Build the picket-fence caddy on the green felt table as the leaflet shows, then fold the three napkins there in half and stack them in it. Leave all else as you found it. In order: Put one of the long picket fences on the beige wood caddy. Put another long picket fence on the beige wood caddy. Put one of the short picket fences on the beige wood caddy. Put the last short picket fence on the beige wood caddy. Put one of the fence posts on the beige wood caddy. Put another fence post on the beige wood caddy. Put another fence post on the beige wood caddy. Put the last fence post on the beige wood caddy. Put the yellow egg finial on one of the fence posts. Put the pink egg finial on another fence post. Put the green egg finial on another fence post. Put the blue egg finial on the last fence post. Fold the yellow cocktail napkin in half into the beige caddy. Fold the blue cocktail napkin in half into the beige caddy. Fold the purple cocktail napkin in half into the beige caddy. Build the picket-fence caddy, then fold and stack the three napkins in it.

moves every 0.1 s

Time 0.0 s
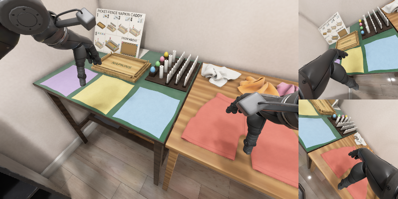C545 R554575302500600500510500599096t515488623i521606624m504606625r487607622l472604602e623558262 L450559345500600500490500401096t515512623i521394624m504394625r487393622l472396602e385547288 E506535

R500499499 L500499499
E509501
E531505
E564511
E598516
E628521
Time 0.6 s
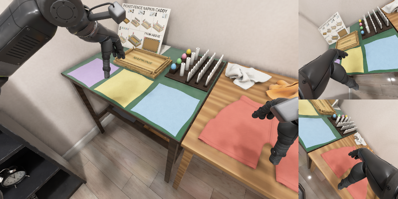C545 R567574290500600500526500597096t515488623i521606624m504606625r487607622l472604602e629557240 L472558349500600500474500403096t515512623i521394624m504394625r487393622l472396602e398546304 E517536

E646524
E651525
E642523
E621520
E590515
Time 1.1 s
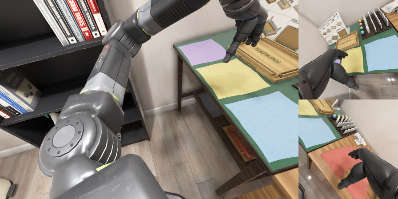C548 R595577234500600500582500557096t515488623i521606624m504606625r487607622l472604602e610560156 L560561341500600500418500443096t515512623i521394624m504394625r487393622l472396602e475549354 E560543

hold
hold
hold
hold
hold
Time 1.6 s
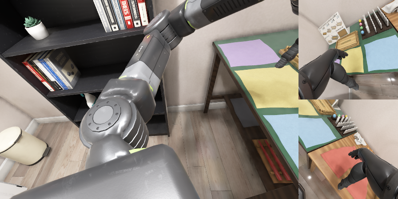C547 R589579209500600500594500535096t515488623i521606624m504606625r487607622l472604602e584561130 L582563321500600500406500465096t515512623i521394624m504394625r487393622l472396602e502550355 E570545

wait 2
E497501
E480507
E452516
E417528
E385539
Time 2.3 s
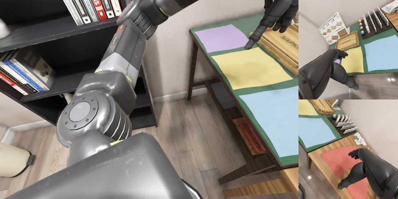C552 R591574227500600500587500549096t515488623i521606624m504606625r487607622l472604602e597557148 L566558337500600500413500451096t515512623i521394624m504394625r487393622l472396602e483545358 E558549

E361547
E347552
E345552
E356549
E378541
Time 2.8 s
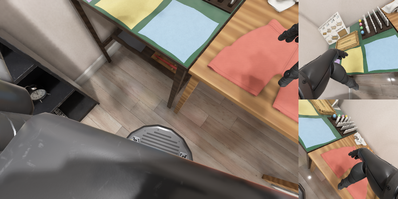C572 R570567292500600500530500595096t515488623i521606624m504606625r487607622l472604602e629549239 L477550355500600500470500405096t515512623i521394624m504394625r487393622l472396602e402538314 E514564

E410531
E446518
hold
hold
hold
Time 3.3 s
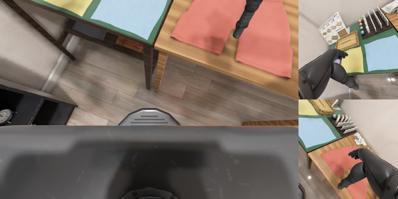C579 R549567318500600500500500600096t515488623i521606624m504606625r487607622l472604602e622550286 L441551350500600500500500400096t515512623i521394624m504394625r487393622l472396602e382539288 E500569

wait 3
E501497
E504479
E508449
E513416
E516394
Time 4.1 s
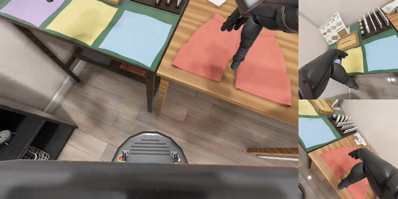C570 R553568308500600500502500600096t515488623i521606624m504606625r487607622l472604602e625550274 L446552342500600500498500400096t515512623i521394624m504394625r487393622l472396602e386539281 E502557

E516393
E513414
hold
hold
hold
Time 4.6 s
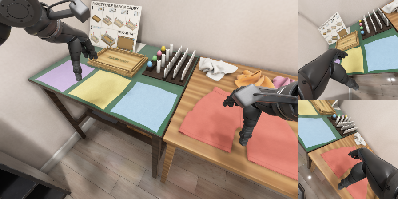C547 R553575303500600500508500600096t515488623i521606624m504606625r487607622l472604602e622557265 L448558344500600500492500400096t515512623i521394624m504394625r487393622l472396602e384546287 E505536

hold
hold
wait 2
B501501499
B505506495
B511514489
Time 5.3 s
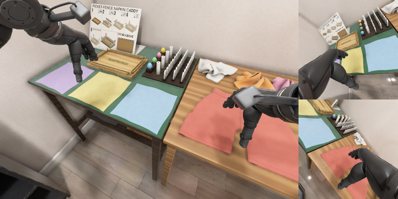C546 R553575303500600500509500600096t515488623i521606624m504606625r487607622l472604602e622557265 L448558345500600500491500400096t515512623i521394624m504394625r487393622l472396602e383546287 E505536

B517523483
B524532477
B530539472
B535544466
B539549462
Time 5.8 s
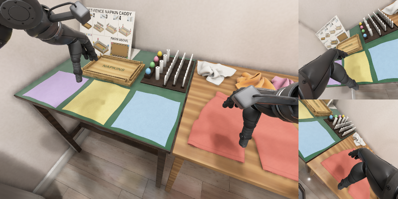C546 R553575303500600500509500600096t515488623i521606624m504606625r487607622l472604602e624558264 L449559345500600500491500400096t515512623i521394624m504394625r487393622l472396602e385547284 E505536

B542552460
B545556458
B545556457
B545556457
B543554458
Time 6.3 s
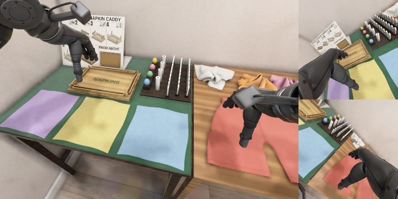C547 R557575305500600500509500600096t515488623i521606624m504606625r487607622l472604602e627557266 L453559347500600500491500400096t515512623i521394624m504394625r487393622l472396602e389546290 E505536

B541551461
B536546465
B532542468
B526535473
B521527480
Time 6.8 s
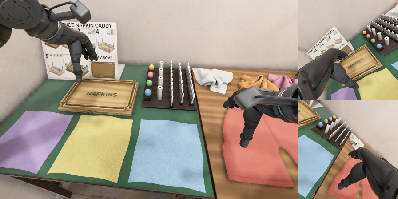C546 R553575300500600500508500600096t515488623i521606624m504606625r487607622l472604602e623557262 L448559341500600500492500400096t515512623i521394624m504394625r487393622l472396602e385546283 E505536

B514518487
B508510493
hold
hold
hold
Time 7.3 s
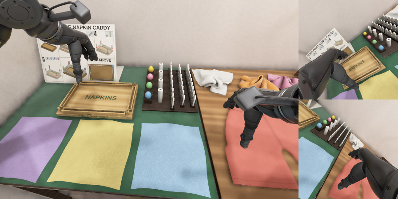C547 R555574297500600500510500600096t515488623i521606624m504606625r487607622l472604602e624556258 L451557339500600500491500400096t515512623i521394624m504394625r487393622l472396602e386545283 E505536

hold
hold
hold
hold
hold
R500503499e498508503 L500503500e503510504
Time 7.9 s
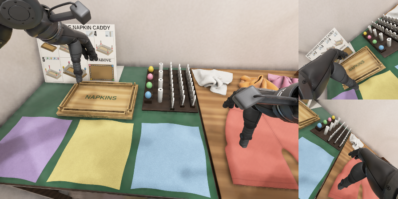C547 R555574297500600500510500600096t515488623i521606624m504606625r487607622l472604602e624556258 L450558340500600500491500400096t515512623i521394624m504394625r487393622l472396602e385545283 E505536

R500511501499500500500e496522509 L500512501499500500500e507528512
R500522501e495536514 L500523502e510545518
R500528501e495541517 L500529501e510553520
R500527500e496538517 L500527500e510552520
R500519498e498527517 L500519497e511546520
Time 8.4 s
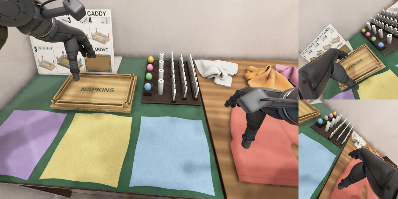C549 R553576295500600498508502600096t515488623i521606624m504606625r487607622l472604602e621564261 L448560336500600498492498400096t515512623i521394624m504394625r487393622l472396602e388557285 E505536

R500509498e499514514 L500508496501500500500e513535519
R500501498501500500500 L500499496e510520513
R500497498
hold
hold
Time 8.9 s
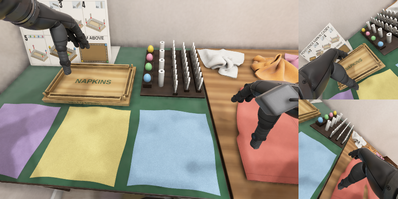C552 R553574291500600500509500600096t515488623i521606624m504606625r487607622l472604602e620562261 L448557332500600500492500400096t515512623i521394624m504394625r487393622l472396602e391561286 E505536

hold
L504501502501502501500r500501500
L509501503501505501500t500498501i500502501m500503500r500503500l500502501e501496501
L518501507502509502500t500496501m500501500r500503500e502490502
L526502511503513503500t500488503i500506502m500503501r500505500l500504502e504485504
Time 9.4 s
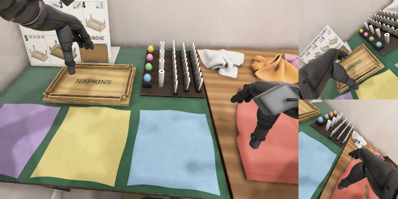C552 R553574291500600499509501600096t515488623i521606624m504606625r487607622l472604602e620562261 L451558334499600501486500401096t515511624i521396625m504396625r488396622l472397603e391560287 E505536

L533503515504516504500t500496501i500503501m500504500r500504500l500501501e512490510
L537505517504519504500t500496500i500505500r500505500l500503502e519497514
L539504518504520504500i500502499m500504499r500505500l500504502
L540504518504520504500t500496500i500503499m500505500r500505500l500503502
L539504517505520504500t500494500i500504498m500505500r500505500l500503501
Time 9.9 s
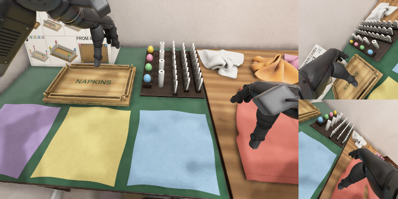C551 R553574291500600499509501600096t515488623i521606624m504606625r487607622l472604602e620562261 L468561342493599508457504410085t515503625i521404627m504401625r488404622l472402606e400557294 E505536

L539504517505520504500t500494499m500505500r500505500l500504502
L539504517505520504500t500495498i500501499m500505500r500505500l500505502
L539504518505520504500t500498499i500505500m500505500r500505500l500506502
L539504517505520504500t500496500i500506500m500505500r500505500l500504501
L538504517504520504500t500494500m500507500r500505500l500506501
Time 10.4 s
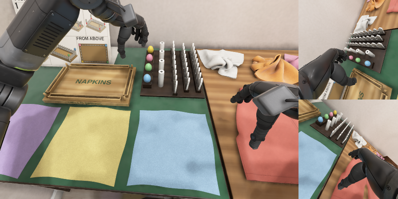C552 R553574291500600499509501600096t515488623i521606624m504606625r487607622l472604602e620562261 L486563352490598517430505429070t515495624i521412625m504409625r488411621l472411609e413558300 E505536

L539504517504520505500i500505500m500505500r500505500l500505500
L538505518505520505500t500495500i500506500m500507500r500505500l500505500
L538504518505520504500t500495500r500505500l500504500
L538505518505520504500i500505500m500507500r500505500l500505500
L537505517504519504500t500496500i500505500r500505500l500505500
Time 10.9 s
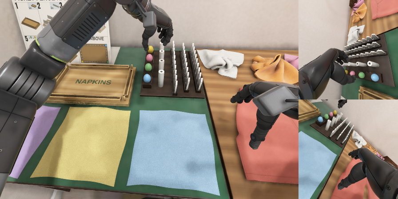C552 R553574291500600499509501600096t515488623i521606624m504606625r487607622l472604602e620562261 L505566361489596527410502456053t515487624i521419625m504419625r488419622l472419609e429556304 E505536

L536507516505518503500t500496500i500505500m500505500r500505500l500505500
L534509515504517502500t500496500i500505500m500505500r500505500l500504500
L531513514504516501500t500496500i500505500m500505500r500505500l500504500
L529516514504515501500t500496500i500505500m500505500r500505500
L528519513504514500500t500496500i500505500m500505500r500505500l500504500
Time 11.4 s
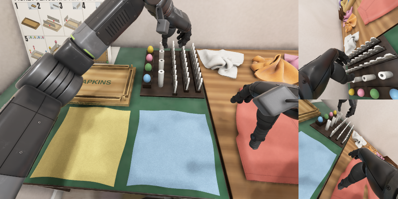C552 R553574291500600499509501600096t515488623i521606624m504606625r487607622l472604602e620562261 L521571369494593535402500482039t515481624i521427625m504427625r488427622l472426609e445556305 E505536

L528520513504513500500t500496500
L527520512504513500500t500496500i500503500m500504500r500503500l500503500
L525518511504512500500t500496500e530495496
L522515509503511500500m500501500e529491494
L515510507503507500500t501489498i500506499m500503499r500501500e523490495
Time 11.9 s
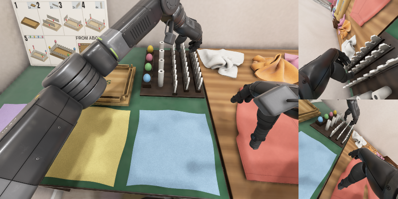C552 R552574291500600499509501600096t515488623i521606624m504606625r487607622l472604602e619562261 L534580375501591541400500502029t515476624i521432625m504432625r488431622l472429609e459555304 E505536

L510506504502505499500t500499500i501500500m499500500e518493495
L503502502t500493499i500503500m500503500
Lt499504501i500498501m500499501
hold
hold
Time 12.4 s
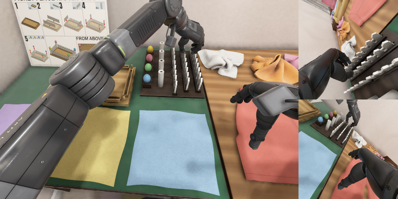C552 R552574291500600499509501600096t515488623i521606624m504606625r487607622l472604602e619562261 L537583377503591542400501507024t515472624i521433626m504433626r488432621l472429609e463553303 E505536

L499499498
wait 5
L498497497
hold
hold
L498499498
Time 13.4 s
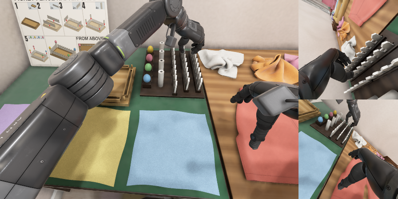C552 R552574291500600499509501600096t515488623i521606624m504606625r487607622l472604602e620562261 L537582376503591542400501507026t515474624i521433626m504433626r488432621l472429609e462553303 E505536

hold
hold
Lt500499500m500501500l500501500
L498500499
L498502498i500502500r500502500l500503500
L498504498t501494499i500505499m500502499e498500501
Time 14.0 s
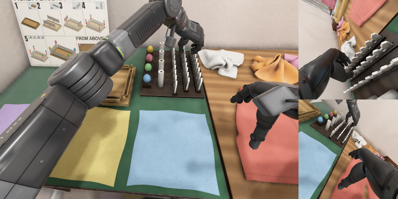C552 R552574291500600499509501600096t515488623i521606624m504606625r487607622l472604602e620562261 L536583376503591542400501507025t515473624i521433626m504433626r488433621l472431609e462554303 E505536

L498504498t500499500i500502500m500501500e497499501
L497504498t500495499i500503499m500502499r500502500l500502500
L498505497t500501500i500501500m499500500
L498506497t500494499i500504499m500502500
L498505498t501490497i500506498m500503499
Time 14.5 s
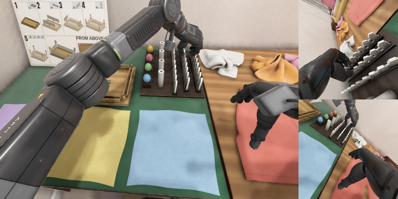C552 R552574291500600499509501600096t515488623i521606624m504606625r487607622l472604602e620562261 L536586375503591542400501507017t515469624i521438625m504435625r488435621l472434609e459555303 E505536

L498505498t500500501i500499500m500502500r500501500l501501500
L498505498t500502501i500499501e499500500
L498506499t499506502i500496502e499499500
L498505499
L499506498i500499500
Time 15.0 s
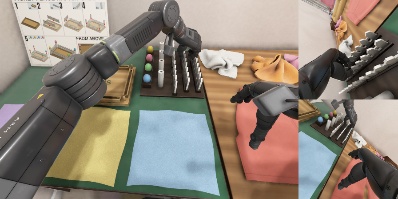C552 R552574291500600499509501600096t515488623i521606624m504606625r487607622l472604602e620562261 L535589376503591542400500507016t515468624i521437626m504437625r488436621l473435609e458555304 E505536

L499505498
L499505498
L498505499
L499505499e501500500
L499505499e501499500
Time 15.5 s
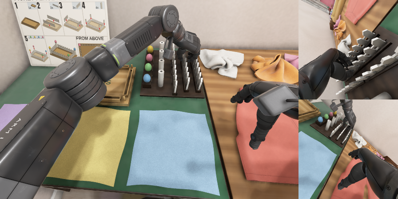C552 R552574291500600499509501600096t515488623i521606624m504606625r487607622l472604602e620562261 L535592375503591542400501507017t515469624i521437625m504437625r488436621l473435609e457557304 E505536

L499505499e501499500
L499505499
L498506499
L499504498
L499503498e501499500
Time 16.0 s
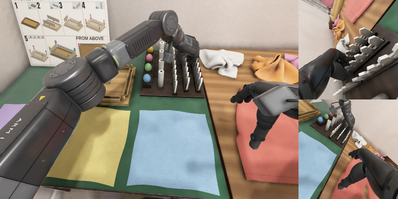C552 R552574291500600499509501600096t515488623i521606624m504606625r487607622l472604602e620562261 L535595375503591542400501507017t515469624i521437625m504437625r488436621l473435609e457557304 E505536

L499501499e501497500
hold
hold
hold
hold
L499499498t500499500r500501500l500501500
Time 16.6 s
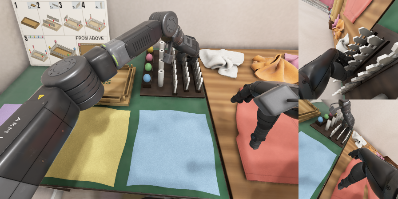C552 R552574291500600499509501600096t515488623i521606624m504606625r487607622l472604602e620562261 L535595375503591542400501507017t515469624i521437625m504437625r488436621l473435609e456556304 E505536

Lt500495499i500502500m500501500
Lt500497500m500502500r500502500l500503500
Lt500496499m500501500r500504500l500504500e503496500
Lt501487496i500507498m501504499l500503500
Lt501500500i500501500m501500500
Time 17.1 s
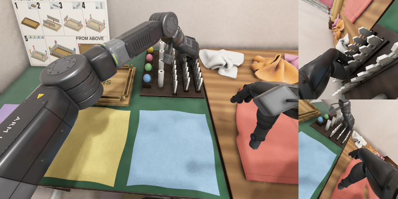C552 R552574291500600499509501600096t515488623i521606624m504606625r487607622l472604602e620562261 L535596375503591542400500507004t515460622i521442625m504440625r488440622l473439609e456556304 E505536

Lt501494498i500504499m500502499
Lt501490496i500507498m500503499r500504500l500503500
Lt501484494i499509497m500505499
L500498498t502479490i499513495m500506498r500504499l500503500
Lt503478490r500505498
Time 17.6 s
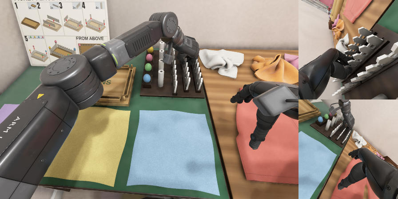C552 R552574291500600499509501600096t515488623i521606624m504606625r487607622l472604602e620562261 L535596375503591542400500507001t516459622i521443624m504442624r488442622l473442609e456556304 E505536

Lt503477489i500514494m500506497l500502500
hold
Lt503477489r501505498
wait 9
L499498499
L499497499
L499494499
L499492499
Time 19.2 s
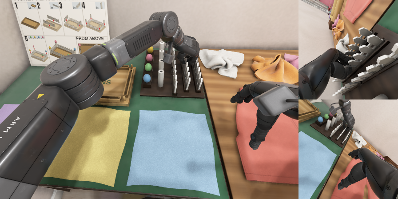C552 R552574291500600499509501600096t515488623i521606624m504606625r487607622l472604602e620562261 L536595375503591542400500507001t516459622i522444624m504442624r488442622l473444609e457555304 E505536

L499492499
L499492498
L499492498
L499491499
L499492499
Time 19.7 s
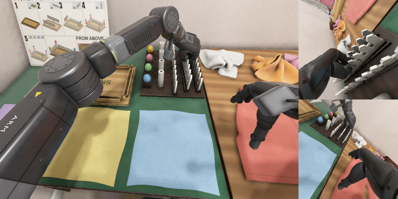C552 R552574291500600499509501600096t515488623i521606624m504606625r487607622l472604602e620562261 L536592375504591542400501507001t516458622i522443624m504443624r488443622l473444609e457554304 E505536

L499492499
L499493499
L499493499i498516494r500504498
L499495498
L498496499
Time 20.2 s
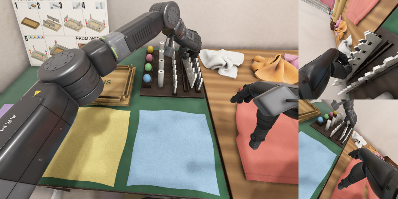C552 R552574291500600499509501600096t515488623i521606624m504606625r487607622l472604602e620562261 L536589375503591542400501507000t517458622i522442625m504443624r488444621l473444609e457552304 E505536

hold
hold
hold
L499495496
L498491494
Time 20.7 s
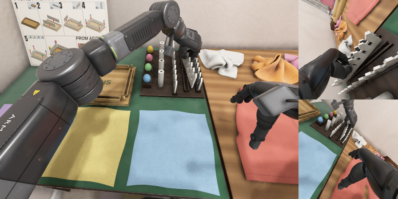C552 R552574291500600499509501600096t515488623i521606624m504606625r487607622l472604602e620562261 L536589375503591542400501507000t517458622i522442625m504443624r488445621l473444609e457552304 E505536

L497483491
L497477488e491486501
L497470485
L495467483t501478490i498517492r501503499
L490469483500497500500
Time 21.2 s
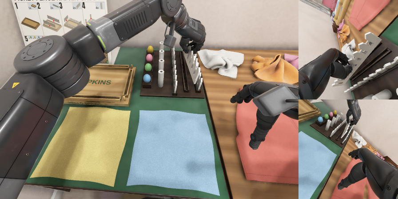C552 R552574291500600499509501600096t515488623i521606624m504606625r487607622l472604602e620562261 L534577369503591542400501507000t517458622i522443625m504443624r488444621l473444609e451546304 E505536

L483475485500493500500
L474483488500489500500
L467490490500485500500
L461494491500482500500e461486496
L458497491500480500500e461485494
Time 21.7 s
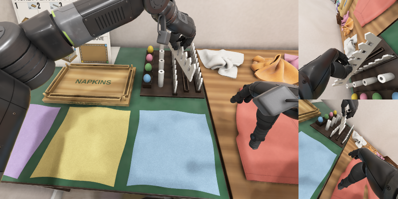C552 R552574291500600499509501600096t515488623i521606624m504606625r487607622l472604602e620562261 L521571364494590542401500485000t517458622i522443625m504443624r488444621l473444609e435540304 E505536

L456497492499479500500e464484492
L457498493499479500500
L456498493500479500500
L457498492500480500500
L456498493500479500500
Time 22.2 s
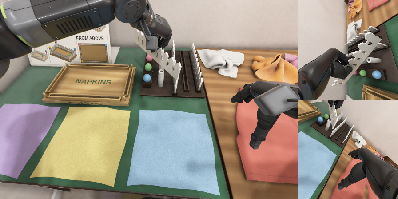C552 R553574291500600499509501600096t515488623i521606624m504606625r487607622l472604602e620562261 L502571361482590539410501456000t517458622i522443625m504443624r488444621l473444609e419534299 E505536

L456498493499479500500
L456499495499479501500e477494489
L457499496500479501500e479494489
L458499500500480501500e482495490
L458501503500480500500t500478489r500502499e485498492
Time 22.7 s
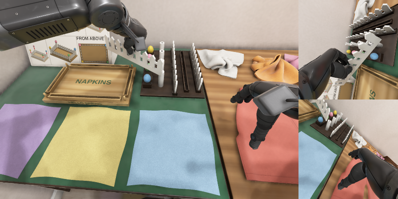C552 R553574291500600499509501600096t515488623i521606624m504606625r487607622l472604602e620562261 L481571359470590530431501428000t517458622i522442625m504443624r488444621l473444609e408531294 E505536

L459501508500480500500e487499493
L459503510500479500500e490501495
L459502511500479500500e492501496
L458502511500479501500e493500496
L457502511500479501500
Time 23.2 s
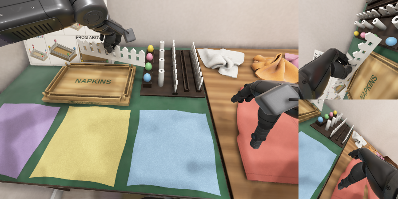C552 R553574291500600499509501600096t515488623i521606624m504606625r487607622l472604602e620562261 L459572364461591517462500408000t516458622i522443625m504443624r488444621l473444609e402530291 E505536

L458502512500480501500
L460503512500481500500
L463504512500482500500
L468507513500485500500
L475509514500489500500
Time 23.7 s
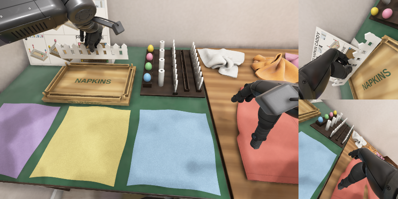C552 R553574291500600499509501600096t515488623i521606624m504606625r487607622l472604602e620562261 L442574370458591504490500401000t516458622i522443625m504443624r488444621l473444609e400532290 E505536

L484512515
L490514516e507505506
L494514515500499501500
L496511512
L498508508
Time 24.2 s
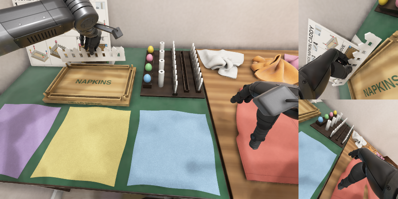C551 R553574291500600499509501600096t515488623i521606624m504606625r487607622l472604602e620562261 L438581377457590502493499400000t516458622i522443625m504443624r488444621l473444609e403536293 E505536

L498504506
hold
Lt499479490i498518492m501506498
hold
L500499499
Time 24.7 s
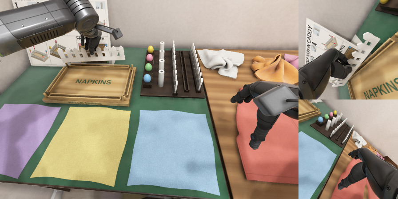C552 R553574291500600499509501600096t515488623i521606624m504606625r487607622l472604602e620562261 L437582378457590503493500400000t515458622i518442625m505443624r488444621l473444609e403537293 E505536

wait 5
L501499499
hold
hold
hold
L500499499501501500500
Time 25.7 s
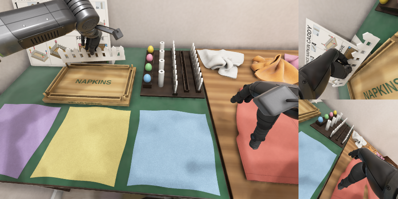C552 R553574291500600499509501600096t515488623i521606624m504606625r487607622l472604602e620562261 L438583378457590503493500400000t515458622i518442625m505443624r488444621l473444609e403537293 E505536

L501499499501502499500t502479489i502517492r500501500
L501501499501503499500
L501501498501504499500
L501503498502505499500
L502503498502506499500
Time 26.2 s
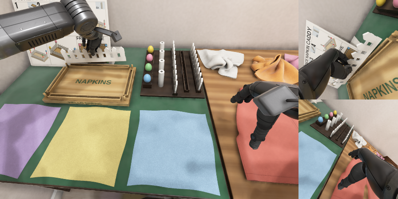C552 R553574291500600499509501600096t515488623i521606624m504606625r487607622l472604602e620562261 L438584378459591507488502401000t515458622i521443625m505443624r488443621l473444609e401538292 E505536

L503504498502506499500
L502503499502506499500
L502504499502506498500
L501504499502505499500
L501505498
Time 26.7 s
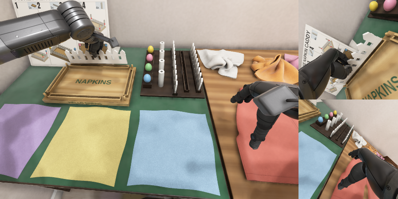C552 R553574291500600499509501600096t515488623i521606624m504606625r487607622l472604602e620562261 L439586378461591513478505402000t515458622i521443624m505443624r488443622l473444609e398540291 E505536

L500504499
L500503499500500499500
L500502499
L500500499t502479491m500506497r500503499
hold
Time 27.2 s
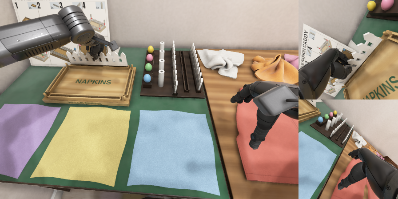C552 R553574291500600499509501600096t515488623i521606624m504606625r487607622l472604602e620562261 L440588378462591514478506403000t515458622i521443624m505443624r488443621l473444609e397541291 E505536

hold
hold
hold
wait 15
L500499499t502478490i499516493
L500499499501500501500
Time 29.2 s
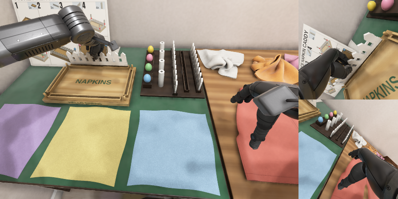C552 R553574291500600499509501600096t515488623i521606624m504606625r487607622l472604602e620562261 L440588378462591514478506403000t516458623i521443625m505443624r488444621l473444609e397541291 E505536

L500499499501499501500
hold
L499499499500498501500
L499500499500498501500
L499500499501498501500
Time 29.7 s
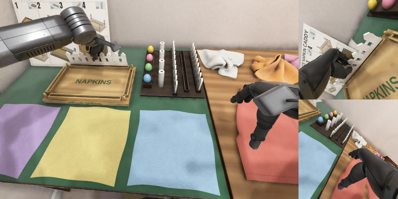C552 R553574291500600499509501600096t515488623i521606624m504606625r487607622l472604602e620562261 L439588378460591514480506402000t516458623i522443625m505443624r488444621l473444609e398541291 E505536

L500500499501498501500
hold
L500500499
L499500499500499500500
hold
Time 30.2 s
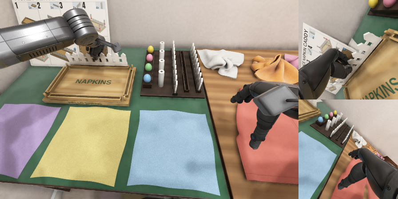C552 R553574291500600499509501600096t515488623i521606624m504606625r487607622l472604602e620562261 L439589378459590514482506402000t516458623i522443625m505443624r488444621l473444609e399541291 E505536

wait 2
L500499499
L500500499
hold
L500501499
L500502499
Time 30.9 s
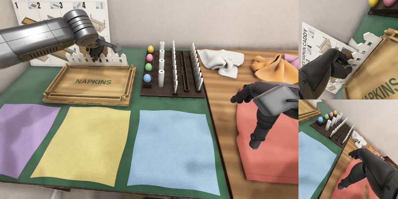C552 R553574291500600499509501600096t515488623i521606624m504606625r487607622l472604602e620562261 L439590378459590513482506402000t516458623i522443625m505443624r488444621l473444609e399541292 E505536

L500503499
L500502499
L500502499
L500502499
L500502499t502478490i498517493m500507497r501504499
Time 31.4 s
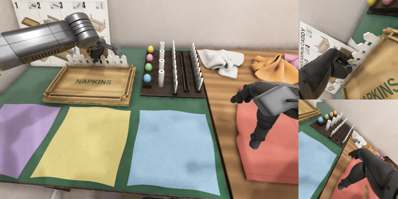C552 R553574291500600499509501600096t515488623i521606624m504606625r487607622l472604602e620562261 L439592378459590513482506402000t516458623i522443625m505443624r488444621l473444609e399542292 E505536

L500502500
L500501500
L500501499
L500501499
L500502499
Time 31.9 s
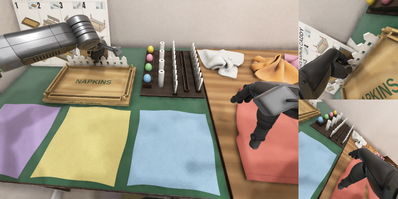C552 R553574291500600499509501600096t515488623i521606624m504606625r487607622l472604602e620562261 L439593379459590513482506402000t516459623i520443625m505444624r488445622l473444609e399543292 E505536

L500503500
Le502498501
L500503499
L499503499
hold
L499499499
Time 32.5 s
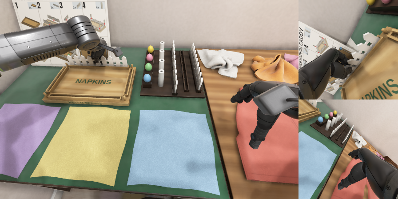C552 R553569290500600499508501600096t515488623i521606624m504606625r487607622l472604602e620557261 L439588377459590514482507402000t515458623i520443625m505444624r488444622l473444609e399537290 E505536

hold
hold
hold
hold
hold
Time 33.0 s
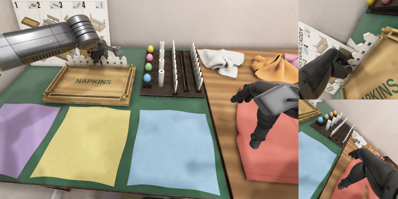C552 R553574291500600499509501600096t515488623i521606624m504606625r487607622l472604602e620562261 L439593379459590513482506402000t516459623i520443625m505444624r488445622l473444609e399542292 E505536

L500501499
L500503499
L500505499
L500506499
hold
L499507499
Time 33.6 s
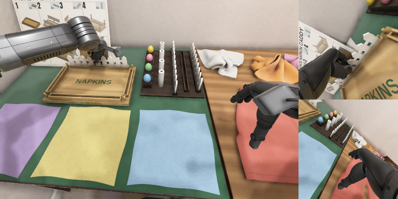C552 R552569290500600499508501600096t515488623i521606624m504606625r487607622l472604602e620558261 L439588377459590514483507402000t515458623i520443625m505444624r488444622l473444609e399537291 E505536

hold
Lt504478489i500516493m500506496
L499508499
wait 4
L499507498
hold
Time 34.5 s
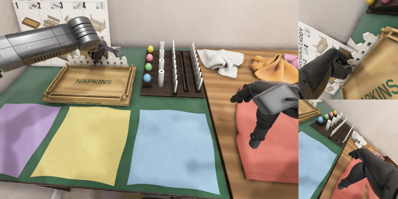C552 R553569290500600499508501600096t515488623i521606624m504606625r487607622l472604602e620558261 L439588378459590514483507402000t515458622i520443625m504443623r488444622l473444609e399538291 E505536

hold
hold
L499506499t505479490m500506498
hold
L499505499
hold
L499504498
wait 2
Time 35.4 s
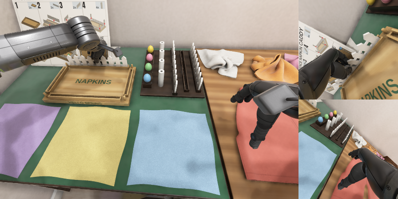C552 R552569290500600499508501600096t515488623i521606624m504606625r487607622l472604602e620557261 L439588377459590514483507402000t516458622i520443625m504444624r488444622l473444609e399538290 E505536

L500504499
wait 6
L499503499
L499502499
L499500499
L500499499
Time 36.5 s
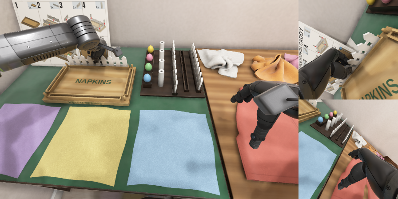C552 R553574291500600499509501600096t515488623i521606624m504606625r487607622l472604602e620562261 L439593379459590514482507402000t516459622i520443625m504444624r488445622l473444609e399542292 E505536

hold
L500498499
hold
hold
L500498499
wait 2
R500500499
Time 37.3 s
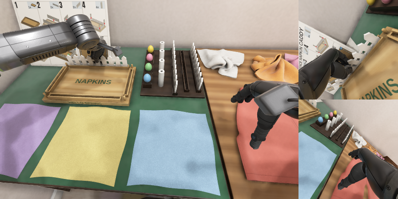C552 R553574291500600499509501600096t515488623i521606624m504606625r487607622l472604602e620562261 L439593378459590513482506402000t516459622i521443625m504444624r488445622l473444609e399542292 E505536

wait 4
L500498499
hold
L500497499
hold
hold
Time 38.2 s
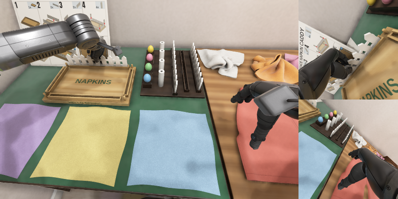C552 R553574291500600499509501600096t515488623i521606624m504606625r487607622l472604602e620562261 L439592378459590513482506402000t516459622i521443625m504444624r488445622l473444609e399542292 E505536

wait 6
L500500499t503479491r500504498
L500501499
L500502499
hold
L500501499
hold
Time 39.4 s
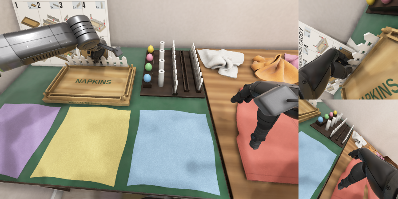C552 R553574291500600499509501600096t515488623i521606624m504606625r487607622l472604602e620562261 L439593378459590514482507402000t516459623i521443625m504444624r488445621l473444609e399542292 E505536

hold
L500502499
L500505499
L500508499
L499510499
L499513499
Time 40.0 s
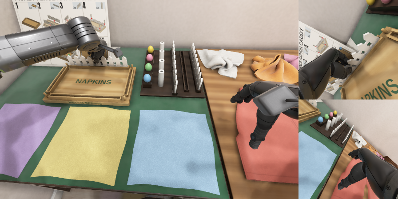C552 R553569290500600499508501600096t515488623i521606624m504606625r487607622l472604602e620558261 L439588377459590514483507402000t515459623i520443625m504444624r488445621l473444609e399538291 E505536

L499514499
L499515499
L499513499t504478490r500502499
L498514498t504476488i500513494m501505498
L498514498
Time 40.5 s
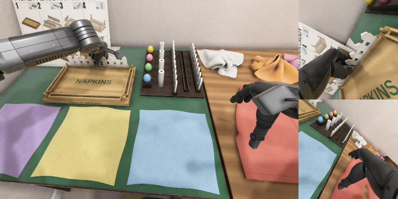C551 R553570290500600499508501600096t515488623i521606624m504606625r487607622l472604602e620558261 L439590378459590514483508402000t514459623i521444625m504444624r488445621l473444609e399539291 E505536

L498514498
L498513499l500502499
L498514499
L497514499
L497514499
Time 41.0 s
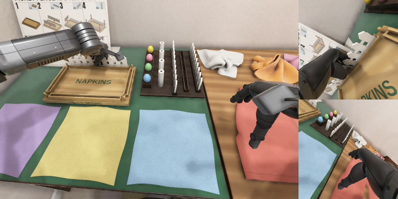C551 R553570291500600499508501600096t515488623i521606624m504606625r487607622l472604602e620558261 L439592378459590514482508402000t512458622i522444624m505443624r488445621l471444609e399540291 E505536

L496514499
L496515499
L496516499
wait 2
L496515499
L496513499
L496511499
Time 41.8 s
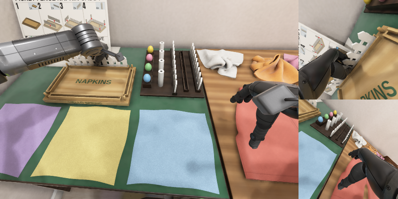C551 R552570291500600499508501600096t515488623i521606624m504606625r487607622l472604602e620558261 L439592378459590515482508402000t512459622i522444624m505443624r488445621l471444609e399540292 E505536

L496509499
L496507499
L496505499
L496502499
L496500499
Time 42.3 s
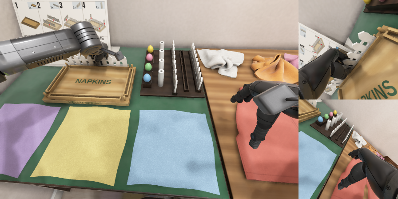C552 R553569290500600499508501600096t515488623i521606624m504606625r487607622l472604602e620558261 L439592377459590514482507402000t513459622i522444624m505443624r488445621l472444609e399540291 E505536

hold
L497499499
hold
hold
hold
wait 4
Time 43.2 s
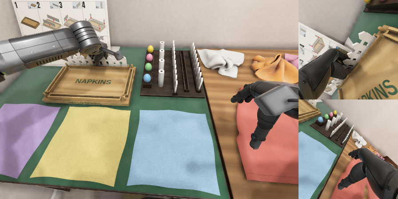C552 R553574291500600499509501600096t515488623i521606624m504606625r487607622l472604602e620562261 L440596378459590514482507402000t513459622i522443624m505443624r488445621l472444609e399544292 E505536

hold
L499500499t504478490i498513495m500505497l500501500
Lt503482492i498511496m500504498r500502499
Lt503487495i499508497m500503498r500501500
Lt501496499i500503499m500501500l501500500
Lt501500500i501500500m500499500r500499500l500499500
Lt500501500i501499500l500498500
L499501499t500501500i500499500m500498500r500498500l500498500
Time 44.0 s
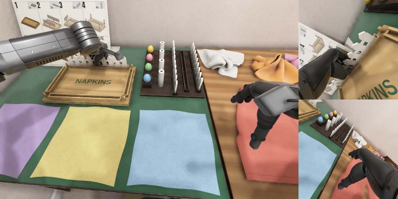C552 R553574291500600499509501600096t515488623i521606624m504606625r487607622l472604602e620562261 L440596378459590513482507402004t513460623i522442625m505442625r488444621l472443609e399545292 E505536

Lm500499500
Lt500502500i500498500m500498500r500497500l500498500
Lt500503499i500497499m500498500r500497500l500497500
hold
Lt501504500i500499500m500498500r500496500l500495500
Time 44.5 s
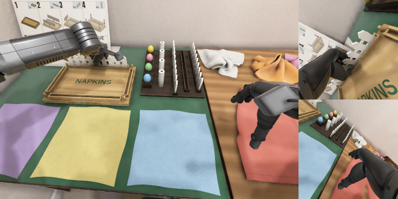C552 R553574291500600499509501600096t515488623i521606624m504606625r487607622l472604602e620562261 L439597378459590513482506402009t513463622i522439624m505439625r488440621l472440609e399545292 E505536

Lt502506502i500498501m500497500r500495500l500494500
Lt502506502i499498501
Ll500497500
hold
hold
L500495499
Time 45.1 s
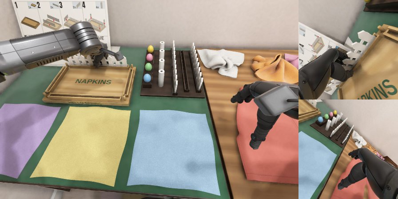C552 R553574291500600499509501600096t515488623i521606624m504606625r487607622l472604602e620562261 L440597378459590513482506402018t515470624i521436625m505436625r487435621l472433609e399545292 E505536

L500491499
L500484499
L500479499
L500473499
L500470498e502487499
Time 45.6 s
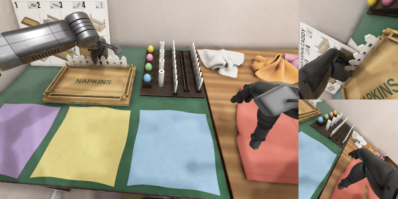C552 R553574291500600499509501600096t515488623i521606624m504606625r487607622l472604602e620562261 L440590378459590513482506402019t515470624i521436625m505436625r487435621l472433609e399542292 E505536

L505470497500502500500e503485499
L511474496500505501500t500501501m499499501
L523479494499510502500
L533484491499514502500t500501500i500499500r500499500l500499500
L542490489499517502500
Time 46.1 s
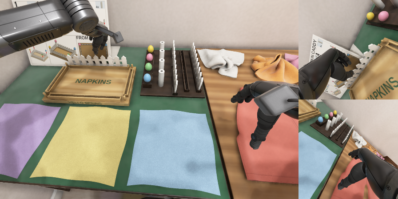C552 R553574291500600499509501600096t515488623i521606624m504606625r487607622l472604602e620562261 L447579376459590517471505404020t514471625i521436625m504435626r487435621l472433609e401536292 E505536

L547492488500519502500t501501500i500498501m500499500e513495506
L550494487499520502500i500499500e516493507
L551494487499521502500i500499500r500499500l500499500
L550495487499521502500
L550494488499521502500t500501500
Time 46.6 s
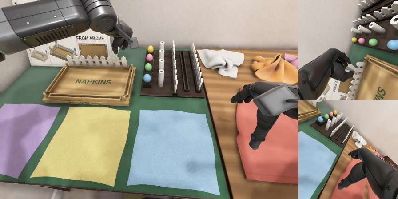C552 R553574291500600499509501600096t515488623i521606624m504606625r487607622l472604602e620562261 L470576372463588529442502419023t515472625i521434625m504434626r487434621l473432609e407534295 E505536

L550495488499520502500
L550496490500521502500e524500510
L551499493501521501500e525499509
L551501496501521500500
L552504498501521500500
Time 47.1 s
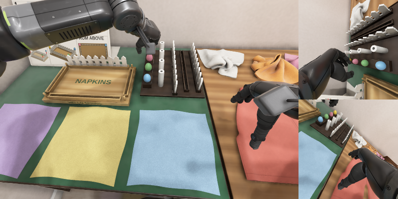C552 R553574291500600499509501600096t515488623i521606624m504606625r487607622l472604602e620562261 L495575368472588540418500443024t515473625i521434625m504434626r487433621l473432609e419534299 E505536

L552505500501521500500
L552506501502521500500
L552506501502521500500
L552506501502521500500e539513507
L552506501501521500500e542513505
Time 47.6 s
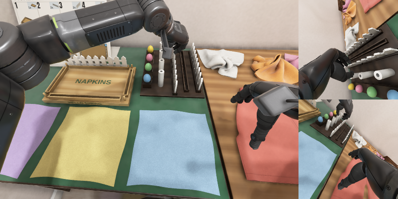C552 R553574291500600499509501600096t515488623i521606624m504606625r487607622l472604602e620562261 L520578369487587548403500474024t515473625i521434625m504434626r487433621l473432609e435540304 E505536

L551505501502521500500
L549507501502520500500
L542508502502517500500
L533510503501513500500
L522513504501508500500
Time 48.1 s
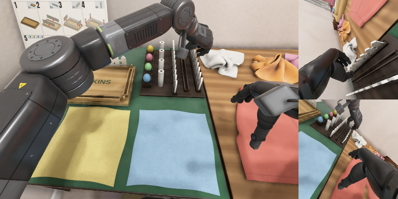C552 R552574291500600499509501600096t515488623i521606624m504606625r487607622l472604602e619562261 L543582371501586551400500503024t515473625i521434625m504434626r487433621l473432609e455547304 E505536

L513514504501504499500
L506516504
L502516503
L500517503500500500500
L500516502
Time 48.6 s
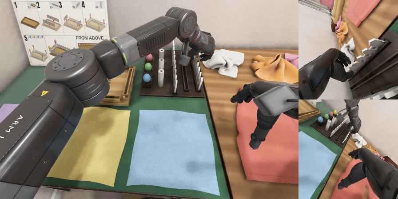C552 R552574291500600499509501600096t515488623i521606624m504606625r487607622l472604602e619562261 L547590373504585552400500507024t515473625i521434625m504434626r487433621l473432609e462552303 E505536

L500516501
L499513501
L499509500
L498506500
hold
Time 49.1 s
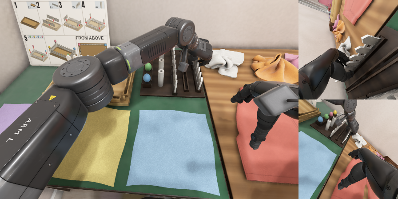C552 R552574291500600499509501600096t515488623i521606624m504606625r487607622l472604602e619562261 L547596374504586552400500507024t515473625i521434625m504434626r487433621l473432609e463556302 E505536

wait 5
L498498499
hold
hold
hold
Lt500497500i500502500m500502500r500502500l500502500
Lt500495499m500502499
Lt500497500m500503500
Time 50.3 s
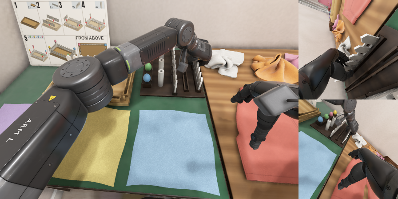C552 R552574291500600499509501600096t515488623i521606624m504606625r487607622l472604602e619562261 L547597374504585552400500507019t515470624i521436625m504436625r487435621l473433609e463556303 E505536

Lt500495500i500505500m500505500r500504500l500505500
L500499498r500504500
Lt500499500i500501500m500501500r500504500l500504500
Lt501491498i500505499m500503499
Lt500499500i500501500m500501500
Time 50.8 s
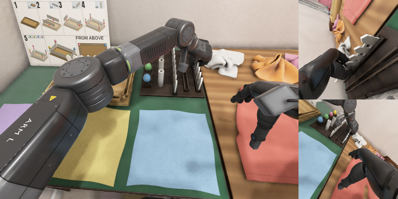C552 R552574291500600499509501600096t515488623i521606624m504606625r487607622l472604602e619562261 L547597374504585552400500507007t516463624i521441625m504441625r487440621l473438609e463556302 E505536

Lt500495498i500503499m500502499r500506500l500505500
L499498499t501488496i500507498m501504499r500506500l500506500
Lt502476490i499513495m501507497r500505500
L500498499t503475488i499514495m501508497r501504498
Lt503475488r501505498l500501500
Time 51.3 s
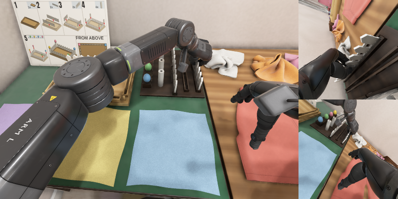C552 R552574291500600499509501600096t515488623i521606624m504606625r487607622l472604602e619562261 L547597374504585552400500507001t516459623i521444624m504443625r487444622l473444609e463556302 E505536

Ll500501500
hold
Li499513494
Lm500507497
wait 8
L499497498
L499495498
L499492499
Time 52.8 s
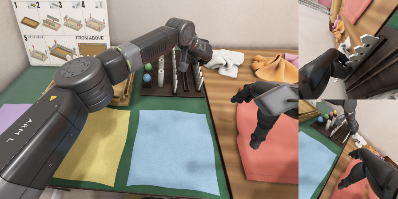C552 R552574291500600499509501600096t515488623i521606624m504606625r487607622l472604602e620562261 L547596374504585552400500507001t516459623i520444624m504444625r488444622l473445609e463556302 E505536

L499489499e503492499
L499485498
L499481496
L498478493
L496474491i500516494
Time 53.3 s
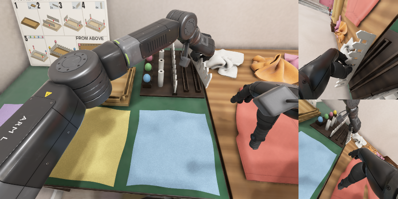C552 R552574291500600499509501600096t515488623i521606624m504606625r487607622l472604602e619562261 L548590373504585552400500507000t517458622i520442625m504444625r488447621l473445609e462552303 E505536

L495469486
L494466483
L491467480500498500500
L486470480500496500500e477478501
L477477480500492500500e469477501
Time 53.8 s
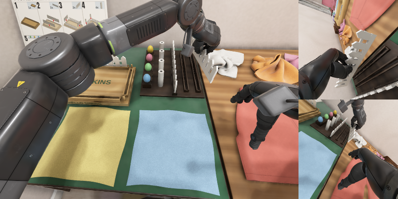C552 R552574291500600499509501600096t515488623i521606624m504606625r487607622l472604602e619562261 L544576366503585552400500505000t517458622i522443625m505444625r488447621l473445609e453543304 E505536

L468484480500488500500
L459493479499484500500t501478489m500507496r500501500
L454497479499481500500
L451499479499480500500
L451499480500480500500e461484491
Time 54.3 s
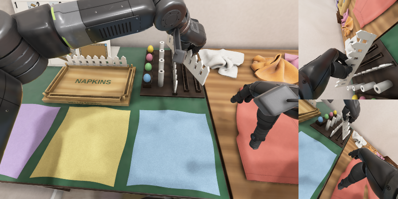C552 R552574291500600499509501600096t515488623i521606624m504606625r487607622l472604602e620562261 L526572356490585551402500480000t517458622i522443625m504444624r488446621l473445609e433534302 E505536

L450499480500479500500
L451499480499479500500
L451500480499479500500
L451500481499479501500
L451500482500480501500e474492488
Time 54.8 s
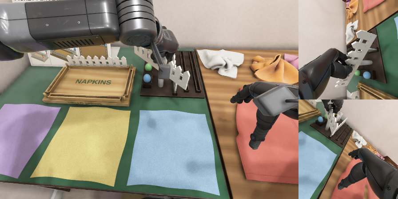C552 R553575291500600499509501600096t515488623i521606624m504606625r487607622l472604602e620563261 L502573347474586545414501449000t517458622i522443625m504444624r488446621l473445609e417529297 E505536

L451501483499480501500e475491487
L451502485499479500500t500478489i498517492r500502499
L451503487499479500500
L452503489500479501500
L452504490500479501500
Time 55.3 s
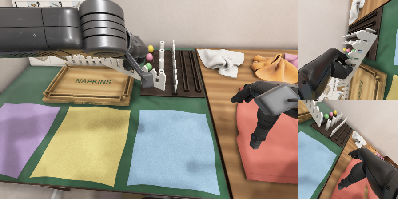C552 R553574291500600499509501600096t515488623i521606624m504606625r487607622l472604602e620562261 L479574340461586533436501423000t517459622i523443625m504444624r488446621l473445609e404527291 E505536

L452503491500479501500e478500487
L452504491499480500500e478501486
L452503491499480500500e480502486
L452505491499480500500e479505486
L454505492500481501500e480505486
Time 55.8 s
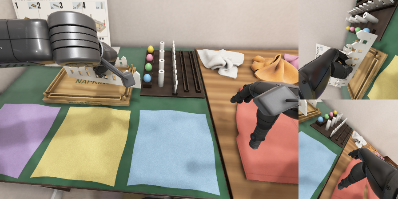C552 R553569290500600499508501600096t515488623i521606624m504606625r487607622l472604602e620558260 L458571334453586520462500408000t517459622i523443625m504444624r488446621l473445609e393524282 E505536

L458506492500483501500
L464509493500486501500
L471511495500491500500
L478514496500495500500
L483514497
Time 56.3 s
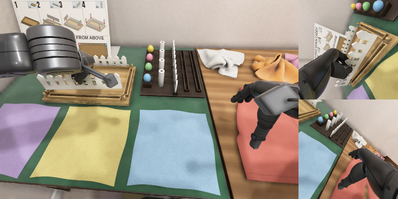C552 R553574291500600499509501600096t515488623i521606624m504606625r487607622l472604602e620562261 L440581332449586509484500401000t517459622i523443625m504444624r488446621l473445609e385533278 E505536

L488513498
L492510499500500501500
L495505499
hold
hold
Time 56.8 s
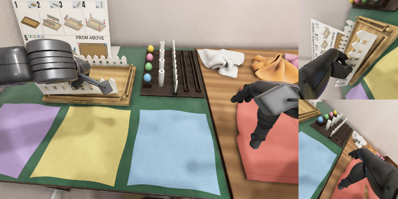C552 R553574291500600499509501600096t515488623i521606624m504606625r487607622l472604602e620562261 L436585332449585508484500401000t517459622i523443625m504444624r488446621l473445609e383536276 E505536

L500499499
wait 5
L501499499
hold
Lt500478490i497518492m500507497
hold
hold
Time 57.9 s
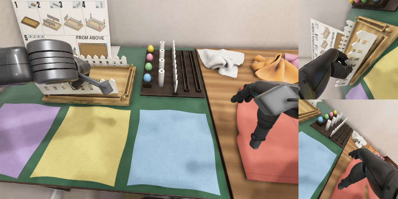C552 R553574291500600499509501600096t515488623i521606624m504606625r487607622l472604602e620562261 L436586332448585508484500401000t517459623i522443625m504444624r488446621l473445609e383536277 E505536

L501500499
L501500499501501500500
L500501499501502499500
L500501499502503499500
L500502499502503500500
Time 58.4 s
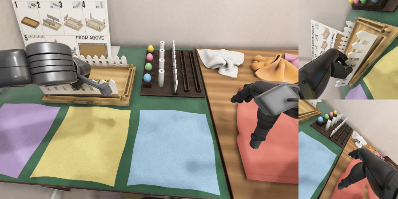C552 R553574291500600499509501600096t515488623i521606624m504606625r487607622l472604602e620562261 L436586332449586510482501402000t517459623i522444625m504444625r488447621l473445609e382536276 E505536

L500503499503504500500
L500503499
L500503499502503499500
L501503499502503500500
L500504499
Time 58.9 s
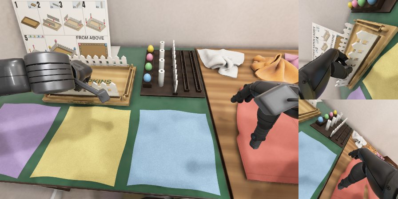C552 R553574291500600499509501600096t515488623i521606624m504606625r487607622l472604602e620562261 L436588332450585516477505403000t517459623i522444625m504444625r488447621l473445609e380538275 E505536

L500503499501501500500
L500502499
L500501499
hold
hold
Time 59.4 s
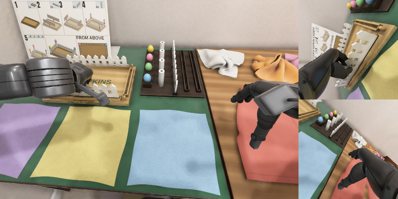C552 R553574291500600499509501600096t515488623i521606624m504606625r487607622l472604602e620562261 L436590332450585517476505403000t517459623i522444625m504444625r488447621l473445609e380539275 E505536

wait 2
L500499499e501496500
L500500499
L500501499
L500503499
L500503500
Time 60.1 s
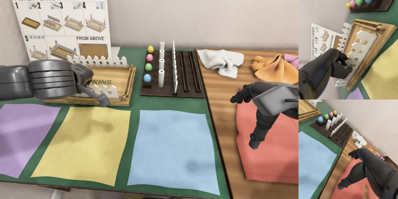C552 R553570290500600499508501600096t515488623i521606624m504606625r487607622l472604602e620558261 L436586331450585517477505403000t517459623i522444625m504444625r488447621l473445609e380534273 E505536

L500502500
L500502499t499478489i498518491r500501500
L500502499
L500503499
L500503499
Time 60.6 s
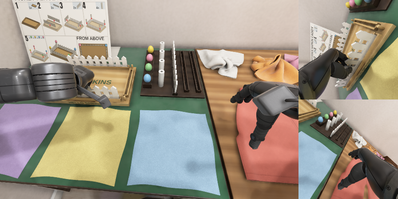C552 R553570290500600499508501600096t515488623i521606624m504606625r487607622l472604602e620558260 L436588331450585517477506403000t516459623i521444625m504444625r488446621l473445609e380535273 E505536

L500503499
L500503499
L500503499
L500503499
L500503499
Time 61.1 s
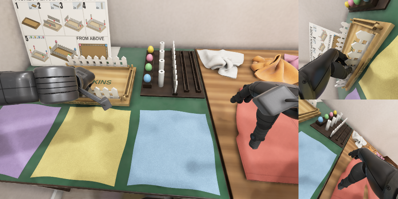C552 R553569290500600499508501600096t515488623i521606624m504606625r487607622l472604602e620558260 L436589331450585517477506403000t516459622i521444625m504444625r488446621l473445609e380535273 E505536

L500504499
L500505499
L500499499500500500500
hold
Lt502478490
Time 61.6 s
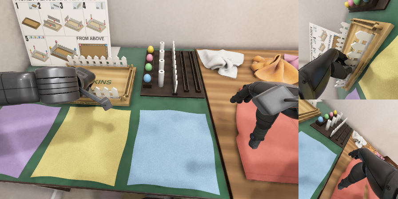C551 R553570291500600499508501600096t515488623i521606624m504606625r487607622l472604602e620558261 L436590331450585517477506403000t515459622i521444624m504444625r488447621l473445609e380536274 E505536

L499499499
hold
hold
Lt501481492i498516493
Lt501485494i498514494m501506497
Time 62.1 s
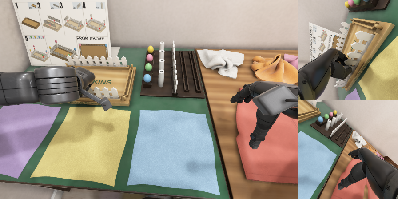C552 R553570290500600499508501600096t515488623i521606624m504606625r487607622l472604602e620558260 L436589331450585517477506403000t515459622i520444624m504444625r488447621l473445609e380536274 E505536

Lt501489496i499510496m501504498
Lt500496499i501504499m500501500r500499500
Lt501500500i501499500m499499500l500499500
Lt500501500i501499500m499498500r500498500l500498500
Lt500502500i501498500m500498500r500497500l500497500
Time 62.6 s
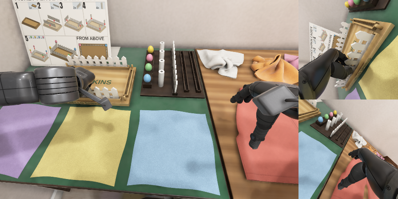C552 R553570290500600499508501600096t515488623i521606624m504606625r487607622l472604602e620558261 L436589331450585517477506403004t515461623i520442625m503442625r488445621l473444609e380536273 E505536

hold
Lt500502500i501498500m500498500r500498500l500498500
Lt500502500i500498500m500497500r500497500l500497500
Lt500504500m500496500r500494500l500494500
Lt500504501i500498500r500494500l500494500
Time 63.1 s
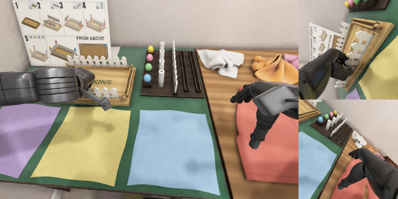C552 R553570290500600499508501600096t515488623i521606624m504606625r487607622l472604602e620558260 L436590331450585517477506403011t515465623i521439625m503438625r488439621l473438609e380536273 E505536

Lt500505501i500497500m500497500r500495500l500494500
Lt500504501r500497500
hold
Lt500502500m501499500
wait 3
L500496499
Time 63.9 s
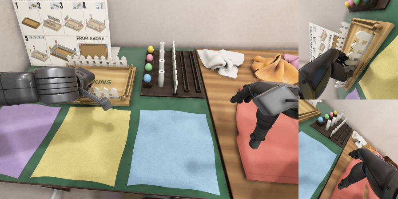C552 R553570290500600499508501600096t515488623i521606624m504606625r487607622l472604602e620558260 L436590331450585517477506403019t515470624i521436625m504436625r488435621l473433609e380536273 E505536

L500492499
L500484498
L500478498
L501473499
L502471500499501500500
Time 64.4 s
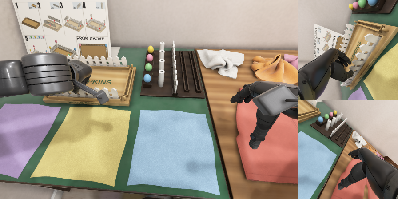C552 R553570290500600499508501600096t515488623i521606624m504606625r487607622l472604602e620558260 L436581331450585517477506403019t515470624i521436625m504436625r488435621l473433609e380533272 E505536

L507472501499503499500
L513475502498506499500
L523482505498511498500e508489505
L531487508497515497500e511489508
L538492511496518496500
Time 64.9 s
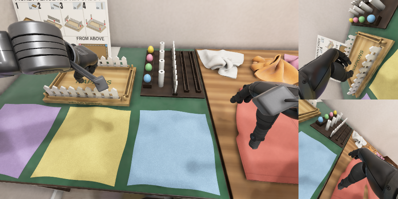C552 R553570290500600499508501600096t515488623i521606624m504606625r487607622l472604602e620558261 L446572334456587521462503408019t515470624i521436625m504436625r488435621l473433609e383528274 E505536

L541494512495519496500
L543495512495520496500
L543495512496520496500
L543495511496520496500
L542495512496520495500e518498515
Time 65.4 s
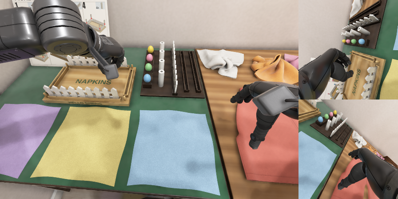C552 R553574291500600499509501600096t515488623i521606624m504606625r487607622l472604602e620562261 L467575341469591526434499425019t515470624i521436625m504436625r488435621l473433609e390532283 E505536

L542495512496521495500
L541496512496520496500
L542498511496520497500
L542500510496520497500i500499500
L541502509496521498500t501496499i500501500m500501500
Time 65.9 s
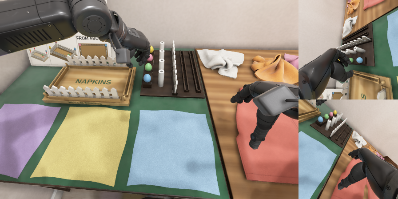C552 R553574291500600499509501600096t515488623i521606624m504606625r487607622l472604602e620562261 L487575347483595527413499450020t515470624i521436625m504436625r488435621l473433609e401533291 E505536

L541503509496521498500t501500500i500500501
L541504509496521498500t501497500i500501500e533508518
L542504509496520498500t500501501r500501500l499501500
L541504509496520499500
L541504509497520498500
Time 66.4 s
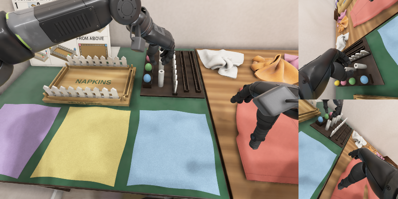C552 R553574291500600499509501600096t515488623i521606624m504606625r487607622l472604602e620562261 L508577352493597524402498482018t515469624i521437625m504437625r488436621l472434609e417537300 E505536

L539505508497520498500t500501500
L536506508497518498500
L528508507497514499500
L521511506498510499500
L511515503
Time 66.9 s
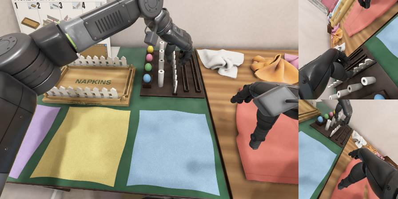C552 R553574291500600499509501600096t515488623i521606624m504606625r487607622l472604602e620562261 L522582355501598520400500506018t515470624i521437625m504437625r488436621l472434609e436544304 E505536

L504517502500502500500
L499517501e502508501
L499517500e500507500
L499517499
L499517499
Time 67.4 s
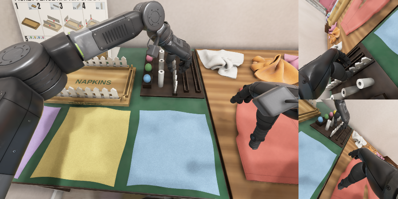C551 R553575291500600499509501600096t515488623i521606624m504606625r487607622l472604602e620562261 L523591356501598520400499507018t515470624i521437625m504437625r488436621l472434609e437549305 E505536

L499515499
L499513499
L499509499
L499506499
hold
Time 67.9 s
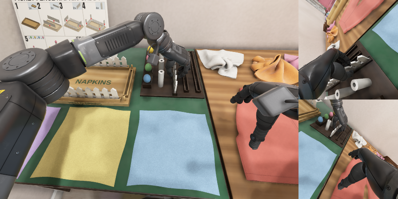C551 R553575291500600499509501600096t515488623i521606624m504606625r487607622l472604602e620562261 L523596356501598520400499507018t515470624i521437625m504437625r488436621l472434609e437552305 E505536

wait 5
L498499499
hold
hold
hold
Lt500497500i500501500m500502500r500502500l500503500
Lt500497499i500501500m499500500
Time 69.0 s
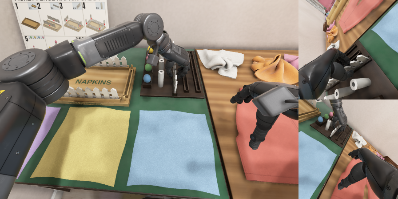C551 R553575291500600499509501600096t515488623i521606624m504606625r487607622l472604602e620562261 L523596356501598520400499507017t515470624i521437625m504437625r488437621l472435609e436553305 E505536

L499498500t501490497i500504499m500502499
Lt500499500i500499500m499500500
Lt500494499i500502500m500502500
Lt501490497i500505499m500503499
Lt499503501i500500501m500501500
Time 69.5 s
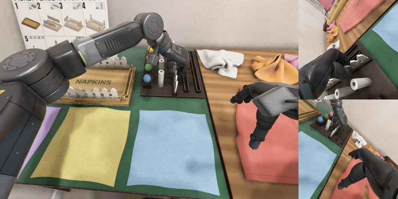C551 R553575291500600499509501600096t515488623i521606624m504606625r487607622l472604602e620562261 L523596356501598520400499507005t516460622i521440625m504439625r488438621l472437609e437552305 E505536

Lt499507502i500499501m500500501
Li500497501m500501501r500502500l500503500
Lm500504500r500504500l500504500
Lt501490497i500506498m500502499r500504500
Lt500498500i500503500m500502500r500501500
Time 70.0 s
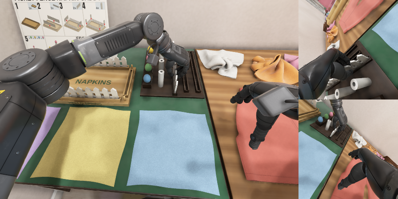C551 R553575291500600499509501600096t515488623i521606624m504606625r487607622l472604602e620562261 L523596356501598520400499507009t515465624i521439625m504442625r488442621l472440609e437552305 E505536

Lt501496499i500503499m500501500r500501500
Lt501489496i499506498m500504499r500504500l500503500
Lt503476490i499512495m501507497r500505500l500504500
Lt503475488i499513494m501508496r500506499
L500499499t503476489i499512495m501508496
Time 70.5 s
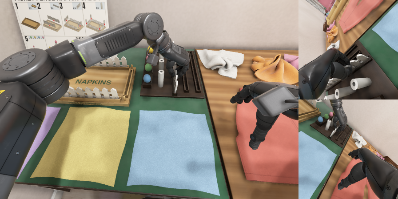C551 R553575291500600499509501600096t515488623i521606624m504606625r487607622l472604602e620562261 L523596356501598520400499507001t515460623i521444624m504443625r487443622l472443609e437552305 E505536

Li499512495r501506498l501502500
hold
hold
Lm500507497
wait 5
L499497499
L499495499
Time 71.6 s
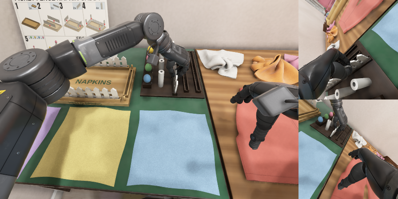C551 R553575291500600499509501600096t515488623i521606624m504606625r487607622l472604602e620563261 L523596356501598520400499508001t515460623i520445624m504444625r488444622l472445610e437552305 E505536

L499490499
L499486499
L499480499
L499475499
L498469499e502483499
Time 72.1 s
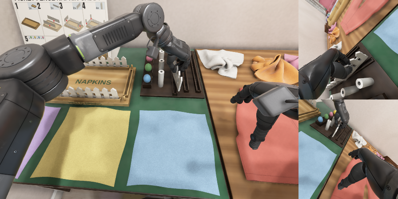C551 R553575291500600499509501600096t515488623i521606624m504606625r487607622l472604602e620562261 L523589356501598520400499507000t517458622i519442624m504445624r488447621l473446609e437549305 E505536

L497464498t501478489i501515494e502480498
L492462498e498480497
L486464497e493484497
L474473498500501500500e482490496
L462482499e473494496
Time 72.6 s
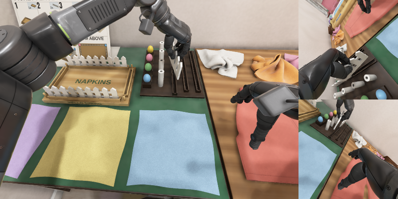C552 R553574291500600499509501600096t515488623i521606624m504606625r487607622l472604602e620562261 L518573355501598520400499507000t517458622i522442625m504445624r488447621l473446609e434541304 E505536

L450491501500502500500
L443496500
L440499500500502500500
L440499500t499478489r500503498e459507488
L440500500500502500500e461505486
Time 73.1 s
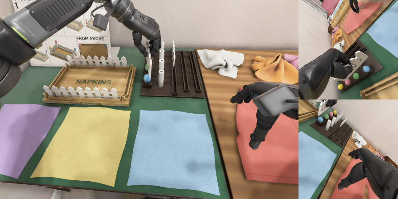C552 R553575291500600499509501600096t515488623i521606624m504606625r487607622l472604602e620562261 L493572356502598521401500510000t517458622i522442625m504445624r488447621l473446609e415543300 E505536

L440500501e463505484
L440500501500502500500e467506485
L441499501e470506484
L441500500500502500500e473506485
L441499500e475504484
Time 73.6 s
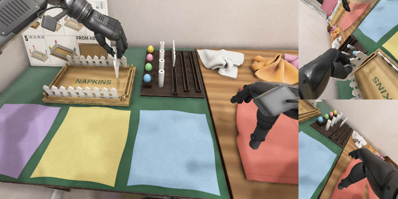C552 R553574291500600499509501600096t515488623i521606624m504606625r487607622l472604602e620562261 L465572357503598521401500513000t517458622i522442625m504445624r488447621l473446609e399545292 E505536

L440500500e478504486
L440500501499501500500t498479490r500502499e481503486
L441500501500502500500e484502488
L441499501500502500500
L442499500
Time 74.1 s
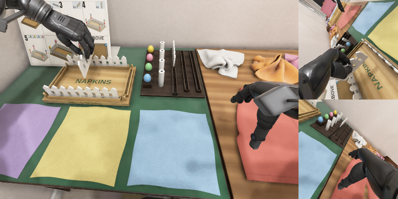C552 R553574291500600499509501600096t515488623i521606624m504606625r487607622l472604602e620562261 L437572357504598521401501515000t517458622i522442625m504445624r487447621l473446609e389546285 E505536

L442499500500502501500
L442500500
L444501501
L449505500500501500500e501495500
L454508500
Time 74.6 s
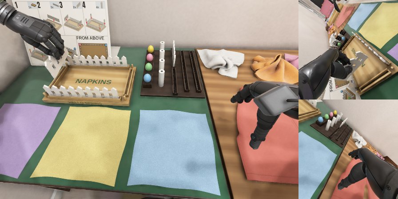C552 R553574291500600499509501600096t515488623i521606624m504606625r487607622l472604602e620562261 L410573358504598521402501517000t517458622i522442625m504445624r487447621l473446609e387547283 E505536

L464513499
L474516499
L485520500
L492519500
L497517499
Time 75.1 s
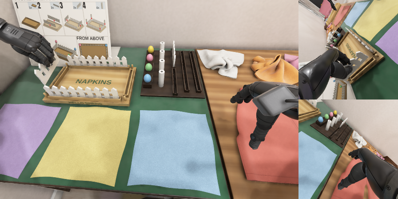C552 R553574291500600499509501600096t515488623i521606624m504606625r487607622l472604602e620563261 L398582358505598521402501518000t517458622i522442625m504445624r487447621l473446609e387549284 E505536

L499513498t497479490r501503499
L501507499
L501503499
hold
hold
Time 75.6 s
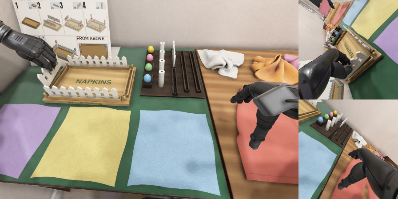C552 R553574291500600499509501600096t515488623i521606624m504606625r487607622l472604602e620562261 L398586358504598521402501518000t516459622i522443625m504445625r488447621l473446609e386551283 E505536

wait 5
L502498499
hold
hold
hold
L501499498
L501499498499501500500
L501500498499502499500
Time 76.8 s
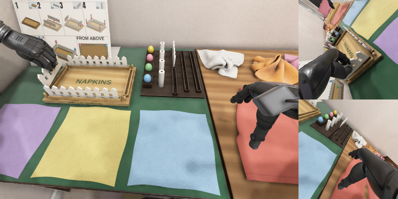C552 R553574291500600499509501600096t515488623i521606624m504606625r487607622l472604602e620562261 L398586358505598520402501518000t516459622i522443625m504445625r488447621l473446609e386551283 E505536

L501500499499502498500
L500501500499503498500t496479490i498516493
L500501500498503498500
L501501500498503498500
L501502499498503497500
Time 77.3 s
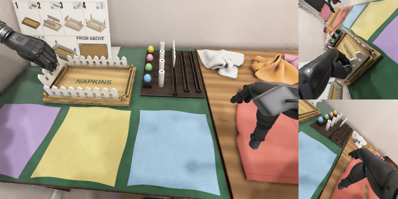C552 R553574291500600499509501600096t515488623i521606624m504606625r487607622l472604602e620562261 L398587358509598517403505523000t515459622i520443624m504445625r488447621l473446609e391550287 E505536

L501502498498503498500
L501502498
L501502498499501500500
L500502498
hold
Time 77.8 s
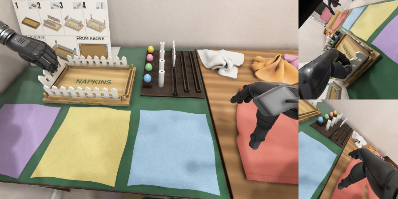C552 R553574291500600499509501600096t515488623i521606624m504606625r487607622l472604602e620562261 L398589358511598515403507525000t515459622i519443624m504445625r488447621l473446609e395550290 E505536

L501500499
hold
L501499498
hold
hold
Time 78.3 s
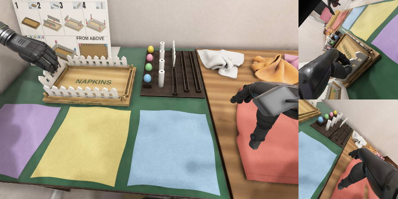C552 R553574291500600499509501600096t515488623i521606624m504606625r487607622l472604602e620562261 L398589358511598515403507525000t515459622i519443624m504445625r488447621l473446609e395551290 E505536

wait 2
L501499499
L500500499
L500501499
L500501499
L501502498
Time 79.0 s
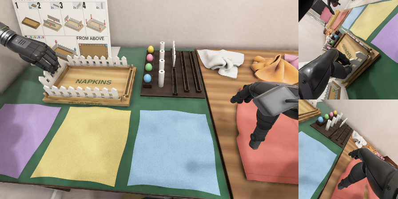C552 R553574291500600499509501600096t515488623i521606624m504606625r487607622l472604602e620562261 L397590359511598515403507525000t515459622i519443624m504445625r488447621l473446609e395551290 E505536

L501502498
L501503498t497480491i501517493m500506498
L501503499
L501503498
L501503498t498479490i497513494m500505497
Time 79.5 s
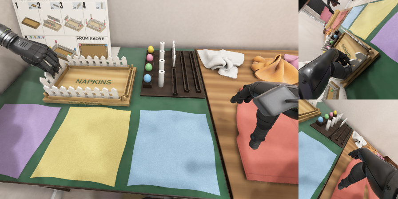C552 R553574291500600499509501600096t515488623i521606624m504606625r487607622l472604602e620562261 L398592358511598515403507525000t515459623i524444624m504445625r488447621l473446609e395552290 E505536

L501503498
L500503498
L501502499t499479490i499515494m501505498
L501503500
L501504500
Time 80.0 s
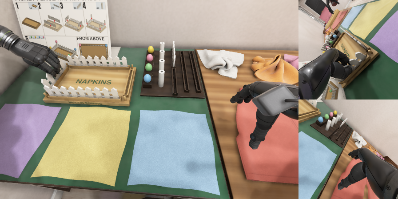C551 R553570290500600499508501600096t515488623i521606624m504606625r487607622l472604602e620558261 L397588357511598515403507524000t514459623i523443625m504445625r488447621l473446609e394548288 E505536

L500505499500500500500
L500499499
hold
Lt500480490m500506497
hold
hold
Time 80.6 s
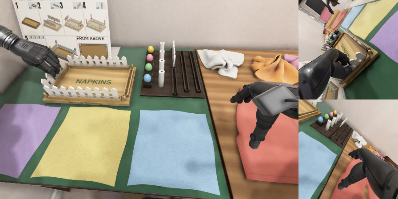C552 R553570290500600499508501600096t515488623i521606624m504606625r487607622l472604602e620558260 L397588356511598515403508524000t514459622i523443625m503445625r488447621l473446609e394548288 E505536

hold
Lt500484493i497511495m501504498
Lt500488496i498509496m501503499r500502499
Lt500493498i499506498m500502500
Lt500498500i501501500m500501500r500501500
Lt500500499i501499500m499499499r500499500l500499500
Lt500501499i501499500m500498499r500498500l500498500
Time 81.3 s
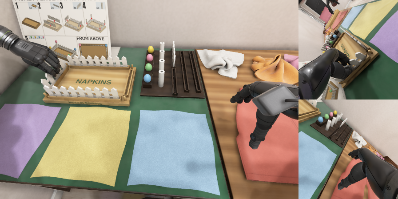C552 R553570290500600499508501600096t515488623i521606624m504606625r487607622l472604602e620558260 L397588356511598515403507524003t514461623i523442625m503444625r488446621l473446609e394548288 E505536

Lt500501499i501498500m500498500r500497500l500497500
Li500499500
Lt500503500i500497500m500497500r500496500l500496500
hold
Lt500504501m500496500r500495500l500496500
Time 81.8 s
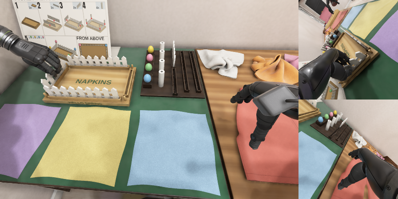C552 R553574291500600499509501600096t515488623i521606624m504606625r487607622l472604602e620562261 L398593358511598515403507525009t514464622i523439625m503440625r488442621l473441609e395553290 E505536

Lt500504501i499499500r500495500l500494500
Lt501505501i498498500m500496500r500495500l500493500
Lt501504501l500495500
Lt501503501
Lt500502501m501500501
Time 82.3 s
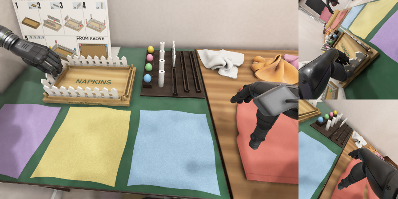C552 R553574291500600499509501600096t515488623i521606624m504606625r487607622l472604602e620562261 L397593358511598515403507525019t515470624i521436625m504436625r488436621l473433609e395553290 E505536

hold
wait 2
L501495498
L501491497
L501484497
L501478497
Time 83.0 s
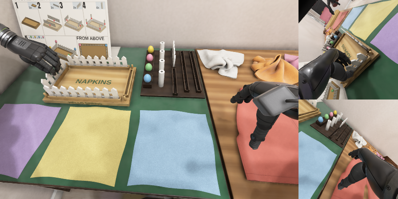C552 R553574291500600499509501600096t515488623i521606624m504606625r487607622l472604602e620562261 L397590358511598515403507525020t515471624i521436625m504436626r488436621l473433609e394552289 E505536

L502473497
L505471497
L513473498502499500500
L524478500503498500500
L537485501504497500500
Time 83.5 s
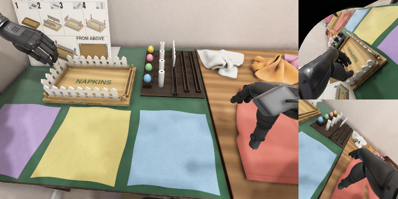C552 R553574291500600499509501600096t515488623i521606624m504606625r487607622l472604602e620562261 L403578358511598518403507524019t515471624i521436625m504436626r488436621l473433609e391548287 E505536

L549490503506497500500e484506487
L558493504507497500500
L560494504507496500500
L561495504507496500500
L560495505507496500500
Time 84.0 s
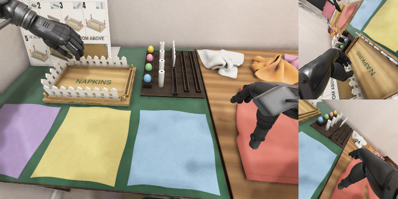C552 R553574291500600499509501600096t515488623i521606624m504606625r487607622l472604602e620562261 L429576361508596528402503518019t515471624i521436625m504436626r488436621l473433609e387551284 E505536

L561495505508496500500e507500506
L562495505508496500500e510498509
L561496505508496500500e513497511
L560496505507496500500e517498514
L560495506507496500500e521496515
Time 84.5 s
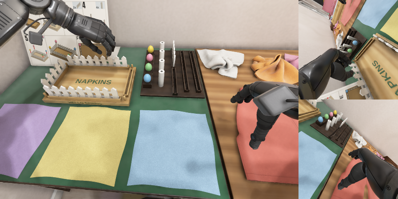C552 R553574291500600499509501600096t515488623i521606624m504606625r487607622l472604602e620562261 L458574364505592540401501512019t515471624i521436625m504436626r488436621l473433609e392550288 E505536

L560496505507497500500e524496517
L557497507507497500500e527496517
L555500508506498500500l500501500e530497518
L554501511505499499500e535497519
L551503512504499499500t500499500i500501501m500501500
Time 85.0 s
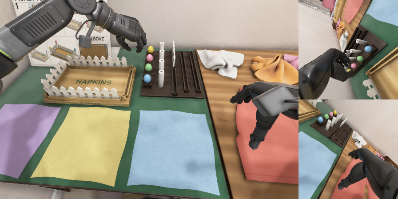C551 R553570290500600499508501600096t515488623i521606624m504606625r487607622l472604602e620558260 L484569368504588548400500508019t515471624i521436625m504436626r488436621l473434609e405543294 E505536

L549504513
L549504513503500500500i500501500r500501501l500501500
L550504513503500500500
L549504513504500500500t500499500r500501500
L548504513e547498509
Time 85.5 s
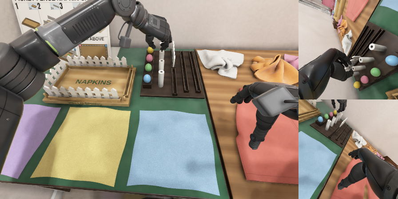C551 R553575291500600499509501600096t515488623i521606624m504606625r487607622l472604602e620563261 L508576376504586552400500508017t515469624i521437625m504437626r488437622l473435609e425548303 E505536

L547505513503500499500e549498507
L541506513503500499500
L532507512i500501500m500501500
L520511512502500500500
L512513511
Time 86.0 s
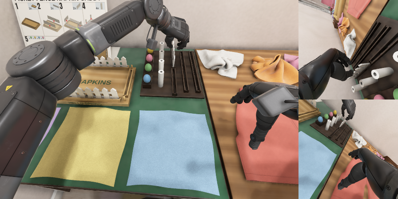C551 R553575291500600499509501600096t515488623i521606624m504606625r487607622l472604602e620563261 L524581382504584554400500508016t515469624i521438625m504438626r488437621l473435609e445549305 E505536

L505515510
L502515508
L500516507
L500517505
L499517504
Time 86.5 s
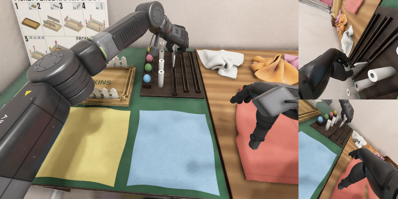C551 R553575291500600499509501600096t515488623i521606624m504606625r487607622l472604602e620562261 L526589387504584554400500508016t515469624i521438625m504438626r488437621l473435609e451553305 E505536

L499516503
L499515503
L499513502
L499509501
L499506500
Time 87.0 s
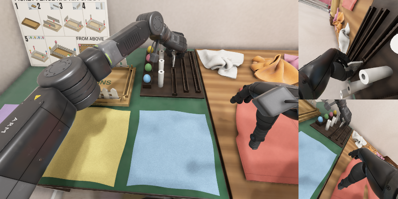C551 R553575291500600499509501600096t515488623i521606624m504606625r487607622l472604602e620563261 L525596388504584554400500508016t515469624i521438625m504438626r488437621l473435609e454557304 E505536

hold
hold
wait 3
L497498499
L496498499
hold
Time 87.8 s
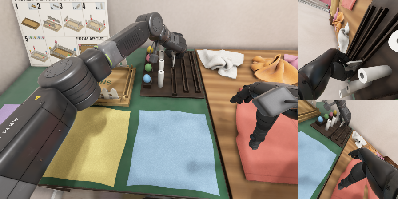C551 R553575291500600499509501600096t515488623i521606624m504606625r487607622l472604602e620563261 L525596388504584554400500508016t515469624i521438625m504438626r488437621l473435609e454557304 E505536

L498499498
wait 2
Lt500498500i500501500m500502500r500501500l500502500
Lt500496499m500501499r500503500
Lt500499500m500502500r500501500
Lt500496500i500505500m500505500r500504500l500505500
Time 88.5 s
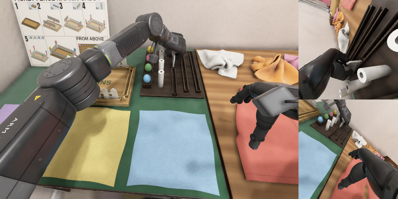C551 R553575291500600499509501600096t515488623i521606624m504606625r487607622l472604602e620563261 L525596388504584554400500508012t515467624i521439625m504440625r488439621l472437609e453558304 E505536

L499498499r500504500
Lt500499500i500501500m500501500r500504500
Lt501490497i499505498m500503499
Lt499500500i499500500m500501500
Lt500497499i500503499m500502499r500505500l500503500
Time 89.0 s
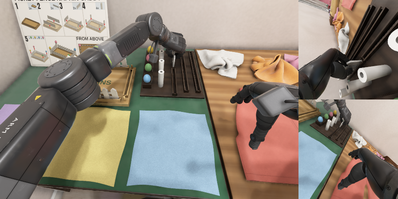C551 R553575291500600499509501600096t515488623i521606624m504606625r487607622l472604602e620563261 L525596388504584554400500508004t515463624i521443625m504443626r488443621l472441609e454557304 E505536

Lt501493498i500505499m500503499r500506500l500505500
Lt501487495i500507498m500504498l500505500
Lt502478491i499511496m500506497r500503499
Lt503473487i499513494m500507496r501504498
Li499514494r501505498
Lt504473487m500508497r501504498l500501500
hold
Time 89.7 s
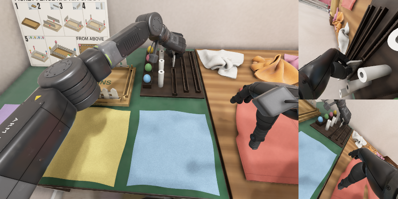C551 R553575291500600499509501600096t515488623i521606624m504606625r487607622l472604602e620563261 L525596388504584554400500508000t515461623i521445625m503445625r488448621l472447609e454557304 E505536

hold
L499499499r500503499
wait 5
L499497499
L499495499
L499491499
L499487498
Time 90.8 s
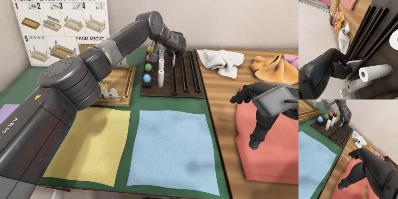C551 R553575291500600499509501600096t515488623i521606624m504606625r487607622l472604602e620563261 L525595389504584554400499508000t515461623i521445625m503445625r488448621l472448609e454557304 E505536

L499482495
L499477492
L498472488e486485501
L497467484i499516493m501509495r500501500e482482501
L495465479e478481501
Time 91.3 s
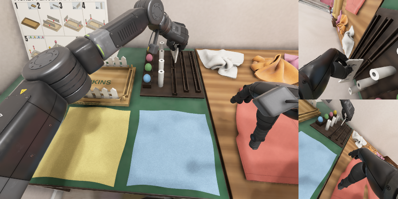C552 R553575291500600499509501600096t515488623i521606624m504606625r487607622l472604602e620562261 L525584385504584555400500508000t516459623i521444625m503445625r488450621l472448609e449551305 E505536

L493464476e476482500
L487470474e470485499
L478477472500501500500e462490498
L468487471500502500500t503475488i499517492e453496495
L460493469500503499500e446501492
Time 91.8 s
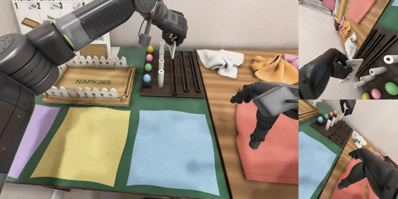C552 R553575291500600499509501600096t515488623i521606624m504606625r487607622l472604602e620562261 L518572373504583555400500509000t516459623i521444625m503445625r488450621l472448609e432544304 E505536

L454499468499504499500e444504489
L452501468499504500500
L452501468499504500500
L453501468499504500500
L452501468499504500500
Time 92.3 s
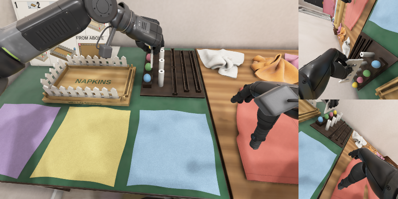C552 R553574291500600499509501600096t515488623i521606624m504606625r487607622l472604602e620562261 L499572360508584554401500514000t516459623i520444625m503445625r488450621l472448609e406547297 E505536

L453502469500503500500
L456505472500503500500e458508472
L461509476e464507473
L469514482e473508478
L477519488499501500500e482510484
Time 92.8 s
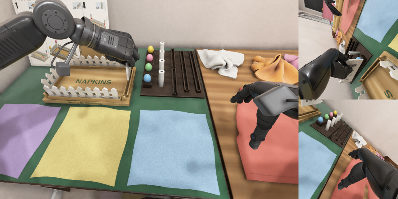C552 R553574291500600499509501600096t515488623i521606624m504606625r487607622l472604602e620563261 L479574347510583554402500518000t516459623i520444625m503445625r488450621l472448609e387551284 E505536

L487521494t502475488
L492520497
L497518498
L499513499
L500507499
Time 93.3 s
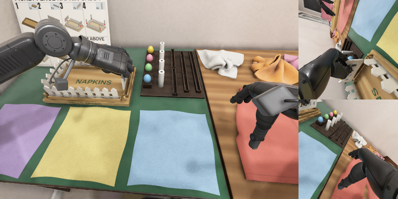C551 R553570290500600499508501600096t515488623i521606624m504606625r487607622l472604602e620558260 L473580343510584553402501518000t515459623i520444625m503445625r488450621l472448609e384550279 E505536

hold
L500500499
hold
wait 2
Li499518492m502510494r500499501
hold
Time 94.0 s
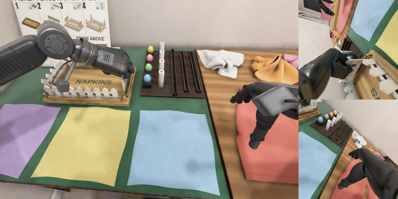C551 R553570290500600499508501600096t515488623i521606624m504606625r487607622l472604602e620558260 L473581343510584553402501518000t515459623i520444625m503445625r488450621l472448609e384551279 E505536

hold
Lt502476489i504517493m500508497r500503498
hold
L501499499
hold
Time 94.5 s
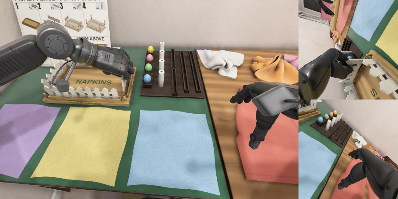C551 R553570290500600499508501600096t515488623i521606624m504606625r487607622l472604602e620558260 L473581343510584553402501518000t517460623i523445625m505445625r487450621l472448609e384551279 E505536

L501499499
hold
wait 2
L500499499501501499500t499475488i496517492m500509495r501502500
L500500499
L500501499502501498500
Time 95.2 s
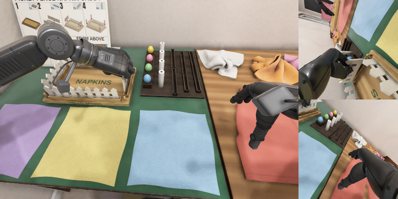C551 R553570290500600499508501600096t515488623i521606624m504606625r487607622l472604602e620558260 L474581343511583554402501519000t516460623i519444625m504446625r488451621l472448609e384551279 E505536

L501501499502501497500
L501502499503501496500t501476489m501509495r499499500
L501502499502501496500
L500503499502501497500
L500502499502501498500
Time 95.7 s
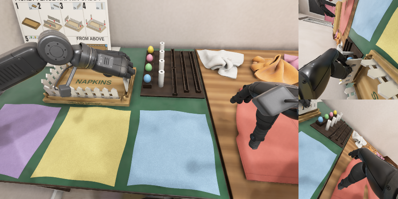C551 R553570290500600499508501600096t515488623i521606624m504606625r487607622l472604602e620558260 L474582343517581556402506521000t515460623i517444625m504446625r487451620l472448609e382553277 E505536

L500503499502501498500m500508495r501501500
L500502499501501499500
L500502499
L500501500
hold
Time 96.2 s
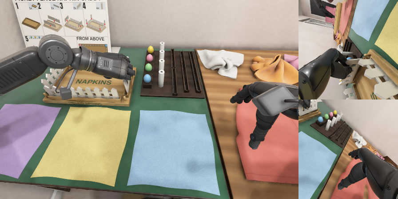C551 R553570290500600499508501600096t515488623i521606624m504606625r487607622l472604602e620558260 L474584343519580557403507522000t514460623i516444625m503446624r488452621l472448609e382554277 E505536

hold
Lt501476489i503519492
hold
hold
hold
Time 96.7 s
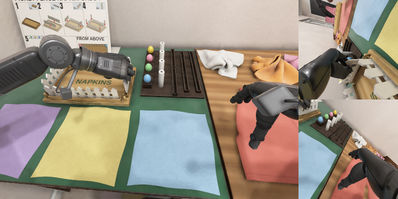C551 R553570290500600499508501600096t515488623i521606624m504606625r487607622l472604602e620558260 L474584344518580557403507522000t515460623i519445625m503446624r488451621l472448609e382555277 E505536

L500499498500501501500
L500499498500502502500i500517492
L500499498499502502500
L500498498499503503500
L500498498499503503500i503519491
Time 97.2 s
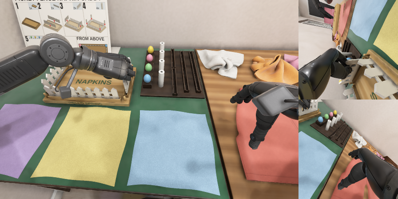C551 R553570290500600499508501600096t515488623i521606624m504606625r487607622l472604602e620558260 L474584343518581556403505525000t514460623i516444625m503446624r488452621l472448609e383554278 E505536

L499498498500503504500
L499499499500503503500
L500500499
L500501499499501501500
L500501498
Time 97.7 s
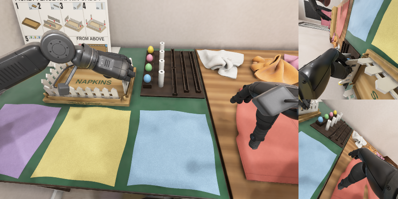C551 R553570290500600499508501600096t515488623i521606624m504606625r487607622l472604602e620558260 L474584343517582555404501528000t514460623i518445625m503446624r488452621l472448609e384554279 E505536

hold
hold
L500499499
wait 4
L500500499501499499500
L500500499501498498500
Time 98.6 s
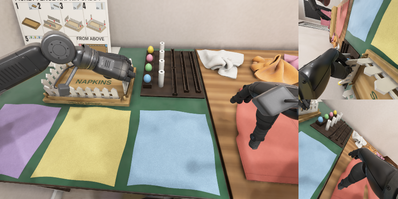C551 R553570290500600499508501600096t515488623i521606624m504606625r487607622l472604602e620558260 L474585343517582555404501528000t514460623i518445625m503446624r488452621l472448609e384554279 E505536

L500501499501497498500
L501500500501498498500
L500502500
L500502499m502507496r499501499
L500503499
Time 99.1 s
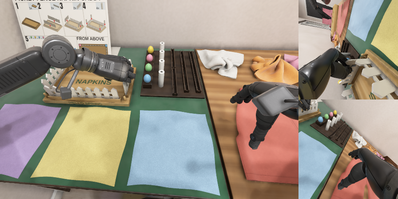C551 R553570290500600499508501600096t515488623i521606624m504606625r487607622l472604602e620558260 L474586343517581556403503526000t514460623i518445625m504446624r488452621l472448609e383555278 E505536

L500503499
L500503499t501476489m500507497r500501500
L500503499
L500503499r501500500
L500503499r500499500
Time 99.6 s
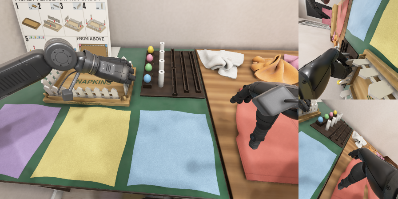C551 R553570290500600499508501600096t515488623i521606624m504606625r487607622l472604602e620558260 L474588343517581556403503526000t514460623i518445625m505445625r488451621l472448609e383556278 E505536

L500502499
L500502499r500502499e500498500
L500503499t499476489
L500505499
L500499499500500500500
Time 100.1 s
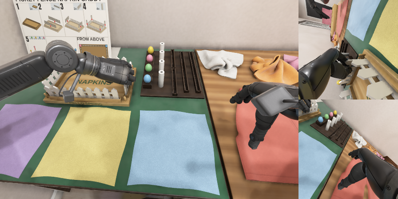C551 R553570291500600499508501600096t515488623i521606624m504606625r487607622l472604602e620558261 L474589343517581557403503526000t514460623i518445625m505446625r487451621l472448609e383555278 E505536

hold
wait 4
Lt501478490r501501500
Lt500489496i501509497m500503499
Lt499500500i500499500m500499500r499500500
L500499499499500500500t500501500r499499500l500499500
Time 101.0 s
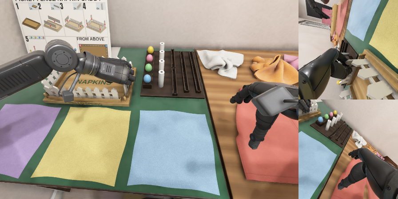C551 R553570290500600499508501600096t515488623i521606624m504606625r487607622l472604602e620558260 L474589343517581556403503525003t514461623i518443625m504444625r487451621l472448609e382555277 E505536

Lt500502500i500499500m500498500r499498500l500498500
Lr500498500
Lt500500499m500500499
Lt500503500i499497500m500497500r500496500l500496500
Li499496499r500497500
Li499497499r500497500
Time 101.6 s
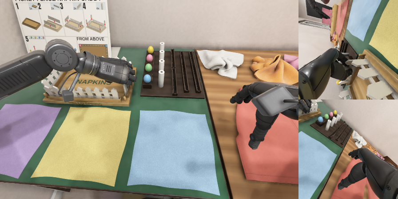C551 R553570290500600499508501600096t515488623i521606624m504606625r487607622l472604602e620558260 L474589343517581556403503525009t514465623i517440625m504441625r487447621l472443609e383555278 E505536

Li502499500m500498500r500493500l500494500
Lt501504501i502497501m500496500r501491500l500493500
Lt501504501r501491501l500493500
Li502498500l500495500
Li502500500m499500500r500499500l500499500
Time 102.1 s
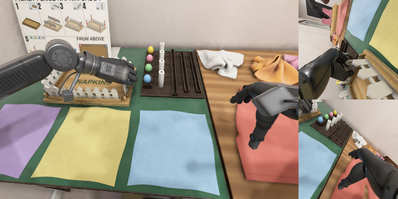C551 R553570290500600499508501600096t515488623i521606624m504606625r487607622l472604602e620558260 L474589343517581556403503525017t515469624i520437625m504436625r488436622l472434609e383555278 E505536

Lt500503500i501498500m500498500r500498500l500498500
hold
hold
hold
hold
L500496499
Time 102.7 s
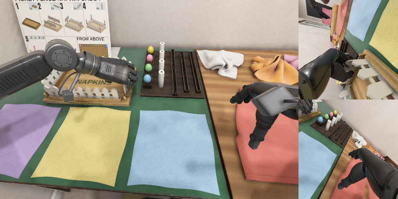C551 R553570290500600499508501600096t515488623i521606624m504606625r487607622l472604602e620558260 L474589343517581556403503525022t514472624i521435625m504435625r488434622l472433609e383555278 E505536

L500492499
L500485498
L500480498
L500474497
L500471497500499500500t501501500i500498500m500499500r500499500l501498500
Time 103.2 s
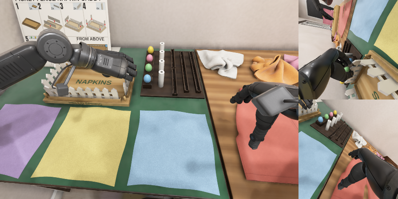C551 R553570290500600499508501600096t515488623i521606624m504606625r487607622l472604602e620558260 L474582342517581556403503525022t514472624i521435625m504435625r488434622l472433609e383553278 E505536

L503472498499497500500
L506477500497495500500t500502500i500497500m500497500r500497500l500497500
L512484502494492499500t500504500i500497500m500496500r500496500l500497500
L516490504492488498500t500503500m500497500r500497500e514488513
L520494505490485498500t500506500i500495500m500495500r500495500l500495500
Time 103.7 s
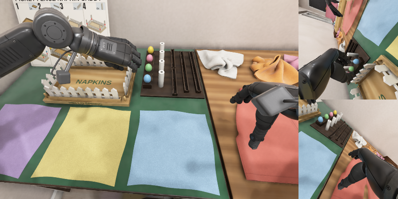C551 R553570290500600499508501600096t515488623i521606624m504606625r487607622l472604602e620558260 L479573343512586550401506512030t515476624i521431625m504430625r488430622l473428609e386548281 E505536

L522496505489483498500t500502500i500497500m500498500r500498500l500497500
L523497505489483498500t500507500i500493500m500493500r500493500l500493500
L523498506489483498500t500502500i500498500m500498500r500498500l500498500
L522498507489483498500t500507500i500494500m500493500r500493500l500493500
L522498507489483498500t500502500i500498500m500498500r500498500l500498500
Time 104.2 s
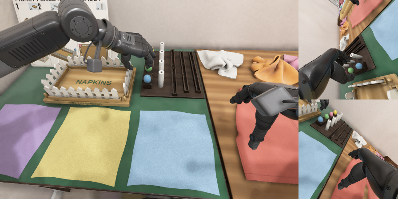C551 R553570290500600499508501600096t515488623i521606624m504606625r487607622l472604602e620558260 L489572346502593535402509483045t515483624i521423625m504423625r488422622l472420610e396543289 E505536

L522498506488483498500t500507500i500493500m500493500r500493500l500494500
L522498506488483498500t500502500i500498500m500499500r500499500l500499500e526489514
L522497507489483498500t500507500i500494500m500494500r500494500l500494500e525489512
L522497507489483498500t500502500i500499500m500499500r500498500l500498500e528488512
L522498506489483497500t500507500i500493500m500493500r500493500l500494499
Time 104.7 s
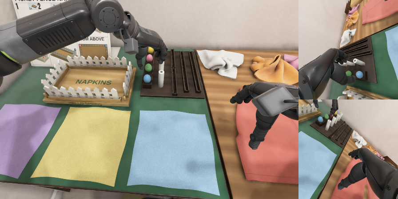C551 R553570290500600499508501600096t515488623i521606624m504606625r487607622l472604602e620558260 L499572349498599516411506455056t515489624i521418625m504417625r488417622l472415610e408538295 E505536

L520498506489483498500t500502500i500498500m500498500r500498500l500499500
L519499506490484498500t500507500i500493500m500493500r500494500l501497500
L516498505491486498500t501502500i500498500m500498500r500498500l500498500
L512499503493490498500t501507500i500493500m500493500r500493500l500494498
L507498502496493499500t500508500i500492500m500492500r500492500l500492497
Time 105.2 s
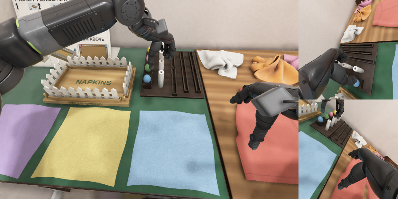C551 R553570290500600499508501600096t515488623i521606624m504606625r487607622l472604602e620558260 L507572351499600501423500436072t515496625i521409625m504409626r488409622l472409608e419536299 E505536

L503498501
Lt500504500i500497500
L500499499500500500500
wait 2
Li500499500
Lt500502500i501497500m500498500r500507500l500502501
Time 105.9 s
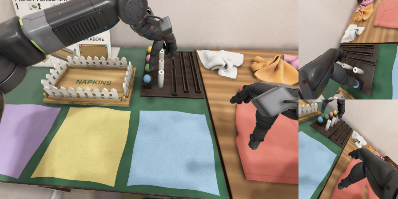C551 R553570290500600499508501600096t515488623i521606624m504606625r487607622l472604602e620558260 L508572351499600500424500435083t515502625i521404625m504404626r488404622l472403606e421535300 E505536

Lt500506500i502494500m501495500r500534491l502520504
Lt500508499i502493499m502492500r502552468l506548493
Lt500507499i502494499m502492500r502544451l507555467
Lt500504499r502521457l504534452
L499499499r501504477l501510464
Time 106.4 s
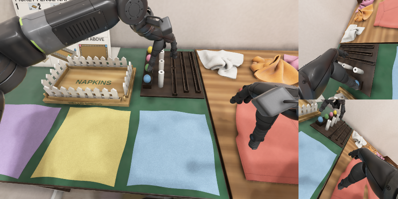C551 R553570290500600499508501600096t515488623i521606624m504606625r487607622l472604602e620558260 L508572351499600500424500435096t515511623i523395624m506395626r490459581l479460587e421535300 E505536

Ll500499486
Lr500499497l500498496
Lt500499500i500501500m500501499r500500498l500499497
L499500499
L499501499t500498501i500504501m500502500
L499502499t500497501i500503501m500503500l501500499
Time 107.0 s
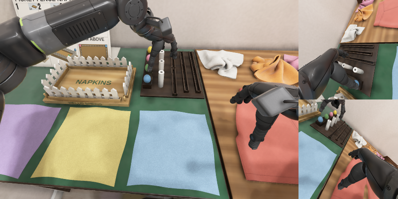C551 R553570290500600499508501600096t515488623i521606624m504606625r487607622l472604602e620558260 L508572351499600500424500435096t515511623i524396625m506395625r490460566l478461560e421536300 E505536

L499503499t500493501i500507501m500506500
L498504499
L498505499t500495500i500504500m500506500
L499505499t500496500i500504500m500506501
L499505499t500495500i500504500m500506501
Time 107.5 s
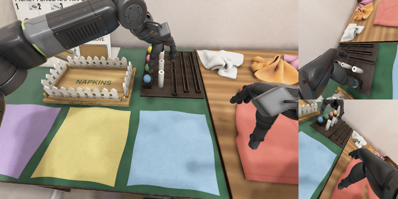C551 R553570290500600499508501600096t515488623i521606624m504606625r487607622l472604602e620558260 L508575351499600500424500435083t515502624i524404626m506404625r490460566l479461559e420537300 E505536

L499505499t500495500i500504500m500505500
L499505499t500491500i500508500m500509500
L499505499t500495500i500509500m500505500
L499505499500500499500t500492500i500510500m500508500
L498505499t500496500i500504500
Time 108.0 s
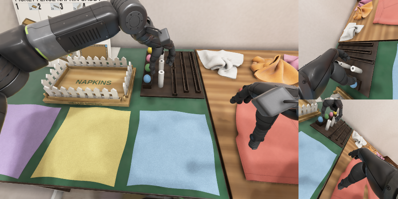C551 R553570290500600499508501600096t515488623i521606624m504606625r487607622l472604602e620558260 L508578351500600500424500435063t515493624i524416626m506414626r490460566l479461559e420539300 E505536

L498505499t500491500i500504500m500510500
L499506499t500496500i500504500m500505500
L499509499t500492500i500504500m500505500
L499511499t500497500i500505500m500505500
L499511499t500496500i500505500m500505500
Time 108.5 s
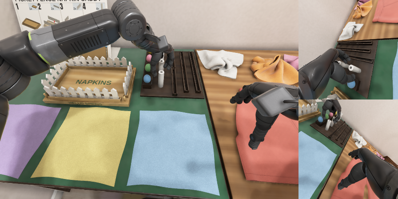C551 R553570290500600499508501600096t515488623i521606624m504606625r487607622l472604602e620558260 L507582351500600500424500435045t515483624i523422626m506424625r490460566l479461559e419541300 E505536

L499509499t500496500i500506500m500504500
L500507499m500503500e500501500
L500505499t500496500
L500503499t500496499i500503499m500503499
Lt500499500i500501500m501500500
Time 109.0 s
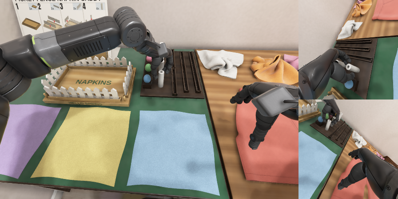C551 R553570290500600499508501600096t515488623i521606624m504606625r487607622l472604602e620558260 L507586351500600500424500435034t515478624i523429626m506429625r490460566l479461559e419542300 E505536

Lt500499500
Lm500499500
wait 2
Lt500495500i500506500m500505500
Lm500504500
Lt500495500i500506499m500505500
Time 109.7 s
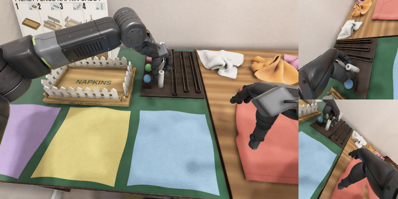C551 R553570290500600499508501600096t515488623i521606624m504606625r487607622l472604602e620558260 L507586351500600500424500435025t515473624i524434626m506432625r490460566l479461559e419542300 E505536

Lt500496500i500504499m500505500
Lt500496500i500503500
Lt500499500i500501500m500501500
Lt500493498i500504499m500502499r500500499l500500499
Lt501487496i499507498m500506498r500500497l500500497
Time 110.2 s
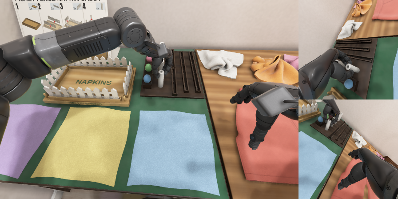C551 R553570290500600499508501600096t515488623i521606624m504606625r487607622l472604602e620558260 L507586351500600500424500435016t515469624i524438625m506437625r490460565l479461559e419542300 E505536

Lt501486496i499507498m500506498l501500497
Lt501488497i499507498r500500497
Li499507498r500500497l501499497
hold
Lr500500497l500500498
Lr500499497l500500498
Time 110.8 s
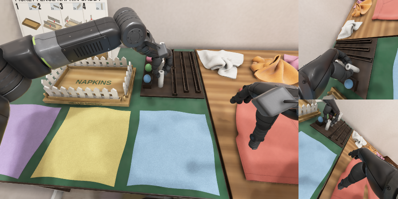C551 R553570290500600499508501600096t515488623i521606624m504606625r487607622l472604602e620558260 L507586351500600500424500435014t515468624i524439625m506438625r490460560l479460554e419542300 E505536

hold
hold
Lt502487496i499507498m500506498r500499498l500499498
Lt502486496i499509498m499507498
hold
Lt502485495m499507497r499499499l500499499
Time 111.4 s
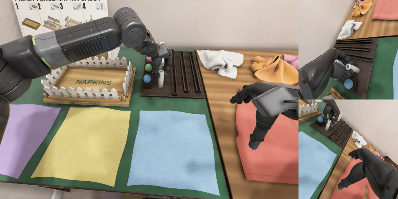C551 R553570290500600499508501600096t515488623i521606624m504606625r487607622l472604602e620558260 L507586351500600500424500435014t515468624i524439625m506438625r490459557l478459551e419542300 E505536

Li498508497m500507497
hold
hold
hold
hold
L498499499
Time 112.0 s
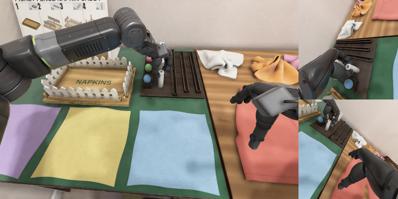C551 R553570290500600499508501600096t515488623i521606624m504606625r487607622l472604602e620558260 L507586351500600500424500435013t515467624i524439625m506439625r490458556l478458551e419542300 E505536

hold
hold
hold
L499496499
L499493499
L499486499
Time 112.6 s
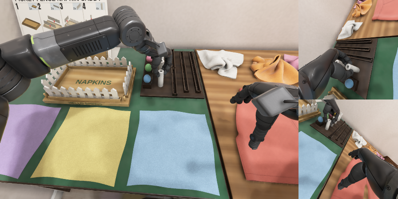C551 R553570290500600499508501600096t515488623i521606624m504606625r487607622l472604602e620558260 L507585351500600500424500435013t515467624i524439625m506439625r490458556l478458551e418542300 E505536

L499480499
L499471499
L499464499
L496460499
L491460498e498482496
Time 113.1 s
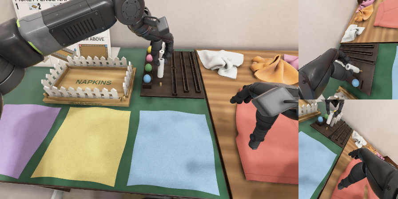C551 R553570290500600499508501600096t515488623i521606624m504606625r487607622l472604602e620558260 L506570351500600500424500435013t515467624i524439625m506439625r490458556l478458551e419536299 E505536

L480467496e488484493
L468476495
L455487493
L447494492
L443498490
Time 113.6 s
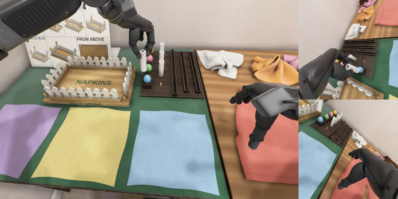C551 R552570290500600499508501600096t515488623i521606624m504606625r487607622l472604602e620558260 L488562348500600500424501435013t515467624i524439625m506439625r490458556l478458551e407533294 E505536

L443499490500500501500e458506477
L443499491e460506475
L442499491e463506474
L442499491e465509473
L443499490e468507472
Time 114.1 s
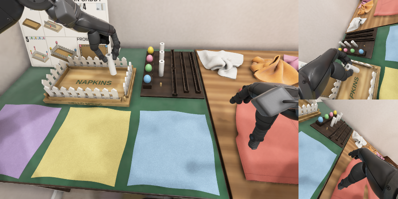C551 R553570290500600499508501600096t515488623i521606624m504606625r487607622l472604602e620558260 L464562345500600501424500435013t515467624i524439625m506439625r490458556l478458551e388537282 E505536

L443499490
L442498491
L442498491
L443499491
L443499490500500501500
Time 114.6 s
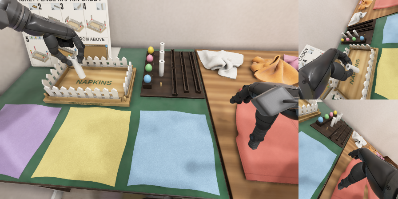C551 R553570290500600499508501600096t515488623i521606624m504606625r487607622l472604602e621558260 L434562340500600501424500435013t515467624i524439625m506439625r490458556l478458551e375541267 E505536

L443499491
L443498491e485503474
L443499491e487502475
L444499491
L448501491
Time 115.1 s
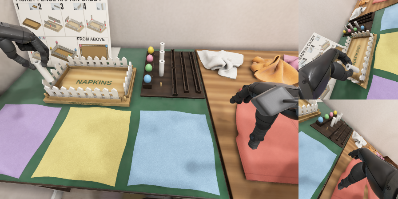C551 R553570291500600499508501600096t515488623i521606624m504606625r487607622l472604602e621558260 L407562336499600501424500435013t515467624i524439625m506439625r490458556l478458551e368543255 E505536

L457505492
L468511494t503485495i498509497m500507497r500499500
L481517496
L491521498500500501500
L498522499
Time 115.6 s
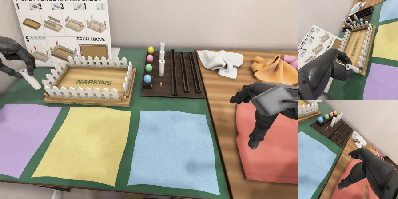C551 R553570291500600499508501600096t515488623i521606624m504606625r487607622l472604602e621558260 L396570334499600501424500435013t516468624i524439625m506439625r490457556l478458551e365546249 E505536

L500519499
L501514499
L501508499
L501503499
hold
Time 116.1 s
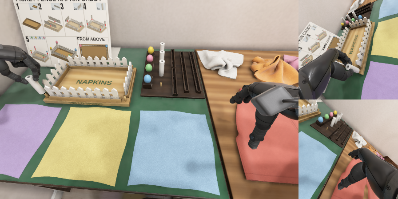C551 R553570291500600499508501600096t515488623i521606624m504606625r487607622l472604602e621558260 L396575334499600501424499435013t516468624i524439625m506439625r490457556l478458551e365547247 E505536

hold
hold
hold
hold
hold
L503498499
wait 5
L500499499500500499500t501485495
L500500499
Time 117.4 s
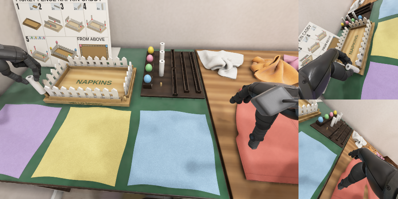C551 R553570291500600499508501600096t515488623i521606624m504606625r487607622l472604602e621558260 L396575334499600501424500435013t516468624i524439625m506439625r490457556l478458551e365547247 E505536

L500501499500500498500
L501501499
L501501499500500498500
L501501499
L500502499
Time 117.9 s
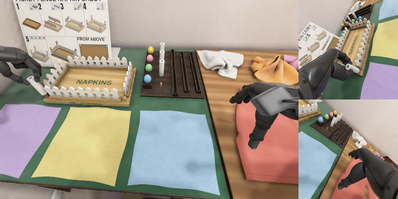C551 R553570291500600499508501600096t515488623i521606624m504606625r487607622l472604602e621558260 L396577334502600500424502435013t515468624i524439625m506439625r490457556l478458551e365548247 E505536

L500503499
L501503499
L501503499
L501503499
L501503499
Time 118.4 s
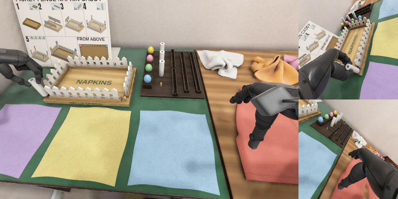C551 R553570291500600499508501600096t515488623i521606624m504606625r487607622l472604602e621558260 L396579334502600500424502435013t515468624i524439625m506439625r490457556l478458551e365548246 E505536

L501503499
L501503499
L501503499
L501502499
L501502499
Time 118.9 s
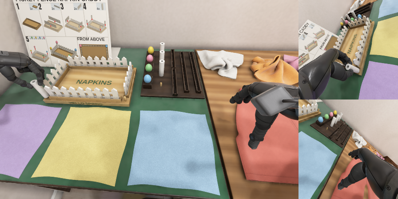C551 R553570291500600499508501600096t515488623i521606624m504606625r487607622l472604602e621558260 L396581334502600500424502435013t515468624i524439625m506439625r490457556l478458551e364548246 E505536

L501503499
L501503499
L501503499
L501503499
L501503499
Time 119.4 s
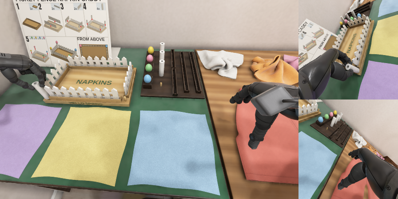C551 R553570291500600499508501600096t515488623i521606624m504606625r487607622l472604602e621558260 L396583334502600500424502435013t515468624i524439625m506439625r490457556l478458551e364549246 E505536

L500502499
L500502499
L500503500
hold
L500499499500500500500
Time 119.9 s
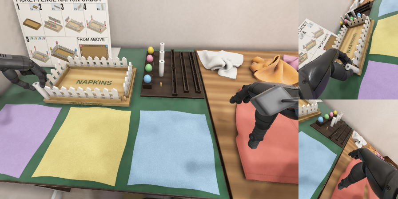C551 R553570291500600499508501600096t515488623i521606624m504606625r487607622l472604602e620558261 L396583335502600501424502435013t515468624i524440625m506439624r490457556l478458551e364549246 E505536

hold
L500499499
hold
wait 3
L501500499
L501501499
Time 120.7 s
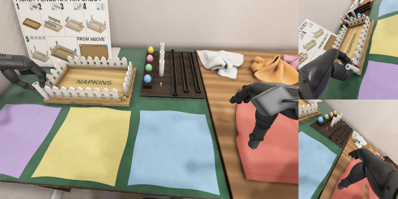C551 R553570291500600499508501600096t515488623i521606624m504606625r487607622l472604602e621558261 L396583334502600501424502435013t515468624i524440625m506439624r490457556l478458551e364549246 E505536

L500502499
L500502499
L500503499
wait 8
L500502499
L500500499
L500499499
L500498499
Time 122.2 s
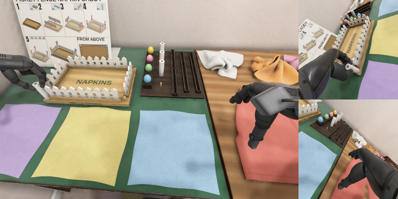C551 R553570291500600499508501600096t515488623i521606624m504606625r487607622l472604602e620558261 L396583334502600501424502435013t515468624i524440625m506439624r490457556l478458551e364549246 E505536

L500497499
L501496499
L501496499
L501496499
hold
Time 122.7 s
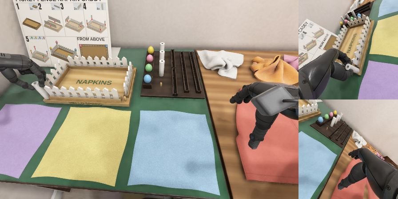C551 R553570291500600499508501600096t515488623i521606624m504606625r487607622l472604602e621558260 L396582334502600501424502435013t515468624i524440625m506439624r490457556l478458551e364549245 E505536

hold
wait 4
L501499499
L501500499
L501501499
L501501499
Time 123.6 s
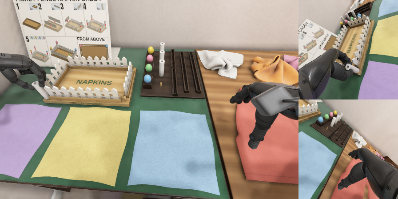C551 R553570291500600499508501600096t515488623i521606624m504606625r487607622l472604602e621558260 L396583334502600501424502435013t515468624i524440625m506439624r490457556l478458551e364549245 E505536

hold
Lt501489497i499507498m500505498
L500499499t500496499i500502499m500502499
Lt500501500i500499500m500499500
Lt500501500m500499500
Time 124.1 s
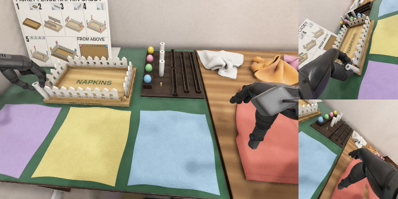C551 R553570291500600499508501600096t515488623i521606624m504606625r487607622l472604602e621558260 L396583334502600501424502435016t515469624i524439625m506438625r490457556l478458551e364549245 E505536

L501499499t500501500i500498500m500498500
Lt500502500i500498500m500498500
Lt500505500i500494500m500495500r500501501l500501501
Li500493500r500503503
Li500493500r500502506l500501504
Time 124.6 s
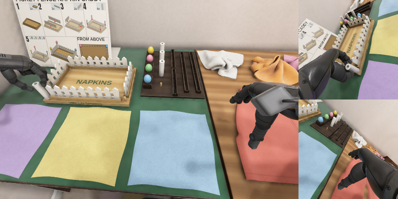C551 R553570291500600499508501600096t515488623i521606624m504606625r487607622l472604602e621558260 L396583334502600501424502435026t515474624i524433625m506432625r490459558l478459552e364549245 E505536

Lm500498500l501501503
Lt500503500i500494501m500497501r500500503l501501506
Li500493501r500500502
Lm500498500r500500502l500501504
Li501493501r500500502l500500502
Lr500500502
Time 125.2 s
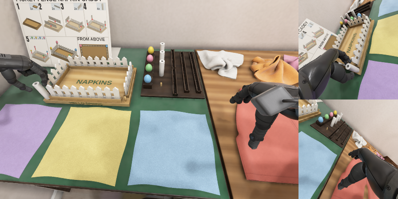C551 R553570291500600499508501600096t515488623i521606624m504606625r487607622l472604602e621558260 L396583334502600501424502435033t515477624i523430625m506429625r490460565l478461559e364549245 E505536

Li501493501r500500502
hold
Li502493501
L502497499
L502494499i502492501
L503488499
L502482500i501494501
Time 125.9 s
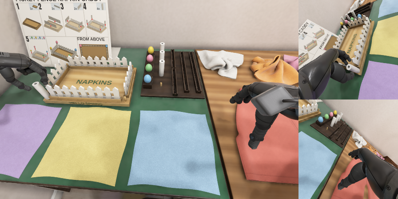C551 R553570291500600499508501600096t515488623i521606624m504606625r487607622l472604602e621558260 L396581334502600501424502435036t515477624i525423626m506429625r490460566l478461559e364549246 E505536

L504476501i500501500
L509475502i499505499
L520478504i499506499
L532484508i499504500
L543490511
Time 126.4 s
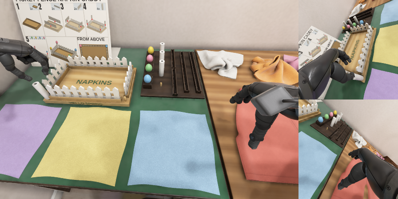C551 R553570291500600499508501600096t515488623i521606624m504606625r487607622l472604602e621558261 L404572337502600501424502435034t515477624i524428625m506429625r490460566l478461559e366547251 E505536

L551495514500500501500
L555498516m500499500e514495529
L558499516e517494532
L556498515e518494531
L556499515e521496533
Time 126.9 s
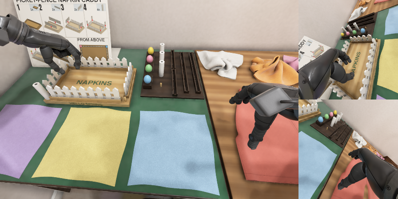C551 R555572291500600499509501600096t515488623i521606624m504606625r487607622l472604602e622560260 L432573346501600500424501435034t515477624i523429626m506428625r490460566l478461559e374547266 E505536

L556499516
L557499516
L556499515t500501500i500499500
L556499515
L557499516500500501500e536492533
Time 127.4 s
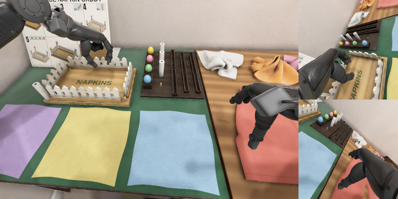C551 R555572291500600499509501600096t515488623i521606624m504606625r487607622l472604602e622560260 L459573354501600500424501435035t515478624i524428626m506428625r490460566l478461559e387546282 E505536

L557499516e538492531
L557498516e542490530
L556498515
L555498515
L555499515
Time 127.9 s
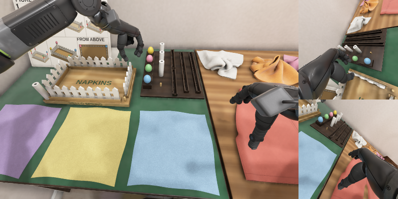C551 R553570290500600499508501600096t515488623i521606624m504606625r487607622l472604602e620558260 L483571361500600500424500435035t515478624i524428626m506428625r490460566l478461559e405540294 E505536

L555499516
L555499516
L550502514e551496514
L542507511
L529512508501500500500
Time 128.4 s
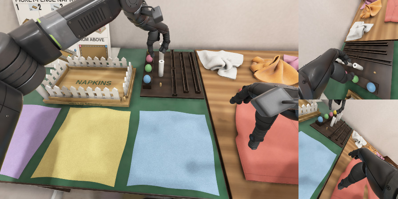C551 R554572291500600499509501600096t515488623i521606624m504606625r487607622l472604602e622560260 L509575369500600500424500435035t515478624i524428626m506428625r490460566l478461559e430540303 E505536

L517518504
L507521502
L502522500
L500519499
L499516499
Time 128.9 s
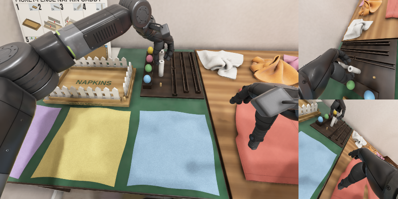C551 R553570290500600499508501600096t515488623i521606624m504606625r487607622l472604602e620558260 L510583369500600500424500435035t515478624i524428626m506428625r490460566l478461559e432544303 E505536

L499511499
L499507499
L499504499
hold
hold
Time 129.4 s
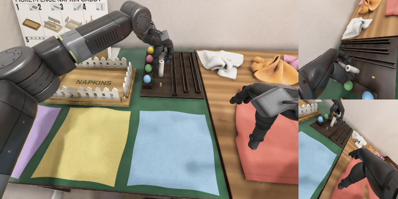C551 R554572291500600499509501600096t515488623i521606624m504606625r487607622l472604602e622560260 L512588370500600500424500435035t515478624i524428626m506428625r490460566l478461559e434548304 E505536

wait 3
L498498499
L497498499
hold
L498499499
hold
hold
Lt500495500i500506500m500504500
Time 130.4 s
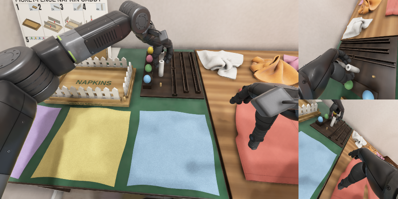C551 R554572291500600499509501600096t515488623i521606624m504606625r487607622l472604602e622560260 L512588370500600500424500435035t515478624i524428626m506428625r490460566l478461559e433548304 E505536

hold
Lm500504500
Lm500501500
Lt501493499i500504499m500503499r500500499l501500499
Lt500499500i500501500m500501500r500500501l501500500
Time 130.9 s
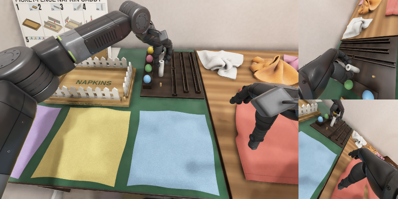C551 R554572291500600499509501600096t515488623i521606624m504606625r487607622l472604602e622560260 L512588370500600500424500435021t515471624i524436625m506433625r490460565l479461559e433548304 E505536

Lt500495499i500503499m500503499r500500499l500500499
L498499498t500501501i500501501m500501501r500500501l500500501
Lt500497500i500504500m500504500
Lm500503501
Lt500496500i500506500m500504500
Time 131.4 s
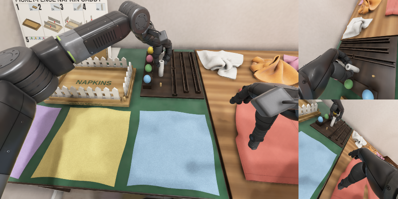C551 R554572291500600499509501600096t515488623i521606624m504606625r487607622l472604602e622560260 L511588370500600500424500435017t515470624i524438626m506437625r490460566l479461560e433548304 E505536

Lt500501500i500501500m500504500
Lt500499500i500502500m500501500
Lt501491497i499504498m500503498r500500499l500500499
Lt502484496i499507498m500504498r500500497l500500497
Lt501487496i499506498l501500497
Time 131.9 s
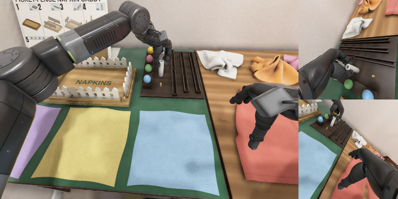C551 R553570290500600499508501600096t515488623i521606624m504606625r487607622l472604602e620558260 L509586369500600500424500435014t515468624i524440626m506438625r490460564l479461558e431546303 E505536

L499498499m500505498r500500497
Li499507498m500506498r500500497l501499498
Lt501488497l500500498
Lr500500497l500500498
Lt502487496r500500497l500500498
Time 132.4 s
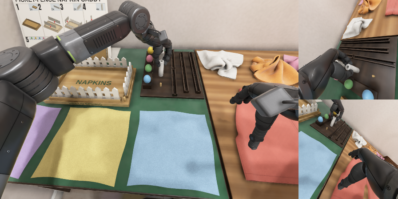C551 R554572291500600499509501600096t515488623i521606624m504606625r487607622l472604602e622560260 L511588369500600500424500435014t515468624i524440626m507438625r490460560l479460555e433548304 E505536

Ll500499498
Lt502486496m499507497r500499497l500499498
Li498507497l500499498
Ll500499498
Li498508497r500499499
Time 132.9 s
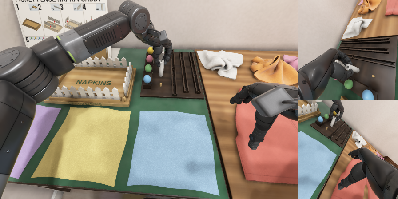C551 R554572291500600499509501600096t515488623i521606624m504606625r487607622l472604602e622560260 L511588369500600500424500435014t515468624i524440625m506439625r490459557l478459551e433548304 E505536

Lt502485495
hold
Lm500507497r499499499
Lt502484495
Lm500508497r500498499
hold
L499497499
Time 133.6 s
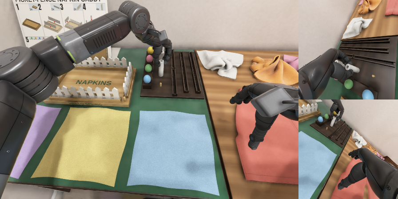C551 R554572291500600499509501600096t515488623i521606624m504606625r487607622l472604602e622560260 L511588369500600500424500435013t515468624i524440625m506439625r490457556l478458551e433548304 E505536

L499493499
L499487499
L499481499e503488500
L499472499
L499466499
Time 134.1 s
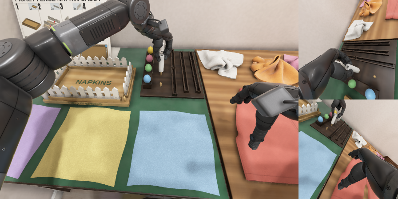C551 R553570290500600499508501600096t515488623i521606624m504606625r487607622l472604602e620558260 L509578369500600500424500435013t515468624i524440625m506439625r490457556l478458551e431542303 E505536

L497460497
L494461493
L487466486
L480474478
L471485469e460492490
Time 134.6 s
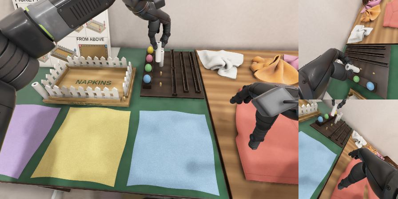C551 R552570290500600499508501600096t515488623i521606624m504606625r487607622l472604602e620558260 L504563363500600501424500435013t515468624i524440625m506439625r490457556l478458551e427534301 E505536

L465493462500500501500
L462498458
L461499456
L461499457500500500500
L461500457e453502474
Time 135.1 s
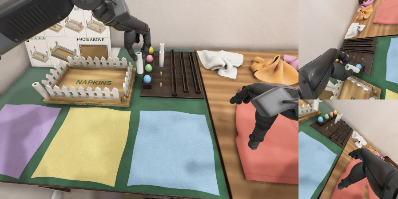C551 R553570290500600499508501600096t515488623i521606624m504606625r487607622l472604602e620558260 L488562346499600501424500435013t515468624i524440625m506439625r490457556l478458551e404534293 E505536

L463501458500500500500
L466503462
L474508470
L481513479
L490519488
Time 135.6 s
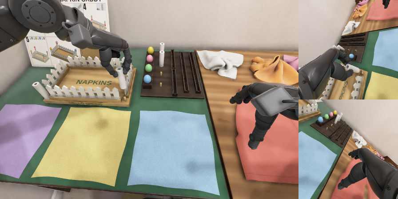C551 R553570291500600499508501600096t515488623i521606624m504606625r487607622l472604602e620558260 L474566330500600502424501435013t515468624i524440625m506439625r490457556l478458551e387537282 E505536

L495522494
L499522498
L500518499
L500513499
L500508499
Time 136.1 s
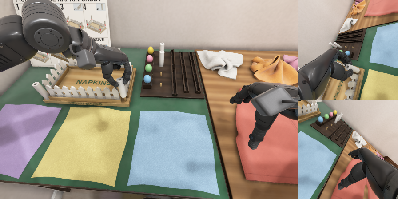C551 R553570291500600499508501600096t515488623i521606624m504606625r487607622l472604602e620558260 L473575329499600501424500435013t515468624i524440625m506439625r490457556l478458551e385541280 E505536

L500503499
hold
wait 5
L501499499
hold
hold
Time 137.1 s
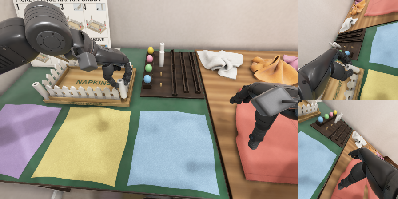C551 R553570291500600499508501600096t515488623i521606624m504606625r487607622l472604602e620558260 L473576329499600501424500435013t515468624i524440625m506439625r490457556l478458551e385542280 E505536

hold
L500499499501500500500
hold
L500500499
L500501499
hold
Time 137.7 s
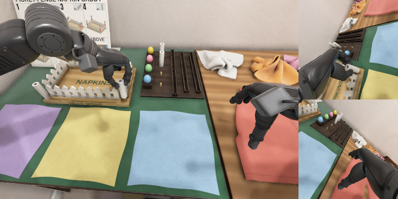C551 R553570291500600499508501600096t515488623i521606624m504606625r487607622l472604602e620558260 L473576329499600502424501435013t515468624i524440625m506439625r490457556l478458551e385542280 E505536

L500501500501500500500
L500501500
L500502500
L500502499
L500503499
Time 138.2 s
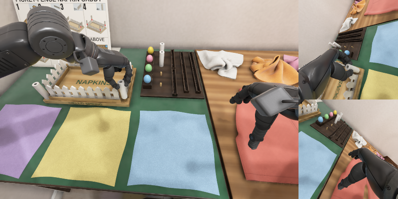C551 R553570291500600499508501600096t515488623i521606624m504606625r487607622l472604602e620558260 L473577329499600503424501435013t515468624i524440625m506439625r490457556l478458551e385543280 E505536

L500503499
L500503499
L500503499
L500504499
L499504499
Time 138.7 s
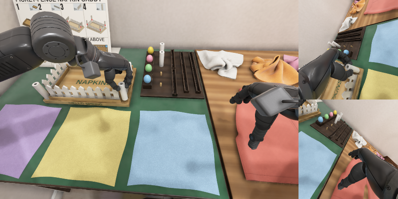C551 R553570291500600499508501600096t515488623i521606624m504606625r487607622l472604602e620558260 L473580329499600503424501435013t515468624i524440625m506439625r490457556l478458551e385544280 E505536

L499504499
L500503499
L500503499e500499500
L500503499e499498499
L500503499
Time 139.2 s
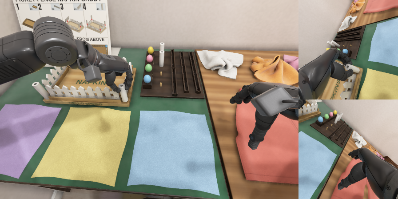C551 R553570291500600499508501600096t515488623i521606624m504606625r487607622l472604602e620558260 L473582329499600503424501435013t515468624i524440625m506439625r490457556l478458551e384544280 E505536

L500503499
L500504499
L500504499
L500503499
L500503499
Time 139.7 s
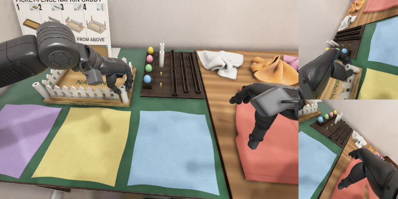C551 R555572291500600499509501600096t515488623i521606624m504606625r487607622l472604602e622560260 L476585330499600503424502435013t515468624i524440625m506439625r490457556l478458551e386546281 E505536

L500504499
hold
L500499499500500500500
hold
hold
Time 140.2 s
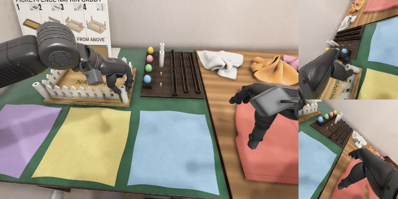C551 R555572291500600499509501600096t515488623i521606624m504606625r487607622l472604602e622560260 L476585330499600503424502435013t515468624i524440625m506439625r490457556l478458551e386547281 E505536

hold
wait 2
L499499500
hold
Lt501486496i499506498m500507497
Lt501488496m500506497
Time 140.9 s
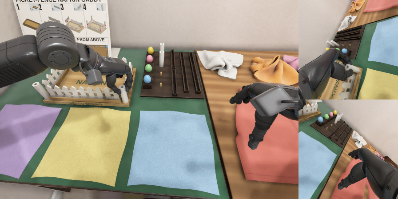C551 R555572291500600499509501600096t515488623i521606624m504606625r487607622l472604602e622560260 L476585330499600503424502435013t515468624i524440625m506439625r490457556l478458551e386547281 E505536

Lt500493498i499503499m500504498
Lt500499500i500501500m500501500
Lt500501500i500499500m500499500
Lt500501500i500498500m500498500
L500500499t500501500i500498500
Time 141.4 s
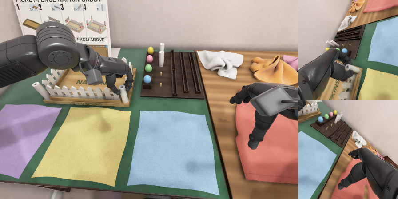C551 R555572291500600499509501600096t515488623i521606624m504606625r487607622l472604602e622560260 L476585330499600503424502435017t515470624i524438625m506437625r490457556l478458551e386547281 E505536

hold
Lt500503500i500496500m500496500
Lt500504500i500494500m500495500r500502504l500501504
Ll500501503
Lr500502507l501502506
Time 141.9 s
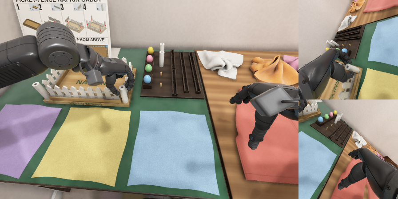C551 R555572291500600499509501600096t515488623i521606624m504606625r487607622l472604602e622560260 L476586330499600503424502435027t515474624i524432625m506432625r490458559l478459554e386547281 E505536

Lr500501504l500501503
Lr500500504l500500503
Lt500503500i500498500m500498500r500500502l500500502
Lr500500502
Lt500502500r500500502
Ll501500501
Lr500501501
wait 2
L500496499
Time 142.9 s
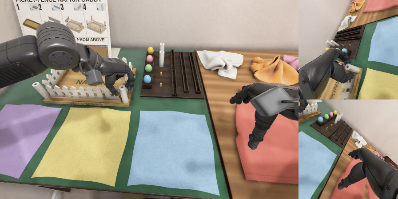C551 R555572291500600499509501600096t515488623i521606624m504606625r487607622l472604602e622560260 L476585330499600503424502435032t515477624i524430625m506430625r490460566l479461559e386547281 E505536

L500492499
L500484499
L501479500
L504477505500499500500
L509479512500498500500t500501500i500499500
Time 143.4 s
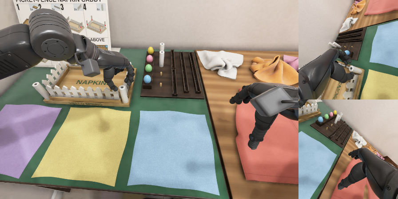C551 R555572291500600499509501600096t515488623i521606624m504606625r487607622l472604602e622560260 L476579331499600503424502435032t515477624i524430625m506430625r490460566l479461559e387544282 E505536

L516484523500495500500
L522490533500493500500m500499500
L528496541499492500500e537493527
L531499545499491500500t500501500i500499500m500499500e542493527
L532500547500491500500m500499500e544495525
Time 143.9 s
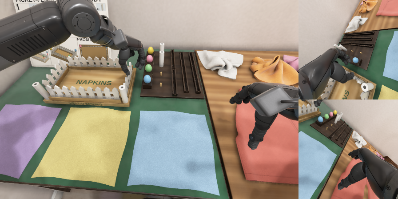C551 R555572291500600499509501600096t515488623i521606624m504606625r487607622l472604602e622560260 L487575347499600501431500427034t515478624i524429625m507429625r490460566l479461559e402541293 E505536

L532501547501490500500i500499500m500499500e548498524
L532502548500490499500e551499522
L532502548500490499500t501501500i500499500m500499500
L532502548500490499500
L531503546500491500500t500501500
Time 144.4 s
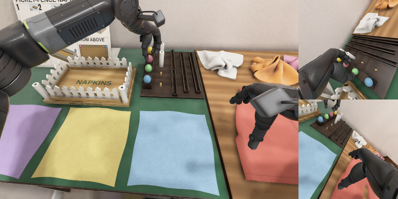C551 R555572291500600499509501600096t515488623i521606624m504606625r487607622l472604602e622560260 L502576370500600500444500417036t515479624i524427625m507427625r490460566l479461559e426540302 E505536

L527504541501492500500t500501500
L522507536501493500500
L515511527
L509514518
L504516511501499500500
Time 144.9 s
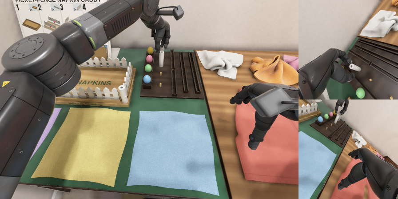C551 R554572291500600499509501600096t515488623i521606624m504606625r487607622l472604602e622560260 L512580385499600499451499413037t515479624i524427625m507427625r490460566l479461559e449542304 E505536

L502516507
L501515502
L500513500
L499508499
L498505499
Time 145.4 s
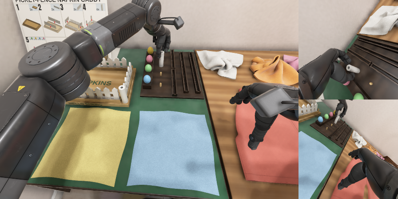C551 R554572291500600499509501600096t515488623i521606624m504606625r487607622l472604602e622560260 L513587387499600500452500412037t515479624i524427625m507427625r490460566l479461559e452546304 E505536

hold
hold
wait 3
L498499498
hold
hold
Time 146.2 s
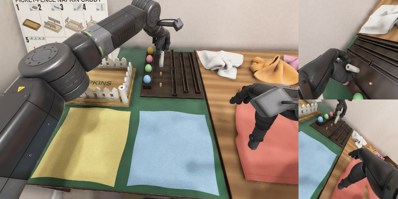C551 R554572291500600499509501600096t515488623i521606624m504606625r487607622l472604602e622560260 L512588387499600500452500412037t515479624i524427625m507427625r490460566l479461559e452546305 E505536

hold
Lt500497500i500503500m500503500
Lt500495500i500505500m500505500
Lt500495500i500505500
Lt500499500i500501500m500501500
Lt500496499i499503499m500502499
Lt500499500i500502500m500502500
Lt500496500i500503500m500502500
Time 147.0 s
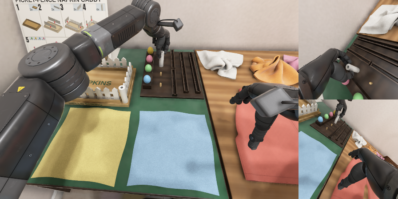C551 R554572291500600499509501600096t515488623i521606624m504606625r487607622l472604602e622560260 L512588387499600500452500412025t515473624i524433625m507433625r490460566l479461559e452546305 E505536

Lt501491498i500505499m500504499r500500498l500500498
Lt500499500i500502500m500501500r499500500l500501500
Lt499498501i500504501m500504501r500500501
Lt499504501i500503501
Li500505500m500505500l500500501
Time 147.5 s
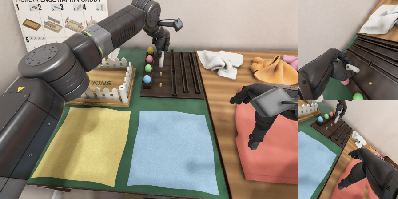C551 R554572291500600499509501600096t515488623i521606624m504606625r487607622l472604602e622560260 L512588387499600500452500412018t515470624i524437626m507436625r490460566l479461559e452546305 E505536

Li500506500m500506500
Lm500506500
Lt501495499i499502499m500501499
Lt501488498i499503498m499502498r500500498l500499498
Lt502481495i499506497m499505496r500500497l501500497
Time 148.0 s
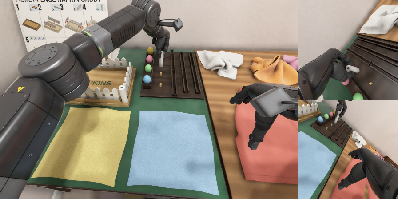C551 R554572291500600499509501600096t515488623i521606624m504606625r487607622l472604602e622560260 L512588387499600500452500412015t515471624i524442626m506440625r490460566l479461559e452546305 E505536

Lt501485496l501500497
Lt501490497i499506498m500505498r500500497l501499497
Lr500500497l501500497
Lr500500497l500500498
Lr500500497l500500498
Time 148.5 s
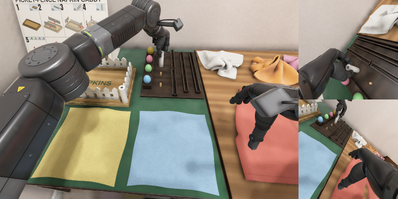C551 R554572291500600499509501600096t515488623i521606624m504606625r487607622l472604602e622560260 L512588387499600500452500412013t515469624i524442626m506441625r491460561l479461554e452546305 E505536

hold
Lt500490497r499500497l500499498
hold
hold
Li498507498r500499499l500499499
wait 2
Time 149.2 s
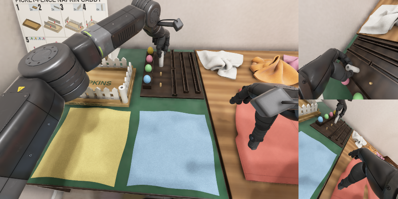C551 R554572291500600499509501600096t515488623i521606624m504606625r487607622l472604602e622560260 L512588387499600500452500412013t514469624i524442626m506441625r490460557l478459552e452546305 E505536

Lr500498499l500499499
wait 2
L499496499
L499493499
L499487498
L498482497
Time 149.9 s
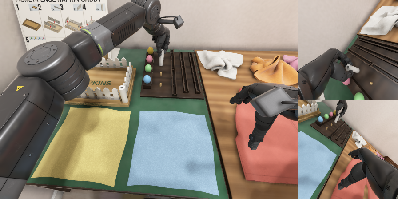C551 R554572291500600499509501600096t515488623i521606624m504606625r487607622l472604602e622560260 L512585387499600500452500412013t514469624i524442626m506441625r490458556l478458551e452545304 E505536

L498474496e502485498
L497468494
L496463489
L492462485500501500500
L484465484500504500500
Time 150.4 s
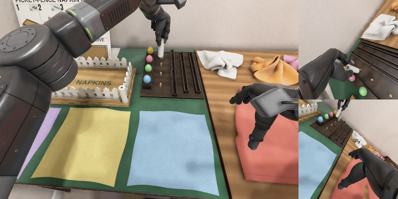C551 R554572291500600499509501600096t515488623i521606624m504606625r487607622l472604602e622560260 L511570383499600500451500413013t514469624i524442626m506441625r490458556l478458551e449537304 E505536

L473472486500508500500
L461482488499512500500t502489497i498507497r500499499
L451491490499515501500t503487497i498508497m500506498e456502496
L447497491499517501500t503486496i498509496m500506497e457505495
L447501491499517501500t502485495e460508494
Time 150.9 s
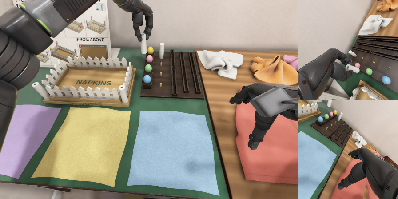C551 R554572291500600499509501600096t515488623i521606624m504606625r487607622l472604602e622560260 L491564378498600500433499425013t515469624i524442625m506441625r490457556l478458551e430536302 E505536

L455505492499515500500m500506497e469511496
L465511494499511500500t501488496i499508497m500505498e477512497
L480517497499507500500t501491498i499507498m500504499e487512498
L490522498
L497523498m500504498
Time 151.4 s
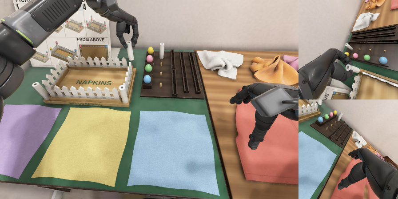C551 R555572291500600499509501600096t515488623i521606624m504606625r487607622l472604602e622560260 L479571377498600499424498435013t514470624i524442625m506441625r490457556l478458551e419541301 E505536

L498521499
L499514499
L500509499
L500504499
hold
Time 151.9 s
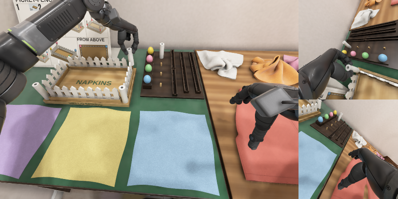C551 R555572291500600499509501600096t515488623i521606624m504606625r487607622l472604602e622560260 L479577377498600499424498435013t514470624i524442625m506441625r490457556l478458551e417545300 E505536

hold
Lt502489497
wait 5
L500499499
hold
hold
L500499499
hold
L500500499
L500500499
L500501499
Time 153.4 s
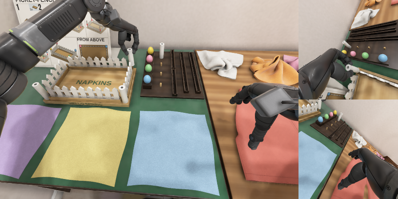C551 R555572291500600499509501600096t515488623i521606624m504606625r487607622l472604602e622560260 L479578377498600499424498435013t514470624i524442625m506441625r490457556l478458551e417545301 E505536

L500501499499500501500
L500502499
L500502499
L500503499
L499503499
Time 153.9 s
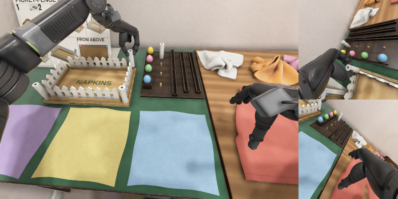C551 R554572291500600499509501600096t515488623i521606624m504606625r487607622l472604602e622560260 L479579377497600498424496435013t514470624i524442625m506441625r490457556l478458551e418546301 E505536

L499503499
L499503499
L500503499
L500503499
L500503499
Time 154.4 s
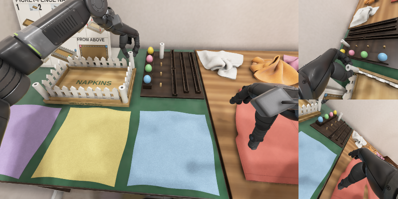C551 R555572291500600499509501600096t515488623i521606624m504606625r487607622l472604602e622560260 L479582377497600498424496435013t514470624i524442625m506441625r490457556l478458551e418547301 E505536

L500503499
L499503499
L499503498
L499503498
L500503499
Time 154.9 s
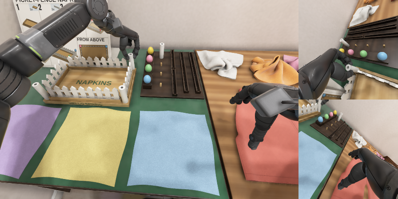C551 R555572291500600499509501600096t515488623i521606624m504606625r487607622l472604602e622560260 L479584377497600498424496435013t514470624i524442625m506441625r490457556l478458551e417548301 E505536

L500503499
L500503499
L500503499
L500503499t503489497i498507497m500503499
L500503499
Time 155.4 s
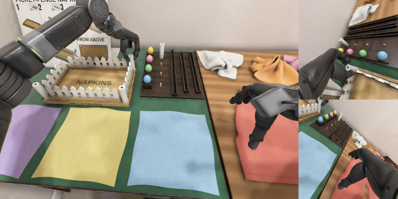C551 R555572291500600499509501600096t515488623i521606624m504606625r487607622l472604602e622560260 L479585377497600498424497435013t515470624i524442625m506441625r490457556l478458551e417549301 E505536

hold
L499503499t503487497i498508497m500504499
Lt503486496i498509497
Lt503484495m500505498
L500499499
L500499499500500500500
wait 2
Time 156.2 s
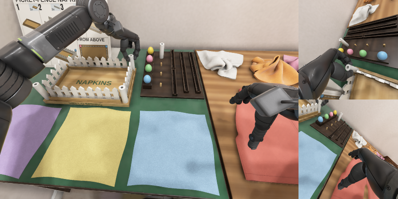C551 R555572291500600499509501600096t515488623i521606624m504606625r487607622l472604602e622560260 L480585377497600498424497435013t515469624i524442625m506441625r490457556l478458551e417549301 E505536

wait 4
Lt502487496i498508497m500504499
Lt502489497m500503499
Lt501494499i499504499m500502500
Lt500499500i501500500m500501500
Lt500501500i500499500m500499500
Lt500501500i500498500m500498500
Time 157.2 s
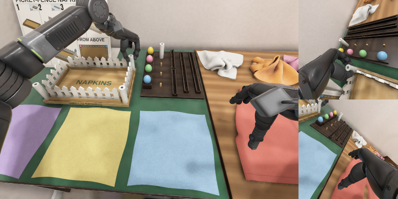C551 R555572291500600499509501600096t515488623i521606624m504606625r487607622l472604602e622560260 L480585377497600499424497435015t514471624i524441625m506440625r490457556l478458551e417549301 E505536

Lm500498500
L499499499i500499500
hold
hold
Lt501504500i500495500m500495500r500500501l500500501
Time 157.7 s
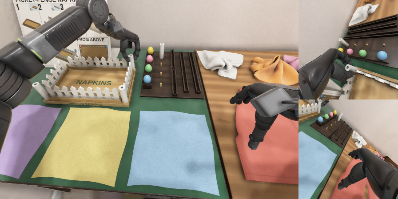C551 R555572291500600499509501600096t515488623i521606624m504606625r487607622l472604602e622560260 L479586377497600498424497435018t514472624i524440625m506438625r490457556l478458551e417549301 E505536

Lt501505500i500492500m500494500r500502504l500502504
Lt500504500r500503505l500501503
Lt500501500m500497500r500502506l500501504
Lt500499500
Ll501502504
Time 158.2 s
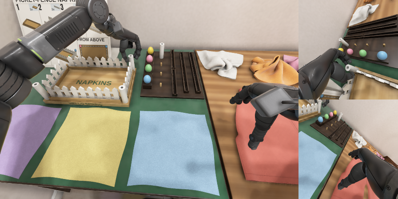C551 R555572291500600499509501600096t515488623i521606624m504606625r487607622l472604602e622560260 L479586377497600498424497435029t515476624i524432625m506432625r490460562l478459555e417549301 E505536

Lt500501500i500498500m500498500r500500502
Lr500500502l501501503
Lr500500502
Lr500500502
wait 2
L500496499
L500492499
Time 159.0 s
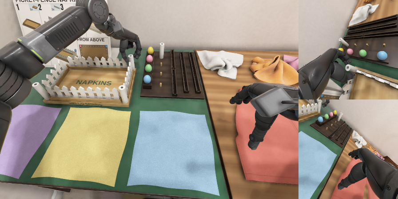C551 R555572291500600499509501600096t515488623i521606624m504606625r487607622l472604602e622560260 L479585377497600498424497435032t515477624i524430625m506430625r490460566l479461559e417549301 E505536

L500485499
L500480499
L504478501501499499500
L509479505502497498500t500501500i500499500m500499500
L517483512504494497500
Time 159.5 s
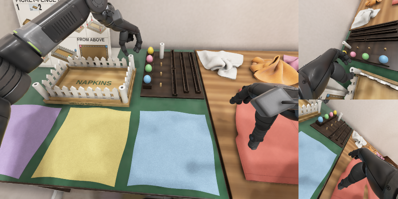C551 R555572291500600499509501600096t515488623i521606624m504606625r487607622l472604602e622560260 L481577378498600499425498434032t515477624i524430625m506430625r490460566l479461559e419546301 E505536

L524489517506491496500t500502500i500498500m500498500
L532496521507488494500
L536499524508487493500t500502500i500498500m500498500
L538501526509486493500
L538502526509486493500t500502500m500498500e535500505
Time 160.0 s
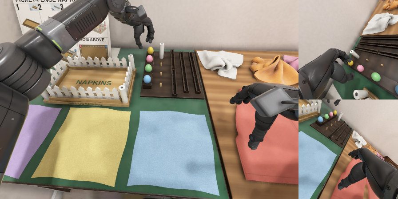C551 R555572291500600499509501600096t515488623i521606624m504606625r487607622l472604602e622560260 L496575389506599510438512422037t515479624i524427626m506427625r490460566l479461559e431545304 E505536

L537503525509486493500i500499500m500499500
L534504523508488494500m500499500
L528507521507490495500
L521511518505493497500
L513514514503496498500
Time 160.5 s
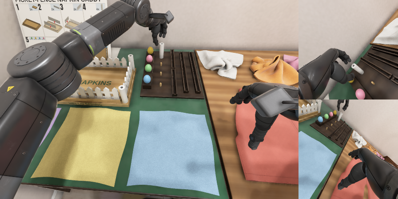C551 R554572291500600499509501600096t515488623i521606624m504606625r487607622l472604602e622560260 L511578400512597523455526415039t515480624i524426626m506426625r490460566l479461559e448546305 E505536

L507516510502498499500
L503516506
L501517504
L500514502
L500512500
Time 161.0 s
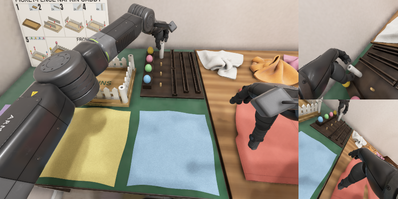C551 R554572291500600499509501600096t515488623i521606624m504606625r487607622l472604602e622560260 L514586404512596524457527414039t515480624i524426626m506426625r490460566l479461559e457550304 E505536

L499507499
L499505499
hold
hold
hold
hold
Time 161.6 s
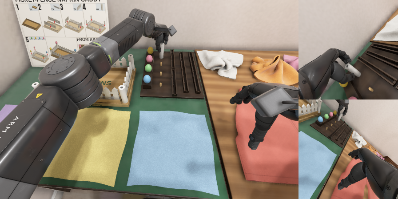C551 R554572291500600499509501600096t515488623i521606624m504606625r487607622l472604602e622560260 L514589404512596524457527414039t515480624i524426626m506426625r490460566l479461559e458552304 E505536

hold
L498498497
hold
L497498497
hold
hold
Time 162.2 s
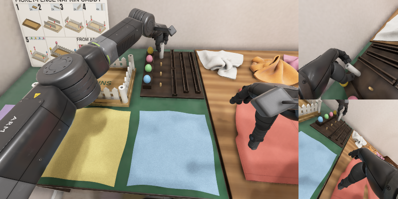C551 R554572291500600499509501600096t515488623i521606624m504606625r487607622l472604602e622560260 L513588404512596525457527414039t515480624i524426626m506426625r490460566l479461559e456552304 E505536

hold
Lt500497500i500503500m500503500
Lt500495500i500506500m500505500
Lm500505500
Lt500496500i500504500m500505500
Lm500502500
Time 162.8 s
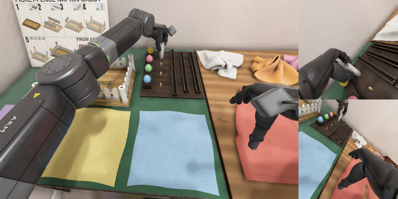C551 R554572291500600499509501600096t515488623i521606624m504606625r487607622l472604602e622560260 L513588404512596525457527414028t515475624i524432626m506432625r490460566l479461559e456552304 E505536

Lt501493499i499504499m500503499r500500498l500500498
Lt500497500i500503500m500503500r499500500l500500501
Lt500497500i500505500m500505500l500500501
L500499498t500498500r500500501
Lt500497500i500505500m500505500
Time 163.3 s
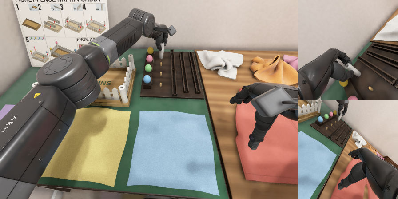C551 R554572291500600499509501600096t515488623i521606624m504606625r487607622l472604602e622560260 L514589404512596525457527414018t515470624i524438626m506437625r490460566l479461560e456552304 E505536

Lt500497500i500505500m500505500
L498499498t500501500i500501500m500501500
Lt500495499i499502499m500501499r500500499l500500499
Lt501490497i499504498m500503498r500500497l501500497
Lt501487496i499505498m500505497
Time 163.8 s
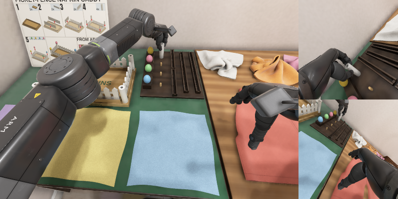C551 R554572291500600499509501600096t515488623i521606624m504606625r487607622l472604602e622560260 L514589404512596524457527414015t515469624i524439625m506439625r490460564l479461558e457552304 E505536

Li499506498r500500497l501499497
Lm500506498r500500497l501500497
Lt501489497i499507498l500500498
Lr500500497l500500498
Ll500500498
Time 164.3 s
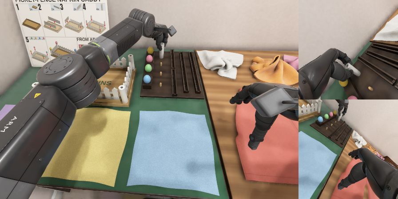C551 R554572291500600499509501600096t515488623i521606624m504606625r487607622l472604602e622560260 L514589404512596524457527414014t515469624i524440625m507439625r490460560l479461555e457552304 E505536

Lr500499497l500499498
hold
hold
Lr499499498l500499498
hold
hold
Lr500498499l500499500
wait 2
L499496498
L499493498
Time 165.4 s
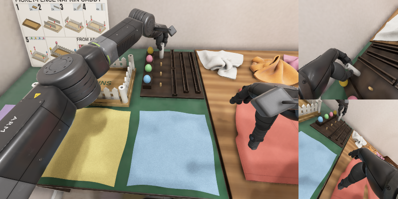C551 R554572291500600499509501600096t515488623i521606624m504606625r487607622l472604602e622560260 L514589404512596524457527414014t515469624i524440625m507439625r490457556l478458551e457552304 E505536

L499487498
L498481497
L497474493
L495469489
L494464483e474481501
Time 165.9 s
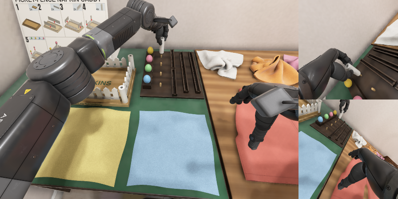C551 R554572291500600499509501600096t515488623i521606624m504606625r487607622l472604602e622560260 L513579402512596525457528414014t515469624i524440625m507439625r490457556l478458551e453548304 E505536

L491461478
L486462475500498500500
L479468475500496500500
L469477476500493500500
L460485476499491500500
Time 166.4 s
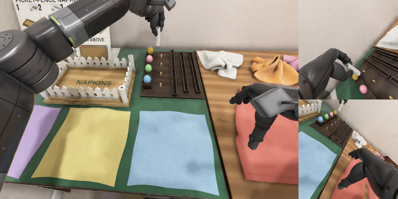C551 R554572291500600499509501600096t515488623i521606624m504606625r487607622l472604602e622560260 L506564392511596526461528412014t515469624i524440625m507439625r490457556l478458551e435539304 E505536

L452493477499488500500e453492490
L447497478499486500500
L445498479500485500500
L443499478500485500500
L444500479500485500500t502488497
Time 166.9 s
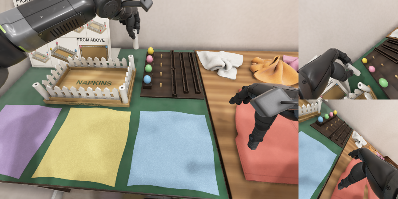C551 R555572291500600499509501600096t515488623i521606624m504606625r487607622l472604602e622560260 L482563382505596528481528406014t515469624i524440625m507439625r490457556l478458551e412537298 E505536

L444500480499485500500e463497481
L444499483499484500500
L443499487499484500500
L443499494499484500500
L443499500499483500500
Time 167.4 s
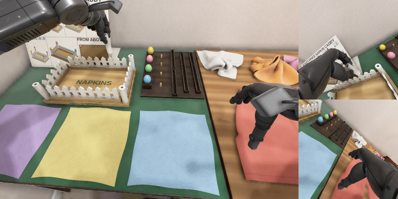C551 R555572291500600499509501600096t515488623i521606624m504606625r487607622l472604602e622560260 L455562375499596528505528404014t516469624i524440625m507440625r490457556l478458551e396537288 E505536

L444499504499483500500e485499488
L443499506499483500500
L442498507499483500500
L443499507499483500500
L443499507499482500500
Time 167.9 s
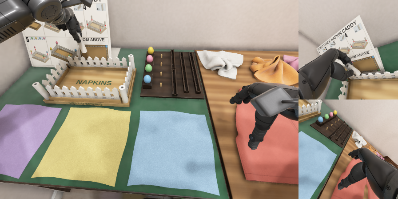C551 R555572291500600499509501600096t515488623i521606624m504606625r487607622l472604602e622560260 L428563378492596525532526409014t516469624i524440625m507440625r490457556l478458551e390538283 E505536

L443499507499482500500e495500495
L448500506500484500500e496499496
L455503505500486500500e498499498
L465510504500490500500
L477515502500493500500
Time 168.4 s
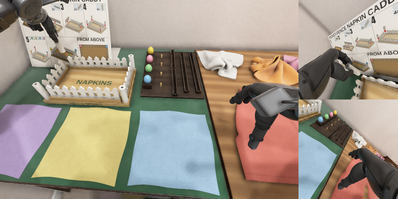C551 R555572291500600499509501600096t515488623i521606624m504606625r487607622l472604602e622560260 L406564381487597522552525419014t516469624i524440625m507440625r490457556l478458551e388538281 E505536

L488521501
L496523500
L500523499
L501520499
L501514499
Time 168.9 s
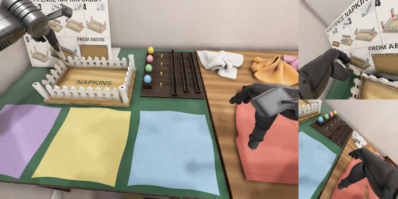C551 R555572291500600499509501600096t515488623i521606624m504606625r487607622l472604602e622560260 L402575382486597521556525421014t516469624i524440625m507440625r490457556l478458551e386543281 E505536

L500509499
hold
hold
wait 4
L501498499
L502498500
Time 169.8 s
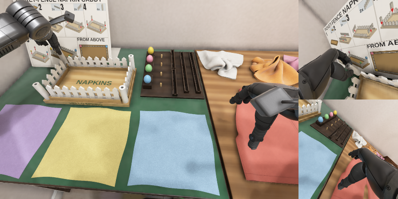C551 R555572291500600499509501600096t515488623i521606624m504606625r487607622l472604602e622560260 L402578382486597521556525421014t516469624i524440625m507440625r490457556l478458551e386544281 E505536

hold
hold
L501499499
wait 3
L500499499499499500500
L500500499
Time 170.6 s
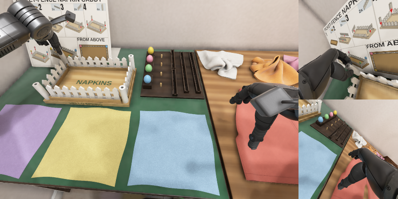C551 R555572291500600499509501600096t515488623i521606624m504606625r487607622l472604602e622560260 L402578382486597520556525421014t516469624i524440625m507440625r490457556l478458551e387544281 E505536

L501500499498500500500
L501501498
L501501498498500499500
L501501498498500499500
L501501499
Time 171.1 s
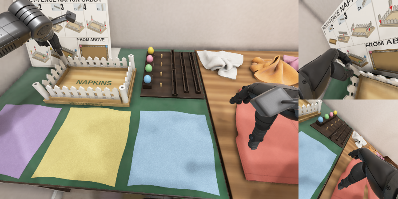C551 R555572291500600499509501600096t515488623i521606624m504606625r487607622l472604602e622560260 L402579382487598518556522420014t516469624i524440625m507440625r490457556l478458551e387544282 E505536

L500502499499500500500
L500503499
L500503499t501488496i499505498
L501503499
L500503499
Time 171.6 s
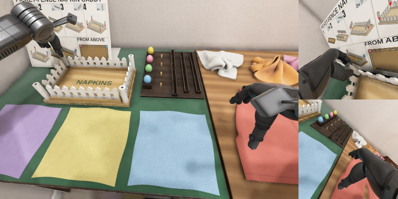C551 R555572291500600499509501600096t515488623i521606624m504606625r487607622l472604602e622560260 L402581382487598517556521420014t516468624i524440625m507440625r490457556l478458551e387545282 E505536

L500503499
L500503499
L501503499
L501503499
L500503499
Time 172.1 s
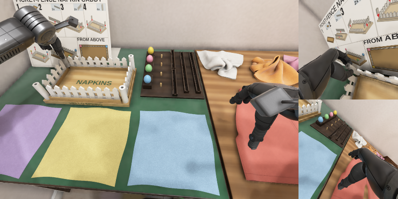C551 R555572291500600499509501600096t515488623i521606624m504606625r487607622l472604602e622560260 L402583382487598517556521420014t516468624i524440625m507440625r490457556l478458551e387545282 E505536

L500503499
L500503499
L501503499
L501503499
L501503499
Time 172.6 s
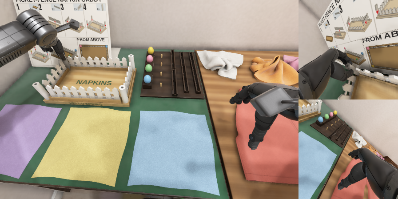C551 R555572291500600499509501600096t515488623i521606624m504606625r487607622l472604602e622560260 L402585382487598517556521420014t516468624i524440625m507440625r490457556l478458551e387546282 E505536

L500503499
L500503499e501498501
L500502499
hold
L501502499
hold
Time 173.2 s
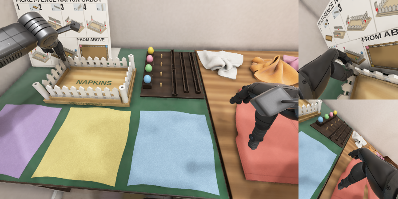C551 R555572291500600499509501600096t515488623i521606624m504606625r487607622l472604602e622560260 L402586382487598517556521420013t516468623i524440625m507439625r490457556l478458551e387546282 E505536

L500499499
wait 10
Lt500495499i499503499m500503499
Lt500501500i500499500m500499500
hold
Lt500501500i500498500m500498500
Lt500502500i500498500m500498500
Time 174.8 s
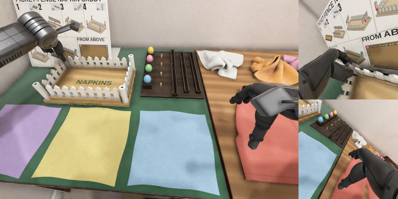C551 R555572291500600499509501600096t515488623i521606624m504606625r487607622l472604602e622560260 L402586382487598517556521420017t516470624i525437625m507437625r490457556l478458551e387546282 E505536

Lt500503500i500497500m500497500
Lt500504500i500497500m500496500
Li500496500m500496500r500501502l500501501
Lm500497500r500502506l501502505
Li499498500r500501504l500501503
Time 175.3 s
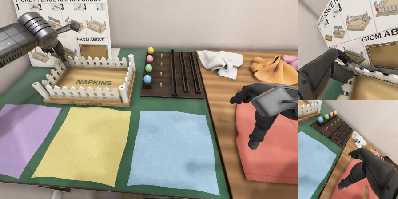C551 R555572291500600499509501600096t515488623i521606624m504606625r487607622l472604602e622560260 L402586382487598517556521420026t515474624i525432625m507432625r490459560l478460554e387546282 E505536

Lt500503501i499497500m500497500r500503504l501501505
Lr500502504l501501504
hold
Ll500501502
Lr500500502
Lr500499501l500500501
Lr500499501
L501498499r500499501
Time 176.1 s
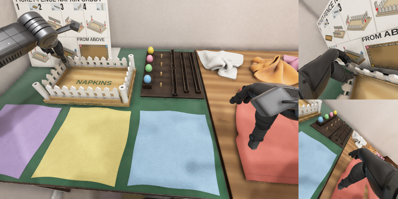C551 R555572291500600499509501600096t515488623i521606624m504606625r487607622l472604602e622560260 L402586382487598517556521420032t515477625i524430625m507430625r490460565l478461560e387546282 E505536

L501495499
L501491499
L501484498
L502478497
L505474497500501500500
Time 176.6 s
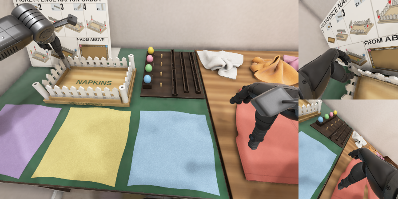C551 R555572291500600499509501600096t515488623i521606624m504606625r487607622l472604602e622560260 L403580381487598517556521420032t515477625i524430625m507430625r490460566l478461560e387544282 E505536

L510473498500503500500t500501500i500499500m500499500
L520477498500506500500
L532483498500510500500t500502500i500498500m500498500
L544489497500514500500t500502500e507495506
L552492498500516500500t500503500i500497500m500497500e509494507
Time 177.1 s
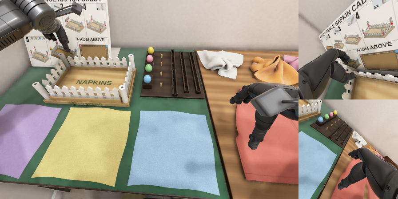C551 R553570291500600499508501600096t515488623i521606624m504606625r487607622l472604602e621558260 L413570379490598518545521413036t515479625i524428625m507428625r490460566l478461560e387539281 E505536

L556496498500517500500e511497509
L558496498500518500500t500503500i500498500m500498500e513497510
L557497498500519499500i500498500m500498500
L558496498500519499500t500503500i500498500m500498500
L557498498500518499500i500498500m500498500
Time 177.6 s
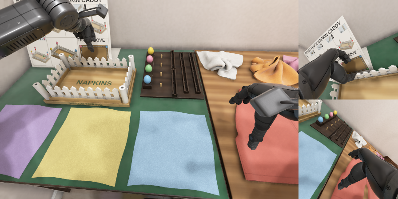C551 R555572291500600499509501600096t515488623i521606624m504606625r487607622l472604602e622560260 L443571381496598520516521404043t515482625i524424625m507424625r490460566l478461560e395540288 E505536

L557498499500518500500t500503500i500498500m500498500e520499514
L555498501500518500500e522498514
L554497504500517500500i500498500m500498500e526498516
L551498510500515499500i500499500e530501517
L547500515500513499500e534502518
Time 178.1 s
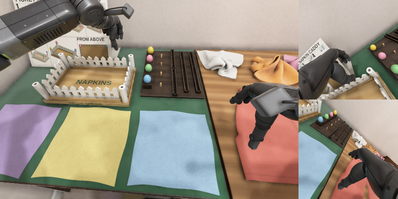C551 R553570291500600499508501600096t515488623i521606624m504606625r487607622l472604602e620558260 L466569382502598520490520403048t515485625i524422625m507421625r490460566l478461560e404537293 E505536

L544501520500512499500e537503517
L543502522501511500500e541504517
L542503523501511500500e544505515
L541503524501511500500e548505514
L537504523501509499500
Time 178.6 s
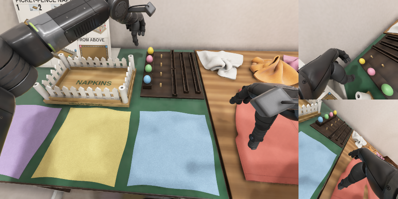C551 R555572291500600499509501600096t515488623i521606624m504606625r487607622l472604602e622560260 L490572394506598519472520406048t515485625i524422625m507421625r490460566l478461560e426541302 E505536

L531508521501507499500
L523514518501505500500
L516519516501504500500
L509523512
L505525510
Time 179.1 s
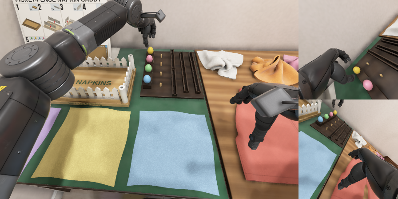C551 R554572291500600499509501600096t515488623i521606624m504606625r487607622l472604602e622560260 L499581402507598519465521409048t515485625i524422625m507421625r490460566l478461560e443546305 E505536

L503523508
L501521505
L501519503
L500517501
L500514500
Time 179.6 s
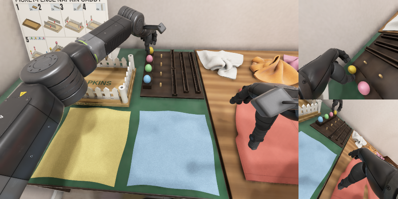C551 R554572291500600499509501600096t515488623i521606624m504606625r487607622l472604602e622560260 L500590405507598520465521409048t515485625i524422625m507421625r490460566l478461560e449551305 E505536

L499512499
L499508499
L499504499
hold
hold
L499499498
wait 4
L498499498
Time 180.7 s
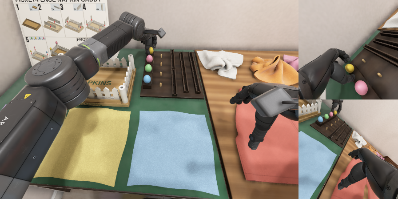C551 R554572291500600499509501600096t515488623i521606624m504606625r487607622l472604602e622560260 L500594405507598520465521409048t515485625i524422625m507421625r490460566l478461560e449553305 E505536

L497499498
hold
L498500498
hold
Lt500501499
Lt500500499m500501500
L499499498t500495500i500505500m500505500
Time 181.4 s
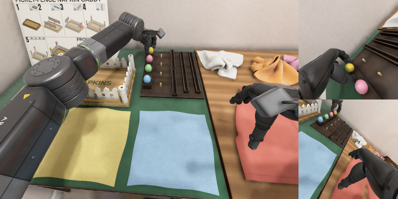C551 R554572291500600499509501600096t515488623i521606624m504606625r487607622l472604602e622560260 L500594405507598520465521409047t515484624i524422625m507422625r490460566l478461560e449553305 E505536

hold
Lt500496501i500505500m500505500
Lt500496500i500505500m500505500
Lt500499500i500501500m500501500
Lt500495499i500502500m500502499r500500499l500500499
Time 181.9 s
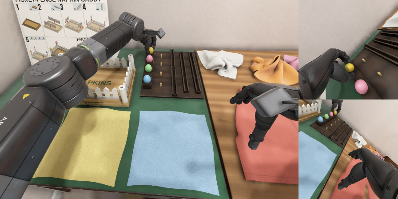C551 R554572291500600499509501600096t515488623i521606624m504606625r487607622l472604602e622560260 L500594405507598520465521409035t515478624i524429625m507428625r490460566l478461560e448553305 E505536

Lt500491498i500504499m499504498r500500497l501500497
Lt500499500i500501500m500502500r500500501l501500500
Lt500499500i500501500r500500501
Lt500496500i500502500m500502500r500500499l500500499
Lt501492499i499504500m500504499r500500497
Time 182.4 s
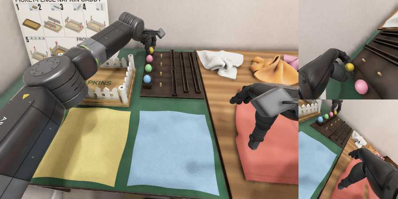C551 R554572291500600499509501600096t515488623i521606624m504606625r487607622l472604602e622560260 L500594405507598520465521409025t515472624i524432625m506432625r490460564l479461558e448553305 E505536

Lt501491498i499505499m500505498r500500497l501500497
Lm500504499r500500497l501499497
Lt500492498i500505499m500505499r500500497
Lr500500497l500500498
Lr500500497l500500498
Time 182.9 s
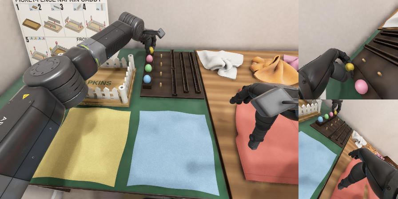C551 R554572291500600499509501600096t515488623i521606624m504606625r487607622l472604602e622560260 L500594405507598520465521409022t515471624i524434625m507434625r490460560l479460554e448553305 E505536

Lt501491498l500500498
Lr500499498l500499498
hold
hold
Lt501490498i499505499m499505499r499499499l500499499
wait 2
Lr500499499
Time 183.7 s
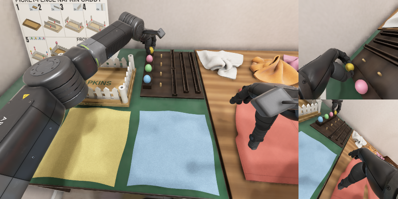C551 R554572291500600499509501600096t515488623i521606624m504606625r487607622l472604602e622560260 L500594405507598520465521409022t515471624i523434625m506434625r490458556l478458551e448553305 E505536

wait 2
L499497499
L499494499
L499488498
L499481497
L497474494
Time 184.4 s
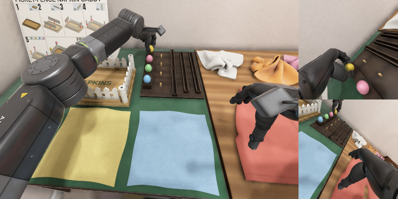C551 R554572291500600499509501600096t515488623i521606624m504606625r487607622l472604602e622560260 L500592405507598520465521409022t515471624i523435625m506434625r490458556l478458551e448552305 E505536

L497469491t500489497i500505499m500505498r500499499e489483500
L495464485e480480500
L493459480e474478498
L489458475e468480497
L485460472499501500500e466481495
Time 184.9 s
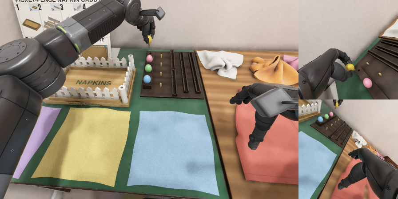C551 R554572291500600499509501600096t515488623i521606624m504606625r487607622l472604602e622560260 L498574398507598520465522409020t515470624i524435625m506434625r490457556l478458551e437543304 E505536

L477468471499502500500e460486492
L469477470499504500500e454492489
L458487470500505500500e446500485
L452495469499506500500e444504481
L447499469499507499500e443507477
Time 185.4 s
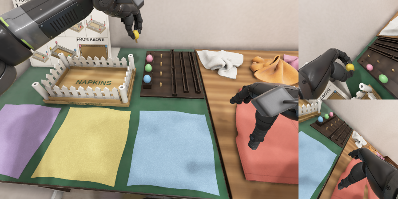C551 R552570290500600499508501600096t515488623i521606624m504606625r487607622l472604602e620558260 L480563383508598520461521410020t515470624i524435625m506434625r490457556l478458551e412537297 E505536

L447499469499507499500
L446500468499507500500
L446500468499507500500
L446500469499507500500
L446500469500507500500
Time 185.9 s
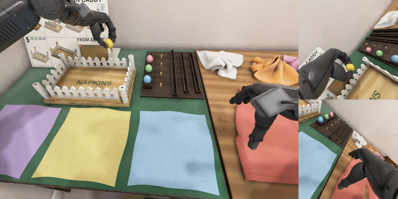C551 R555572291500600499509501600096t515488623i521606624m504606625r487607622l472604602e622560260 L458565370511598518451521415020t515470624i524435625m506434625r490457556l478458551e390544285 E505536

L446500469500507500500
L447499469500507500500e466506461
L447499469499507500500e470504461
L447499468499507500500
L448499469499507500500
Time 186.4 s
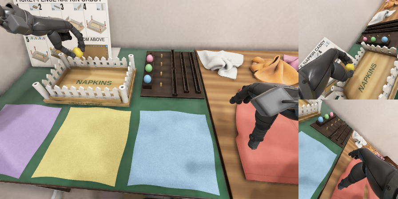C551 R553570291500600499508501600096t515488623i521606624m504606625r487607622l472604602e621558260 L431563354512598517443521421020t515470624i524435625m506434625r490457556l478458551e372545264 E505536

L448500469499507500500
L448500469500507500500
L448499469500507500500
L451500471500507500500
L455502473499506500500
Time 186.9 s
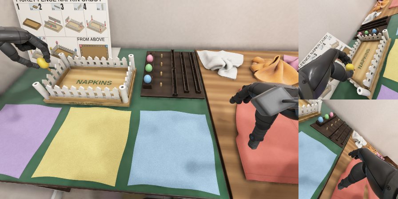C551 R553570291500600499508501600096t515488623i521606624m504606625r487607622l472604602e621558260 L407564340514598516434521428020t515470624i524435625m506434625r490457556l478458551e365547246 E505536

L464505478499505500500
L475506484
L487506491
L495505496
hold
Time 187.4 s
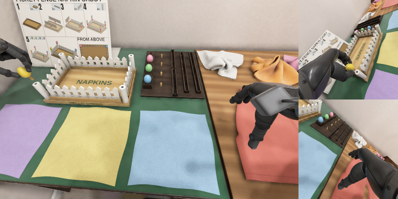C551 R553570291500600499508501600096t515488623i521606624m504606625r487607622l472604602e621558261 L395567334515598515431521431020t515470624i524435625m506434625r490457556l478458551e363548239 E505536

hold
hold
hold
Lt500490498i498505499m501506499
hold
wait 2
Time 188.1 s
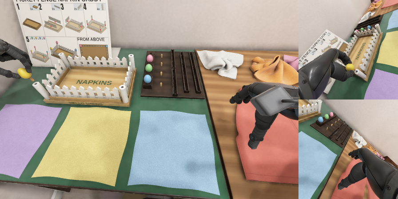C551 R553570291500600499508501600096t515488623i521606624m504606625r487607622l472604602e621558260 L395567333515598514431521431020t515470624i523436625m507434626r490457556l478458551e363548239 E505536

hold
hold
hold
L503498500
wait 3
L501499499500501501500
hold
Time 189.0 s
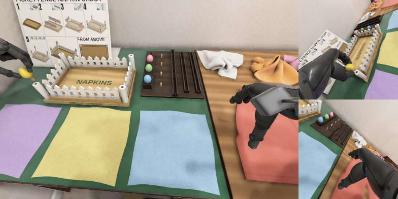C551 R553570291500600499508501600096t515488623i521606624m504606625r487607622l472604602e621558260 L396567334515598514431521431020t515470624i523436625m507435626r490457556l478458551e363548239 E505536

L501500499500500502500
L501500499499500503500
L502501499499500504500
L502501500499500505500
L502502500498500505500
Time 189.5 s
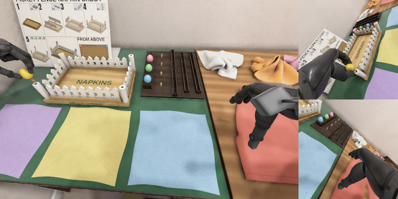C551 R553570291500600499508501600096t515488623i521606624m504606625r487607622l472604602e621558260 L396568334510599513430516431020t515470624i523436625m507435626r490457556l478458551e363548240 E505536

L502502499498500505500
L502501499498500504500
L502501499499500504500
hold
L502500499
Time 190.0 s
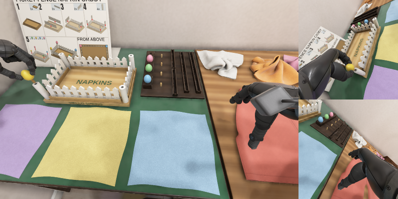C551 R553570291500600499508501600096t515488623i521606624m504606625r487607622l472604602e621558260 L396569334504599510429510431020t515470624i523436625m507435626r490457556l478458551e363548242 E505536

hold
hold
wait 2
L500499499500500501500
hold
L501500499
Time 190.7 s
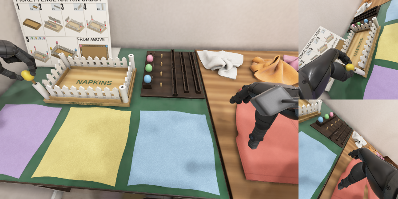C551 R553570291500600499508501600096t515488623i521606624m504606625r487607622l472604602e621558261 L396570334503599510429509431020t515470624i523436625m507435626r490457556l478458551e363548242 E505536

L501501500499500500500i500504499m499506497
L501502499
L500502499
L501502499
L501502499
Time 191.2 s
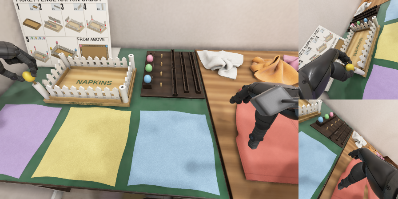C551 R553570291500600499508501600096t515488623i521606624m504606625r487607622l472604602e621558260 L396571334503600509429509430020t515470624i524436625m506435625r490457556l478458551e363548242 E505536

L501503499
L500503499
L501503499
L501502499
L501502499
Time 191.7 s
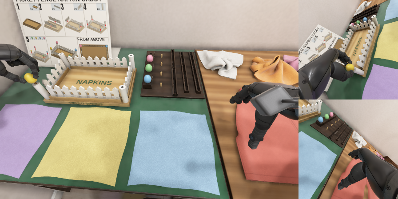C551 R553570291500600499508501600096t515488623i521606624m504606625r487607622l472604602e621558260 L396573334503600509429509430020t515470624i524436625m506435625r490457556l478458551e363548242 E505536

L501502499
L501503499
L501502499
L501502499
L501502499
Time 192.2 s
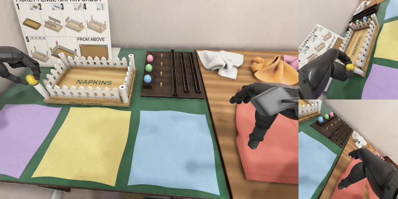C551 R553570291500600499508501600096t515488623i521606624m504606625r487607622l472604602e621558260 L396575334503600509429509430020t515470624i524436625m506435625r490457556l478458551e363549241 E505536

L501503499
L501503499
L501502499
L500502499
L500499499
hold
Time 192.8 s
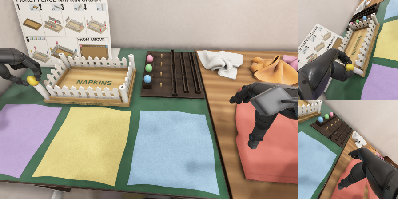C551 R555572291500600499509501600096t515488623i521606624m504606625r487607622l472604602e622560261 L398578336503600509428509431020t515470624i524436625m506435625r490457556l478458551e365550243 E505536

hold
hold
L501499499
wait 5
Lt500493498i500502499m500503499
Lt500499500i500501500m500501500
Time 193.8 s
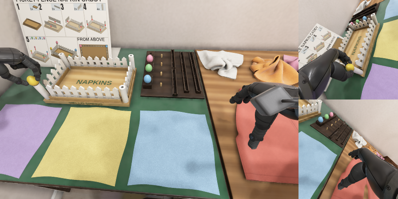C551 R553570291500600499508501600096t515488623i521606624m504606625r487607622l472604602e621558261 L396576334503600509429509430020t515470624i524435625m506434625r490457556l478458551e363549241 E505536

Lt500501500i500499500m500499500
Lt500502500i500498500m500499500
Lt500502500m500498500
hold
Lt500504500i500496500m500496500
Lt500506500i500494500m500495500r500502504l500500503
Ll500501503
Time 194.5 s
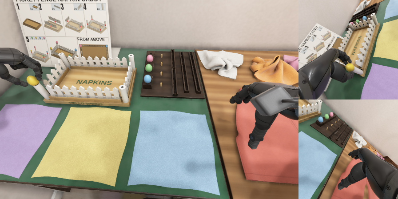C551 R553570291500600499508501600096t515488623i521606624m504606625r487607622l472604602e621558260 L396576334503600509429509430031t515476625i524430625m506429625r490458556l478458552e363549241 E505536

Lr500502507l501502506
hold
Lr500500504l500500503
Lt500503500i500497500m500497500r500500502l500500502
Lr500500502
Lr500500502
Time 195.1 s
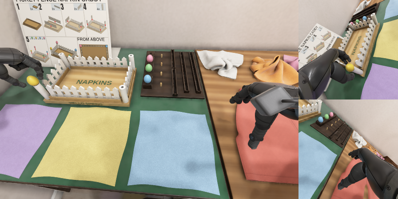C551 R553570291500600499508501600096t515488623i521606624m504606625r487607622l472604602e621558261 L396576334503600509429509430041t515481624i524425625m506425625r490460565l479460559e363549241 E505536

Ll500501501
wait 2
L501495499
L501491499
L501483499
L502478499
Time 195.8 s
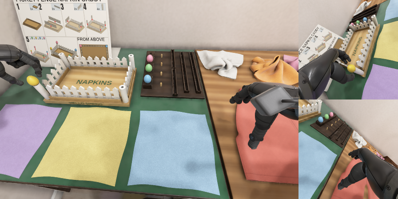C551 R553570291500600499508501600096t515488623i521606624m504606625r487607622l472604602e621558260 L396572334503600509429509431042t515481624i524425625m506424625r490460566l478461559e363548242 E505536

L506475502
L513476505500499500500
L524482511500497500500
L535488516499496501500
L545495521499495501500
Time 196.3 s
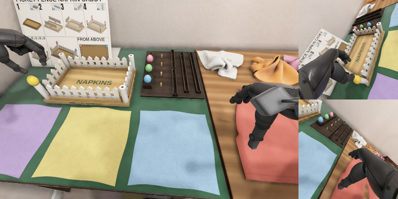C551 R553570291500600499508501600096t515488623i521606624m504606625r487607622l472604602e621558261 L406564339502600508431508428042t515481624i524425625m506424625r490460566l478461559e366547249 E505536

L551498524499495500500
L553500525499494500500e518495537
L554500525499494500500
L553500525499494501500
L553501525499495500500
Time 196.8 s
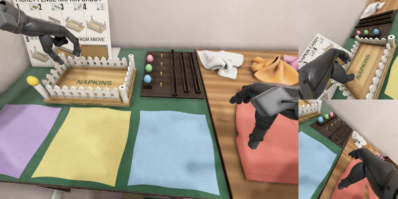C551 R555572291500600499509501600096t515488623i521606624m504606625r487607622l472604602e622560260 L433566352501600506438505422042t515481624i524425625m506424625r490460566l478461559e376547269 E505536

L553501525499495500500
L553501525499494500500t500501500
L553500525499494500500e536491536
L553501525499494500500
L552500524500494500500
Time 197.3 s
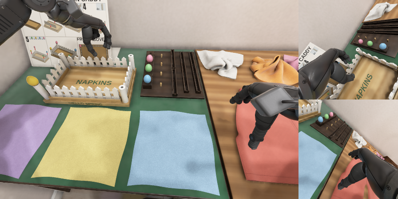C551 R553570290500600499508501600096t515488623i521606624m504606625r487607622l472604602e620558260 L455566363501600503446503416043t514482624i524425625m506424625r490460566l478461559e390542284 E505536

L553501524500494500500
L553501525500495501500
L552501525499495501500i500499500
L552500525499494500500e555491523
L552501525499494500500e558491519
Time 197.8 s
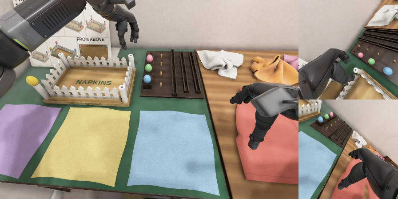C551 R553570290500600499508501600096t515488623i521606624m504606625r487607622l472604602e620558260 L477567374500600501453501412043t514482624i524424625m506424625r490460566l478461559e413539298 E505536

L547504523500495500500
L540509521500496500500
L529516517500497500500
L519523513500498500500
L510528510
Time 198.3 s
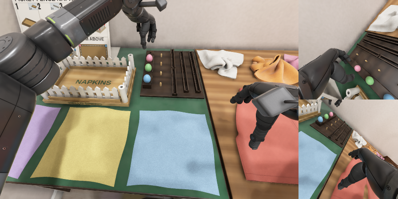C551 R553575291500600499509501600096t515488623i521606624m504606625r487607622l472604602e620563261 L496578386499600500458499409043t514482624i524424625m506424625r490460566l478461559e435544304 E505536

L504531507
L502530505
L500527503
L500523501
L499519500
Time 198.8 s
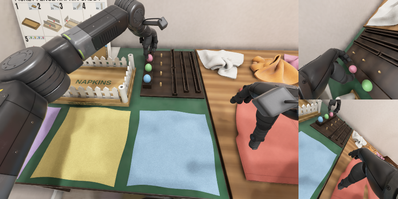C551 R553575291500600499509501600096t515488623i521606624m504606625r487607622l472604602e620563261 L497592388500600500458500409043t514482624i524424625m506424625r490460566l478461559e437552305 E505536

L499516499e500506500
L499513499
L499508499
L499506499
hold
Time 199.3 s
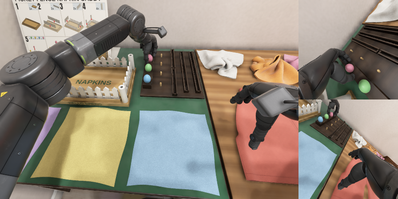C551 R553570290500600499508501600096t515488623i521606624m504606625r487607622l472604602e620558260 L496592387500600500459500409043t514482624i524424625m506424625r490460566l478461559e437549304 E505536

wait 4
L498499499
L497499498
hold
hold
hold
Lt501497500i500503500m500503500
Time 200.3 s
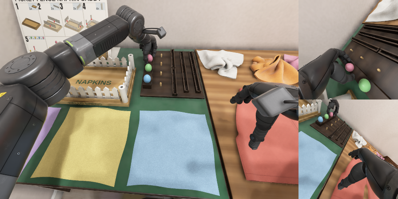C551 R553570290500600499508501600096t515488623i521606624m504606625r487607622l472604602e620558260 L496593387500600500459500409043t514482624i524424625m506424625r490460566l478461559e436549303 E505536

Lt501495500i500505500m500505500
Lt500495500m500505500
Lt500495500i500505500m500505500
Lt500497500i499501500m500501500
Lt501493499i499503500m500503499r500500498l501499498
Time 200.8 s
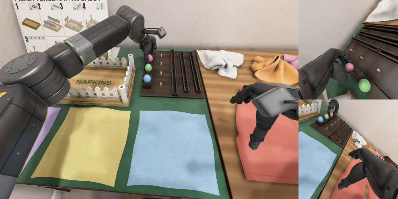C551 R553570290500600499508501600096t515488623i521606624m504606625r487607622l472604602e620558260 L496593387500600500459500409030t515476625i524430625m506431625r490460566l478461559e436549304 E505536

Lt500496500i500504500m500504500r500501500l501500500
Lt500496500m500505500r500500501
L500498499t499502500i500505500m500499500l500500501
Lt500497499i500501499m500500499
Lt501492498i499502499m500502499r500500498l500500499
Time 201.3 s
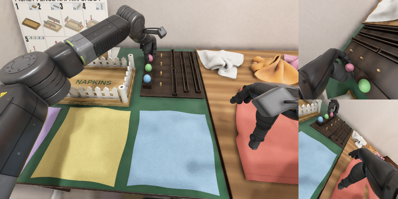C551 R553570290500600499508501600096t515488623i521606624m504606625r487607622l472604602e620558260 L496592387500600500459500409025t515473624i524433625m506433625r490460566l479461559e436549304 E505536

Lt501490498m500504499r500500497l500500497
L499499499t501494499m500503500
Lt501494499i500503500m500503499r500500497l501500497
Lr500500497
L499499499t500493498i500504499m500504498l501499498
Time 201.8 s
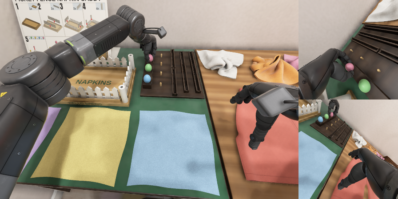C551 R553570290500600499508501600096t515488623i521606624m504606625r487607622l472604602e620558260 L496592387500600500459500409023t516472624i524433625m506433625r490460562l479461555e436549304 E505536

Lt500492498m500504499r500500497l500500498
Li499504499l500500498
Lr500500497l500500498
hold
hold
Lm500504499r499499499l500499499
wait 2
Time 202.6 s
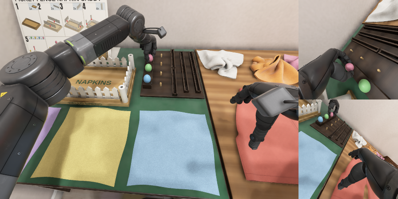C551 R553570290500600499508501600096t515488623i521606624m504606625r487607622l472604602e620558260 L496592387500600500459500409023t515471624i523433625m506434625r490459557l479459552e436549304 E505536

L499497499r500499499l500499499
L499494499m500505498
L499488499t501491498r500499499
L499482498i500505499r500499499
L499475496r500498499
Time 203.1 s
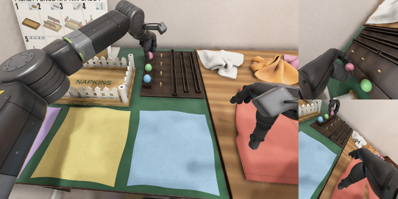C551 R553575291500600499509501600096t515488623i521606624m504606625r487607622l472604602e620563261 L497593388499600500458500409023t516471624i524434625m506434625r490458556l478459551e437553305 E505536

L498469494
L497462491t500490498
L495457488
L493455486500499500500
L489456486e490477496
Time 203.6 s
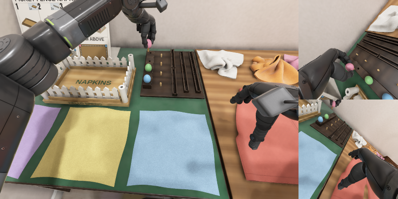C551 R553570290500600499508501600096t515488623i521606624m504606625r487607622l472604602e620558260 L494570382500600500459500409022t515471624i524434625m506434625r490457556l478459551e433540303 E505536

L479464488500498500500e483481495
L468473491500497500500e476486494
L455485495499495500500t501490497i499505499
L446492498499495500500t501489497m500505498
L441496500500494500500
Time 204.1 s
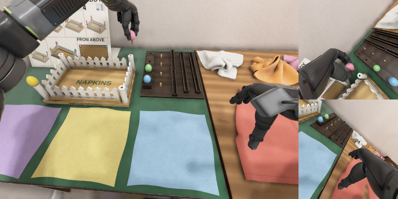C551 R554572291500600499509501600096t515488623i521606624m504606625r487607622l472604602e622560260 L479563381500600500464500407022t516471624i524434625m506434625r490457556l478459551e423537301 E505536

L440498500500494500500
L439497499500494500500e465502487
L440498499500494500500e468501487
L440497500500494500500e470501485
L441498500500494500500
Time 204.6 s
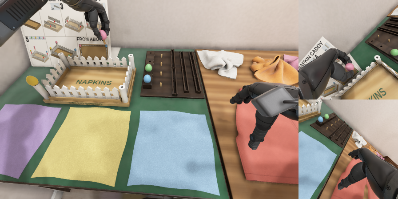C551 R553570290500600499508501600096t515488623i521606624m504606625r487607622l472604602e620558260 L448561380500600500475500403022t516471624i524434625m506434625r490457556l478459551e404536293 E505536

L441497500500494500500
L441498499500493500500
L441498500500493500500
L440498500500493500500
L441498500500494501500e486499489
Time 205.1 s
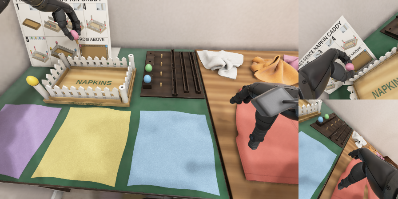C551 R553570290500600499508501600096t515488623i521606624m504606625r487607622l472604602e620558260 L420560380500600500485500401022t516471624i524434625m506434625r490457556l478459551e394538287 E505536

L442498499500494501500e488497491
L450501499500495500500e491499493
L458504499500496500500
L471510499500497500500
L484514499
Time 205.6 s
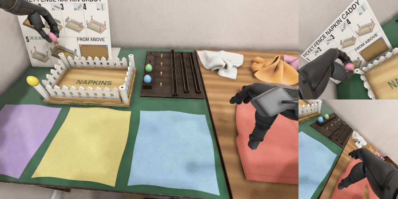C551 R555572291500600499509501600096t515488623i521606624m504606625r487607622l472604602e622560260 L402565382500600500491500400022t516471624i524434625m506434625r490457556l478459551e391540284 E505536

L494516499
L499515499
L500511499
L501507499
L501503499
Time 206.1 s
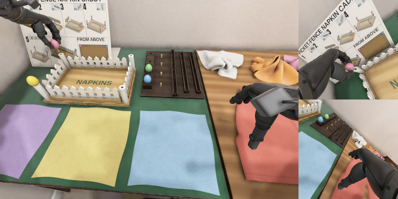C551 R555572291500600499509501600096t515488623i521606624m504606625r487607622l472604602e622560260 L401571382500600500491500400022t516471624i524434625m506434625r490457556l478459551e389544283 E505536

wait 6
L502498499
hold
hold
hold
hold
hold
L501499499
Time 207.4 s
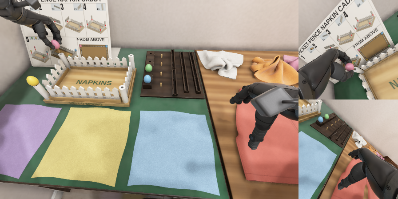C551 R555572291500600499509501600096t515488623i521606624m504606625r487607622l472604602e622560260 L402571382500600500491500400022t516471624i524434625m506434625r490457556l478459551e389544283 E505536

L501500499501499499500
L500501499
L500501498502500499500
L500501498
L500501498
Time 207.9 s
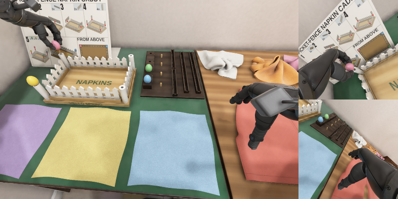C551 R555572291500600499509501600096t515488623i521606624m504606625r487607622l472604602e622560260 L402572382501600502492502400022t516471624i524434625m506434625r490457556l478459551e388545282 E505536

L500501499501500499500
L500501499
L500502498
L501502498
L501502499
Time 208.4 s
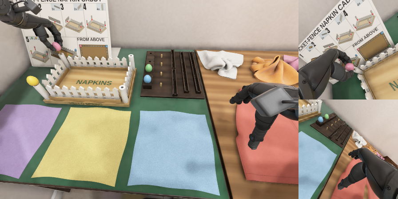C551 R555572291500600499509501600096t515488623i521606624m504606625r487607622l472604602e622560260 L402574382502600503492503400022t516471624i524434625m506434625r490457556l478459551e387546282 E505536

L501502499
L500502499
L500503499
L500502499
L501503499
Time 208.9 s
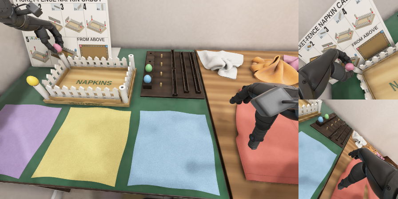C551 R555572291500600499509501600096t515488623i521606624m504606625r487607622l472604602e622560260 L402575382502600503492503400022t516471624i524434625m506434625r490457556l478459551e387547282 E505536

L501502499
L501503499
L500502499
L500502499
L500502499
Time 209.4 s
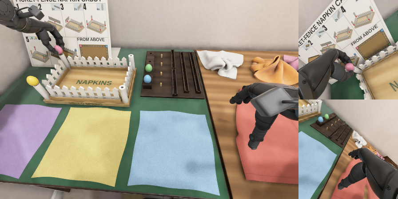C551 R555572291500600499509501600096t515488623i521606624m504606625r487607622l472604602e622560260 L402577382502600503492503400022t516471624i524434625m506434625r490457556l478459551e387548281 E505536

L501502498
L501502498
L501502499
L500502499
L501502499
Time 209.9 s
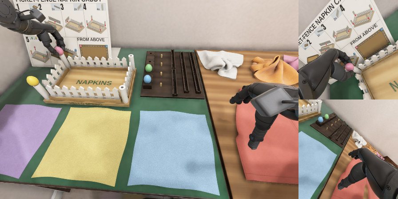C551 R555572291500600499509501600096t515488623i521606624m504606625r487607622l472604602e622560260 L402579382502600503492503400022t516471624i524434625m506434625r490457556l478459551e386548281 E505536

hold
L500502499
L500499499
hold
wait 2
Lt502490497i499506498
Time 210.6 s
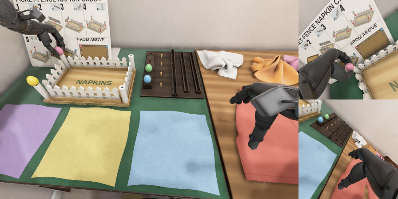C551 R555572291500600499509501600096t515488623i521606624m504606625r487607622l472604602e622560260 L402579382502600503492503400022t516471624i524434625m506434625r490457556l478459551e386548281 E505536

hold
hold
hold
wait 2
Lt501494498i499503499m500503499
Lt500499500i500501500m500501500
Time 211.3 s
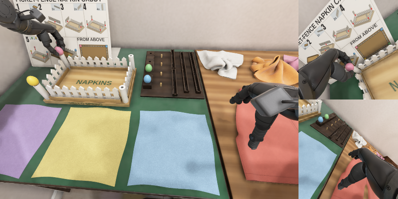C551 R555572291500600499509501600096t515488623i521606624m504606625r487607622l472604602e622560260 L402579382502600503492503400023t516472624i524433625m506434624r490457556l478459551e386548281 E505536

Lt500501500i500499500m500499500
Lt500501500i500498500m500498500
Lt500502500i500498500m500497500
Lt500502500i500497500m500497500
Lt500504500i500496500m500496500
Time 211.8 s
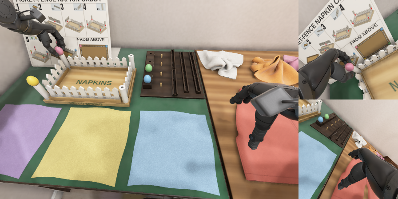C551 R555572291500600499509501600096t515488623i521606624m504606625r487607622l472604602e622560260 L402579382502600503492503400029t516474624i524430625m506431625r490457556l478459551e386548281 E505536

Lt500504500i500497500r500501502l500501502
Lt499504500r500502506l500502505
Lr500501504l500501504
Lt499504500i500497500m500497500r500503504
Lr500502504l501500502
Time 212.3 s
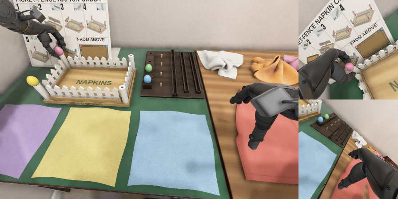C551 R555572291500600499509501600096t515488623i521606624m504606625r487607622l472604602e622560260 L402579382502600503492503400038t515480624i524426625m506427625r490460561l478460555e386548281 E505536

hold
Ll500500502
Lr500500502l500500502
hold
Lr500499501
Lr500499501l500500501
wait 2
L501496499l501501501
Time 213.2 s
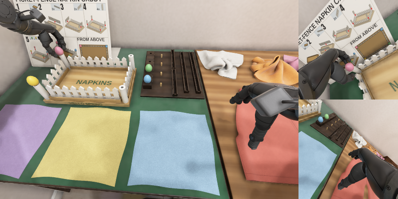C551 R555572291500600499509501600096t515488623i521606624m504606625r487607622l472604602e622560260 L402579382502600503492503400041t515482624i524425625m506425625r490460566l478460559e386548281 E505536

L501492499
L501485499
L501479499
L504474499
L508473498500502500500
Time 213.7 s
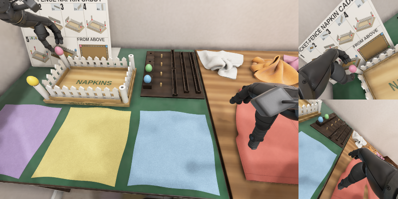C551 R555572291500600499509501600096t515488623i521606624m504606625r487607622l472604602e622560260 L403571382502600503492503400041t515482624i524425625m506425625r490460566l479461560e387546282 E505536

L518477497500504500500
L529484495500507500500
L543491494500510501500
L552496493500512501500m500499500e508498507
L558500493500513501500e510499508
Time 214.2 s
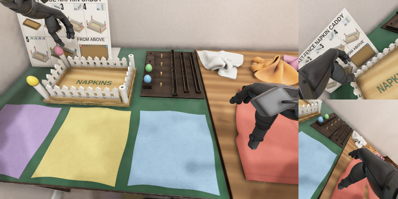C551 R555572291500600499509501600096t515488623i521606624m504606625r487607622l472604602e622560260 L420566380501600502478503403042t515482624i524425625m506425625r490460566l479461560e390544284 E505536

L557501493500513500500
L558501492500514500500
L558501492499514500500
L558501492499514500500
L557501493500513500500t500501500i500499500e521499515
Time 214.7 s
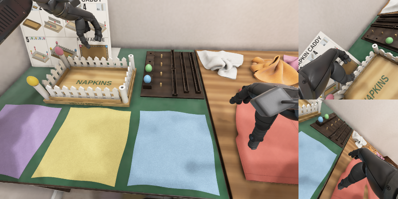C551 R555572291500600499509501600096t515488623i521606624m504606625r487607622l472604602e622560260 L447567377501600501456502410042t515482624i524425625m506424625r490460566l479461560e397544290 E505536

L557501493500513500500e523498515
L557501492500513500500e525498515
L557501492500514500500e528499516
L557501492500514500500
L557501492500513500500
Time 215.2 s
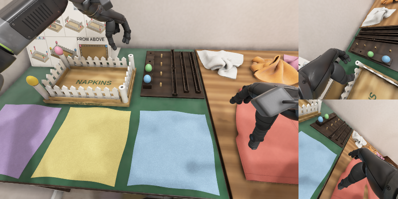C551 R553570290500600499508501600096t515488623i521606624m504606625r487607622l472604602e620558260 L471566372501600501438501421043t515482624i524424625m506424625r490460566l479461560e406541295 E505536

L557501492500513500500
L552504493500512501500
L547508494500511501500
L534514495500508500500
L523521496500506499500e513509504
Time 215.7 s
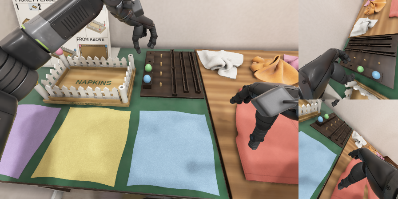C551 R553570290500600499508501600096t515488623i521606624m504606625r487607622l472604602e620558260 L493570370500600500426500433043t515482624i524424625m506424625r490460566l479461560e421543301 E505536

L511528498
L504532498
L500531499500500500500
L498528499
L498523499
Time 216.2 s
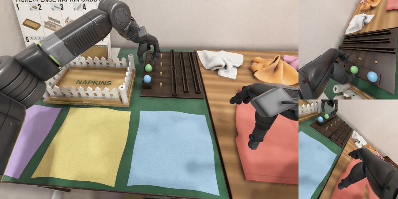C551 R555572291500600499509501600096t515488623i521606624m504606625r487607622l472604602e622560260 L498587370500600500424500435043t515482624i524424625m506424625r490460566l479461560e424552303 E505536

L499520499
L499516499
L500513499
L500509499
L499506499
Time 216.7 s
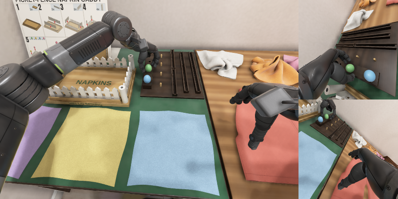C551 R555572291500600499509501600096t515488623i521606624m504606625r487607622l472604602e622560260 L498594370500600500424500435043t515482624i524424625m506424625r490460566l479461560e423556302 E505536

L499503499
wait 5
L499498499
L498498499
hold
hold
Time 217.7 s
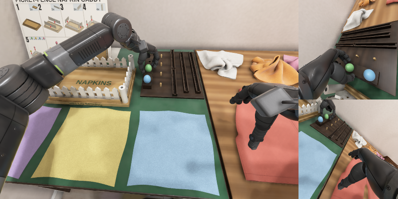C551 R554572291500600499509501600096t515488623i521606624m504606625r487607622l472604602e622560260 L497595370500600500424500435043t515482624i524424625m506424625r490460566l479461560e422557302 E505536

hold
Lt500496500i500504500m500503500
Lt500495500i500505500m500504500
hold
Lt500496500i500504500m500504500
Lt500497500m500504500
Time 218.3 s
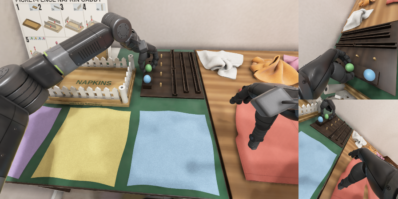C551 R555572291500600499509501600096t515488623i521606624m504606625r487607622l472604602e622560260 L497595370500600500424500435032t515477624i524430625m506429625r490460566l479461560e422557302 E505536

L500499499m500501500r500500499l500500499
Lt500501500r499500500l500499500
Lt500499500m501500500
Lt500495499i499503500m500503500r500500499l500500499
L499499499t500497500i500503500r501500500l500501500
Lt500497500i500504500m500504500
Lt500502501i500499500m500504501
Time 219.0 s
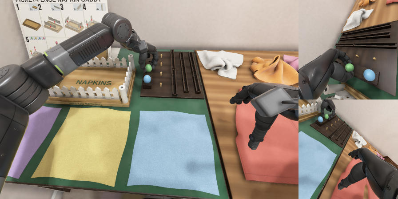C551 R555572291500600499509501600096t515488623i521606624m504606625r487607622l472604602e622560260 L497595370500600500424500435025t515474624i524434625m506433625r491460566l479461560e422557302 E505536

Li500499500
Lt500496499i500502499m500500499
L499500499t501490498i500505499m500501498r499500497l500499498
Lt500494499i500503500m500500499l501500497
Lt500495499m500502500r500500497l501500497
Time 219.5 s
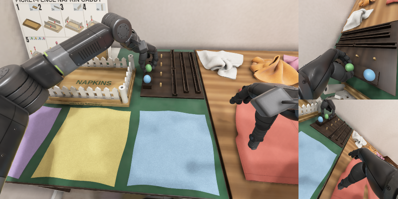C551 R555572291500600499509501600096t515488623i521606624m504606625r487607622l472604602e622560260 L497595370500600500424500435024t515473624i524434625m506433625r490460563l479461557e422557302 E505536

Lt500494498i499503499m500502499r500500497l501499497
Li499504499m500503499r500500497l501500497
Lt501493499i499505499m500504499r500500497l500500498
Lr500500497l500500498
hold
Lt501491498r500499498l500499498
Lt501490498i499505499m500504499
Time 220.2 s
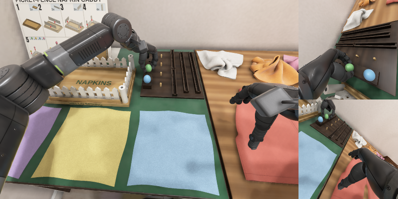C551 R555572291500600499509501600096t515488623i521606624m504606625r487607622l472604602e622560260 L497595371500600500424500435023t515472624i524435625m506434625r490459558l479460552e422557302 E505536

Lt501489497m500505498r500499498
Li499506498r499499499l500499499
Lr499499499
Lr500499499l500499499
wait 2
L500497499
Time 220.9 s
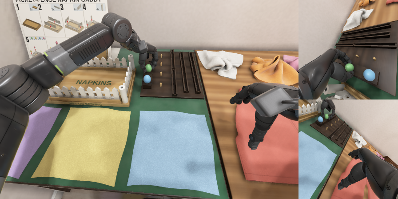C551 R555572291500600499509501600096t515488623i521606624m504606625r487607622l472604602e622560260 L497595371500600500424500435022t515472624i523435625m506435625r490458556l478458551e422557302 E505536

L500494499
L500488499
L499482499
L499476498e501486501
L499470496
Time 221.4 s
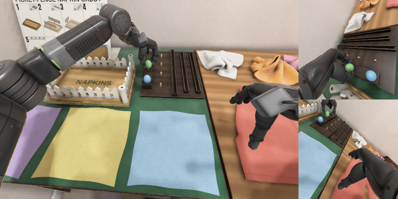C551 R555572291500600499509501600096t515488623i521606624m504606625r487607622l472604602e622560260 L497588370500600500424500435022t515472624i523435625m506435625r490458556l478458551e423554302 E505536

L499463493
L498458489
L495458484
L492461479
L485469471
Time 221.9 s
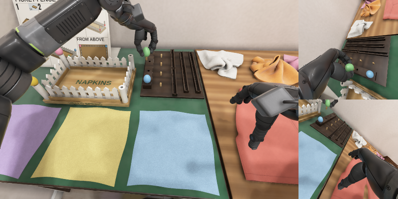C551 R553570290500600499508501600096t515488623i521606624m504606625r487607622l472604602e620558260 L493568363500600501424501435022t515472624i523435625m506435625r490458556l478458551e418543300 E505536

L479476463e468490487
L473484455e459494482
L471488451e459496480
L470492449e458501477
L470493451e461501476
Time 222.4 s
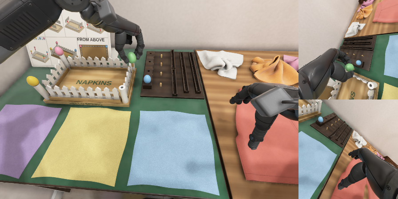C551 R555572291500600499509501600096t515488623i521606624m504606625r487607622l472604602e622560260 L483564343500600501424501435022t515472624i523435625m506435625r490458556l478458551e402543293 E505536

L474496457e466502477
L479501465
L486507477
L492514486
L497516494
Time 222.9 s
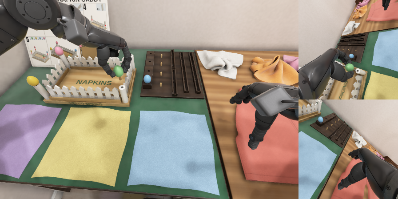C551 R555572291500600499509501600096t515488623i521606624m504606625r487607622l472604602e622560260 L476567331500600501424501435022t515472624i523435625m506435625r490458556l478458551e390545285 E505536

L499516497
L499512499
L500508499
hold
hold
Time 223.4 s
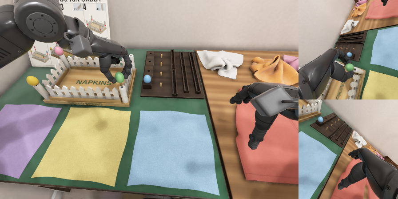C551 R555572291500600499509501600096t515488623i521606624m504606625r487607622l472604602e622560260 L476571330500600500424500435022t515472624i523435625m506435625r490458556l478458551e389547284 E505536

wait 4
L500500499
hold
L500501499500500499500
L499501499
L499502499
hold
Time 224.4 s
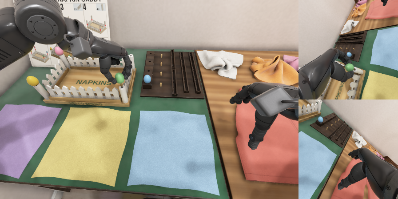C551 R555572291500600499509501600096t515488623i521606624m504606625r487607622l472604602e622560260 L475572330501600500424501435022t515472624i523435625m506435625r490458556l478458551e388548284 E505536

L500502499500500499500
L500502499
L500503499
L500502499
L500503499
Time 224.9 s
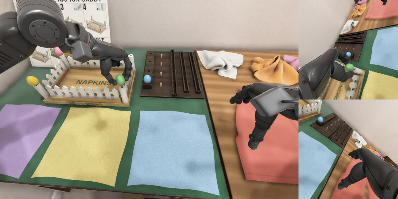C551 R555572291500600499509501600096t515488623i521606624m504606625r487607622l472604602e622560260 L476574330502600500424501435022t515472624i523435625m506435625r490458556l478458551e388549283 E505536

L500503499
L500503499
L500503499
L499503499
L499503499
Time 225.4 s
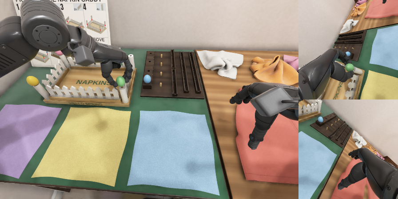C551 R555572291500600499509501600096t515488623i521606624m504606625r487607622l472604602e622560260 L476576330502600500424501435022t515472624i523435625m506435625r490458556l478458551e388550283 E505536

L500503499
L500503499
L500503499
L500503499
L500503499
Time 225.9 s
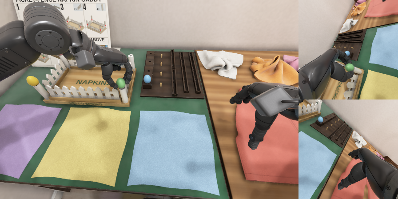C551 R555572291500600499509501600096t515488623i521606624m504606625r487607622l472604602e622560260 L476577330502600500424501435022t515472624i523435625m506435625r490458556l478458551e387551283 E505536

L500503499
L500503499
L500502499
L500502499
hold
L500499499
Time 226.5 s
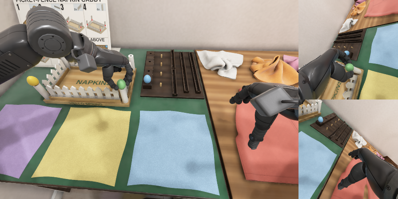C551 R555572291500600499509501600096t515488623i521606624m504606625r487607622l472604602e622560260 L476579330502600500424502435022t515472624i523435625m506435625r490458556l478458551e387551283 E505536

hold
hold
hold
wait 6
Lt500490497i500505499m500504499r499499500
Lt500495499i500502500m500502500r500499500
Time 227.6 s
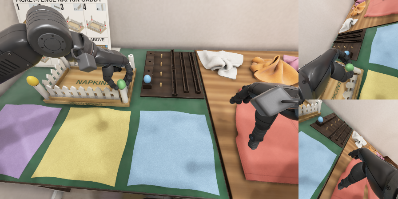C551 R555572291500600499509501600096t515488623i521606624m504606625r487607622l472604602e622560260 L476579330502600500424501435022t515472624i524435625m506435625r490458556l478458551e387551283 E505536

Lt500501500i499500500m500500499r500501500
Li499499500m500499500r500501500
Lt500502500i500498500m500498500
Lt500502500i500498500m500498500
Lt500503500i500497500m500497500
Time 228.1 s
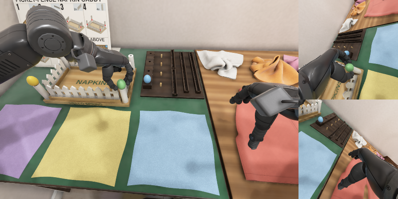C551 R555572291500600499509501600096t515488623i521606624m504606625r487607622l472604602e622560260 L476579330502600500424501435028t515475624i523432625m506432625r490458556l478458551e387551283 E505536

Lt500504500i500495500m500496500r500501502l500501501
Lm500496500r500501506l501502505
Ll500501504
Ll500501503
Lt500503500i500497500m500497500r500500502l500500502
Lr500500502
Lr500500502l501500502
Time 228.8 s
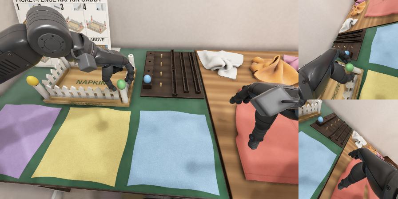C551 R555572291500600499509501600096t515488623i521606624m504606625r487607622l472604602e622560260 L476579330502600500424501435040t515481624i524425625m506425625r490459563l478460557e387551283 E505536

Lr500500502
Lr500500502l500500502
Ll500500502
Lr500500501
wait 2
L500496499
L500492499
L500485499
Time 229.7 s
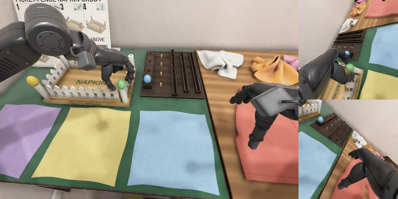C551 R555572291500600499509501600096t515488623i521606624m504606625r487607622l472604602e622560260 L476577330502600500424501435041t515481624i524425625m506425625r490460566l478461559e388551283 E505536

L500479499
L501474501
L502473502500502500500
L508477509500505500500
L515483515500508501500t500501500i500499500m500499500
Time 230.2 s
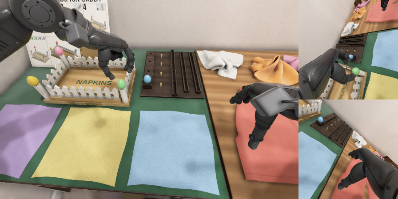C551 R555572291500600499509501600096t515488623i521606624m504606625r487607622l472604602e622560260 L477567332502600500421502438041t515481624i524425625m506425625r490460566l478461559e390547285 E505536

L523492525500512501500
L529499531500516501500
L532504535500518500500
L533507535501518500500e543501524
L528511530501515500500
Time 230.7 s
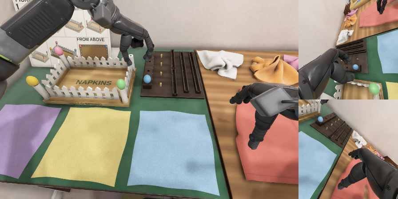C551 R553570291500600499508501600096t515488623i521606624m504606625r487607622l472604602e620558260 L489566346501600499408500460043t515482624i524424625m506424625r490460566l478461559e406545295 E505536

L521516523501512501500
L513523514501508500500
L506528507501504500500
L501531502
L500531500
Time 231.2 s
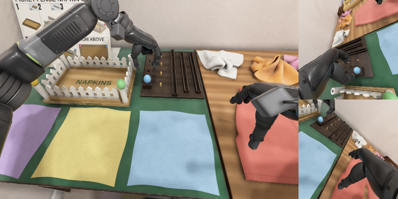C551 R553570290500600499508501600096t515488623i521606624m504606625r487607622l472604602e620558260 L494578352500600500405500469043t515482624i524424625m506424625r490460566l478461559e414550299 E505536

L499529499
L499525499
L499521499
L500518499
L500515499
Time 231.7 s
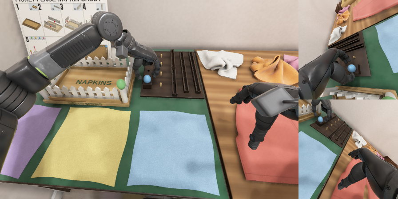C551 R553570290500600499508501600096t515488623i521606624m504606625r487607622l472604602e620558260 L494589352500600500405500469043t515482624i524424625m506424625r490460566l478461559e413557298 E505536

L499512499e499504499
L499508499
L499504499
hold
hold
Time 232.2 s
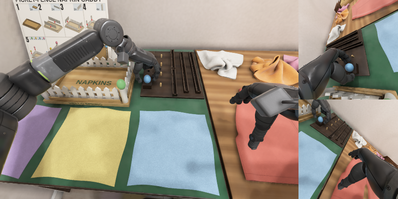C551 R555572291500600499509501600096t515488623i521606624m504606625r487607622l472604602e622560260 L496595353500600500405500470043t515482624i524424625m506424625r490460566l478461559e414560299 E505536

hold
Lt500498500i500503500m500502500
L500499499t500495500i500505500m500504500
Li500505500m500504500
Lt500496500i500505500m500504500
Lt501500500i500501500m500501500
Lt501497500i500502500m500501500
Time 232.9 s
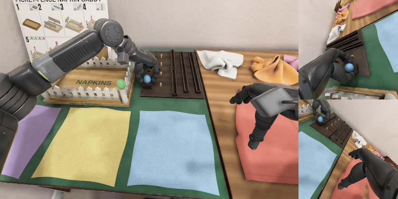C551 R555572291500600499509501600096t515488623i521606624m504606625r487607622l472604602e622560260 L496595353500600500405500470032t515477624i524430625m506429625r490460566l478461559e414560299 E505536

Lt500499500m500501500
Lt500499500
Lt500495499i500504499m500503499r500500499l500500499
Lt500499500i500501500m500499500r500501500l501500500
Lt500496500i500502500m500501500r500500499l500500499
L499499500t500493499i500504500m500503500r500500497l500500497
Lt500494499l500500497
Lt500497499i500503499m500502500r500500497
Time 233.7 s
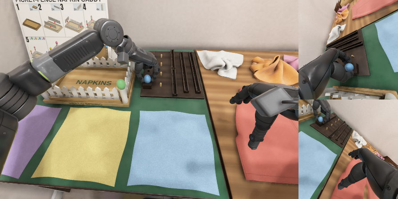C551 R555572291500600499509501600096t515488623i521606624m504606625r487607622l472604602e622560260 L496595353500600500405500470024t515472624i524434626m506432625r490460563l478461556e414560299 E505536

Lt501496499i499504499m500502500r500500497l501499498
Lt501495499l501499498
Lt501494499m500502499r500500497l500499498
Lt501493499i499505499m500503499l500500498
Lr500499498l500500498
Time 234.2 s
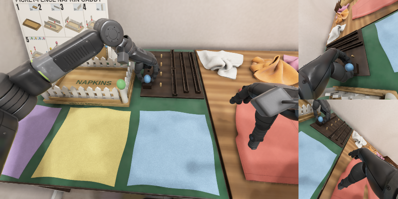C551 R555572291500600499509501600096t515488623i521606624m504606625r487607622l472604602e622560260 L496595353500600500405500470023t515472624i523435625m506433625r490460559l479460553e414560299 E505536

Lt501493499r500499498l500499498
Lt501492498
hold
Lr499499499
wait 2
L500497499t500493498m500503499r500499499l500500499
L500494499
L500488499
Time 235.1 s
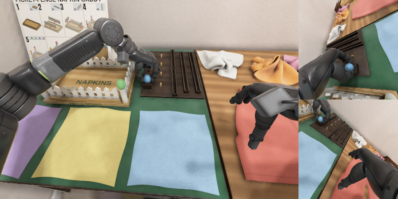C551 R555572291500600499509501600096t515488623i521606624m504606625r487607622l472604602e622560260 L496594353500600500405500470023t515472624i523435625m506433625r490458556l478458551e414560299 E505536

L499482499
L499475499
L500468500
L500460501
L500455502
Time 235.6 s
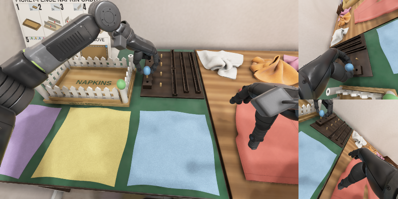C551 R555572291500600499509501600096t515488623i521606624m504606625r487607622l472604602e622560260 L496582353500600500405500470023t515472624i523435625m506433625r490457556l478458551e416554300 E505536

L496455506500498500500e508474503
L492459511500495500500
L484469520500490500500
L478477527500486500500
L472485533500483500500
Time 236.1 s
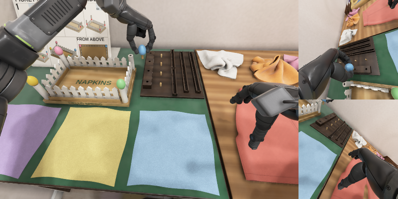C551 R553570290500600499508501600096t515488623i521606624m504606625r487607622l472604602e620558260 L489564360500600500409500459023t515472624i523435625m506433625r490457556l478458551e416542299 E505536

L470489535500481500500
L472495533501482500500
L477500527501485500500t502492498
L484507518501489501500t502491498i500506498m500504499
L491512510
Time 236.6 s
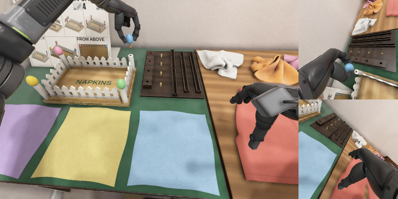C551 R553570290500600499508501600096t515488623i521606624m504606625r487607622l472604602e620558260 L477562374500600500423500437023t515472624i524435625m506433625r490457556l478458551e417540299 E505536

L496516504500497500500
L498516501
L499513499
L500508499501500500500e498502499
hold
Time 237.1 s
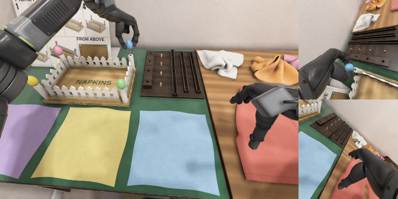C551 R553570290500600499508501600096t515488623i521606624m504606625r487607622l472604602e620558260 L476569375500600500424500435022t516472624i524435625m507433625r490457556l478458551e416543299 E505536

hold
hold
hold
hold
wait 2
L499499498
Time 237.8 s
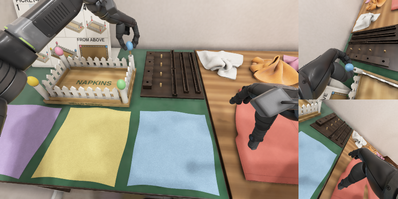C551 R555572291500600499509501600096t515488623i521606624m504606625r487607622l472604602e622560260 L479571376500600500424500435022t516472624i524435625m507434625r490457556l478458551e418545301 E505536

hold
L499501499
L500501499
L500502499
L500501498501500499500
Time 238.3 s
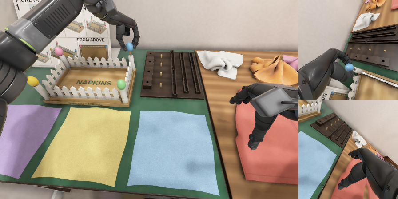C551 R555572291500600499509501600096t515488623i521606624m504606625r487607622l472604602e622560260 L479572376500600500424500435022t516472624i524435625m507434625r490457556l478458551e417545301 E505536

L499501498
L499501498
L499501499
L499502499
L499502499
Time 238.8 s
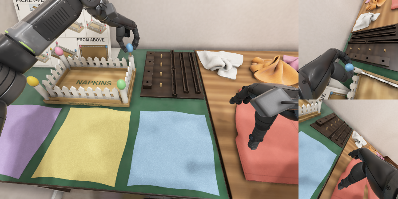C551 R555572291500600499509501600096t515488623i521606624m504606625r487607622l472604602e622560260 L479574376501600501424501435022t516472624i524435625m507434625r490457556l478458551e416547300 E505536

L499502499
L500502499
L500503499
L500503498
L499503498
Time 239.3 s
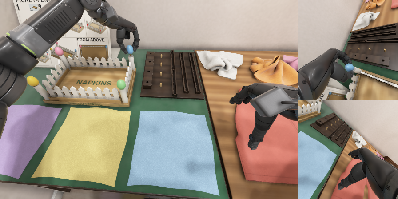C551 R555572291500600499509501600096t515488623i521606624m504606625r487607622l472604602e622560260 L479575376501600501424501435022t516472624i524435625m507434625r490457556l478458551e416548300 E505536

L499503499
L499503499
L500502499
L500502499
L500502499
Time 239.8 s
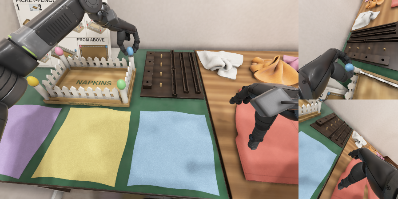C551 R555572291500600499509501600096t515488623i521606624m504606625r487607622l472604602e622560260 L479577376501600501424501435022t516472624i524435625m507434625r490457556l478458551e416549300 E505536

L500503499
L500503499
L499503499
L499502499
L499502499
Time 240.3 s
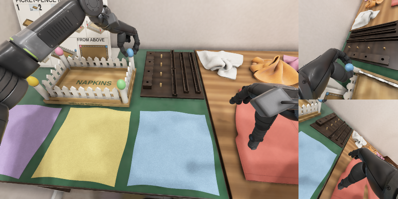C551 R555572291500600499509501600096t515488623i521606624m504606625r487607622l472604602e622560260 L479579376501600501424501435022t516472624i524435625m507434625r490457556l478458551e415550300 E505536

L500502499
L500503499
L500499499t501489498i498505499m500505498
hold
hold
hold
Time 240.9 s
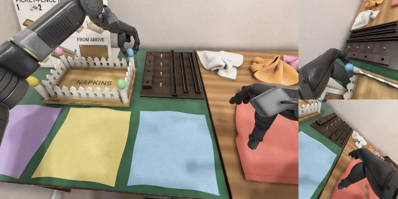C551 R555572291500600499509501600096t515488623i521606624m504606625r487607622l472604602e622560260 L479579376501600501424501435022t516472624i523435625m507434625r490457556l478458551e415550300 E505536

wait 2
Lt501493498i500504499m500503499
Lt501492498i500505499
Lt501491498m500504499
Lt501493498i499504499m500503499
Lt501494498
Lt500498500i500501500m500501500
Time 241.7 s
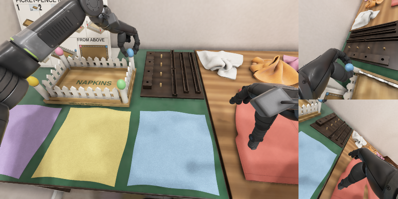C551 R555572291500600499509501600096t515488623i521606624m504606625r487607622l472604602e622560260 L479579376501600501424501435023t516472624i524435625m507433625r490457556l478458551e415550300 E505536

Lt500501500i500499500m500499500
Lt500501500i500498500m500498500
Lt500502500i500498500m500498500
Lt500502500i500497500m500497500
Lt500505500i500494500m500495500r500500501l500500501
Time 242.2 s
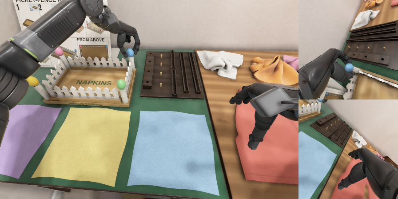C551 R555572291500600499509501600096t515488623i521606624m504606625r487607622l472604602e622560260 L479579376501600501424501435028t515474624i524432625m507431625r490457556l478458551e415550300 E505536

Lm500496500r500500503l500501504
Lm500498500r500501503l501503504
Lr500502507l501501504
Lt500502500i500498500m500499500
Lt500503500i500497500m500498500r500500504l500500502
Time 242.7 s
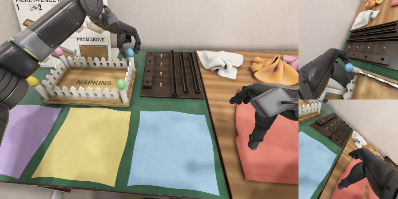C551 R555572291500600499509501600096t515488623i521606624m504606625r487607622l472604602e622560260 L479579376501600501424501435037t515479624i524427625m507427625r490460563l478460556e415550300 E505536

Li500498500r500500502l500500502
Lr500500502
Ll500500502
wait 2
L499496499l501500501
L499492499
L499485499
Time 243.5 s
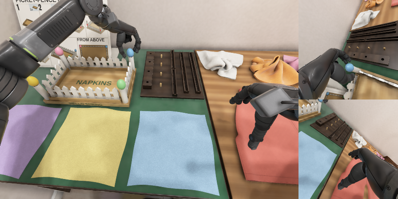C551 R555572291500600499509501600096t515488623i521606624m504606625r487607622l472604602e622560260 L479578376501600501424501435041t515481624i524425625m507425625r490459566l478460559e415549300 E505536

L500480498
L499474498
L498472496t500502500i500499500m500498500
L493475490500498500500
L489480482500496500500t500503500i500497500m500497500
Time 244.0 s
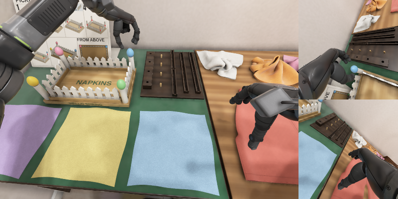C551 R555572291500600499509501600096t515488623i521606624m504606625r487607622l472604602e622560260 L478567375501600501424501435044t515483624i524424625m507424625r490459566l479460559e416544300 E505536

L482488473500494500500t500503500m500497500
L478492466500493500500i500497500e463500482
L474497461499492500500t500504500i500496500m500497500e459501478
L473498460499492500500t500502500i500497500e460500476
L473499459499492500500t500504500i500496500m500496500
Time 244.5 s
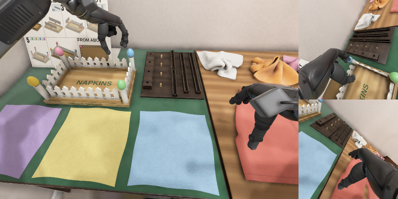C551 R555573291500600499509501600096t515488623i521606624m504606625r487607622l472604602e622560260 L468564360501600501432501426052t515487624i524419625m507419625r490459566l479460559e399544291 E505536

L473499459499492500500t500502500i500498500m500498500
L473499458499492500500t500505500i500496500m500495500
L473499458499491500500t500502500i500498500m499498500
L473499458499491500500t500505500i500495500m499495500
L474499459499492500500t500502500i500498500m500498500
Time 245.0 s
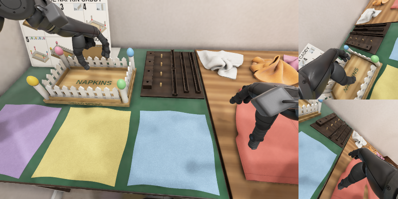C551 R555572291500600499509501600096t515488623i521606624m504606625r487607622l472604602e622560260 L456564341501600501444501417062t515491624i524415626m506415625r490459566l479460559e383545277 E505536

L476499463499493500500t500505500i500495500m500495500
L479499468499494500500t500502500i500498500m500498500e481498472
L485500477499495501500t500504500i500497500m500497500
L490499484
L496500492
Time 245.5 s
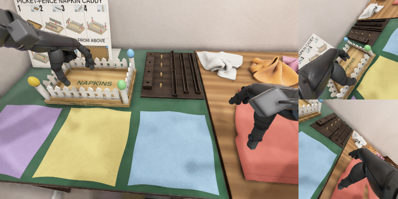C551 R555573292500600499509501600096t515488623i521606624m504606625r487607622l472604602e622560260 L447565328500600501452501413071t515496624i524410626m506410625r490459566l479460559e374546266 E505536

hold
L500499499500500500500
L500498499
hold
hold
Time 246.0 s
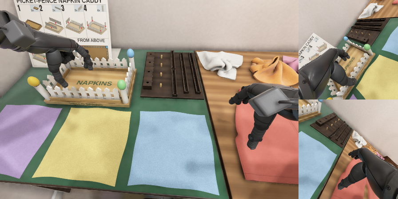C551 R555573292500600499509501600096t515488623i521606624m504606625r487607622l472604602e622560260 L446565327500600500452500412072t515497624i524410626m506410625r490459566l479460559e374546265 E505536

hold
L501499499
hold
L501499499
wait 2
Li499499500
Lt500504500i499495500m500497500r500500503l500501501
Lt500509500i498493501m499492501r499499525l501504513
Lt500513499i498488499m498487500r497474550l499491538
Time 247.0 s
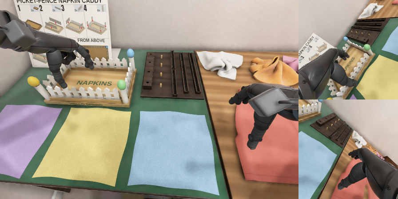C551 R555573292500600499509501600096t515488623i521606624m504606625r487607622l472604602e622560260 L446565327500600500452500413085t515504624i523403626m506404626r490461582l480464568e374546265 E505536

Lt500511499i498493499m498488500r495448551l494460547
Li499493498r498437528l491438529
Lr501464507l492447505
Lm500499500r502483498l498471493
Lm500499500r501492498l501489495
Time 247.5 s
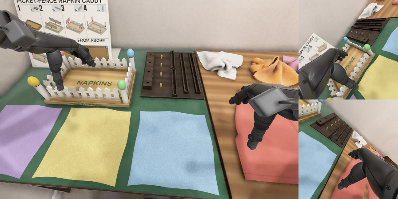C551 R555573292500600499509501600096t515488623i521606624m504606625r487607622l472604602e622560260 L446565327500600500452500413096t515512623i521394624m504394625r488398623l471398604e374546265 E505536

R500497499 L500496499
R500491498e498496500 L500490498e502499502
R500482497501500500500e497489496 L500481497501500500500e504495502
R500474497e497481491 L500473497e505489501
R500469497501500500500e497475490 L500468497e507484501
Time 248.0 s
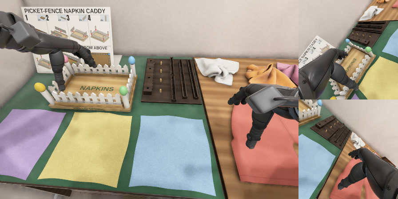C549 R552566293500600500509500600096t515488623i521606624m504606625r487607622l472604602e619557261 L444558329500600501451501413096t515512623i521394624m504394625r488393621l472396602e372545268 E505536

R500469498e497475491 L500469498e507483501
R500471500e497476492 L501472499e507482501
R500475501e498478491 L501475501e506482499
R500477500e498478490 L501476500e505481498
R501476499e498478490 L500476499e505481498
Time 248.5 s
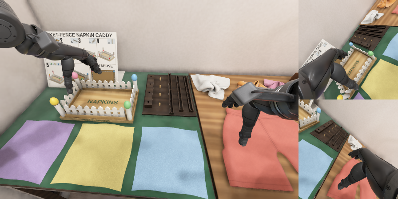C545 R554572303500600500509500600096t515488623i521606624m504606625r487607622l472604602e620564267 L446563339500600501452501413096t515512623i521394624m504394625r488393621l472396602e378554278 E505536

R501477499e498479491 L500477499e505482497
R500477499e498480492 L500477500e505483498
R500479500e497481493 L501479501e506484499
R500479500500500500500e497482493 L501480501e506485500
R501484500e498485492 L500485500499499500500e505488498
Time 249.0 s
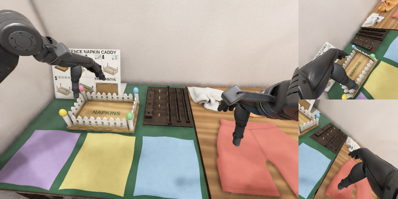C542 R553575312500600500509500600096t515488623i521606624m504606625r487607622l472604602e618568272 L445567348500600501451501413096t515512623i521394624m504394625r488393621l472396602e379560286 E505536

R500491500499500500500e498491494 Le505495499
Re498498497 L500497499
hold
hold
hold
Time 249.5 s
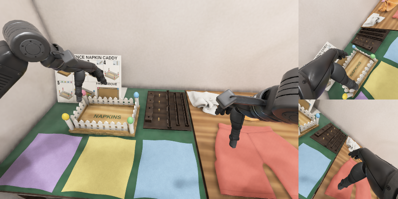C541 R557579310500600499508501600096t515488623i521606624m504606625r487607622l472604602e621570268 L449571345500600500453500412096t515512623i521394624m504394625r488393621l472396602e385563282 E505536

hold
B500500501
B500500511
B500500528
B500500545
B500500553
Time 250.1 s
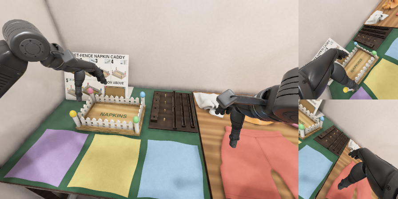C541 R556578311500600499506501600096t515488623i521606624m504606625r487607622l472604602e620570270 L447570344500600500454500411096t515512623i521394624m504394625r488393621l472396602e383562280 E505536

B500500549
B500500534
B500500515
hold
hold
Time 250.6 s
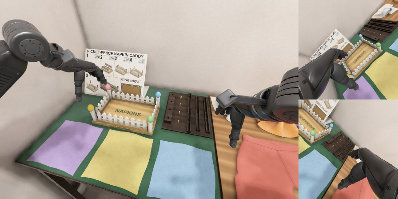C540 R556577312500600499509501600096t515488623i521606624m504606625r487607622l472604602e619569270 L448569349500600500452500412096t515512623i521394624m504394625r488393621l472396602e383561286 E505536

hold
hold
hold
E505508
E520529
E536553
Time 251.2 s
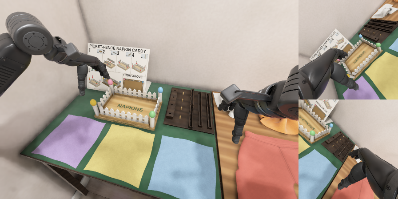C543 R557582310500600499511501599096t515488623i521606624m504606625r487607622l472604602e620574267 L449574348500600500450500413096t515512623i521394624m504394625r488393621l472396602e384566287 E507539

E545565
E538555
hold
hold
hold
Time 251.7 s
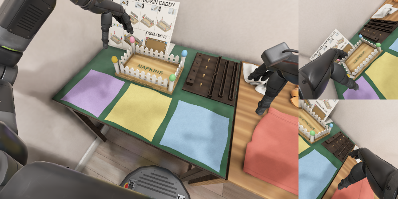C557 R576577304500600499527501596096t515488623i521606624m504606625r487607622l472604602e631568251 L477569359500600500437500422096t515512623i521394624m504394625r488393621l472396602e402561309 E516552

hold
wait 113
R496501500t500501500i500499500r500499500l500499500 L500502498t500499500i500501500m500501500r500501500
R491505501t500502501i500498501m500497500r500497500l500498501e498496505 L499506496t500497501i500504501m500504500r500504500l500502501
R482510504500499500500t500504501i500498501m500498500r500496500l500498501e497492509 L498512494i500503501
R475514506t500506501i500494501m500498500r500498500l500500501e496487513 L497517492t500494501i500506501m500502500
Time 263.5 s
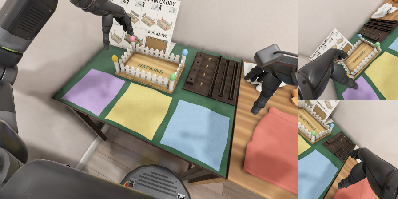C557 R573578304500600499527501596096t515490624i521604625m504604625r488604622l472603603e630567252 L477571358500600500437500423096t515510624i521397625m504397625r488396621l472398603e401562308 E516552

R467519508500498500500i500494501m500495500r500495500l500499501e491488520 L497523491t500496501i500503501r500504500l500502501
R463522509t500506500i500498500l500496502e488488525 L497527490t501492502i500504501m500502500r500507500l500505503
R461523509501498500500t500505500m500495500r500495500e484488528 L497529489t500498500i500502500r500502500l500499499
R461523509t500505500i500502498m500495500r500495500l500495502e482487529 L496529489t500497500i500504500m500507500r499505500l500501501
R461523509501498500500t500505500i500497498m500495500r500495500l500494503e479487530 L497528488t500499499m500511500r499506500l500505502
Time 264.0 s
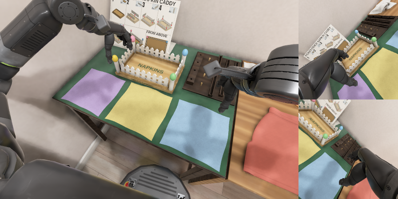C557 R557589309500600499525500597083t515499624i521596627m504598625r488597622l472598605e624561264 L475584354500600500437500423086t515503625i521403626m504400625r488402621l472399604e395566302 E516552

R461523509t500505500i500506498m500493500r500495500l501494503e475493531 L497528488t500495500i500505500m500512500r500508500l500505503
R462524509500498501500t500505500i500509499r500495500l501493503e472503529 L497529488t500491500i500509500m500505500r500506500l501506503
R462523510t500505500m500493500r500493500l500497501 L497528489t500494500i500510500m500505500r500506500l501508503
R462523510501498500500t500505500r500495500l500496501 L497528489t500492500i500508500m500505500r500505500l501509502
R462523509t500505500m500493500r500494500l500496500 L497528489t500496500i500503500r500505500l500507501
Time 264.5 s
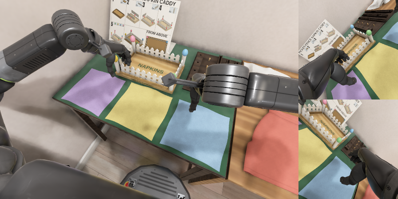C557 R540599313500600499522501597075t515506624i521603625m504589625r488589622l473589609e611562278 L474596349500600500437500423067t515495625i521414626m504412625r487412621l473410609e390568296 E516552

R462523509501498500500t500504500r500495500l500498500 L497528489t500492500i500503500m500505500r500505500l500505500
R463524509t500504500m500495500r500495500l499498499 L498528489t500496500i500504500m500505500r500505500l500505500
R467524508t500504500m500495500r500495500l499496498e470513515 L498528489m500505500r500505500l500505500
R472525506500499500500t500504500m500495500r500495500 L498528490t500497500i500504500m500505500r500505500l500504500
R479525504t500504500m500495500r500495500l500499499 L499528492i500505500m500504500r500504500
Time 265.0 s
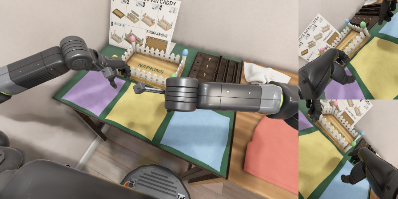C557 R522612318500600500520500598064t515513624i521603625m504580625r488580622l473579609e596569286 L473612344500600500437500423052t515487625i521420626m504421625r487420621l473420609e387570290 E516552

R484527502t500503500m500496500l500499500 L499529493t500497500m500503500
R490528501t500503500 L500529495i500502500m500501500
R492528501501500501500t500505500i500494502r500507500l500507500 L499529495t500491499i500505499m500503499
R492528501t499500500i500497500r499500500l499500500e492514499 L500529495t500498500i500501500m500501500
R492528500t500501500i500492500r500498500l500498500e492512499 L499527495i500499500
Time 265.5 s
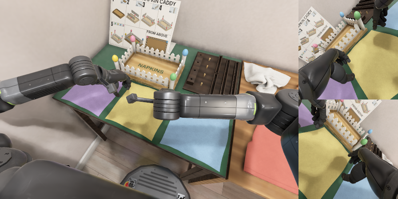C557 R516624319500600500520500598055t515518624i521601626m504576625r488580622l472583609e590577286 L472624342500600500437500423041t515481624i521426625m504424625r487423621l473421609e386574288 E516552

R493526500t500499500i500493499r500496500 L500526495
R495522500i500494499 L499522496t500501500m500499500
R496516500i500492499 L500516497
R497510500i500489500 L500510498
Ri500489500 L501504498
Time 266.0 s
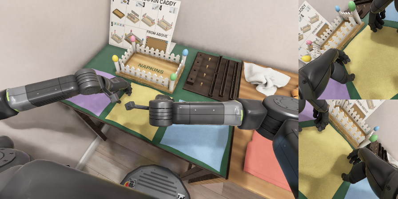C557 R513636320500600500520500598049t515517624i521586625m504576625r487577622l472579609e587582286 L472636341500600500437500423044t515482625i521424626m504423625r487423621l473421609e387577286 E516552

Rt500503500i500499500m500499500
Rt501515498i500496500m500496499
Rt500499500i500498500m500501500
Rt500496500i500495500
Ri500496500
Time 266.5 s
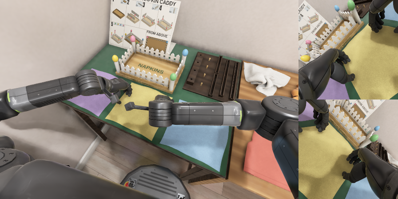C557 R513636320500600500520500598042t515520624i521579626m504576625r487577622l472579609e587582286 L472636340500600500437500423044t515482625i521424626m504423625r487423621l473421609e387577286 E516552

hold
R501498499
hold
hold
R501499499
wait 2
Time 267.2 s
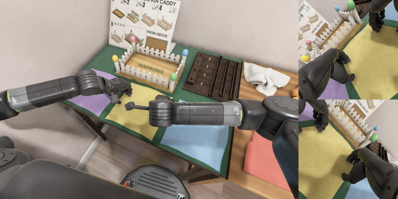C557 R513636320500600500520500598044t515518624i521576626m504577625r487577622l472579609e587582286 L472636340500600500437500423044t515482625i521424626m504423625r487423621l473421609e387577286 E516552

R501500499 L501500499
R501501499 L501501499
R501502499 L501502499
R500503499 L500503500
R500503499 L500503500
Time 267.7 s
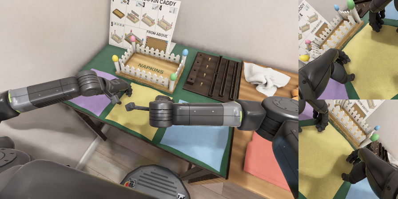C557 R513637320500600500520500598044t515518624i521576626m504577625r487577622l472579609e587582285 L472638341500600500437500423044t515482625i521424626m504423625r487423621l473421609e387578286 E516552

R500503499 L500503499
R501503499 L501502499
R501503499 L501502499
R501503499 L501502499
R501502499 L501503499
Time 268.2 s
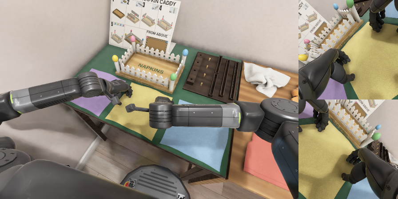C557 R513639320500600500520500598044t515518624i521576626m504577625r487577622l472579609e587583285 L472639341500600500437500423044t515483625i521424626m504423625r487423621l473421609e387579286 E516552

R500502499 L500503499
R500502499 L500504499
R500503500 L500503499
hold
Ri501500500m500499500
Ri501501500
Lt501500500
Rt500500501
R501503499
Rt500502500i500499500m500498500r500498500l500498500 Lt501498500i500502500m500502500r500502500l500502500
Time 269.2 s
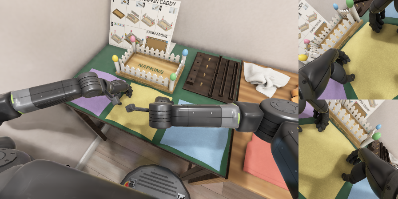C557 R513639320500600500520500598044t514517624i521576625m504576625r487577622l472579609e587584285 L472639341500600500437500423044t515483624i521424626m504423625r487423621l473421609e387579287 E516552

R501503499t501506500i500497500r500493500l500494500 Lt501495500i500503500m500501500r500506500l500506500
R501502499t501511498i500493499m500497499l500494500 L500502499t501489498i500506499m500503499r500506500l500506500
Rt501514498i500492499 Lt501485497i500508498m500503499r500505500
Rt502515497i500492498m500496499r500497500l500497500 Lt501484497i500508498m500504499r500503500l500503500
Rt501510498i500495499r500497500l500497500 L500502499t501490498i500507499m500504500r500503500l500503500
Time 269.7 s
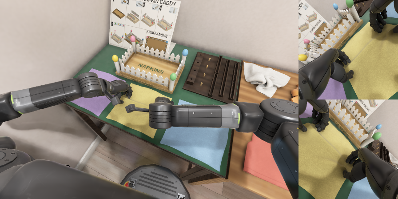C557 R513639320500600500520500598026t515529623i521570624m504572624r487570622l472572609e587584285 L472640341501600500436501423026t516469622i521430624m504427624r487430621l473427609e387579286 E516552

Rt500502500m500497500r500496500l500496500 L500502499t499510502i500497501m500500501r500497500l500497500
R501499499t500497501i500499501m500498501 L501499499500500500500t499513503i500494502m499499502
Ri499499501r500498500l500497500 Li500492502
Rt500499500i499498500m500498500r500498500 Lt500506501l500499500
Rt500501500i500497500m500497500r500498500l500497500 Lt500505501i500496501
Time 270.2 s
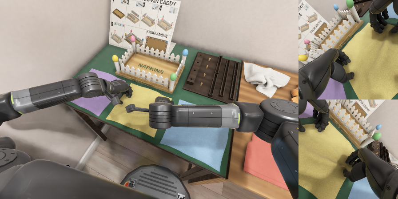C557 R513639320500600500520500598022t516531623i521567625m504569625r488565622l472567609e587584285 L472639341501600501436501423035t515477624i521427626m504428626r487427621l473425609e387579286 E516552

Rr500498500
Lm500498500
R500500499t500500501r500498500l500499500 Lt500504500i500499500
Rt499499501i500499500r500499500 Lt500502500i501500499m501500500r500501500l500501500
R500501499t499497501i500501500m500501500r500502500l500502500 L500502499i501501500m500502500
R500502499t499494501i500503500m500502500r500506500l501506500 Lt500501500i500502499m500501499r500502500l500502500
Rr500506500l501506500 L499503499t501495499i499505499m500501499r500506500l500506500
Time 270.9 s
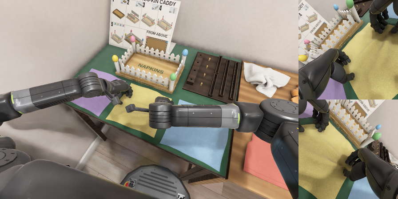C557 R513639320500600501520500598021t515531623i521566625m504568625r488567622l472569609e587584285 L472639341501600501436501423037t515479624i521427625m504428625r487428621l472426609e387579286 E516552

R500503499t499492501i500503501m500501501 Lt501490498i499507498m500502499
Rt500492501i500503501r500502500 L500503499t501488498i500506499m500502500
Rt500491502i500503501 Lm500502500
R501503499t500492501m500501500 Lt500494499i500502500m500502500r500501500l500501500
Rt500492501i500504500 L500503499t500500501r500502500l500502500
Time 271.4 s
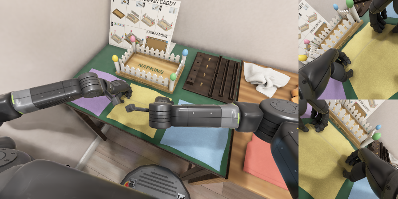C557 R513639321500600501520500598026t515527624i521568625m504568625r487570622l473571609e587584285 L472640341501600501436501423020t516468622i521434624m504431624r488434621l472431609e387579287 E516552

Rt500492501 Lt500503501i500500501l500503500
R501502498t500500501i500499500m500499500r500495500l500495500 Li500499501l500501500
Rt501507499i500495500m500498500r500493500l500494500 Lt500505501i500498501m500500501r500498500l500498500
Rt501513497i500491498m500496499 Lt499507502i500496501r500495500l500495500
R501503499t501515496i500491498m500496499 L499504498t499507502i500495501m500499501r500495500l500495500
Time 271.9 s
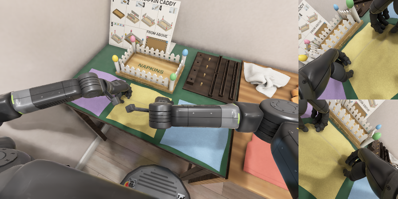C557 R513640320500600500520500598015t516535622i521564624m504566624r487563622l473565609e587584285 L472639341501600501436502423022t516470623i521434625m504431625r488432621l472430609e387579286 E516552

Rt501510497i500492498r500498500l500498500 Lt499505502i500497501m500501501r500498500l500498500
Rt500503500i500496500m500498500 L499504499t499506502
R501502499t500498501i500499500r500498500l500498500 Lt499507501
R501503499t499495502i500500501m500499501r500498500l500498500 L499504498t499508501i501498500m500501500
Rt499495502r500498500l500497500 L499504498t499508501
Rt499494502i500502501r500498500 L499503498t499508501
Rr500499500l500499500 Lt500501500i500501500m500501500r500505500l500506500
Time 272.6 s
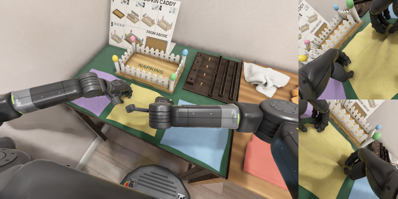C557 R513640321500600501520499598009t516537622i521560624m504563624r488560622l473561609e587584285 L472639341501600501436502423026t515472624i522431625m504432625r488431621l472429609e387579287 E516552

Rt500494502i500503501m500501501r500502500l500503500 L499504498t500494499i499505499m500502499r500506500
R501503498t499493502i500504501r500505500l500505500 Lt501487497i499508498m500504499
Rt499492502i500505501r500506500l500506500 Lt501484496i499508498m500505499
Rt499494502i500503501m500500501r500502500l500502500 Lt502479493i500509497m500506498r500501500l501501500
R501503499t499493502 Lt501488496m500505499r500502500l501502500
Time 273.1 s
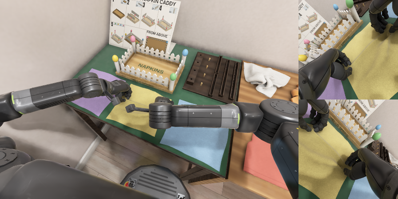C557 R513639321500600501520499598013t515535623i521562625m504563625r487564622l472567609e587584285 L472640341501600501436501423004t516457620i521440623m504436624r488437621l472435609e387579287 E516552

Rt500497501m500501501r500496500l500496500 Lt501497499i500504500r500503500l500503500
R501503498t500503500i500499500m500499500r500495500l500494500 Lt498517506i500493503m500496502r500499500l500499500
Rt501508498i500496499m500498499 L499503499t499510505i500496502m500498502r500501500l500501500
R501502498t501509497r500497500 Lt500500501i500499501m500500501r500502500l500502500
R501503499t501511496i500493498m500497499 Lt501489497i500503500m500503500
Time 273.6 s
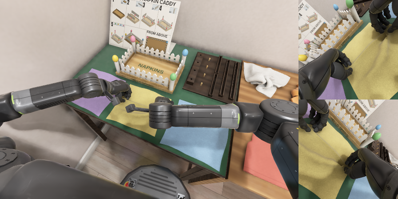C557 R513639321500600501520499598007t516539623i521562625m504562624r488559622l472561609e587584285 L472640341501600501436502423008t516462622i521440624m504438624r488438621l472436609e387579287 E516552

Rt500506498l500499500 Li500504499r500502500l500502500
Rt501510496i499491497m500497499 Lt501490496i500505498m500504499r500502500l500502500
Rt501511496i499491497m500497499r500499500 L499503498
R500503498t502516493i499488496m500495499 Lt501490495i500507498m500504499
Rt502516492r500498500l500499500 L499503498t501490495i499508497m500504499
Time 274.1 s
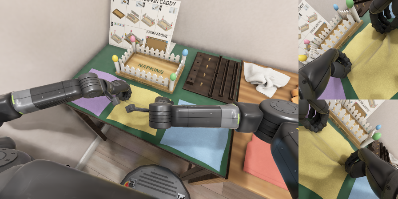C557 R513640321500600501520499598000t516546621i521560624m504559624r487558622l472559609e587584285 L472640341501600501436502423000t516450619i521442623m504442623r488442621l472440609e387579286 E516552

Rt502517491i499486495m500494498 L499504498t502488494i499510497m500504499r500501500l500501500
Rt502517491i499485495r500498500l500498500 Lt502487494i499512496
Lr500501500l500501500
Rm501494498 L499504499t503487494i500513496m500503499r500502500l500502500
R502503499t503516492i500484494r500499500l500499500 Lt503487493m500504499
Rr500498500 Li499514495r500502500
Rt503517492i500484494m500494498l500499500 L500504498t502486493m501504499l500501500
Rm500493497 Lr500501500
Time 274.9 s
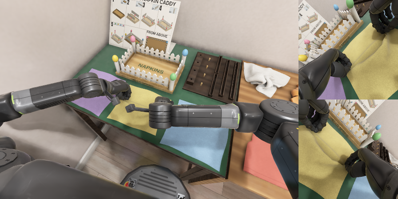C557 R513639321500600501520499598000t517550619i521557625m504557624r487555622l472556609e587584285 L472640341501600501436502423000t516448619i521442624m504446623r488445621l472443609e387579286 E516552

hold
Ri499486495r500498499l500498500 Li499515495r500501500l501501500
Rt503514493 Lt502485492
Rm500496499 Li499515494
Rm500495498r500499500 L499504499m500504499r500501500l500501500
Rt503515492
R500502499i497485494r500499500l501499500 L499503499
R500500499 L499502499m500504498
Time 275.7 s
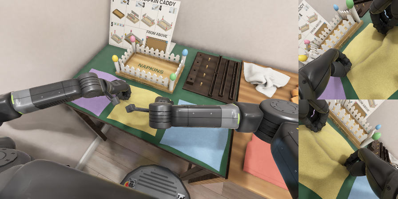C557 R513639321500600501520499598000t514553619i521556625m504554623r487552621l472554609e587584285 L472639341501600501436502423000t516449619i520443625m504447623r488447621l473445609e387579287 E516552

R500498499m501495498 L499499499
R502496500 L499497499i500515494
R502492500i500483493 L499493499t503484492
R501489500 L500490499i499515494
R500488499r500499500 L501488499i498515494r500501500l500501500
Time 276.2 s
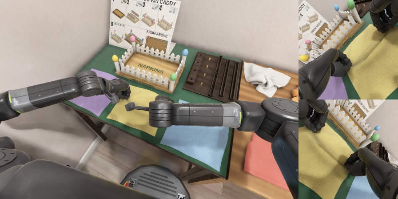C557 R513637320500600500520500598000t515553619i522556625m504554624r487551621l473553609e587583285 L472637341501600500436501423000t515447619i522443625m504447623r488447621l473445609e387578286 E516552

R500489499m500494498 L501489499
L501492499
R501496499
Rt504516491
R501499499t503515492
Rt502507496i499489496m500497499
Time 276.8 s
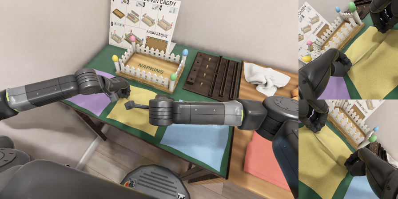C557 R513634320500600500520500598000t515552619i522556625m504553624r487551621l473553609e587582285 L472635341501600500436501423000t515447620i522443625m504447623r488448621l472446609e386577286 E516552

Rt501499500i499494498m500499500
Rt500491503i500499500m500502501
R501499499t500491502
Ri500499500
Rt500495501
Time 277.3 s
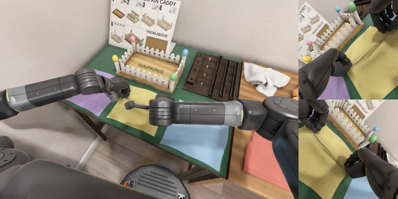C557 R513634320500600500520500598000t515544621i522556626m504555625r487551621l473553609e587582285 L472635341501600500436501423000t515447620i522443625m504447623r488448621l472446609e386577286 E516552

Rt500493502i500498501m500497500
Rt500496502i500496500m500496500
Rm500496500
Rt500500501
Rt500502501
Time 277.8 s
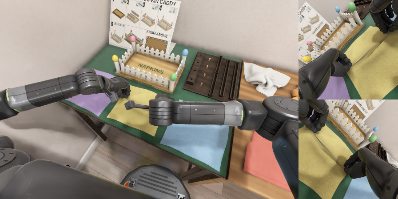C557 R513634320500600500520500598000t514539624i522551626m504550625r487551621l473553609e587582285 L472635341501600500436501423000t515447620i522443625m504447623r488448621l472446609e386577286 E516552

Ri499499500
Rt501504501
Rt501508497i499494498m500498499
Rt502517494i499490496m501496498
Rt502514494i499491496
Rt502510496i499493497m500498499
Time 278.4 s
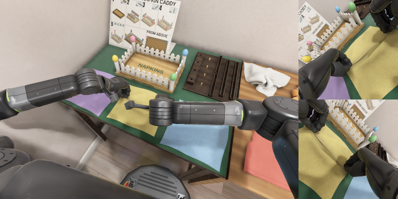C557 R513634320500600500520500598000t514543624i521551626m505550625r487551621l473553609e587582285 L472635341501600500436501423000t515447620i522443625m504447623r488448621l472446609e386577286 E516552

Rt501501499i500498499m499500500
hold
hold
hold
Rm501499500
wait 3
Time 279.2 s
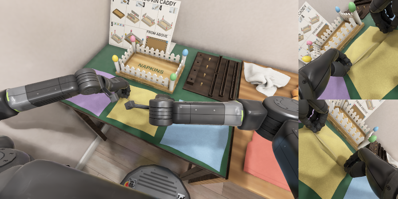C557 R513634320500600500520500598000t515541624i522551625m504550625r487551621l473553609e587582285 L472635341501600500436501423000t515447620i522443625m504447623r488448621l472446609e386577286 E516552

hold
hold
hold
hold
hold
hold
hold
Lt504484491
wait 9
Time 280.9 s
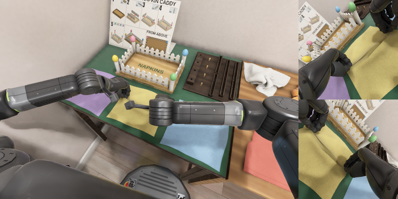C557 R513634320500600500520500598000t515541624i522551625m504550625r487551621l473553609e587582285 L472635341501600500436501423000t515447619i522443625m504447623r488448621l472446609e386577286 E516552

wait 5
Rt501504499i499497499
hold
hold
Rt501503499i500498499m500501499r500501500 Lt503488493i498513494m501503499r500499500
Rt500498500i500502500m500504500r500504500l499503500 L500498499t502500500i499507498m500500501r500497500l500497500
Rt500495500i500506500m500507500r500507500l500505500 Lt500513504i499501500m500497502r500495500l500495500
R500498499t500494501m500507501l500506500 Lt500516505i500499500m500495502r500495500l500495500
Lt500516504m500495502
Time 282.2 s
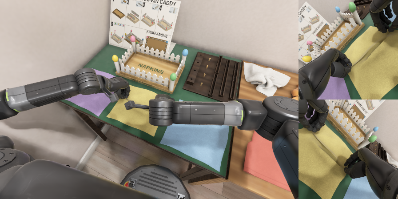C557 R513634320500600500520500598003t515538624i521556625m504556625r487557621l473558609e587582285 L472635341501600500436501423000t515457623i521443625m504444625r488443621l472442609e386577286 E516552

Rt500499500i500501500m500501500 Lt500507502i500499500m500498501r500499500
Rt500496500i500504500m500504500r500504500l500504500 Lt500505500i500497500m500496500r500496500l500496500
L501498499
hold
Rt501500500i500501500m499500500
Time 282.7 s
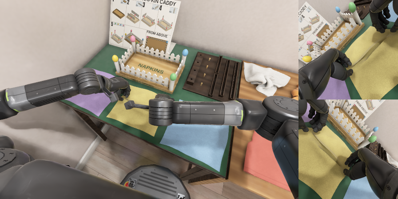C557 R513634320500600500520500598013t514533624i521561626m504561626r487561621l473563609e587582286 L472634341501600500436501423012t515467624i521440625m504439625r488439621l472437609e386577286 E516552

Rt501496500i500504500m500503500r500504500l500504500 Lt500504500i500496500m500497500r500497500l500496500
R501498499 Lr500497500
Rt500497500m500503500 L501498499
Ri500501500m500501500r500500501l500500499 Lm500499500
Rt500497500i500503500m500504500r500503500l500503500 Lt500504500i500496500m500496500r500496500l500497500
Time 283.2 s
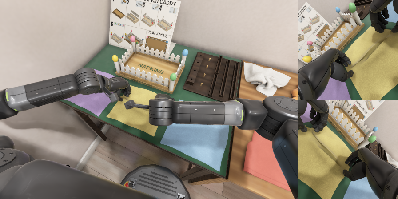C557 R513634320500600500520500598020t515529624i521564625m504564625r487565622l473566609e587582285 L472634341501600500436501423020t515471624i521436625m504436625r488436621l472433609e386577286 E516552

Ri500503500l500504500
Rt500497500
R501498500t500499500i500500499m500500499l500501500 Ll500499500
R501498501t500497500i500503500m500502500r500503500l500502500 L501498501t500502500i500498500m500498500r500498500l500497500
R502497504t500499500i500501500m500501500r500501500l500501500 L502497503t500501500i500499500m500499500r500499500l500498500
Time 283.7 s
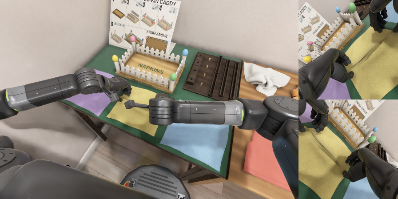C557 R513634320500600500520500598028t515525624i521568625m504568625r487569621l472571609e587582286 L472634341501600500436501423028t514475624i521431625m504432625r488431621l472429609e386577286 E516552

R503496508t500497500i500503500m500503500r500503500l500502500 L504495507t501502500i500498500m500498500r500498500l500497500
R505495512m500502500l500502500 L505494510
R506496516 L506494514
R508497519 L507495517m500499500r500499500
R508498520 L509498518
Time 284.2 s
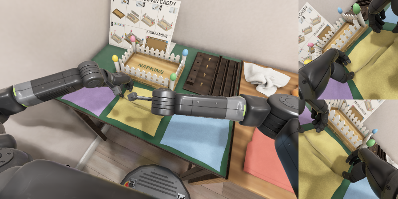C557 R515632328500600500520500598032t515523624i521570625m504570625r487571621l472573609e588580286 L474632347501600500436501423031t515476624i521430625m504430625r487429621l472427609e389579290 E516552

R509500521 L509500519
R508503519e501496501 L509503517
R507505516e501497501 L507505515
R505506511 L505506511
R504508507 L503507507
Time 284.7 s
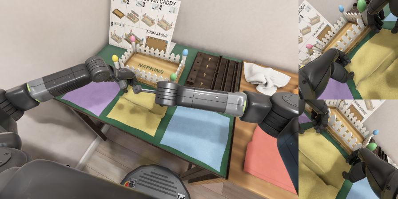C557 R518634335500600500520500598032t515523624i521570625m504570625r487571621l472573609e589579286 L477635354501600500436500423031t515476624i521430625m504429625r487429621l472427609e395583294 E516552

R503507503 L502506504
R502505501 L502505501
R501502500
L501500499
hold
R500499499
hold
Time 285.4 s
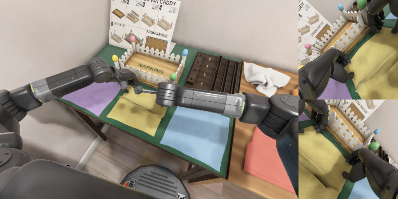C557 R519637336500600500520500598032t515523624i521570625m504570625r487571621l472573609e589580285 L478637355501600500436501423031t515476624i521430625m504429625r487429621l472427609e396584295 E516552

hold
R501501499 L500501499
R501502499 L500502499
R501503499 L501503499
R500503499 L501503499
R500503499 L501503499
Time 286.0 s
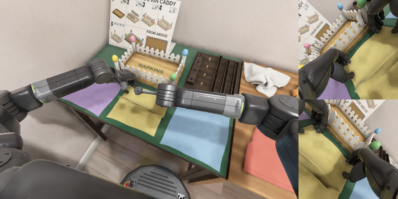C557 R519638336500600500520500598032t515523624i521570625m504570625r487571621l472573609e589581285 L478638355501600500436501423031t515476624i521430625m504429625r487429621l472427609e396585294 E516552

R500503499 L500503499
R501503499 L501503499
R501503499 L501503499
R501503499 L501503499
L500504499
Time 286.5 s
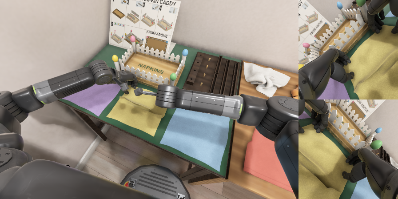C557 R519639337500600500520500598032t515523624i521570625m504570625r487571621l472573609e589582285 L478639356501600501436501423032t515476624i521430625m504430625r487429621l472427609e396585295 E516552

hold
L500503499t500501501
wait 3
Ri500500501
hold
Rt500502500i500499500m500499500r500498500l500498500 L501503499t500499500i500501500m500502500r500502500l500502500
Rt501505500i500498500r500494500l500494500 Lt500495499m500501500r500505500l500505500
Rt501511498i500495499m500498500 Lt501490498i500504499m500502499r500505500
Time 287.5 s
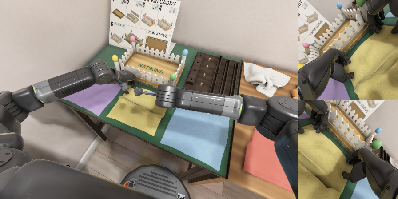C557 R519639337500600501520499598031t515523624i521570625m504570625r487569621l472571609e589582285 L478639356500600500436501423030t515476624i521431625m504431625r487431621l472429609e396585295 E516552

Rt501516496i500493498m500496499r500496500 Lt501487497i500505499m500503499r500504500l501504500
Rt501516496i500491498m500495499r500497500l500498500 Lt501485496i500506499
Rt501509498l500498500 Lt501485496i500506499m500504499
Rt500501500i500497500r500497500l500497500 Lt501487496i500507498m500504499r500502500l500502500
R500502497t499488504i500503502m500500502r500502500l500502500 Lt501492498m500504500r500503500l500502500
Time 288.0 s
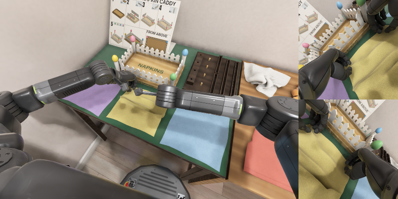C557 R519639337500600501520499598008t516540621i521562624m504565624r487563621l472565609e589582285 L478640356501600501436501423005t516457620i521438623m504435623r487435621l473433609e396585294 E516552

Ri500504502 L499502498t500497500i499504499l500503500
R500503497 Lt500503502i500501501r500503500l500503500
Rt500495501i500504501m500501501 L500503499t500506503i500500502m500501501l500503500
Rt500495501i500504501 Lt499507503i500498501r500502500
Ri500505501 L500504498t499506502i500498501r500502500l500502500
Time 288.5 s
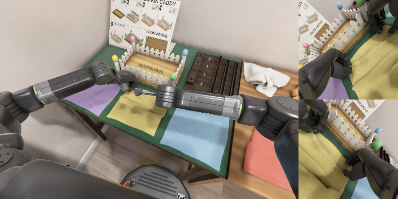C557 R519639337500600501520499598018t515531624i521564625m504565625r487566621l472568609e588582285 L478640356501600501436502423004t516459622i521442624m504438624r488439621l473438609e396586295 E516552

R500503498t500494501 L499504498t499505502r500503500l500502500
Rt500498500i500501500r500498500l500497500 Li500497501r500502500
Rt500498501m500498500r500499500l500498500 Lt500505501m500500501r500499500l500499500
Rt500501501i500498500m500497500r500497500l500497500 Lt499507501i500497501r500497500l500497500
R501503498t500504499m500499499r500495500l501495500 Lt499508502m500500501r500496500l500496500
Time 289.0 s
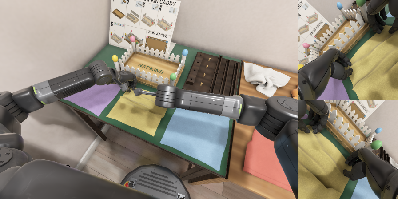C557 R518639337500600501520499598018t515531624i521564625m504564625r487564621l472565609e588582285 L478640356501600501436502423009t515463623i521440624m504438624r488440621l472437609e396586295 E516552

Rt501513496i500492498m500496499r500494500 L499504498r500497500
Rt502518494i500489497m500495498r500495500l500496500 Lt500507502i501497501m500500501
Rt502516495i499489497m500495499 L499504498t500504502i500499501m500502501r500501500l500501500
Rt501511496i499492497m500496499l500498500 Lt500500501m500500501r500504500l500504500
R501499499500500500500t499487505i500504502m500501502r500503500l500503500 L501499499500500500500t501493498i500503499m500502499l500505500
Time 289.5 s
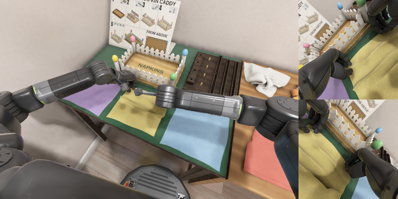C557 R518640337500600501520499598000t516547620i521557624m504558623r487558621l472560609e588582285 L478639356501600501436502423010t515464624i521440625m504438625r487440622l472438609e396585294 E516552

Rt499493503i500501501m500502501r500498500l500498500 Lt501486495i500507498m500504499r500504500l500504500
Rt500502500i500496499m500499500l500497500 Li500507498r500503500
Rt502515494i500492497m500496498r500496500l500495500 Lm500503499l500501500
Rm500496499 Li500505498l500501500
Rt499488503i500505502m500503502r500503500l500502500 Li500504499r500501500
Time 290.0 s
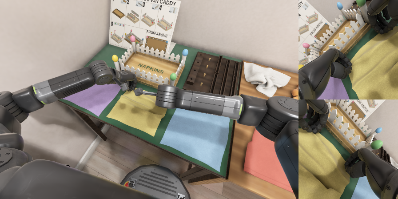C557 R519639337500600501520499598000t516546620i521555624m504556623r487555621l472557609e589582285 L478639356501600501436502423000t516456621i521443624m504443623r487444622l472441609e396585294 E516552

R500499499i500507502r500506500l500506500 Lt500495499l500501500
Ri500508502 Lt500499500i499502500m500499501
Ri500507502m500504501 Lt500502501r500501500l500501500
Lt500503501i500501500l500501500
Rt501497501i500505501m500503501 Lt500504502r500501500
Lt500504501i500499500
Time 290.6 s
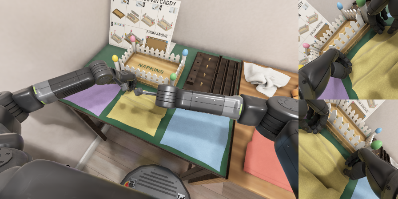C557 R519639337500600501520499598012t515533624i521560625m504561625r487561622l472563609e589582285 L478639356501600501436502423001t516458622i521443625m504442624r487445622l472443609e397585294 E516552

Lt500504501r500501500l501501500
Lm500499501
Lt500502501
R501501499i501502501 L500500499i500499501
R501502499 L500501499
Rm499502500 L500503499
R500503499t500497501i500503501m499503500r500501500l501502500
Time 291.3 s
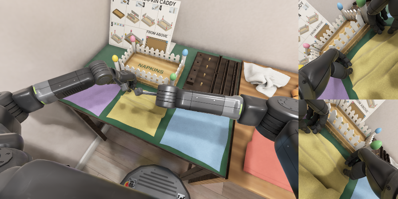C557 R519639337500600501520499598013t515533624i521562626m504562625r487561622l472563609e589582285 L478639356502600502436502423005t515462624i521443625m504441625r488446622l473444609e396586295 E516552

Rt500490500i500510500m499509500r500507500l501507500
R500503499500500500500t500484500i500516500m500511500r500509500l500510500 Ll500501500
Rt501482500i500517500m501508500r500510500l500509500 L500504500t500493498i500504499m500502500
R501503499501500500500t501483500i500514500m501506500l500506500 Lt502482493i500509496m500505498
Rt500487500 Lt503473487i499514494m500508497r500501500
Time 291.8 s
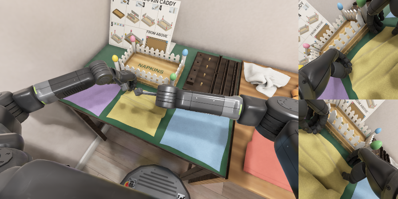C557 R519639338500600502520498598041t516520623i521579625m504573625r487573622l473574609e589582285 L479640357502600502436502423000t516457622i521444624m504444624r488446622l473445609e397586295 E516552

R500503498501499499500i500499500m500501500 L499503498t503476488i499514494
Rt499492501i500493500m500499500
R500503497i500493500
R500504497501500500500t499494502i500495500 Lt503477488m500504498r500501500l500501500
Ri500498500 L500504499
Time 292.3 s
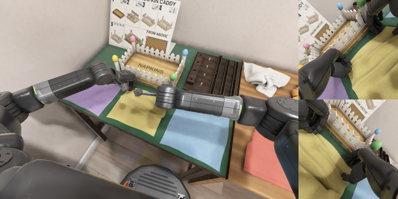C557 R518639338500600503519497598039t515519624i521573625m504573625r487573622l473575609e589582285 L479639356502600502436503423000t515456622i521444624m504446623r488447622l473445609e396586294 E516552

R501504497t499495502 Li499515494
R501504497 Lm501504498
Rt500495501
R501504498
Rt500495501
hold
R501503498
Rt500495500 L499503499
Rt499496500
L499504499
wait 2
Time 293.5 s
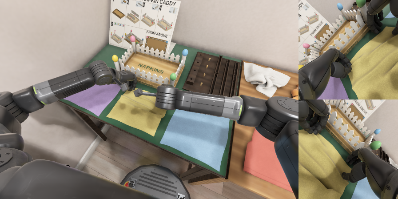C557 R518639337500600503519497598037t515520625i521572625m504573625r487573622l473575609e589582285 L479639356502600502436503423000t515456622i520444624m504447623r488448622l473446609e396586294 E516552

R501504498
R501504498499500499500
R501504499t499497500
R501504499498500499500
hold
R501504499498500500500
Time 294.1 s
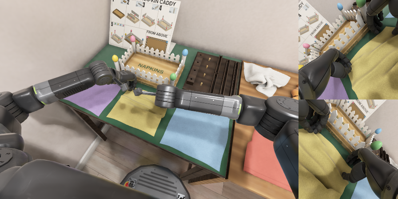C557 R518639337501600501519499598037t515521624i521572625m504573625r487573622l473575609e588582286 L479640356502600502436503423000t515456622i520444624m504447623r488448622l473446609e396586295 E516552

R501503499
R501503499499500500500
hold
Rt498497500
R501504498t498498500
hold
Rt499502500i500496500m500497500r500496500l500497500
Rt500509500i500495500m500496500r500495500l500496500
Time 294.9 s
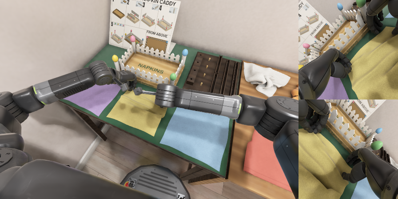C557 R518639337500600500520500598035t515521624i521572625m504571625r487571622l473573609e588582286 L479640356502600502436503423000t515456622i520444624m504447623r488448622l473446609e396586295 E516552

Rm500496500r500495500l500496500
Rt500505500i500495500m500496500r500495500l500495500
Rt500501500i500495500m500496500r500495500l500495500
Rm500496500
Rt501510498i500496499m500499500r500496500l500496500
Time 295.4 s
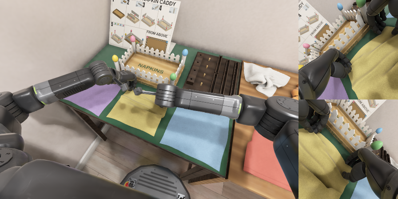C557 R518639337500600500519500598027t515523625i521564625m504565625r487564622l472567609e588582286 L479640357502600502436503423000t515455622i520444624m504447623r488448622l473446609e396586295 E516552

Rt502523494i500491497m500497499l500496500
Rt503533488i499486495m500494497
Rt502526491r500498500l500498500
Rt501510496i500495498m500496499r500497500l500498500
Rt501506499i500496500m500499501l500498500
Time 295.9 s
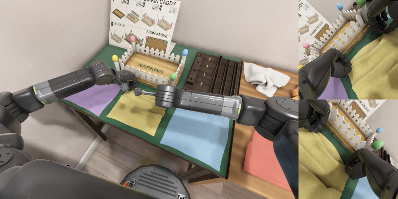C557 R519640337500600500519500598000t516544620i521557623m504559622r487560622l472562609e588582285 L479639356502600502436503423000t515456622i520444624m504447623r488448622l473446609e396586295 E516552

R501503500t500503500i500497500r500497500l500497500
Rt500499501i500498500m500501501
Rt499497501i500499500m500500501r500497500l500497500
Rt500496502i500501501m500501501
R501504499t500495502i500502501
Rt500495502i500503502
Rt500494502r500499500l500499500
Ri500504502m500502501
Rm500501501
hold
Rt500494502
Rt500495502
Rt500503499i500499500m500498500
R501504498t501513495i500494498m500496499l500499500
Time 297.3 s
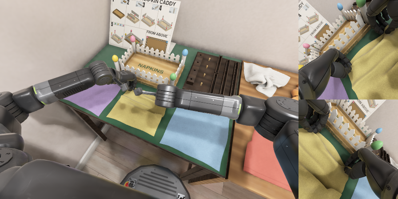C557 R519640338500600501519499598001t516540622i521555624m504559624r487555622l472557609e588582286 L479640356502600502436503423000t515456622i520444624m504447623r488448622l473446609e396586295 E516552

R501503499t503523489i500488495m500493497r500499500
R500503498t503522490m500494498
Ri499488495l501499500
R499503498499499500500t503520491i498487495m500496499r500498500
Rt503520490m500495498l500498500
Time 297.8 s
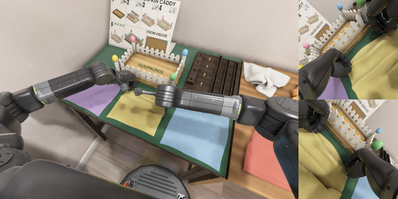C557 R518640337500600500519500598000t515545621i521555624m504555623r487553622l473555609e588582285 L479639356502600502436503423000t515456622i520444624m504447623r488448622l473446609e396586295 E516552

Rt504520490i499485494r500498500
R501503499t504521490m501494498l500498500
Rr500499500
hold
R500502499i498485494r500499500l500499500
Rt503522489
hold
Ri497484494r500499500
hold
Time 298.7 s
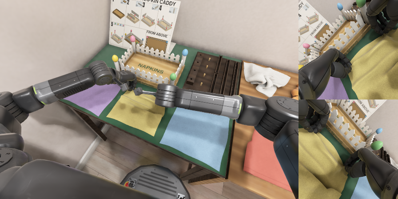C557 R518639337500600500519500598000t515545622i520554625m504554624r487550622l472552609e588582285 L479639356502600502436503423000t515456622i520444624m504447623r488448622l473446609e396586295 E516552

Ri498484493m500494497l500499500
Rt504523489i500484493m500494498r500499500
hold
hold
R501502499t504524488i499483493m501493497l500499500 L499502499
R501500499r500499500 L499500499
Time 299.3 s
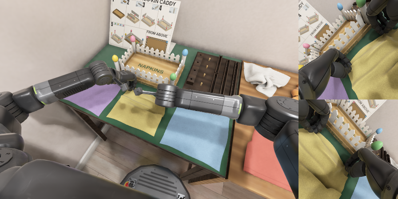C557 R518639337500600500519500598000t514545622i519554625m504553624r487549622l472551609e588582286 L479639356502600502436503423000t515455622i520444624m504447623r488448622l473446609e396586295 E516552

R501497498 L499497499
R502493498501501499500 L499493499t504477488
R501489498i503482492 L500489499501500500500
R501487498502500500500 L500486499
R500486498502500500500m501492496 L500485498502499500500
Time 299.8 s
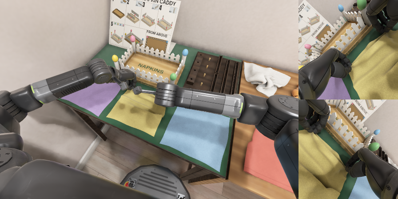C557 R518636337501600501519499598000t512545622i517555626m504554625r487548622l472551609e589581285 L478636356502600502436503423000t515455622i520443625m504446623r488448622l473446609e396584294 E516552

R501486498 L500486499
R501486498 L500486499
R501487498501500500500 L500487499
R501488499502500500500 L500487498
R501490499 L500489498501500500500
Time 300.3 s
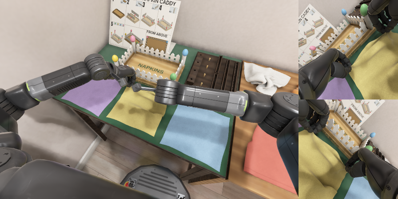C557 R518630336501600503519496598000t513545622i517555626m504554625r487548622l472551609e589579286 L478631355502600503437503422000t515455622i520443625m504446623r488448622l473446609e395582294 E516552

R501492499 L500492499
L500495499
R500497498
hold
hold
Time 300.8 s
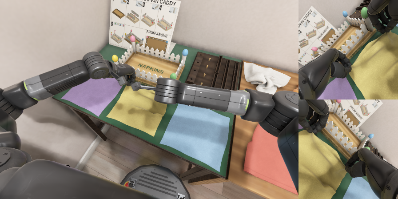C557 R518628336501600504519496598000t513545622i517555626m504554625r487548622l472551609e589578286 L478628355502600504437504423000t515455622i520443625m504446623r488448622l473446609e394582294 E516552

R501499499
hold
R501498499501500499500 L500497499
R501496499 L500495499
R500492498502500499500e500494502 L500491498501500499500
R500488497502500500500e501492503 L499488497502500498500
R500482495503500500500 L498482496503500498500
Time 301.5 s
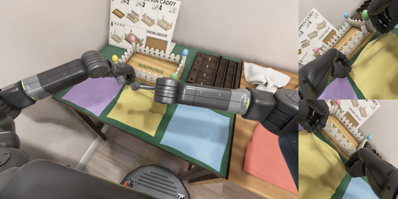C557 R518626336502600506519494598000t513545622i517555626m504554625r487548622l472551609e589576287 L478626355503600505437506423000t515455622i520443625m504446623r488448622l473446609e394581294 E516552

R500478495504500499500 L498478495503500497500
R499474495505500499500 L498473495503500497500
R499472494505500499500 L498472495504500497500
R499470494505500499500 L498470494504500497500
R499469494505500499500e498484504 L498469494504500496500
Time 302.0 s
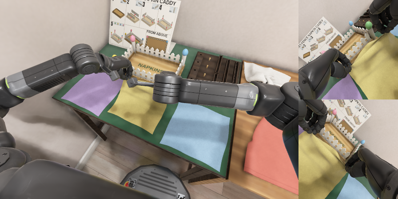C556 R514613337503599514519486597000t513545622i517555626m504554625r487548622l472551609e586571290 L474614356508599510437513423000t514455622i520443625m504446623r488448622l473446609e386575294 E516552

R499469494505500499500e498483505 L497469495504500496500
R499469494506500499500e498484504 L498469495504500496500
R499471495506500499500e497486504 L498470496504500497500
R499469497506500499500 L498468497505500497500
R499469497505500499500 L498468497505500497500
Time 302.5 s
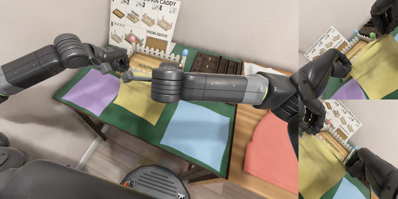C557 R517600333505597523519477595000t513545622i517555626m504554625r487548622l472551609e589564290 L476600352514598517439522424000t514455622i520443625m504446623r488448622l473446609e386570289 E516552

R499469497505500499500 L498468498504500496500
R500469498506500498500 L499468499504500496500
R500469498506500498500e497476504 L499469499504500496500
R500469499506500499500e497467503 L499469499505500497500
R499469500505500499500e497462502 L498469500505500497500m500505498
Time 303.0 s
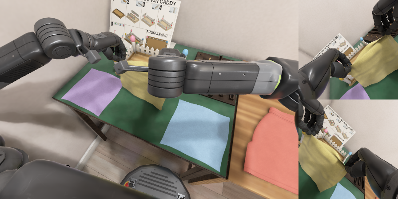C557 R516586333507595531518468593000t513545622i517555626m504554625r487548622l472551609e588555292 L475586352520595524440531426000t515454622i520443625m504446623r488448622l473446609e383565287 E516552

R497471501505500499500e496462501 L497470501504500497500
R496472503504500499500e493469501 L496472503503500497500
R494474506504500499500e492477501 L494473506503500497500t504478489i500517493r500501500
R493475508503500500500e491484501 L493474508503500498500
R492476510503500500500 L491475511503500498500l500501500
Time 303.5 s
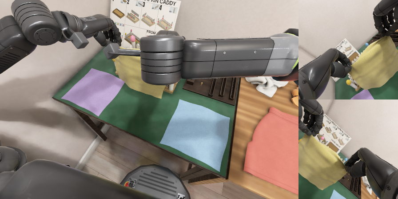C557 R514573336508592538518462591000t513545622i517555625m504554625r487548622l472551609e585541292 L473573354524592529442538428000t515453621i521443625m504446624r488448622l473446609e382562286 E516552

R491477511503500500500 L490477512
R491478512 L490479513501500499500
R491478513502500499500 L491478513501500499500
R493481514502500499500 L493480513502500499500
R495482514 L495481514502500499500
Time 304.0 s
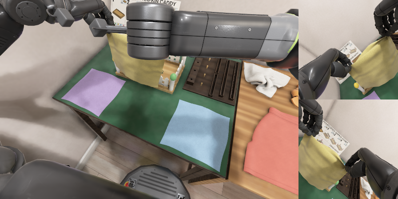C557 R509563342509591540518459589000t513545622i517555625m504554625r487548622l472551609e580536293 L469563361526591532443541429000t515453621i522443625m504446624r488449622l473447609e384561288 E516552

R498485514 L497485514
R500487512 L500487513
R502490511 L502490511
R504492509501500500500 L504492509
R504495506 L503495506
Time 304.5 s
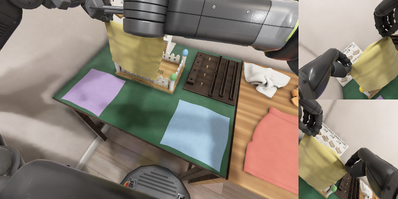C557 R509558348509591541518458589000t513545622i517555625m504554625r487548622l472551609e579534293 L468558367527591532443542429000t515453621i522443625m504446624r488449622l473447609e387562294 E516552

R503497503 L502496504
R502498501
L501498500
hold
hold
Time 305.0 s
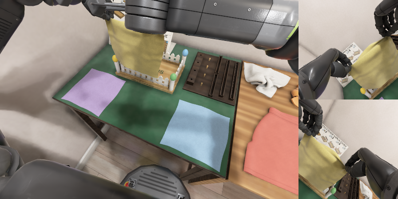C557 R509558350509590542518457589000t513545622i517555625m504554625r487548622l472551609e579534293 L469557369526591532443542429000t515453621i522443625m504446624r488449622l473447609e389563295 E516552

hold
hold
hold
R501499498 L501499498
hold
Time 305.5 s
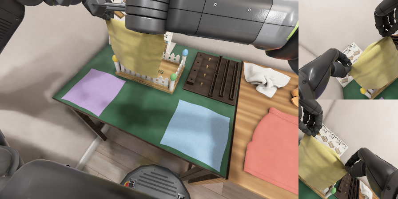C557 R510558350509590542518457589000t513545622i517555625m504554625r487548622l472551609e579534293 L469557369526591532443542429000t515453621i522443625m504446624r488449622l473447609e389563295 E516552

hold
hold
hold
hold
hold
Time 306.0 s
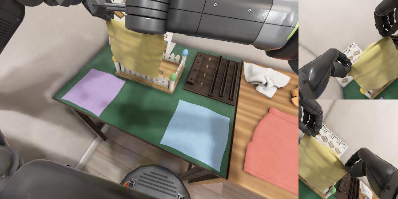C557 R510558350509591542518457589000t513545622i517555625m504554625r487548622l472551609e579534293 L469558369526591532443542429000t515453621i522443625m504446624r488449622l473447609e388563295 E516552

hold
hold
hold
hold
hold
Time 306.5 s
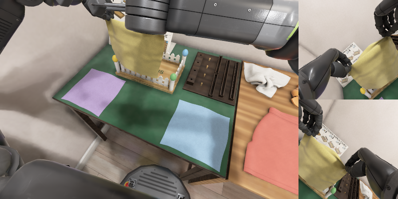C557 R510558350509591542518457589000t513545622i517555625m504554625r487548622l472551609e579534293 L469558369526591532443542429000t515453621i522443625m504446624r488449622l473447609e388563295 E516552

hold
hold
hold
hold
hold
hold
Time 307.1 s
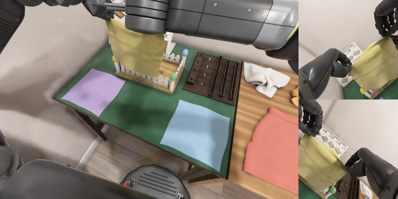C557 R510558350509590542518457589000t513545622i517555625m504554625r487548622l472551609e579534293 L469557369526591532443542429000t515453621i522443625m504446624r488449622l473447609e388563295 E516552

R502498499 L502498499
R502497500 L502497501
R504496502 L503496503
R505496504 L503495505
R506495507e504495498 L505495508
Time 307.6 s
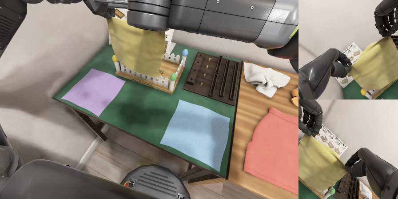C557 R511557351509591542518458589000t513545622i517555625m504554625r487548622l472551609e580534292 L470557370527591532443542429000t515453621i522443625m504446624r488449622l473447609e390563297 E516552

R507495510 L506494511e507500509
R509495514 L508495514
R511495516 L508493517
R513496518 L510496519
R513496520 L510496521
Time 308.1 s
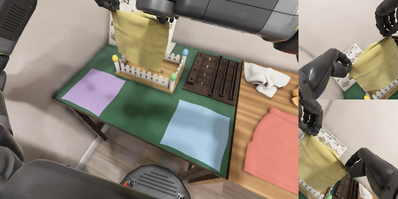C557 R515555359509591541518458589000t513544622i517555625m504553625r487548622l472551609e581533292 L473555378527591532443542429000t515453621i522443625m504446624r488449622l473447609e396563303 E516552

R514497522 L511498522
R514498523 L511498523
R515499524 L511498524
R515500523 L511498525
R515500523 L511499525
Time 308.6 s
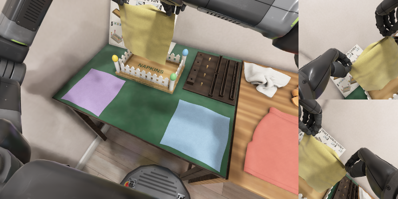C557 R520555370509591541518458589000t513544622i517555625m504553625r487548622l472551609e582535292 L479555390527591532443541429000t515453621i522443625m504446624r488449622l473447609e405563311 E516552

R515499523e500501500 L510499524t503479489
R515499523 L510499524
R515499523 L510499524
R514500522 L510499524
R514501522 L509500523
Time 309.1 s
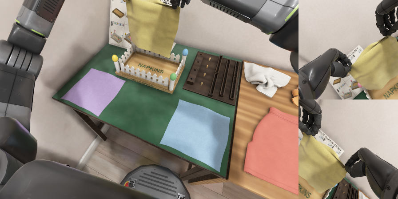C557 R522554384509591541517458589000t513544622i517555626m504553625r487548622l472551609e577535294 L481554404527591532442541430000t515453621i522443625m504446624r488449622l473447609e412561319 E516552

R513503519 L508502520
R512506516 L506505517
R511509513500500500500 L505508514
R509511510 L504510512
R507513507499500500500 L502513509500499501500
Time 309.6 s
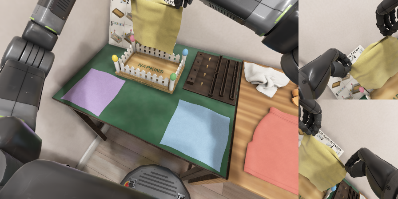C557 R526558391508591541517458589000t513544622i517555626m504553625r487548622l472551609e576538295 L484558411527591532442542430000t515453621i522442625m504446624r488449622l473447609e419561323 E516552

R506516504e498506502 L501516506499499501500
R505518502498501500500 L499517503499499501500
R505519501 L499518502499500501500
R504520501 L499519502
R505519501499500500500 L499518502499500501500
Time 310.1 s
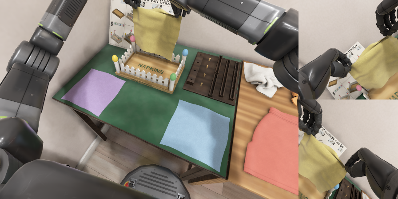C557 R530568391508592539518460590000t513544622i517555626m504553625r487548622l472551609e579542293 L488568411526592530442539429000t515453621i522442625m504445624r488449622l473447609e424565320 E516552

R505517501 L499517502
R505515500498501500500 L499513501499499501500
R504512499 L498511500
R503509499 L498509500500499501500
R503506499 L497506500
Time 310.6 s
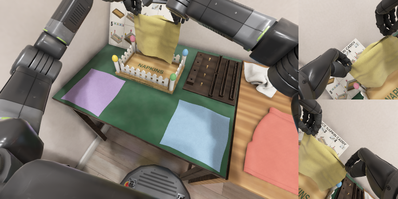C557 R530574391508592538518462591000t513544622i517555626m504553625r487548622l472551609e579546294 L489574411524593529442538428000t515453621i522442625m504445624r488449622l473447609e424568320 E516552

R504505499 L498503500
R504502499500500500500
hold
hold
hold
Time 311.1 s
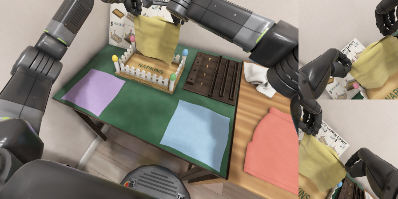C557 R531575392507592538518462591000t513544622i517555626m504553625r487548622l472551609e579547294 L489575411524593529442538428000t515453621i522442625m504445624r488449622l473447609e424568320 E516552

hold
hold
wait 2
R504501498 L498499500
R504502499 L499501501
R504504501 L500503501
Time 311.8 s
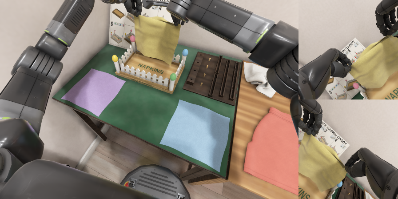C557 R531575392507592538518462591000t513544622i517555626m504553625r487548622l472551609e579547294 L489575412524593529442538428000t515453621i522442625m504445624r488449622l473447609e424569320 E516552

R504506502 L502505502
R504508503 L503507502
R505509503 L504508502
R504509502 L503509501500500501500
R502510500 L502508500e500500500
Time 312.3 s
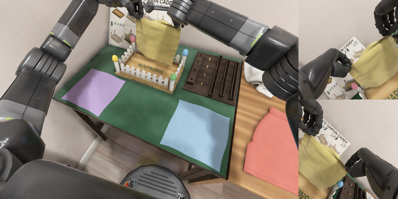C557 R532579394507592537518462591000t513544622i517555625m504554625r487548622l472551609e578549294 L491579413524593529442537428000t515453621i522443625m504445624r488449622l473447609e426570320 E516552

R500509497499500500500 L500508497
R498508494e500501500 L498507494
R497506491499500500500 L497507491499500500500
R497506490 L497506490499500501500
R497508489499500500500 L497507489499500501500
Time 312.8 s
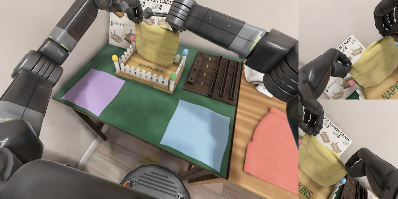C557 R527583393507593536518463591000t513544622i517555625m504554625r487548622l472551609e575550296 L486582413523593528441536428000t515453621i522443625m504445624r488449622l473447609e420570321 E516552

R497510489498500500500 L496509489499500501500
R496510488 L495510489
R495510488498500501500 L495509488499500501500
R495511487 L495510487499500501500
R496511487 L495510487499500501500
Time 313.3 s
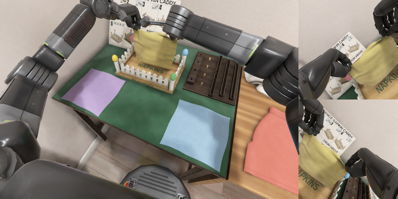C557 R524588388507594534518465592000t513544622i517555626m504554625r487548622l472551609e577552296 L484588407522594526441534427000t515453621i522443625m504445624r488449622l473447609e415573318 E516552

R496511487499500500500 L495511488499500501500
R496510488498500500500 L495510488499500501500
R496511488 L495511488498500501500
R496511488498500500500 L495511487
R496511487 L495511487499500501500
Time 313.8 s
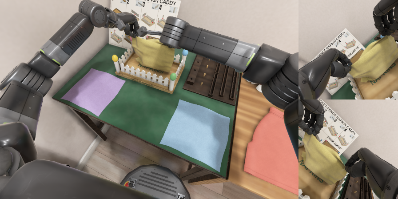C557 R522594383507595532518468593000t513544622i517555626m504554625r487548622l472551609e578556295 L481594402521595525440532426000t515453621i522443625m504445624r488449622l473447609e410576315 E516552

R496510487498500500500e500503500 L496510488499500501500
R496511487e500503500 L495510488
R495511488498500501500e499503500 L495510488499500502500
R495511488 L495511487499500502500
R495511488 L495511488498500501500
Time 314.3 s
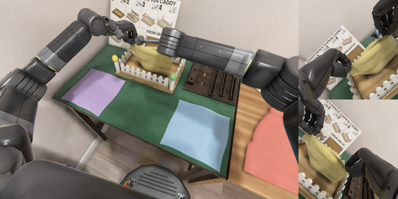C557 R523600375506595529518470594000t513544622i517555626m504554625r487548622l472551609e582558293 L482600394518596523440530426000t515453621i522443625m504445624r488449622l473447609e409579309 E516552

R496511487499500500500 L495511488498500501500
R496510487498500500500 L495510488
R496510488 L495510488499500501500
R496511488498500500500 L496510487499500501500
R496510489 L496509489499500501500
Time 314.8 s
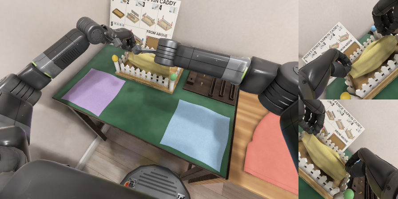C557 R521606370506596527518472594000t513545622i517555626m504554625r487548622l472551609e582561292 L480606389517596521440527425000t515453621i522443625m504445624r488449622l473447609e405580305 E516552

R497508490 L496508490
R498505492499500500500 L497506493
R499504494 L498503495
L499501497
L500500498500500501500
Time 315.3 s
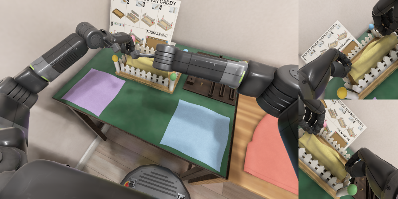C557 R520609368506596526518473595000t513545622i517555626m504554625r487548622l472551609e582563292 L479608387517596520439527425000t515453621i522443625m504445624r488449622l473447609e403581303 E516552

hold
hold
hold
L500498499
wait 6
R501499499499500501500 L501499499498500501500
R501499500497500501500 L501499500497500502500
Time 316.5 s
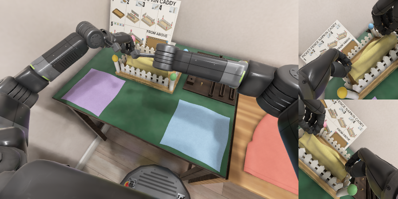C557 R519609368505597525518474595000t513545622i517555626m504554625r487548622l472551609e582563292 L479608387516597519439525425000t515453621i522443625m504445624r488449622l473447609e403581303 E516552

R502500501494501501500 L502500502494500505500
R502501502492500501500 L503501503492500507500
R502501503491500502500 L504501504491500508500
R503501503490500502500 L504501503490500508500
R502501503490500502500 L504502503490500508500
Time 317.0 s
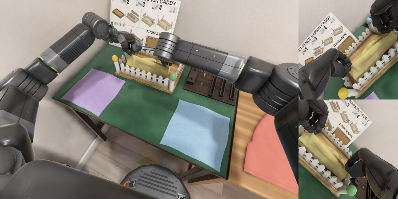C557 R520610369503599512519488597000t513545622i517555626m504554625r487548622l472551609e580563293 L480610388505600505437507422000t515453621i522443625m504445624r488449622l473447609e410579309 E516552

R502501503489500502500 L503502503491500508500
R502501503490500502500e490495503 L503501503493500507500
R502501502491500502500 L502500501495500505500
R502501501493500502500
R501500500495500501500
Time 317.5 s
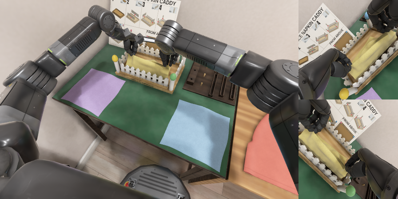C557 R520611370500600497519503598000t513545622i517555626m504554625r487548622l472551609e576561294 L480611389497600496437495422000t515453621i522442625m504445624r488449622l473447609e417576314 E516552

L500498499
hold
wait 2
R502498499
R502496500501500500500 L501497500501500500500
R502493502502500500500 L502494502502500499500
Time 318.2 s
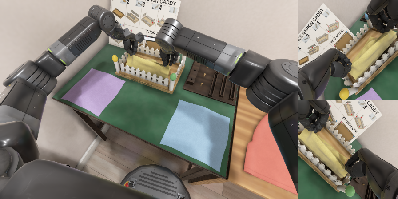C557 R521610370500600496519504598000t513545622i517555626m504554625r487548622l472551609e576561294 L480611389497600496437495422000t515453621i522442625m504445624r488449622l473447609e417576314 E516552

R503488505504500500500 L503489505503500498500
R505483508505500499500 L504485508504500497500
R506479510507500498500 L505482510505500495500
R506476511508500498500 L506480512506500495500
R506475512508500499500 L506479512507500495500
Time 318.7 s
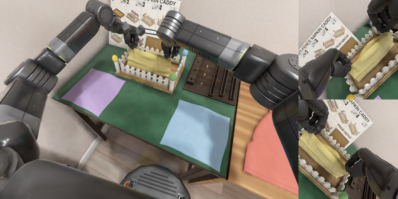C557 R522602375502600506519494598000t513545622i517555626m504554625r487548622l472551609e576558294 L482604394504600504437505422000t515453621i522443625m504445624r488449622l473447609e418575315 E516552

R506474512508500499500 L506478513507500495500
R507476512508500498500e500488501 L506478512507500494500
R506476512509500498500e500487501 L506479513507500494500
R506476513508500498500 L506480512507500495500
R506476513508500499500 L506480513506500496500
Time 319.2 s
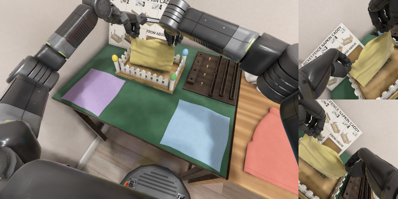C557 R522590385504598519519481596000t513545622i517555626m504554625r487548622l472551609e573552297 L482593404512598515438519424000t515453621i522443625m504445624r488449622l473447609e416573319 E516552

R506477513507500499500 L506482513505500496500e507493505
R507478513506500499500 L506483513505500496500
R506478513506500499500 L506483514505500496500
R507479513506500499500 L506484513505500497500
R507480513506500499500 L506483514505500497500
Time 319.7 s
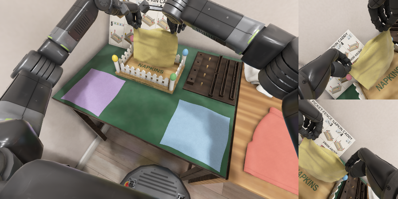C557 R525581392506596528519471594000t513545622i517555626m504554625r487548622l472551609e572548297 L484586411518596522439528426000t515453621i522443625m504445624r488449622l473447609e419571321 E516552

R507481513505500499500 L506484513504499497500
R506483511504500499500 L506487511503500497500
R505486509504500499500 L505489509503500498500
R504491506 L503493507
R503495504502500500500 L502496504
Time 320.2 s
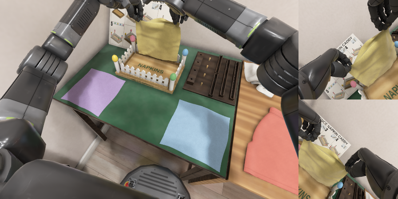C557 R527575397507594533518466592000t513545622i517555626m504554625r487548622l472551609e570546297 L486581416521594526440534427000t515453621i522443625m504445624r488449622l473447609e424568323 E516552

R502497502 L502498502501500500500
R502499501 L502499501
R502501501 L502500501
R502503500 L501502501
R502506499 L501505500
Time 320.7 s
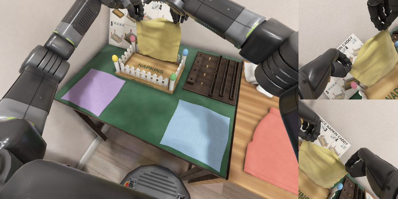C557 R527575399507594534518465592000t513545622i517555626m504554625r487548622l472551609e569546297 L487582418522594526440534427000t515453621i522443625m504445624r488449622l473447609e425568323 E516552

R501508498 L501508499
R500509497 L500509497
R499508496499500500500 L499509495499500500500
R499508493 L498508493499500501500
R498508491498500500500 L497507491498500501500
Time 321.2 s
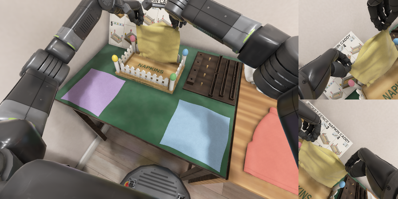C557 R526580397507594533518466592000t513545622i517555626m504554625r487548622l472551609e570548297 L486587416521594526440533427000t515453621i522443625m504445624r488449622l473447609e424571322 E516552

R497508490498500501500 L496508490498500502500
R496508490497500501500e500500500 L496508489498500502500
R496509489497500501500 L496509489498500502500
R496509488496500500500 L496509488497500502500
R496510487496500501500 L495511488496500503500
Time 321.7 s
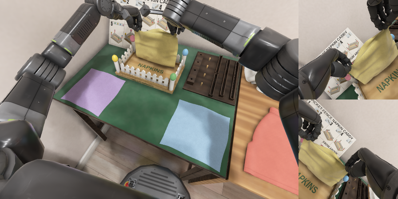C557 R524585393506596528519471594000t513545622i517555626m504554625r487548622l472551609e571549297 L484592412518596522439528426000t515453621i522443625m504445624r488449622l473447609e420573321 E516552

R495511487495500501500 L496511487496500503500
R495511487495500501500 L495511487496500503500
R495511488495500501500 L495511487497500503500
R495511487495500501500 L495512488497500504500
R496512487495500501500 L496512487496500504500
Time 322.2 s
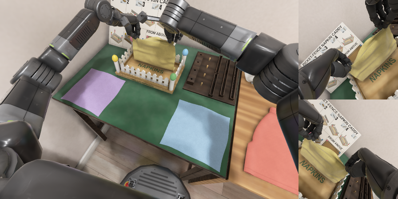C557 R522590388505598521519479596000t513545622i517555626m504554625r487548622l472551609e572552297 L482597406514598517438521424000t515453621i522443625m504445624r488449622l473447609e417575319 E516552

R496511487496500501500 L496510488496500503500
R496511488496500501500 L495510487496500503500
R496511488496500501500 L495511488497500503500
R495511487495500501500 L495511488497500503500
R495511487495500501500 L495511488496500503500
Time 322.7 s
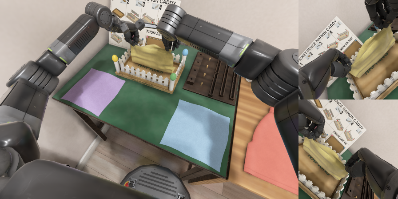C557 R519597381503599513519487597000t513545622i517555626m504554625r487548622l472551609e572555297 L479604400508599510437513423000t515453621i522443625m504445624r488449622l473447609e414576317 E516552

R496511488495500501500 L495511487496500503500
R496511488495500501500 L496511487496500503500e494499497
R495512487495500501500 L495512487497500503500
R495511487496500501500 L495511488497500503500
R495511487496500501500 L495511488496500503500
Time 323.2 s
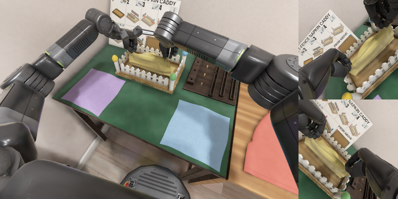C557 R520604373501600506519494598000t513545622i517555626m504554625r487548622l472551609e575558294 L480611392504600504437506422000t515453621i522442625m504445624r488449622l473447609e415577312 E516552

R496510489496500501500e498502500 L496510489496500503500
R497509490496500500500 L497508490497500503500
R498506492497500500500 L498506492
R499504494 L498504494499500501500
hold
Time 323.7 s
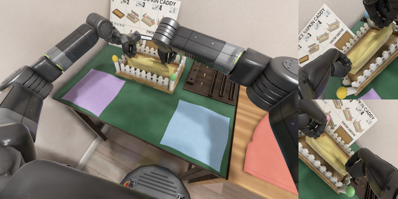C557 R518608370501600501519499598000t513545622i517555626m504554625r487548622l472551609e575560294 L478615389501600500437501422000t515453621i522442625m504445624r488449622l473447609e413578311 E516552

hold
hold
R502499500 L501498500
R502499501501500500500 L502499501501500500500
R504500504503500500500 L503500504502500499500
R506501507504500499500 L504501506504500498500
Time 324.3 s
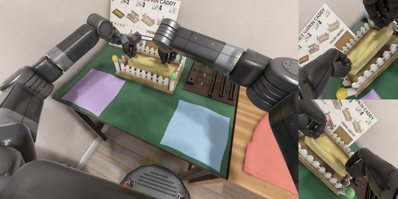C557 R519608372501600503519497598000t513545622i517555626m504554625r487548622l472551609e575560294 L479615390501600501437502422000t515453621i522442625m504445624r488449622l473447609e414579311 E516552

R508503510505500499500 L505500508505500496500
R508503512506500499500 L506501509505500496500
R508503513507500499500 L506501509505500496500
R509503513507500498500 L506503509505500496500
R509505512507500498500 L506503509506500496500
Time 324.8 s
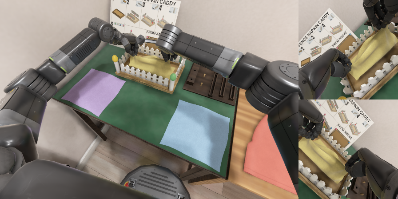C557 R523610378503599513519487597000t513545622i517555626m504554625r487548622l472551609e576562294 L482616395508599509437512423000t515453621i522442625m504445624r488449622l473447609e415581311 E516552

R508507511507500499500 L506504509506500496500
R508508510507500499500 L506505509506500496500
R508509510507500499500 L506506509505500496500
R508509510507500499500 L507506509505500495500
R508510510507500499500 L506506508505499495500
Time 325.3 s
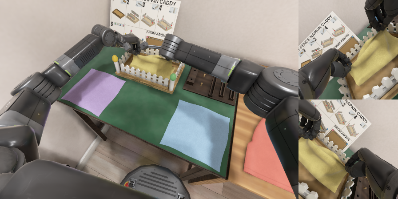C557 R526615384505597523519476595000t513545622i517555626m504554625r487548622l472551609e576565293 L485619400515597518439523424000t515453621i522443625m504445624r488449622l473447609e417584311 E516552

R507510509507500499500 L505507507506499496500
R506510507507500499500e498506500 L505506506506500497500
R505510505506500499500 L504506506505500496500
R505511505506500499500 L503506505504500496500
R504511504506500499500 L503506505505500496500
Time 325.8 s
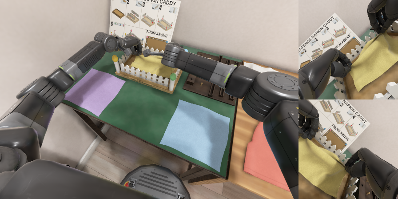C557 R528620388507594533518467592000t513545622i517555626m504554625r487548622l472551609e576569293 L487623404521594525441533426000t515453621i522443625m504445624r488449622l473447609e418588310 E516552

R504511504506500499500 L503506505505500497500
R504510503505500499500 L503506504504500497500
R504509503505500499500 L503505503504500497500
R502506502 L502503502
R502503501503500499500 L502501501502500499500
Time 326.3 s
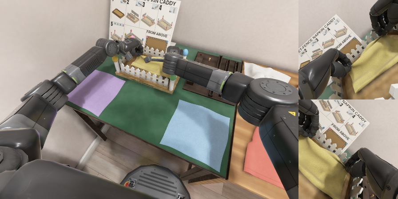C557 R530624390508592539518460590000t513545622i517555626m504554625r487548622l472551609e575573292 L488626406525592531442540429000t515453621i522443625m504445624r488449622l473447609e420591309 E516552

L501499500
hold
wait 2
R500497497499500501500 L500497497
R499494496497500501500 L499495496498500501500
R497489494495500501500 L498492494496500503500
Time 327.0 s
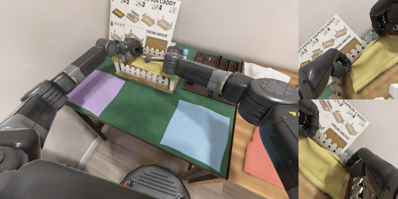C557 R530624390508592538518461590000t513545622i517555626m504554625r487548622l472551609e575573292 L488625406525592530442539428000t515453621i522443625m504445624r488449622l473447609e420591308 E516552

R496485492494500501500 L497489493495500505500
R495482490493500502500 L497488491494500506500
R495481490492500502500 L497487491494500505500
R495482489491500502500e499485504 L497487490494500505500
R494483488492500501500e499485503 L496487490494500505500
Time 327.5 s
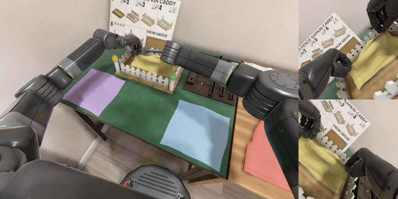C557 R527617385505596527519473594000t513545622i517555626m504554625r487548622l472551609e576568293 L485620402517596521439527425000t515453621i522443625m504445624r488449622l473447609e418587310 E516552

R494484487493500501500 L495488489494500505500
R493486486493500501500 L495489488494500505500
R494486486493500502500 L495489487495500504500
R493486486494500501500 L495490487495500504500
R494486486494500501500 L494489488495500504500
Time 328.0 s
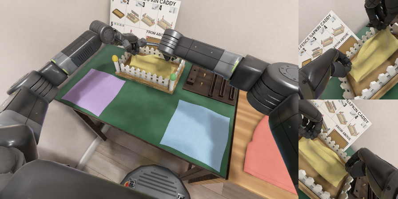C557 R524611380504598517519483597000t513545622i517555626m504554625r487548622l472551609e577563294 L483616397511599513438517423000t515453621i522443625m504445624r488449622l473447609e416583311 E516552

R493487485494500501500 L495490488495500504500
R494490485494500501500 L495492488496500504500
R494493486495500501500 L495495488496500504500
R494498487495500501500 L495498489497500503500
R494502487496500501500 L496502490497500502500
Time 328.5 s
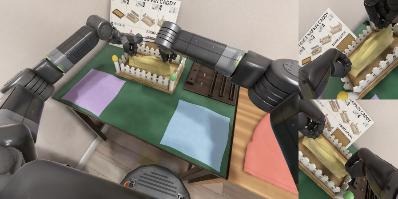C557 R520608373502600508519492598000t513545622i517555626m504554625r487548622l472551609e577561294 L480614391505600506438508422000t515453621i522443625m504445624r488449622l473447609e413580311 E516552

R495505487496500501500 L496505490497500502500
R495506488497500501500e499500500 L496505490497500502500
R496506488497500501500 L496505490498500502500
R496506488497500500500 L496505490498500502500
R496505488497500500500 L496505491498500502500
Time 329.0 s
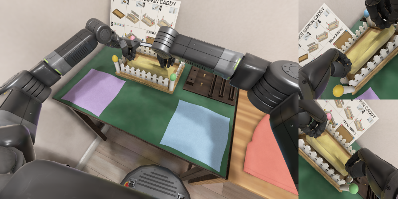C557 R517611367501600502519498598000t513545622i517555626m504554625r487548622l472551609e577562294 L478617387502600502437502422000t515452621i522442625m504445624r488449622l473447609e411581309 E516552

R496504491498500500500 L497503492498500502500
R498502494 L498502495
R500501497
R502500501 L502500501
R504501504501500500500 L503500504501500499500
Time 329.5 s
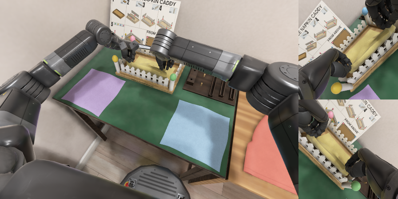C557 R517613366501600501519499598000t513545622i517555626m504554625r487548622l472551609e576563294 L477619386501600500437501422000t515452621i522442625m504445624r488449622l473447609e411581309 E516552

R506502508502500500500 L504501506502500499500
R507502510503500499500 L505501507503500498500
R508502511504500499500 L506501507503500498500
R508502510504500499500 L506501508503500498500
R508503510504500500500 L505501508503500498500
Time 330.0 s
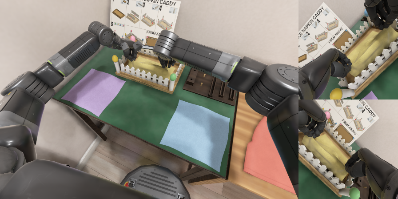C557 R520614371502600506519494598000t513545622i517555626m504554625r487548622l472551609e576564294 L479620390504600504437506422000t515452621i522443625m504445624r488449622l473447609e413582309 E516552

R507503511504500500500 L506501508503500498500
R507504511504500499500 L505502508503500498500
R507505510503500499500 L505503508503500498500
R507506509503500499500 L505504508503500498500
R507507509504500500500 L505504507503500498500
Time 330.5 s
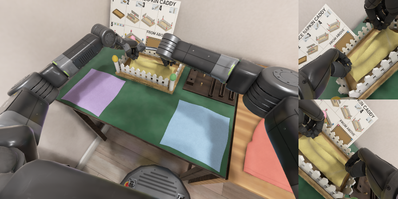C557 R523617377503599511519488597000t513545622i517555626m504554625r487548622l472551609e576566293 L482622394507599509438511423000t515453621i522443625m504445624r488449622l473447609e416584310 E516552

R507507509504500500500 L505504507503500498500e504502502
R507507509504500499500 L505504507503500498500e504501502
R506507509504500499500 L505504508503500498500
R506507508504500499500 L505504507503500497500
R505508507503500500500 L504505506503500497500
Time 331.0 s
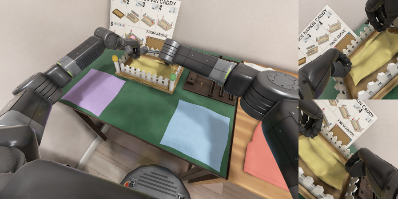C557 R525621382504598517519482597000t513545622i517555626m504554625r487548622l472551609e575568293 L484624398511599513438517423000t515453621i522443625m504445624r488449622l473447609e418585311 E516552

R506508507503500499500 L504505505503500498500
R505508506503500500500 L504504506503500499500
R505508506504500499500e496503500 L504504506503500498500
R504509505 L503504505503500498500
R504509505503500499500 L503505504503500498500
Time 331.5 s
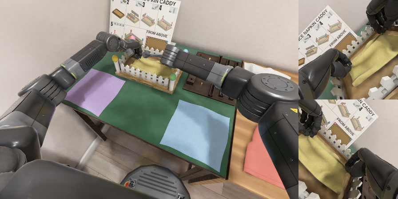C557 R527626386505597522519478596000t513545622i517555626m504554625r487548622l472551609e573570293 L486627402514597517439522424000t515453621i522443625m504445624r488449622l473447609e420587311 E516552

R504508505503500500500 L503504505
R505507505504500500500 L503504505502500498500
R504505504 L503502504
R503504502 L502501502502500499500
hold
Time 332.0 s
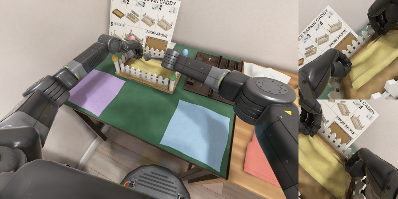C557 R529629388505597525519474595000t513545622i517555626m504554625r487548622l472551609e572573292 L487629404516597520439526425000t515453621i522443625m504445624r488449622l473447609e422588311 E516552

hold
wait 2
R501499499501500499500 L501498499
L501497501501500499500
R502498500502500500500 L502495502502500498500
L502494504503500497500
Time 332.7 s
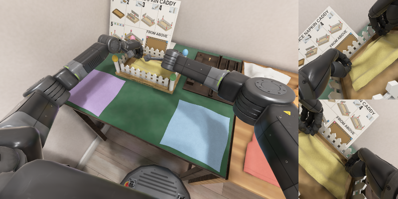C557 R529629389506596526518473595000t513545622i517555626m504554625r487548622l472551609e572573292 L487628405517596521439527425000t515453621i522443625m504445624r488449622l473447609e422588311 E516552

R502498501502500500500 L503494504503499497500
R501498501 L503494504503499498500
R502499501502500499500 L503495504503500498500
L502496503503500498500
R501500500 L501499502
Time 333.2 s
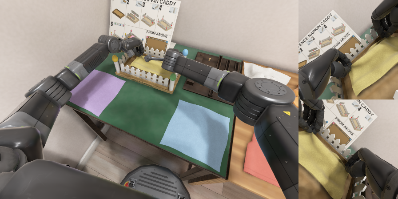C557 R529629389506596529518471594000t513545622i517555626m504554625r487548622l472551609e572573292 L488627407521594525441533427000t515453621i522443625m504445624r488449622l473447609e423589311 E516552

R501501500 L501502500
R501502499 L501504499
R501502499 L500505498500500501500
R501502499499500501500 L500505497498500502500
R501502499 L499504496497500503500
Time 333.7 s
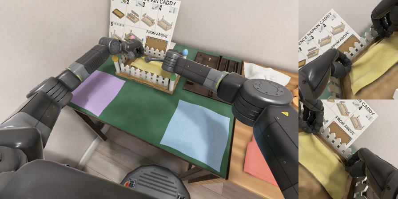C557 R529630390506596529518471594000t513545622i517555626m504554625r487548622l472551609e571574292 L488629407521594526441533426000t515453621i522443625m504445624r488449622l473447609e424590311 E516552

R501501499498500500500 L499504495497500503500
R501501499 L499504495497500503500
R501500499499500500500 L499503496497500502500
R501500499 L500501497498500502500
R501500499
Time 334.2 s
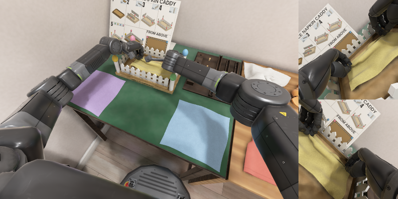C557 R529632390506596526518473595000t513545622i517555626m504554625r487548622l472551609e571574292 L488631406517596521440527425000t515453621i522443625m504445624r488449622l473447609e424589312 E516552

hold
L500499498
hold
hold
hold
L501498499499500500500
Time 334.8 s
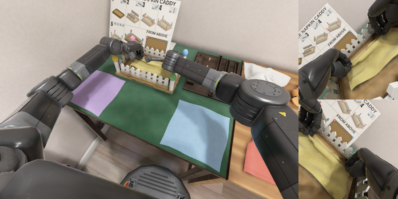C557 R529632390506596526518473595000t513545622i517555626m504554625r487548622l472551609e570574292 L488632406516596521439526425000t515453621i522443625m504445624r488449622l473447609e424589311 E516552

Rt505518491i502486494m500496497r500503500l500503500 Lt502485493i499513495m500503499r500498500l499498500
Rt503501498i503498498m500504499r500510501l499509500 Lt501502499i499503498m500496500r500492500l499492500
Rt502486502i502509500m500510500r500514500l500516500 Lt500516503i499494500m500491501r500487500l500489500
Rt502483503i502510500m500510501r501510500l500512500 Lt500519503i499492500m500490501l500492500
Rt501483503i501510500m500508501r500508499 Lt500518503i500491501r500493500l500493500
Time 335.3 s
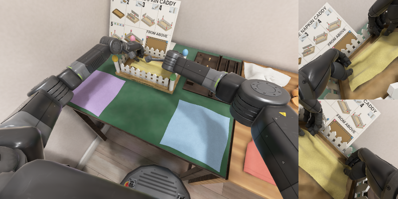C557 R530632390506596526518473595017t515532624i520563625m504564625r488562622l472565609e570574292 L488632406516597520439526425016t515468624i521436625m504436625r488436621l472436609e425589312 E516552

Rt500493501i501504500r500505500l501504500 Lt500508501i500496500r500497500l500495500
Rm500501500 Lt500502500
Rt500501500 Li500501500
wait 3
R500497498 L500497499
R500495498 L500495499
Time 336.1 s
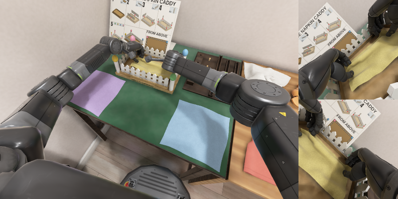C557 R529632390506596526518473595022t515528625i521566625m504566625r487566622l473568609e570574292 L488632406516597520439526425022t515472624i521435625m504434625r487434621l472432609e425589312 E516552

R501491498 L500491499
R501488498 L501488498
R501486498499501500500 L501486498
R500485498 L501484499
R500483498497500501500 L501482500499500502500
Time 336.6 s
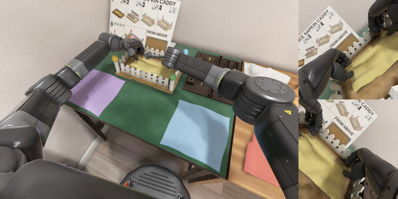C557 R529627390506596526519474595022t515528625i521566625m504566625r487566622l473568609e572572293 L487627406516597520439526425022t515472624i521435625m504434625r487434621l472432609e423588312 E516552

R500480499496500501500e500486503 L501479501497500503500
R501476500493500502500e497482505 L502477501495500505500
R501474500492500502500e494481505 L503474503493500505500
R501472500490500502500 L504472503492500506500
R500472499490500502500 L504471503492500507500
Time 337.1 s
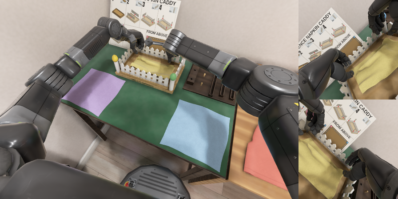C557 R529616389503599515519485597022t515528625i521566625m504566625r487566622l473568609e571564294 L488616407510599511438515423022t515472624i521435625m504434625r487434621l472432609e428580317 E516552

R501474499490500502500 L503473502492500507500
R501475499491500502500 L503475503493500506500
R500480499493500502500 L502480502494500505500
R500486498495500501500 L502486501496500504500
R500492498 L501492499
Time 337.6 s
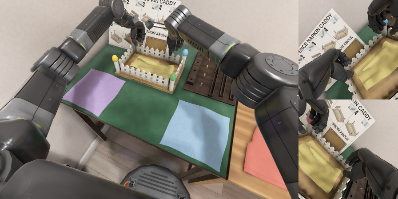C557 R529607389500600501520499598022t515528625i521566625m504566625r487566622l473568609e565558296 L489607408501600500437501422022t515472624i521435625m504434625r487434621l472432609e435571322 E516552

hold
hold
hold
R502498498 L501501498
R503497496 L502505498500499500500t500499500i500501500
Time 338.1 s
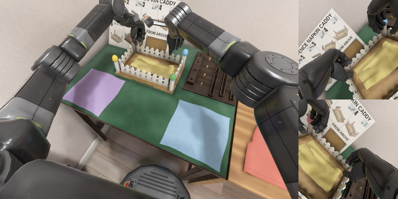C557 R529606389500600501520499598022t515528625i521566625m504566625r487566622l473568609e565557296 L489606408500600500437500422022t515472624i521435625m504434625r487434621l472432609e436570322 E516552

R504494494 L502511497500497500500i500501500
R505492492 L503516496500495500500l501501500
R506491490 L503520495500494500500m500501500
R506491490 L503521495500494500500r500501500
R506491490 L503520495500494500500e499508497
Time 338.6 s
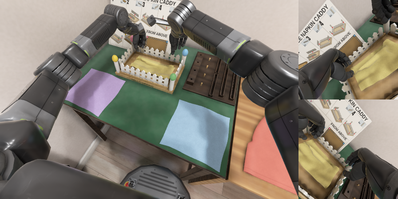C557 R531603386501600501520499598022t515528625i521566625m504566625r487566622l473568609e571557295 L490615406500600499444500417021t515471624i521436625m504435625r487435621l473433609e435575321 E516552

R506491490 L503519495500494501500e499507498
R506491490 L503517495500494501500e501507498
R506491490 L505516494500495500500e502509498
R506490490 L507513494500495500500
R506491490 L507511494500495500500
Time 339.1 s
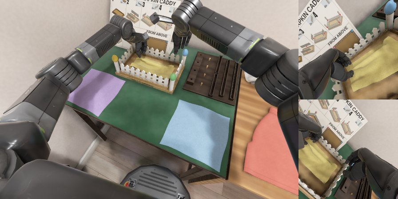C557 R534599381500600501520499598022t515528625i521566625m504566625r487566622l473568609e578555294 L492624405500600499452499412021t515471624i521436625m504435625r488435621l473433609e435578320 E516552

R506491490 L507511495499495500500
R506491491 L506510496499496500500
R504493492 L504511497
R503495495 L502510497
R501497497 L501511498
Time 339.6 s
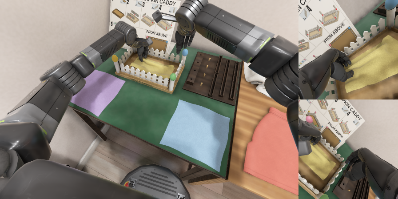C557 R535596379500600501520499598022t515528625i521566625m504566625r487566622l473568609e582554293 L493629403500600498456498410021t515471624i521436625m504435625r488435621l473433609e436581319 E516552

L500510499
L501507499
L500504499
hold
hold
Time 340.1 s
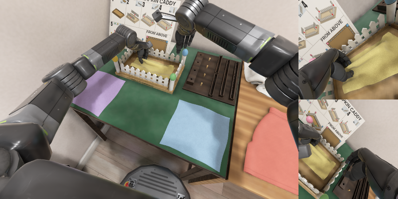C557 R535596379501600501520499598022t515528625i521566625m504566625r487566622l473568609e582554293 L493632403500600498456498410021t515471624i521436625m504435625r488435621l473433609e437582319 E516552

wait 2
L500499499
L500500499
L501501499
L501501498
L501501498
hold
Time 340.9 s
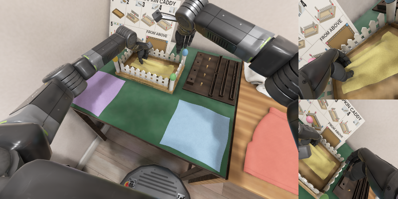C557 R535596379501600501520499598022t515528625i521566625m504566625r487566622l473568609e582554293 L493633403500600498456498410021t515471624i521436625m504435625r488435621l473433609e437583319 E516552

L500500499
L500501499
hold
L501501498
hold
Lt500502500i500497500m500498500r500498500l500498500
Li500496500m500497500
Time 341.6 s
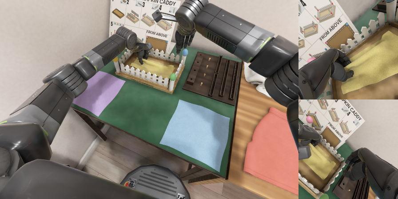C557 R535596379501600501520499598022t515528625i521566625m504566625r487566622l473568609e582554293 L493634404500600498456499410021t515472624i521436625m504435625r487435621l473433609e437583319 E516552

L500501498t500503500i500495500m500496500r500497500l500497500
L500501498t500503500i500493500m500494500r500497500l500497500
hold
Li500494501m501496501
Lt500503500i500493501m501495501r500497500l500497500
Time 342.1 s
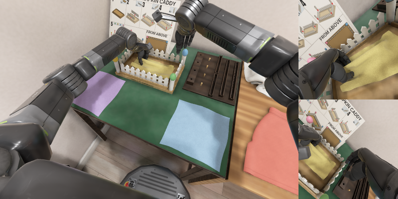C557 R535596379501600501520499598022t515528625i521566625m504566625r487566622l473568609e582554293 L493634404500600498456499410029t515475624i521431625m504430625r487431621l473429609e437583319 E516552

hold
L500501498t500504500i500493501m500494501r500496500l500496500
Li500494501m500494501r500497500
Lt500504500i500493500m499494500r500496500l500497500
L500501498i500493500m499494500r500497500l500497500
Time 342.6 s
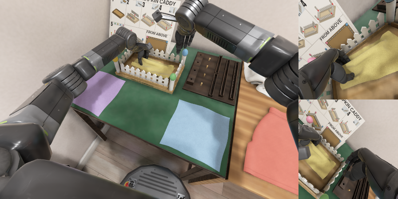C557 R535596379501600501520499598022t515528625i521566625m504566625r487566622l473568609e582554293 L493634404500600499456499410041t515480624i521424626m505424625r487426622l473424609e437583319 E516552

Lt500503500i500494500m499495500r500497500l500497500
Lt500504500i500494500m500495501r500497500l500496500
L500500497t500505500i500494500m500495501r500496500l500496500
Li500494500m500494501r500496500l500496500
L500501498
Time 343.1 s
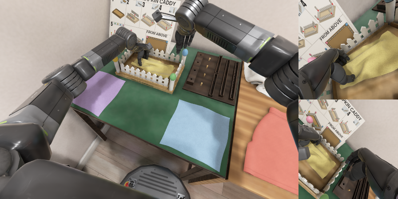C557 R535596379501600501520499598022t515528625i521566625m504566625r487566622l473568609e582554293 L493634403500600499456499410054t515485624i521416625m504418625r487420622l473418610e436583318 E516552

Li500499500m500497500
L500501498t500498500i500498500r500501500l500501500
Lt500493500i500503500m500501500r500502500l500502500
R501499499 Lt501489499i500505500m500503500
Lt501489499i500507500m500504500
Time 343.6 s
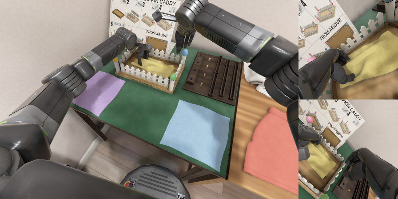C557 R535596379501600501520499598022t515528625i521566625m504566625r487566622l473568609e582554293 L493634403500600499456499410048t515480624i521416625m504418625r487421622l472419610e436583318 E516552

Lm500504500r500502500l500502500
Lt499510501i500502500m500501501r500498500l500498500
hold
hold
Lm500499500
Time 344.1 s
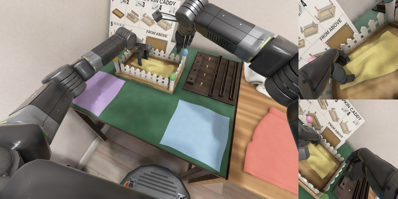C557 R535596379501600501520499598022t515528625i521566625m504566625r487566622l473568609e582554293 L493634403500600499456499410049t515484624i521420625m504420625r487420622l472418610e436583318 E516552

hold
Lm500499500
hold
Li501501500
L500499498i501502500
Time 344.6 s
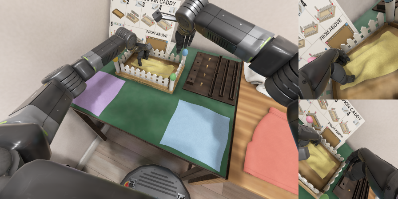C557 R535596379501600501520499598022t515528625i521566625m504566625r487566622l473568609e582554293 L493634403500600499456499410051t515486625i521420625m504420625r487419622l472417610e436583318 E516552

L500497498t500499500i500501500r500502500l500502500
L500493498t501494499i500503500m500501500r500506500l500506500
L500490498t501489499i499505500m500503500
L500487498t501482497i499509499m500506499r500504500
L500485498i500508499m500506499r500504500l500503500
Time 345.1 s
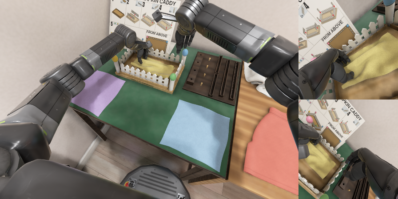C557 R535596378501600501520499598022t515528625i521566625m504566625r487566622l473568609e582554293 L493631402500600498456498410031t516472623i521427625m504424625r487425622l472423610e435582318 E516552

L499483498t499507501i500498500m500501500r500498500l500498500
L498480498t499513502
L497477498m500498501r500497500
L497474499i500499500
L497474499500502501500t500501500
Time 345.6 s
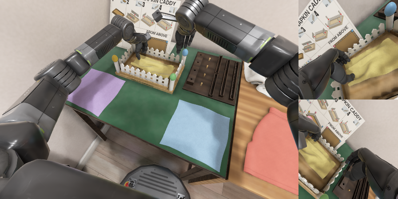C557 R535596379501600501520499598022t515528625i521566625m504566625r487566622l473568609e582554293 L492621402500600498456498410043t515482624i521424625m504423625r487423622l472421610e433579319 E516552

L496474499501504501500t500499500i500502500m500502500r500502500l500502500
L495475500501507500500t501495500m500501500
L494475501501510500500t500498500m500502500r500503500l500501500
L494476501500512500500t500496500i500501500l500502500
L494478501501512500500t501492499i500505500m500503500r500502500
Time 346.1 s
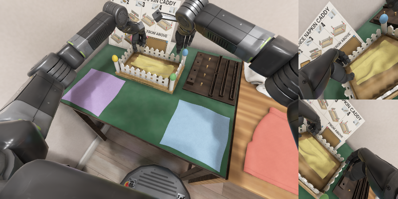C557 R536596379501600501520499598022t515528625i521566625m504566625r487566622l473568609e582554293 L489610403499600499443499418037t515478624i521426625m504426625r487426622l472424610e431575320 E516552

L495483500500510500500t500499500i500501500m500501500
L497488500500506500500t500495499i500503500m500503500
L499493499500503500500t499504501i500499500m500501500
hold
L501498499
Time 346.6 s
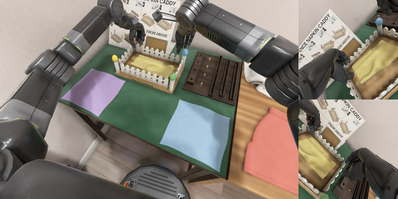C557 R535596379501600501520499598022t515528625i521566625m504566625r487566622l473568609e582554293 L487606403499600500437499422035t515478625i521428625m504428625r487427622l472425610e431572321 E516552

Lt500502500
hold
R502499497r500501500 L502498497
R503499495 L504496494
R506499491t500498500i500502500m500502500r500502500l500502500e510497497 L508493489
R510498487t500499500i500501500m500501500r500500499l500500499 L512490483
R514498482t500496500i500503500m500503500r500503500l500503500 L517488477e494498499
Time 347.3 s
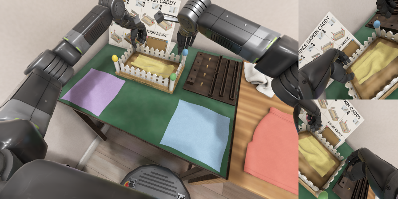C557 R534595378501600501520499598024t515527625i521567625m504567625r487567621l473569609e582552294 L487604403499600500437499422036t515479624i521428625m504428625r487427622l472425610e426572323 E516552

R516498479t500499500i500500501m500500501r500501500l500501500 L520486474
R517499477t500496500i500504500m500504500r500504500l500504500 L522484472
R517499477t500501500i499500500m500500499r501500500l500499500 L523484471
R518499476t500496500i500504500m500504500r500504500l500504500 L523485470500500499500
R520499473m500503500 L525488468
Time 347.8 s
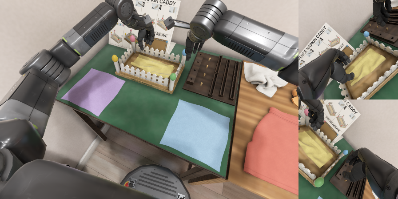C557 R540595370500600501520499598029t515525625i521569626m504569625r488570621l473571609e594553289 L495598392499600500437500422036t515479624i521428625m504428625r487427622l472425610e424571323 E516552

R523500469 L526491465
R526500465 L529495463
R529500462 L530497461
R530499461e535499471 L532499460
R530499460e534498468 L531499459
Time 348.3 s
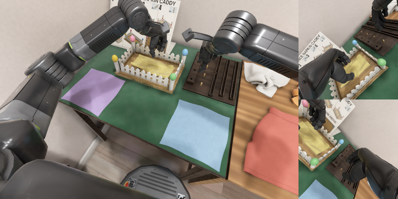C557 R553596353500600501520499598036t515521625i521572626m504572625r487573621l473575609e610555278 L509595374500600500437500422036t515479624i521428625m504428625r487427622l472425610e427573323 E516552

R531499459e534498465 L531500458
R531500459e532500463 L531499458
R530501459 L531500459
R529501461 L531500461
R527502463 L529502462
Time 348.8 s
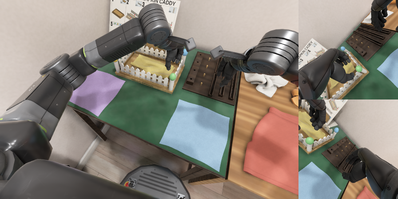C557 R570597334500600501520499598036t515521625i521572626m504572625r487573621l472575609e629555258 L526596354500600500437500422036t515479624i521428625m504428625r487427622l472425610e439576322 E516552

R525506467 L526507466
R521511471 L522511471e519505500
R517517477 L518517478
R514521481 L515520482
R512523485 L513524485
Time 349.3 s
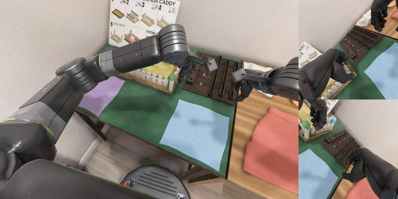C557 R581603320500600501520499598036t515521625i521572626m504572625r487573621l473575609e636558242 L538603340500600500437500422036t515479624i521428625m504428625r487427622l472425610e448580322 E516552

R511524486 L512524486
R508524489 L510525489
R506525491 L507525492
R503526495e501506494 L503526496
R501527498 L501526498
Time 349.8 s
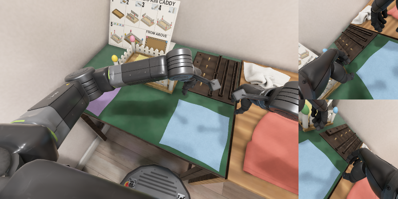C557 R585615315500600501520499598036t515521625i521572626m504572625r487573621l472575609e637562235 L543615336500600500437500422036t515479624i521428625m504428625r487427622l472425610e451587319 E516552

R499527499 L499527500
R499527499 L499527500
R499527499 L499528499
R499526500 L499527499
R499525500499500500500 L499525500e497508495
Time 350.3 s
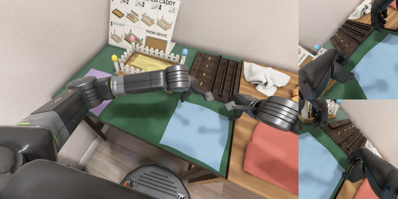C556 R582628317500600501520499598036t515521625i521572626m504572625r487573621l473575609e633566238 L540628338500600500437500422036t515479624i521428625m504428625r487427622l472425610e446592318 E516552

R499522500 L499523500
R499517500 L499517500
R499512499 L499512500
R499506500 L499506499
R499502499
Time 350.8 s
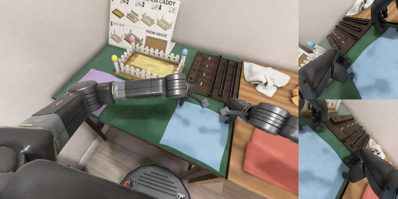C557 R585636315500600500520500598036t515521625i521572626m504572625r487573621l473575609e636570236 L543636336500600500437500422036t515479624i521428625m504428625r487427622l472425610e449596314 E516552

hold
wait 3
R499498500
R498498501 L497499501
R497498501
hold
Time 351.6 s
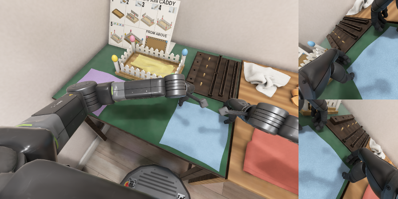C557 R585637315500600500520500598036t515521625i521572626m504572625r487573621l472575609e635570237 L543637336500600500437500422036t515479624i521428625m504428625r487427622l472425610e448596314 E516552

hold
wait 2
R499501499 L499500499
R499502499 L499502499
R499504500 L499504500
R499503500 L499504500
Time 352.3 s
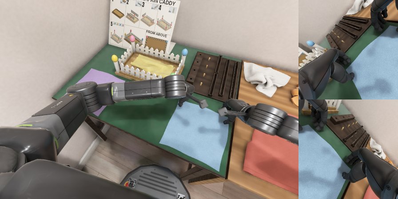C557 R585638315500600500520500598036t515521625i521572626m504572625r487573621l472575609e635571237 L543638336500600500437500422036t515479624i521428625m504428625r487427622l472425610e448596314 E516552

R499504500 L499504500
R499503499 L499504499
R499504499 L499504499
R499504499 L499504499
hold
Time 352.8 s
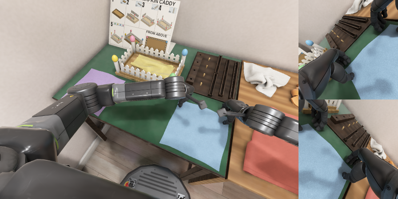C557 R585639316500600500520500598036t514521625i521572626m504572625r487573621l473575609e635572237 L543639336500600500437500422036t514479624i521428625m504428625r487427622l472425610e448597314 E516552

Lt501500500
Rt501500500i500500499
hold
Lm500499500
R500503499 Lt502500500
Ri500500501
Rt502500500 Lt502500501i501500501
hold
Lt501497500i500501500m500501500r500504500l500504500
L499505499t501493499i500503499m500503500r500507500l500507500
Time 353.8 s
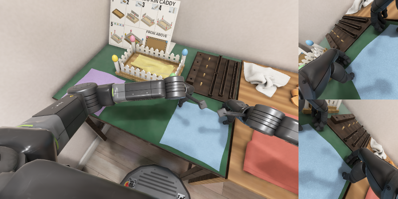C557 R585639316500600500519500598035t514521624i521571626m504572625r487573621l472575609e635572237 L543639336500600500437500422036t515479625i521428626m504427625r487427622l472425610e448597314 E516552

R500503499500500500500i500501500 Lt501495499i500502499
R500503499501500500500 L499504500t501497500i500501500m500501500
R500504499 Lt501501500i500497500m500498500r500494500l501495500
Rt502500500
R500500501 L500500500500500500500
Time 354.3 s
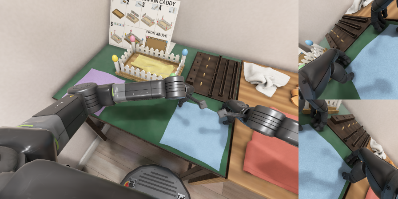C557 R585639316500600501519499598036t515522624i521572626m504572625r487573621l473575609e636572237 L543639336500600500437500422035t514478624i521428625m504429625r487429622l473427610e448597314 E516552

Rt502500501 Lt502501500
Lt502501501i500499501
L499500500
Rt501502500
hold
R499501499500500500500 L499502499
R499502499t501502500
R499503500 L499503499t502500500
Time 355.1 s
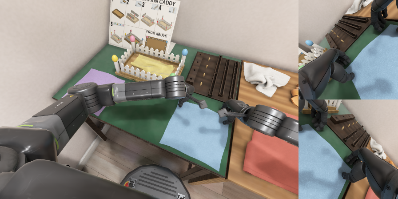C557 R585639315500600501519499598036t516521625i521572626m504572625r487573621l472575609e635572236 L543639336500600500437500422036t515479625i521428626m504428625r487427622l473426610e448597314 E516552

R499503500
L499504499
hold
Rt501502499 Li499500500
Rt500505500i500496500m500497500r500497500l500497500 Lt501496500i500504500m500503500r500503500l500502500
Rt500506500i500494500m500495500r500495500l500495500 Lt500494500i500506500m500505500r500505500l500503500
R499503500t500505500l500495500 Lr500505500l500503500
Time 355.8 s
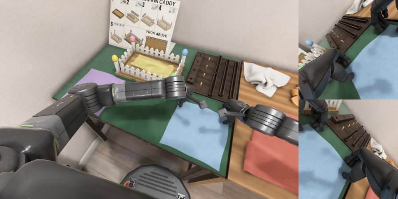C557 R585639316500600500519500598031t515522625i521568626m504569625r487569621l472571609e635572237 L543639336500600500437500422032t514478625i521431626m504432625r487431622l473428610e449597314 E516552

Rt500506500i500494500m500495500r500495500l500495500 Lt501493499i500507499m500505500r500505500l500504500
Rt501507500m500495500r500495500l500496500 L499505500t501493499m500504500r500504500l500504500
Rl500497500 Li500503500r500503500l500504500
Rt501508498i500497499m500499499r500495500l500495500 L499504501t501491498i500503499r500505500l500507500
Rt502517496i500492498m500497499r500493500l500493500 Lt503479495i500509498m500503499r500505500
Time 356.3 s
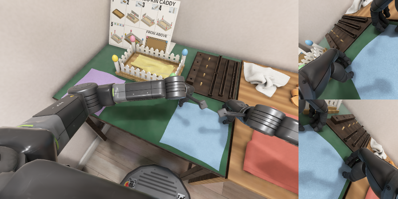C557 R585639316500600500519500598023t514525625i521562625m504563625r487562622l472564609e636572237 L543639336500600500437500422021t514472624i521437625m504436625r487438622l473436610e449597314 E516552

R501503501t503522494i500490497m500496499 Lt504471490i499514495m500506497
Rt502517495i500493498 Lt503478492m500506498r500503500l500502500
Rt501507498r500498500l500498500 L499503500t501492497i500506498r500503500l500503500
R499502499t500498501i500500501l500498500 Lt500501501i500502500m500501501
Rt499496502i500501501m500501501 L498503499t499504502i500501501m500500501r500503500l500503500
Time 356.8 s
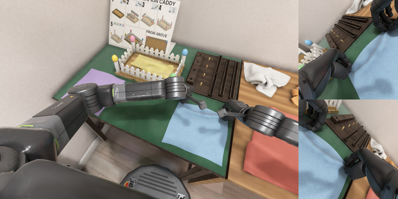C557 R585639316500600501519499598002t516540621i521555624m504560624r487557622l472559609e635572237 L543640336500600500437500422000t516455619i521446623m504442623r487443622l473440610e448597313 E516552

R499503499t499495502i500502501r500498500l500498500 Lt499506503i500499501l500503500
R499504498499500500500t499496502m500500501 L498504499t499506503i500498501m500499501r500502500
Rt499496501r500498500 Lt500506503i500498502r500502500l500502500
Rt499495501l501499500 Lt500506502i500497502m500499502
Rt499495502 L498505499
Ri500503502 Lr500501500l500501500
Rt500495502m500501501 Lt500505502r500501500
Ri500502501m500500501r500499500l500499500
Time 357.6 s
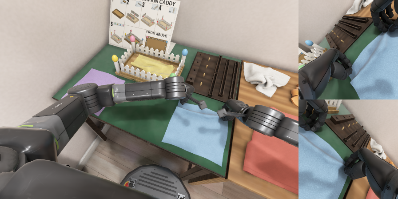C557 R585639316500600501519499598004t515538623i521555624m504559624r487554622l473556609e635572237 L543640337500600501437501422001t515461622i520446624m504442624r487446622l472444610e448597313 E516552

Rt500496501i500502501 Lt500505502
R500504499t500504499i500498500m500497500l500499500 Ll500501500
Rt501514495i500493498m500495499r500499500l500499500 Lr500501500
Rt503524489i499487494m500492497
R499503498t503524489i499486494m500492497r500498500l500498500
hold
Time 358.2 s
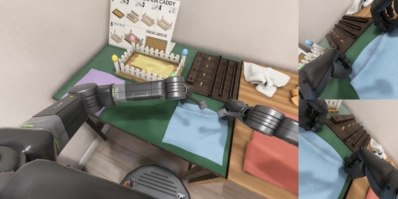C557 R585639316500600501519499598000t516541622i521554625m504554623r487552622l473554609e635572237 L543640337500600500437501422001t515460623i520445624m504442624r487447622l472445610e448597313 E516552

Rt503524489i499485494
Ri499484494m501495498r500498500l500498500
Rt503525488m501494498 Lt500506502
Ri499483493r500498500
Rl500499500 Lm500499501
Rt504525488m500494497r500499500l500499500
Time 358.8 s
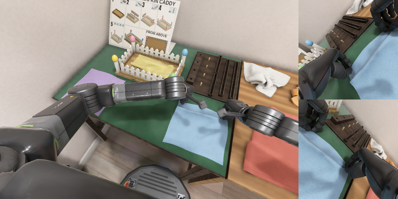C557 R585639316500600501519499598000t513542622i518554625m504553624r487549622l472551609e635572237 L543639337500600500437501422002t515460623i521445624m504442625r487447622l472445610e448597313 E516552

Ri501482493
hold
Rr500499500
Rt507526488m501493497l500499500
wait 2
Ri503481492r500499500
L498505499
Rt507527487i503481492 L498503499
Rl500499500 L498500499
Rm501492496 L498497499
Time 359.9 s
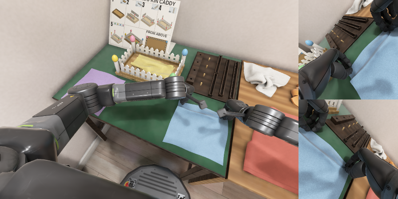C557 R585639316500600501519499598000t512542623i517554626m504553625r487547622l472550609e635572237 L543639336500600500437500422004t516462623i521444625m504442625r487447622l472445610e449597313 E516552

L498495498t499505501i500498501m500499500r500497500l500498500
L498494497i500497501m500498500r500494500l500494500
L498494496t499505500i500493500m500494500r500493499l500490500
L497495496t500501500i500497500m500497500r500493500l500494500
L497495495t500504500i500495500m500496500r500492500l501493500
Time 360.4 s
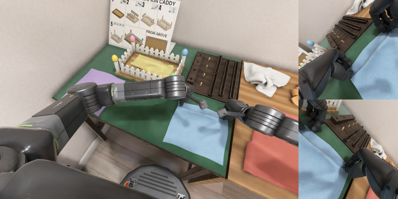C557 R585639316500600501519499598000t512542623i518554626m504553625r487547622l472549609e635572237 L542637335500600500437500422016t515469624i521438625m504437625r487440621l472437610e448597314 E516552

L497495495t500502500i500498500r500495501l500496500
L498496495t500503500i500497500m500497500r500496500l500496500
L498497497
Lm500499500
L499499499
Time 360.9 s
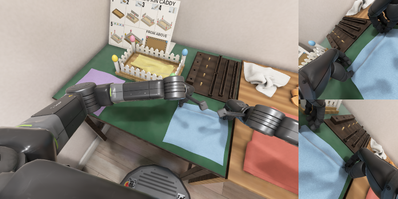C557 R585639316500600501519499598000t512542623i518554626m504553625r487547622l472549609e635572237 L542636333500600500437500422022t515471624i521435625m504434625r487434621l472432610e447597314 E516552

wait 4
L500500500
hold
hold
L499499499
L498499498
L498497497500501499500
L498497497
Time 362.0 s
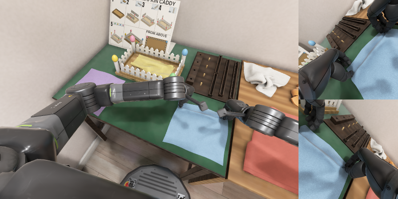C557 R585639316500600501519499598000t512542623i518554626m504553625r487547622l472549609e635572237 L542636332500600500437500422022t515472624i521435625m504434625r487434621l472432610e447597313 E516552

L498496497
L498497496501500500500
L498498497
L498501497
L499503499
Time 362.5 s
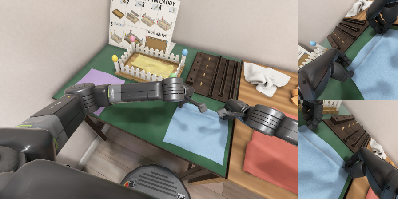C557 R585639316500600501519499598000t512542623i518554626m504553625r487547622l472549609e635572237 L541635331500600501437501423022t515472624i521435625m504434625r487434621l472432610e446597313 E516552

L500505500
L500506501
L500506501
L500505501
L500503501
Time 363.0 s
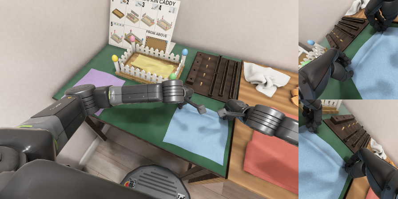C557 R585639316500600501519499598000t512542623i518554626m504553625r487547622l472549609e635572237 L541638331500600501437501423022t515472624i521435625m504434625r487434621l472432610e446598313 E516552

hold
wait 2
L499500500
L499501500
L499503500
L499503500
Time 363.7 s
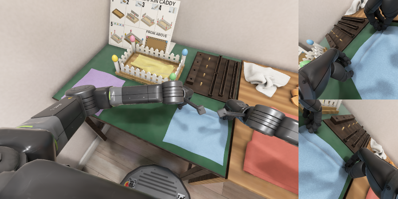C557 R585639316500600501519499598000t512542623i518554626m504553625r487547622l472549609e635572237 L541639331500600501437501423022t515472624i521435625m504434625r487434621l472432610e446599312 E516552

L500503500
L500504500
hold
hold
L499503500
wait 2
Lt501500501
Lt502500501
hold
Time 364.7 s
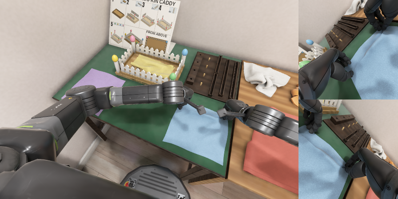C557 R585639316500600501519499598000t512542623i518554626m504553625r487547622l472549609e635572237 L541639332500600501436501423022t515472624i521434625m504434625r487434621l472432610e446599312 E516552

Lt502500500
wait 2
L499503500499500500500
L499504500
L499504501499500501500
L499504500499500501500t502500500
hold
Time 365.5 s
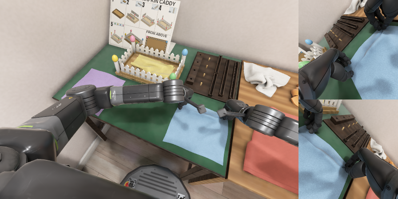C557 R585639316500600501519499598000t512542623i518554626m504553625r487547622l472549609e635572237 L541639332499600499436499423022t515472624i521435625m504434625r487434621l472432610e447598313 E516552

Lt502500500
Lt501497500i500503500m500503500r500502500l500504500
Lt500495500i500505500m500505500r500505500l500506500
Ll500506499
L498504499t500494500i500506500m500505500r500505500l500506499
Lt501499500i500506500m500505500r500505500l500506500
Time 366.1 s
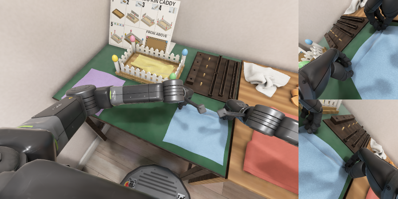C557 R585639316500600501519499598000t512542623i518554626m504553625r487547622l472549609e635572237 L541639332499600499436499423017t514471625i521439626m504439625r487438621l472438609e447598313 E516552

Li500506500m500505500r500505500
Li500507499m500505500r500505500l501505500
Li500508499m500505500r500505500l501506500
Li500508499m500505500r500505500l500506500
Li500506500m500505500r500505500l500505500
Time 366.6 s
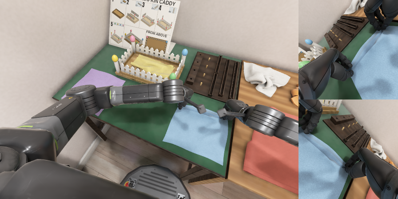C557 R585639316500600501519499598000t512542623i518554626m504553625r487547622l472549609e635572237 L541639332500600499436499423008t515471625i521448626m504447626r487447622l472448609e447598313 E516552

Li500506499m500506500r500505500
Lt501491498m500502499r500505500
Lt502479494i499509496m500504497
Lt503468488i498513494m501506496
Lt504470487i498513494m501506497
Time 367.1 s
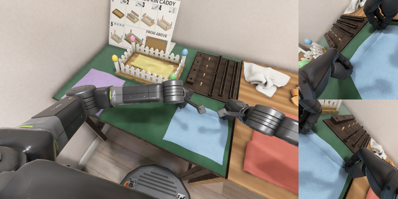C557 R585639316500600501519499598000t512542623i518554626m504553625r487547622l472549609e635572237 L541639331499600499436499423000t515463623i521454624m504453624r487453622l472451609e447599312 E516552

L499503500
L498503499t504475488i497515492m500506497
L498503498
L497504498
Li498517492m501507497
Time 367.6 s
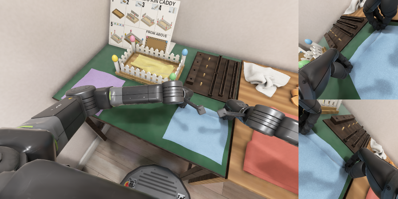C557 R585639316500600501519499598000t512542623i518554626m504553625r487547622l472549609e635572237 L541639331500600499436499423000t513457622i521453625m504454624r487453622l472451609e446599312 E516552

L496505499
hold
hold
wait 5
L498502498
L498499498
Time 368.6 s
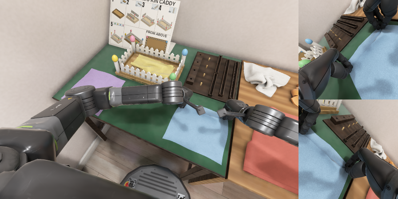C557 R585639316500600501519499598000t512542623i518554626m504553625r487547622l472549609e635572237 L540639331499600499436499423000t515458622i521453625m507454624r487453622l472451609e446599312 E516552

L498495499
L499492500t504477490i498516492r500499500
L499491500t502488495i499506497m498499499r499492501l498493501
L499494499499499500500t501508500i501488501m498484501r499481501l498481502
L499496498t500523502i500474500m499472501r500475500l500474500
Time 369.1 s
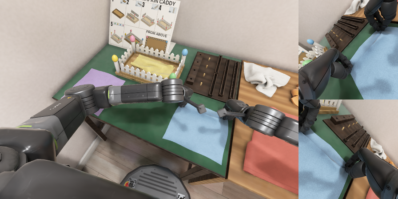C557 R585639316500600501519499598000t512542623i518554626m504553625r487547622l472549609e635572237 L540637330499600498437498422000t515460622i522447625m505445625r486441623l470438611e446598313 E516552

L499497498499499501500t500526503i501478501m499478501r500482500l501481499
L499497498t500518502i499484500m499488500r501492499l502491499
L499498498499499501500i499493500m499494500r501494499l501494499
L499498498l501496499
L499498498499499501500
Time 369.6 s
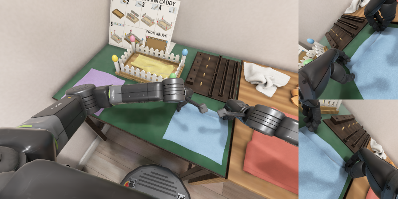C557 R585639316500600501519499598000t512542623i518554626m504553625r487547622l472549609e635572237 L540636329498600497438496422043t515482624i521424626m504424626r488424621l472421609e447598313 E516552

L498498498
L499498498499499501500
L498498498
L499498498499498500500
L498499498
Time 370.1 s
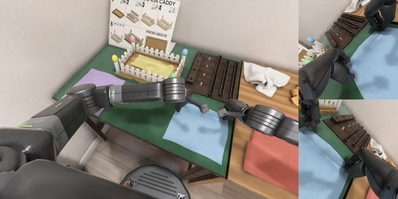C557 R585639316500600501519499598000t512542623i518554626m504553625r487547622l472549609e635572237 L539635328497600496440495420043t515483624i521424626m504424626r488424621l472421609e447598313 E516552

L499500498
L499502498500500501500
L499504498
L499504499
L499504499
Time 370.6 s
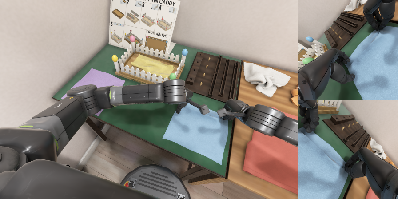C557 R585639316500600501519499598000t512542623i518554626m504553625r487547622l472549609e635572237 L539637327496600496440494420043t515483624i521424626m504424626r488424621l472421609e447598312 E516552

hold
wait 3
L499500500
L499501500
L499502500
L499503500
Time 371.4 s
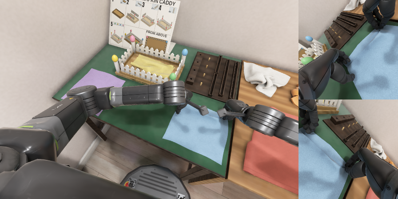C557 R585639316500600501519499598000t512542623i518554626m504553625r487547622l472549609e635572237 L539638327496600496440494420043t515483624i521424626m504424626r488424621l472421609e447599312 E516552

hold
L499502500
L499502500
L499503500
hold
L499503499m500499500
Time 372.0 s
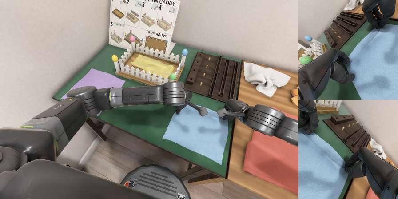C557 R585639316500600501519499598000t512542623i518554626m504553625r487547622l472549609e635572237 L539639327496600496440495420043t515483624i521424626m504424625r488424621l472421609e447599312 E516552

hold
L499502500499500500500i501499500
L500502503
L502502506
L503502508
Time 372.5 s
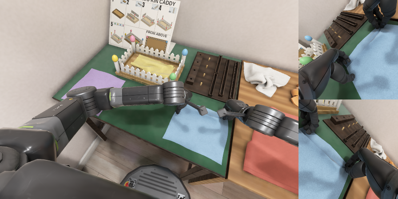C557 R585639316500600501519499598000t512542623i518554626m504553625r487547622l472549609e635572237 L539639328497600496440495420042t515483625i521425625m504425625r488424621l472421609e447599312 E516552

L504502508i500497500m500498500
L504502509i500496500m500497500
L504502509
L503501509i500494501m500496501
L503501509i500494501
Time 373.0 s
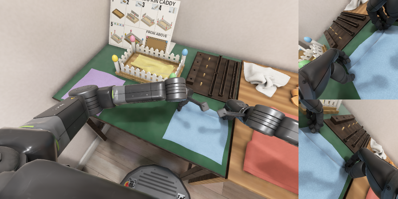C557 R585639316500600501519499598000t512542623i518554626m504553625r487547622l472549609e635572237 L541639332497600495440494420042t515483625i521426625m504424624r488424621l472421609e449599313 E516552

L503502510i500493501
L503502509m500497501
L502502506
Li500494501
hold
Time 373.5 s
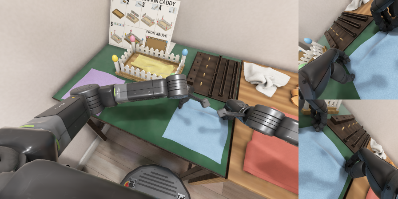C557 R585639316500600501519499598000t512542623i518554626m504553625r487547622l472549609e635572237 L543639335497600496440495420044t515483625i521423626m504423625r488424621l472421609e450598313 E516552

Lm500498502
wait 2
L499503501501500500500m500498501
L499503500501500499500
L499503500502500499500i499498500
L499503500502500499500
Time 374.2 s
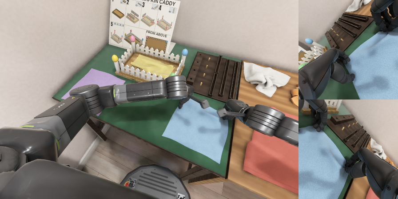C557 R585639316500600501519499598000t512542623i518554626m504553625r487547622l472549609e635572237 L543639335498600498440497420045t515483625i521421626m504424626r488424621l472421609e450599313 E516552

L499503500502500499500i500499500
Li500500499
L499503500500500499500m500497500
L499503500i500501500
L499503500i500502501
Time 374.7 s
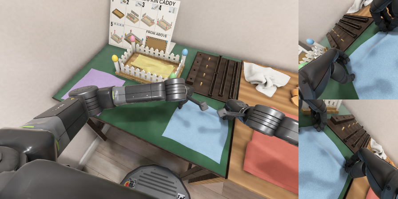C557 R585639316500600501519499598000t512542623i518554626m504553625r487547622l472549609e635572237 L543639335500600500439500420045t515483624i521421625m504424625r488424621l472421609e449599312 E516552

Lm499497501
Li500502500
L499504500t500494500i500506500m500505500r500505500l500507500
Lt500489500i500511500m500511500r500511500l500511500
Lt501493499i500504499m500502499r500505500l500505500
Lt502481496i500511498m500505499r500504500l500503500
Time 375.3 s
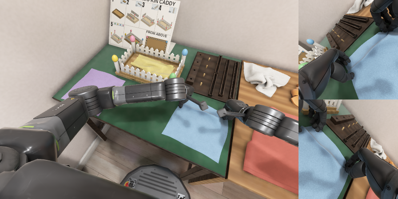C557 R585639316500600501519499598000t512542623i518554626m504553625r487547622l472549609e635572237 L543639335500600500439500420033t515477625i521427626m504430625r488432621l472430609e449599312 E516552

Lt503471490i500518495m500507497r500503500l500503500
Lt503470490i500519496m501509498
Lt502482493m500507498r500504500l500504500
Lt500495499m500505500r500504500l500504500
L499502499t500501502i500504500m500503501r500505500l500505500
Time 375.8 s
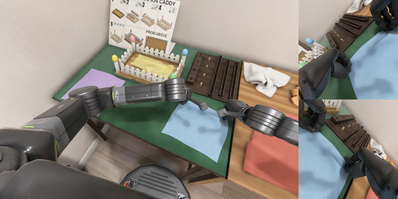C557 R585639316500600501519499598000t512542623i518554626m504553625r487547622l472549609e635572237 L543640335500600500439500420000t517450617i521442623m504439622r488436621l472434609e449599312 E516552

L499503499t499505503i500502500m500501501r500504500l500505500
Lt499507503i500501500m500500501r500504500l500504500
Lt499507503i500500501m500500501r500504500l500503500
L499504499t499507503i500498501m500499501
Lt499506503r500501500
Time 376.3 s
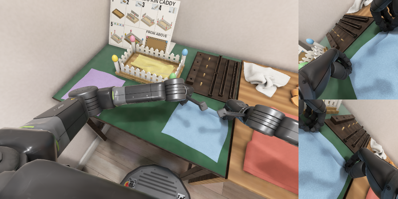C557 R585639316500600501519499598000t512542623i518554626m504553625r487547622l472549609e635572237 L543640335500600500439500420002t516459622i521442623m504440624r488443621l472440609e449599312 E516552

Lt500506502i500497501m500499501r500501500l501501500
hold
Lt500507502
Lm500498501
Lt499507502
L499504499i500497501
L499502499
L499499499
L499496499
L499494500t500505502i500497501m500499501
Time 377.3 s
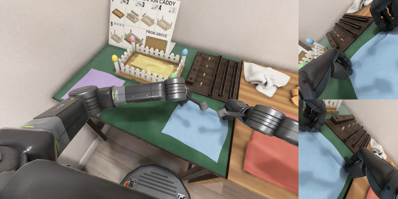C557 R585639316500600501519499598000t512542623i518554626m504553625r487547622l472549609e635572237 L542639335500600500439500420011t515465624i521439625m504438625r488443621l473441609e449599312 E516552

L500493501t500505501i500497501m500497501r500496500l499497501
L502495503t500508501i500494501m500494501r500491500l499491501
L503497504t500509500i500492500m500492500l500492500
L504498505500499501500t500507500r500491500l501492500
L503498505r500493500l500493499
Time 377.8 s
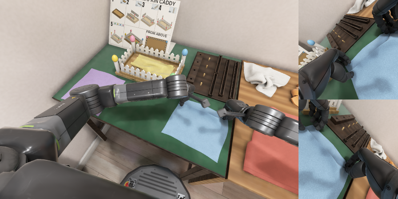C557 R585639316500600501519499598000t512542623i518554626m504553625r487547622l472549609e635572237 L544637336499600500440499420030t515475624i521431625m504430625r488433621l473431610e450598313 E516552

L504498505
L503499505499500500500
L503499504l500499500
hold
hold
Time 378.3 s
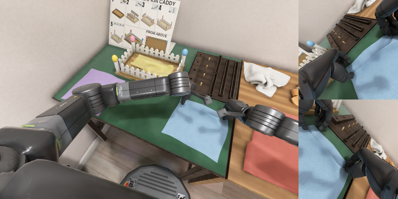C557 R585639316500600501519499598000t512542623i518554626m504553625r487547622l472549609e635572237 L545637338499600499440498420031t515476624i521430625m504430625r488429621l472427609e452597313 E516552

hold
L499500500
L499502500
L499503500
L499504500
L500504500
L500505500
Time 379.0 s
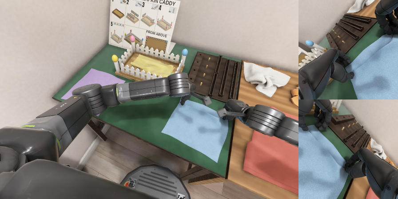C557 R585639316500600501519499598000t512542623i518554626m504553625r487547622l472549609e635572237 L545639338499600499440498420031t515476624i521430625m504430625r488429621l472427609e452598313 E516552

L500504500
L499504500
L499505500
Lt501500500
Li500499501
L498504500
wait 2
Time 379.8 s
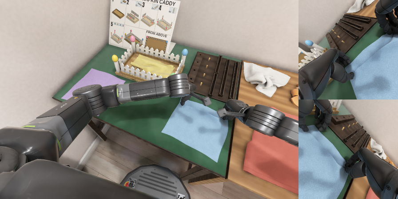C557 R585639316500600501519499598000t512542623i518554626m504553625r487547622l472549609e635572237 L545639338499600499440499420032t514477624i521431625m504430625r488429621l472427609e452598313 E516552

Lt501497500i500503500m500502500r500502500l500503500
L498504499t501495500i500505500m500505500r500505500l500505500
Li500506500l500505500
L497504497t500494500i500506500m500505500r500505500l501505500
L496504496t500495500m500504500r500504500
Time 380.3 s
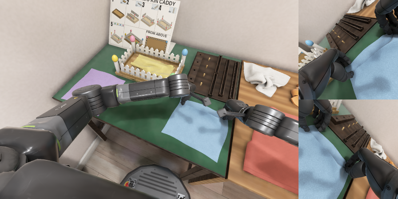C557 R585639316500600501519499598000t512542623i518554626m504553625r487547622l472549609e635572237 L545639338500600499440499420023t515473625i521434626m504436625r488435621l472433609e452599313 E516552

L495505495t500499500i500504499m500500501r500505500l500504500
L495505495t501488497i500510497m500503499r500507500l500506500
L495504495t502480493i500514496m500505498l500506500
L495504496t502481494i500511497m500506498
Lt501491497i500505499l500502500
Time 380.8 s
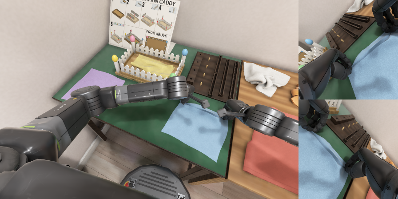C557 R585639316500600501519499598000t512542623i518554626m504553625r487547622l472549609e635572237 L544640336499600499440499420000t516457621i521444624m504441623r488443621l472441609e451599312 E516552

L498503498t500498500i500502500r500502500l500502500
L498504499t500502501i500501500m500500501l500502500
Lt500504501r500502500l500502500
Lt500504502i500500501r500502500l500502500
Lt500505502i500499501m500499501
Lt500504502
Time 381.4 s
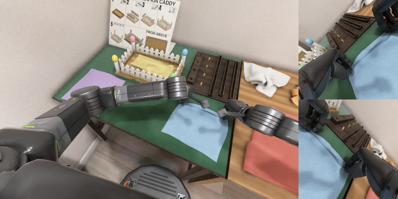C557 R585639316500600501519499598000t512542623i518554626m504553625r487547622l472549609e635572237 L544639336500600499440499420002t516461623i521445624m504442624r488446622l472444609e450599312 E516552

Lr500501500l500501500
Lt500504501m500499501r500501500
Lt500497499i500502499m500501500
Lt501487495i499507497m500504499r500501500
L498504499t503478490i499513495m500506498
Lt503478489i499513495m500506498
Lm500504499l500501500
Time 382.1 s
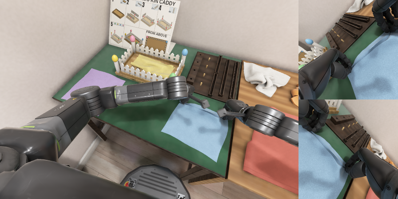C557 R585639316500600501519499598000t512542623i518554626m504553625r487547622l472549609e635572237 L544640336499600499440499420000t515453620i521447624m504448622r488447621l472445609e450599312 E516552

Lt503479490i499514494m500503499r500501500l500502500
Lt503485493
Lt503484493i499513495r500502500
L499503499i498514495m501504499l500501500
Lt504484492l500501500
Li498515494m501505499r500502500l500502500
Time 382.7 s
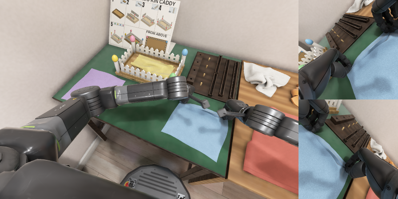C557 R585639316500600501519499598000t512542623i518554626m504553625r487547622l472549609e635572237 L544639336500600499440499420000t513451620i520447625m504447624r488449622l472447609e450599312 E516552

Lt505483491m500506498
Li500516493
Lr500501500l501501500
Lt506482491
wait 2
R501502498 L497503501
R500501498 L497501501500500501500
R500498499 L497498500
R500495499500500500500 L497495500501500500500m501506497
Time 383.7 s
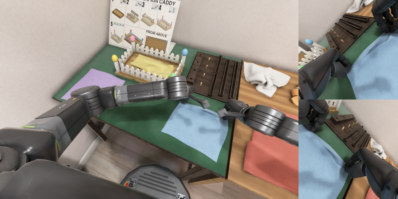C556 R581638318500600501519499598000t512542623i518554626m504553625r487547622l472549609e632571239 L540638338499600499440498420000t512452620i517447625m504448624r488451622l473449609e447599314 E516552

R500491499501500499500 L497490499501501499500
R499487499 L498487499502501499500
R498485499 L498486498
R499486499501500500500 L499486499502501499500
R499489500 L499488499
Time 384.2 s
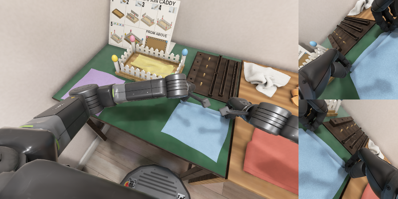C556 R581633318500600502519498598000t512542623i518554626m504553625r487547622l472549609e632569238 L540634338500600501439501421000t512452620i517447625m504448624r488451622l473449609e446597315 E516552

hold
R499497500 Lr500498500l500498500
R499499499
Lt505487494i503513495m500504498
L499499499t505491495i503511496m500502499r500498500l499498500
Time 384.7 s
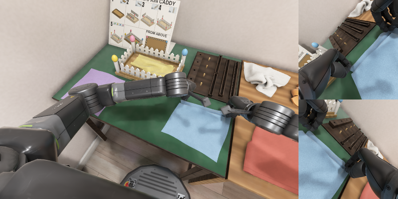C557 R585633315500600502519498598000t512542623i518554626m504553625r487547622l472549609e636570235 L543633335501600502439502421000t513451620i519447625m504448624r488450622l473448609e449597313 E516552

L498498498t503507500i502499499m500492501r499489501l498491502
R499499500 L498498497t501527504i502477503m499482503r499477501l499477501
L498498496t501535504i501469502m500473502r500474500l501474500
L499499496t500529503i500478501r501483499
L498499495t500514500i499491498m501489499r501491499l501491499
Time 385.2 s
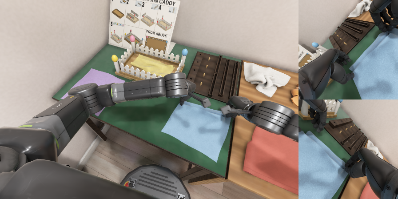C557 R585633315500600502519498598000t512542623i518554626m504553625r487547622l472549609e636570235 L543632334501600502439502421039t515479624i523423628m503426626r487425622l472423610e449598313 E516552

L498498495
L498498496t500501500
L498498496
L498498496
L498498495t501499501i499501500m500501500
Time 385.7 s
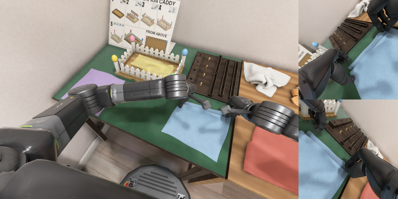C557 R585633316500600502519498598000t512542623i518554626m504553625r487547622l472549609e636570235 L542632332501600502439502421053t514487624i522419626m504420626r488420622l472418610e448598312 E516552

L498499495499500500500
L498500495499500501500
L498500495498499501500
L498500495498499502500
L498500495497499502500
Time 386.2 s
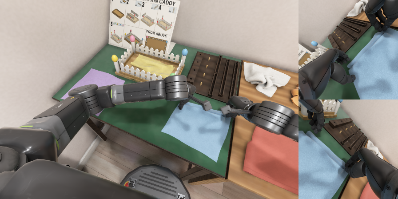C557 R585633316500600502519498598000t512542623i518554626m504553625r487547622l472549609e636570235 L542632330499600499439499421051t515486625i521420626m504420626r488420622l472418610e449598312 E516552

L498501496
L498501496498500501500
L497503496498500501500
L498506497
L499508499
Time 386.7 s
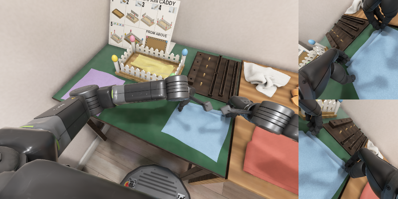C557 R585633315500600502519498598000t512542623i518554626m504553625r487547622l472549609e636570235 L541634329497600496440495421051t515486625i521420626m504420626r488420622l472418610e450599312 E516552

L499509500
L499507500
hold
hold
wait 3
L498498499
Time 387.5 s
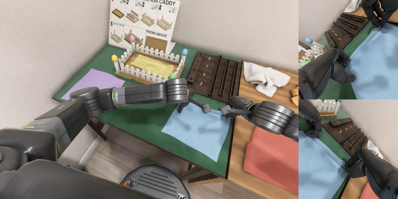C557 R585633316500600502519498598000t512542623i518554626m504553625r487547622l472549609e636570235 L541637329497600496439495421051t515486625i521420626m504420626r488420622l472418610e449600311 E516552

hold
hold
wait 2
L500500499
L499501499
L499502499
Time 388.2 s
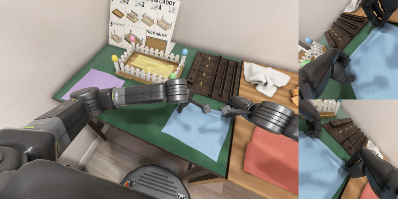C557 R585633316500600502519498598000t512542623i518554626m504553625r487547622l472549609e636570235 L541637328497600496439495421051t515486625i521420626m504420626r488420622l472418610e449600311 E516552

L498502500
L499502500
L499502499
L499501499
L499501499
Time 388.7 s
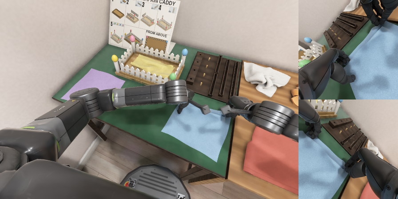C557 R585633316500600502519498598000t512542623i518554626m504553625r487547622l472549609e636570235 L541638328497600496439495421051t515486625i521420626m504420626r488420622l472418610e449601311 E516552

L499501500
L499502500
L500502503
L502503506m500499500
L503502508i501499500
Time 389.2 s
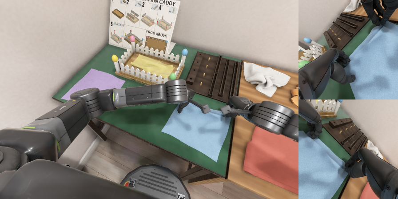C557 R585633316500600502519498598000t512542623i518554626m504553625r487547622l472549609e636570236 L542639330497600496439495421048t515486625i521424625m504422625r488420622l472418610e449601311 E516552

L503502509i501496500
R499499500 L502501509m500497500
L502501509i500494500
L502501509i500494500m500497501
L503501509i500494500m500497501
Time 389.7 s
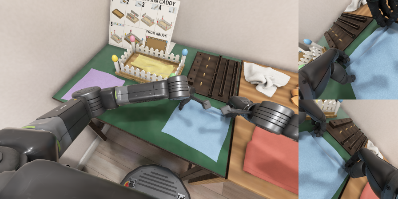C557 R585633316500600502519498598000t512542623i518554626m504553625r487547622l472549609e636570236 L544639334497600496439495421050t515486625i521421625m504421625r488420622l472418610e451600311 E516552

L503501508
L503502508
L503501508
L502501507i499498501
L501501505m500496501
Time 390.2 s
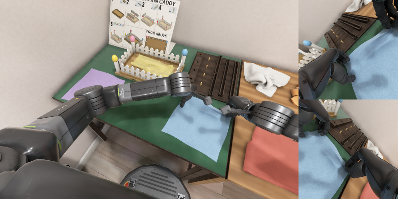C557 R585632316500600502519498598000t512542623i518554626m504553625r487547622l472549609e636570236 L546639337497600496439495421051t515486625i521419625m504420625r488420622l472418610e453599312 E516552

hold
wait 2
L498500500i500498500
L498497500m500498501
L498495500
L499492501t500503500i500497500m500496501r500496500l500496500
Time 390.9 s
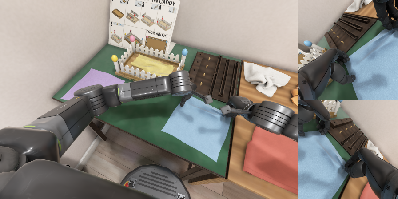C556 R581632318500600502519498598000t512542623i518554626m504553625r487547622l472549609e632569238 L542637340497600496439495421054t515486625i521418626m504417626r488420622l472418610e450598315 E516552

L501493501500499500500i500498500m500498500
L502494501501499499500i500499500m500499499
L504497502501498499500m500501499
L504498503502498499500
L505499504502498499500
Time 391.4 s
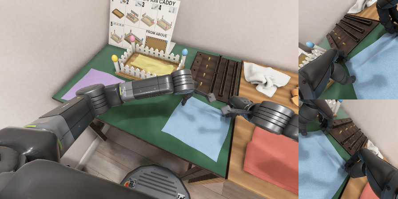C557 R585632315500600502519498598000t512542623i518554626m504553625r487547622l472549609e636570235 L547636339498600498441497419058t515489625i521416626m504416625r488416622l472414610e455598312 E516552

L504499505
L504499504501499498500
L504499503501499498500
L502499501501499499500
hold
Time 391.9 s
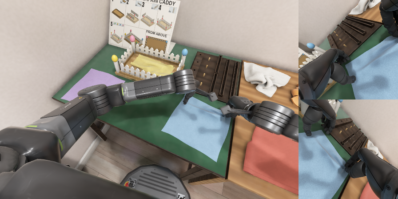C557 R585633315500600502519498598000t512542623i518554626m504553625r487547622l472549609e636570235 L549636341500600499443499418058t515489625i521416626m504416625r488416622l472414610e457598312 E516552

hold
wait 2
L500501499
L500503498
L500504498
L499503499
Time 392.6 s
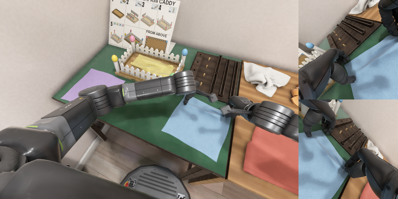C557 R585633315500600502519498598000t512542623i518554626m504553625r487547622l472549609e636570235 L549638340499600499443499418058t515489625i521416626m504416625r488416622l472414610e457599312 E516552

L499503500
L499503499
L499503499
L499503499
L499503500
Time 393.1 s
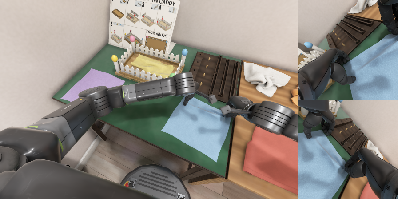C557 R585632315500600502519498598000t512542623i518554626m504553625r487547622l472549609e636570235 L550639341500600500443499418057t515489625i521417626m504417625r488416622l472414610e457599311 E516552

L499504500
hold
L498504499
hold
Lm500499500
hold
Lt500498500i500502500m500502501r500503500l500501500
L498503499t500492500i500508500m500508500r500508500l500507500
L497503498t500495500i500502500m500501500r500506500l500506500
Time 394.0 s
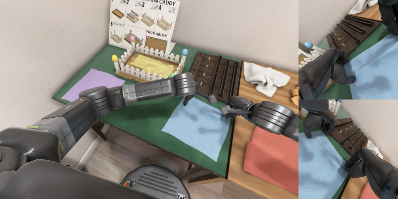C557 R585633316500600502519498598000t512542623i518554626m504553625r487547622l472549609e636570236 L550639341500600500443500418055t515489625i521419626m504418625r488419622l472417610e457600311 E516552

L496504497t501483498i500508499m500505499r500504500l500505499
L496504496t502471494i500514498m500507499r500503500l500503499
L495503495t503468492i500518497m500509498r500503500l500503500
L495503495t502476492i500517497m500510498r500507500l500506500
L495502495t501492498m500508499r500509500l500509500
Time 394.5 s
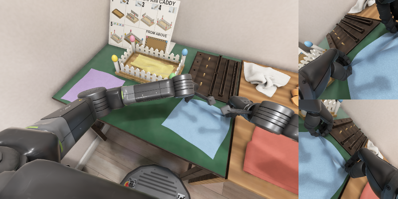C556 R581632318500600502519498598000t512542623i518554626m504553625r487547622l472549609e632569238 L545639342500600500443500418007t517455617i521437623m504429623r488426622l472424609e452600313 E516552

L496502495t499505503i500502501m500505501r500509500l500509500
L496502495t499510505r500507500l500507500
L496503496t499510504i500498501m500501501r500505500l501505500
L497504496t499507503i500498501r500504500l501504500
Lt499506502i500498501m500501501
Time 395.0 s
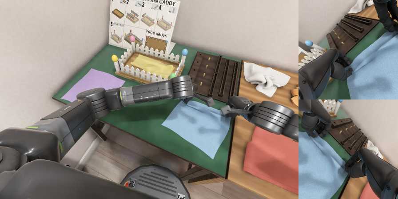C557 R585632316500600502519498598000t512542623i518554626m504553625r487547622l472549609e636570236 L548640338500600500443500418012t516463622i521438624m504434624r488438622l473436609e455601311 E516552

Lt499506502
Lr500501500l500501500
Li500498501
Lt499505501r500501500
hold
L497504498
L497503498
L498502498
L498502499
L498501499t500503501
hold
Lt500499500i501500500m500501500
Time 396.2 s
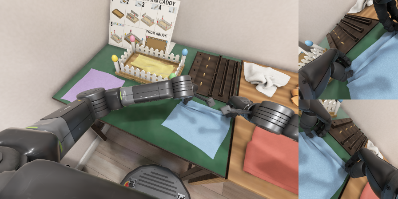C557 R585633316500600502519498598000t512542623i518554626m504553625r487547622l472549609e636570236 L548639338500600500443500418018t515469624i520437625m504435625r488440622l473438609e455601311 E516552

L498500498t501493499i500503500m500502500
L497500497t501488497i500505499m500504499
L497501497i500506499r500501500l500501500
L497500497t501492498i500505499m500504500r500502500l500502500
L497500497t500496499i500504499m500503500l500503500
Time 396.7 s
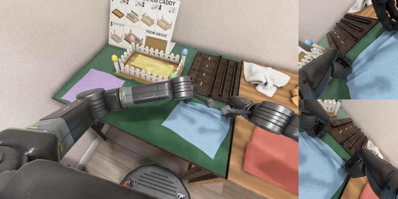C557 R585632315500600502519498598000t512542623i518554626m504553625r487547622l472549609e636570235 L547639337500600499443499418001t516457621i521443624m504440624r488441622l473439609e454601310 E516552

Lr500502500
Lt500497499i500503499m500502499r500503500l500503500
hold
Li500504499m500502500
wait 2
L499501499t500496499r500501500l500501500
Lm500501500
L499500499
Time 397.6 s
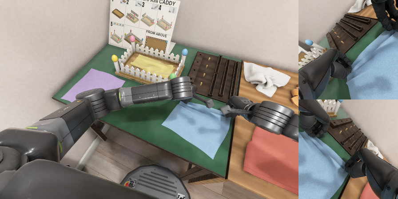C557 R585632315500600502519498598000t512542623i518554626m504553625r487547622l472549609e636570236 L547640337500600500443499418000t516456621i521443624m504444624r488445622l472443609e454601310 E516552

Li500505499r500501500
Lt500496499m500501500l500501500
hold
Lt500495499m500501500r500501500
Li499505498l500501500
Lt500494498m500501500r500501500
Li499506499r500501500l500501500
L499500500m500501500
L499499500
L498497499t501493498i500507498m500502500r500501500l500501500
L498495499
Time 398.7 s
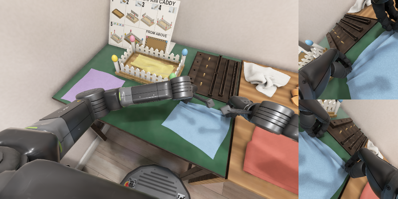C557 R585633316500600502519498598000t512542623i518554626m504553625r487547622l472549609e636570236 L547639336499600499443499418000t516457622i521444625m504446624r488448622l472446609e454601310 E516552

L499493499t501492497m500502499r500502500l500502500
L499492500i499508497m500502499
L499492499
L499492499501501499500t501492497
L499492498
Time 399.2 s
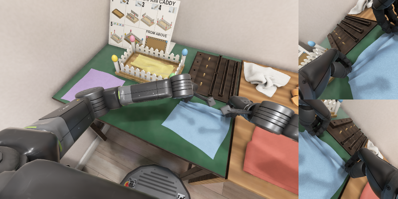C557 R585632315500600502519498598000t512542623i518554626m504553625r487547622l472549609e636570235 L546636336500600500442500418000t516456622i520444625m504447624r488449622l472448609e454600311 E516552

L498491498501502499500
L498491497501503499500
L498491498502503499500
L498492497502503499500
L498493498
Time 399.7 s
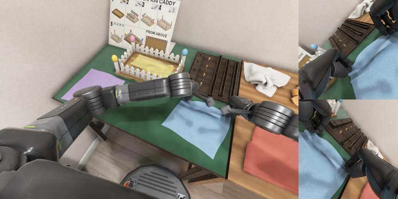C557 R585632315500600502519498598000t512542623i518554626m504553625r487547622l472549609e636570235 L546632335501600502439503421000t516456622i520444625m504447624r488449622l472448609e452599312 E516552

L498496499500501499500
L499497499
hold
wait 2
R499497499 L499498499501500500500
R499495499501500500500 L499496499
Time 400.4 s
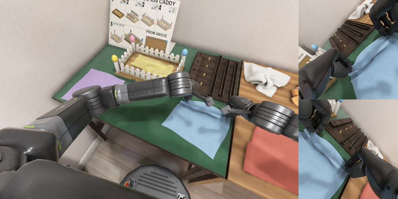C557 R585632315500600502519498598000t512542623i518554626m504553625r487547622l472549609e636570235 L546632335502600502439503421000t516456622i520444625m504447624r488449622l472448609e452599312 E516552

R499492499 L499492499501501499500
R499489499502500499500 L498489499501501499500
R499485499502500499500 L498485499502500498500
R498482499503500499500 L498483499503500498500
R499479500504500499500 L498480499503500498500
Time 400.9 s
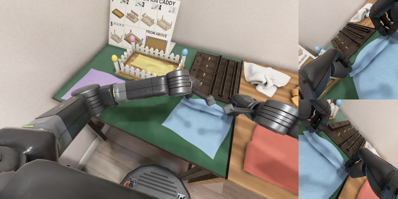C557 R585627315501600505519495598000t512542623i518554626m504553625r487547622l472549609e637568234 L546627335504600505438506422000t516456622i520444625m504447624r488449622l472448609e451598312 E516552

R499477499504500499500 L497478499503501498500
R499476499504500499500 L498476498503501497500
R498476499503500499500 L497477498503501498500e498491506
R498476499504500499500 L498477498503500498500e499490506
R499476499504500499500 L497477498503500498500
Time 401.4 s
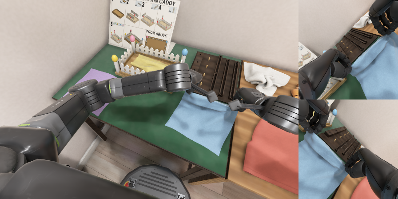C556 R581617318502599511519489597000t512542623i518554626m504553625r487547622l472549609e634564235 L542617337507599509437512423000t516456622i520444625m504447624r488449622l472448609e447594317 E516552

R499476499504500500500 L497477498503500497500
R499475499504500499500 L497476498503501497500
R498474498504500499500 L497475498503501497500
R498474498504500499500 L497475498503501498500
R497473498504500499500 L496474498503500498500
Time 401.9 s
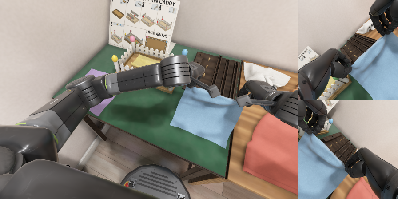C557 R585605315504598518519481596000t512542623i518554626m504553625r487547622l472549609e639562231 L545606334512598515438519424000t516456622i520444625m504447624r488449622l472448609e450592317 E516552

R497472498504500499500e502490498 L496472498503500497500
R496472498505500499500e501490499 L496471498504500497500
R497472498505500499500e501489499 L496472498504500497500
R496472498504500499500 L496471499504500497500
R496471498504500499500 L495472498503500497500e500488506
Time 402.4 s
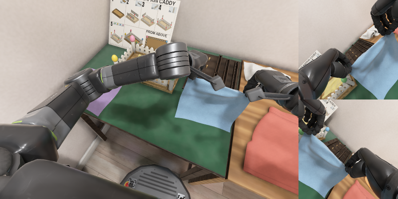C556 R580592317505597525519474595000t512542623i518554626m504553625r487547622l472549609e636556232 L540592336516596521439526425000t516456622i520444625m504447624r488449622l472448609e447586322 E516552

R496471498505500499500 L495471498503500497500e499486506
R495472498505500499500 L494472499503500497500
R492473499504500499500 L492473500504500497500
R489474502504500499500 L489475502504500497500
R484476504504500499500 L484476503503500498500
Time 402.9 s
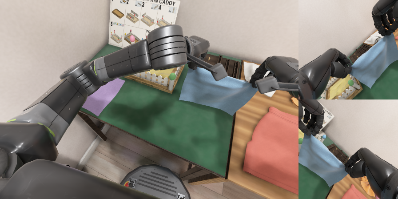C556 R578579317506594532518467593000t512542623i518554626m504553625r487547622l472549609e635553235 L537579336521594526440534427000t516456622i520444625m504447624r488449622l472448609e445581324 E516552

R481477505503500499500 L480478506502500498500
R476479507503500499500 L476479507502500498500
R474480509 L473481509502500498500
R471482510502500499500 L471482509502500499500
R470482510502500500500 L470482510502500499500
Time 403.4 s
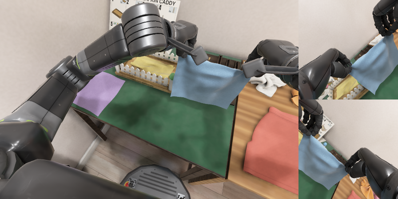C556 R568570321507593536518463591000t512542623i518554626m504553625r487547622l472549609e631550249 L527570340524593529441538428000t516456622i520444625m504447624r488449622l472448609e436577324 E516552

R469482510503500500500e481488537 L470482510502500498500
R470482510503500500500e480485534 L470482510
R470482510503500499500 L470483510501500499500
R470484510 L470483510502500499500
R470484511502500499500 L470484511e469492492
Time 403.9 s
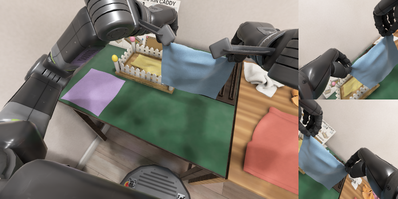C556 R554562326508591540518459590000t512542623i518554626m504553625r487547622l472549609e621544266 L513562345526591532442541430000t516456622i520444625m504447624r488449622l472448609e423574322 E516552

R470486511 L469486512501500499500
R470488512502500500500 L469488513501500499500
R469491513 L469491513
R469493514 L469493514
R469494515 L469494515
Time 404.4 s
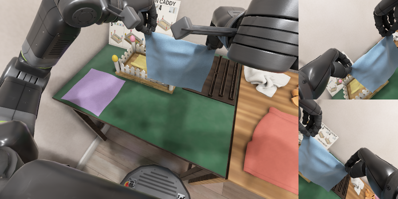C557 R545558330508591541518458589000t512542623i518554626m504553625r487547622l472549609e612541277 L504558349527591533442543430000t516456622i520444625m504447624r488449622l472448609e413573314 E516552

R469495515e470491521 L469495516
R469495515 L469496515
R469495515 L469495515
R470495515 L470495515
R470496515e470488513 L471495515
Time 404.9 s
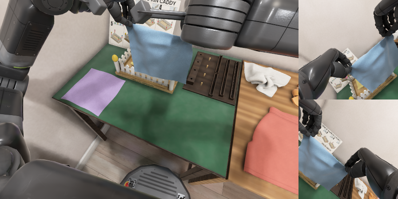C557 R525555340508591541518458589000t512542623i518554626m504553625r487547622l472549609e594536288 L484555360527590533442543430000t516456622i520444625m504447624r488449622l472448609e398571309 E516552

R472496514e474480508 L473496514
R475496513e475483507 L474496513
R478496512e477491507 L477497513
R481498512 L481498512
R484497512 L484497512
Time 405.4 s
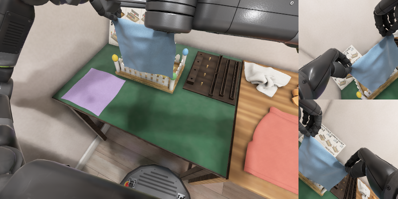C557 R513554347508591541518458589000t512542623i518554626m504553625r487547622l472549609e582530292 L472554367527591533442543430000t516456622i520444625m504447624r488449622l472448609e392569304 E516552

R487499510 L487498510
R489499508 L489498509
R491499507 L492498507
R494499505 L494499506
R496499503 L496499503
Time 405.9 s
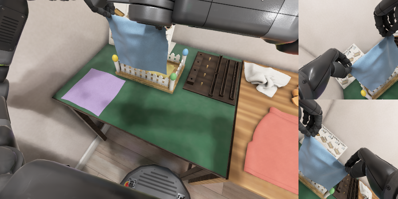C557 R507554352508591541518458589000t512542623i518554626m504553625r487547622l472549609e577531294 L467554371527591533442543430000t516456622i520444625m504447624r488449622l472448609e391569302 E516552

R498498502 L498499501
L499498500
hold
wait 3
R501499498 L501499498
R502500498 L503499497
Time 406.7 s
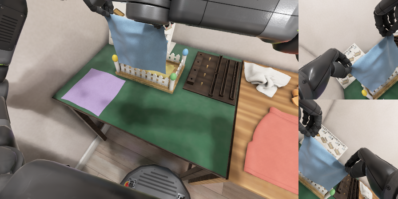C557 R506554353508591542518458589000t512542623i518554626m504553625r487547622l472549609e576531294 L466554372527591533442543430000t516456622i520444625m504447624r488449622l472448609e391569302 E516552

R503500497
hold
hold
hold
R500498499
hold
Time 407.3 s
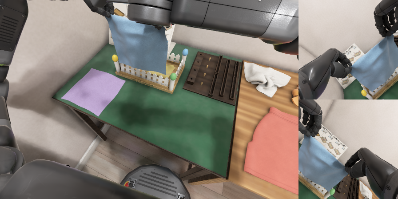C557 R507554353508591542518458589000t512542623i518554626m504553625r487547622l472549609e576531294 L466554372527591533442543430000t516456622i520444625m504447624r488449622l472448609e391569302 E516552

hold
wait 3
R502499500 L502498500
R503499501 L503498502
R504500504 L504498504
R506500507 L506497507
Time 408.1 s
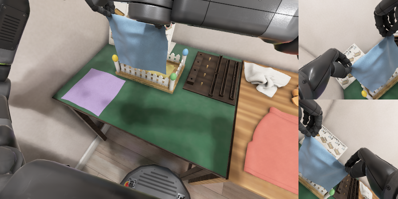C556 R507554353508591542518458589000t512542623i518554626m504553625r487547622l472549609e577531294 L467554373527591533442542430000t516456622i520444625m504447624r488449622l472448609e392569303 E516552

R508501511 L507496510
R509500514 L509496514
R511501516 L511496516
R512501519e504501499 L512496519
R513501521 L513496520
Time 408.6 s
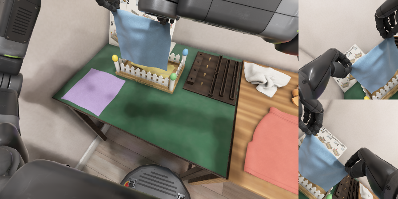C557 R512555361508591541518458589000t512542623i518554626m504553625r487547622l472549609e579533294 L471553380527591533442542430000t516456622i520444625m504447624r488449622l472448609e398569309 E516552

R513500522 L513497521
R513501521 L513498522
R513501522 L513498523
R513500523 L513498523
R513500524 L514499523
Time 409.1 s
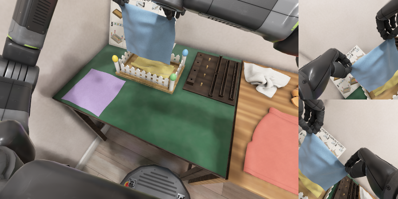C557 R521557370508591541518458589000t512542623i518554626m504553625r487547622l472549609e583536291 L480554389527591533442542430000t516456622i520444625m504447624r488449622l472448609e411569313 E516552

R513500523 L513499524
R513500523e496501502 L513500523
R513500524e496499501 L513500524
R513500524e493501503 L513500524
R513500523 L513500523
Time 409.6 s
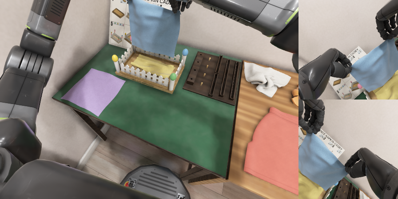C557 R523556384508591541518458589000t512542623i518554626m504553625r487547622l472549609e578535294 L482553403527591533442542430000t516456622i520444625m504447624r488449622l472448609e418566321 E516552

R512502521 L512501521
R511504518500500500500 L511504518
R509506516 L509506516
R507509512499500500500 L508510512499500501500
R506512510499500500500 L506512510
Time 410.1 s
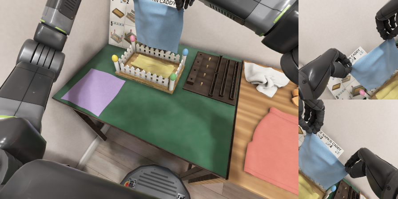C557 R527559393508591541518459589000t512542623i518554626m504553625r487547622l472549609e575538295 L487556412527591532442542430000t516456622i520444625m504447624r488449622l472448609e425564324 E516552

R505515507498500501500 L505514507499500502500
R504517505498500501500 L503516505499499502500
R503517502498500501500 L503517503498499502500
R502518502498500500500 L503518502498500501500
R502517502498500500500 L503517501498500501500
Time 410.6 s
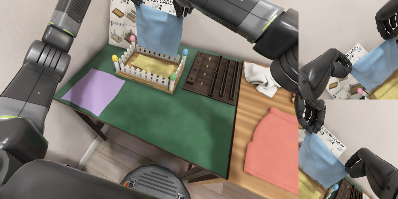C557 R529568396507593537518462591000t512542623i518554626m504553625r487547622l472549609e574543296 L488564415524592530441538428000t516456622i520444625m504447624r488449622l472448609e428566325 E516552

R502516502498500500500e496505501 L502516501498500502500
R502513501498500501500 L502513501
R502510500 L502511500
R501508499499500501500 L501507500499500501500
R501505499 L501505499
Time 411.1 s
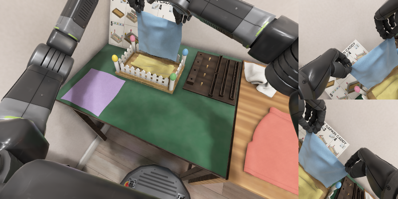C557 R529575397507594534518465592000t512542623i518554626m504553625r487547622l472549609e573545296 L489571416522594527441535428000t516456622i520444625m504447624r488449622l472448609e429568325 E516552

R501502499
hold
L501498499
hold
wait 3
R501500499 L501500498
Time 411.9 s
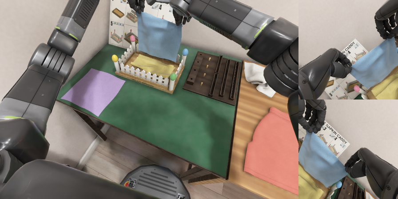C557 R529575397507594534518465592000t512542623i518554626m504553625r487547622l472549609e573546296 L489572416522594527441535427000t516456622i520444625m504447624r488449622l472448609e430568325 E516552

R501501499 L501501498
R501504498 L500504498
R500506498 L500505499
R500508498499500500500 L500508498
R500509497 L500509497
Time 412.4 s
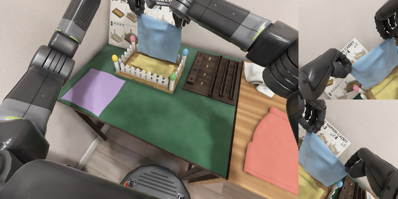C557 R529578397507594534518465592000t512542623i518554626m504553625r487547622l472549609e573547296 L489574416522594527441535427000t516456622i520444625m504447624r488449622l472448609e429569324 E516552

R499509495 L499509495
R499508494499500500500 L498508494499500501500
R498507492 L498507492
R497508491498500500500 L497508491498500502500e493502497
R496509489497500501500 L496509490498500502500
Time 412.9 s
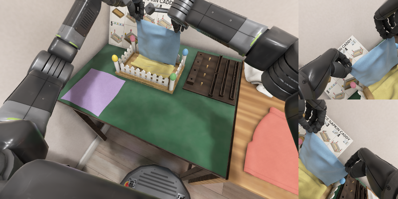C557 R528583395507595532518467593000t512542623i518554626m504553625r487547622l472549609e574549296 L488579414521594526440533427000t516456622i520444625m504447624r488449622l472448609e426572323 E516552

R496509489497500501500 L496508489497500502500
R496510488497500501500 L496510488497500502500
R496510488497500500500 L496510487497500502500
R496511488496500501500 L496511487497500502500
R495511488496500501500 L495511487497500503500
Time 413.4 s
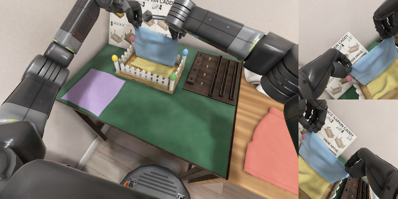C557 R526588390506596527518472594000t512542623i518554626m504553625r487547622l472549609e575551296 L485585409518596521439528425000t516456622i520444625m504447624r488449622l472448609e422575321 E516552

R495512487496500501500 L495511487497501503500
R495511487496500501500e500502500 L496511488497501503500
R496511487496500501500 L496511488497500502500
R496511488496500501500 L496512487497500502500
R495511488496500501500 L495511487497500502500
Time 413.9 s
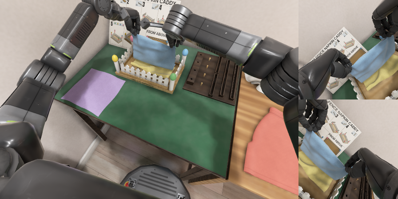C557 R523594384504598520519479596000t512542623i518554626m504553625r487547622l472549609e576553296 L483591403514598517438521425000t516456622i520444625m504447624r488449622l472448609e419577319 E516552

R495511488496500501500 L495511488497500503500
R495511487496500500500 L495511488497500503500
R495512487497500500500 L496511487497500503500
R495512487497500501500 L496511487497500502500
R495512487496500501500 L496512487497500502500
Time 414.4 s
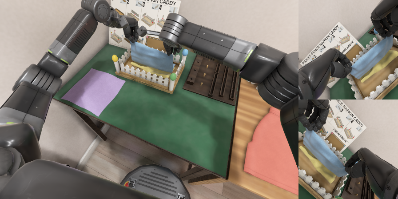C557 R520600378503599515519485597000t512542623i518554626m504553625r487547622l472549609e576556296 L480597398510599512437515424000t516456622i520444625m504447624r488449622l472448609e415579316 E516552

R496511488496500501500 L495511488497500502500
R495511488496500501500 L495511488497500503500
R495511488496500501500 L495511487497500503500
R495511488496500501500 L496512487497500503500
R495512487496500501500 L496511487497500502500
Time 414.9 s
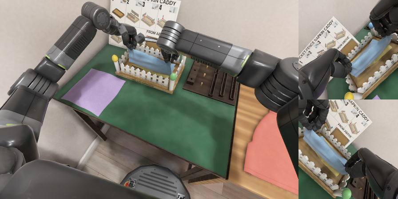C557 R518606373502600508519492598000t512542623i518554626m504553625r487547622l472549609e576559296 L478603392506600507437509423000t516456622i520444625m504447624r488449622l472448609e412581314 E516552

R495512487497500501500e499503500 L495512488497500502500
R495512487497500500500 L495511488497500502500
R496510488497500500500 L496511488497500503500
R496510489496500501500 L496510488497500503500
R496509490497500501500 L497508490498500502500
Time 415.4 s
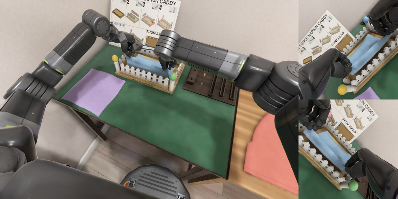C557 R519613365501600503519497598000t512542623i518554626m504553625r487547622l472549609e580562293 L479609384502600502437503423000t516456622i520444625m504447624r488449622l472448609e413583309 E516552

R497507492497500501500 L497506492498500501500
R498504494 L499504494499500501500
R500501497
hold
L500499499
hold
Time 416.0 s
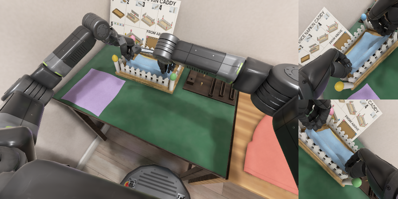C557 R518615363500600500519500598000t512542623i518554626m504553625r487547622l472549609e579563293 L478612382500600501437501423000t516456622i520444625m504447624r488449622l472448609e412584308 E516552

hold
hold
R501499500501500500500 L501498501
R502499502 L502499502501500499500
R504500504503500499500 L504499506502500498500
R505500507504500499500 L505501508503500498500
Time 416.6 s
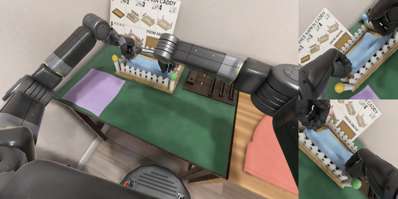C557 R519615365501600502519498598000t512542623i518554626m504553625r487547622l472549609e579563293 L478612384502600502437503423000t516456622i520444625m504447624r488449622l472448609e412584308 E516552

R505501508504500499500 L506500510504500498500
R505501509504500500500 L506501510504500497500
R505501508504500499500 L506501511504500497500
R506501508505500499500 L506501511503500497500
R506501509505500499500 L507501510504500497500
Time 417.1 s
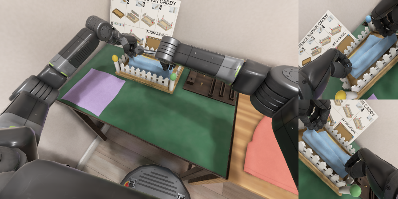C557 R521616369502600509519491598000t512542623i518554626m504553625r487547622l472549609e579564293 L481613390506600507437510423000t516456622i520444625m504447624r488449622l472448609e415586309 E516552

R506502509505500500500 L506501510504500497500
R505502509505500500500 L505503510504500498500
R505503508505500499500 L505504510504500498500
R505503508504500499500 L506505510504500497500
R505504508504500499500 L506506509503500497500
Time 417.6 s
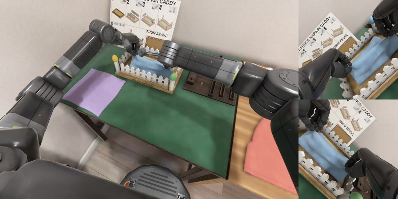C557 R523618374503599516519484597000t512542623i518554626m504553625r487547622l472549609e579566292 L484615395511599514437517424000t516456622i520444625m504447624r488449622l472448609e418588309 E516552

R505504508504500499500 L505506509503500497500
R506504508505500499500 L505506509504500497500
R506504508505500499500 L505505509504500497500
R505504508505500499500e498501500 L505505509504500498500
R505505508505500499500 L505505509504500498500
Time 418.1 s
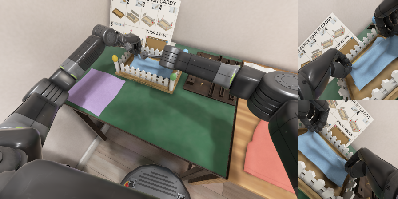C557 R526621379505597523519476595000t512542623i518554626m504553625r487547622l472549609e579568292 L486619401515597519438524425000t516456622i520444625m504447624r488449622l472448609e421590310 E516552

R505504508505500500500 L505506508504500497500
R505505507504500500500 L505506507504500497500
R505505507504500499500 L504507507504499497500
R505505507505500499500 L504507507504499497500
R505505507505500499500 L504507507503500497500
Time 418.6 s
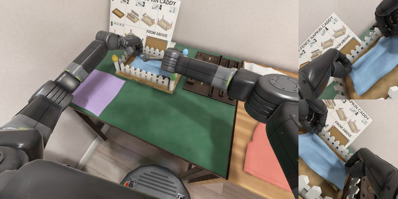C557 R524623386506595530518469593000t512542623i518554626m504553625r487547622l472549609e574569294 L484622407520595525440532426000t516456622i520444625m504447624r488449622l472448609e420592312 E516552

R505505507505500499500 L505507507503500497500
R505505507504500499500 L504506507504500498500
R504505507504500499500 L504506506504500498500
R504504507504500500500 L503505505503500498500
R504503506504500500500 L503505504503500497500
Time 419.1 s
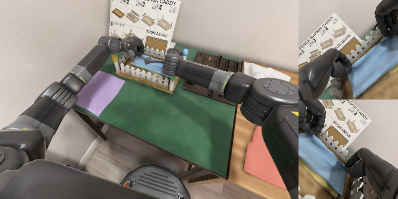C557 R526626390507593536518463591000t512542623i518554626m504553625r487547622l472549609e573572294 L486625411523593529441537428000t516456622i520444625m504447624r488449622l472448609e423594312 E516552

R504503505504500500500 L503505503503500498500
R503503503503500499500 L503504502503500498500
R502504502503500499500 L502504501
R501503500 L501503501501500499500
R500504498 L501503500
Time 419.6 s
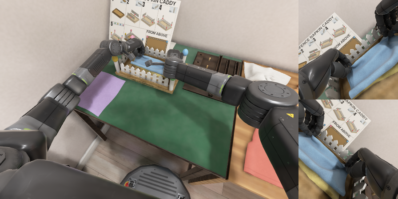C557 R527628392508591540517459590000t512542623i518554626m504553625r487547622l472549609e572574293 L487628412526591532442541430000t516456622i520444625m504447624r488449622l472448609e425595311 E516552

R500504497 L501502499
R500505496 L501501498
R500504496 L501501499
R500504496 L501501499
R500502497 L500501499
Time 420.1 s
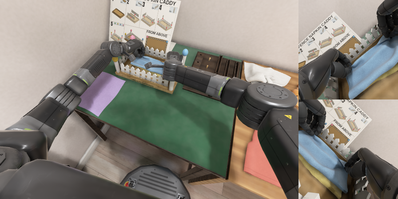C557 R530631388508591540517459590000t512542623i518554626m504553625r487547622l472549609e575576291 L491630410526591532442541430000t516456622i520444625m504447624r488449622l472448609e429596309 E516552

R500503498
hold
L501499499
hold
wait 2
R501499499501500500500
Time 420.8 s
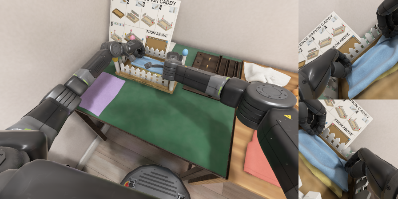C557 R530631388508592538517461590000t512542623i518554626m504553625r487547622l472549609e575576291 L491630410526591532442541429000t516456622i520444625m504447624r488449622l472448609e429597309 E516552

R501497499
R502494501500500501500
R502492501499500501500
R502491502498500501500e498491503
R502492503498500501500
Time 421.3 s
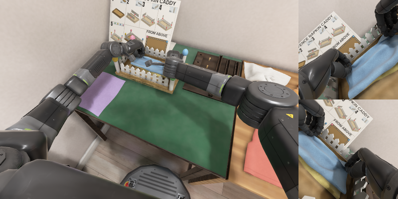C557 R527629391507593537518463591000t512542623i518554626m504553625r487547622l472549609e571574294 L487630413526591532442541430000t516456622i520444625m504447624r488449622l472448609e425596311 E516552

R503492504498500500500
R503494504498500500500e495501501
R503496503e495505500
R502499502e495507499
R501501501500500500500e496506499
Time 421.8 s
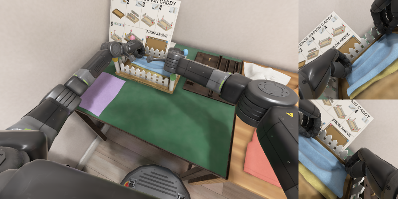C557 R531628391507594534518465592000t512542623i518554626m504553625r487547622l472549609e574574291 L491630410526591532442541429000t516456622i520444625m504447624r488449622l472448609e429596309 E516552

R501504500
R500505498499500501500
R500505497
R499504496498500501500
R499504495498500500500
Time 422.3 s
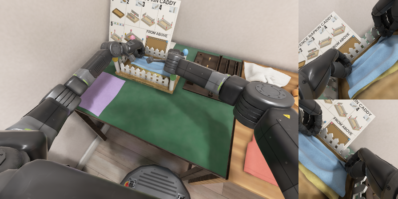C557 R528630393506594533518467593000t512542623i518554626m504553625r487547622l472549609e570575293 L487630412526591532442541430000t516456622i520444625m504447624r488449622l472448609e425596311 E516552

R499502496498500500500
R499501497
R500500498
hold
hold
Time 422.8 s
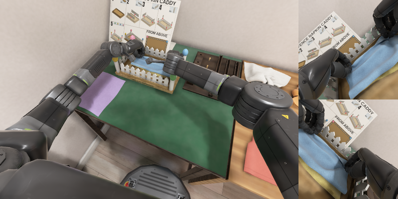C557 R527631392506595531518468593000t512542623i518554626m504553625r487547622l472549609e569576293 L487630413526591532442541430000t516456622i520444625m504447624r488449622l472448609e425596311 E516552

hold
Rt506524489i502482493m501494497r500501500l500501500 Lt501493498i500507498m500501500r500499500l500499500
Rt505511495i502492496m500500499r500507501l498507501 Lt500501500i500501499m500496501r499494500l500494500
Rt503494500i502508500m500508500r500512501l499514500 L500497499t500510502i501495500m500491501r500493500l500492500
Rt502486502i499511500m500510500r500514500l500514500 Lt499514502i500492500m500490501r500489500l500489500
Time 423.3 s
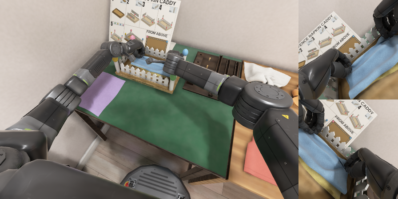C557 R527631392506595531518468593000t513543622i521554625m504556624r487553622l471556610e569576293 L487630413526591532442541430001t515459623i521443625m504443625r487445622l472443609e425596311 E516552

Rt502483503i500513500m500510501 Lt500513501l500493500
Rt500489502i500507500m500505501r500507499l501506500 Lt500507500i500496500r500493500l500494500
Rt500497500i500503500 Lm500499500
L501499498
R501498498t500501500i500499500
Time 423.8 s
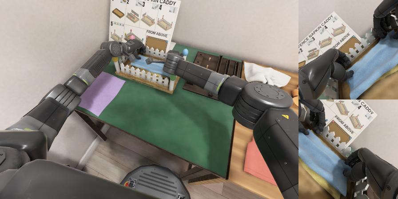C557 R527631392506595531518468593021t515529624i521565625m504565625r487565621l472567610e569576293 L487629413526591532442541430020t515471624i521436625m504436625r488435622l472434609e425596311 E516552

L501498498
R501497499
L501496499
R500497499
hold
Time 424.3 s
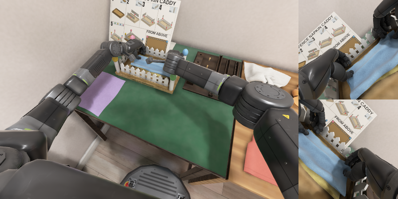C557 R527630392506595531518468593020t515529624i521564625m504565625r487565621l472567610e569576293 L487629413526591532442541430020t515471624i521436625m504436625r488435622l472434609e425596311 E516552

L500497499
hold
hold
L501499498
hold
R501498499
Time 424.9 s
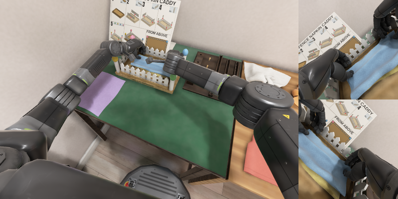C557 R527630392506595531518468593020t515529624i521564625m504565625r487565621l472567610e569575293 L487629412526591532442541430020t515471624i521436625m504436625r488435622l472434609e425596311 E516552

R501497499 L500497499
R500494498 L500495498e497496502
R500491497 L500491498
R500487497 L500488497
R500485497499500500500 L500486497
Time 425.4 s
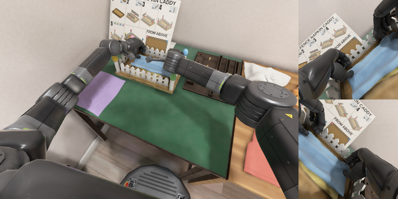C557 R527627392506595531518468593020t515529624i521564625m504565625r487565621l472567610e571574294 L487626412526591532442541430020t515471624i521436625m504436625r488435622l472434609e424594312 E516552

R500484497 L500484497
R500481497497500501500 L500482496497500502500
R500478497495500502500 L499479496494500505500
R499475497492500502500e497481505 L500475495491500507500
R499474497490500502500e494478506 L500473495489500509500
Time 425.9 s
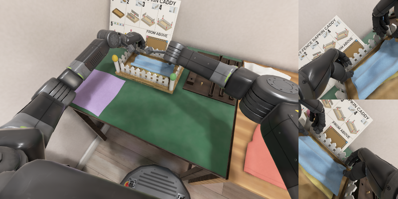C557 R526619390505597525519475595020t515529624i521564625m504565625r487565621l472567610e572569295 L486618411521594526440534427020t515471624i521436625m504436625r488435622l472433609e423590314 E516552

R499471497488500502500 L500472495488500510500
R499471496488500502500 L499473495488500511500
R499472496488500502500 L499473495488500511500
R498473496489500502500 L499473494488500510500
R499479496491500502500 L500478495491500508500
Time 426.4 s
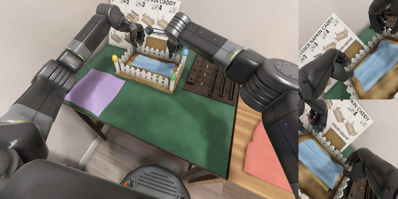C557 R529607386502600506519494598020t515529624i521564625m504565625r487565621l472567610e571560295 L488607406505600507437509423020t515471624i521436625m504436625r488435622l472433609e432578319 E516552

R499484497494500502500e491486503 L500484496493500505500
L500491497496500503500
R501495499499500500500
hold
hold
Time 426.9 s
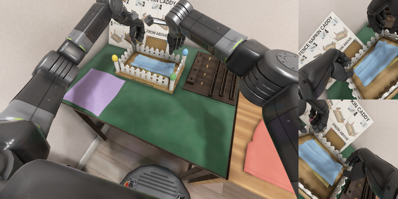C557 R525603388500600500519500598020t515529624i521564625m504565625r487565621l472567610e566556298 L484603407500600500437500423020t515471624i521436625m504436625r488435622l472433609e431573324 E516552

R500499498
R501498497 L500499498t500501500i500499500m500498500r500499500l501498500
R503497495 L499498496
R505494491 L496497491t500504500i500495500m500495500r500496500l500495500
R507491486 L492495485i500496500r500496500
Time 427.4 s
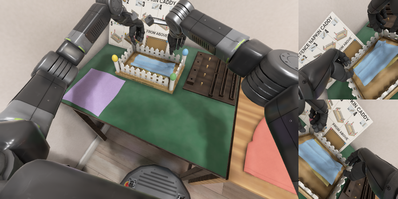C557 R525602387500600500519500598020t515529624i521564625m504565625r487565621l472567610e568556297 L484602406500600500437500423022t515472624i521435625m504434625r488434622l473432609e429573323 E516552

R510488481 L488494479t500505500i500495500m500496500r500495500l500496500
R513485475 L485493473t500507500i500494500m500494500r500493500l500494500
R515484472t500499500i500501500l500501500 L483492469t500505500i500496500m500496500r500496500l500496500
R515486470 L482492467t500508500i500492500m500492500r500492500l500492500
R515489471t500498500i500502500m500502500r500502500l500502500 L481492467500499500500t500504500i500497500m500497500r500497500l500497500
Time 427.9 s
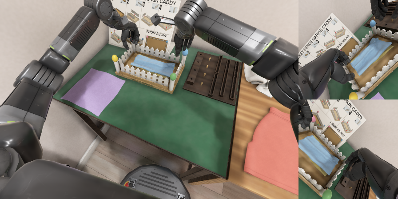C557 R531596376501600501519499598021t515529624i521565625m504565625r487565621l472567610e582554294 L477600394500600501437501423040t515481624i521426625m504425626r487425622l472423609e416577317 E516552

R513493471e526496490 L481493467500498500500t500508500i500492500m500492500r500493500l501494500
R513496472t500498500i500502500m500503500r500503500l500502500 L480496467500496500500t500503500i500497500m500497500r500497500l500497500
R513499472 L479498467499493500500t500508500i500492500m500492500r500492500l500492500e467498479
R513502473t500497500i500503500m500503500r500503500l501503500 L479500467499491500500t500503500i500498500m500498500r500497500l500497500
R513502474m500502500r500502500 L479501467499490500500t500507500i500493500m500493500r500493500l500493499
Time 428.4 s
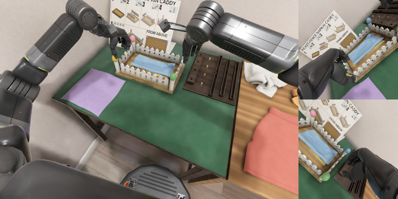C557 R537595364500600501519499598027t515526624i521567625m504568625r487569621l472570610e595554289 L467598379500600501444501417058t515490624i521416625m504416626r487416622l472414609e400577308 E516552

R512502474t500497500i500503500m500503500r500503500l500503500 L479502467499490500500t500503500i500498500m500497500r500498500l500498500
R512501473 L480503468500490500500t500507500i500493500m500492500r500493500l500494498
R512501473t500497500i500503500m500503500r500502500l500503500 L481506470500490500500t500503500i500498500m500498500r500498500l500499500
R513501473 L482509472500491500500t500507500i500493500m500494500r500493500l500495498
R513502474t500497500i500503500m500502500r500503500l500503500 L484513474499493500500t500503500i500497500m500498500r500497500l500498500
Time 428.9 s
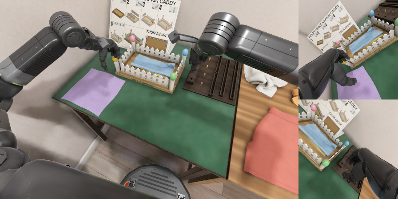C556 R543596352500600501519499598035t515522624i521572625m504572626r487572621l473574610e604555283 L457601365500600502458502409072t515497624i521410625m504410626r487409622l472407608e387575296 E516552

R513502473e518499486 L486518476499495500500t500504500i500496500m500496500r500496500l500497499
R512502474t500497500i500503500m500502500r500503500l500503500 L488521479499496500500
R512501474i500502500m500502500 L489523481500497501500
R511502476t501497500i500502500m500503500r500502500l500502500 L490524482500497501500
R509501480 L490524483500498500500
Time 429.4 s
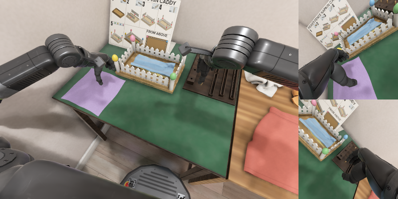C557 R548597340500600501519499598041t515519624i521575625m504575626r487576621l472578610e613556276 L451611355500600501464501407079t515500624i521406625m503406626r487406622l472405607e379570286 E516552

R507501484i500501500 L491524485500498500500
R505500489 L493525487500498500500
R504499493 L496525491
L498525494
R501499498 L499524498
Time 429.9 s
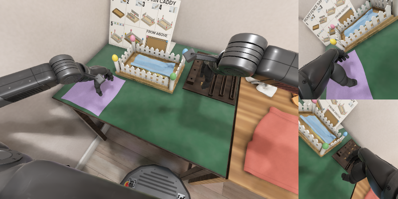C556 R550597335500600500519500598044t515517624i521576625m504576626r487576621l472578610e616556273 L448623350500600501467501406079t515501624i521406625m503406626r487406622l472405607e376568281 E516552

L500524499
L500522499
L501519498
L501514499
L501510499
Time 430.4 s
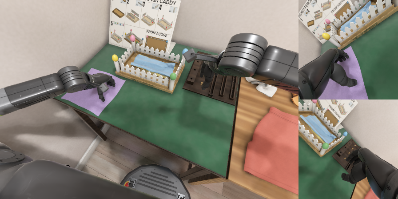C556 R550597335500600500519500598044t515517624i521576625m504576626r487576621l472578610e616556273 L448634350500600501466501406079t515501624i521406625m503406626r487406622l472405607e377572280 E516552

L501505499
hold
hold
L501499499
L501500499
L500501499
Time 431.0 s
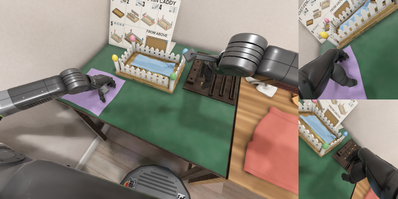C556 R550597335500600500519500598044t515517624i521576625m504576626r487576621l472578610e616556273 L448636350500600501467501406079t515501624i521406625m503406626r487406622l472405607e377574281 E516552

L500502499
L501502499
L501502499
L501502499
L500502499
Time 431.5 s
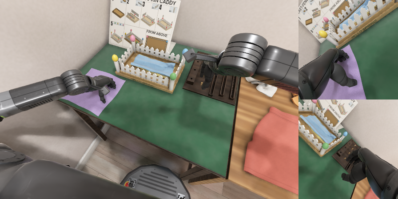C556 R550597335500600500519500598044t515517624i521576625m504576626r487576621l472578610e616556273 L448637350500600501467501406079t515501624i521406625m503406626r487406622l472405607e377574280 E516552

L501502499
L501501500
L501501500
L501502499
L500502499m501499500
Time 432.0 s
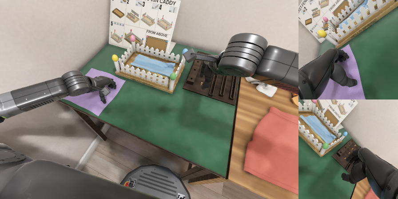C556 R550597335500600500519500598044t515517624i521576625m504576626r487576621l472578610e615556273 L448638350500600501467501406079t515501624i521406625m503407625r487406622l472405607e377575280 E516552

hold
hold
Lm501498500
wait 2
Lm500498500
hold
L501502499
Lm500498500
L503501498
L505501496
L509502493m500497501
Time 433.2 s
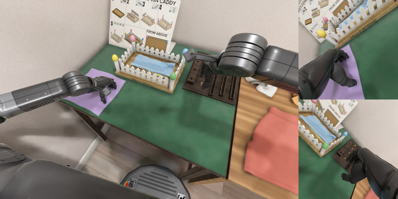C556 R550597335500600500519500598044t515517624i521576625m504576626r487576621l472578610e616556273 L449638350500600501467501406080t513500624i521406625m504405625r487406622l472405607e378575281 E516552

L513502491t501501501
L517502489t502501501
L519502488m501500500
L519502488t504502500m501499500r500501500
L519502488t503496500i500503500m501501500r500504500l501504501
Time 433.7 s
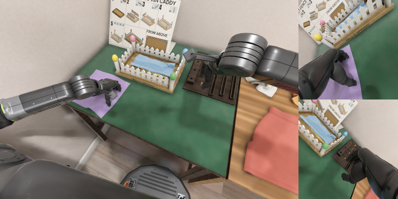C556 R550597335500600500519500598044t515517624i521576625m504576626r487576621l472578610e616556273 L456638346500600501467501406081t512501625i521406625m503404625r487406622l472405607e380580282 E516552

L518502488t503490501i500506501m501503500
L518502487t503486501i500508501m501504500r500503500l500503501
L518502488t504490501i500505500m500504500r500503500l500501501
L520502487t504496500i500502499l500502501
L519502488m500502500r500504500l500503501
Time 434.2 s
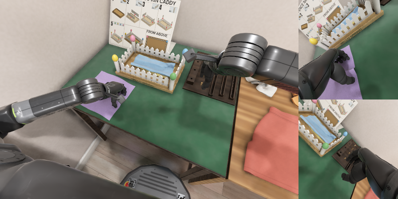C556 R550597335500600500519500598044t515517624i521576625m504576626r487576621l472578610e616556273 L463638341500600501466500406065t510491625i521414625m504408625r487411622l473410609e384586283 E516552

L519502488i500500499m500502500r500504500l500504501
L518502488i500501500m500503500r500505500l500504500
L518501488t504501500m500503500l500504500
L518501488r500503500
L519501488i500501500
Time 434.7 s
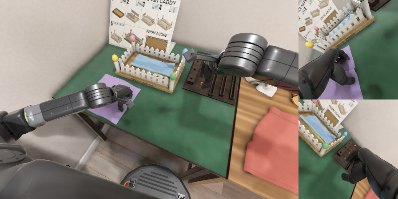C556 R550597335500600500519500598044t515517624i521576625m504576626r487576621l472578610e615556273 L471638337500600501466501406065t512492624i521414625m504411625r487417622l473416609e388592285 E516552

L518502488m500501500r500502500l500501500
L518502488
L518502488m500501500l500501500
L518501488
L518502488
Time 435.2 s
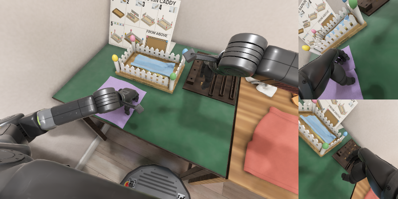C556 R550597335500600500519500598044t515517624i521576625m504576626r487576621l472578610e615556273 L479638332500600501466501406064t512493624i521415625m504412625r487419622l472417609e394599286 E516552

L518502488
L518502488
L518502488
L518501488
L518501488
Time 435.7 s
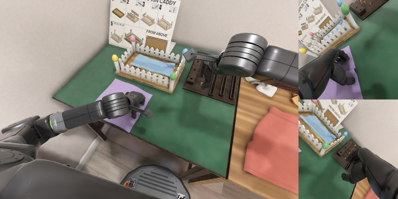C556 R550597335500600500519500598044t515517624i521576625m504576626r487576621l472578610e615556273 L487638327500600501466501406064t512493624i521415625m503412625r487419622l472417609e402605288 E516552

L518502488
L518502488
L518502488
L516501489
L513502491
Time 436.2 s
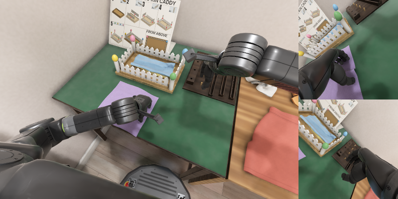C556 R550597335500600500519500598044t515517624i521576625m504576626r487576621l472578610e615556273 L494638323500600501466501406064t511493624i521415625m503412625r487419622l472417609e410610288 E516552

L509502493
L506502495
hold
hold
hold
L500500498
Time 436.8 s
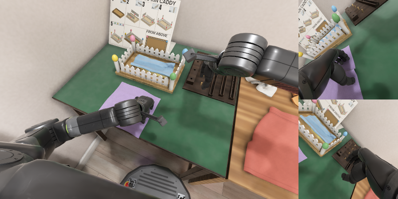C556 R550597335500600500519500598044t515517624i521576625m504576626r487576621l472578610e615556273 L496638322500600501466501406064t511493624i521415625m503412625r487419622l472417609e412612289 E516552

L500497498
L500493499
L500488500
R499499499 L499484501t501502500i500498500m500499500r500497500l500497500
R496501499 L498483503500501500500i500497500r500494500l500495500
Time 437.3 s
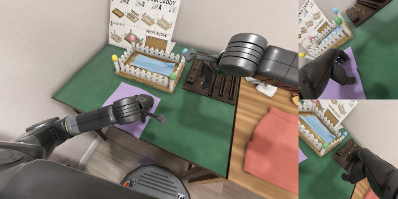C556 R550597335500600500519500598044t515517624i521576625m504576626r487576621l472578610e615556273 L496634322500600501467501406065t515494625i521414625m504412625r487417622l472415609e413611290 E516552

R491504499 L493484508500503500500t500504500i500494500m500497500r500490500l501494499
R485507498 L488486514500505500500t500499500i500499500m500501500r500496500l501499500
R479509498 L482487521500507500500t500499500i500501500l500499500
R476510497 L480489524500508500500i500503500m500503500r500502500l499503500
R474512497e482505515 L478490526500509500500t500496500i500505500m500505500r500504500
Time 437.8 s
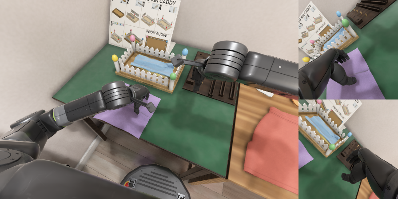C556 R542602335500600500519500598044t515517624i521576625m504576626r487576621l472578610e610558277 L489628330500600500457500410066t515494625i521413625m504413625r487412622l472414609e406605292 E516552

R473512497e481505515 L478489526500509499500i500506500m500505500r500504500l500505500
R473512497e480506515 L478489526500509499500t500496500i500505500m500505500r500504500l500504500
R474512497e480508514 L478490525500508500500t500496500i500505500m500505500r500505500l500505500
R474513499 L479492525500508500500t500496500i500505500m500505500r500505500l500504500
R474515500 L480494526500507500500t500496500i500505500m500505500r500505500
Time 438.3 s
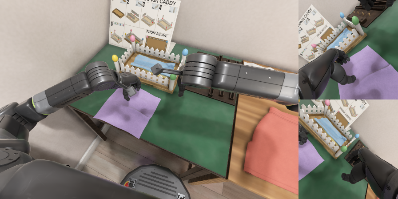C556 R529608334500600500519500598044t515517624i521576625m504576626r487576621l472578610e601562284 L479624343500600500445500417051t515488625i521422625m504421625r487420622l472420609e395594292 E516552

R473517503 L481497526500506500500t500496500r500504500
R473518505 L482501525500504500500t500496500
R473519507 L483504524500503500500i500502500
R473519507 L484505524500502500500t500493499i500504500m500502500
R473519508e473509510 L484504524500502500500t500499500i500499500m501500500
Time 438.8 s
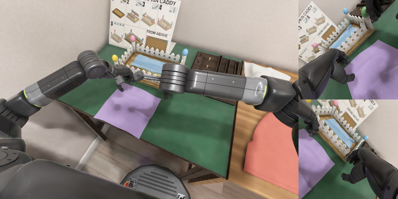C556 R516617337501600500519500598044t515517624i521576625m504576626r487577621l472578610e589568290 L471626355500600499440499420041t515481624i521426625m504424625r487423622l472421609e392589292 E516552

R473520508e472509509 L484505524501502500500i500498500
R476521507e474510507 L485506521501502500500m500499500
R479521506e477512504 L488508518501502500500
R486521504e483512502 L493509512
R491521503e488511500 L497511506500501500500
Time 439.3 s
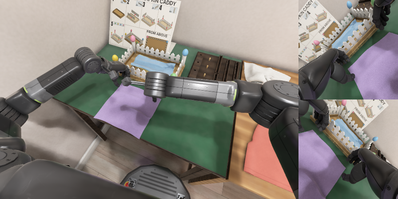C557 R510628338501600500519500598044t515517624i521576625m504576626r487577621l472578610e582573290 L468631362500600500438500422044t515482625i521424625m504424625r487423622l472421609e395588290 E516552

R496522502 L500511502
R498518502 L501510501
R499514501 L501508500
R500509500 L501505499
R500504499 L501502499
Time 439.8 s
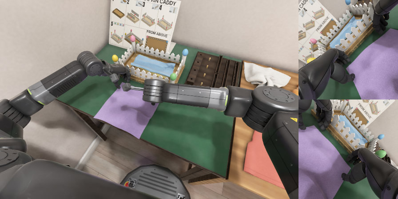C557 R509636339500600500519500598044t515517624i521576625m504576626r487577621l472578610e579578290 L468635362500600500437500422044t515482625i521424625m504424625r487423622l472421609e396590290 E516552

L501500499
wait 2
R501499499 L500500499
R501501500 L501502500
R501502502 L501504500
R501503502500500501500 L502505501
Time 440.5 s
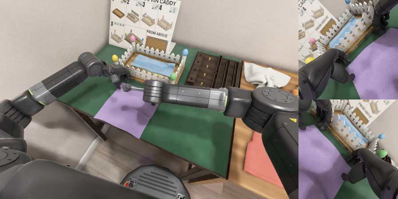C557 R509637340500600500519500598044t515517624i521576625m504576626r487577621l472578610e579578290 L468636363500600500437500422044t515482625i521424625m504424625r487423622l472421609e397591290 E516552

R501502502 L502504500
R502502500 L502503500
R502502500 L501503499
R501503499 L500503499
R500503499 L500503499
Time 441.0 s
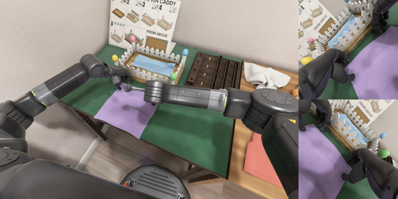C557 R509639340500600500519500598044t515517624i521576625m504576626r487577621l472578610e579579289 L469639363500600500437500422044t515482625i521424625m504424625r487423622l472421609e397592290 E516552

R500502499 L500502499
R500502499 L500503499
R500503499
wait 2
R501502499m501500500
hold
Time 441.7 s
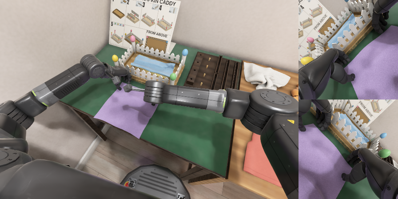C557 R509639341500600500519500598044t515517624i521576625m504576625r487577621l472578610e579580290 L469639363500600500437500422044t515483624i521424625m504424625r487423622l472421609e397592291 E516552

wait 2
R500502498t500505500i500495500m500495500r500495500l500496500 Lt500495500i500505500m500505500r500506500l500505500
Rl500492500 L500502498
R500502497r500495500l500497500 L499502497i500505500r500506500l500505500
R501502496t500505500i500495500m500495500r500495500l500496500 L498502496t500495500i500505500m500504500r500505500l500505500
R501502495i500495500 L498502496t500495500i500504500m500504500
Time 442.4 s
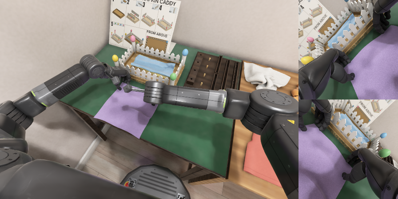C557 R509639340499600500519500598035t514521624i521571625m504571625r487570621l472573610e579580289 L468639363500600500437500422035t515480625i521429625m504429625r488430622l472427609e397592290 E516552

R500502495t501504500 L498502496t500495500i500503500l500503500
R500503496t500504500 L498503496t500499500i500501500m500499500r500502500l500503500
R500503496t501504500i500498500m500499500r500495500l500494500 Lt500493499i500504500m500501500r500505500l500506500
R501502497t501509498i500495499m500497499r500494500 L499502497t501489497i500507498m500503499
Rt502513497i500492498m500495499l501494499 Lt501487497i500508498m500505499
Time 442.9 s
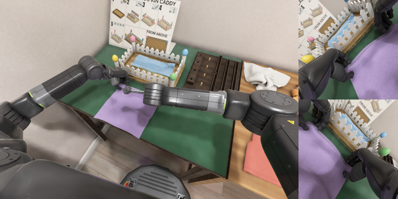C557 R508639339499600500519500598025t514527624i521567625m505567625r487564622l472566610e579580289 L467639362500600500437500422023t515472624i521434625m504432625r488436622l472434609e396591289 E516552

Rt501510498r500497500 Lr500503500l500502500
Rt500503500i500497500r500498500l500498500 Lt500498500i500502500
R501501498t500497501r500497500l500498500 Lt499502501m500501501r500503500l500503500
Rt500496501i500501501l500497500 Lt499505502i500499501
Rt500496501m500499501r500497500l500497500 Lr500502500
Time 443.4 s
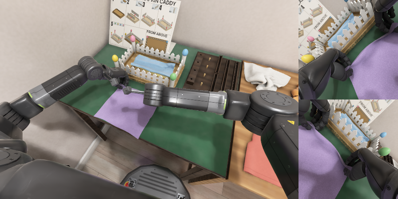C557 R508639338499600500519500598012t516534623i521560624m505563624r487560621l472562609e579580289 L467639361500600500437500422013t516466623i521439624m504436625r488440622l472438609e396591289 E516552

Rt500496501 Lt500503501r500502500l501502500
hold
Rl500499500 Lt500503501
R500501498 Lm500501500
R500500498t500503500i500498500m500498500 Lt500498500i500502500m500502500
Rt500508498i500495499m500497499r500499500 Lt500492498i500505499m500504499
Rt501512497i500493498m500496499 L500500499t501489496i500507498m500504499r500501500l500501500
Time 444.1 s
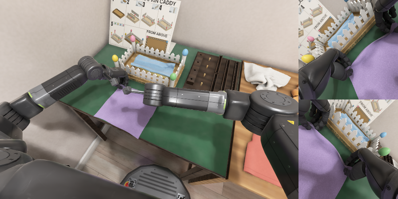C557 R508639338500600500519500598006t516537622i521558624m505560624r487557621l472559609e579580289 L467639361500600500437500422007t516463622i521442624m504439624r488442622l473440609e396591289 E516552

Rt501510497m500496499r500498500l500499500 Lt501489496i500506498m500504499r500502500l500502500
Ri499496499l500498500 L501499499t501494498i500504499
Rt500505499m500497500r500498500
Rl500498500 Li499504499m500501500r500501500l500501500
Ri500495499r500498500 Lt500495499m500502500r500502500l500501500
R501500499t501506498i500494499m500497499r500498500l500498500 L501500499l500502500
Li500505499m500502500
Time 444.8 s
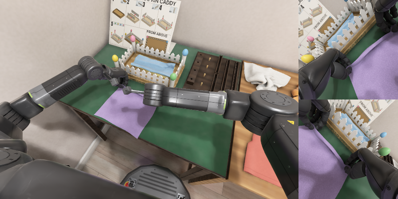C557 R508639338500600500519500598000t516541622i521556625m504556624r487553622l472556609e579580289 L467639361500600500437500422000t516458621i520444624m504443624r488445622l473443609e396591289 E516552

Rt501507498i500494498m500497499r500498500l500498500 Lt501494498r500501500
Ri500493498m500497499 L500500499i500506499m500502500l500501500
R501500499t501508497 Lm500502499r500502500l500501500
Rm500496499r500499500l501499500 Lt501493498i500506498m500503499
Rt500509497 Ll500502500
hold
Ri499493498r500499500l500499500 Lt500492497i499507498r500501500
Rm500496499
Ri499492497l500499500 L500500499
Rt501510496r500499500l500499500 L500500499t501491497m500502500
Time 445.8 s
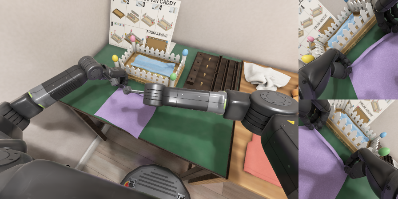C557 R508639338499600500519500598000t516541623i521555625m504554625r487550622l472552609e579580289 L467639361501600500437500422000t516458622i521445625m504445624r488448622l472446609e396591289 E516552

Rt501511496m500496498
R501500499 Lr500501500l500501500
R501499499 L500499499i500508497m501503499
R501498499 L500498499
R501497499 L500496499
R501495499 L501494499
R501493499 L501493499
R501491499 L500491499
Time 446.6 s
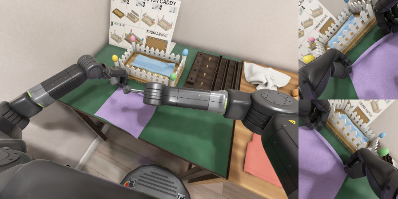C556 R505637340500600500519500598000t516541623i520555625m504554625r487550622l472552609e576579291 L464637363500600500437500422000t516458622i522445625m505447624r488449622l472447609e392590291 E516552

R501491499 L500491499501501500500
R501490499501500500500 L500490499
R500490499502500499500 L500489498501500499500
R500488499 L500488497502500499500
R500488498502500499500 L500487496502500499500
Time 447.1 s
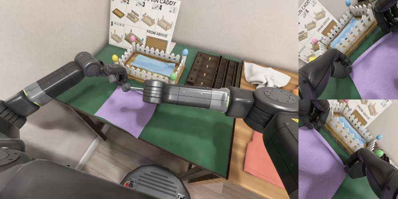C557 R508634338500600502519498598000t516541623i520555625m504554625r487550622l472552609e580578289 L467633361501600501437502422000t516458622i522445625m505447624r488449622l472447609e394589288 E516552

R501487498502501500500 L500488496502500499500
R501489499503501500500 L500488497502500499500
R500490499 L500491498
R500493499501500499500 L500493498501501499500
R500495499 L500495498
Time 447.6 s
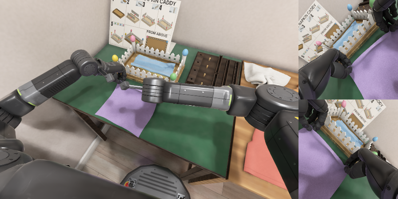C557 R508629338501600505520495598000t516541623i520555625m504554625r487550622l472552609e580576290 L467629360503600504437505423000t516458622i522445625m505447624r488449622l472447609e392587288 E516552

hold
L500498499
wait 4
L500499500
hold
hold
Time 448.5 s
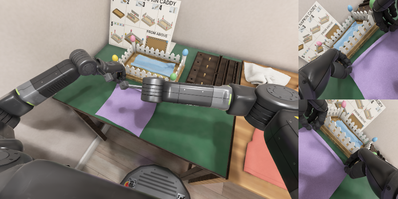C557 R508629338501600505520495598000t516541623i520555625m504554625r487550622l472552609e580576290 L467629360503600504436505423000t516458622i522445625m505447624r488449622l472447609e392587287 E516552

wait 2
R501497499501500500500 L501497499
R501495499 L501495498501500500500
R501492499502500500500 L500492498501499499500
R500489498502500500500e500492502 L500489498502499499500
R500485498503500500500 L500485498502500498500
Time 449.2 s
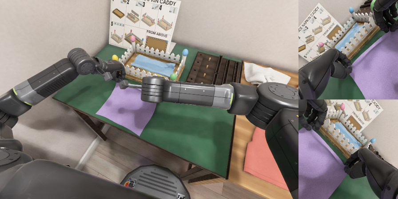C557 R508626338501600507520493598000t516541623i520555625m504554625r487550622l472552609e580575290 L467626360504600506437507423000t516458622i522445625m505447624r488449622l472447609e391586287 E516552

R500482498503500499500 L500482497503500498500
R501479499504500499500 L500478497503500498500
R500476498504499499500 L499475497503500497500
R500474498505499499500 L500473497503500497500
R500473498505500499500 L499473497504500497500
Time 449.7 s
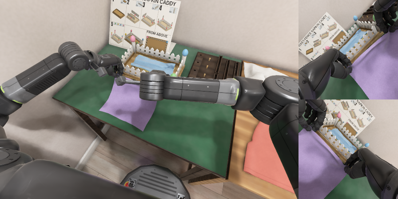C557 R508616338503599514519486597000t516541623i520555625m504554625r487550622l472552609e581570292 L466616359508599511437513423000t516458622i522445625m505447624r488449622l472447609e388582286 E516552

R500473498505500499500e499485504 L500473496504500497500
R500473498505500499500 L500473497504500497500
R500471499505500499500 L500472497504500497500
R500471499505500499500 L500471498504500496500
R500471499505500499500 L500470498504500496500
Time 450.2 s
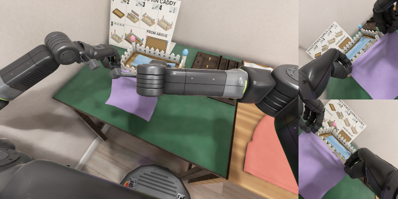C557 R508603338504598522519478596000t516541623i520555625m504554625r487550622l472552609e581564293 L466603359514598517438522424000t516458622i522445625m505447624r488449622l472447609e385576284 E516552

R500471499505500499500 L500470498503500497500
R500469499505500499500e498482503 L500469498504500497500
R500468499505500499500e500481502 L500469498504500497500
R501468499505500499500e498481502 L500468499504500497500
R500468500505500499500e499483501 L500467499504500497500
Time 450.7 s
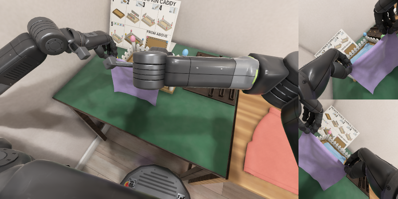C557 R508589339506595529518470594000t516541622i521555625m504554625r487550622l472552609e580556294 L466589359518596523440530426000t516458622i522445625m505447624r488449622l472447609e383572284 E516552

R500469500505500499500e499483501 L501469499504500497500
R501469501505500499500 L501469500504500497500
R502471502505500499500 L502471502503500497500
R502472504504500499500 L502471504503500497500
R503473505504500500500 L503472505503500497500
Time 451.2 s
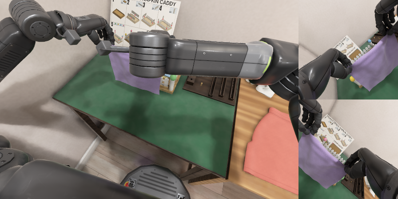C557 R509575341507593536518463591000t516541622i521555625m504554625r487550622l472552609e580549294 L466575360523593528441537428000t516458622i522445625m505447624r488449622l472447609e384570285 E516552

R504474507503500500500 L504473506
R505475508503500500500 L505474508502500499500
R505476510e500485499 L505476510502500499500
R505477510502500500500 L505477511502500499500
R505477511502500500500 L505478510502500499500
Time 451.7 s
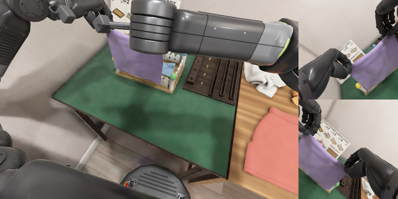C556 R507563348508592540518460590000t516541622i521555625m504554625r487550622l472552609e577542296 L465563367525592531442540429000t516458622i522445625m505447624r488449622l472447609e385570295 E516552

R505479509502500499500 L505479509502500499500
R505481508502500499500 L505481508
R504485506 L504485506501499499500
R503487505 L503487505
R503491503501500500500 L502491503
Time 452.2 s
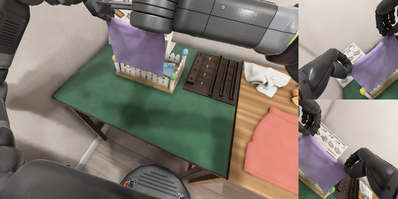C557 R508556352508591541517458589000t516541622i521555625m504554625r487550622l472552609e577538295 L466556371526591533443542429000t516458622i522445625m505447624r488449622l472447609e390569301 E516552

R502494501 L502493502
hold
L501498499
hold
hold
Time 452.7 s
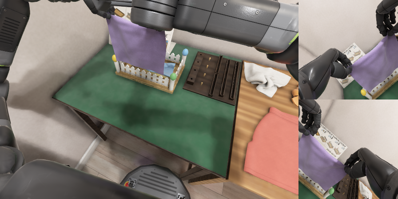C557 R508555352508590542517457589000t516541622i521555625m504554625r487550622l472552609e577537295 L466555372526591533443542429000t516458622i522445625m505447624r488449622l472447609e391569302 E516552

hold
hold
hold
hold
hold
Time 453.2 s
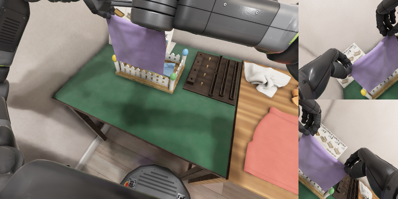C557 R508555352508590542517457589000t516541622i521555625m504554625r487550622l472552609e577537295 L466555372526591533443542429000t516458622i522445625m505447624r488449622l472447609e391569302 E516552

hold
hold
R501498500 L502498500
R502498502 L502498501
R504498504 L504498504
R505499507 L505499507
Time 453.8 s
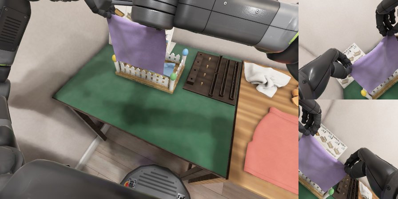C556 R509555353509590542517457589000t516541622i521555625m504554625r487550622l472552609e577537295 L467555373526591533443542429000t516458622i522445625m505447624r488449622l472447609e392569303 E516552

R507499510 L507498511
R508498514 L508498513
R509498517e502498499 L509497516
R510498519 L510498519
R511498520 L511497521
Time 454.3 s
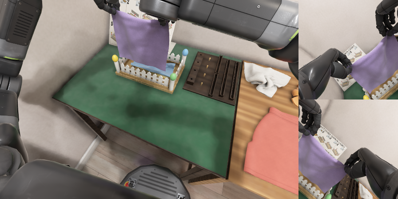C557 R516555358509590542517457589000t516541622i521555625m504554625r487550622l472552609e582538292 L474555378526591533443542429000t516458622i522445625m505447624r488449622l472447609e401570306 E516552

R512498521 L512499522
R512499522 L512498522
R513499523 L512499522
R513500523 L512499523
R513499523 L513500524501500500500
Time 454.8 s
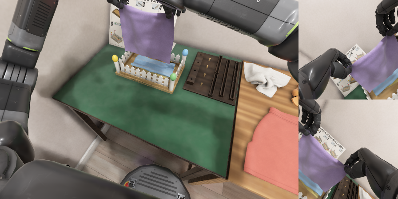C557 R521556369509591542517458589000t516541622i521555625m504554625r487550622l472552609e583540292 L479556389526591533443542429000t516458622i522445625m505447624r488449622l472447609e410570312 E516552

R512500523e499500500 L513500524
R512500524 L513500523
R513501524 L512500523
R513500524 L513500524
R512501523 L513502523
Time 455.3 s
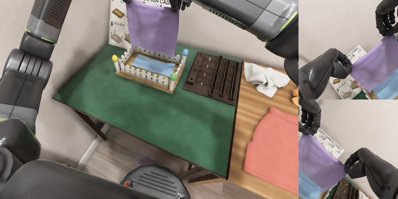C557 R527556381508591542517458589000t516541622i521555625m504554625r487550622l472552609e582540292 L485557401526591533443542429000t516458622i522445625m505447624r488449622l472447609e420568318 E516552

R511502522 L512502522
R510505518 L510504519500500500500
R510507516500500501500 L509505516
R508509513499500501500 L508509513499500501500
R506511510 L506512510
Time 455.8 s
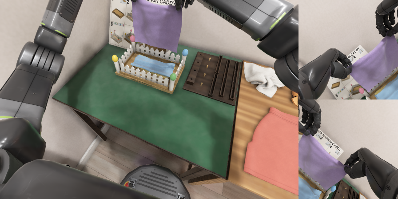C557 R531560390508591541517458589000t516541622i521555625m504554625r487550622l472552609e579543293 L489559410526591532443541429000t516458622i522445625m505447624r488449622l472447609e428566321 E516552

R504514507498500500500 L505514507499500502500
R504517505498500500500 L503516505499500502500
R503517503497500501500e497505501 L503517503498499502500
R503518502 L503518502498499502500
R502516502498500501500 L503517501498500502500
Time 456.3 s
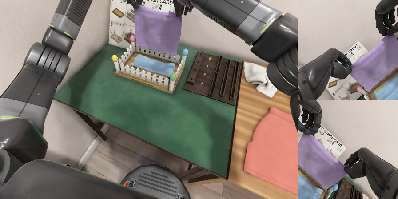C557 R529566396507592538518462591000t516541622i521555625m504554625r487550622l472552609e574545296 L487566415524593530442538428000t516458622i522445625m505447624r488449622l472447609e427567324 E516552

R503516501498500500500 L502515501
R502513501498500500500 L502513501499500501500
R501510500 L502510501499500501500
R501507500499500500500 L502507500
R501505500 L501504500
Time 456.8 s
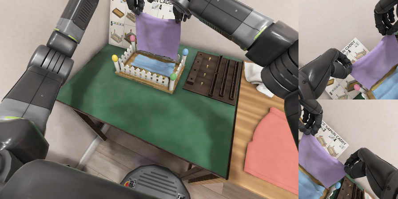C557 R529573397507593535518464592000t516541622i521555625m504554625r487550622l472552609e573548296 L487573417522594527441535427000t516458622i522445625m505447624r488449622l472447609e429569324 E516552

hold
hold
L501499498499500500500
hold
hold
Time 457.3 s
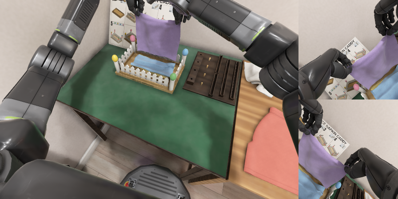C557 R529574397507594534518465592000t516541622i521555625m504554625r487550622l472552609e573548297 L487574417522594526441534427000t516458622i522445625m505447624r488449622l472447609e429569324 E516552

hold
hold
R501499498
hold
L501498498
hold
hold
L500498498
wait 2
R501499498 L501500499
R501501498 L501501499
R501504499 L501503499
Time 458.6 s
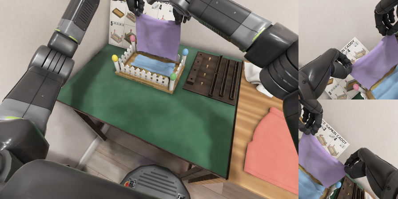C557 R529575397507594534518465592000t516541622i521555625m504554625r487550622l472552609e573548297 L488575417522594526441534427000t516458622i522445625m505447624r488449622l472447609e429569324 E516552

R501506499 L501505498
R500507498 L500508498
R500508497499500501500 L500509497
R499509496 L499508496500500501500
R499508494 L499507494
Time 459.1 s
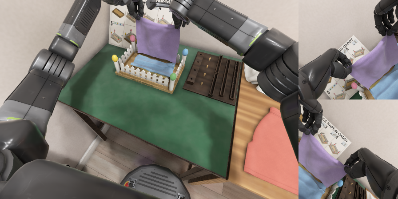C557 R529579396506594533518466592000t516541622i521555625m504554625r487550622l472552609e573551296 L487579416521594526441534427000t516458622i522445625m505447624r488449622l472447609e428571323 E516552

R498508492499500500500 L498508492499500501500
R497507491498500500500 L497508491498500501500
R497508490497500500500 L496507490498500502500e492501497
R496508490497500501500 L496508490498500502500
R496509489497500501500 L496509489498500502500
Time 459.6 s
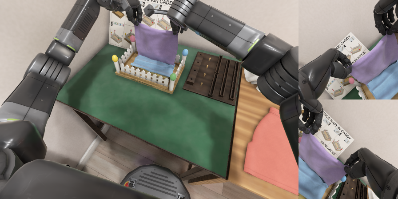C557 R531584391506595531518469593000t516541622i521555625m504554625r487550622l472552609e578554294 L489584410519595524440531426000t516458622i522445625m505447624r488449622l472447609e428574319 E516552

R496510489497500501500 L497510488497500502500
R496511488496500501500 L496510488497500503500
R496511488496500501500 L496510488497500503500
R495511488496500501500e500502500 L496511488497500502500
R495510488496500501500 L496510488497500502500
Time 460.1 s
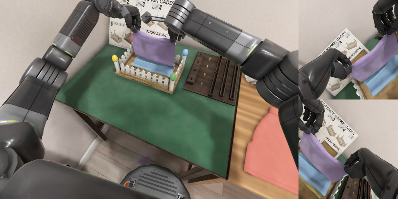C557 R528590385505597524519475595000t516541622i521555625m504554625r487550622l472552609e579556294 L487590404515597519439525425000t516458622i522445625m505447624r488449622l472447609e424577317 E516552

R496511488496500500500 L495511488497500502500
R495510488496500501500 L495510488497500503500
R496511488496500501500 L496511487497500503500
R495511488497500501500 L496511487497500503500
R496511487497500501500 L496511488497500502500
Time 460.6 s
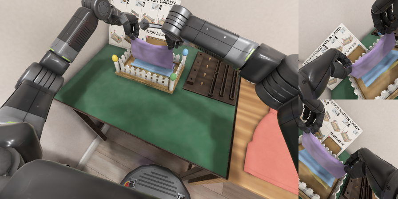C557 R522595382503598518519481596000t516541622i521555625m504554625r487550622l472552609e576557296 L481595401511598514438518423000t516458622i522445625m505447624r488449622l472447609e417578318 E516552

R495511487496500501500 L495511488497500502500
R496511488496500501500 L496511488497501503500
R495511488496500501500 L496511487496500503500
R495511488496500500500 L496510488497500503500
R495511488496500500500 L495511488497500502500
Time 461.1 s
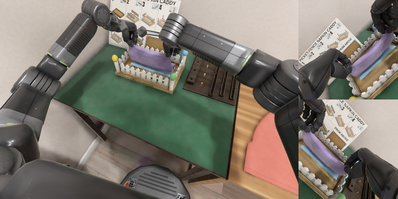C557 R520601377502599512519488597000t516541623i521555625m504554625r487550622l472552609e576560295 L478601396507599509438512423000t516458622i522445625m505447624r488449622l472447609e414580315 E516552

R495511488496500501500 L495512488497500503500
R495511488496500501500 L496511488497500502500
R496511488496500501500 L496510488497500503500
R496511488497500501500 L496510488497500502500
R495511488497500501500e499503500 L496511488497500503500
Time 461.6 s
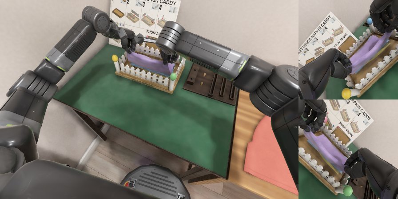C557 R517607371501600506519494598000t516541623i521555625m504554625r487550622l472552609e576563295 L476607391503600504437506422000t516458622i522445625m505447624r488449622l472447609e411582313 E516552

R495511488496500501500 L496511488497500502500
R496510489 L496510489497500502500
R497508490497500501500 L496508490498500502500
R498506493498500500500 L497505493498500502500
R499503495498500500500 L499503495
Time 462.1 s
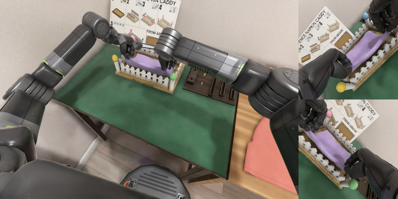C557 R515611367500600501519499598000t516541623i521555625m504554625r487550622l472552609e576565295 L473611387500600500437500422000t516458622i522445625m505447624r488449622l472447609e409583311 E516552

R499501497 L500501497
hold
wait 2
R502499500 L502499500
R502500502502500500500 L502499502501500499500
R504500505503500500500 L504500505502500499500
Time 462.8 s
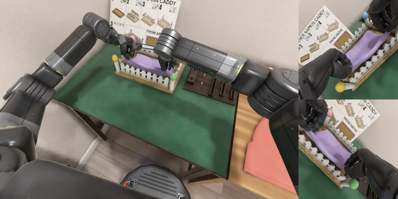C557 R515612367500600501519499598000t516541623i521555625m504554625r487550622l472552609e575565295 L474612387500600500437500422000t516458622i522445625m505447624r488449622l472447609e409583311 E516552

R505501507504500500500 L504501508503500498500
R507501509504500499500 L505501510504500498500
R506502510504500499500 L504501510504500497500
R506502510504500499500 L505501510504500497500
R505502509505500499500 L505502510504500497500
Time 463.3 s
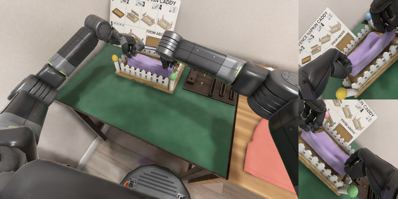C557 R518613372501600507519493598000t516541623i521555625m504554625r487550622l472552609e575566295 L475613392504600506437507422000t516458622i522445625m505447624r488449622l472447609e411585311 E516552

R506503510505500499500 L506502510504500497500
R507503510505500499500 L505503510504500497500
R506504510504500500500 L505503510503500497500
R505504509504500500500 L504504510503500498500
R505504509504500499500 L505504509504500498500
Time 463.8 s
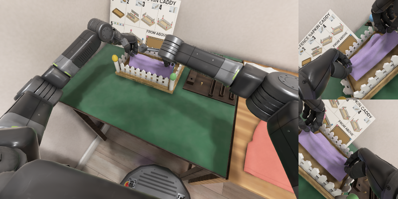C557 R520615378503599514519486597000t516541623i521555625m504554625r487550622l472552609e575568294 L478615397509599511438514423000t516458622i522445625m505447624r488449622l472447609e414586312 E516552

R505504509505500499500 L505504509504500498500
R505504509505500499500 L505504509504500497500
R506505508504500499500 L505504509503500497500
R506505508504500499500 L505505509503500497500
R506506508504500500500e497501501 L504506508503500498500
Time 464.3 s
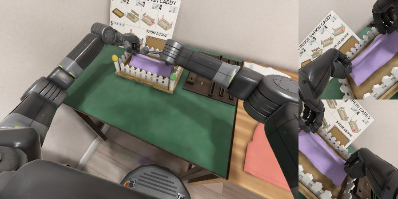C557 R523618383504598521519479596000t516541623i521555625m504554625r487550622l472552609e574570294 L480618402513598516438521424000t516458622i522445625m505447624r488449622l472447609e417588313 E516552

R505506508504500500500 L504506508503500498500
R505505508504500500500 L505506507503500498500
R505506507503500499500 L505506507503500498500
R505506507503500499500 L504506507503499498500
R504506506503500499500 L504505507
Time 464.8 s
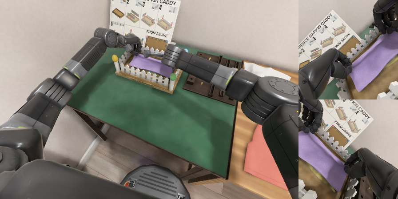C557 R525621387505597525518474595000t516541623i521555625m504554625r487550622l472552609e573571294 L482621406516597520439526425000t516458622i522445625m505447624r488449622l472447609e420590313 E516552

R503505505503500500500 L504505506502500498500
R503505504503500500500 L504504505
R503506504 L503505504502500499500
R503505504502500500500 L503504503502500499500
R503504503502500500500 L502505503502500499500
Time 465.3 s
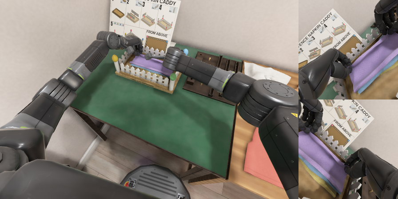C557 R526625390506595529518470594000t516541622i521555625m504554625r487550622l472552609e572573294 L484624410518596523440529426000t516458622i522445625m505447624r488449622l472447609e423591313 E516552

R502503502 L502504502
R502502501 L502502501501500499500
hold
hold
hold
hold
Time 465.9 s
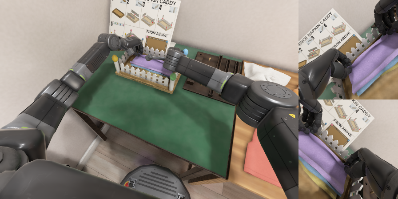C557 R526626391506595531518469593000t516541622i521555625m504554625r487550622l472552609e571574293 L484626411520595524440531426000t516458622i522445625m505447624r488449622l472447609e424592313 E516552

Rt500507498i500494498m500499499r500502500l500502500 Lt500493498i499506498m500499500r500498500l500498500
Rt500497500i500502499m500505500r500508500l499509501 L500498499t500503500i499497500m499493501r500492500l499493501
Rt499487501i500510500m500512500r500517500l500516500 Lt499514502i500489500m499487501r500484501l500487500
Rt499484502i500513500m500512500r501514500l500513500 Lt499517502i500487500m500487501r500488500l500488500
Rm500509501l501506499 Lr500492499l501490499
Rr500505500l500505500 Lr500495499l500493500
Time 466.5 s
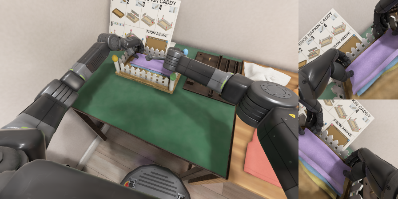C557 R526626391506595531518469593024t515527624i521567625m504567625r488566621l472567609e571574293 L484626411520595524440531426025t515473624i521433625m504433625r488435622l472433609e424592313 E516552

Lm500499500
Ll500498500
hold
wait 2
R501498499 L501497499
hold
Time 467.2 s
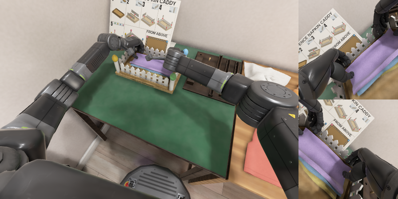C557 R527626391506595531518469593028t515525625i521569625m504568626r487569622l472570610e571574293 L484625411520595524440531426028t515475624i521431625m504432625r488431622l472429609e424592313 E516552

R501497499
L501498498
hold
R500498498
L500498499
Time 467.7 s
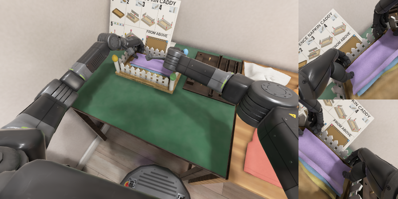C557 R526625391506595531518469593028t515525625i521569625m504568626r487569622l472570610e571574294 L484625411520595524440531426028t515475624i521431625m504432625r488431622l472429609e424592313 E516552

R500495498 L500494498
R500491498 L500490498
R499486498 L501485497
R499484498 L501484497
R499480498498500500500 L501481496498500502500
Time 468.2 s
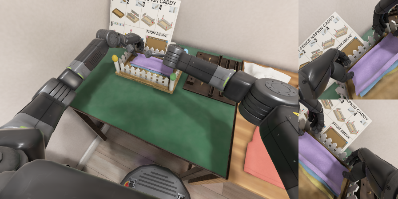C557 R526621391506595531518469593028t515525625i521569625m504568626r487569622l472570610e572572294 L484620410520595524440531426028t515475624i521431625m504432625r488431622l472429609e423591314 E516552

R499478497495500501500 L501478496496500504500
R499475497491500502500 L501474496493500506500
R498474496489500502500e493478506 L501473495491500508500
R498472496487500502500 L501472495489500509500
R498471495486500502500 L500471495489500509500
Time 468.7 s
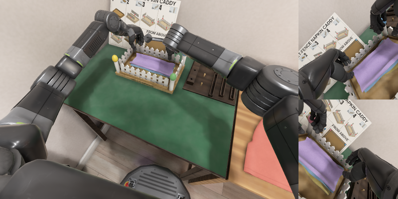C557 R529610387503599515519485597028t515525625i521569625m504568626r487569622l472570610e574565294 L487610406509599511438514423028t515475624i521431625m504432625r488431622l472429609e428583316 E516552

R499473495487500503500 L500473495490500508500
R499475496488500503500e486476505 L500474495491500507500
R500482497492500502500e489479504 L501481495493500506500
R500489498
R500496498499500500500
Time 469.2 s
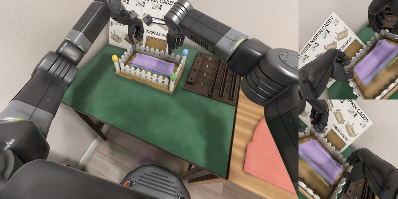C557 R528602385500600501519499598028t515525625i521569625m504568626r487569622l472570610e570556295 L487602404500600500437500422028t515475624i521431625m504432625r488431622l472429609e434574321 E516552

hold
hold
hold
R501499498 L501499499m500499500r500499500l500499500
R501502498501500500500t500499500i500501501m500502500r500501500l500502500 L501502499501500499500t500501500i500499500
R501506499503500500500t500498500i500502501m500503500r500502500l500503500 L501506500502500498500t500503500i500497500m500497500r500497500l500497500
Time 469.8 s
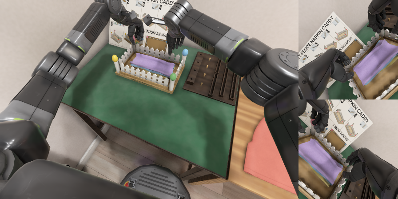C557 R528603385500600501519499598029t515525624i521569626m504569626r487569622l472571610e570556295 L487603404501600501437501422029t515475624i521431625m504431625r487430622l472428609e434574321 E516552

R501511500505500499500t500497500i500503500m500504500r500503500l500504500 L501510500504500497500i500497500m500497500r500497500
R501514500506500499500t500498500i500501500m500501500r500502500l500501500 L501513500505500497500e492510495
R501516499506500499500t500496500i500504500m500504500r500504500l500504500 L501515500505500496500t500504500i500497500m500496500r500497500l500497500
R501515500506500499500t500498500i500502500m500501500r500502500l501501500 L501515500505500496500t500503500m500498500
R501515500506500499500t500495500i500505500m500505500r500505500l501505500 L501515500505500496500t500505500i500495500m500496500r500496500l500495500
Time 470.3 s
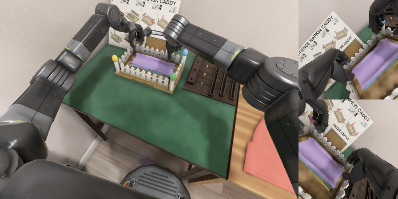C557 R524609388502599510519489598037t515521624i521573626m504573626r487574622l472576610e569560297 L484609407506599508437510423039t515480624i521426625m504426625r487426622l472424609e426579321 E516552

R501515500506500499500t500498500i500501500m500501500r500501500l500501500 L501515500505500496500t500502500i500498500m500498500r500498500l500498500
R502515500506500499500t500494500i500505500m500506500r500505500l500506500 L501516500505500496500t500505500i500495500m500495500r500495500l500495500
R501516500506500499500t500498500i500501500m500501500r500501500l500501500 L501516501505500496500t500502500i500498500m500498500r500498500l500498500
R501516499505500499500t500495500i500505500m500505500r500505500l500505500 L501515500504500497500t501504500i500496500m500496500r500496500l500496500
R500515499504500499500 L501515500503500498500
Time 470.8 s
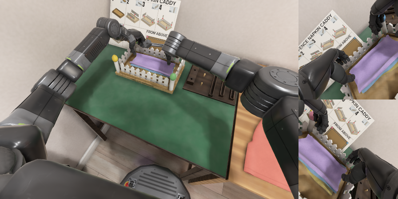C557 R525617389504598519519480596049t514515624i521579626m503579626r487579622l472582610e570565296 L484617409512598515438519424049t515485624i521421625m504421625r487420622l472418609e424585317 E516552

R501515499 L501514499
R501514499502500500500e496507500 L501515499501500499500t500501500
R501515499e496506499 L501514499
R501514498m501499500l500500499e496506500 L501515498
R500514498 L501513498
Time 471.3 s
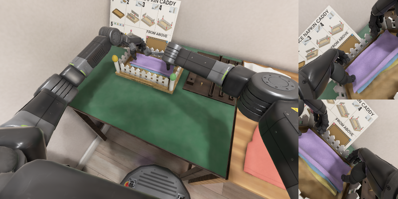C557 R528625387504598521518478596052t514513624i521580626m504580626r487581622l472583609e573569293 L488625406513598516438521424052t515487624i521420625m504420625r487419622l472417609e428589313 E516552

R500512498t501502500i500499500r500498500l500499500 L500512498t500498500i500502500m500502500r500502500l500502500
R500508498t501506499i500497499m500498499l500498500 L500507498t500495500m500501500
R500504497t500502500i500497500m500497500r500498500l500497500 L500504497t500498500m500502500r500502500
Rt500502500m500498500r500497500l500497500 L500500496t500498500i500501500r500503500l500503500
R500499496t500506500i500497500m500498500r500495500l500496500 L499499496t500494499i500504500m500503500r500505500l501505500
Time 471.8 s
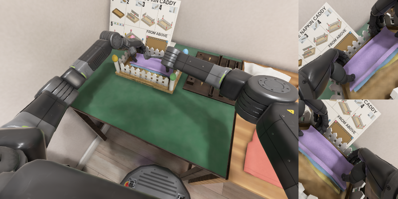C557 R524628389504598521519478596046t515517624i521577626m504577626r487578622l472579609e569571295 L484627408513598516438521424046t515483624i521422625m504422625r487422622l472421609e425590315 E516552

R500498496t500504500i500496500m500496500 L499498496t500497500i500505500m500505500r500504500
R500498496t500504500m500498500r500495500l500495500 Lt500497500i500502500m500501500r500504500l500504500
R499498496t499500500m500498500r500498500l500498500 L499498497t499500500i500501500m500502500l500501500
Rt500503500i500495500m500495500r500496500l500496500 L499498496t500496500i500505500m500505500r500504500l500504500
R499499496i500497499m500498499r500495500l500495500 L499498496i500505500m500505500
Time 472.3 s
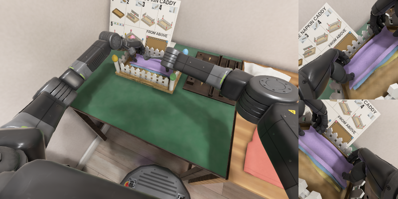C557 R524628388504598521519478596035t515522624i521571626m504572625r487571622l472574609e570571295 L484627407513598516438521424035t515478624i521428625m504428625r487429622l473426609e423590314 E516552

R500499496t500501500i500498500m500498500r500498500l500498500 L499498496t500496500i500505500m500505500r500504500l500505500
R499499496t500501500i500499500m500499500r500497500l500497500 L499498496t500496500i500504500m500504500r500503500
R499498496t500504499i500497500r500497500l500496500 L500498496i500502500m500501500r500505500l500505500
R499498496t500501500i500498500m500498500r500498500l500498500 L500498496t500499500i500501500m500502500r500502500l500502500
R499498496t500504500i500495500m500495500r500497500l501497500 L500498496t500496500i500504500m500504500r500503500l500503500
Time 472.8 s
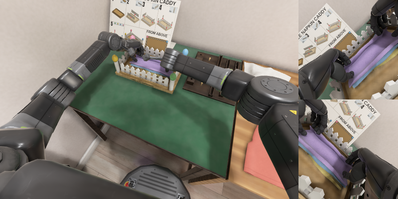C557 R523627386504598521519478596029t515525624i521568625m504570625r487567622l472569609e570571295 L483627406513598516438521424027t515474624i521433625m504432625r487434622l472432609e422591313 E516552

R500499497 L499498497t500497500i500502500m500501500r500504500l500503500
R500499497t500504500i500496500m500495500r500498500 L500498497t500492498i500504499m500502499r500504500l500504500
Rt500501500i500499500m499500500r500497500l500497500 L500498498t499500500i499500500m500501500r500501500l500501500
Rt500505499i500497499m500499499r500495500l500495500 Lt500496499i500503500m500502500r500503500l500503500
Rt500499500i500499500m500499500r500499500l500499500 Lt500502501i500500501r500498500l500498500
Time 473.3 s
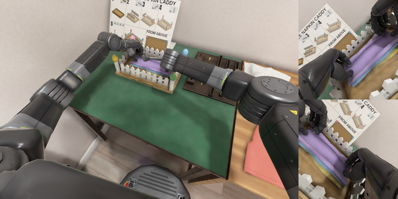C557 R523628386504598521519478596019t515530624i521563625m504565625r487562622l473563609e571571294 L483627405513598516438521424018t515469624i521437625m504435625r487438622l472436609e421591313 E516552

Rt500505499i500497499m500498499r500497500l500497500 Lt500498500i500501500r500503500l500502500
Rt501509498i500495499m500497500 Lt500502501i500499500r500497500l500497500
Rt501514496i500493498m500496499r500497500 Lr500498500
Rt500498501i500502501m500501501r500501500l500501500
Rt499492503i500505502m500502501r500505500l500505500
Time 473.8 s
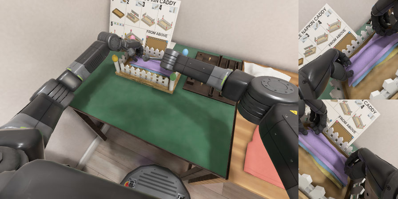C557 R523628386504598521519478596010t516537622i521560625m504563625r487560622l472562609e571571294 L483627405513598516438521424019t515470624i521436625m504436625r487436622l472433609e421591313 E516552

Rm500502501
R500499499499500500500 L501499499
Ri500501500 L501500499500500501500
R500500499499500500500 L501500499499500501500
R501502499499500501500 L501501499498500502500
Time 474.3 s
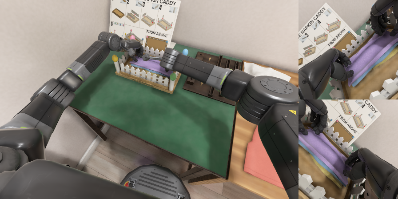C557 R523628386504598520519480596019t515530625i521564626m504564625r487565622l472566609e570571295 L483628405513598515438520424019t515470624i521436625m504436625r487436622l472433609e422591313 E516552

R501503499498500501500 L501502498498500502500
R501503499497500501500 L501503498498500502500
R500503499497500501500 L500503498498500502500
R500503499497500501500 L500503499498500502500
R501504499497500500500 L501503499498500502500
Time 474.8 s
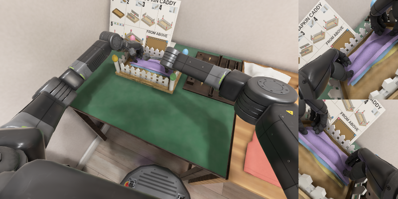C557 R523630386503599515519484597019t515530625i521564626m504564625r487565622l472567609e569572295 L483630405509599512438515423019t515470624i521436625m504436625r487436622l472433609e423590314 E516552

R501503499497500500500 L501502499497500502500
R501503499497500501500 L500502499498500502500
R500502499498500501500 L500501499498500502500
R500502498498500501500 L501501498
R500501498499500500500 L501500499499500501500
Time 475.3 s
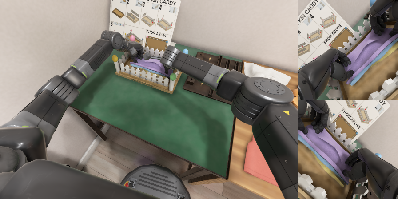C557 R523632386502599511519488597019t515530625i521564626m504564625r487565622l472567609e567572295 L483631405507599509437511423019t515470624i521436625m504436625r487436622l472433609e425589315 E516552

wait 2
R501499499
hold
Rt500499500
Rt500498499
hold
R501499500t500497500i500502500m500502500r500502500l500502500 L501499499t500502500i500498500m500498500r500498500l500498500
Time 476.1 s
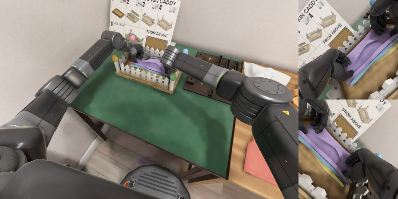C557 R523632386502599511519489598020t515529624i521564626m504564625r487565622l472567609e567572295 L483631405507599508437510423019t515470624i521436625m504436625r487435622l472433609e425589315 E516552

Rt500497500 L501499500
R502499501499500500500t500495500i500504500m500503500r500503500l500503500 Lt500504500i500497500m500497500r500497500l500497500
R502499501 L502498501
R502498501t500494500i500504500m500504500r500504500l500504500 L502498501499500501500t500504500i500496500m500497500r500496500l500497500
R502498501t500495501m500503500r500503500l500503500 L502498502i500497500r500497500
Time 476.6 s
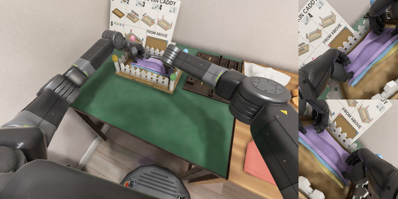C557 R523632387502599510519490598030t515524624i521569626m504569625r487569622l472571609e566572295 L483631406506600507437510423028t515475624i521432625m504432625r487431622l472429609e426589316 E516552

R502498501t500493501i500503500m500504500r500504500l500504500 Lt500504500i500496500m500496500r500496500l500496500
R502499501499500501500 L502499501i500496500
R502499501t500494500i500504500m500503500r500503500l500504500 L502499501t500504500i500495500m500496500r500497500l501496500
R502499501 L502499501i500495500
R501499501t500495500i500504500m500504500r500503500l500503500 L502499501499500501500t500504500i500494500m500496500r500496500l500496500
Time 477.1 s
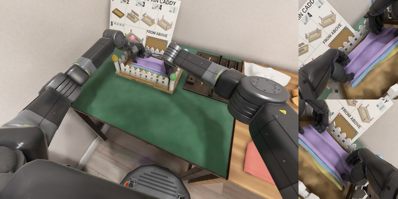C557 R524632388501600509519491598040t516517624i521573626m504573625r487574622l472576609e565572295 L483631407506600507437509423038t515479624i521425625m504427625r487427622l473424609e428588317 E516552

R501499501500500500500t499496500m500503500l500502500 L502499501i500497500r500497500
R502499501t499495500i500505500m500504500r500504500l500503500 L502499501t500504500i500498500m500496500r500496500l500497500
R502499501499500500500i500503500 L501499501m500498500l500498500
R502499501t499495500i500504500m500503500r500504500l500503500 L501498501t500503500i500498500m500497500r500497500l500497500
R502499501r500502500 L501498501500500501500t500503500
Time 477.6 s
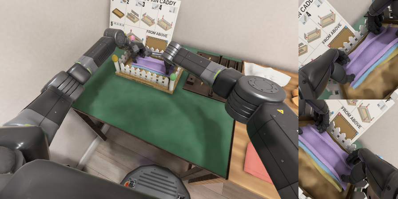C557 R524632389501600508519492598050t515512624i521577625m504578625r487579622l472580609e563572295 L484632408505600506437508423047t515484624i521422625m504422625r487421622l472420610e430588318 E516552

R502499501i500504500m500502500r500502500l500502500 Lm500498500r500498500l500498500
Ri500504500 L502499500
Rt500499500
Rt500500499
Rt500501500i500499500m500499500r500498500l500499500 L500498499500500500500
Rt500507500i500496500m500498500r500494500l500495500
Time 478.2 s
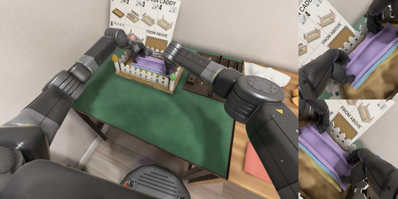C557 R525632389501600508519492598054t515511624i521581625m504579625r487580622l472581609e563571295 L484632408504600506437507423049t515485624i521421625m504421625r487420622l472418610e431587318 E516552

Rt501511500i500494500m500497500
Rt501511499m500497499r500496500l500496500 L501499498
Rt500509499i500495499m500496499r500496500l500496500
Rt500506499i500495499m500495499r500495500l500495500
Rt500502500
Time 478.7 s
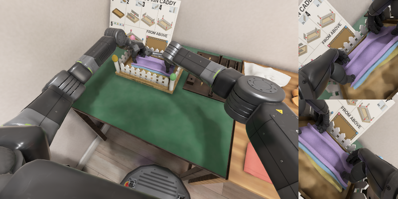C557 R525632389501600508519492598034t516524623i521573625m504574625r487571622l472574609e563572295 L484632408504600506437507423049t515485624i521421625m504421625r487420622l472418610e431587318 E516552

Rt500499500i500499500m500498500r500497500l501496500
Rt500498501m500499501r500497500
Rt500498501l500498500
Rt500498501l500498500 L500498499
Rm500499500r500499500 Lr500501500
R500497498t500497500i500502501m500501500r500502500l500502500 L501496499
Rm500502500r500505500l500506500 L501495499t500499500r500502500l500501500
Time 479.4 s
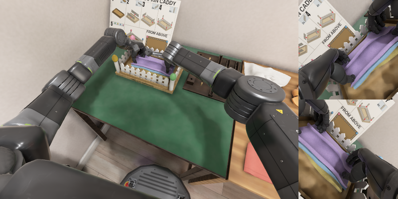C557 R524632389501600508519492598034t515522624i521572625m504571625r487567622l472569609e563571295 L484631408504600506437507423049t515485624i521421625m504421625r487421622l472418610e431587318 E516552

R500496498t500494500i500506500m500507500r500510500l500511500 L501494499t500498500r500502500
R501496498t500498500i500502500m500503500r500507500l500506500 L500495499t500494500i500503500m500501500r500505500l500506500
R501496498t500497500i500502500m500503500r500505500l500504500 L501495500t501489499i500506500m500503500
R501497499t499500500i500499500m500499500r500501500l500500499 L501496500t501490499r500504500
R501497499 L502496501t500501500i500501500r500499500l500499500
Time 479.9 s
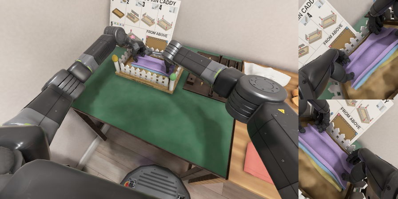C557 R524631389501600508519492598043t515518624i521576625m504576625r487577622l472578609e563571295 L484630409504600506437507423036t516476624i521426625m504423625r487426622l472424610e431586319 E516552

R501497499t500502500i500498500m500498500r500498500l500498500 Lt499501500i500501500r500501500l501500500
R501497499t501505500i500498500m500499500 L502497501t500497500i500503500m500502500
Rt500502500m500498500r500497500l500498500 L502497501t499500500i500502500m500505500r500502500l500502500
R501497500t500503500i500498500 Lt500498500i500501500m500501500
Rt500507499i500496499m500497499l500499500 L501497500t500503500m500503500
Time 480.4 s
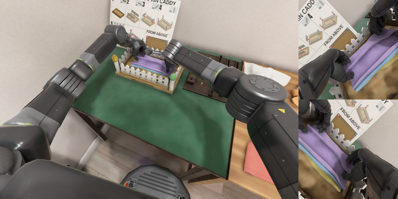C557 R525630389501600508519492598037t515521624i521573625m504574625r487574622l472575609e563571296 L485629410504600506437507423033t515476624i521428625m504427625r487427622l472425610e432585319 E516552

Rt500502500i500499500m500499500 Lm500501500
Rt500498500
hold
Lt500499500i500501500r500501500l500501500
L501498499t500494500i500503500m500501500
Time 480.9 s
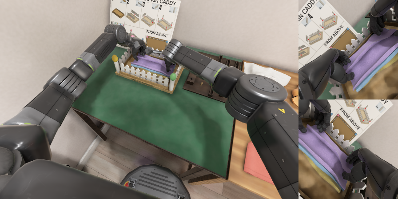C557 R525630389501600508519492598036t515521624i521572625m504573625r487573622l472575609e563571296 L485629410504600506437507423035t515478624i521429625m504428625r487428622l472425610e432585319 E516552

Lt500499500i500501500m499500500
Lt500501500i500499500m500501500
hold
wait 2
Rt500501500i500499500r500499500l500499500 Lt500498500i500501500l500501500
R500499499501500500500t501506499i500497499m500498499r500497500l500497500 Lt500494499i500503500m500501500r500501500l500502500
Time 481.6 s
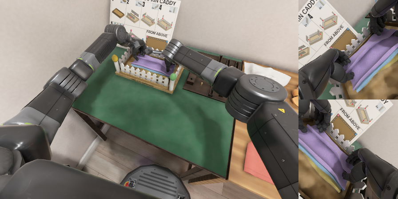C557 R525630389501600508519492598036t515521624i521572625m504573625r487573622l472575609e563571296 L485629410504600506437507423032t515476624i521429625m504429625r487428622l472426610e433585319 E516552

R499500499502500500500t500500501i501500500m500499500 L500499499t500500501i500500501m500500501
R498501499t500504500i500498500m500499500r500496500l500496500 L501499500501500499500t500496500i500502500m500502500r500502500l500502500
R498501499502500499500t500499501i500500501m500499501 Lt500501501i500501500m500502500
R498501499503500499500t500505500i500496500m500495500r500496500l500496500 L501499499501500499500t500497499i500504499r500502500l500502500
R498501499i500495500 Lt500501500i500501500m500502500
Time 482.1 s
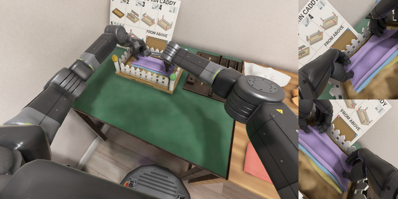C557 R524631390502599511519488598028t515526625i521569625m504569625r487567622l472569609e563571295 L485629410505600507437508423026t515473624i521432625m504431625r487431622l472429610e433585319 E516552

R498501498503500500500t500503500i500498500m500499500r500496500l500496500 L500499499501500499500t500499500i500502500m500502500r500502500l500502500
R498500499t500507498i500496499m500499499r500496500l501496500 Lt500497500i500501500m500501500
R499500499502500500500t500504500i500496500m500495500 L501499499501500499500t500499500i500502500m500502500r500502500l501502500
Ri500496500m500495500 L501499499t500498500m500501500
R501499500t500501501i500497501r500499500l500499500 L501499499501500500500t500494498i500504499m500502499r500502500l500502500
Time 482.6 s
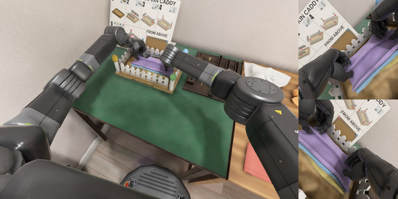C557 R523632390502599514519486597016t515531624i521563625m504563625r487563622l473565609e563572295 L485629410507599508437510423022t515471624i521434625m504434625r487433622l473432610e432586319 E516552

R502497501t500503500i500498500r500496500l500496500 L501499500501500500500t500499500i500501500m500501500
R502496501t501510497i500495498m500498499r500495500l500495500 L501499499501500499500t500496499i500502499m500502499r500502500l500502500
R501495501t501513496i500493498m500496499r500495500l500495500 L501499499501500499500t500503501i500498500m500499500
R502495501t499497500i500501500m500499500r500502500l500503500 Lt500497500i500501500m500501500r500502500l500502500
R502495502t499492502l500504500 L500498500501500500500t500502501i500499501
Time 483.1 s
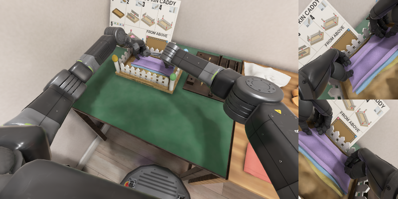C557 R523630391502599514519486597006t515538623i521559624m504561625r487559622l473562609e562572295 L485629411507599509437512423018t515468624i521436625m504435625r487436622l472434610e432587319 E516552

Rm500501501 Lt500499500m500500501
Lt500502501
Lt500499500i500501500
Lt500494498i500504499m500502499r500502500l500501500
Lt500499500i500501500m500501500
R501499499 Lt500496499i500502499m500502499r500501500
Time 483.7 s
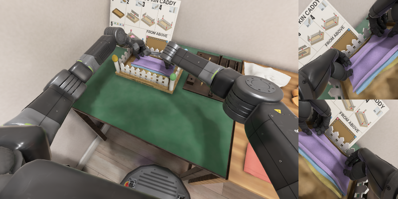C557 R524630392502599514519486597014t515532624i521561625m504561625r487561622l473564609e562571295 L485630411507599509437512423015t515466623i521437625m504436625r487438622l472436610e432587319 E516552

R501500500 L501499499t501492498i500504499m500503499r500503500l500503500
R501501500 L501500499501500499500t500502501i500501500m500502500r500499500l501500500
R501501499 Lt500501500m500500501r500503500l501503500
R501501499t500503500i500498500m500497500r500497500l500497500 L500499499501500499500t500497499i500502500m500501500
R501500499t500502500i500501500m500499500r500495500l500495500 L500499499t499499501i500503501m500504500
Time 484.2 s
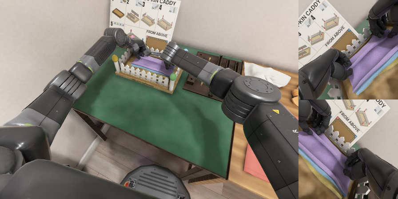C557 R524631392502599514519486597012t515533624i521560625m504560625r487560622l472562609e561572295 L485630411509599510437514423008t516462623i521440625m504438625r487441622l473439610e432587318 E516552

Rt501507498i500498499m500498499l500495500 Lt499502501i500501500m500502500r500502500l500502500
R501499499t500501500i500499500m500499500r500499500l500499500 Lt500499500i500501500m500501500r500503500l500503500
Rt500504499i500498500m500498500r500498500l500498500 Lt500500501i500502500m500502500r500501500l500501500
Rt499498501i500501501r500496500l500497500 Lt500497500i500504500m500504500r500505500l500505500
Rt500502501i500497501m500495500r500494500l500495500 Lt500498501i500504500m500504500r500505500l500506500
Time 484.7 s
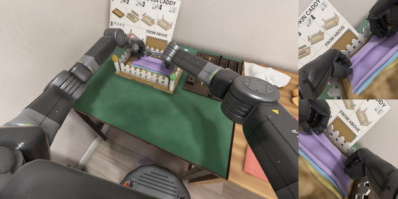C557 R524631392502599514519486597007t515537624i521560625m504558625r487554622l472557609e561572295 L485630411509599510437514423004t515462624i521444625m504443625r487445622l473443610e432587318 E516552

Rt500502501r500494499l500495500 Lt500496500i500505500m500505500r500506500
Rt500504500i500495500m500495500r500494499l500495500 Lt500496500i500504500m500505500r500506500l500506499
Rt500505500i500493500m500495500r500495500l500495500 Lt500495500i500505500m500505500r500505500
Rt500505500m500495500 Lt500495500i500506499m500505500l500503500
Rt500505500i500493499m500495500 Lt500494499i500507498m500505500
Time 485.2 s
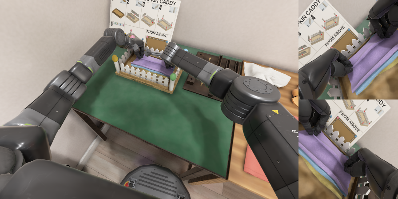C557 R524631392502599514519486597000t515540625i521553627m504551626r487547622l472550609e561572295 L485630411509599510437514423000t515460626i521447626m504449626r487453622l472450609e432587318 E516552

Rt500507499i500493498m500495499l501499500 Li500504499m500501500
Rt500506499i499495499m500498499 Lt501489496i499507497m500502498
Rt500511496i499492497m500496498 Lt501483493i498511496m500504497
Rt501518493i498490496m501495497 Lt501480492i498512495
Rt502521492i499489496m501494497
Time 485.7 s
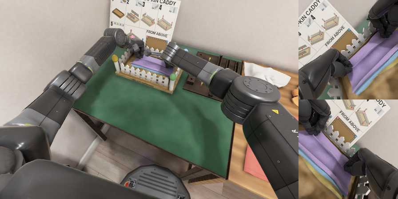C557 R524631393502599514519486597000t515541625i521547624m504550626r487547622l473549609e561572295 L485630411509599510437514423000t514459625i520448626m504450625r487453622l472451609e432587318 E516552

Rm501494497 Lt502481493
hold
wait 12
R501498499 L501498499501500500500
R501497499 L501497500
R501496500 L501496500
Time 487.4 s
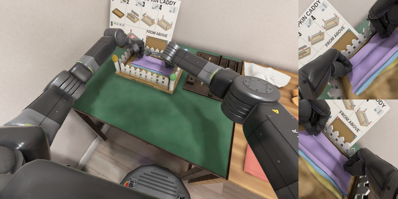C557 R524631393502599514519486597000t514542625i522548625m504550626r487547622l473549609e561572296 L485630411509599511437514423000t514458625i520447626m504450625r487453622l472451609e432587318 E516552

R501496500501500499500 L501496500501500499500
R501495500 L501495500
R501495500502500500500
R502495500 L501495500501500500500
R502495500 L501495499
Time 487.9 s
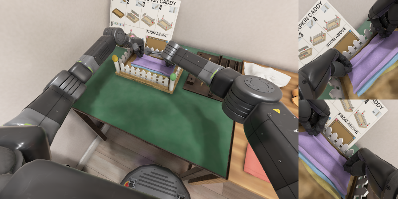C557 R524629393503599516519484597000t514542625i522548625m504550626r487547622l473549609e561571296 L486628412510599512438516423000t514458625i520447626m504450625r487453622l472451609e432587318 E516552

R502495500501500500500 L501495500501500499500
R501495500 L501495500501500499500
R501496500501500499500
R501496500 L501497499
hold
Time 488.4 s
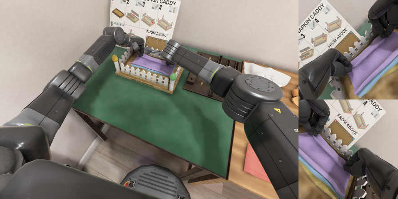C557 R525628394504599517519483597000t514542625i522548625m504550626r487547622l473549609e561571296 L486627412511599513438517424000t514458625i520447626m504450625r487453622l472451609e432587318 E516552

hold
hold
hold
L501498499
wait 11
R501498498501500500500 L500498498
R501497498 L500497498501500499500
R502495499502500500500 L500495499
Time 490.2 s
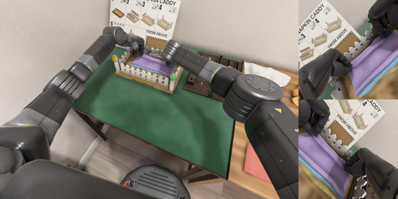C557 R525628394504598517519482597000t514542625i522548625m504550626r487547622l473549609e562571296 L486627412511598513438517424000t514458625i520447626m504450625r487453622l472451609e431587318 E516552

R501494500 L501494499502500499500
R501493500502500500500 L502493500502500499500
R501493499502500500500 L501494499502500498500
R501493499503500500500 L501494500502500498500
R502494500503500499500 L501494499
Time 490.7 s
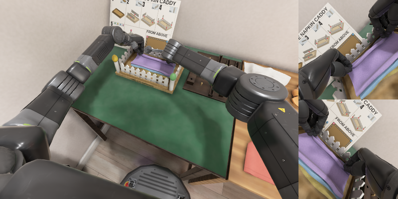C557 R525625395504598521519479596000t514542625i522548625m504550626r487547622l473549609e563570296 L486625413513598516438521424000t514458625i520447626m504450625r487453622l472451609e430587318 E516552

R501495500 L502494500502500499500
R502495501502501500500 L501494501502500499500
R502495501502501500500 L501495501502500499500
R502496501502500500500 L501496501501500499500
R502497500 L502496501501500499500
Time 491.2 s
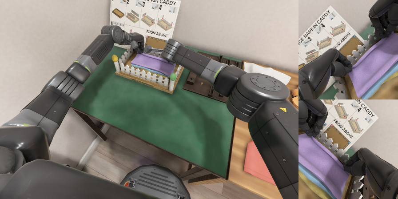C557 R525624396505597524519476595000t514542625i522548625m504550626r487547622l473549609e564570296 L486623414515597519439524425000t514458625i520447626m504450625r487453622l472451609e430587318 E516552

R502497500502500500500 L502496501501500499500
R502497500 L502497500501500499500
R501497500
L501498499
R500498499 L501498499501500500500
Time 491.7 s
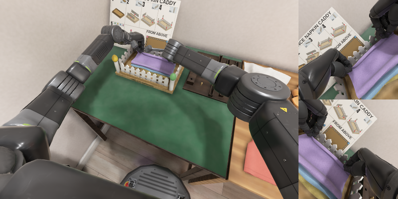C557 R526623396505597525519474595000t514542625i522548625m504550626r487547622l473549609e564570296 L487623415516597520439525425000t514459625i520447626m504450625r487453622l472451609e430587318 E516552

hold
hold
hold
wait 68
R501500499 L500500499
R501502499 L500501499
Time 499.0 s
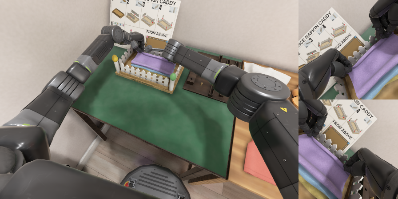C557 R526623397505597525519474595000t514542625i522548625m504550626r487547622l473549609e564570296 L487623415516597520439526425000t514459625i520447626m504450625r487453622l472451609e430588318 E516552

R501503499 L501503499
R500504498 L501503499
R500504498 L501504498
R500504498 L501504498
R501503499 L501504499
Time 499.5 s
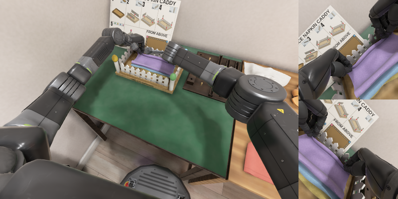C557 R526626397505597525519474595000t514542625i522548625m504550626r487547622l473549609e563571296 L487625415516597520439526425000t514459625i520447626m504450625r487453622l472451609e431588317 E516552

R501503499 L501503499
R501504499 L500503499
R500504498 L500503498
R500503498499500500500 L500503498499500501500
R500502498 L500502498
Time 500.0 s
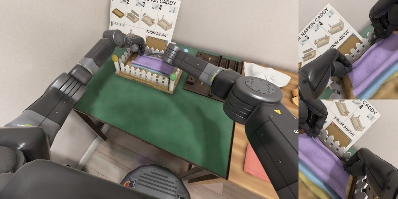C557 R526628397505597525519475595000t514542625i522548625m504550626r487547622l473549609e562572295 L487627415516597519439525425000t514459625i520447626m504450625r487453622l472451609e431589317 E516552

R500502498498500500500 L500502498498500502500
R500502497498500500500 L500502498
R500502497498500501500 L501501497498500501500
R500502497498500501500 L500501497498500501500
R500502498498500501500 L500501497498500502500
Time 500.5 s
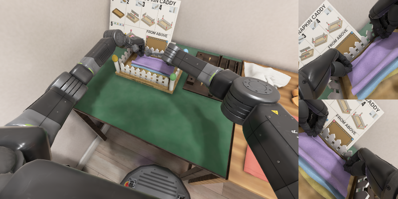C557 R525629396504598522519478596000t514542625i522548625m504550626r487547622l473549609e561573295 L487629414514598517438522424000t514458625i520447626m504450625r487453622l472451609e432588318 E516552

R500501498498500500500 L500502498
R501501497498500500500 L500502498499500501500
L501501498499500501500
R500500498
L501498498
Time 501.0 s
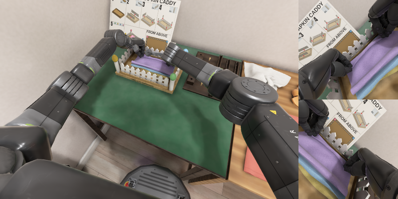C557 R525631395504598519519480596000t514542625i522548625m504550626r487547622l473549609e560573295 L487630414512598515438519424000t514458625i520447626m504450625r487453622l472451609e433588318 E516552

hold
hold
hold
hold
Rt502513495i498495498m500497497r500503500l499502500 Lt502487495i500509497m501502499r500498500l500498500
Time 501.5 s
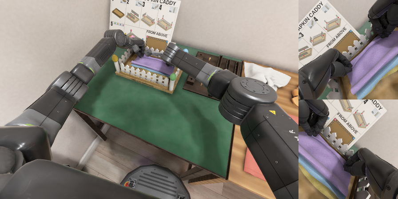C557 R525631396504598519519480596000t514542625i522548625m504550626r487547622l473549609e559573295 L486630414512598515438519424000t514458625i520447626m504450625r487453622l472451609e433588318 E516552

Rt501504498i499502500m500502498r500507500l499505500 Lt501496498i501502498m501498499r500494500l500496500
Rt501497499i499507500m500505499r501506499l500506500 Lt501503499i501498499m500495500r500493500l500492500
Rt501495500i500507501m500505500r500507500l500506500 Lt500504499i500497499m500495500r500493500l500494500
Ri500505500m500504500l500505500 Lt500504500i500497499m500496500l500495500
Rt501497500i500503500m500503500r500504500l500504500 Lt500504500i500496500m500497500r500496500l500496500
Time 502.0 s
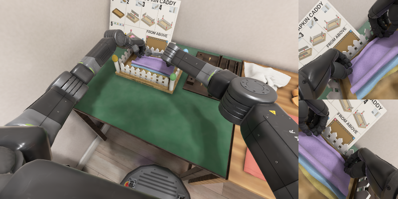C557 R525631396504598519519480596003t515538624i521556626m504556625r487556622l472557609e559573295 L486630414512598515438519424003t515462624i521444625m504444625r487444622l472442609e433588318 E516552

R501499497t500497500i500503499m500503500r500504500l500504500 L500499498t500503500m500497500r500496500l500496500
Ri500503500 L500499497
hold
R500498498t500497500i500503500m500503500r500503500l500503500 Lt500503500i500497500m500497500r500497500l500497500
Rt500497500i500503500l500503500
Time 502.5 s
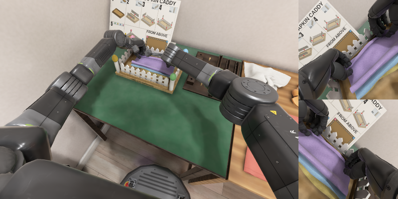C557 R525631395504598519519480596010t515534624i521560625m504560625r487560622l472562609e560573295 L486630413512598515438519424011t515466624i521440625m504440625r487440622l472438609e433588318 E516552

R500498498 L500498498
hold
Rt500497500i500502500m500502500r500502500l500503500 Lt500502500i500498500m500498500r500498500l500498500
R500499498
R500499497t500498500 L500499498l500498500
hold
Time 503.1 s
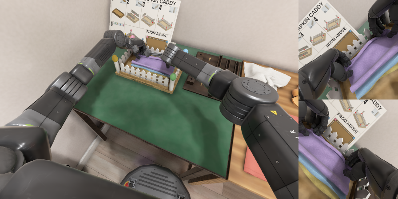C557 R525631395504598519519480596017t515530624i521563625m504563625r487563622l472566609e560573295 L486630413512598515438519424017t514469624i521437625m504437625r487437622l472435609e432589318 E516552

R501500497 L500499497
L500499497
R500500497501500500500 L500500497501500499500
R500500497 L500500498
R500501497 L500500498
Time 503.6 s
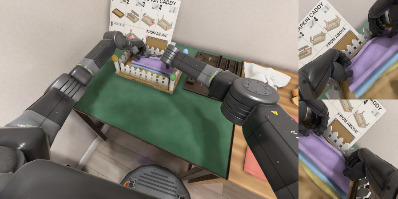C557 R525631394504598520519480596017t515530624i521563625m504563625r487563622l472566609e561573295 L486631412513598515438520424017t514469624i521437625m504437625r487437622l472434609e431589317 E516552

L500500498
hold
R500499498 L500499498
hold
R501499498501500500500
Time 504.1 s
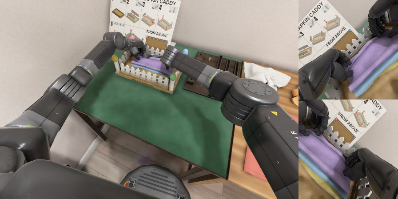C557 R524632394504598520519480596017t515530624i521563625m504563625r487563622l472566609e561574295 L486631412513598516438520424017t514469624i521437625m504437625r487437622l472434609e431590317 E516552

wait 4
L501499499
hold
Rt500499500i500501500m500501500r500501500 L501500498t501501500i500499500m500499500r500499500l500499500
R500499498
Rt501497500i500502500m500502500r500502500l501502500 Lt500503500i500498500m500498500r500498500l500498500
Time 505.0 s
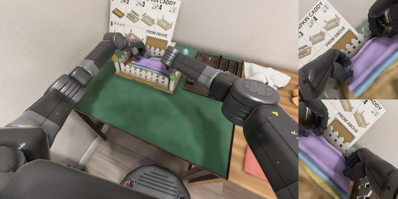C557 R525632394504598521519479596019t515530624i521564625m504564625r487564622l472566609e561574295 L486632412513598516438520424018t515469624i521437625m504436625r487436622l472433609e431590317 E516552

L500499498
R500499497499500500500t501496500i500503500m500503500r500503500l500503500 L499499497t500504501i500497500m500497500r500497500l500498500
Rr500502500 Lm500498500r500498500
R499498497t500495501i500503500m500503500r500503500l500502500 L500498497t500505501i500497500m500498500r500497500l500497500
R500498497 L500498497500500501500
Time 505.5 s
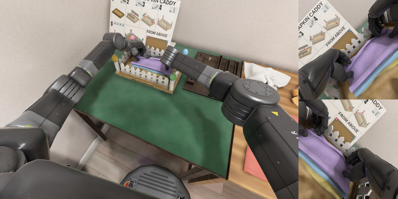C557 R524632393504598520519480596026t516526624i521567625m504568625r487568622l472570609e561574295 L486631412513598516438520424025t515473624i521433625m504433625r487432622l472430609e430590316 E516552

R500499497t499494501i500502500m500502500r500502500l500502500 Lt500506500i500498500m500498500r500498500l500497500
R500499497l500502500 L500499497
R500499497499500500500t499495500i500502500m500501500r500502500l500502500 L500499497499500500500t501505500i500498500m500498500r500498500
R500499497r500501500 Lr500499500
hold
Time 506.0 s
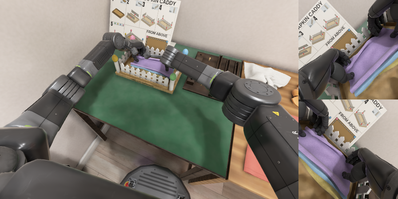C557 R524631393504598519519481596032t515522624i521570625m504569625r487570622l472572609e562574295 L485631411512598515438519424032t515478624i521430625m504431625r487430622l472428609e430590316 E516552

hold
Rt500498500
Rt500499500 Lt500497500i500501500r500504500l500504500
Lt500492499i500503500m500502500r500505500l500505500
Lt500492499
Rt500499500 Lr500503500l501503500
Lt500498500i500502500m500502500r500503500l501503500
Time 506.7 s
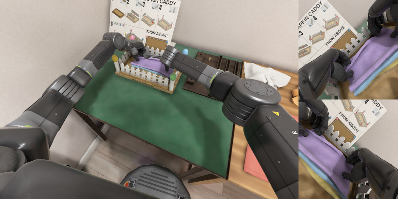C557 R524632393504598519519481596032t515522624i521570625m504569625r487570622l472572609e562574295 L485632411512598514438519424022t515470623i521433625m504432625r487435622l472433609e430590316 E516552

Rt500500501 Lr500503500
Rt500499500i500501500 Ll500502500
R500498498t500504500i500498500m500498500r500494500l500494500 L500497498t500501500m500501500r500502500l500502500
R500497499t500506499i500497500 L500496498m500501500
R501495499r500495500e500495501 L500495499
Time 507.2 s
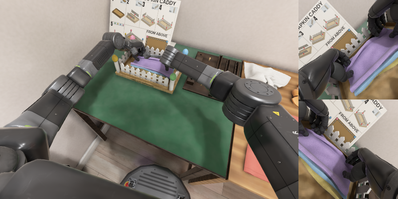C557 R524631392504598519519481596026t515527624i521568625m504568625r487565622l472567609e562574295 L485631411512598515438519424021t515471624i521435625m504434625r487439622l473437609e429590316 E516552

R501493499m500498500r500497500l500497500 L501494499t500504501i500498500m500498500r500495500l500495500
R501493499t500497500i500502500m500502500r500503500l500504500 L501492499t500506501i500496500m500496500r500493500l500492500
R500493498t500495501r500506500l500507500 L501493498r500492500l500492500
Rr500506500l500506500 L500495499
Lt500501500
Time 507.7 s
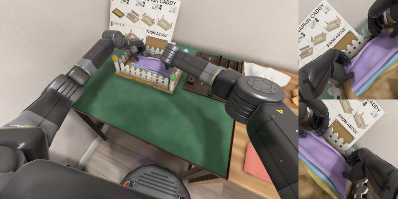C557 R524629392504598519519481596030t515524625i521570625m504569625r487570622l472572609e563572295 L485629411512598515438519424030t515476624i521431625m504431625r487430622l473428609e429590316 E516552

hold
hold
R501497498 L500499499t500499500r500501500
R500496498 L500499499499500501500t500497500i500502500m500502500r500503500l500502500
R501493499 L499499500t500496499i500501500m500501500
R500492499 L500499500498500502500t500492499i500503500m500502500r500503500l500504500
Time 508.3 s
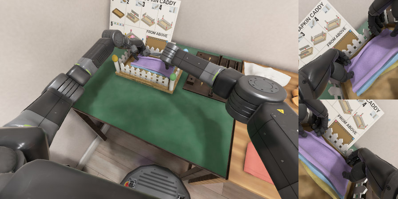C557 R524628392504598519519481596031t515524625i521570625m504569625r487570622l472572609e563571295 L485629411512598514438518424027t515474624i521432625m504432625r487432622l473430609e430589317 E516552

R501492499 L499501500t500498500i500503500m500503500
R500492498 L499501500498500502500t500498500i500501500m500501500r500503500l500503500
R501492499500500501500 L499500500t500501500i500501500m500501500
R501491499499500501500 L500499500499500502500t500499500l500502500
R502492499 L500500500t500495499i500503500m500502500
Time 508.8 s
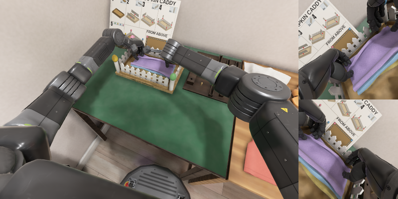C557 R524625392503598518519481596031t515524625i521570625m504569625r487570622l472572609e564570296 L484630411509599511438514423021t515470624i521434625m504434625r487436622l472433610e431588318 E516552

R501492499499500500500 L500501500499500501500t500498500i500504500m500504500r500502500l500502500
R501492499499500500500 L500502499t500499500i500501500m500501500
R501492499498500500500 L501501499499500501500t500502501i500501500m500501500r500503500l500503500
R501492499 L501500499t500498501i500504500m500504500r500506500l500506500
R501492499499500501500 L501499499l500506500
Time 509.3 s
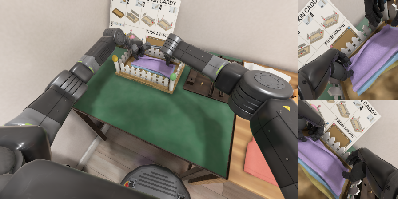C557 R524622392504599516519484597031t515524625i521570625m504569625r487570622l472572609e564568296 L484631412508599510437512423016t515468624i521438625m504437625r487439622l472438610e433587319 E516552

R501492500499500501500 Lt500496500i500504500m500505500r500506500l500506500
R501492500498500501500 Lt500495500i500504500m500505500r500506500l500506500
R500493499 Lt500495500i500504500m500505500r500506500l500506500
R500494499 Lt500495500i500505500m500505500r500506499l501506500
Lt500495500i500505500m500505500r500506499l501505500
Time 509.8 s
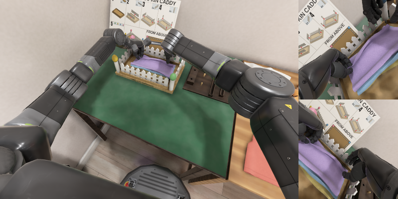C557 R524619393503599514519486597031t515524625i521570625m504569625r487570622l472572609e564566296 L484631412508599510437512423001t516461625i521445625m504446625r487450622l472448610e433587319 E516552

Lt499495500i500505500m500505500
Lt499494500i500506500m500505500
R501499498 Lt500493499i500507498m500506499
Li499505499m500502499
Lt501486496i499507498m500504498
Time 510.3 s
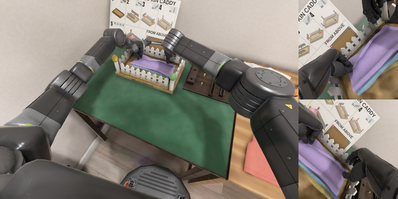C557 R524619393502599514519486597031t515524625i521570625m504569625r487570622l472572609e564566297 L484631412508599510437512423000t514461626i522449626m504449626r487453621l473451610e433587319 E516552

Lt502479493i498510496m501506497
Lt502478492i498512496
hold
hold
hold
L501497499501500499500
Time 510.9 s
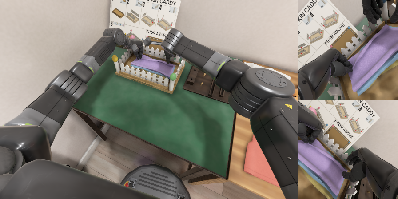C557 R524619393502599514519486597031t515524625i521570625m504569625r487570622l472572609e564566297 L484631412508599510437512423000t514460626i520448626m504450626r487453621l473451610e433587319 E516552

L501495499
L501493499502500498500
L501492499503500498500
L500492499503500498500
L500492500503500498500
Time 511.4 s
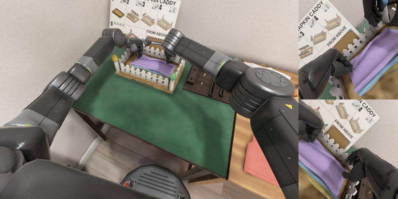C557 R524619393502599514519486597031t515524625i521570625m504569625r487570622l472572609e564566296 L484629412511599513438517424000t514460626i520449626m504450626r487453621l473451610e431588318 E516552

L501492500503500498500
L502493500503500498500
L502494501503500498500
L501495502503500498500
L501496502503500497500
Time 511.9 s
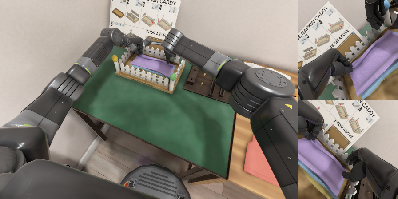C557 R524619393502599514519486597031t515524625i521570625m504569625r487570622l472572609e564566297 L485626414514597518438523425000t514460626i520449626m504450626r487453621l473451610e430589317 E516552

L502496501
L502496501502500498500
L503496502503500498500
L502497502503500498500
L502497502503500498500
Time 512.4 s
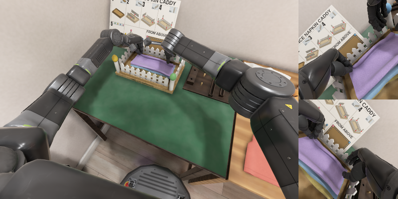C557 R524619393502599514519486597031t515524625i521570625m504569625r487570622l472572609e564566297 L485626415518596522439528426000t514460626i520449626m504450626r487453621l473451610e430589317 E516552

L502496502503500498500
hold
L502497500
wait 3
L500499499
L500500499
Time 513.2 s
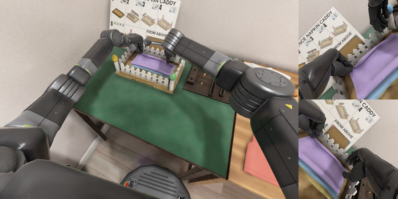C557 R524619393502599514519486597031t515524625i521570625m504569625r487570622l472572609e564566296 L486625416519595524440530426000t514460626i520449626m504450626r487453621l473451610e430590317 E516552

L501502499
L501503499
L501504499
L500503499
L500503498
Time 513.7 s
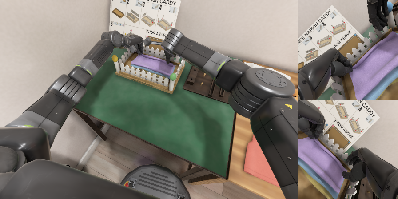C557 R524619393502599514519486597031t515524625i521570625m504569625r487570622l472572609e564566296 L486627416519595524440530426000t514460626i520449626m504450626r487453621l473451610e431590316 E516552

L500503498
L501503498t502484494i500508497m500503497r500498501l499498500
Lt501491497i500503499m500501499r500496501l499496500
L500500498t501502498i500496499m500493499r500493500l500493500
Lt501497498i500497500m500498500r500496500l500496500
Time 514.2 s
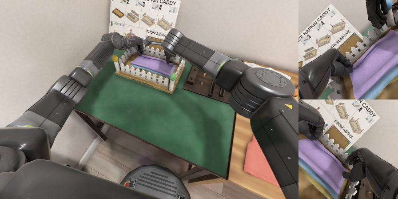C557 R524619393502599514519486597031t515524625i521570625m504569625r487570622l472572609e564566296 L486629416519595524440530426000t514461625i521448626m504448625r487449622l472447610e431591316 E516552

L499499497t501503499i500492499m500493500r500493500l500494500
L500498497t501502499i500495499m500498500r500496500l500497500
L500497497t501507500i500492500m500493500r500492500l500492500
L500495497t500505500i500496500
L500493498
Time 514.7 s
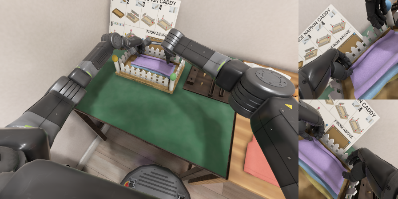C557 R524619393502599514519486597031t515524625i521570625m504569625r487570622l472572609e564566297 L486628415519595524440530426012t515466624i521439625m504440625r487440622l472438610e430591316 E516552

L500492498
L501490498
L501490498
L501490498499500500500
L500491498
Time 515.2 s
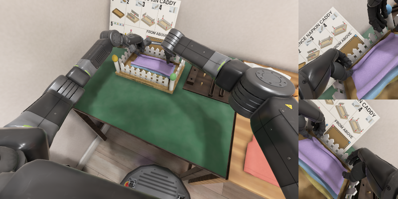C557 R524619393502599514519486597031t515524625i521570625m504569625r487570622l472572609e564566297 L486625415519595523440530426014t515467624i521439625m504438625r487438622l472436610e429590316 E516552

L500492498
L500493498500500501500
hold
hold
hold
Rt500502500i500498500m500499500r500499500l500499500 L500498498i500501501m500501500l500501500
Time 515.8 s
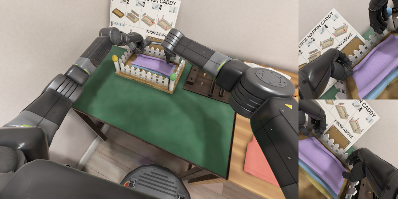C557 R524619393502599514519486597031t515524625i521570625m504569625r487570622l472572609e564566297 L485623415518596523440529426014t515467624i521439625m504438625r487438622l472436610e429589316 E516552

R501500498t500505500m500497500r500497500l500497500 L500498497t500496499i500501500r500502500l500502500
R501502497501500500500t500506500i500496500m500495500r500495500l500495500 L499498495t500499500i500501500m500502500
R502503497t500506500i500496500m500495500r500495500l500495500 L497498493499500500500t500499500i500502500m500501500r500504500l501503500
R502504497502500499500t500505500i500496500m500495500r500495500l500495500 L497497492t501495499i500504499m500502499
R502503497t500505500i500496500m500495500r500495500l500494500 L497497492499500501500t500497501i500504500m500504500r500503500l500503500
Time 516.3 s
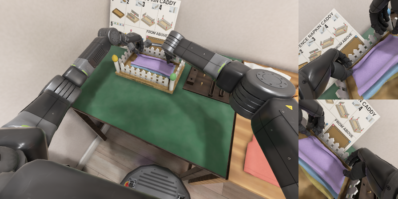C557 R524620392503599515520485597018t515531625i521565625m504564625r487564622l472566609e565567296 L484622413518596522440529426009t515465624i521441625m504440625r487442622l473439610e427590315 E516552

R501504497502500499500t500505500i500496500m500495500r500495500l501494500 L498498492t500501500i500501500m500501500
R502504497502500500500t500505500i500496500m500495500r500495500l501494500 L497499492t500497499i500502500m500502500
R501505496502500500500i500496500m500496500r500495500 L497500492499500501500t500499500i501500500
R502505496502500500500i500496500r500497500l500498500 L497500492t500493498i500503499m500502499
R501506497502500500500t500503499i500499500 L498501492t501489497i500505498m500503499
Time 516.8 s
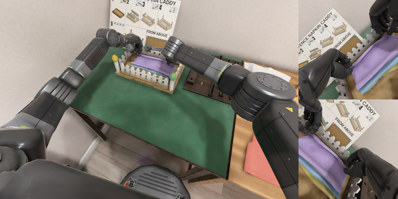C557 R525623391504598518519482596005t515537625i521558625m504557625r487557622l473558609e566569296 L483623410517596521439527425002t515461623i521444625m504444625r487443622l472441610e424591314 E516552

R502506497502500500500t500507498i500498499m501498499 L498502493t500501500i499500500m500500501
R501505497502500500500t499500500i500498500m500499500 L498503494t500499500i500501500m500501500
R502504498t500498500 L499503496499500500500t500506502i500499501m500499501
R501505498502500500500t500497501 L500504497t500501500m500500499
R501505498 L501505498t500504501m500499500
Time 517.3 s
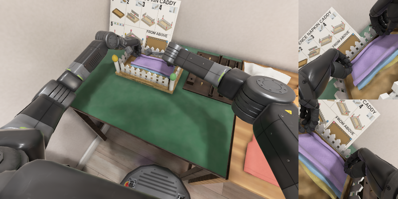C557 R525626391504598521519479596002t515538624i521556625m504556625r487557622l473558609e567572295 L482625408517597520439526425001t515460623i521445625m504444625r487443622l472441610e422592313 E516552

R501504498 L501505499
R501503499501500499500 L502505501
R502502500 L502503503t500501501
R502501501 L503501504
R503500502501500500500 L503500505
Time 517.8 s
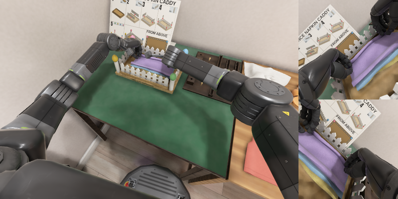C557 R526628391505597522519477595002t515538624i521556625m504556625r487557622l473558609e567573295 L482627409517597520439526425004t515463624i521444625m504444625r487443622l472441610e424592313 E516552

R502500502 L505500505
R502500502 L504500505
R502500502501500500500 L504499505
R502500502 L503500505
R502501502 L504501505
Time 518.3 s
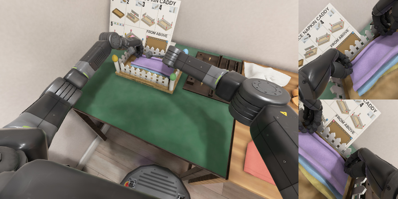C557 R526629393505597523519476595002t515538624i521556625m504556625r487557622l473558609e566573295 L484628412517597520439526425004t515463625i521444625m504444625r487443622l472441610e428591315 E516552

R502501502 L503501504
R503501502 L503501504
R503501502 L503501503
R502501502 L503501503
R501501502 L502501502
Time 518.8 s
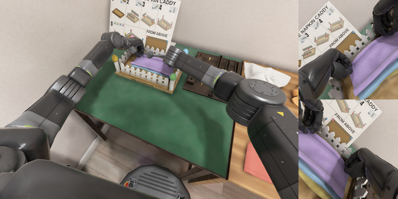C557 R527630395505597523519476595002t515538624i521556625m504556625r487557622l473558609e564574295 L485629414517597520439526425004t515463625i521444625m504444625r487443622l472441610e431591316 E516552

R501501501 L501502502500500501500
R501501500 L501502501
R502502499 L501502500
R501502499 L502502499
R501502499 L502502499499500501500
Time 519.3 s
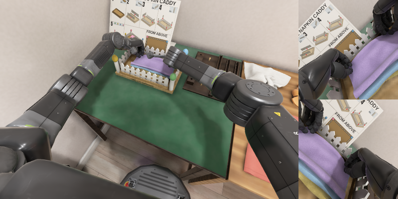C557 R528631395505597523519476595002t515538624i521556625m504556625r487557622l473558609e563574295 L485631415516597520439525425003t515463625i521444625m504444625r487443622l472441610e433590317 E516552

L501502499
R501500499 Lm500500501
R501500499 Lm500499501
L501500499
Rt500499500
hold
Lm500499500
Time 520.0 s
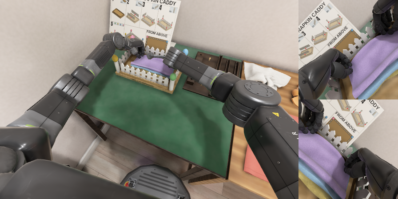C557 R528632396505597523519476595002t515538624i521556625m504556625r487557622l473558609e562575295 L485632416515597519439524425003t515463625i521444625m504445625r487443622l472441610e433590317 E516552

Li500499500
Lm500498500
R501498498e500496501 L500498499
R500497498 L500497498
R500496498 L500496498
R500496497 L500495497
R500494497 L500494497
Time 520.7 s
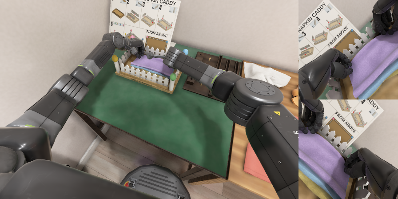C557 R531632393505597523519476595003t515538624i521556625m504556625r487557622l473558609e567574293 L489632413515597519439524425004t515462625i521443625m504443625r487443622l472441610e436591315 E516552

R500492497 L500492497m499499501
R500490497 L500491497i500501500m500501500
R500489497 L499489497
R499489497499500500500 L499489497499500501500
R499489497 L500488497
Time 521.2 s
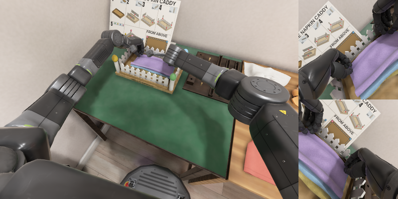C557 R531628392505597523519476595003t515538624i521556625m504556625r487557622l473558609e569572293 L488628412515597518439524425003t515463625i521444625m504444625r487443622l472441610e434590314 E516552

R499488496498499501500t500499500i500502500m500502500r500501500l500502500 L500488497499500501500t500501500i500498500m500499500r500499500l500499500
R500487496498500501500 L500488496499500501500
R500486497498500501500t500497500i500503500m500504500r500503500l500504500 L500486496498500502500t500503500i500496500m500497500r500497500l500497500
R499486497497500501500r500503500 L500486496497500502500r500497500
R499486497497500501500t500496500i500504500m500504500r500504500l500504500 L500485496497500502500t500504500i500496500m500496500r500496500l500496500
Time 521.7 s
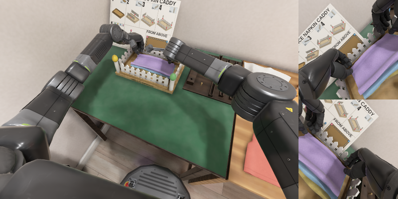C557 R530623391504598520519480596009t515535624i521559625m504559625r487559622l472562609e570570293 L488623411513598516438520424009t515465625i521441625m504441625r487441622l472439610e433588316 E516552

R499486497497500501500r500503500 L500485496498500502500
R498486497497500500500t500496500i500504500m500504500r500504500l500503500 L501485496498500502500t500504500i500496500m500496500r500496500l500496500
R499486497497500500500 L500486496498500502500
R499487497497500501500t500497500i500502500r500503500l500502500 L500488497498500502500t500503500m500498500r500497500l501497500
R500490497 L500491498m500499500
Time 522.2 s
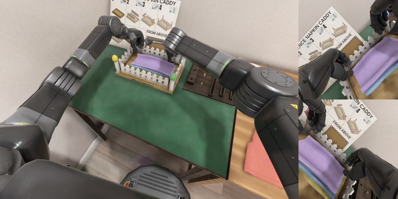C557 R529617390503599515519485597018t515530624i521563625m504564625r487564622l472566609e570566294 L488617409510599512438515423018t515470625i521436625m504436625r487436622l472434610e433585317 E516552

L501493498499500501500m500499500
R501497498
hold
hold
hold
R500496498t500499500i500501500m500502500r500501500l500501500 L501497498t500501500i500499500m500499500r500499500l500499500
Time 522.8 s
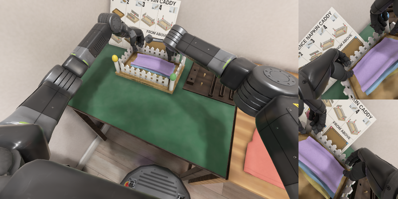C557 R529616390502599514519486597020t515529624i521564625m504564625r487565622l472567609e570566294 L488616409509599511438514423020t515471625i521436625m504436625r487435622l473433610e433584317 E516552

R500494498499500500500t500498500i500503500m500503500r500502500l500503500 L501494497t500502500i500497500m500498500r500498500l500498500
R500490497t500496500i500504500m500504500r500504500l500504500 L500490496499500501500t500504500i500496500m500496500r500496500l500496500e497493502
R500487495498500500500t501498500i500502500m500502500r500502500l500502500 L500486495t500502500i500498500m500498500r500498500l500498500
R499482494t501493500i500507500m500506500r500506500l500506500e502488502 L500482494498500502500t500507500i500494500m500494500r500494500l500494500
R499479493498500501500t500498500i500502500m500502500r500502500l500502500 L501478493t500502500i500498500m500498500r500498500l500498500
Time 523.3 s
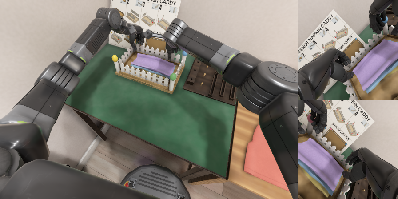C557 R525611391502599512519488597028t515525624i521568625m504569625r487569622l472571609e567562297 L484611410508599510437512423028t515475625i521432625m504431625r487431622l473429610e428581320 E516552

R499476493498500501500t500493500i500507500m500507500r500506500l500507500 L501475492498500502500t500507500i500493500m500494500r500494500l500494500
R499476492497500501500t500498500i500502500m500502500r500502500l500502500 L500476492498500502500t500502500i500499500m500499500r500499500l500499500
R499476490497500500500t500493500i500507500m501507500r500507500l500507500 L500475490t500507500i500494500m500493500r500494500l500494500
R500477487t500498500i500501500m501501500r500502500l500502500 L498477488498500501500t501501500i500499500m500498500r500499500l500498499
R500478482498500500500t500493500i500506500m500506500r500506500l500506500 L497477484t501506500i500493500m500493500r500493500l500493499
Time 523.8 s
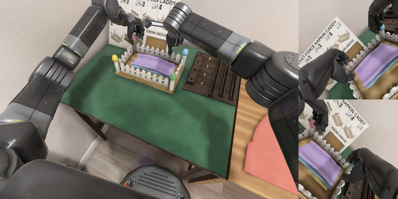C557 R524599386502600508519492598043t515518624i521576625m504576625r487577622l472579610e570556297 L483599406505600506437508423042t515482625i521425625m504424625r487424622l473422609e426576321 E516552

R501479478t500498500i500501500m500501500r500501500l500501500 L495479480499500501500t500501500i500498500m500499500r500498500l500498500
R502480472t500493500i500507500m500507500r500507500l501506500 L493481476499500501500t500507500i500493500m500494500r500493500l500496500
R503481467t500498500i500502500m500502500r500502500l500502500 L492481472t500502500i500499500m500499500r500499500l500499500
R504482464t500494500i500507500m500507500r500506500l500506500e525491493 L491481470t500507500i500494500m500494500r500494500l500495500
R504483463t500498500i500501500m500501500r500501500l500502500e524490492 L490483469t500502500i500499500m500499500r500499500l500497500
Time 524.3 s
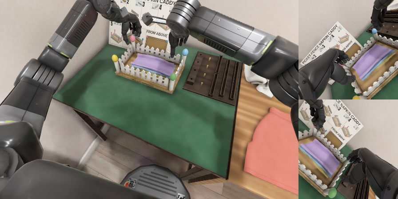C557 R525591373502600508520492598057t515511625i521583625m504583626r487583622l472586610e580553295 L480591394504600506437507423055t515488625i521418625m504418626r487417622l472416609e418576319 E516552

R504483463t500493500i500506500m500506500r500507500l500506499 L490484470t500507500i500494500m500493500r500493500l500493500
R504485464t500498500i500502500m500502500r500502500l500501499 L491485471t500502500i500498500m500498500r500498500l500498500
R504487466t500493500i500507500m500507500r500507500l500505499 L491487472t500507500i500493500m500493500r500493500l500496499
R505489466t500498500i500502500m500502500r500502500l500502499 L491488473t500503500i500497500m500498500r500498500
R505491467t500493500i500507500m500507500r500507500l501504499 L491490474t500507500i500493500m500493500r500493500l500493498
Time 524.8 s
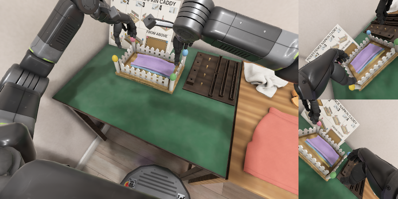C557 R531586354502600508520492598069t515505625i521589625m504589626r487590622l472591608e594551289 L478586379504600506437507423068t515495625i521412626m504412626r487411622l473413610e412576311 E516552

R506493468t500489500i499510500m500511500r500510500l500508497 L492493474t500511500i500490500m500489500r500489500l499488495
R506494469t501485499i500515499m500515500r500515499l500512495e516496492 L492494475t500515499i500488500m500484500r501484500l499485494
R506495469t501488498m500512499r501510499 L492494476t500513498i500490499m500487499r501490499
R506495470i500506499r501507499l500506497 L492495476i500494499r500493499l499491496
R505495471r500503500 L493494477i500496499m500497500
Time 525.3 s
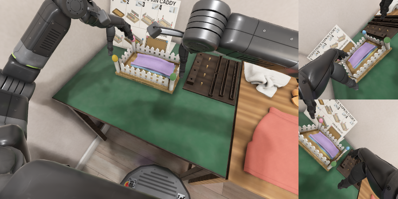C556 R529582343502600508520492598096t515488623i521606624m504606625r488606621l472603603e597549288 L471583370504600506437507423096t515512623i521396625m504394625r488395621l472397603e400575309 E516552

R505495474t500499500m500501500 L493495480
R504496478 L494496483
R503497485 L497497488
R502498490 L498497492
hold
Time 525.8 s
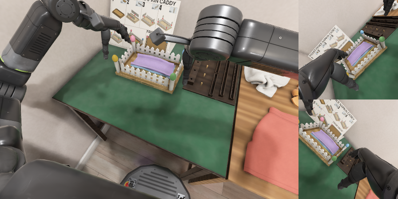C557 R534582333502600507519493598096t515488623i521605624m504606625r487607621l472604602e604549283 L472582362504600506437507423096t515513623i521395624m504393626r487393621l472396602e399575303 E516552

R501499497
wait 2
R501499503t500501500i500499500m500499500r500499500
R501500508501499500500t500502501i500497501m500497500r500497500l500498501
R500502517501498500500t500505501i500497501m500496500r500496500
R499504525502497500500t500509503i500497501m500495501r500493500l500495503
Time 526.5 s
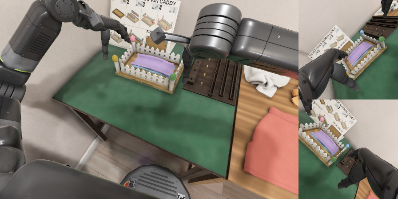C557 R534582336502600508518492598096t515490624i521601626m504604625r487604622l472602603e604550284 L472582362504600505437507423096t515513623i521395624m504393626r487393621l472396602e399575303 E516552

R499504533503496500500t500506501i500498500m500495501r500496500l500499501e494501504
R499505537503496500500t500505500i500496499m500495500r500495500l500498501 Le497497499
R500505540504496500500i500495499r500495500l500497502
R500505540504496500500t499503500i500494499m500494500r500495500l500496502
R500505540504496500500t499504500i500498499m500495500r500495500l500496502
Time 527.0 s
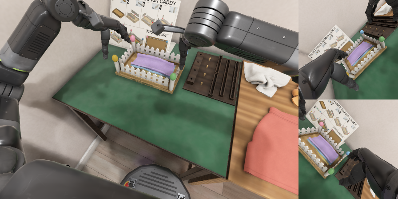C557 R530585356501599512512488599081t515498625i521593626m504596625r487595621l472597606e596551288 L469581364504600505437507423096t515513623i521395624m504393626r487393621l472396602e395573305 E516552

R499505539504496500500t500507500i500496500m500493500r500495500l500495502
R499507539504496500500t500509500i500496500r500495500l500493502
R499508538504496500500t500505500i500493500m500493500r500495500l500494502e484504508
R499510536504497500500t500503500i500496500r500495500l500493501
R500512534504498500500t500505500i500494500m500493500r500495500l500493500
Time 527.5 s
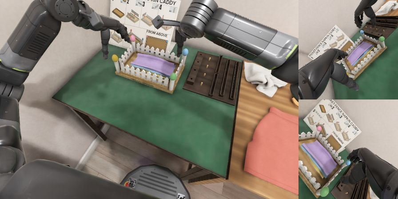C557 R529588375501599517506483598064t515507625i521586625m504587625r487587621l472588609e589553292 L469581364504600505437507423096t515513623i521395624m504393626r487393621l472396602e395573305 E516552

R500514531504499500500t500508500m500495500r500495500
R500516530504499500500t500505500i500493500m500495500r500495500l500496500
R499517529504499500500t500503500m500495500r500495500l500495500
R499518529504499500500t500503500i500495500m500495500r500495500l500494500
R499518529504499500500t500503500i500495500m500495500r500495500l500495500
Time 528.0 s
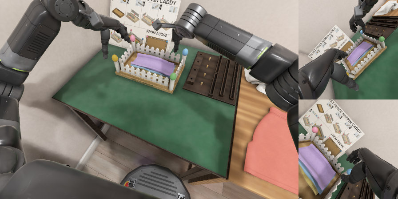C557 R529596390501598522504478598049t515514625i521578626m504578625r488580621l472578609e580558295 L469581364504600505437507423096t515513623i521395624m504393626r487393621l472396602e395573305 E516552

R500518529504499500500t500506500i500495500m500495500r500495500l500494500
R499517528504499500500t500504500i500494500m500495500r500495500
R499517525504499500500t500505500i500494500m500495500r500495500l500496500
R499516521t500505500m500495500r500495500
R500516515t500505500r500496500
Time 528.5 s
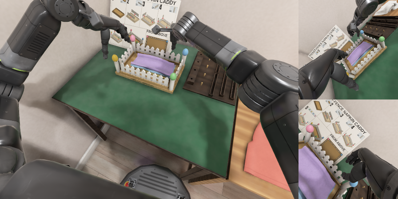C557 R528605403501596526502474596034t515521625i521569626m504571625r488572621l472571609e567562297 L469581364504600505437507423096t515513623i521395624m504393626r487393621l472396602e395573305 E516552

R500514510502500500500t500504499i500497499
R500513506t500508498i500495499m500497499
R500512503t500501500i501500500m500499500
R500512502
R500512501i500503501
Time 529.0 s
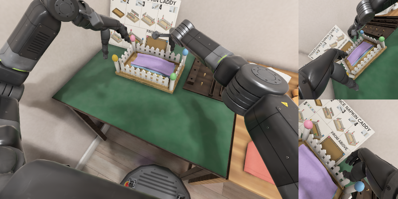C557 R528612407501596528502472596026t515526624i521567625m504568625r488569621l472571609e559565297 L469581364504600505437507423096t515513623i521395624m504393626r487393621l472396602e395573305 E516552

R500511500m500501500
R500511499
R501510499
R501510499
R500509498
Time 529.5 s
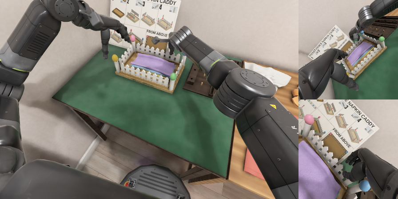C557 R528617408501596528502472596028t515525625i521569626m504569625r488569621l472571609e554567297 L469581364504600505437507423096t515513623i521395624m504393626r487393621l472396602e395573305 E516552

R500509498
R501509498
R501509498
R501508498
R501505498e486499499
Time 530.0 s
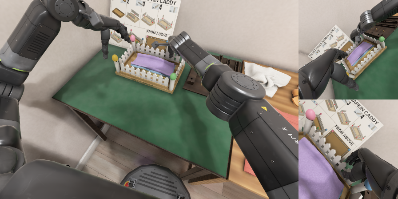C557 R528622408501596528502472596028t515525625i521569626m504569625r488569621l472571609e550569296 L469581364504600505437507423096t515513623i521395624m504393626r487393621l472396602e395573305 E516552

R500502498e488498499
Re492498499
R501499497
hold
hold
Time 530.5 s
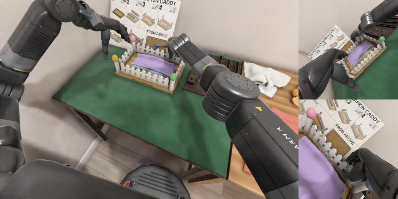C557 R528624408501596528502472596028t515525625i521569626m504569625r488569621l472571609e548569296 L469581364504600505437507423096t515513623i521395624m504393626r487393621l472396602e395573305 E516552

hold
hold
hold
R500497497
hold
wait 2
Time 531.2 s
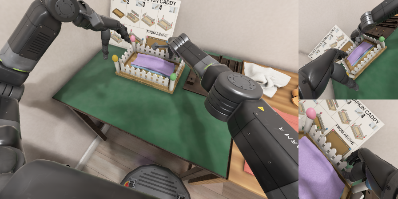C557 R528623408501596528502472596028t515525625i521569626m504569625r488569621l472571609e549569296 L469581364504600505437507423096t515513623i521395624m504393626r487393621l472396602e395573305 E516552

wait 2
R500498497
R500498496
R500499495
R500499495
R500499495
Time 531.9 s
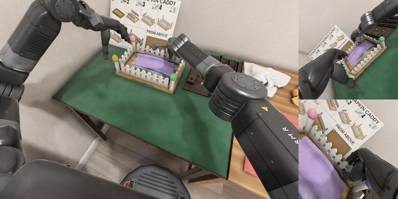C557 R528624407501596528502472596028t515525625i521569626m504569625r488569621l472571609e553569296 L469581364504600505437507423096t515513623i521395624m504393626r487393621l472396602e395573305 E516552

R500498495
R500498495
R500498496
R499498496
R499499496
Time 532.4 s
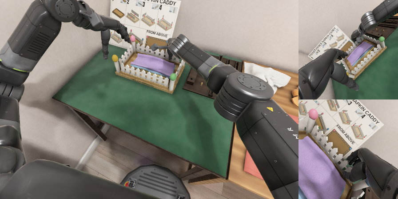C557 R527623406501596528502472596028t515525625i521569626m504569625r488569621l472571609e556570296 L469581364504600505437507423096t515513623i521395624m504393626r487393621l472396602e395573305 E516552

R500499496
hold
R501498498
hold
R500496498
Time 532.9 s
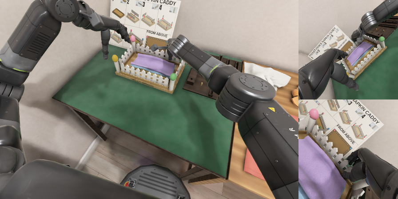C557 R527624405501596528502472596028t515525625i521569626m504569625r488569621l472571609e557570296 L469581364504600505437507423096t515513623i521395624m504393626r487393621l472396602e395573305 E516552

R501495499
R502493500
R501493500
R501492500
R501491499
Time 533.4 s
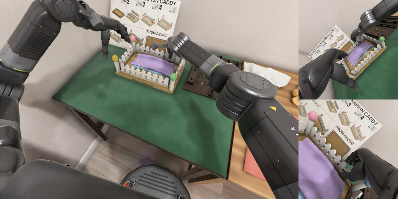C557 R527621406501596528502472596028t515525625i521569626m504569625r488569621l472571609e557569297 L469581364504600505437507423096t515513623i521395624m504393626r487393621l472396602e395573305 E516552

R501488498
R501486496
R500485495
R500484495
R499484496
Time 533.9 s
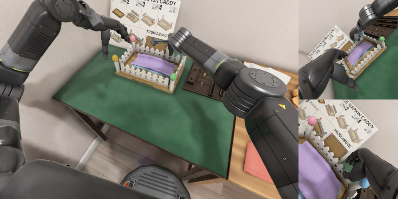C557 R527616405501596528502472596028t515525625i521569626m504569625r488569621l472571609e561567297 L469581364504600505437507423096t515513623i521395624m504393626r487393621l472396602e395573305 E516552

R499486496
R500489497
hold
hold
hold
hold
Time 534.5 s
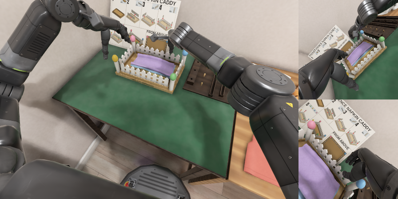C557 R527612404501596528502472596028t515525625i521569626m504569625r488569621l472571609e563565297 L469581364504600505437507423096t515513623i521395624m504393626r487393621l472396602e395573305 E516552

hold
hold
R500499499
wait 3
R499499494
R497499489499500500500
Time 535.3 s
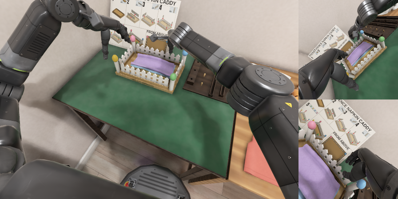C557 R526612404501596528502472596028t515525625i521569626m504569625r488569621l472571609e563565297 L469581364504600505437507423096t515513623i521395624m504393626r487393621l472396602e395573305 E516552

R493498480498501500500
R490497474
R487498469498502501500e518500498
R486499468497502501500e515498498
R486498468497502500500
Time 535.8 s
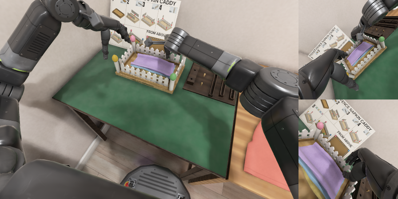C557 R525612390501597525505475597028t515525625i521569626m504569625r488569621l472571609e575566294 L472582361504600505437507423096t515513623i521395624m504393626r487393621l472396602e399574302 E516552

R486498468497501500500
R486498468497501500500
R486498467496502500500
R486498467
R487498468497502500500e503499499
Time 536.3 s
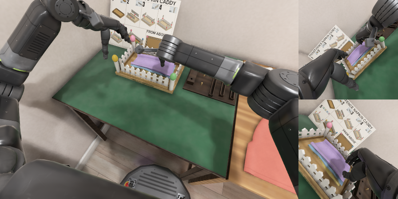C557 R514611378502598520507479598028t515525625i521569626m504569625r488569621l472571609e575566295 L469581364504600505437507423096t515513623i521395624m504393626r487393621l472396602e395573305 E516552

R487500471497501501500e501499500
R489501474
R492504480498501500500
R494506485
R496508490
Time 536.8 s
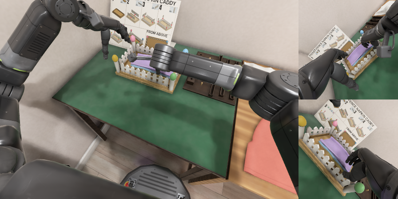C557 R509613367502598517509482598028t515525625i521569626m504569625r488569621l472571609e576567295 L469581364504600505437507423096t515513623i521395624m504393626r487393621l472396602e395573305 E516552

R497509492
R499509495
R500509497
R500509498
R500510498
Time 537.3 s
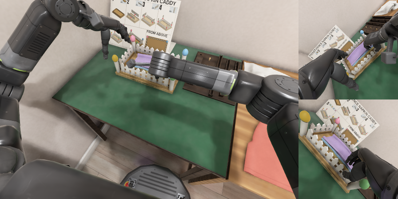C557 R509618365502599517509483598028t515525625i521569626m504569625r488569621l472571609e576570294 L469581364504600505437507423096t515513623i521395624m504393626r487393621l472396602e395573305 E516552

R500510499
R501509499
R501508499
R501507499
hold
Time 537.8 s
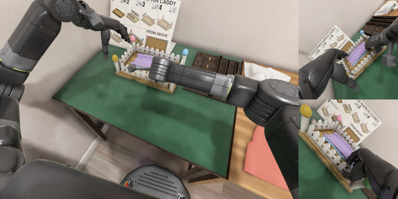C557 R509622365502599517509483598028t515525625i521569626m504569625r488569621l472571609e575573293 L469581364504600505437507423096t515513623i521395624m504393626r487393621l472396602e395573305 E516552

R500501498
R499499497
R499499496
hold
R500499497
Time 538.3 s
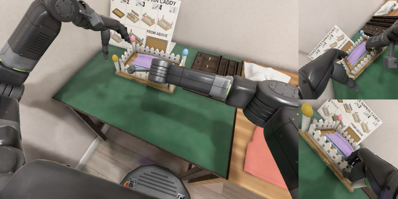C557 R508623364502599517509483598028t515525625i521569626m504569625r488569621l472571609e575573293 L469581364504600505437507423096t515513623i521395624m504393626r487393621l472396602e395573305 E516552

R500499497
R499499496
R499498496
R499498496
R499498496
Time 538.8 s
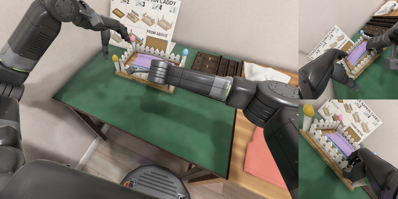C557 R507623363502599517509483598028t515525625i521569626m504569625r488569621l472571609e575573293 L469581364504600505437507423096t515513623i521395624m504393626r487393621l472396602e395573305 E516552

Re500497501
hold
hold
hold
R501498499
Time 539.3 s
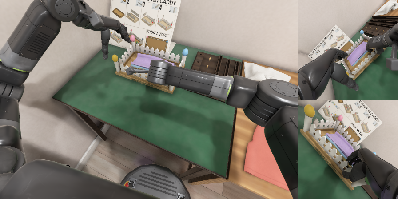C557 R507623362502599517509483598028t515525625i521569626m504569625r488569621l472571609e575572293 L469581364504600505437507423096t515513623i521395624m504393626r487393621l472396602e395573305 E516552

R501496499
R501493500
R501492500
R502491501
R502489500
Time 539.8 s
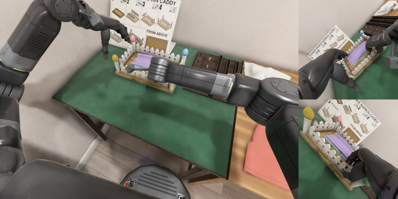C557 R508620363502599517509483598028t515525625i521569626m504569625r488569621l472571609e576571294 L469581364504600505437507423096t515513623i521395624m504393626r487393621l472396602e395573305 E516552

R501487500
R501484500
R501483499
R500482499
R500483499
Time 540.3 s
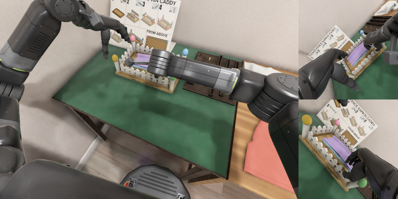C557 R508613363502599517509483598028t515525625i521569626m504569625r488569621l472571609e576568294 L469581364504600505437507423096t515513623i521395624m504393626r487393621l472396602e395573305 E516552

R500485499
R501490499e500492501
R501495499
R501497499
hold
hold
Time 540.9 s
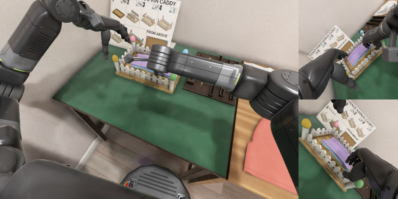C557 R511611361502599517509483598028t515525625i521569626m504569625r488569621l472571609e580566292 L472582362504600505437507423096t515513623i521395624m504393626r487393621l472396602e399574303 E516552

hold
R501497498t500499500i500501500m500501500l501501500
R501494497t500498500i500502500m500502500r500502500l501502500
R502490496t500496500i500503500m500503500r500503500l500504500
R503486494499501500500t500498500i500501500m500501500r500502500l500502500
R504481493t500494500i500506500m500506500r500506500l500506500
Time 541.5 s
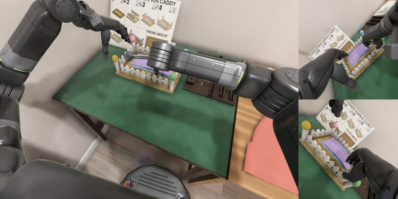C557 R512607360502599516510483598034t515522625i521571626m504571625r488572621l472574609e581565292 L472582362504600505437507423096t515513623i521395624m504393626r487393621l472396602e399574303 E516552

R503478491499501501500t500499500i500502500m500502500r500502500l500501500
R504476490499502500500t500494500i500506500m500506500r500506500l500506500
R504476489498502500500t500499500i500501500m500501500r500501500l500501500
R506476488498502500500t500493500i500506500m500506500r500506500l500506500e505486500
R508479486t500499500i500501500m500501500r500501500l500501500e509487499
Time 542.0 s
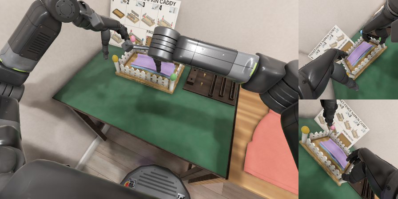C557 R514597355502599514512486598047t515516625i521578626m504578625r487579622l472581609e583560293 L472582362504600505437507423096t515513623i521395624m504393626r487393621l472396602e399574303 E516552

R512481484499501500500t500494500i500506500m500506500r500506500l500506500
R514485481498502500500t500499500i500501500m500501500r500501500l500501500
R516485479498502500500t500493500i500506500m500506500r500506500l500506500
R517487478498502501500t500498500i500501500m500501500r500501500l500501500
R518488477498502501500t500493500i500507500m500507500r500506500l500506499
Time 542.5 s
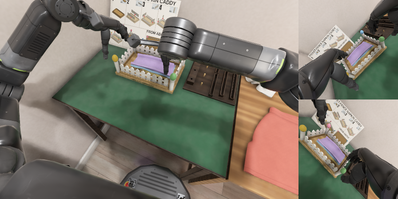C557 R517589348501599512515488598057t515511625i521583626m504583625r487584622l472586609e586556293 L469581364504600505437507423096t515513623i521395624m504393626r487393621l472396602e395573305 E516552

R518489477t500498500i500502500m500502500r500502500l500501500
R518488477498502500500t500493500i500507500m500507500r500507500l501503500
R518488477t501496500i500503500m500503500r500504500
R518488478497502500500t501492500i500508500m500508500r500508500l500506498e516492492
R517489479t500496500i500504500m500504500r500504500
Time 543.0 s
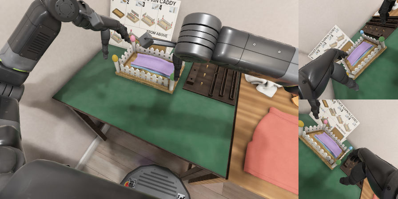C556 R525584338501600509518491598075t515502625i521592626m504592626r487593622l473592608e595554289 L469581364504600505437507423096t515513623i521395624m504393626r487393621l472396602e395573305 E516552

R515490481498501500500t500492500i500508500m500508500r500508500l499508497
R512492484499501500500t500496500i500504500m500504500r500504500l500505498
R509493489499501500500t500492499i500508499m500508499r500508500l500507497
R506495492499501500500t500491498i500508498m500510500r500507500l500507496
Ri500507498r500507500l500506497
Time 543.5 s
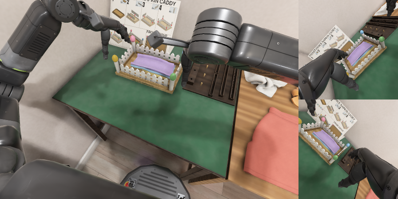C557 R533582330501600507519493598096t515491624i521603625m504604625r487603622l473600604e603553284 L472582362504600505437507423096t515513623i521395624m504393626r487393621l472396602e399574303 E516552

Rr500505500
R501499499
hold
hold
hold
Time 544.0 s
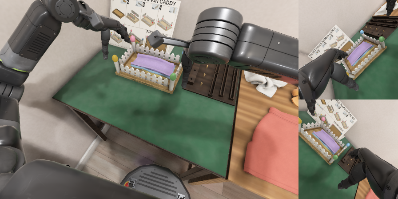C557 R533582330501600507519493598096t515488623i521605624m504606626r487607622l472604602e603553284 L472582362504600505437507423096t515513623i521395624m504393626r487393621l472396602e399574303 E516552

hold
hold
hold
hold
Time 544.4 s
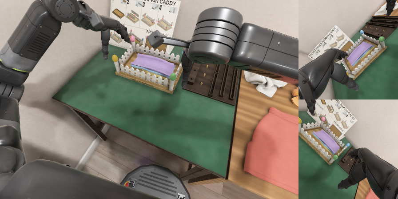C557 R533582330501600507519493598096t515488623i521605624m504606626r487607622l472604602e603553284 L472582362504600505437507423096t515513623i521395624m504393626r487393621l472396602e399574303 E516552

hold
hold
hold
hold
hold
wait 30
done
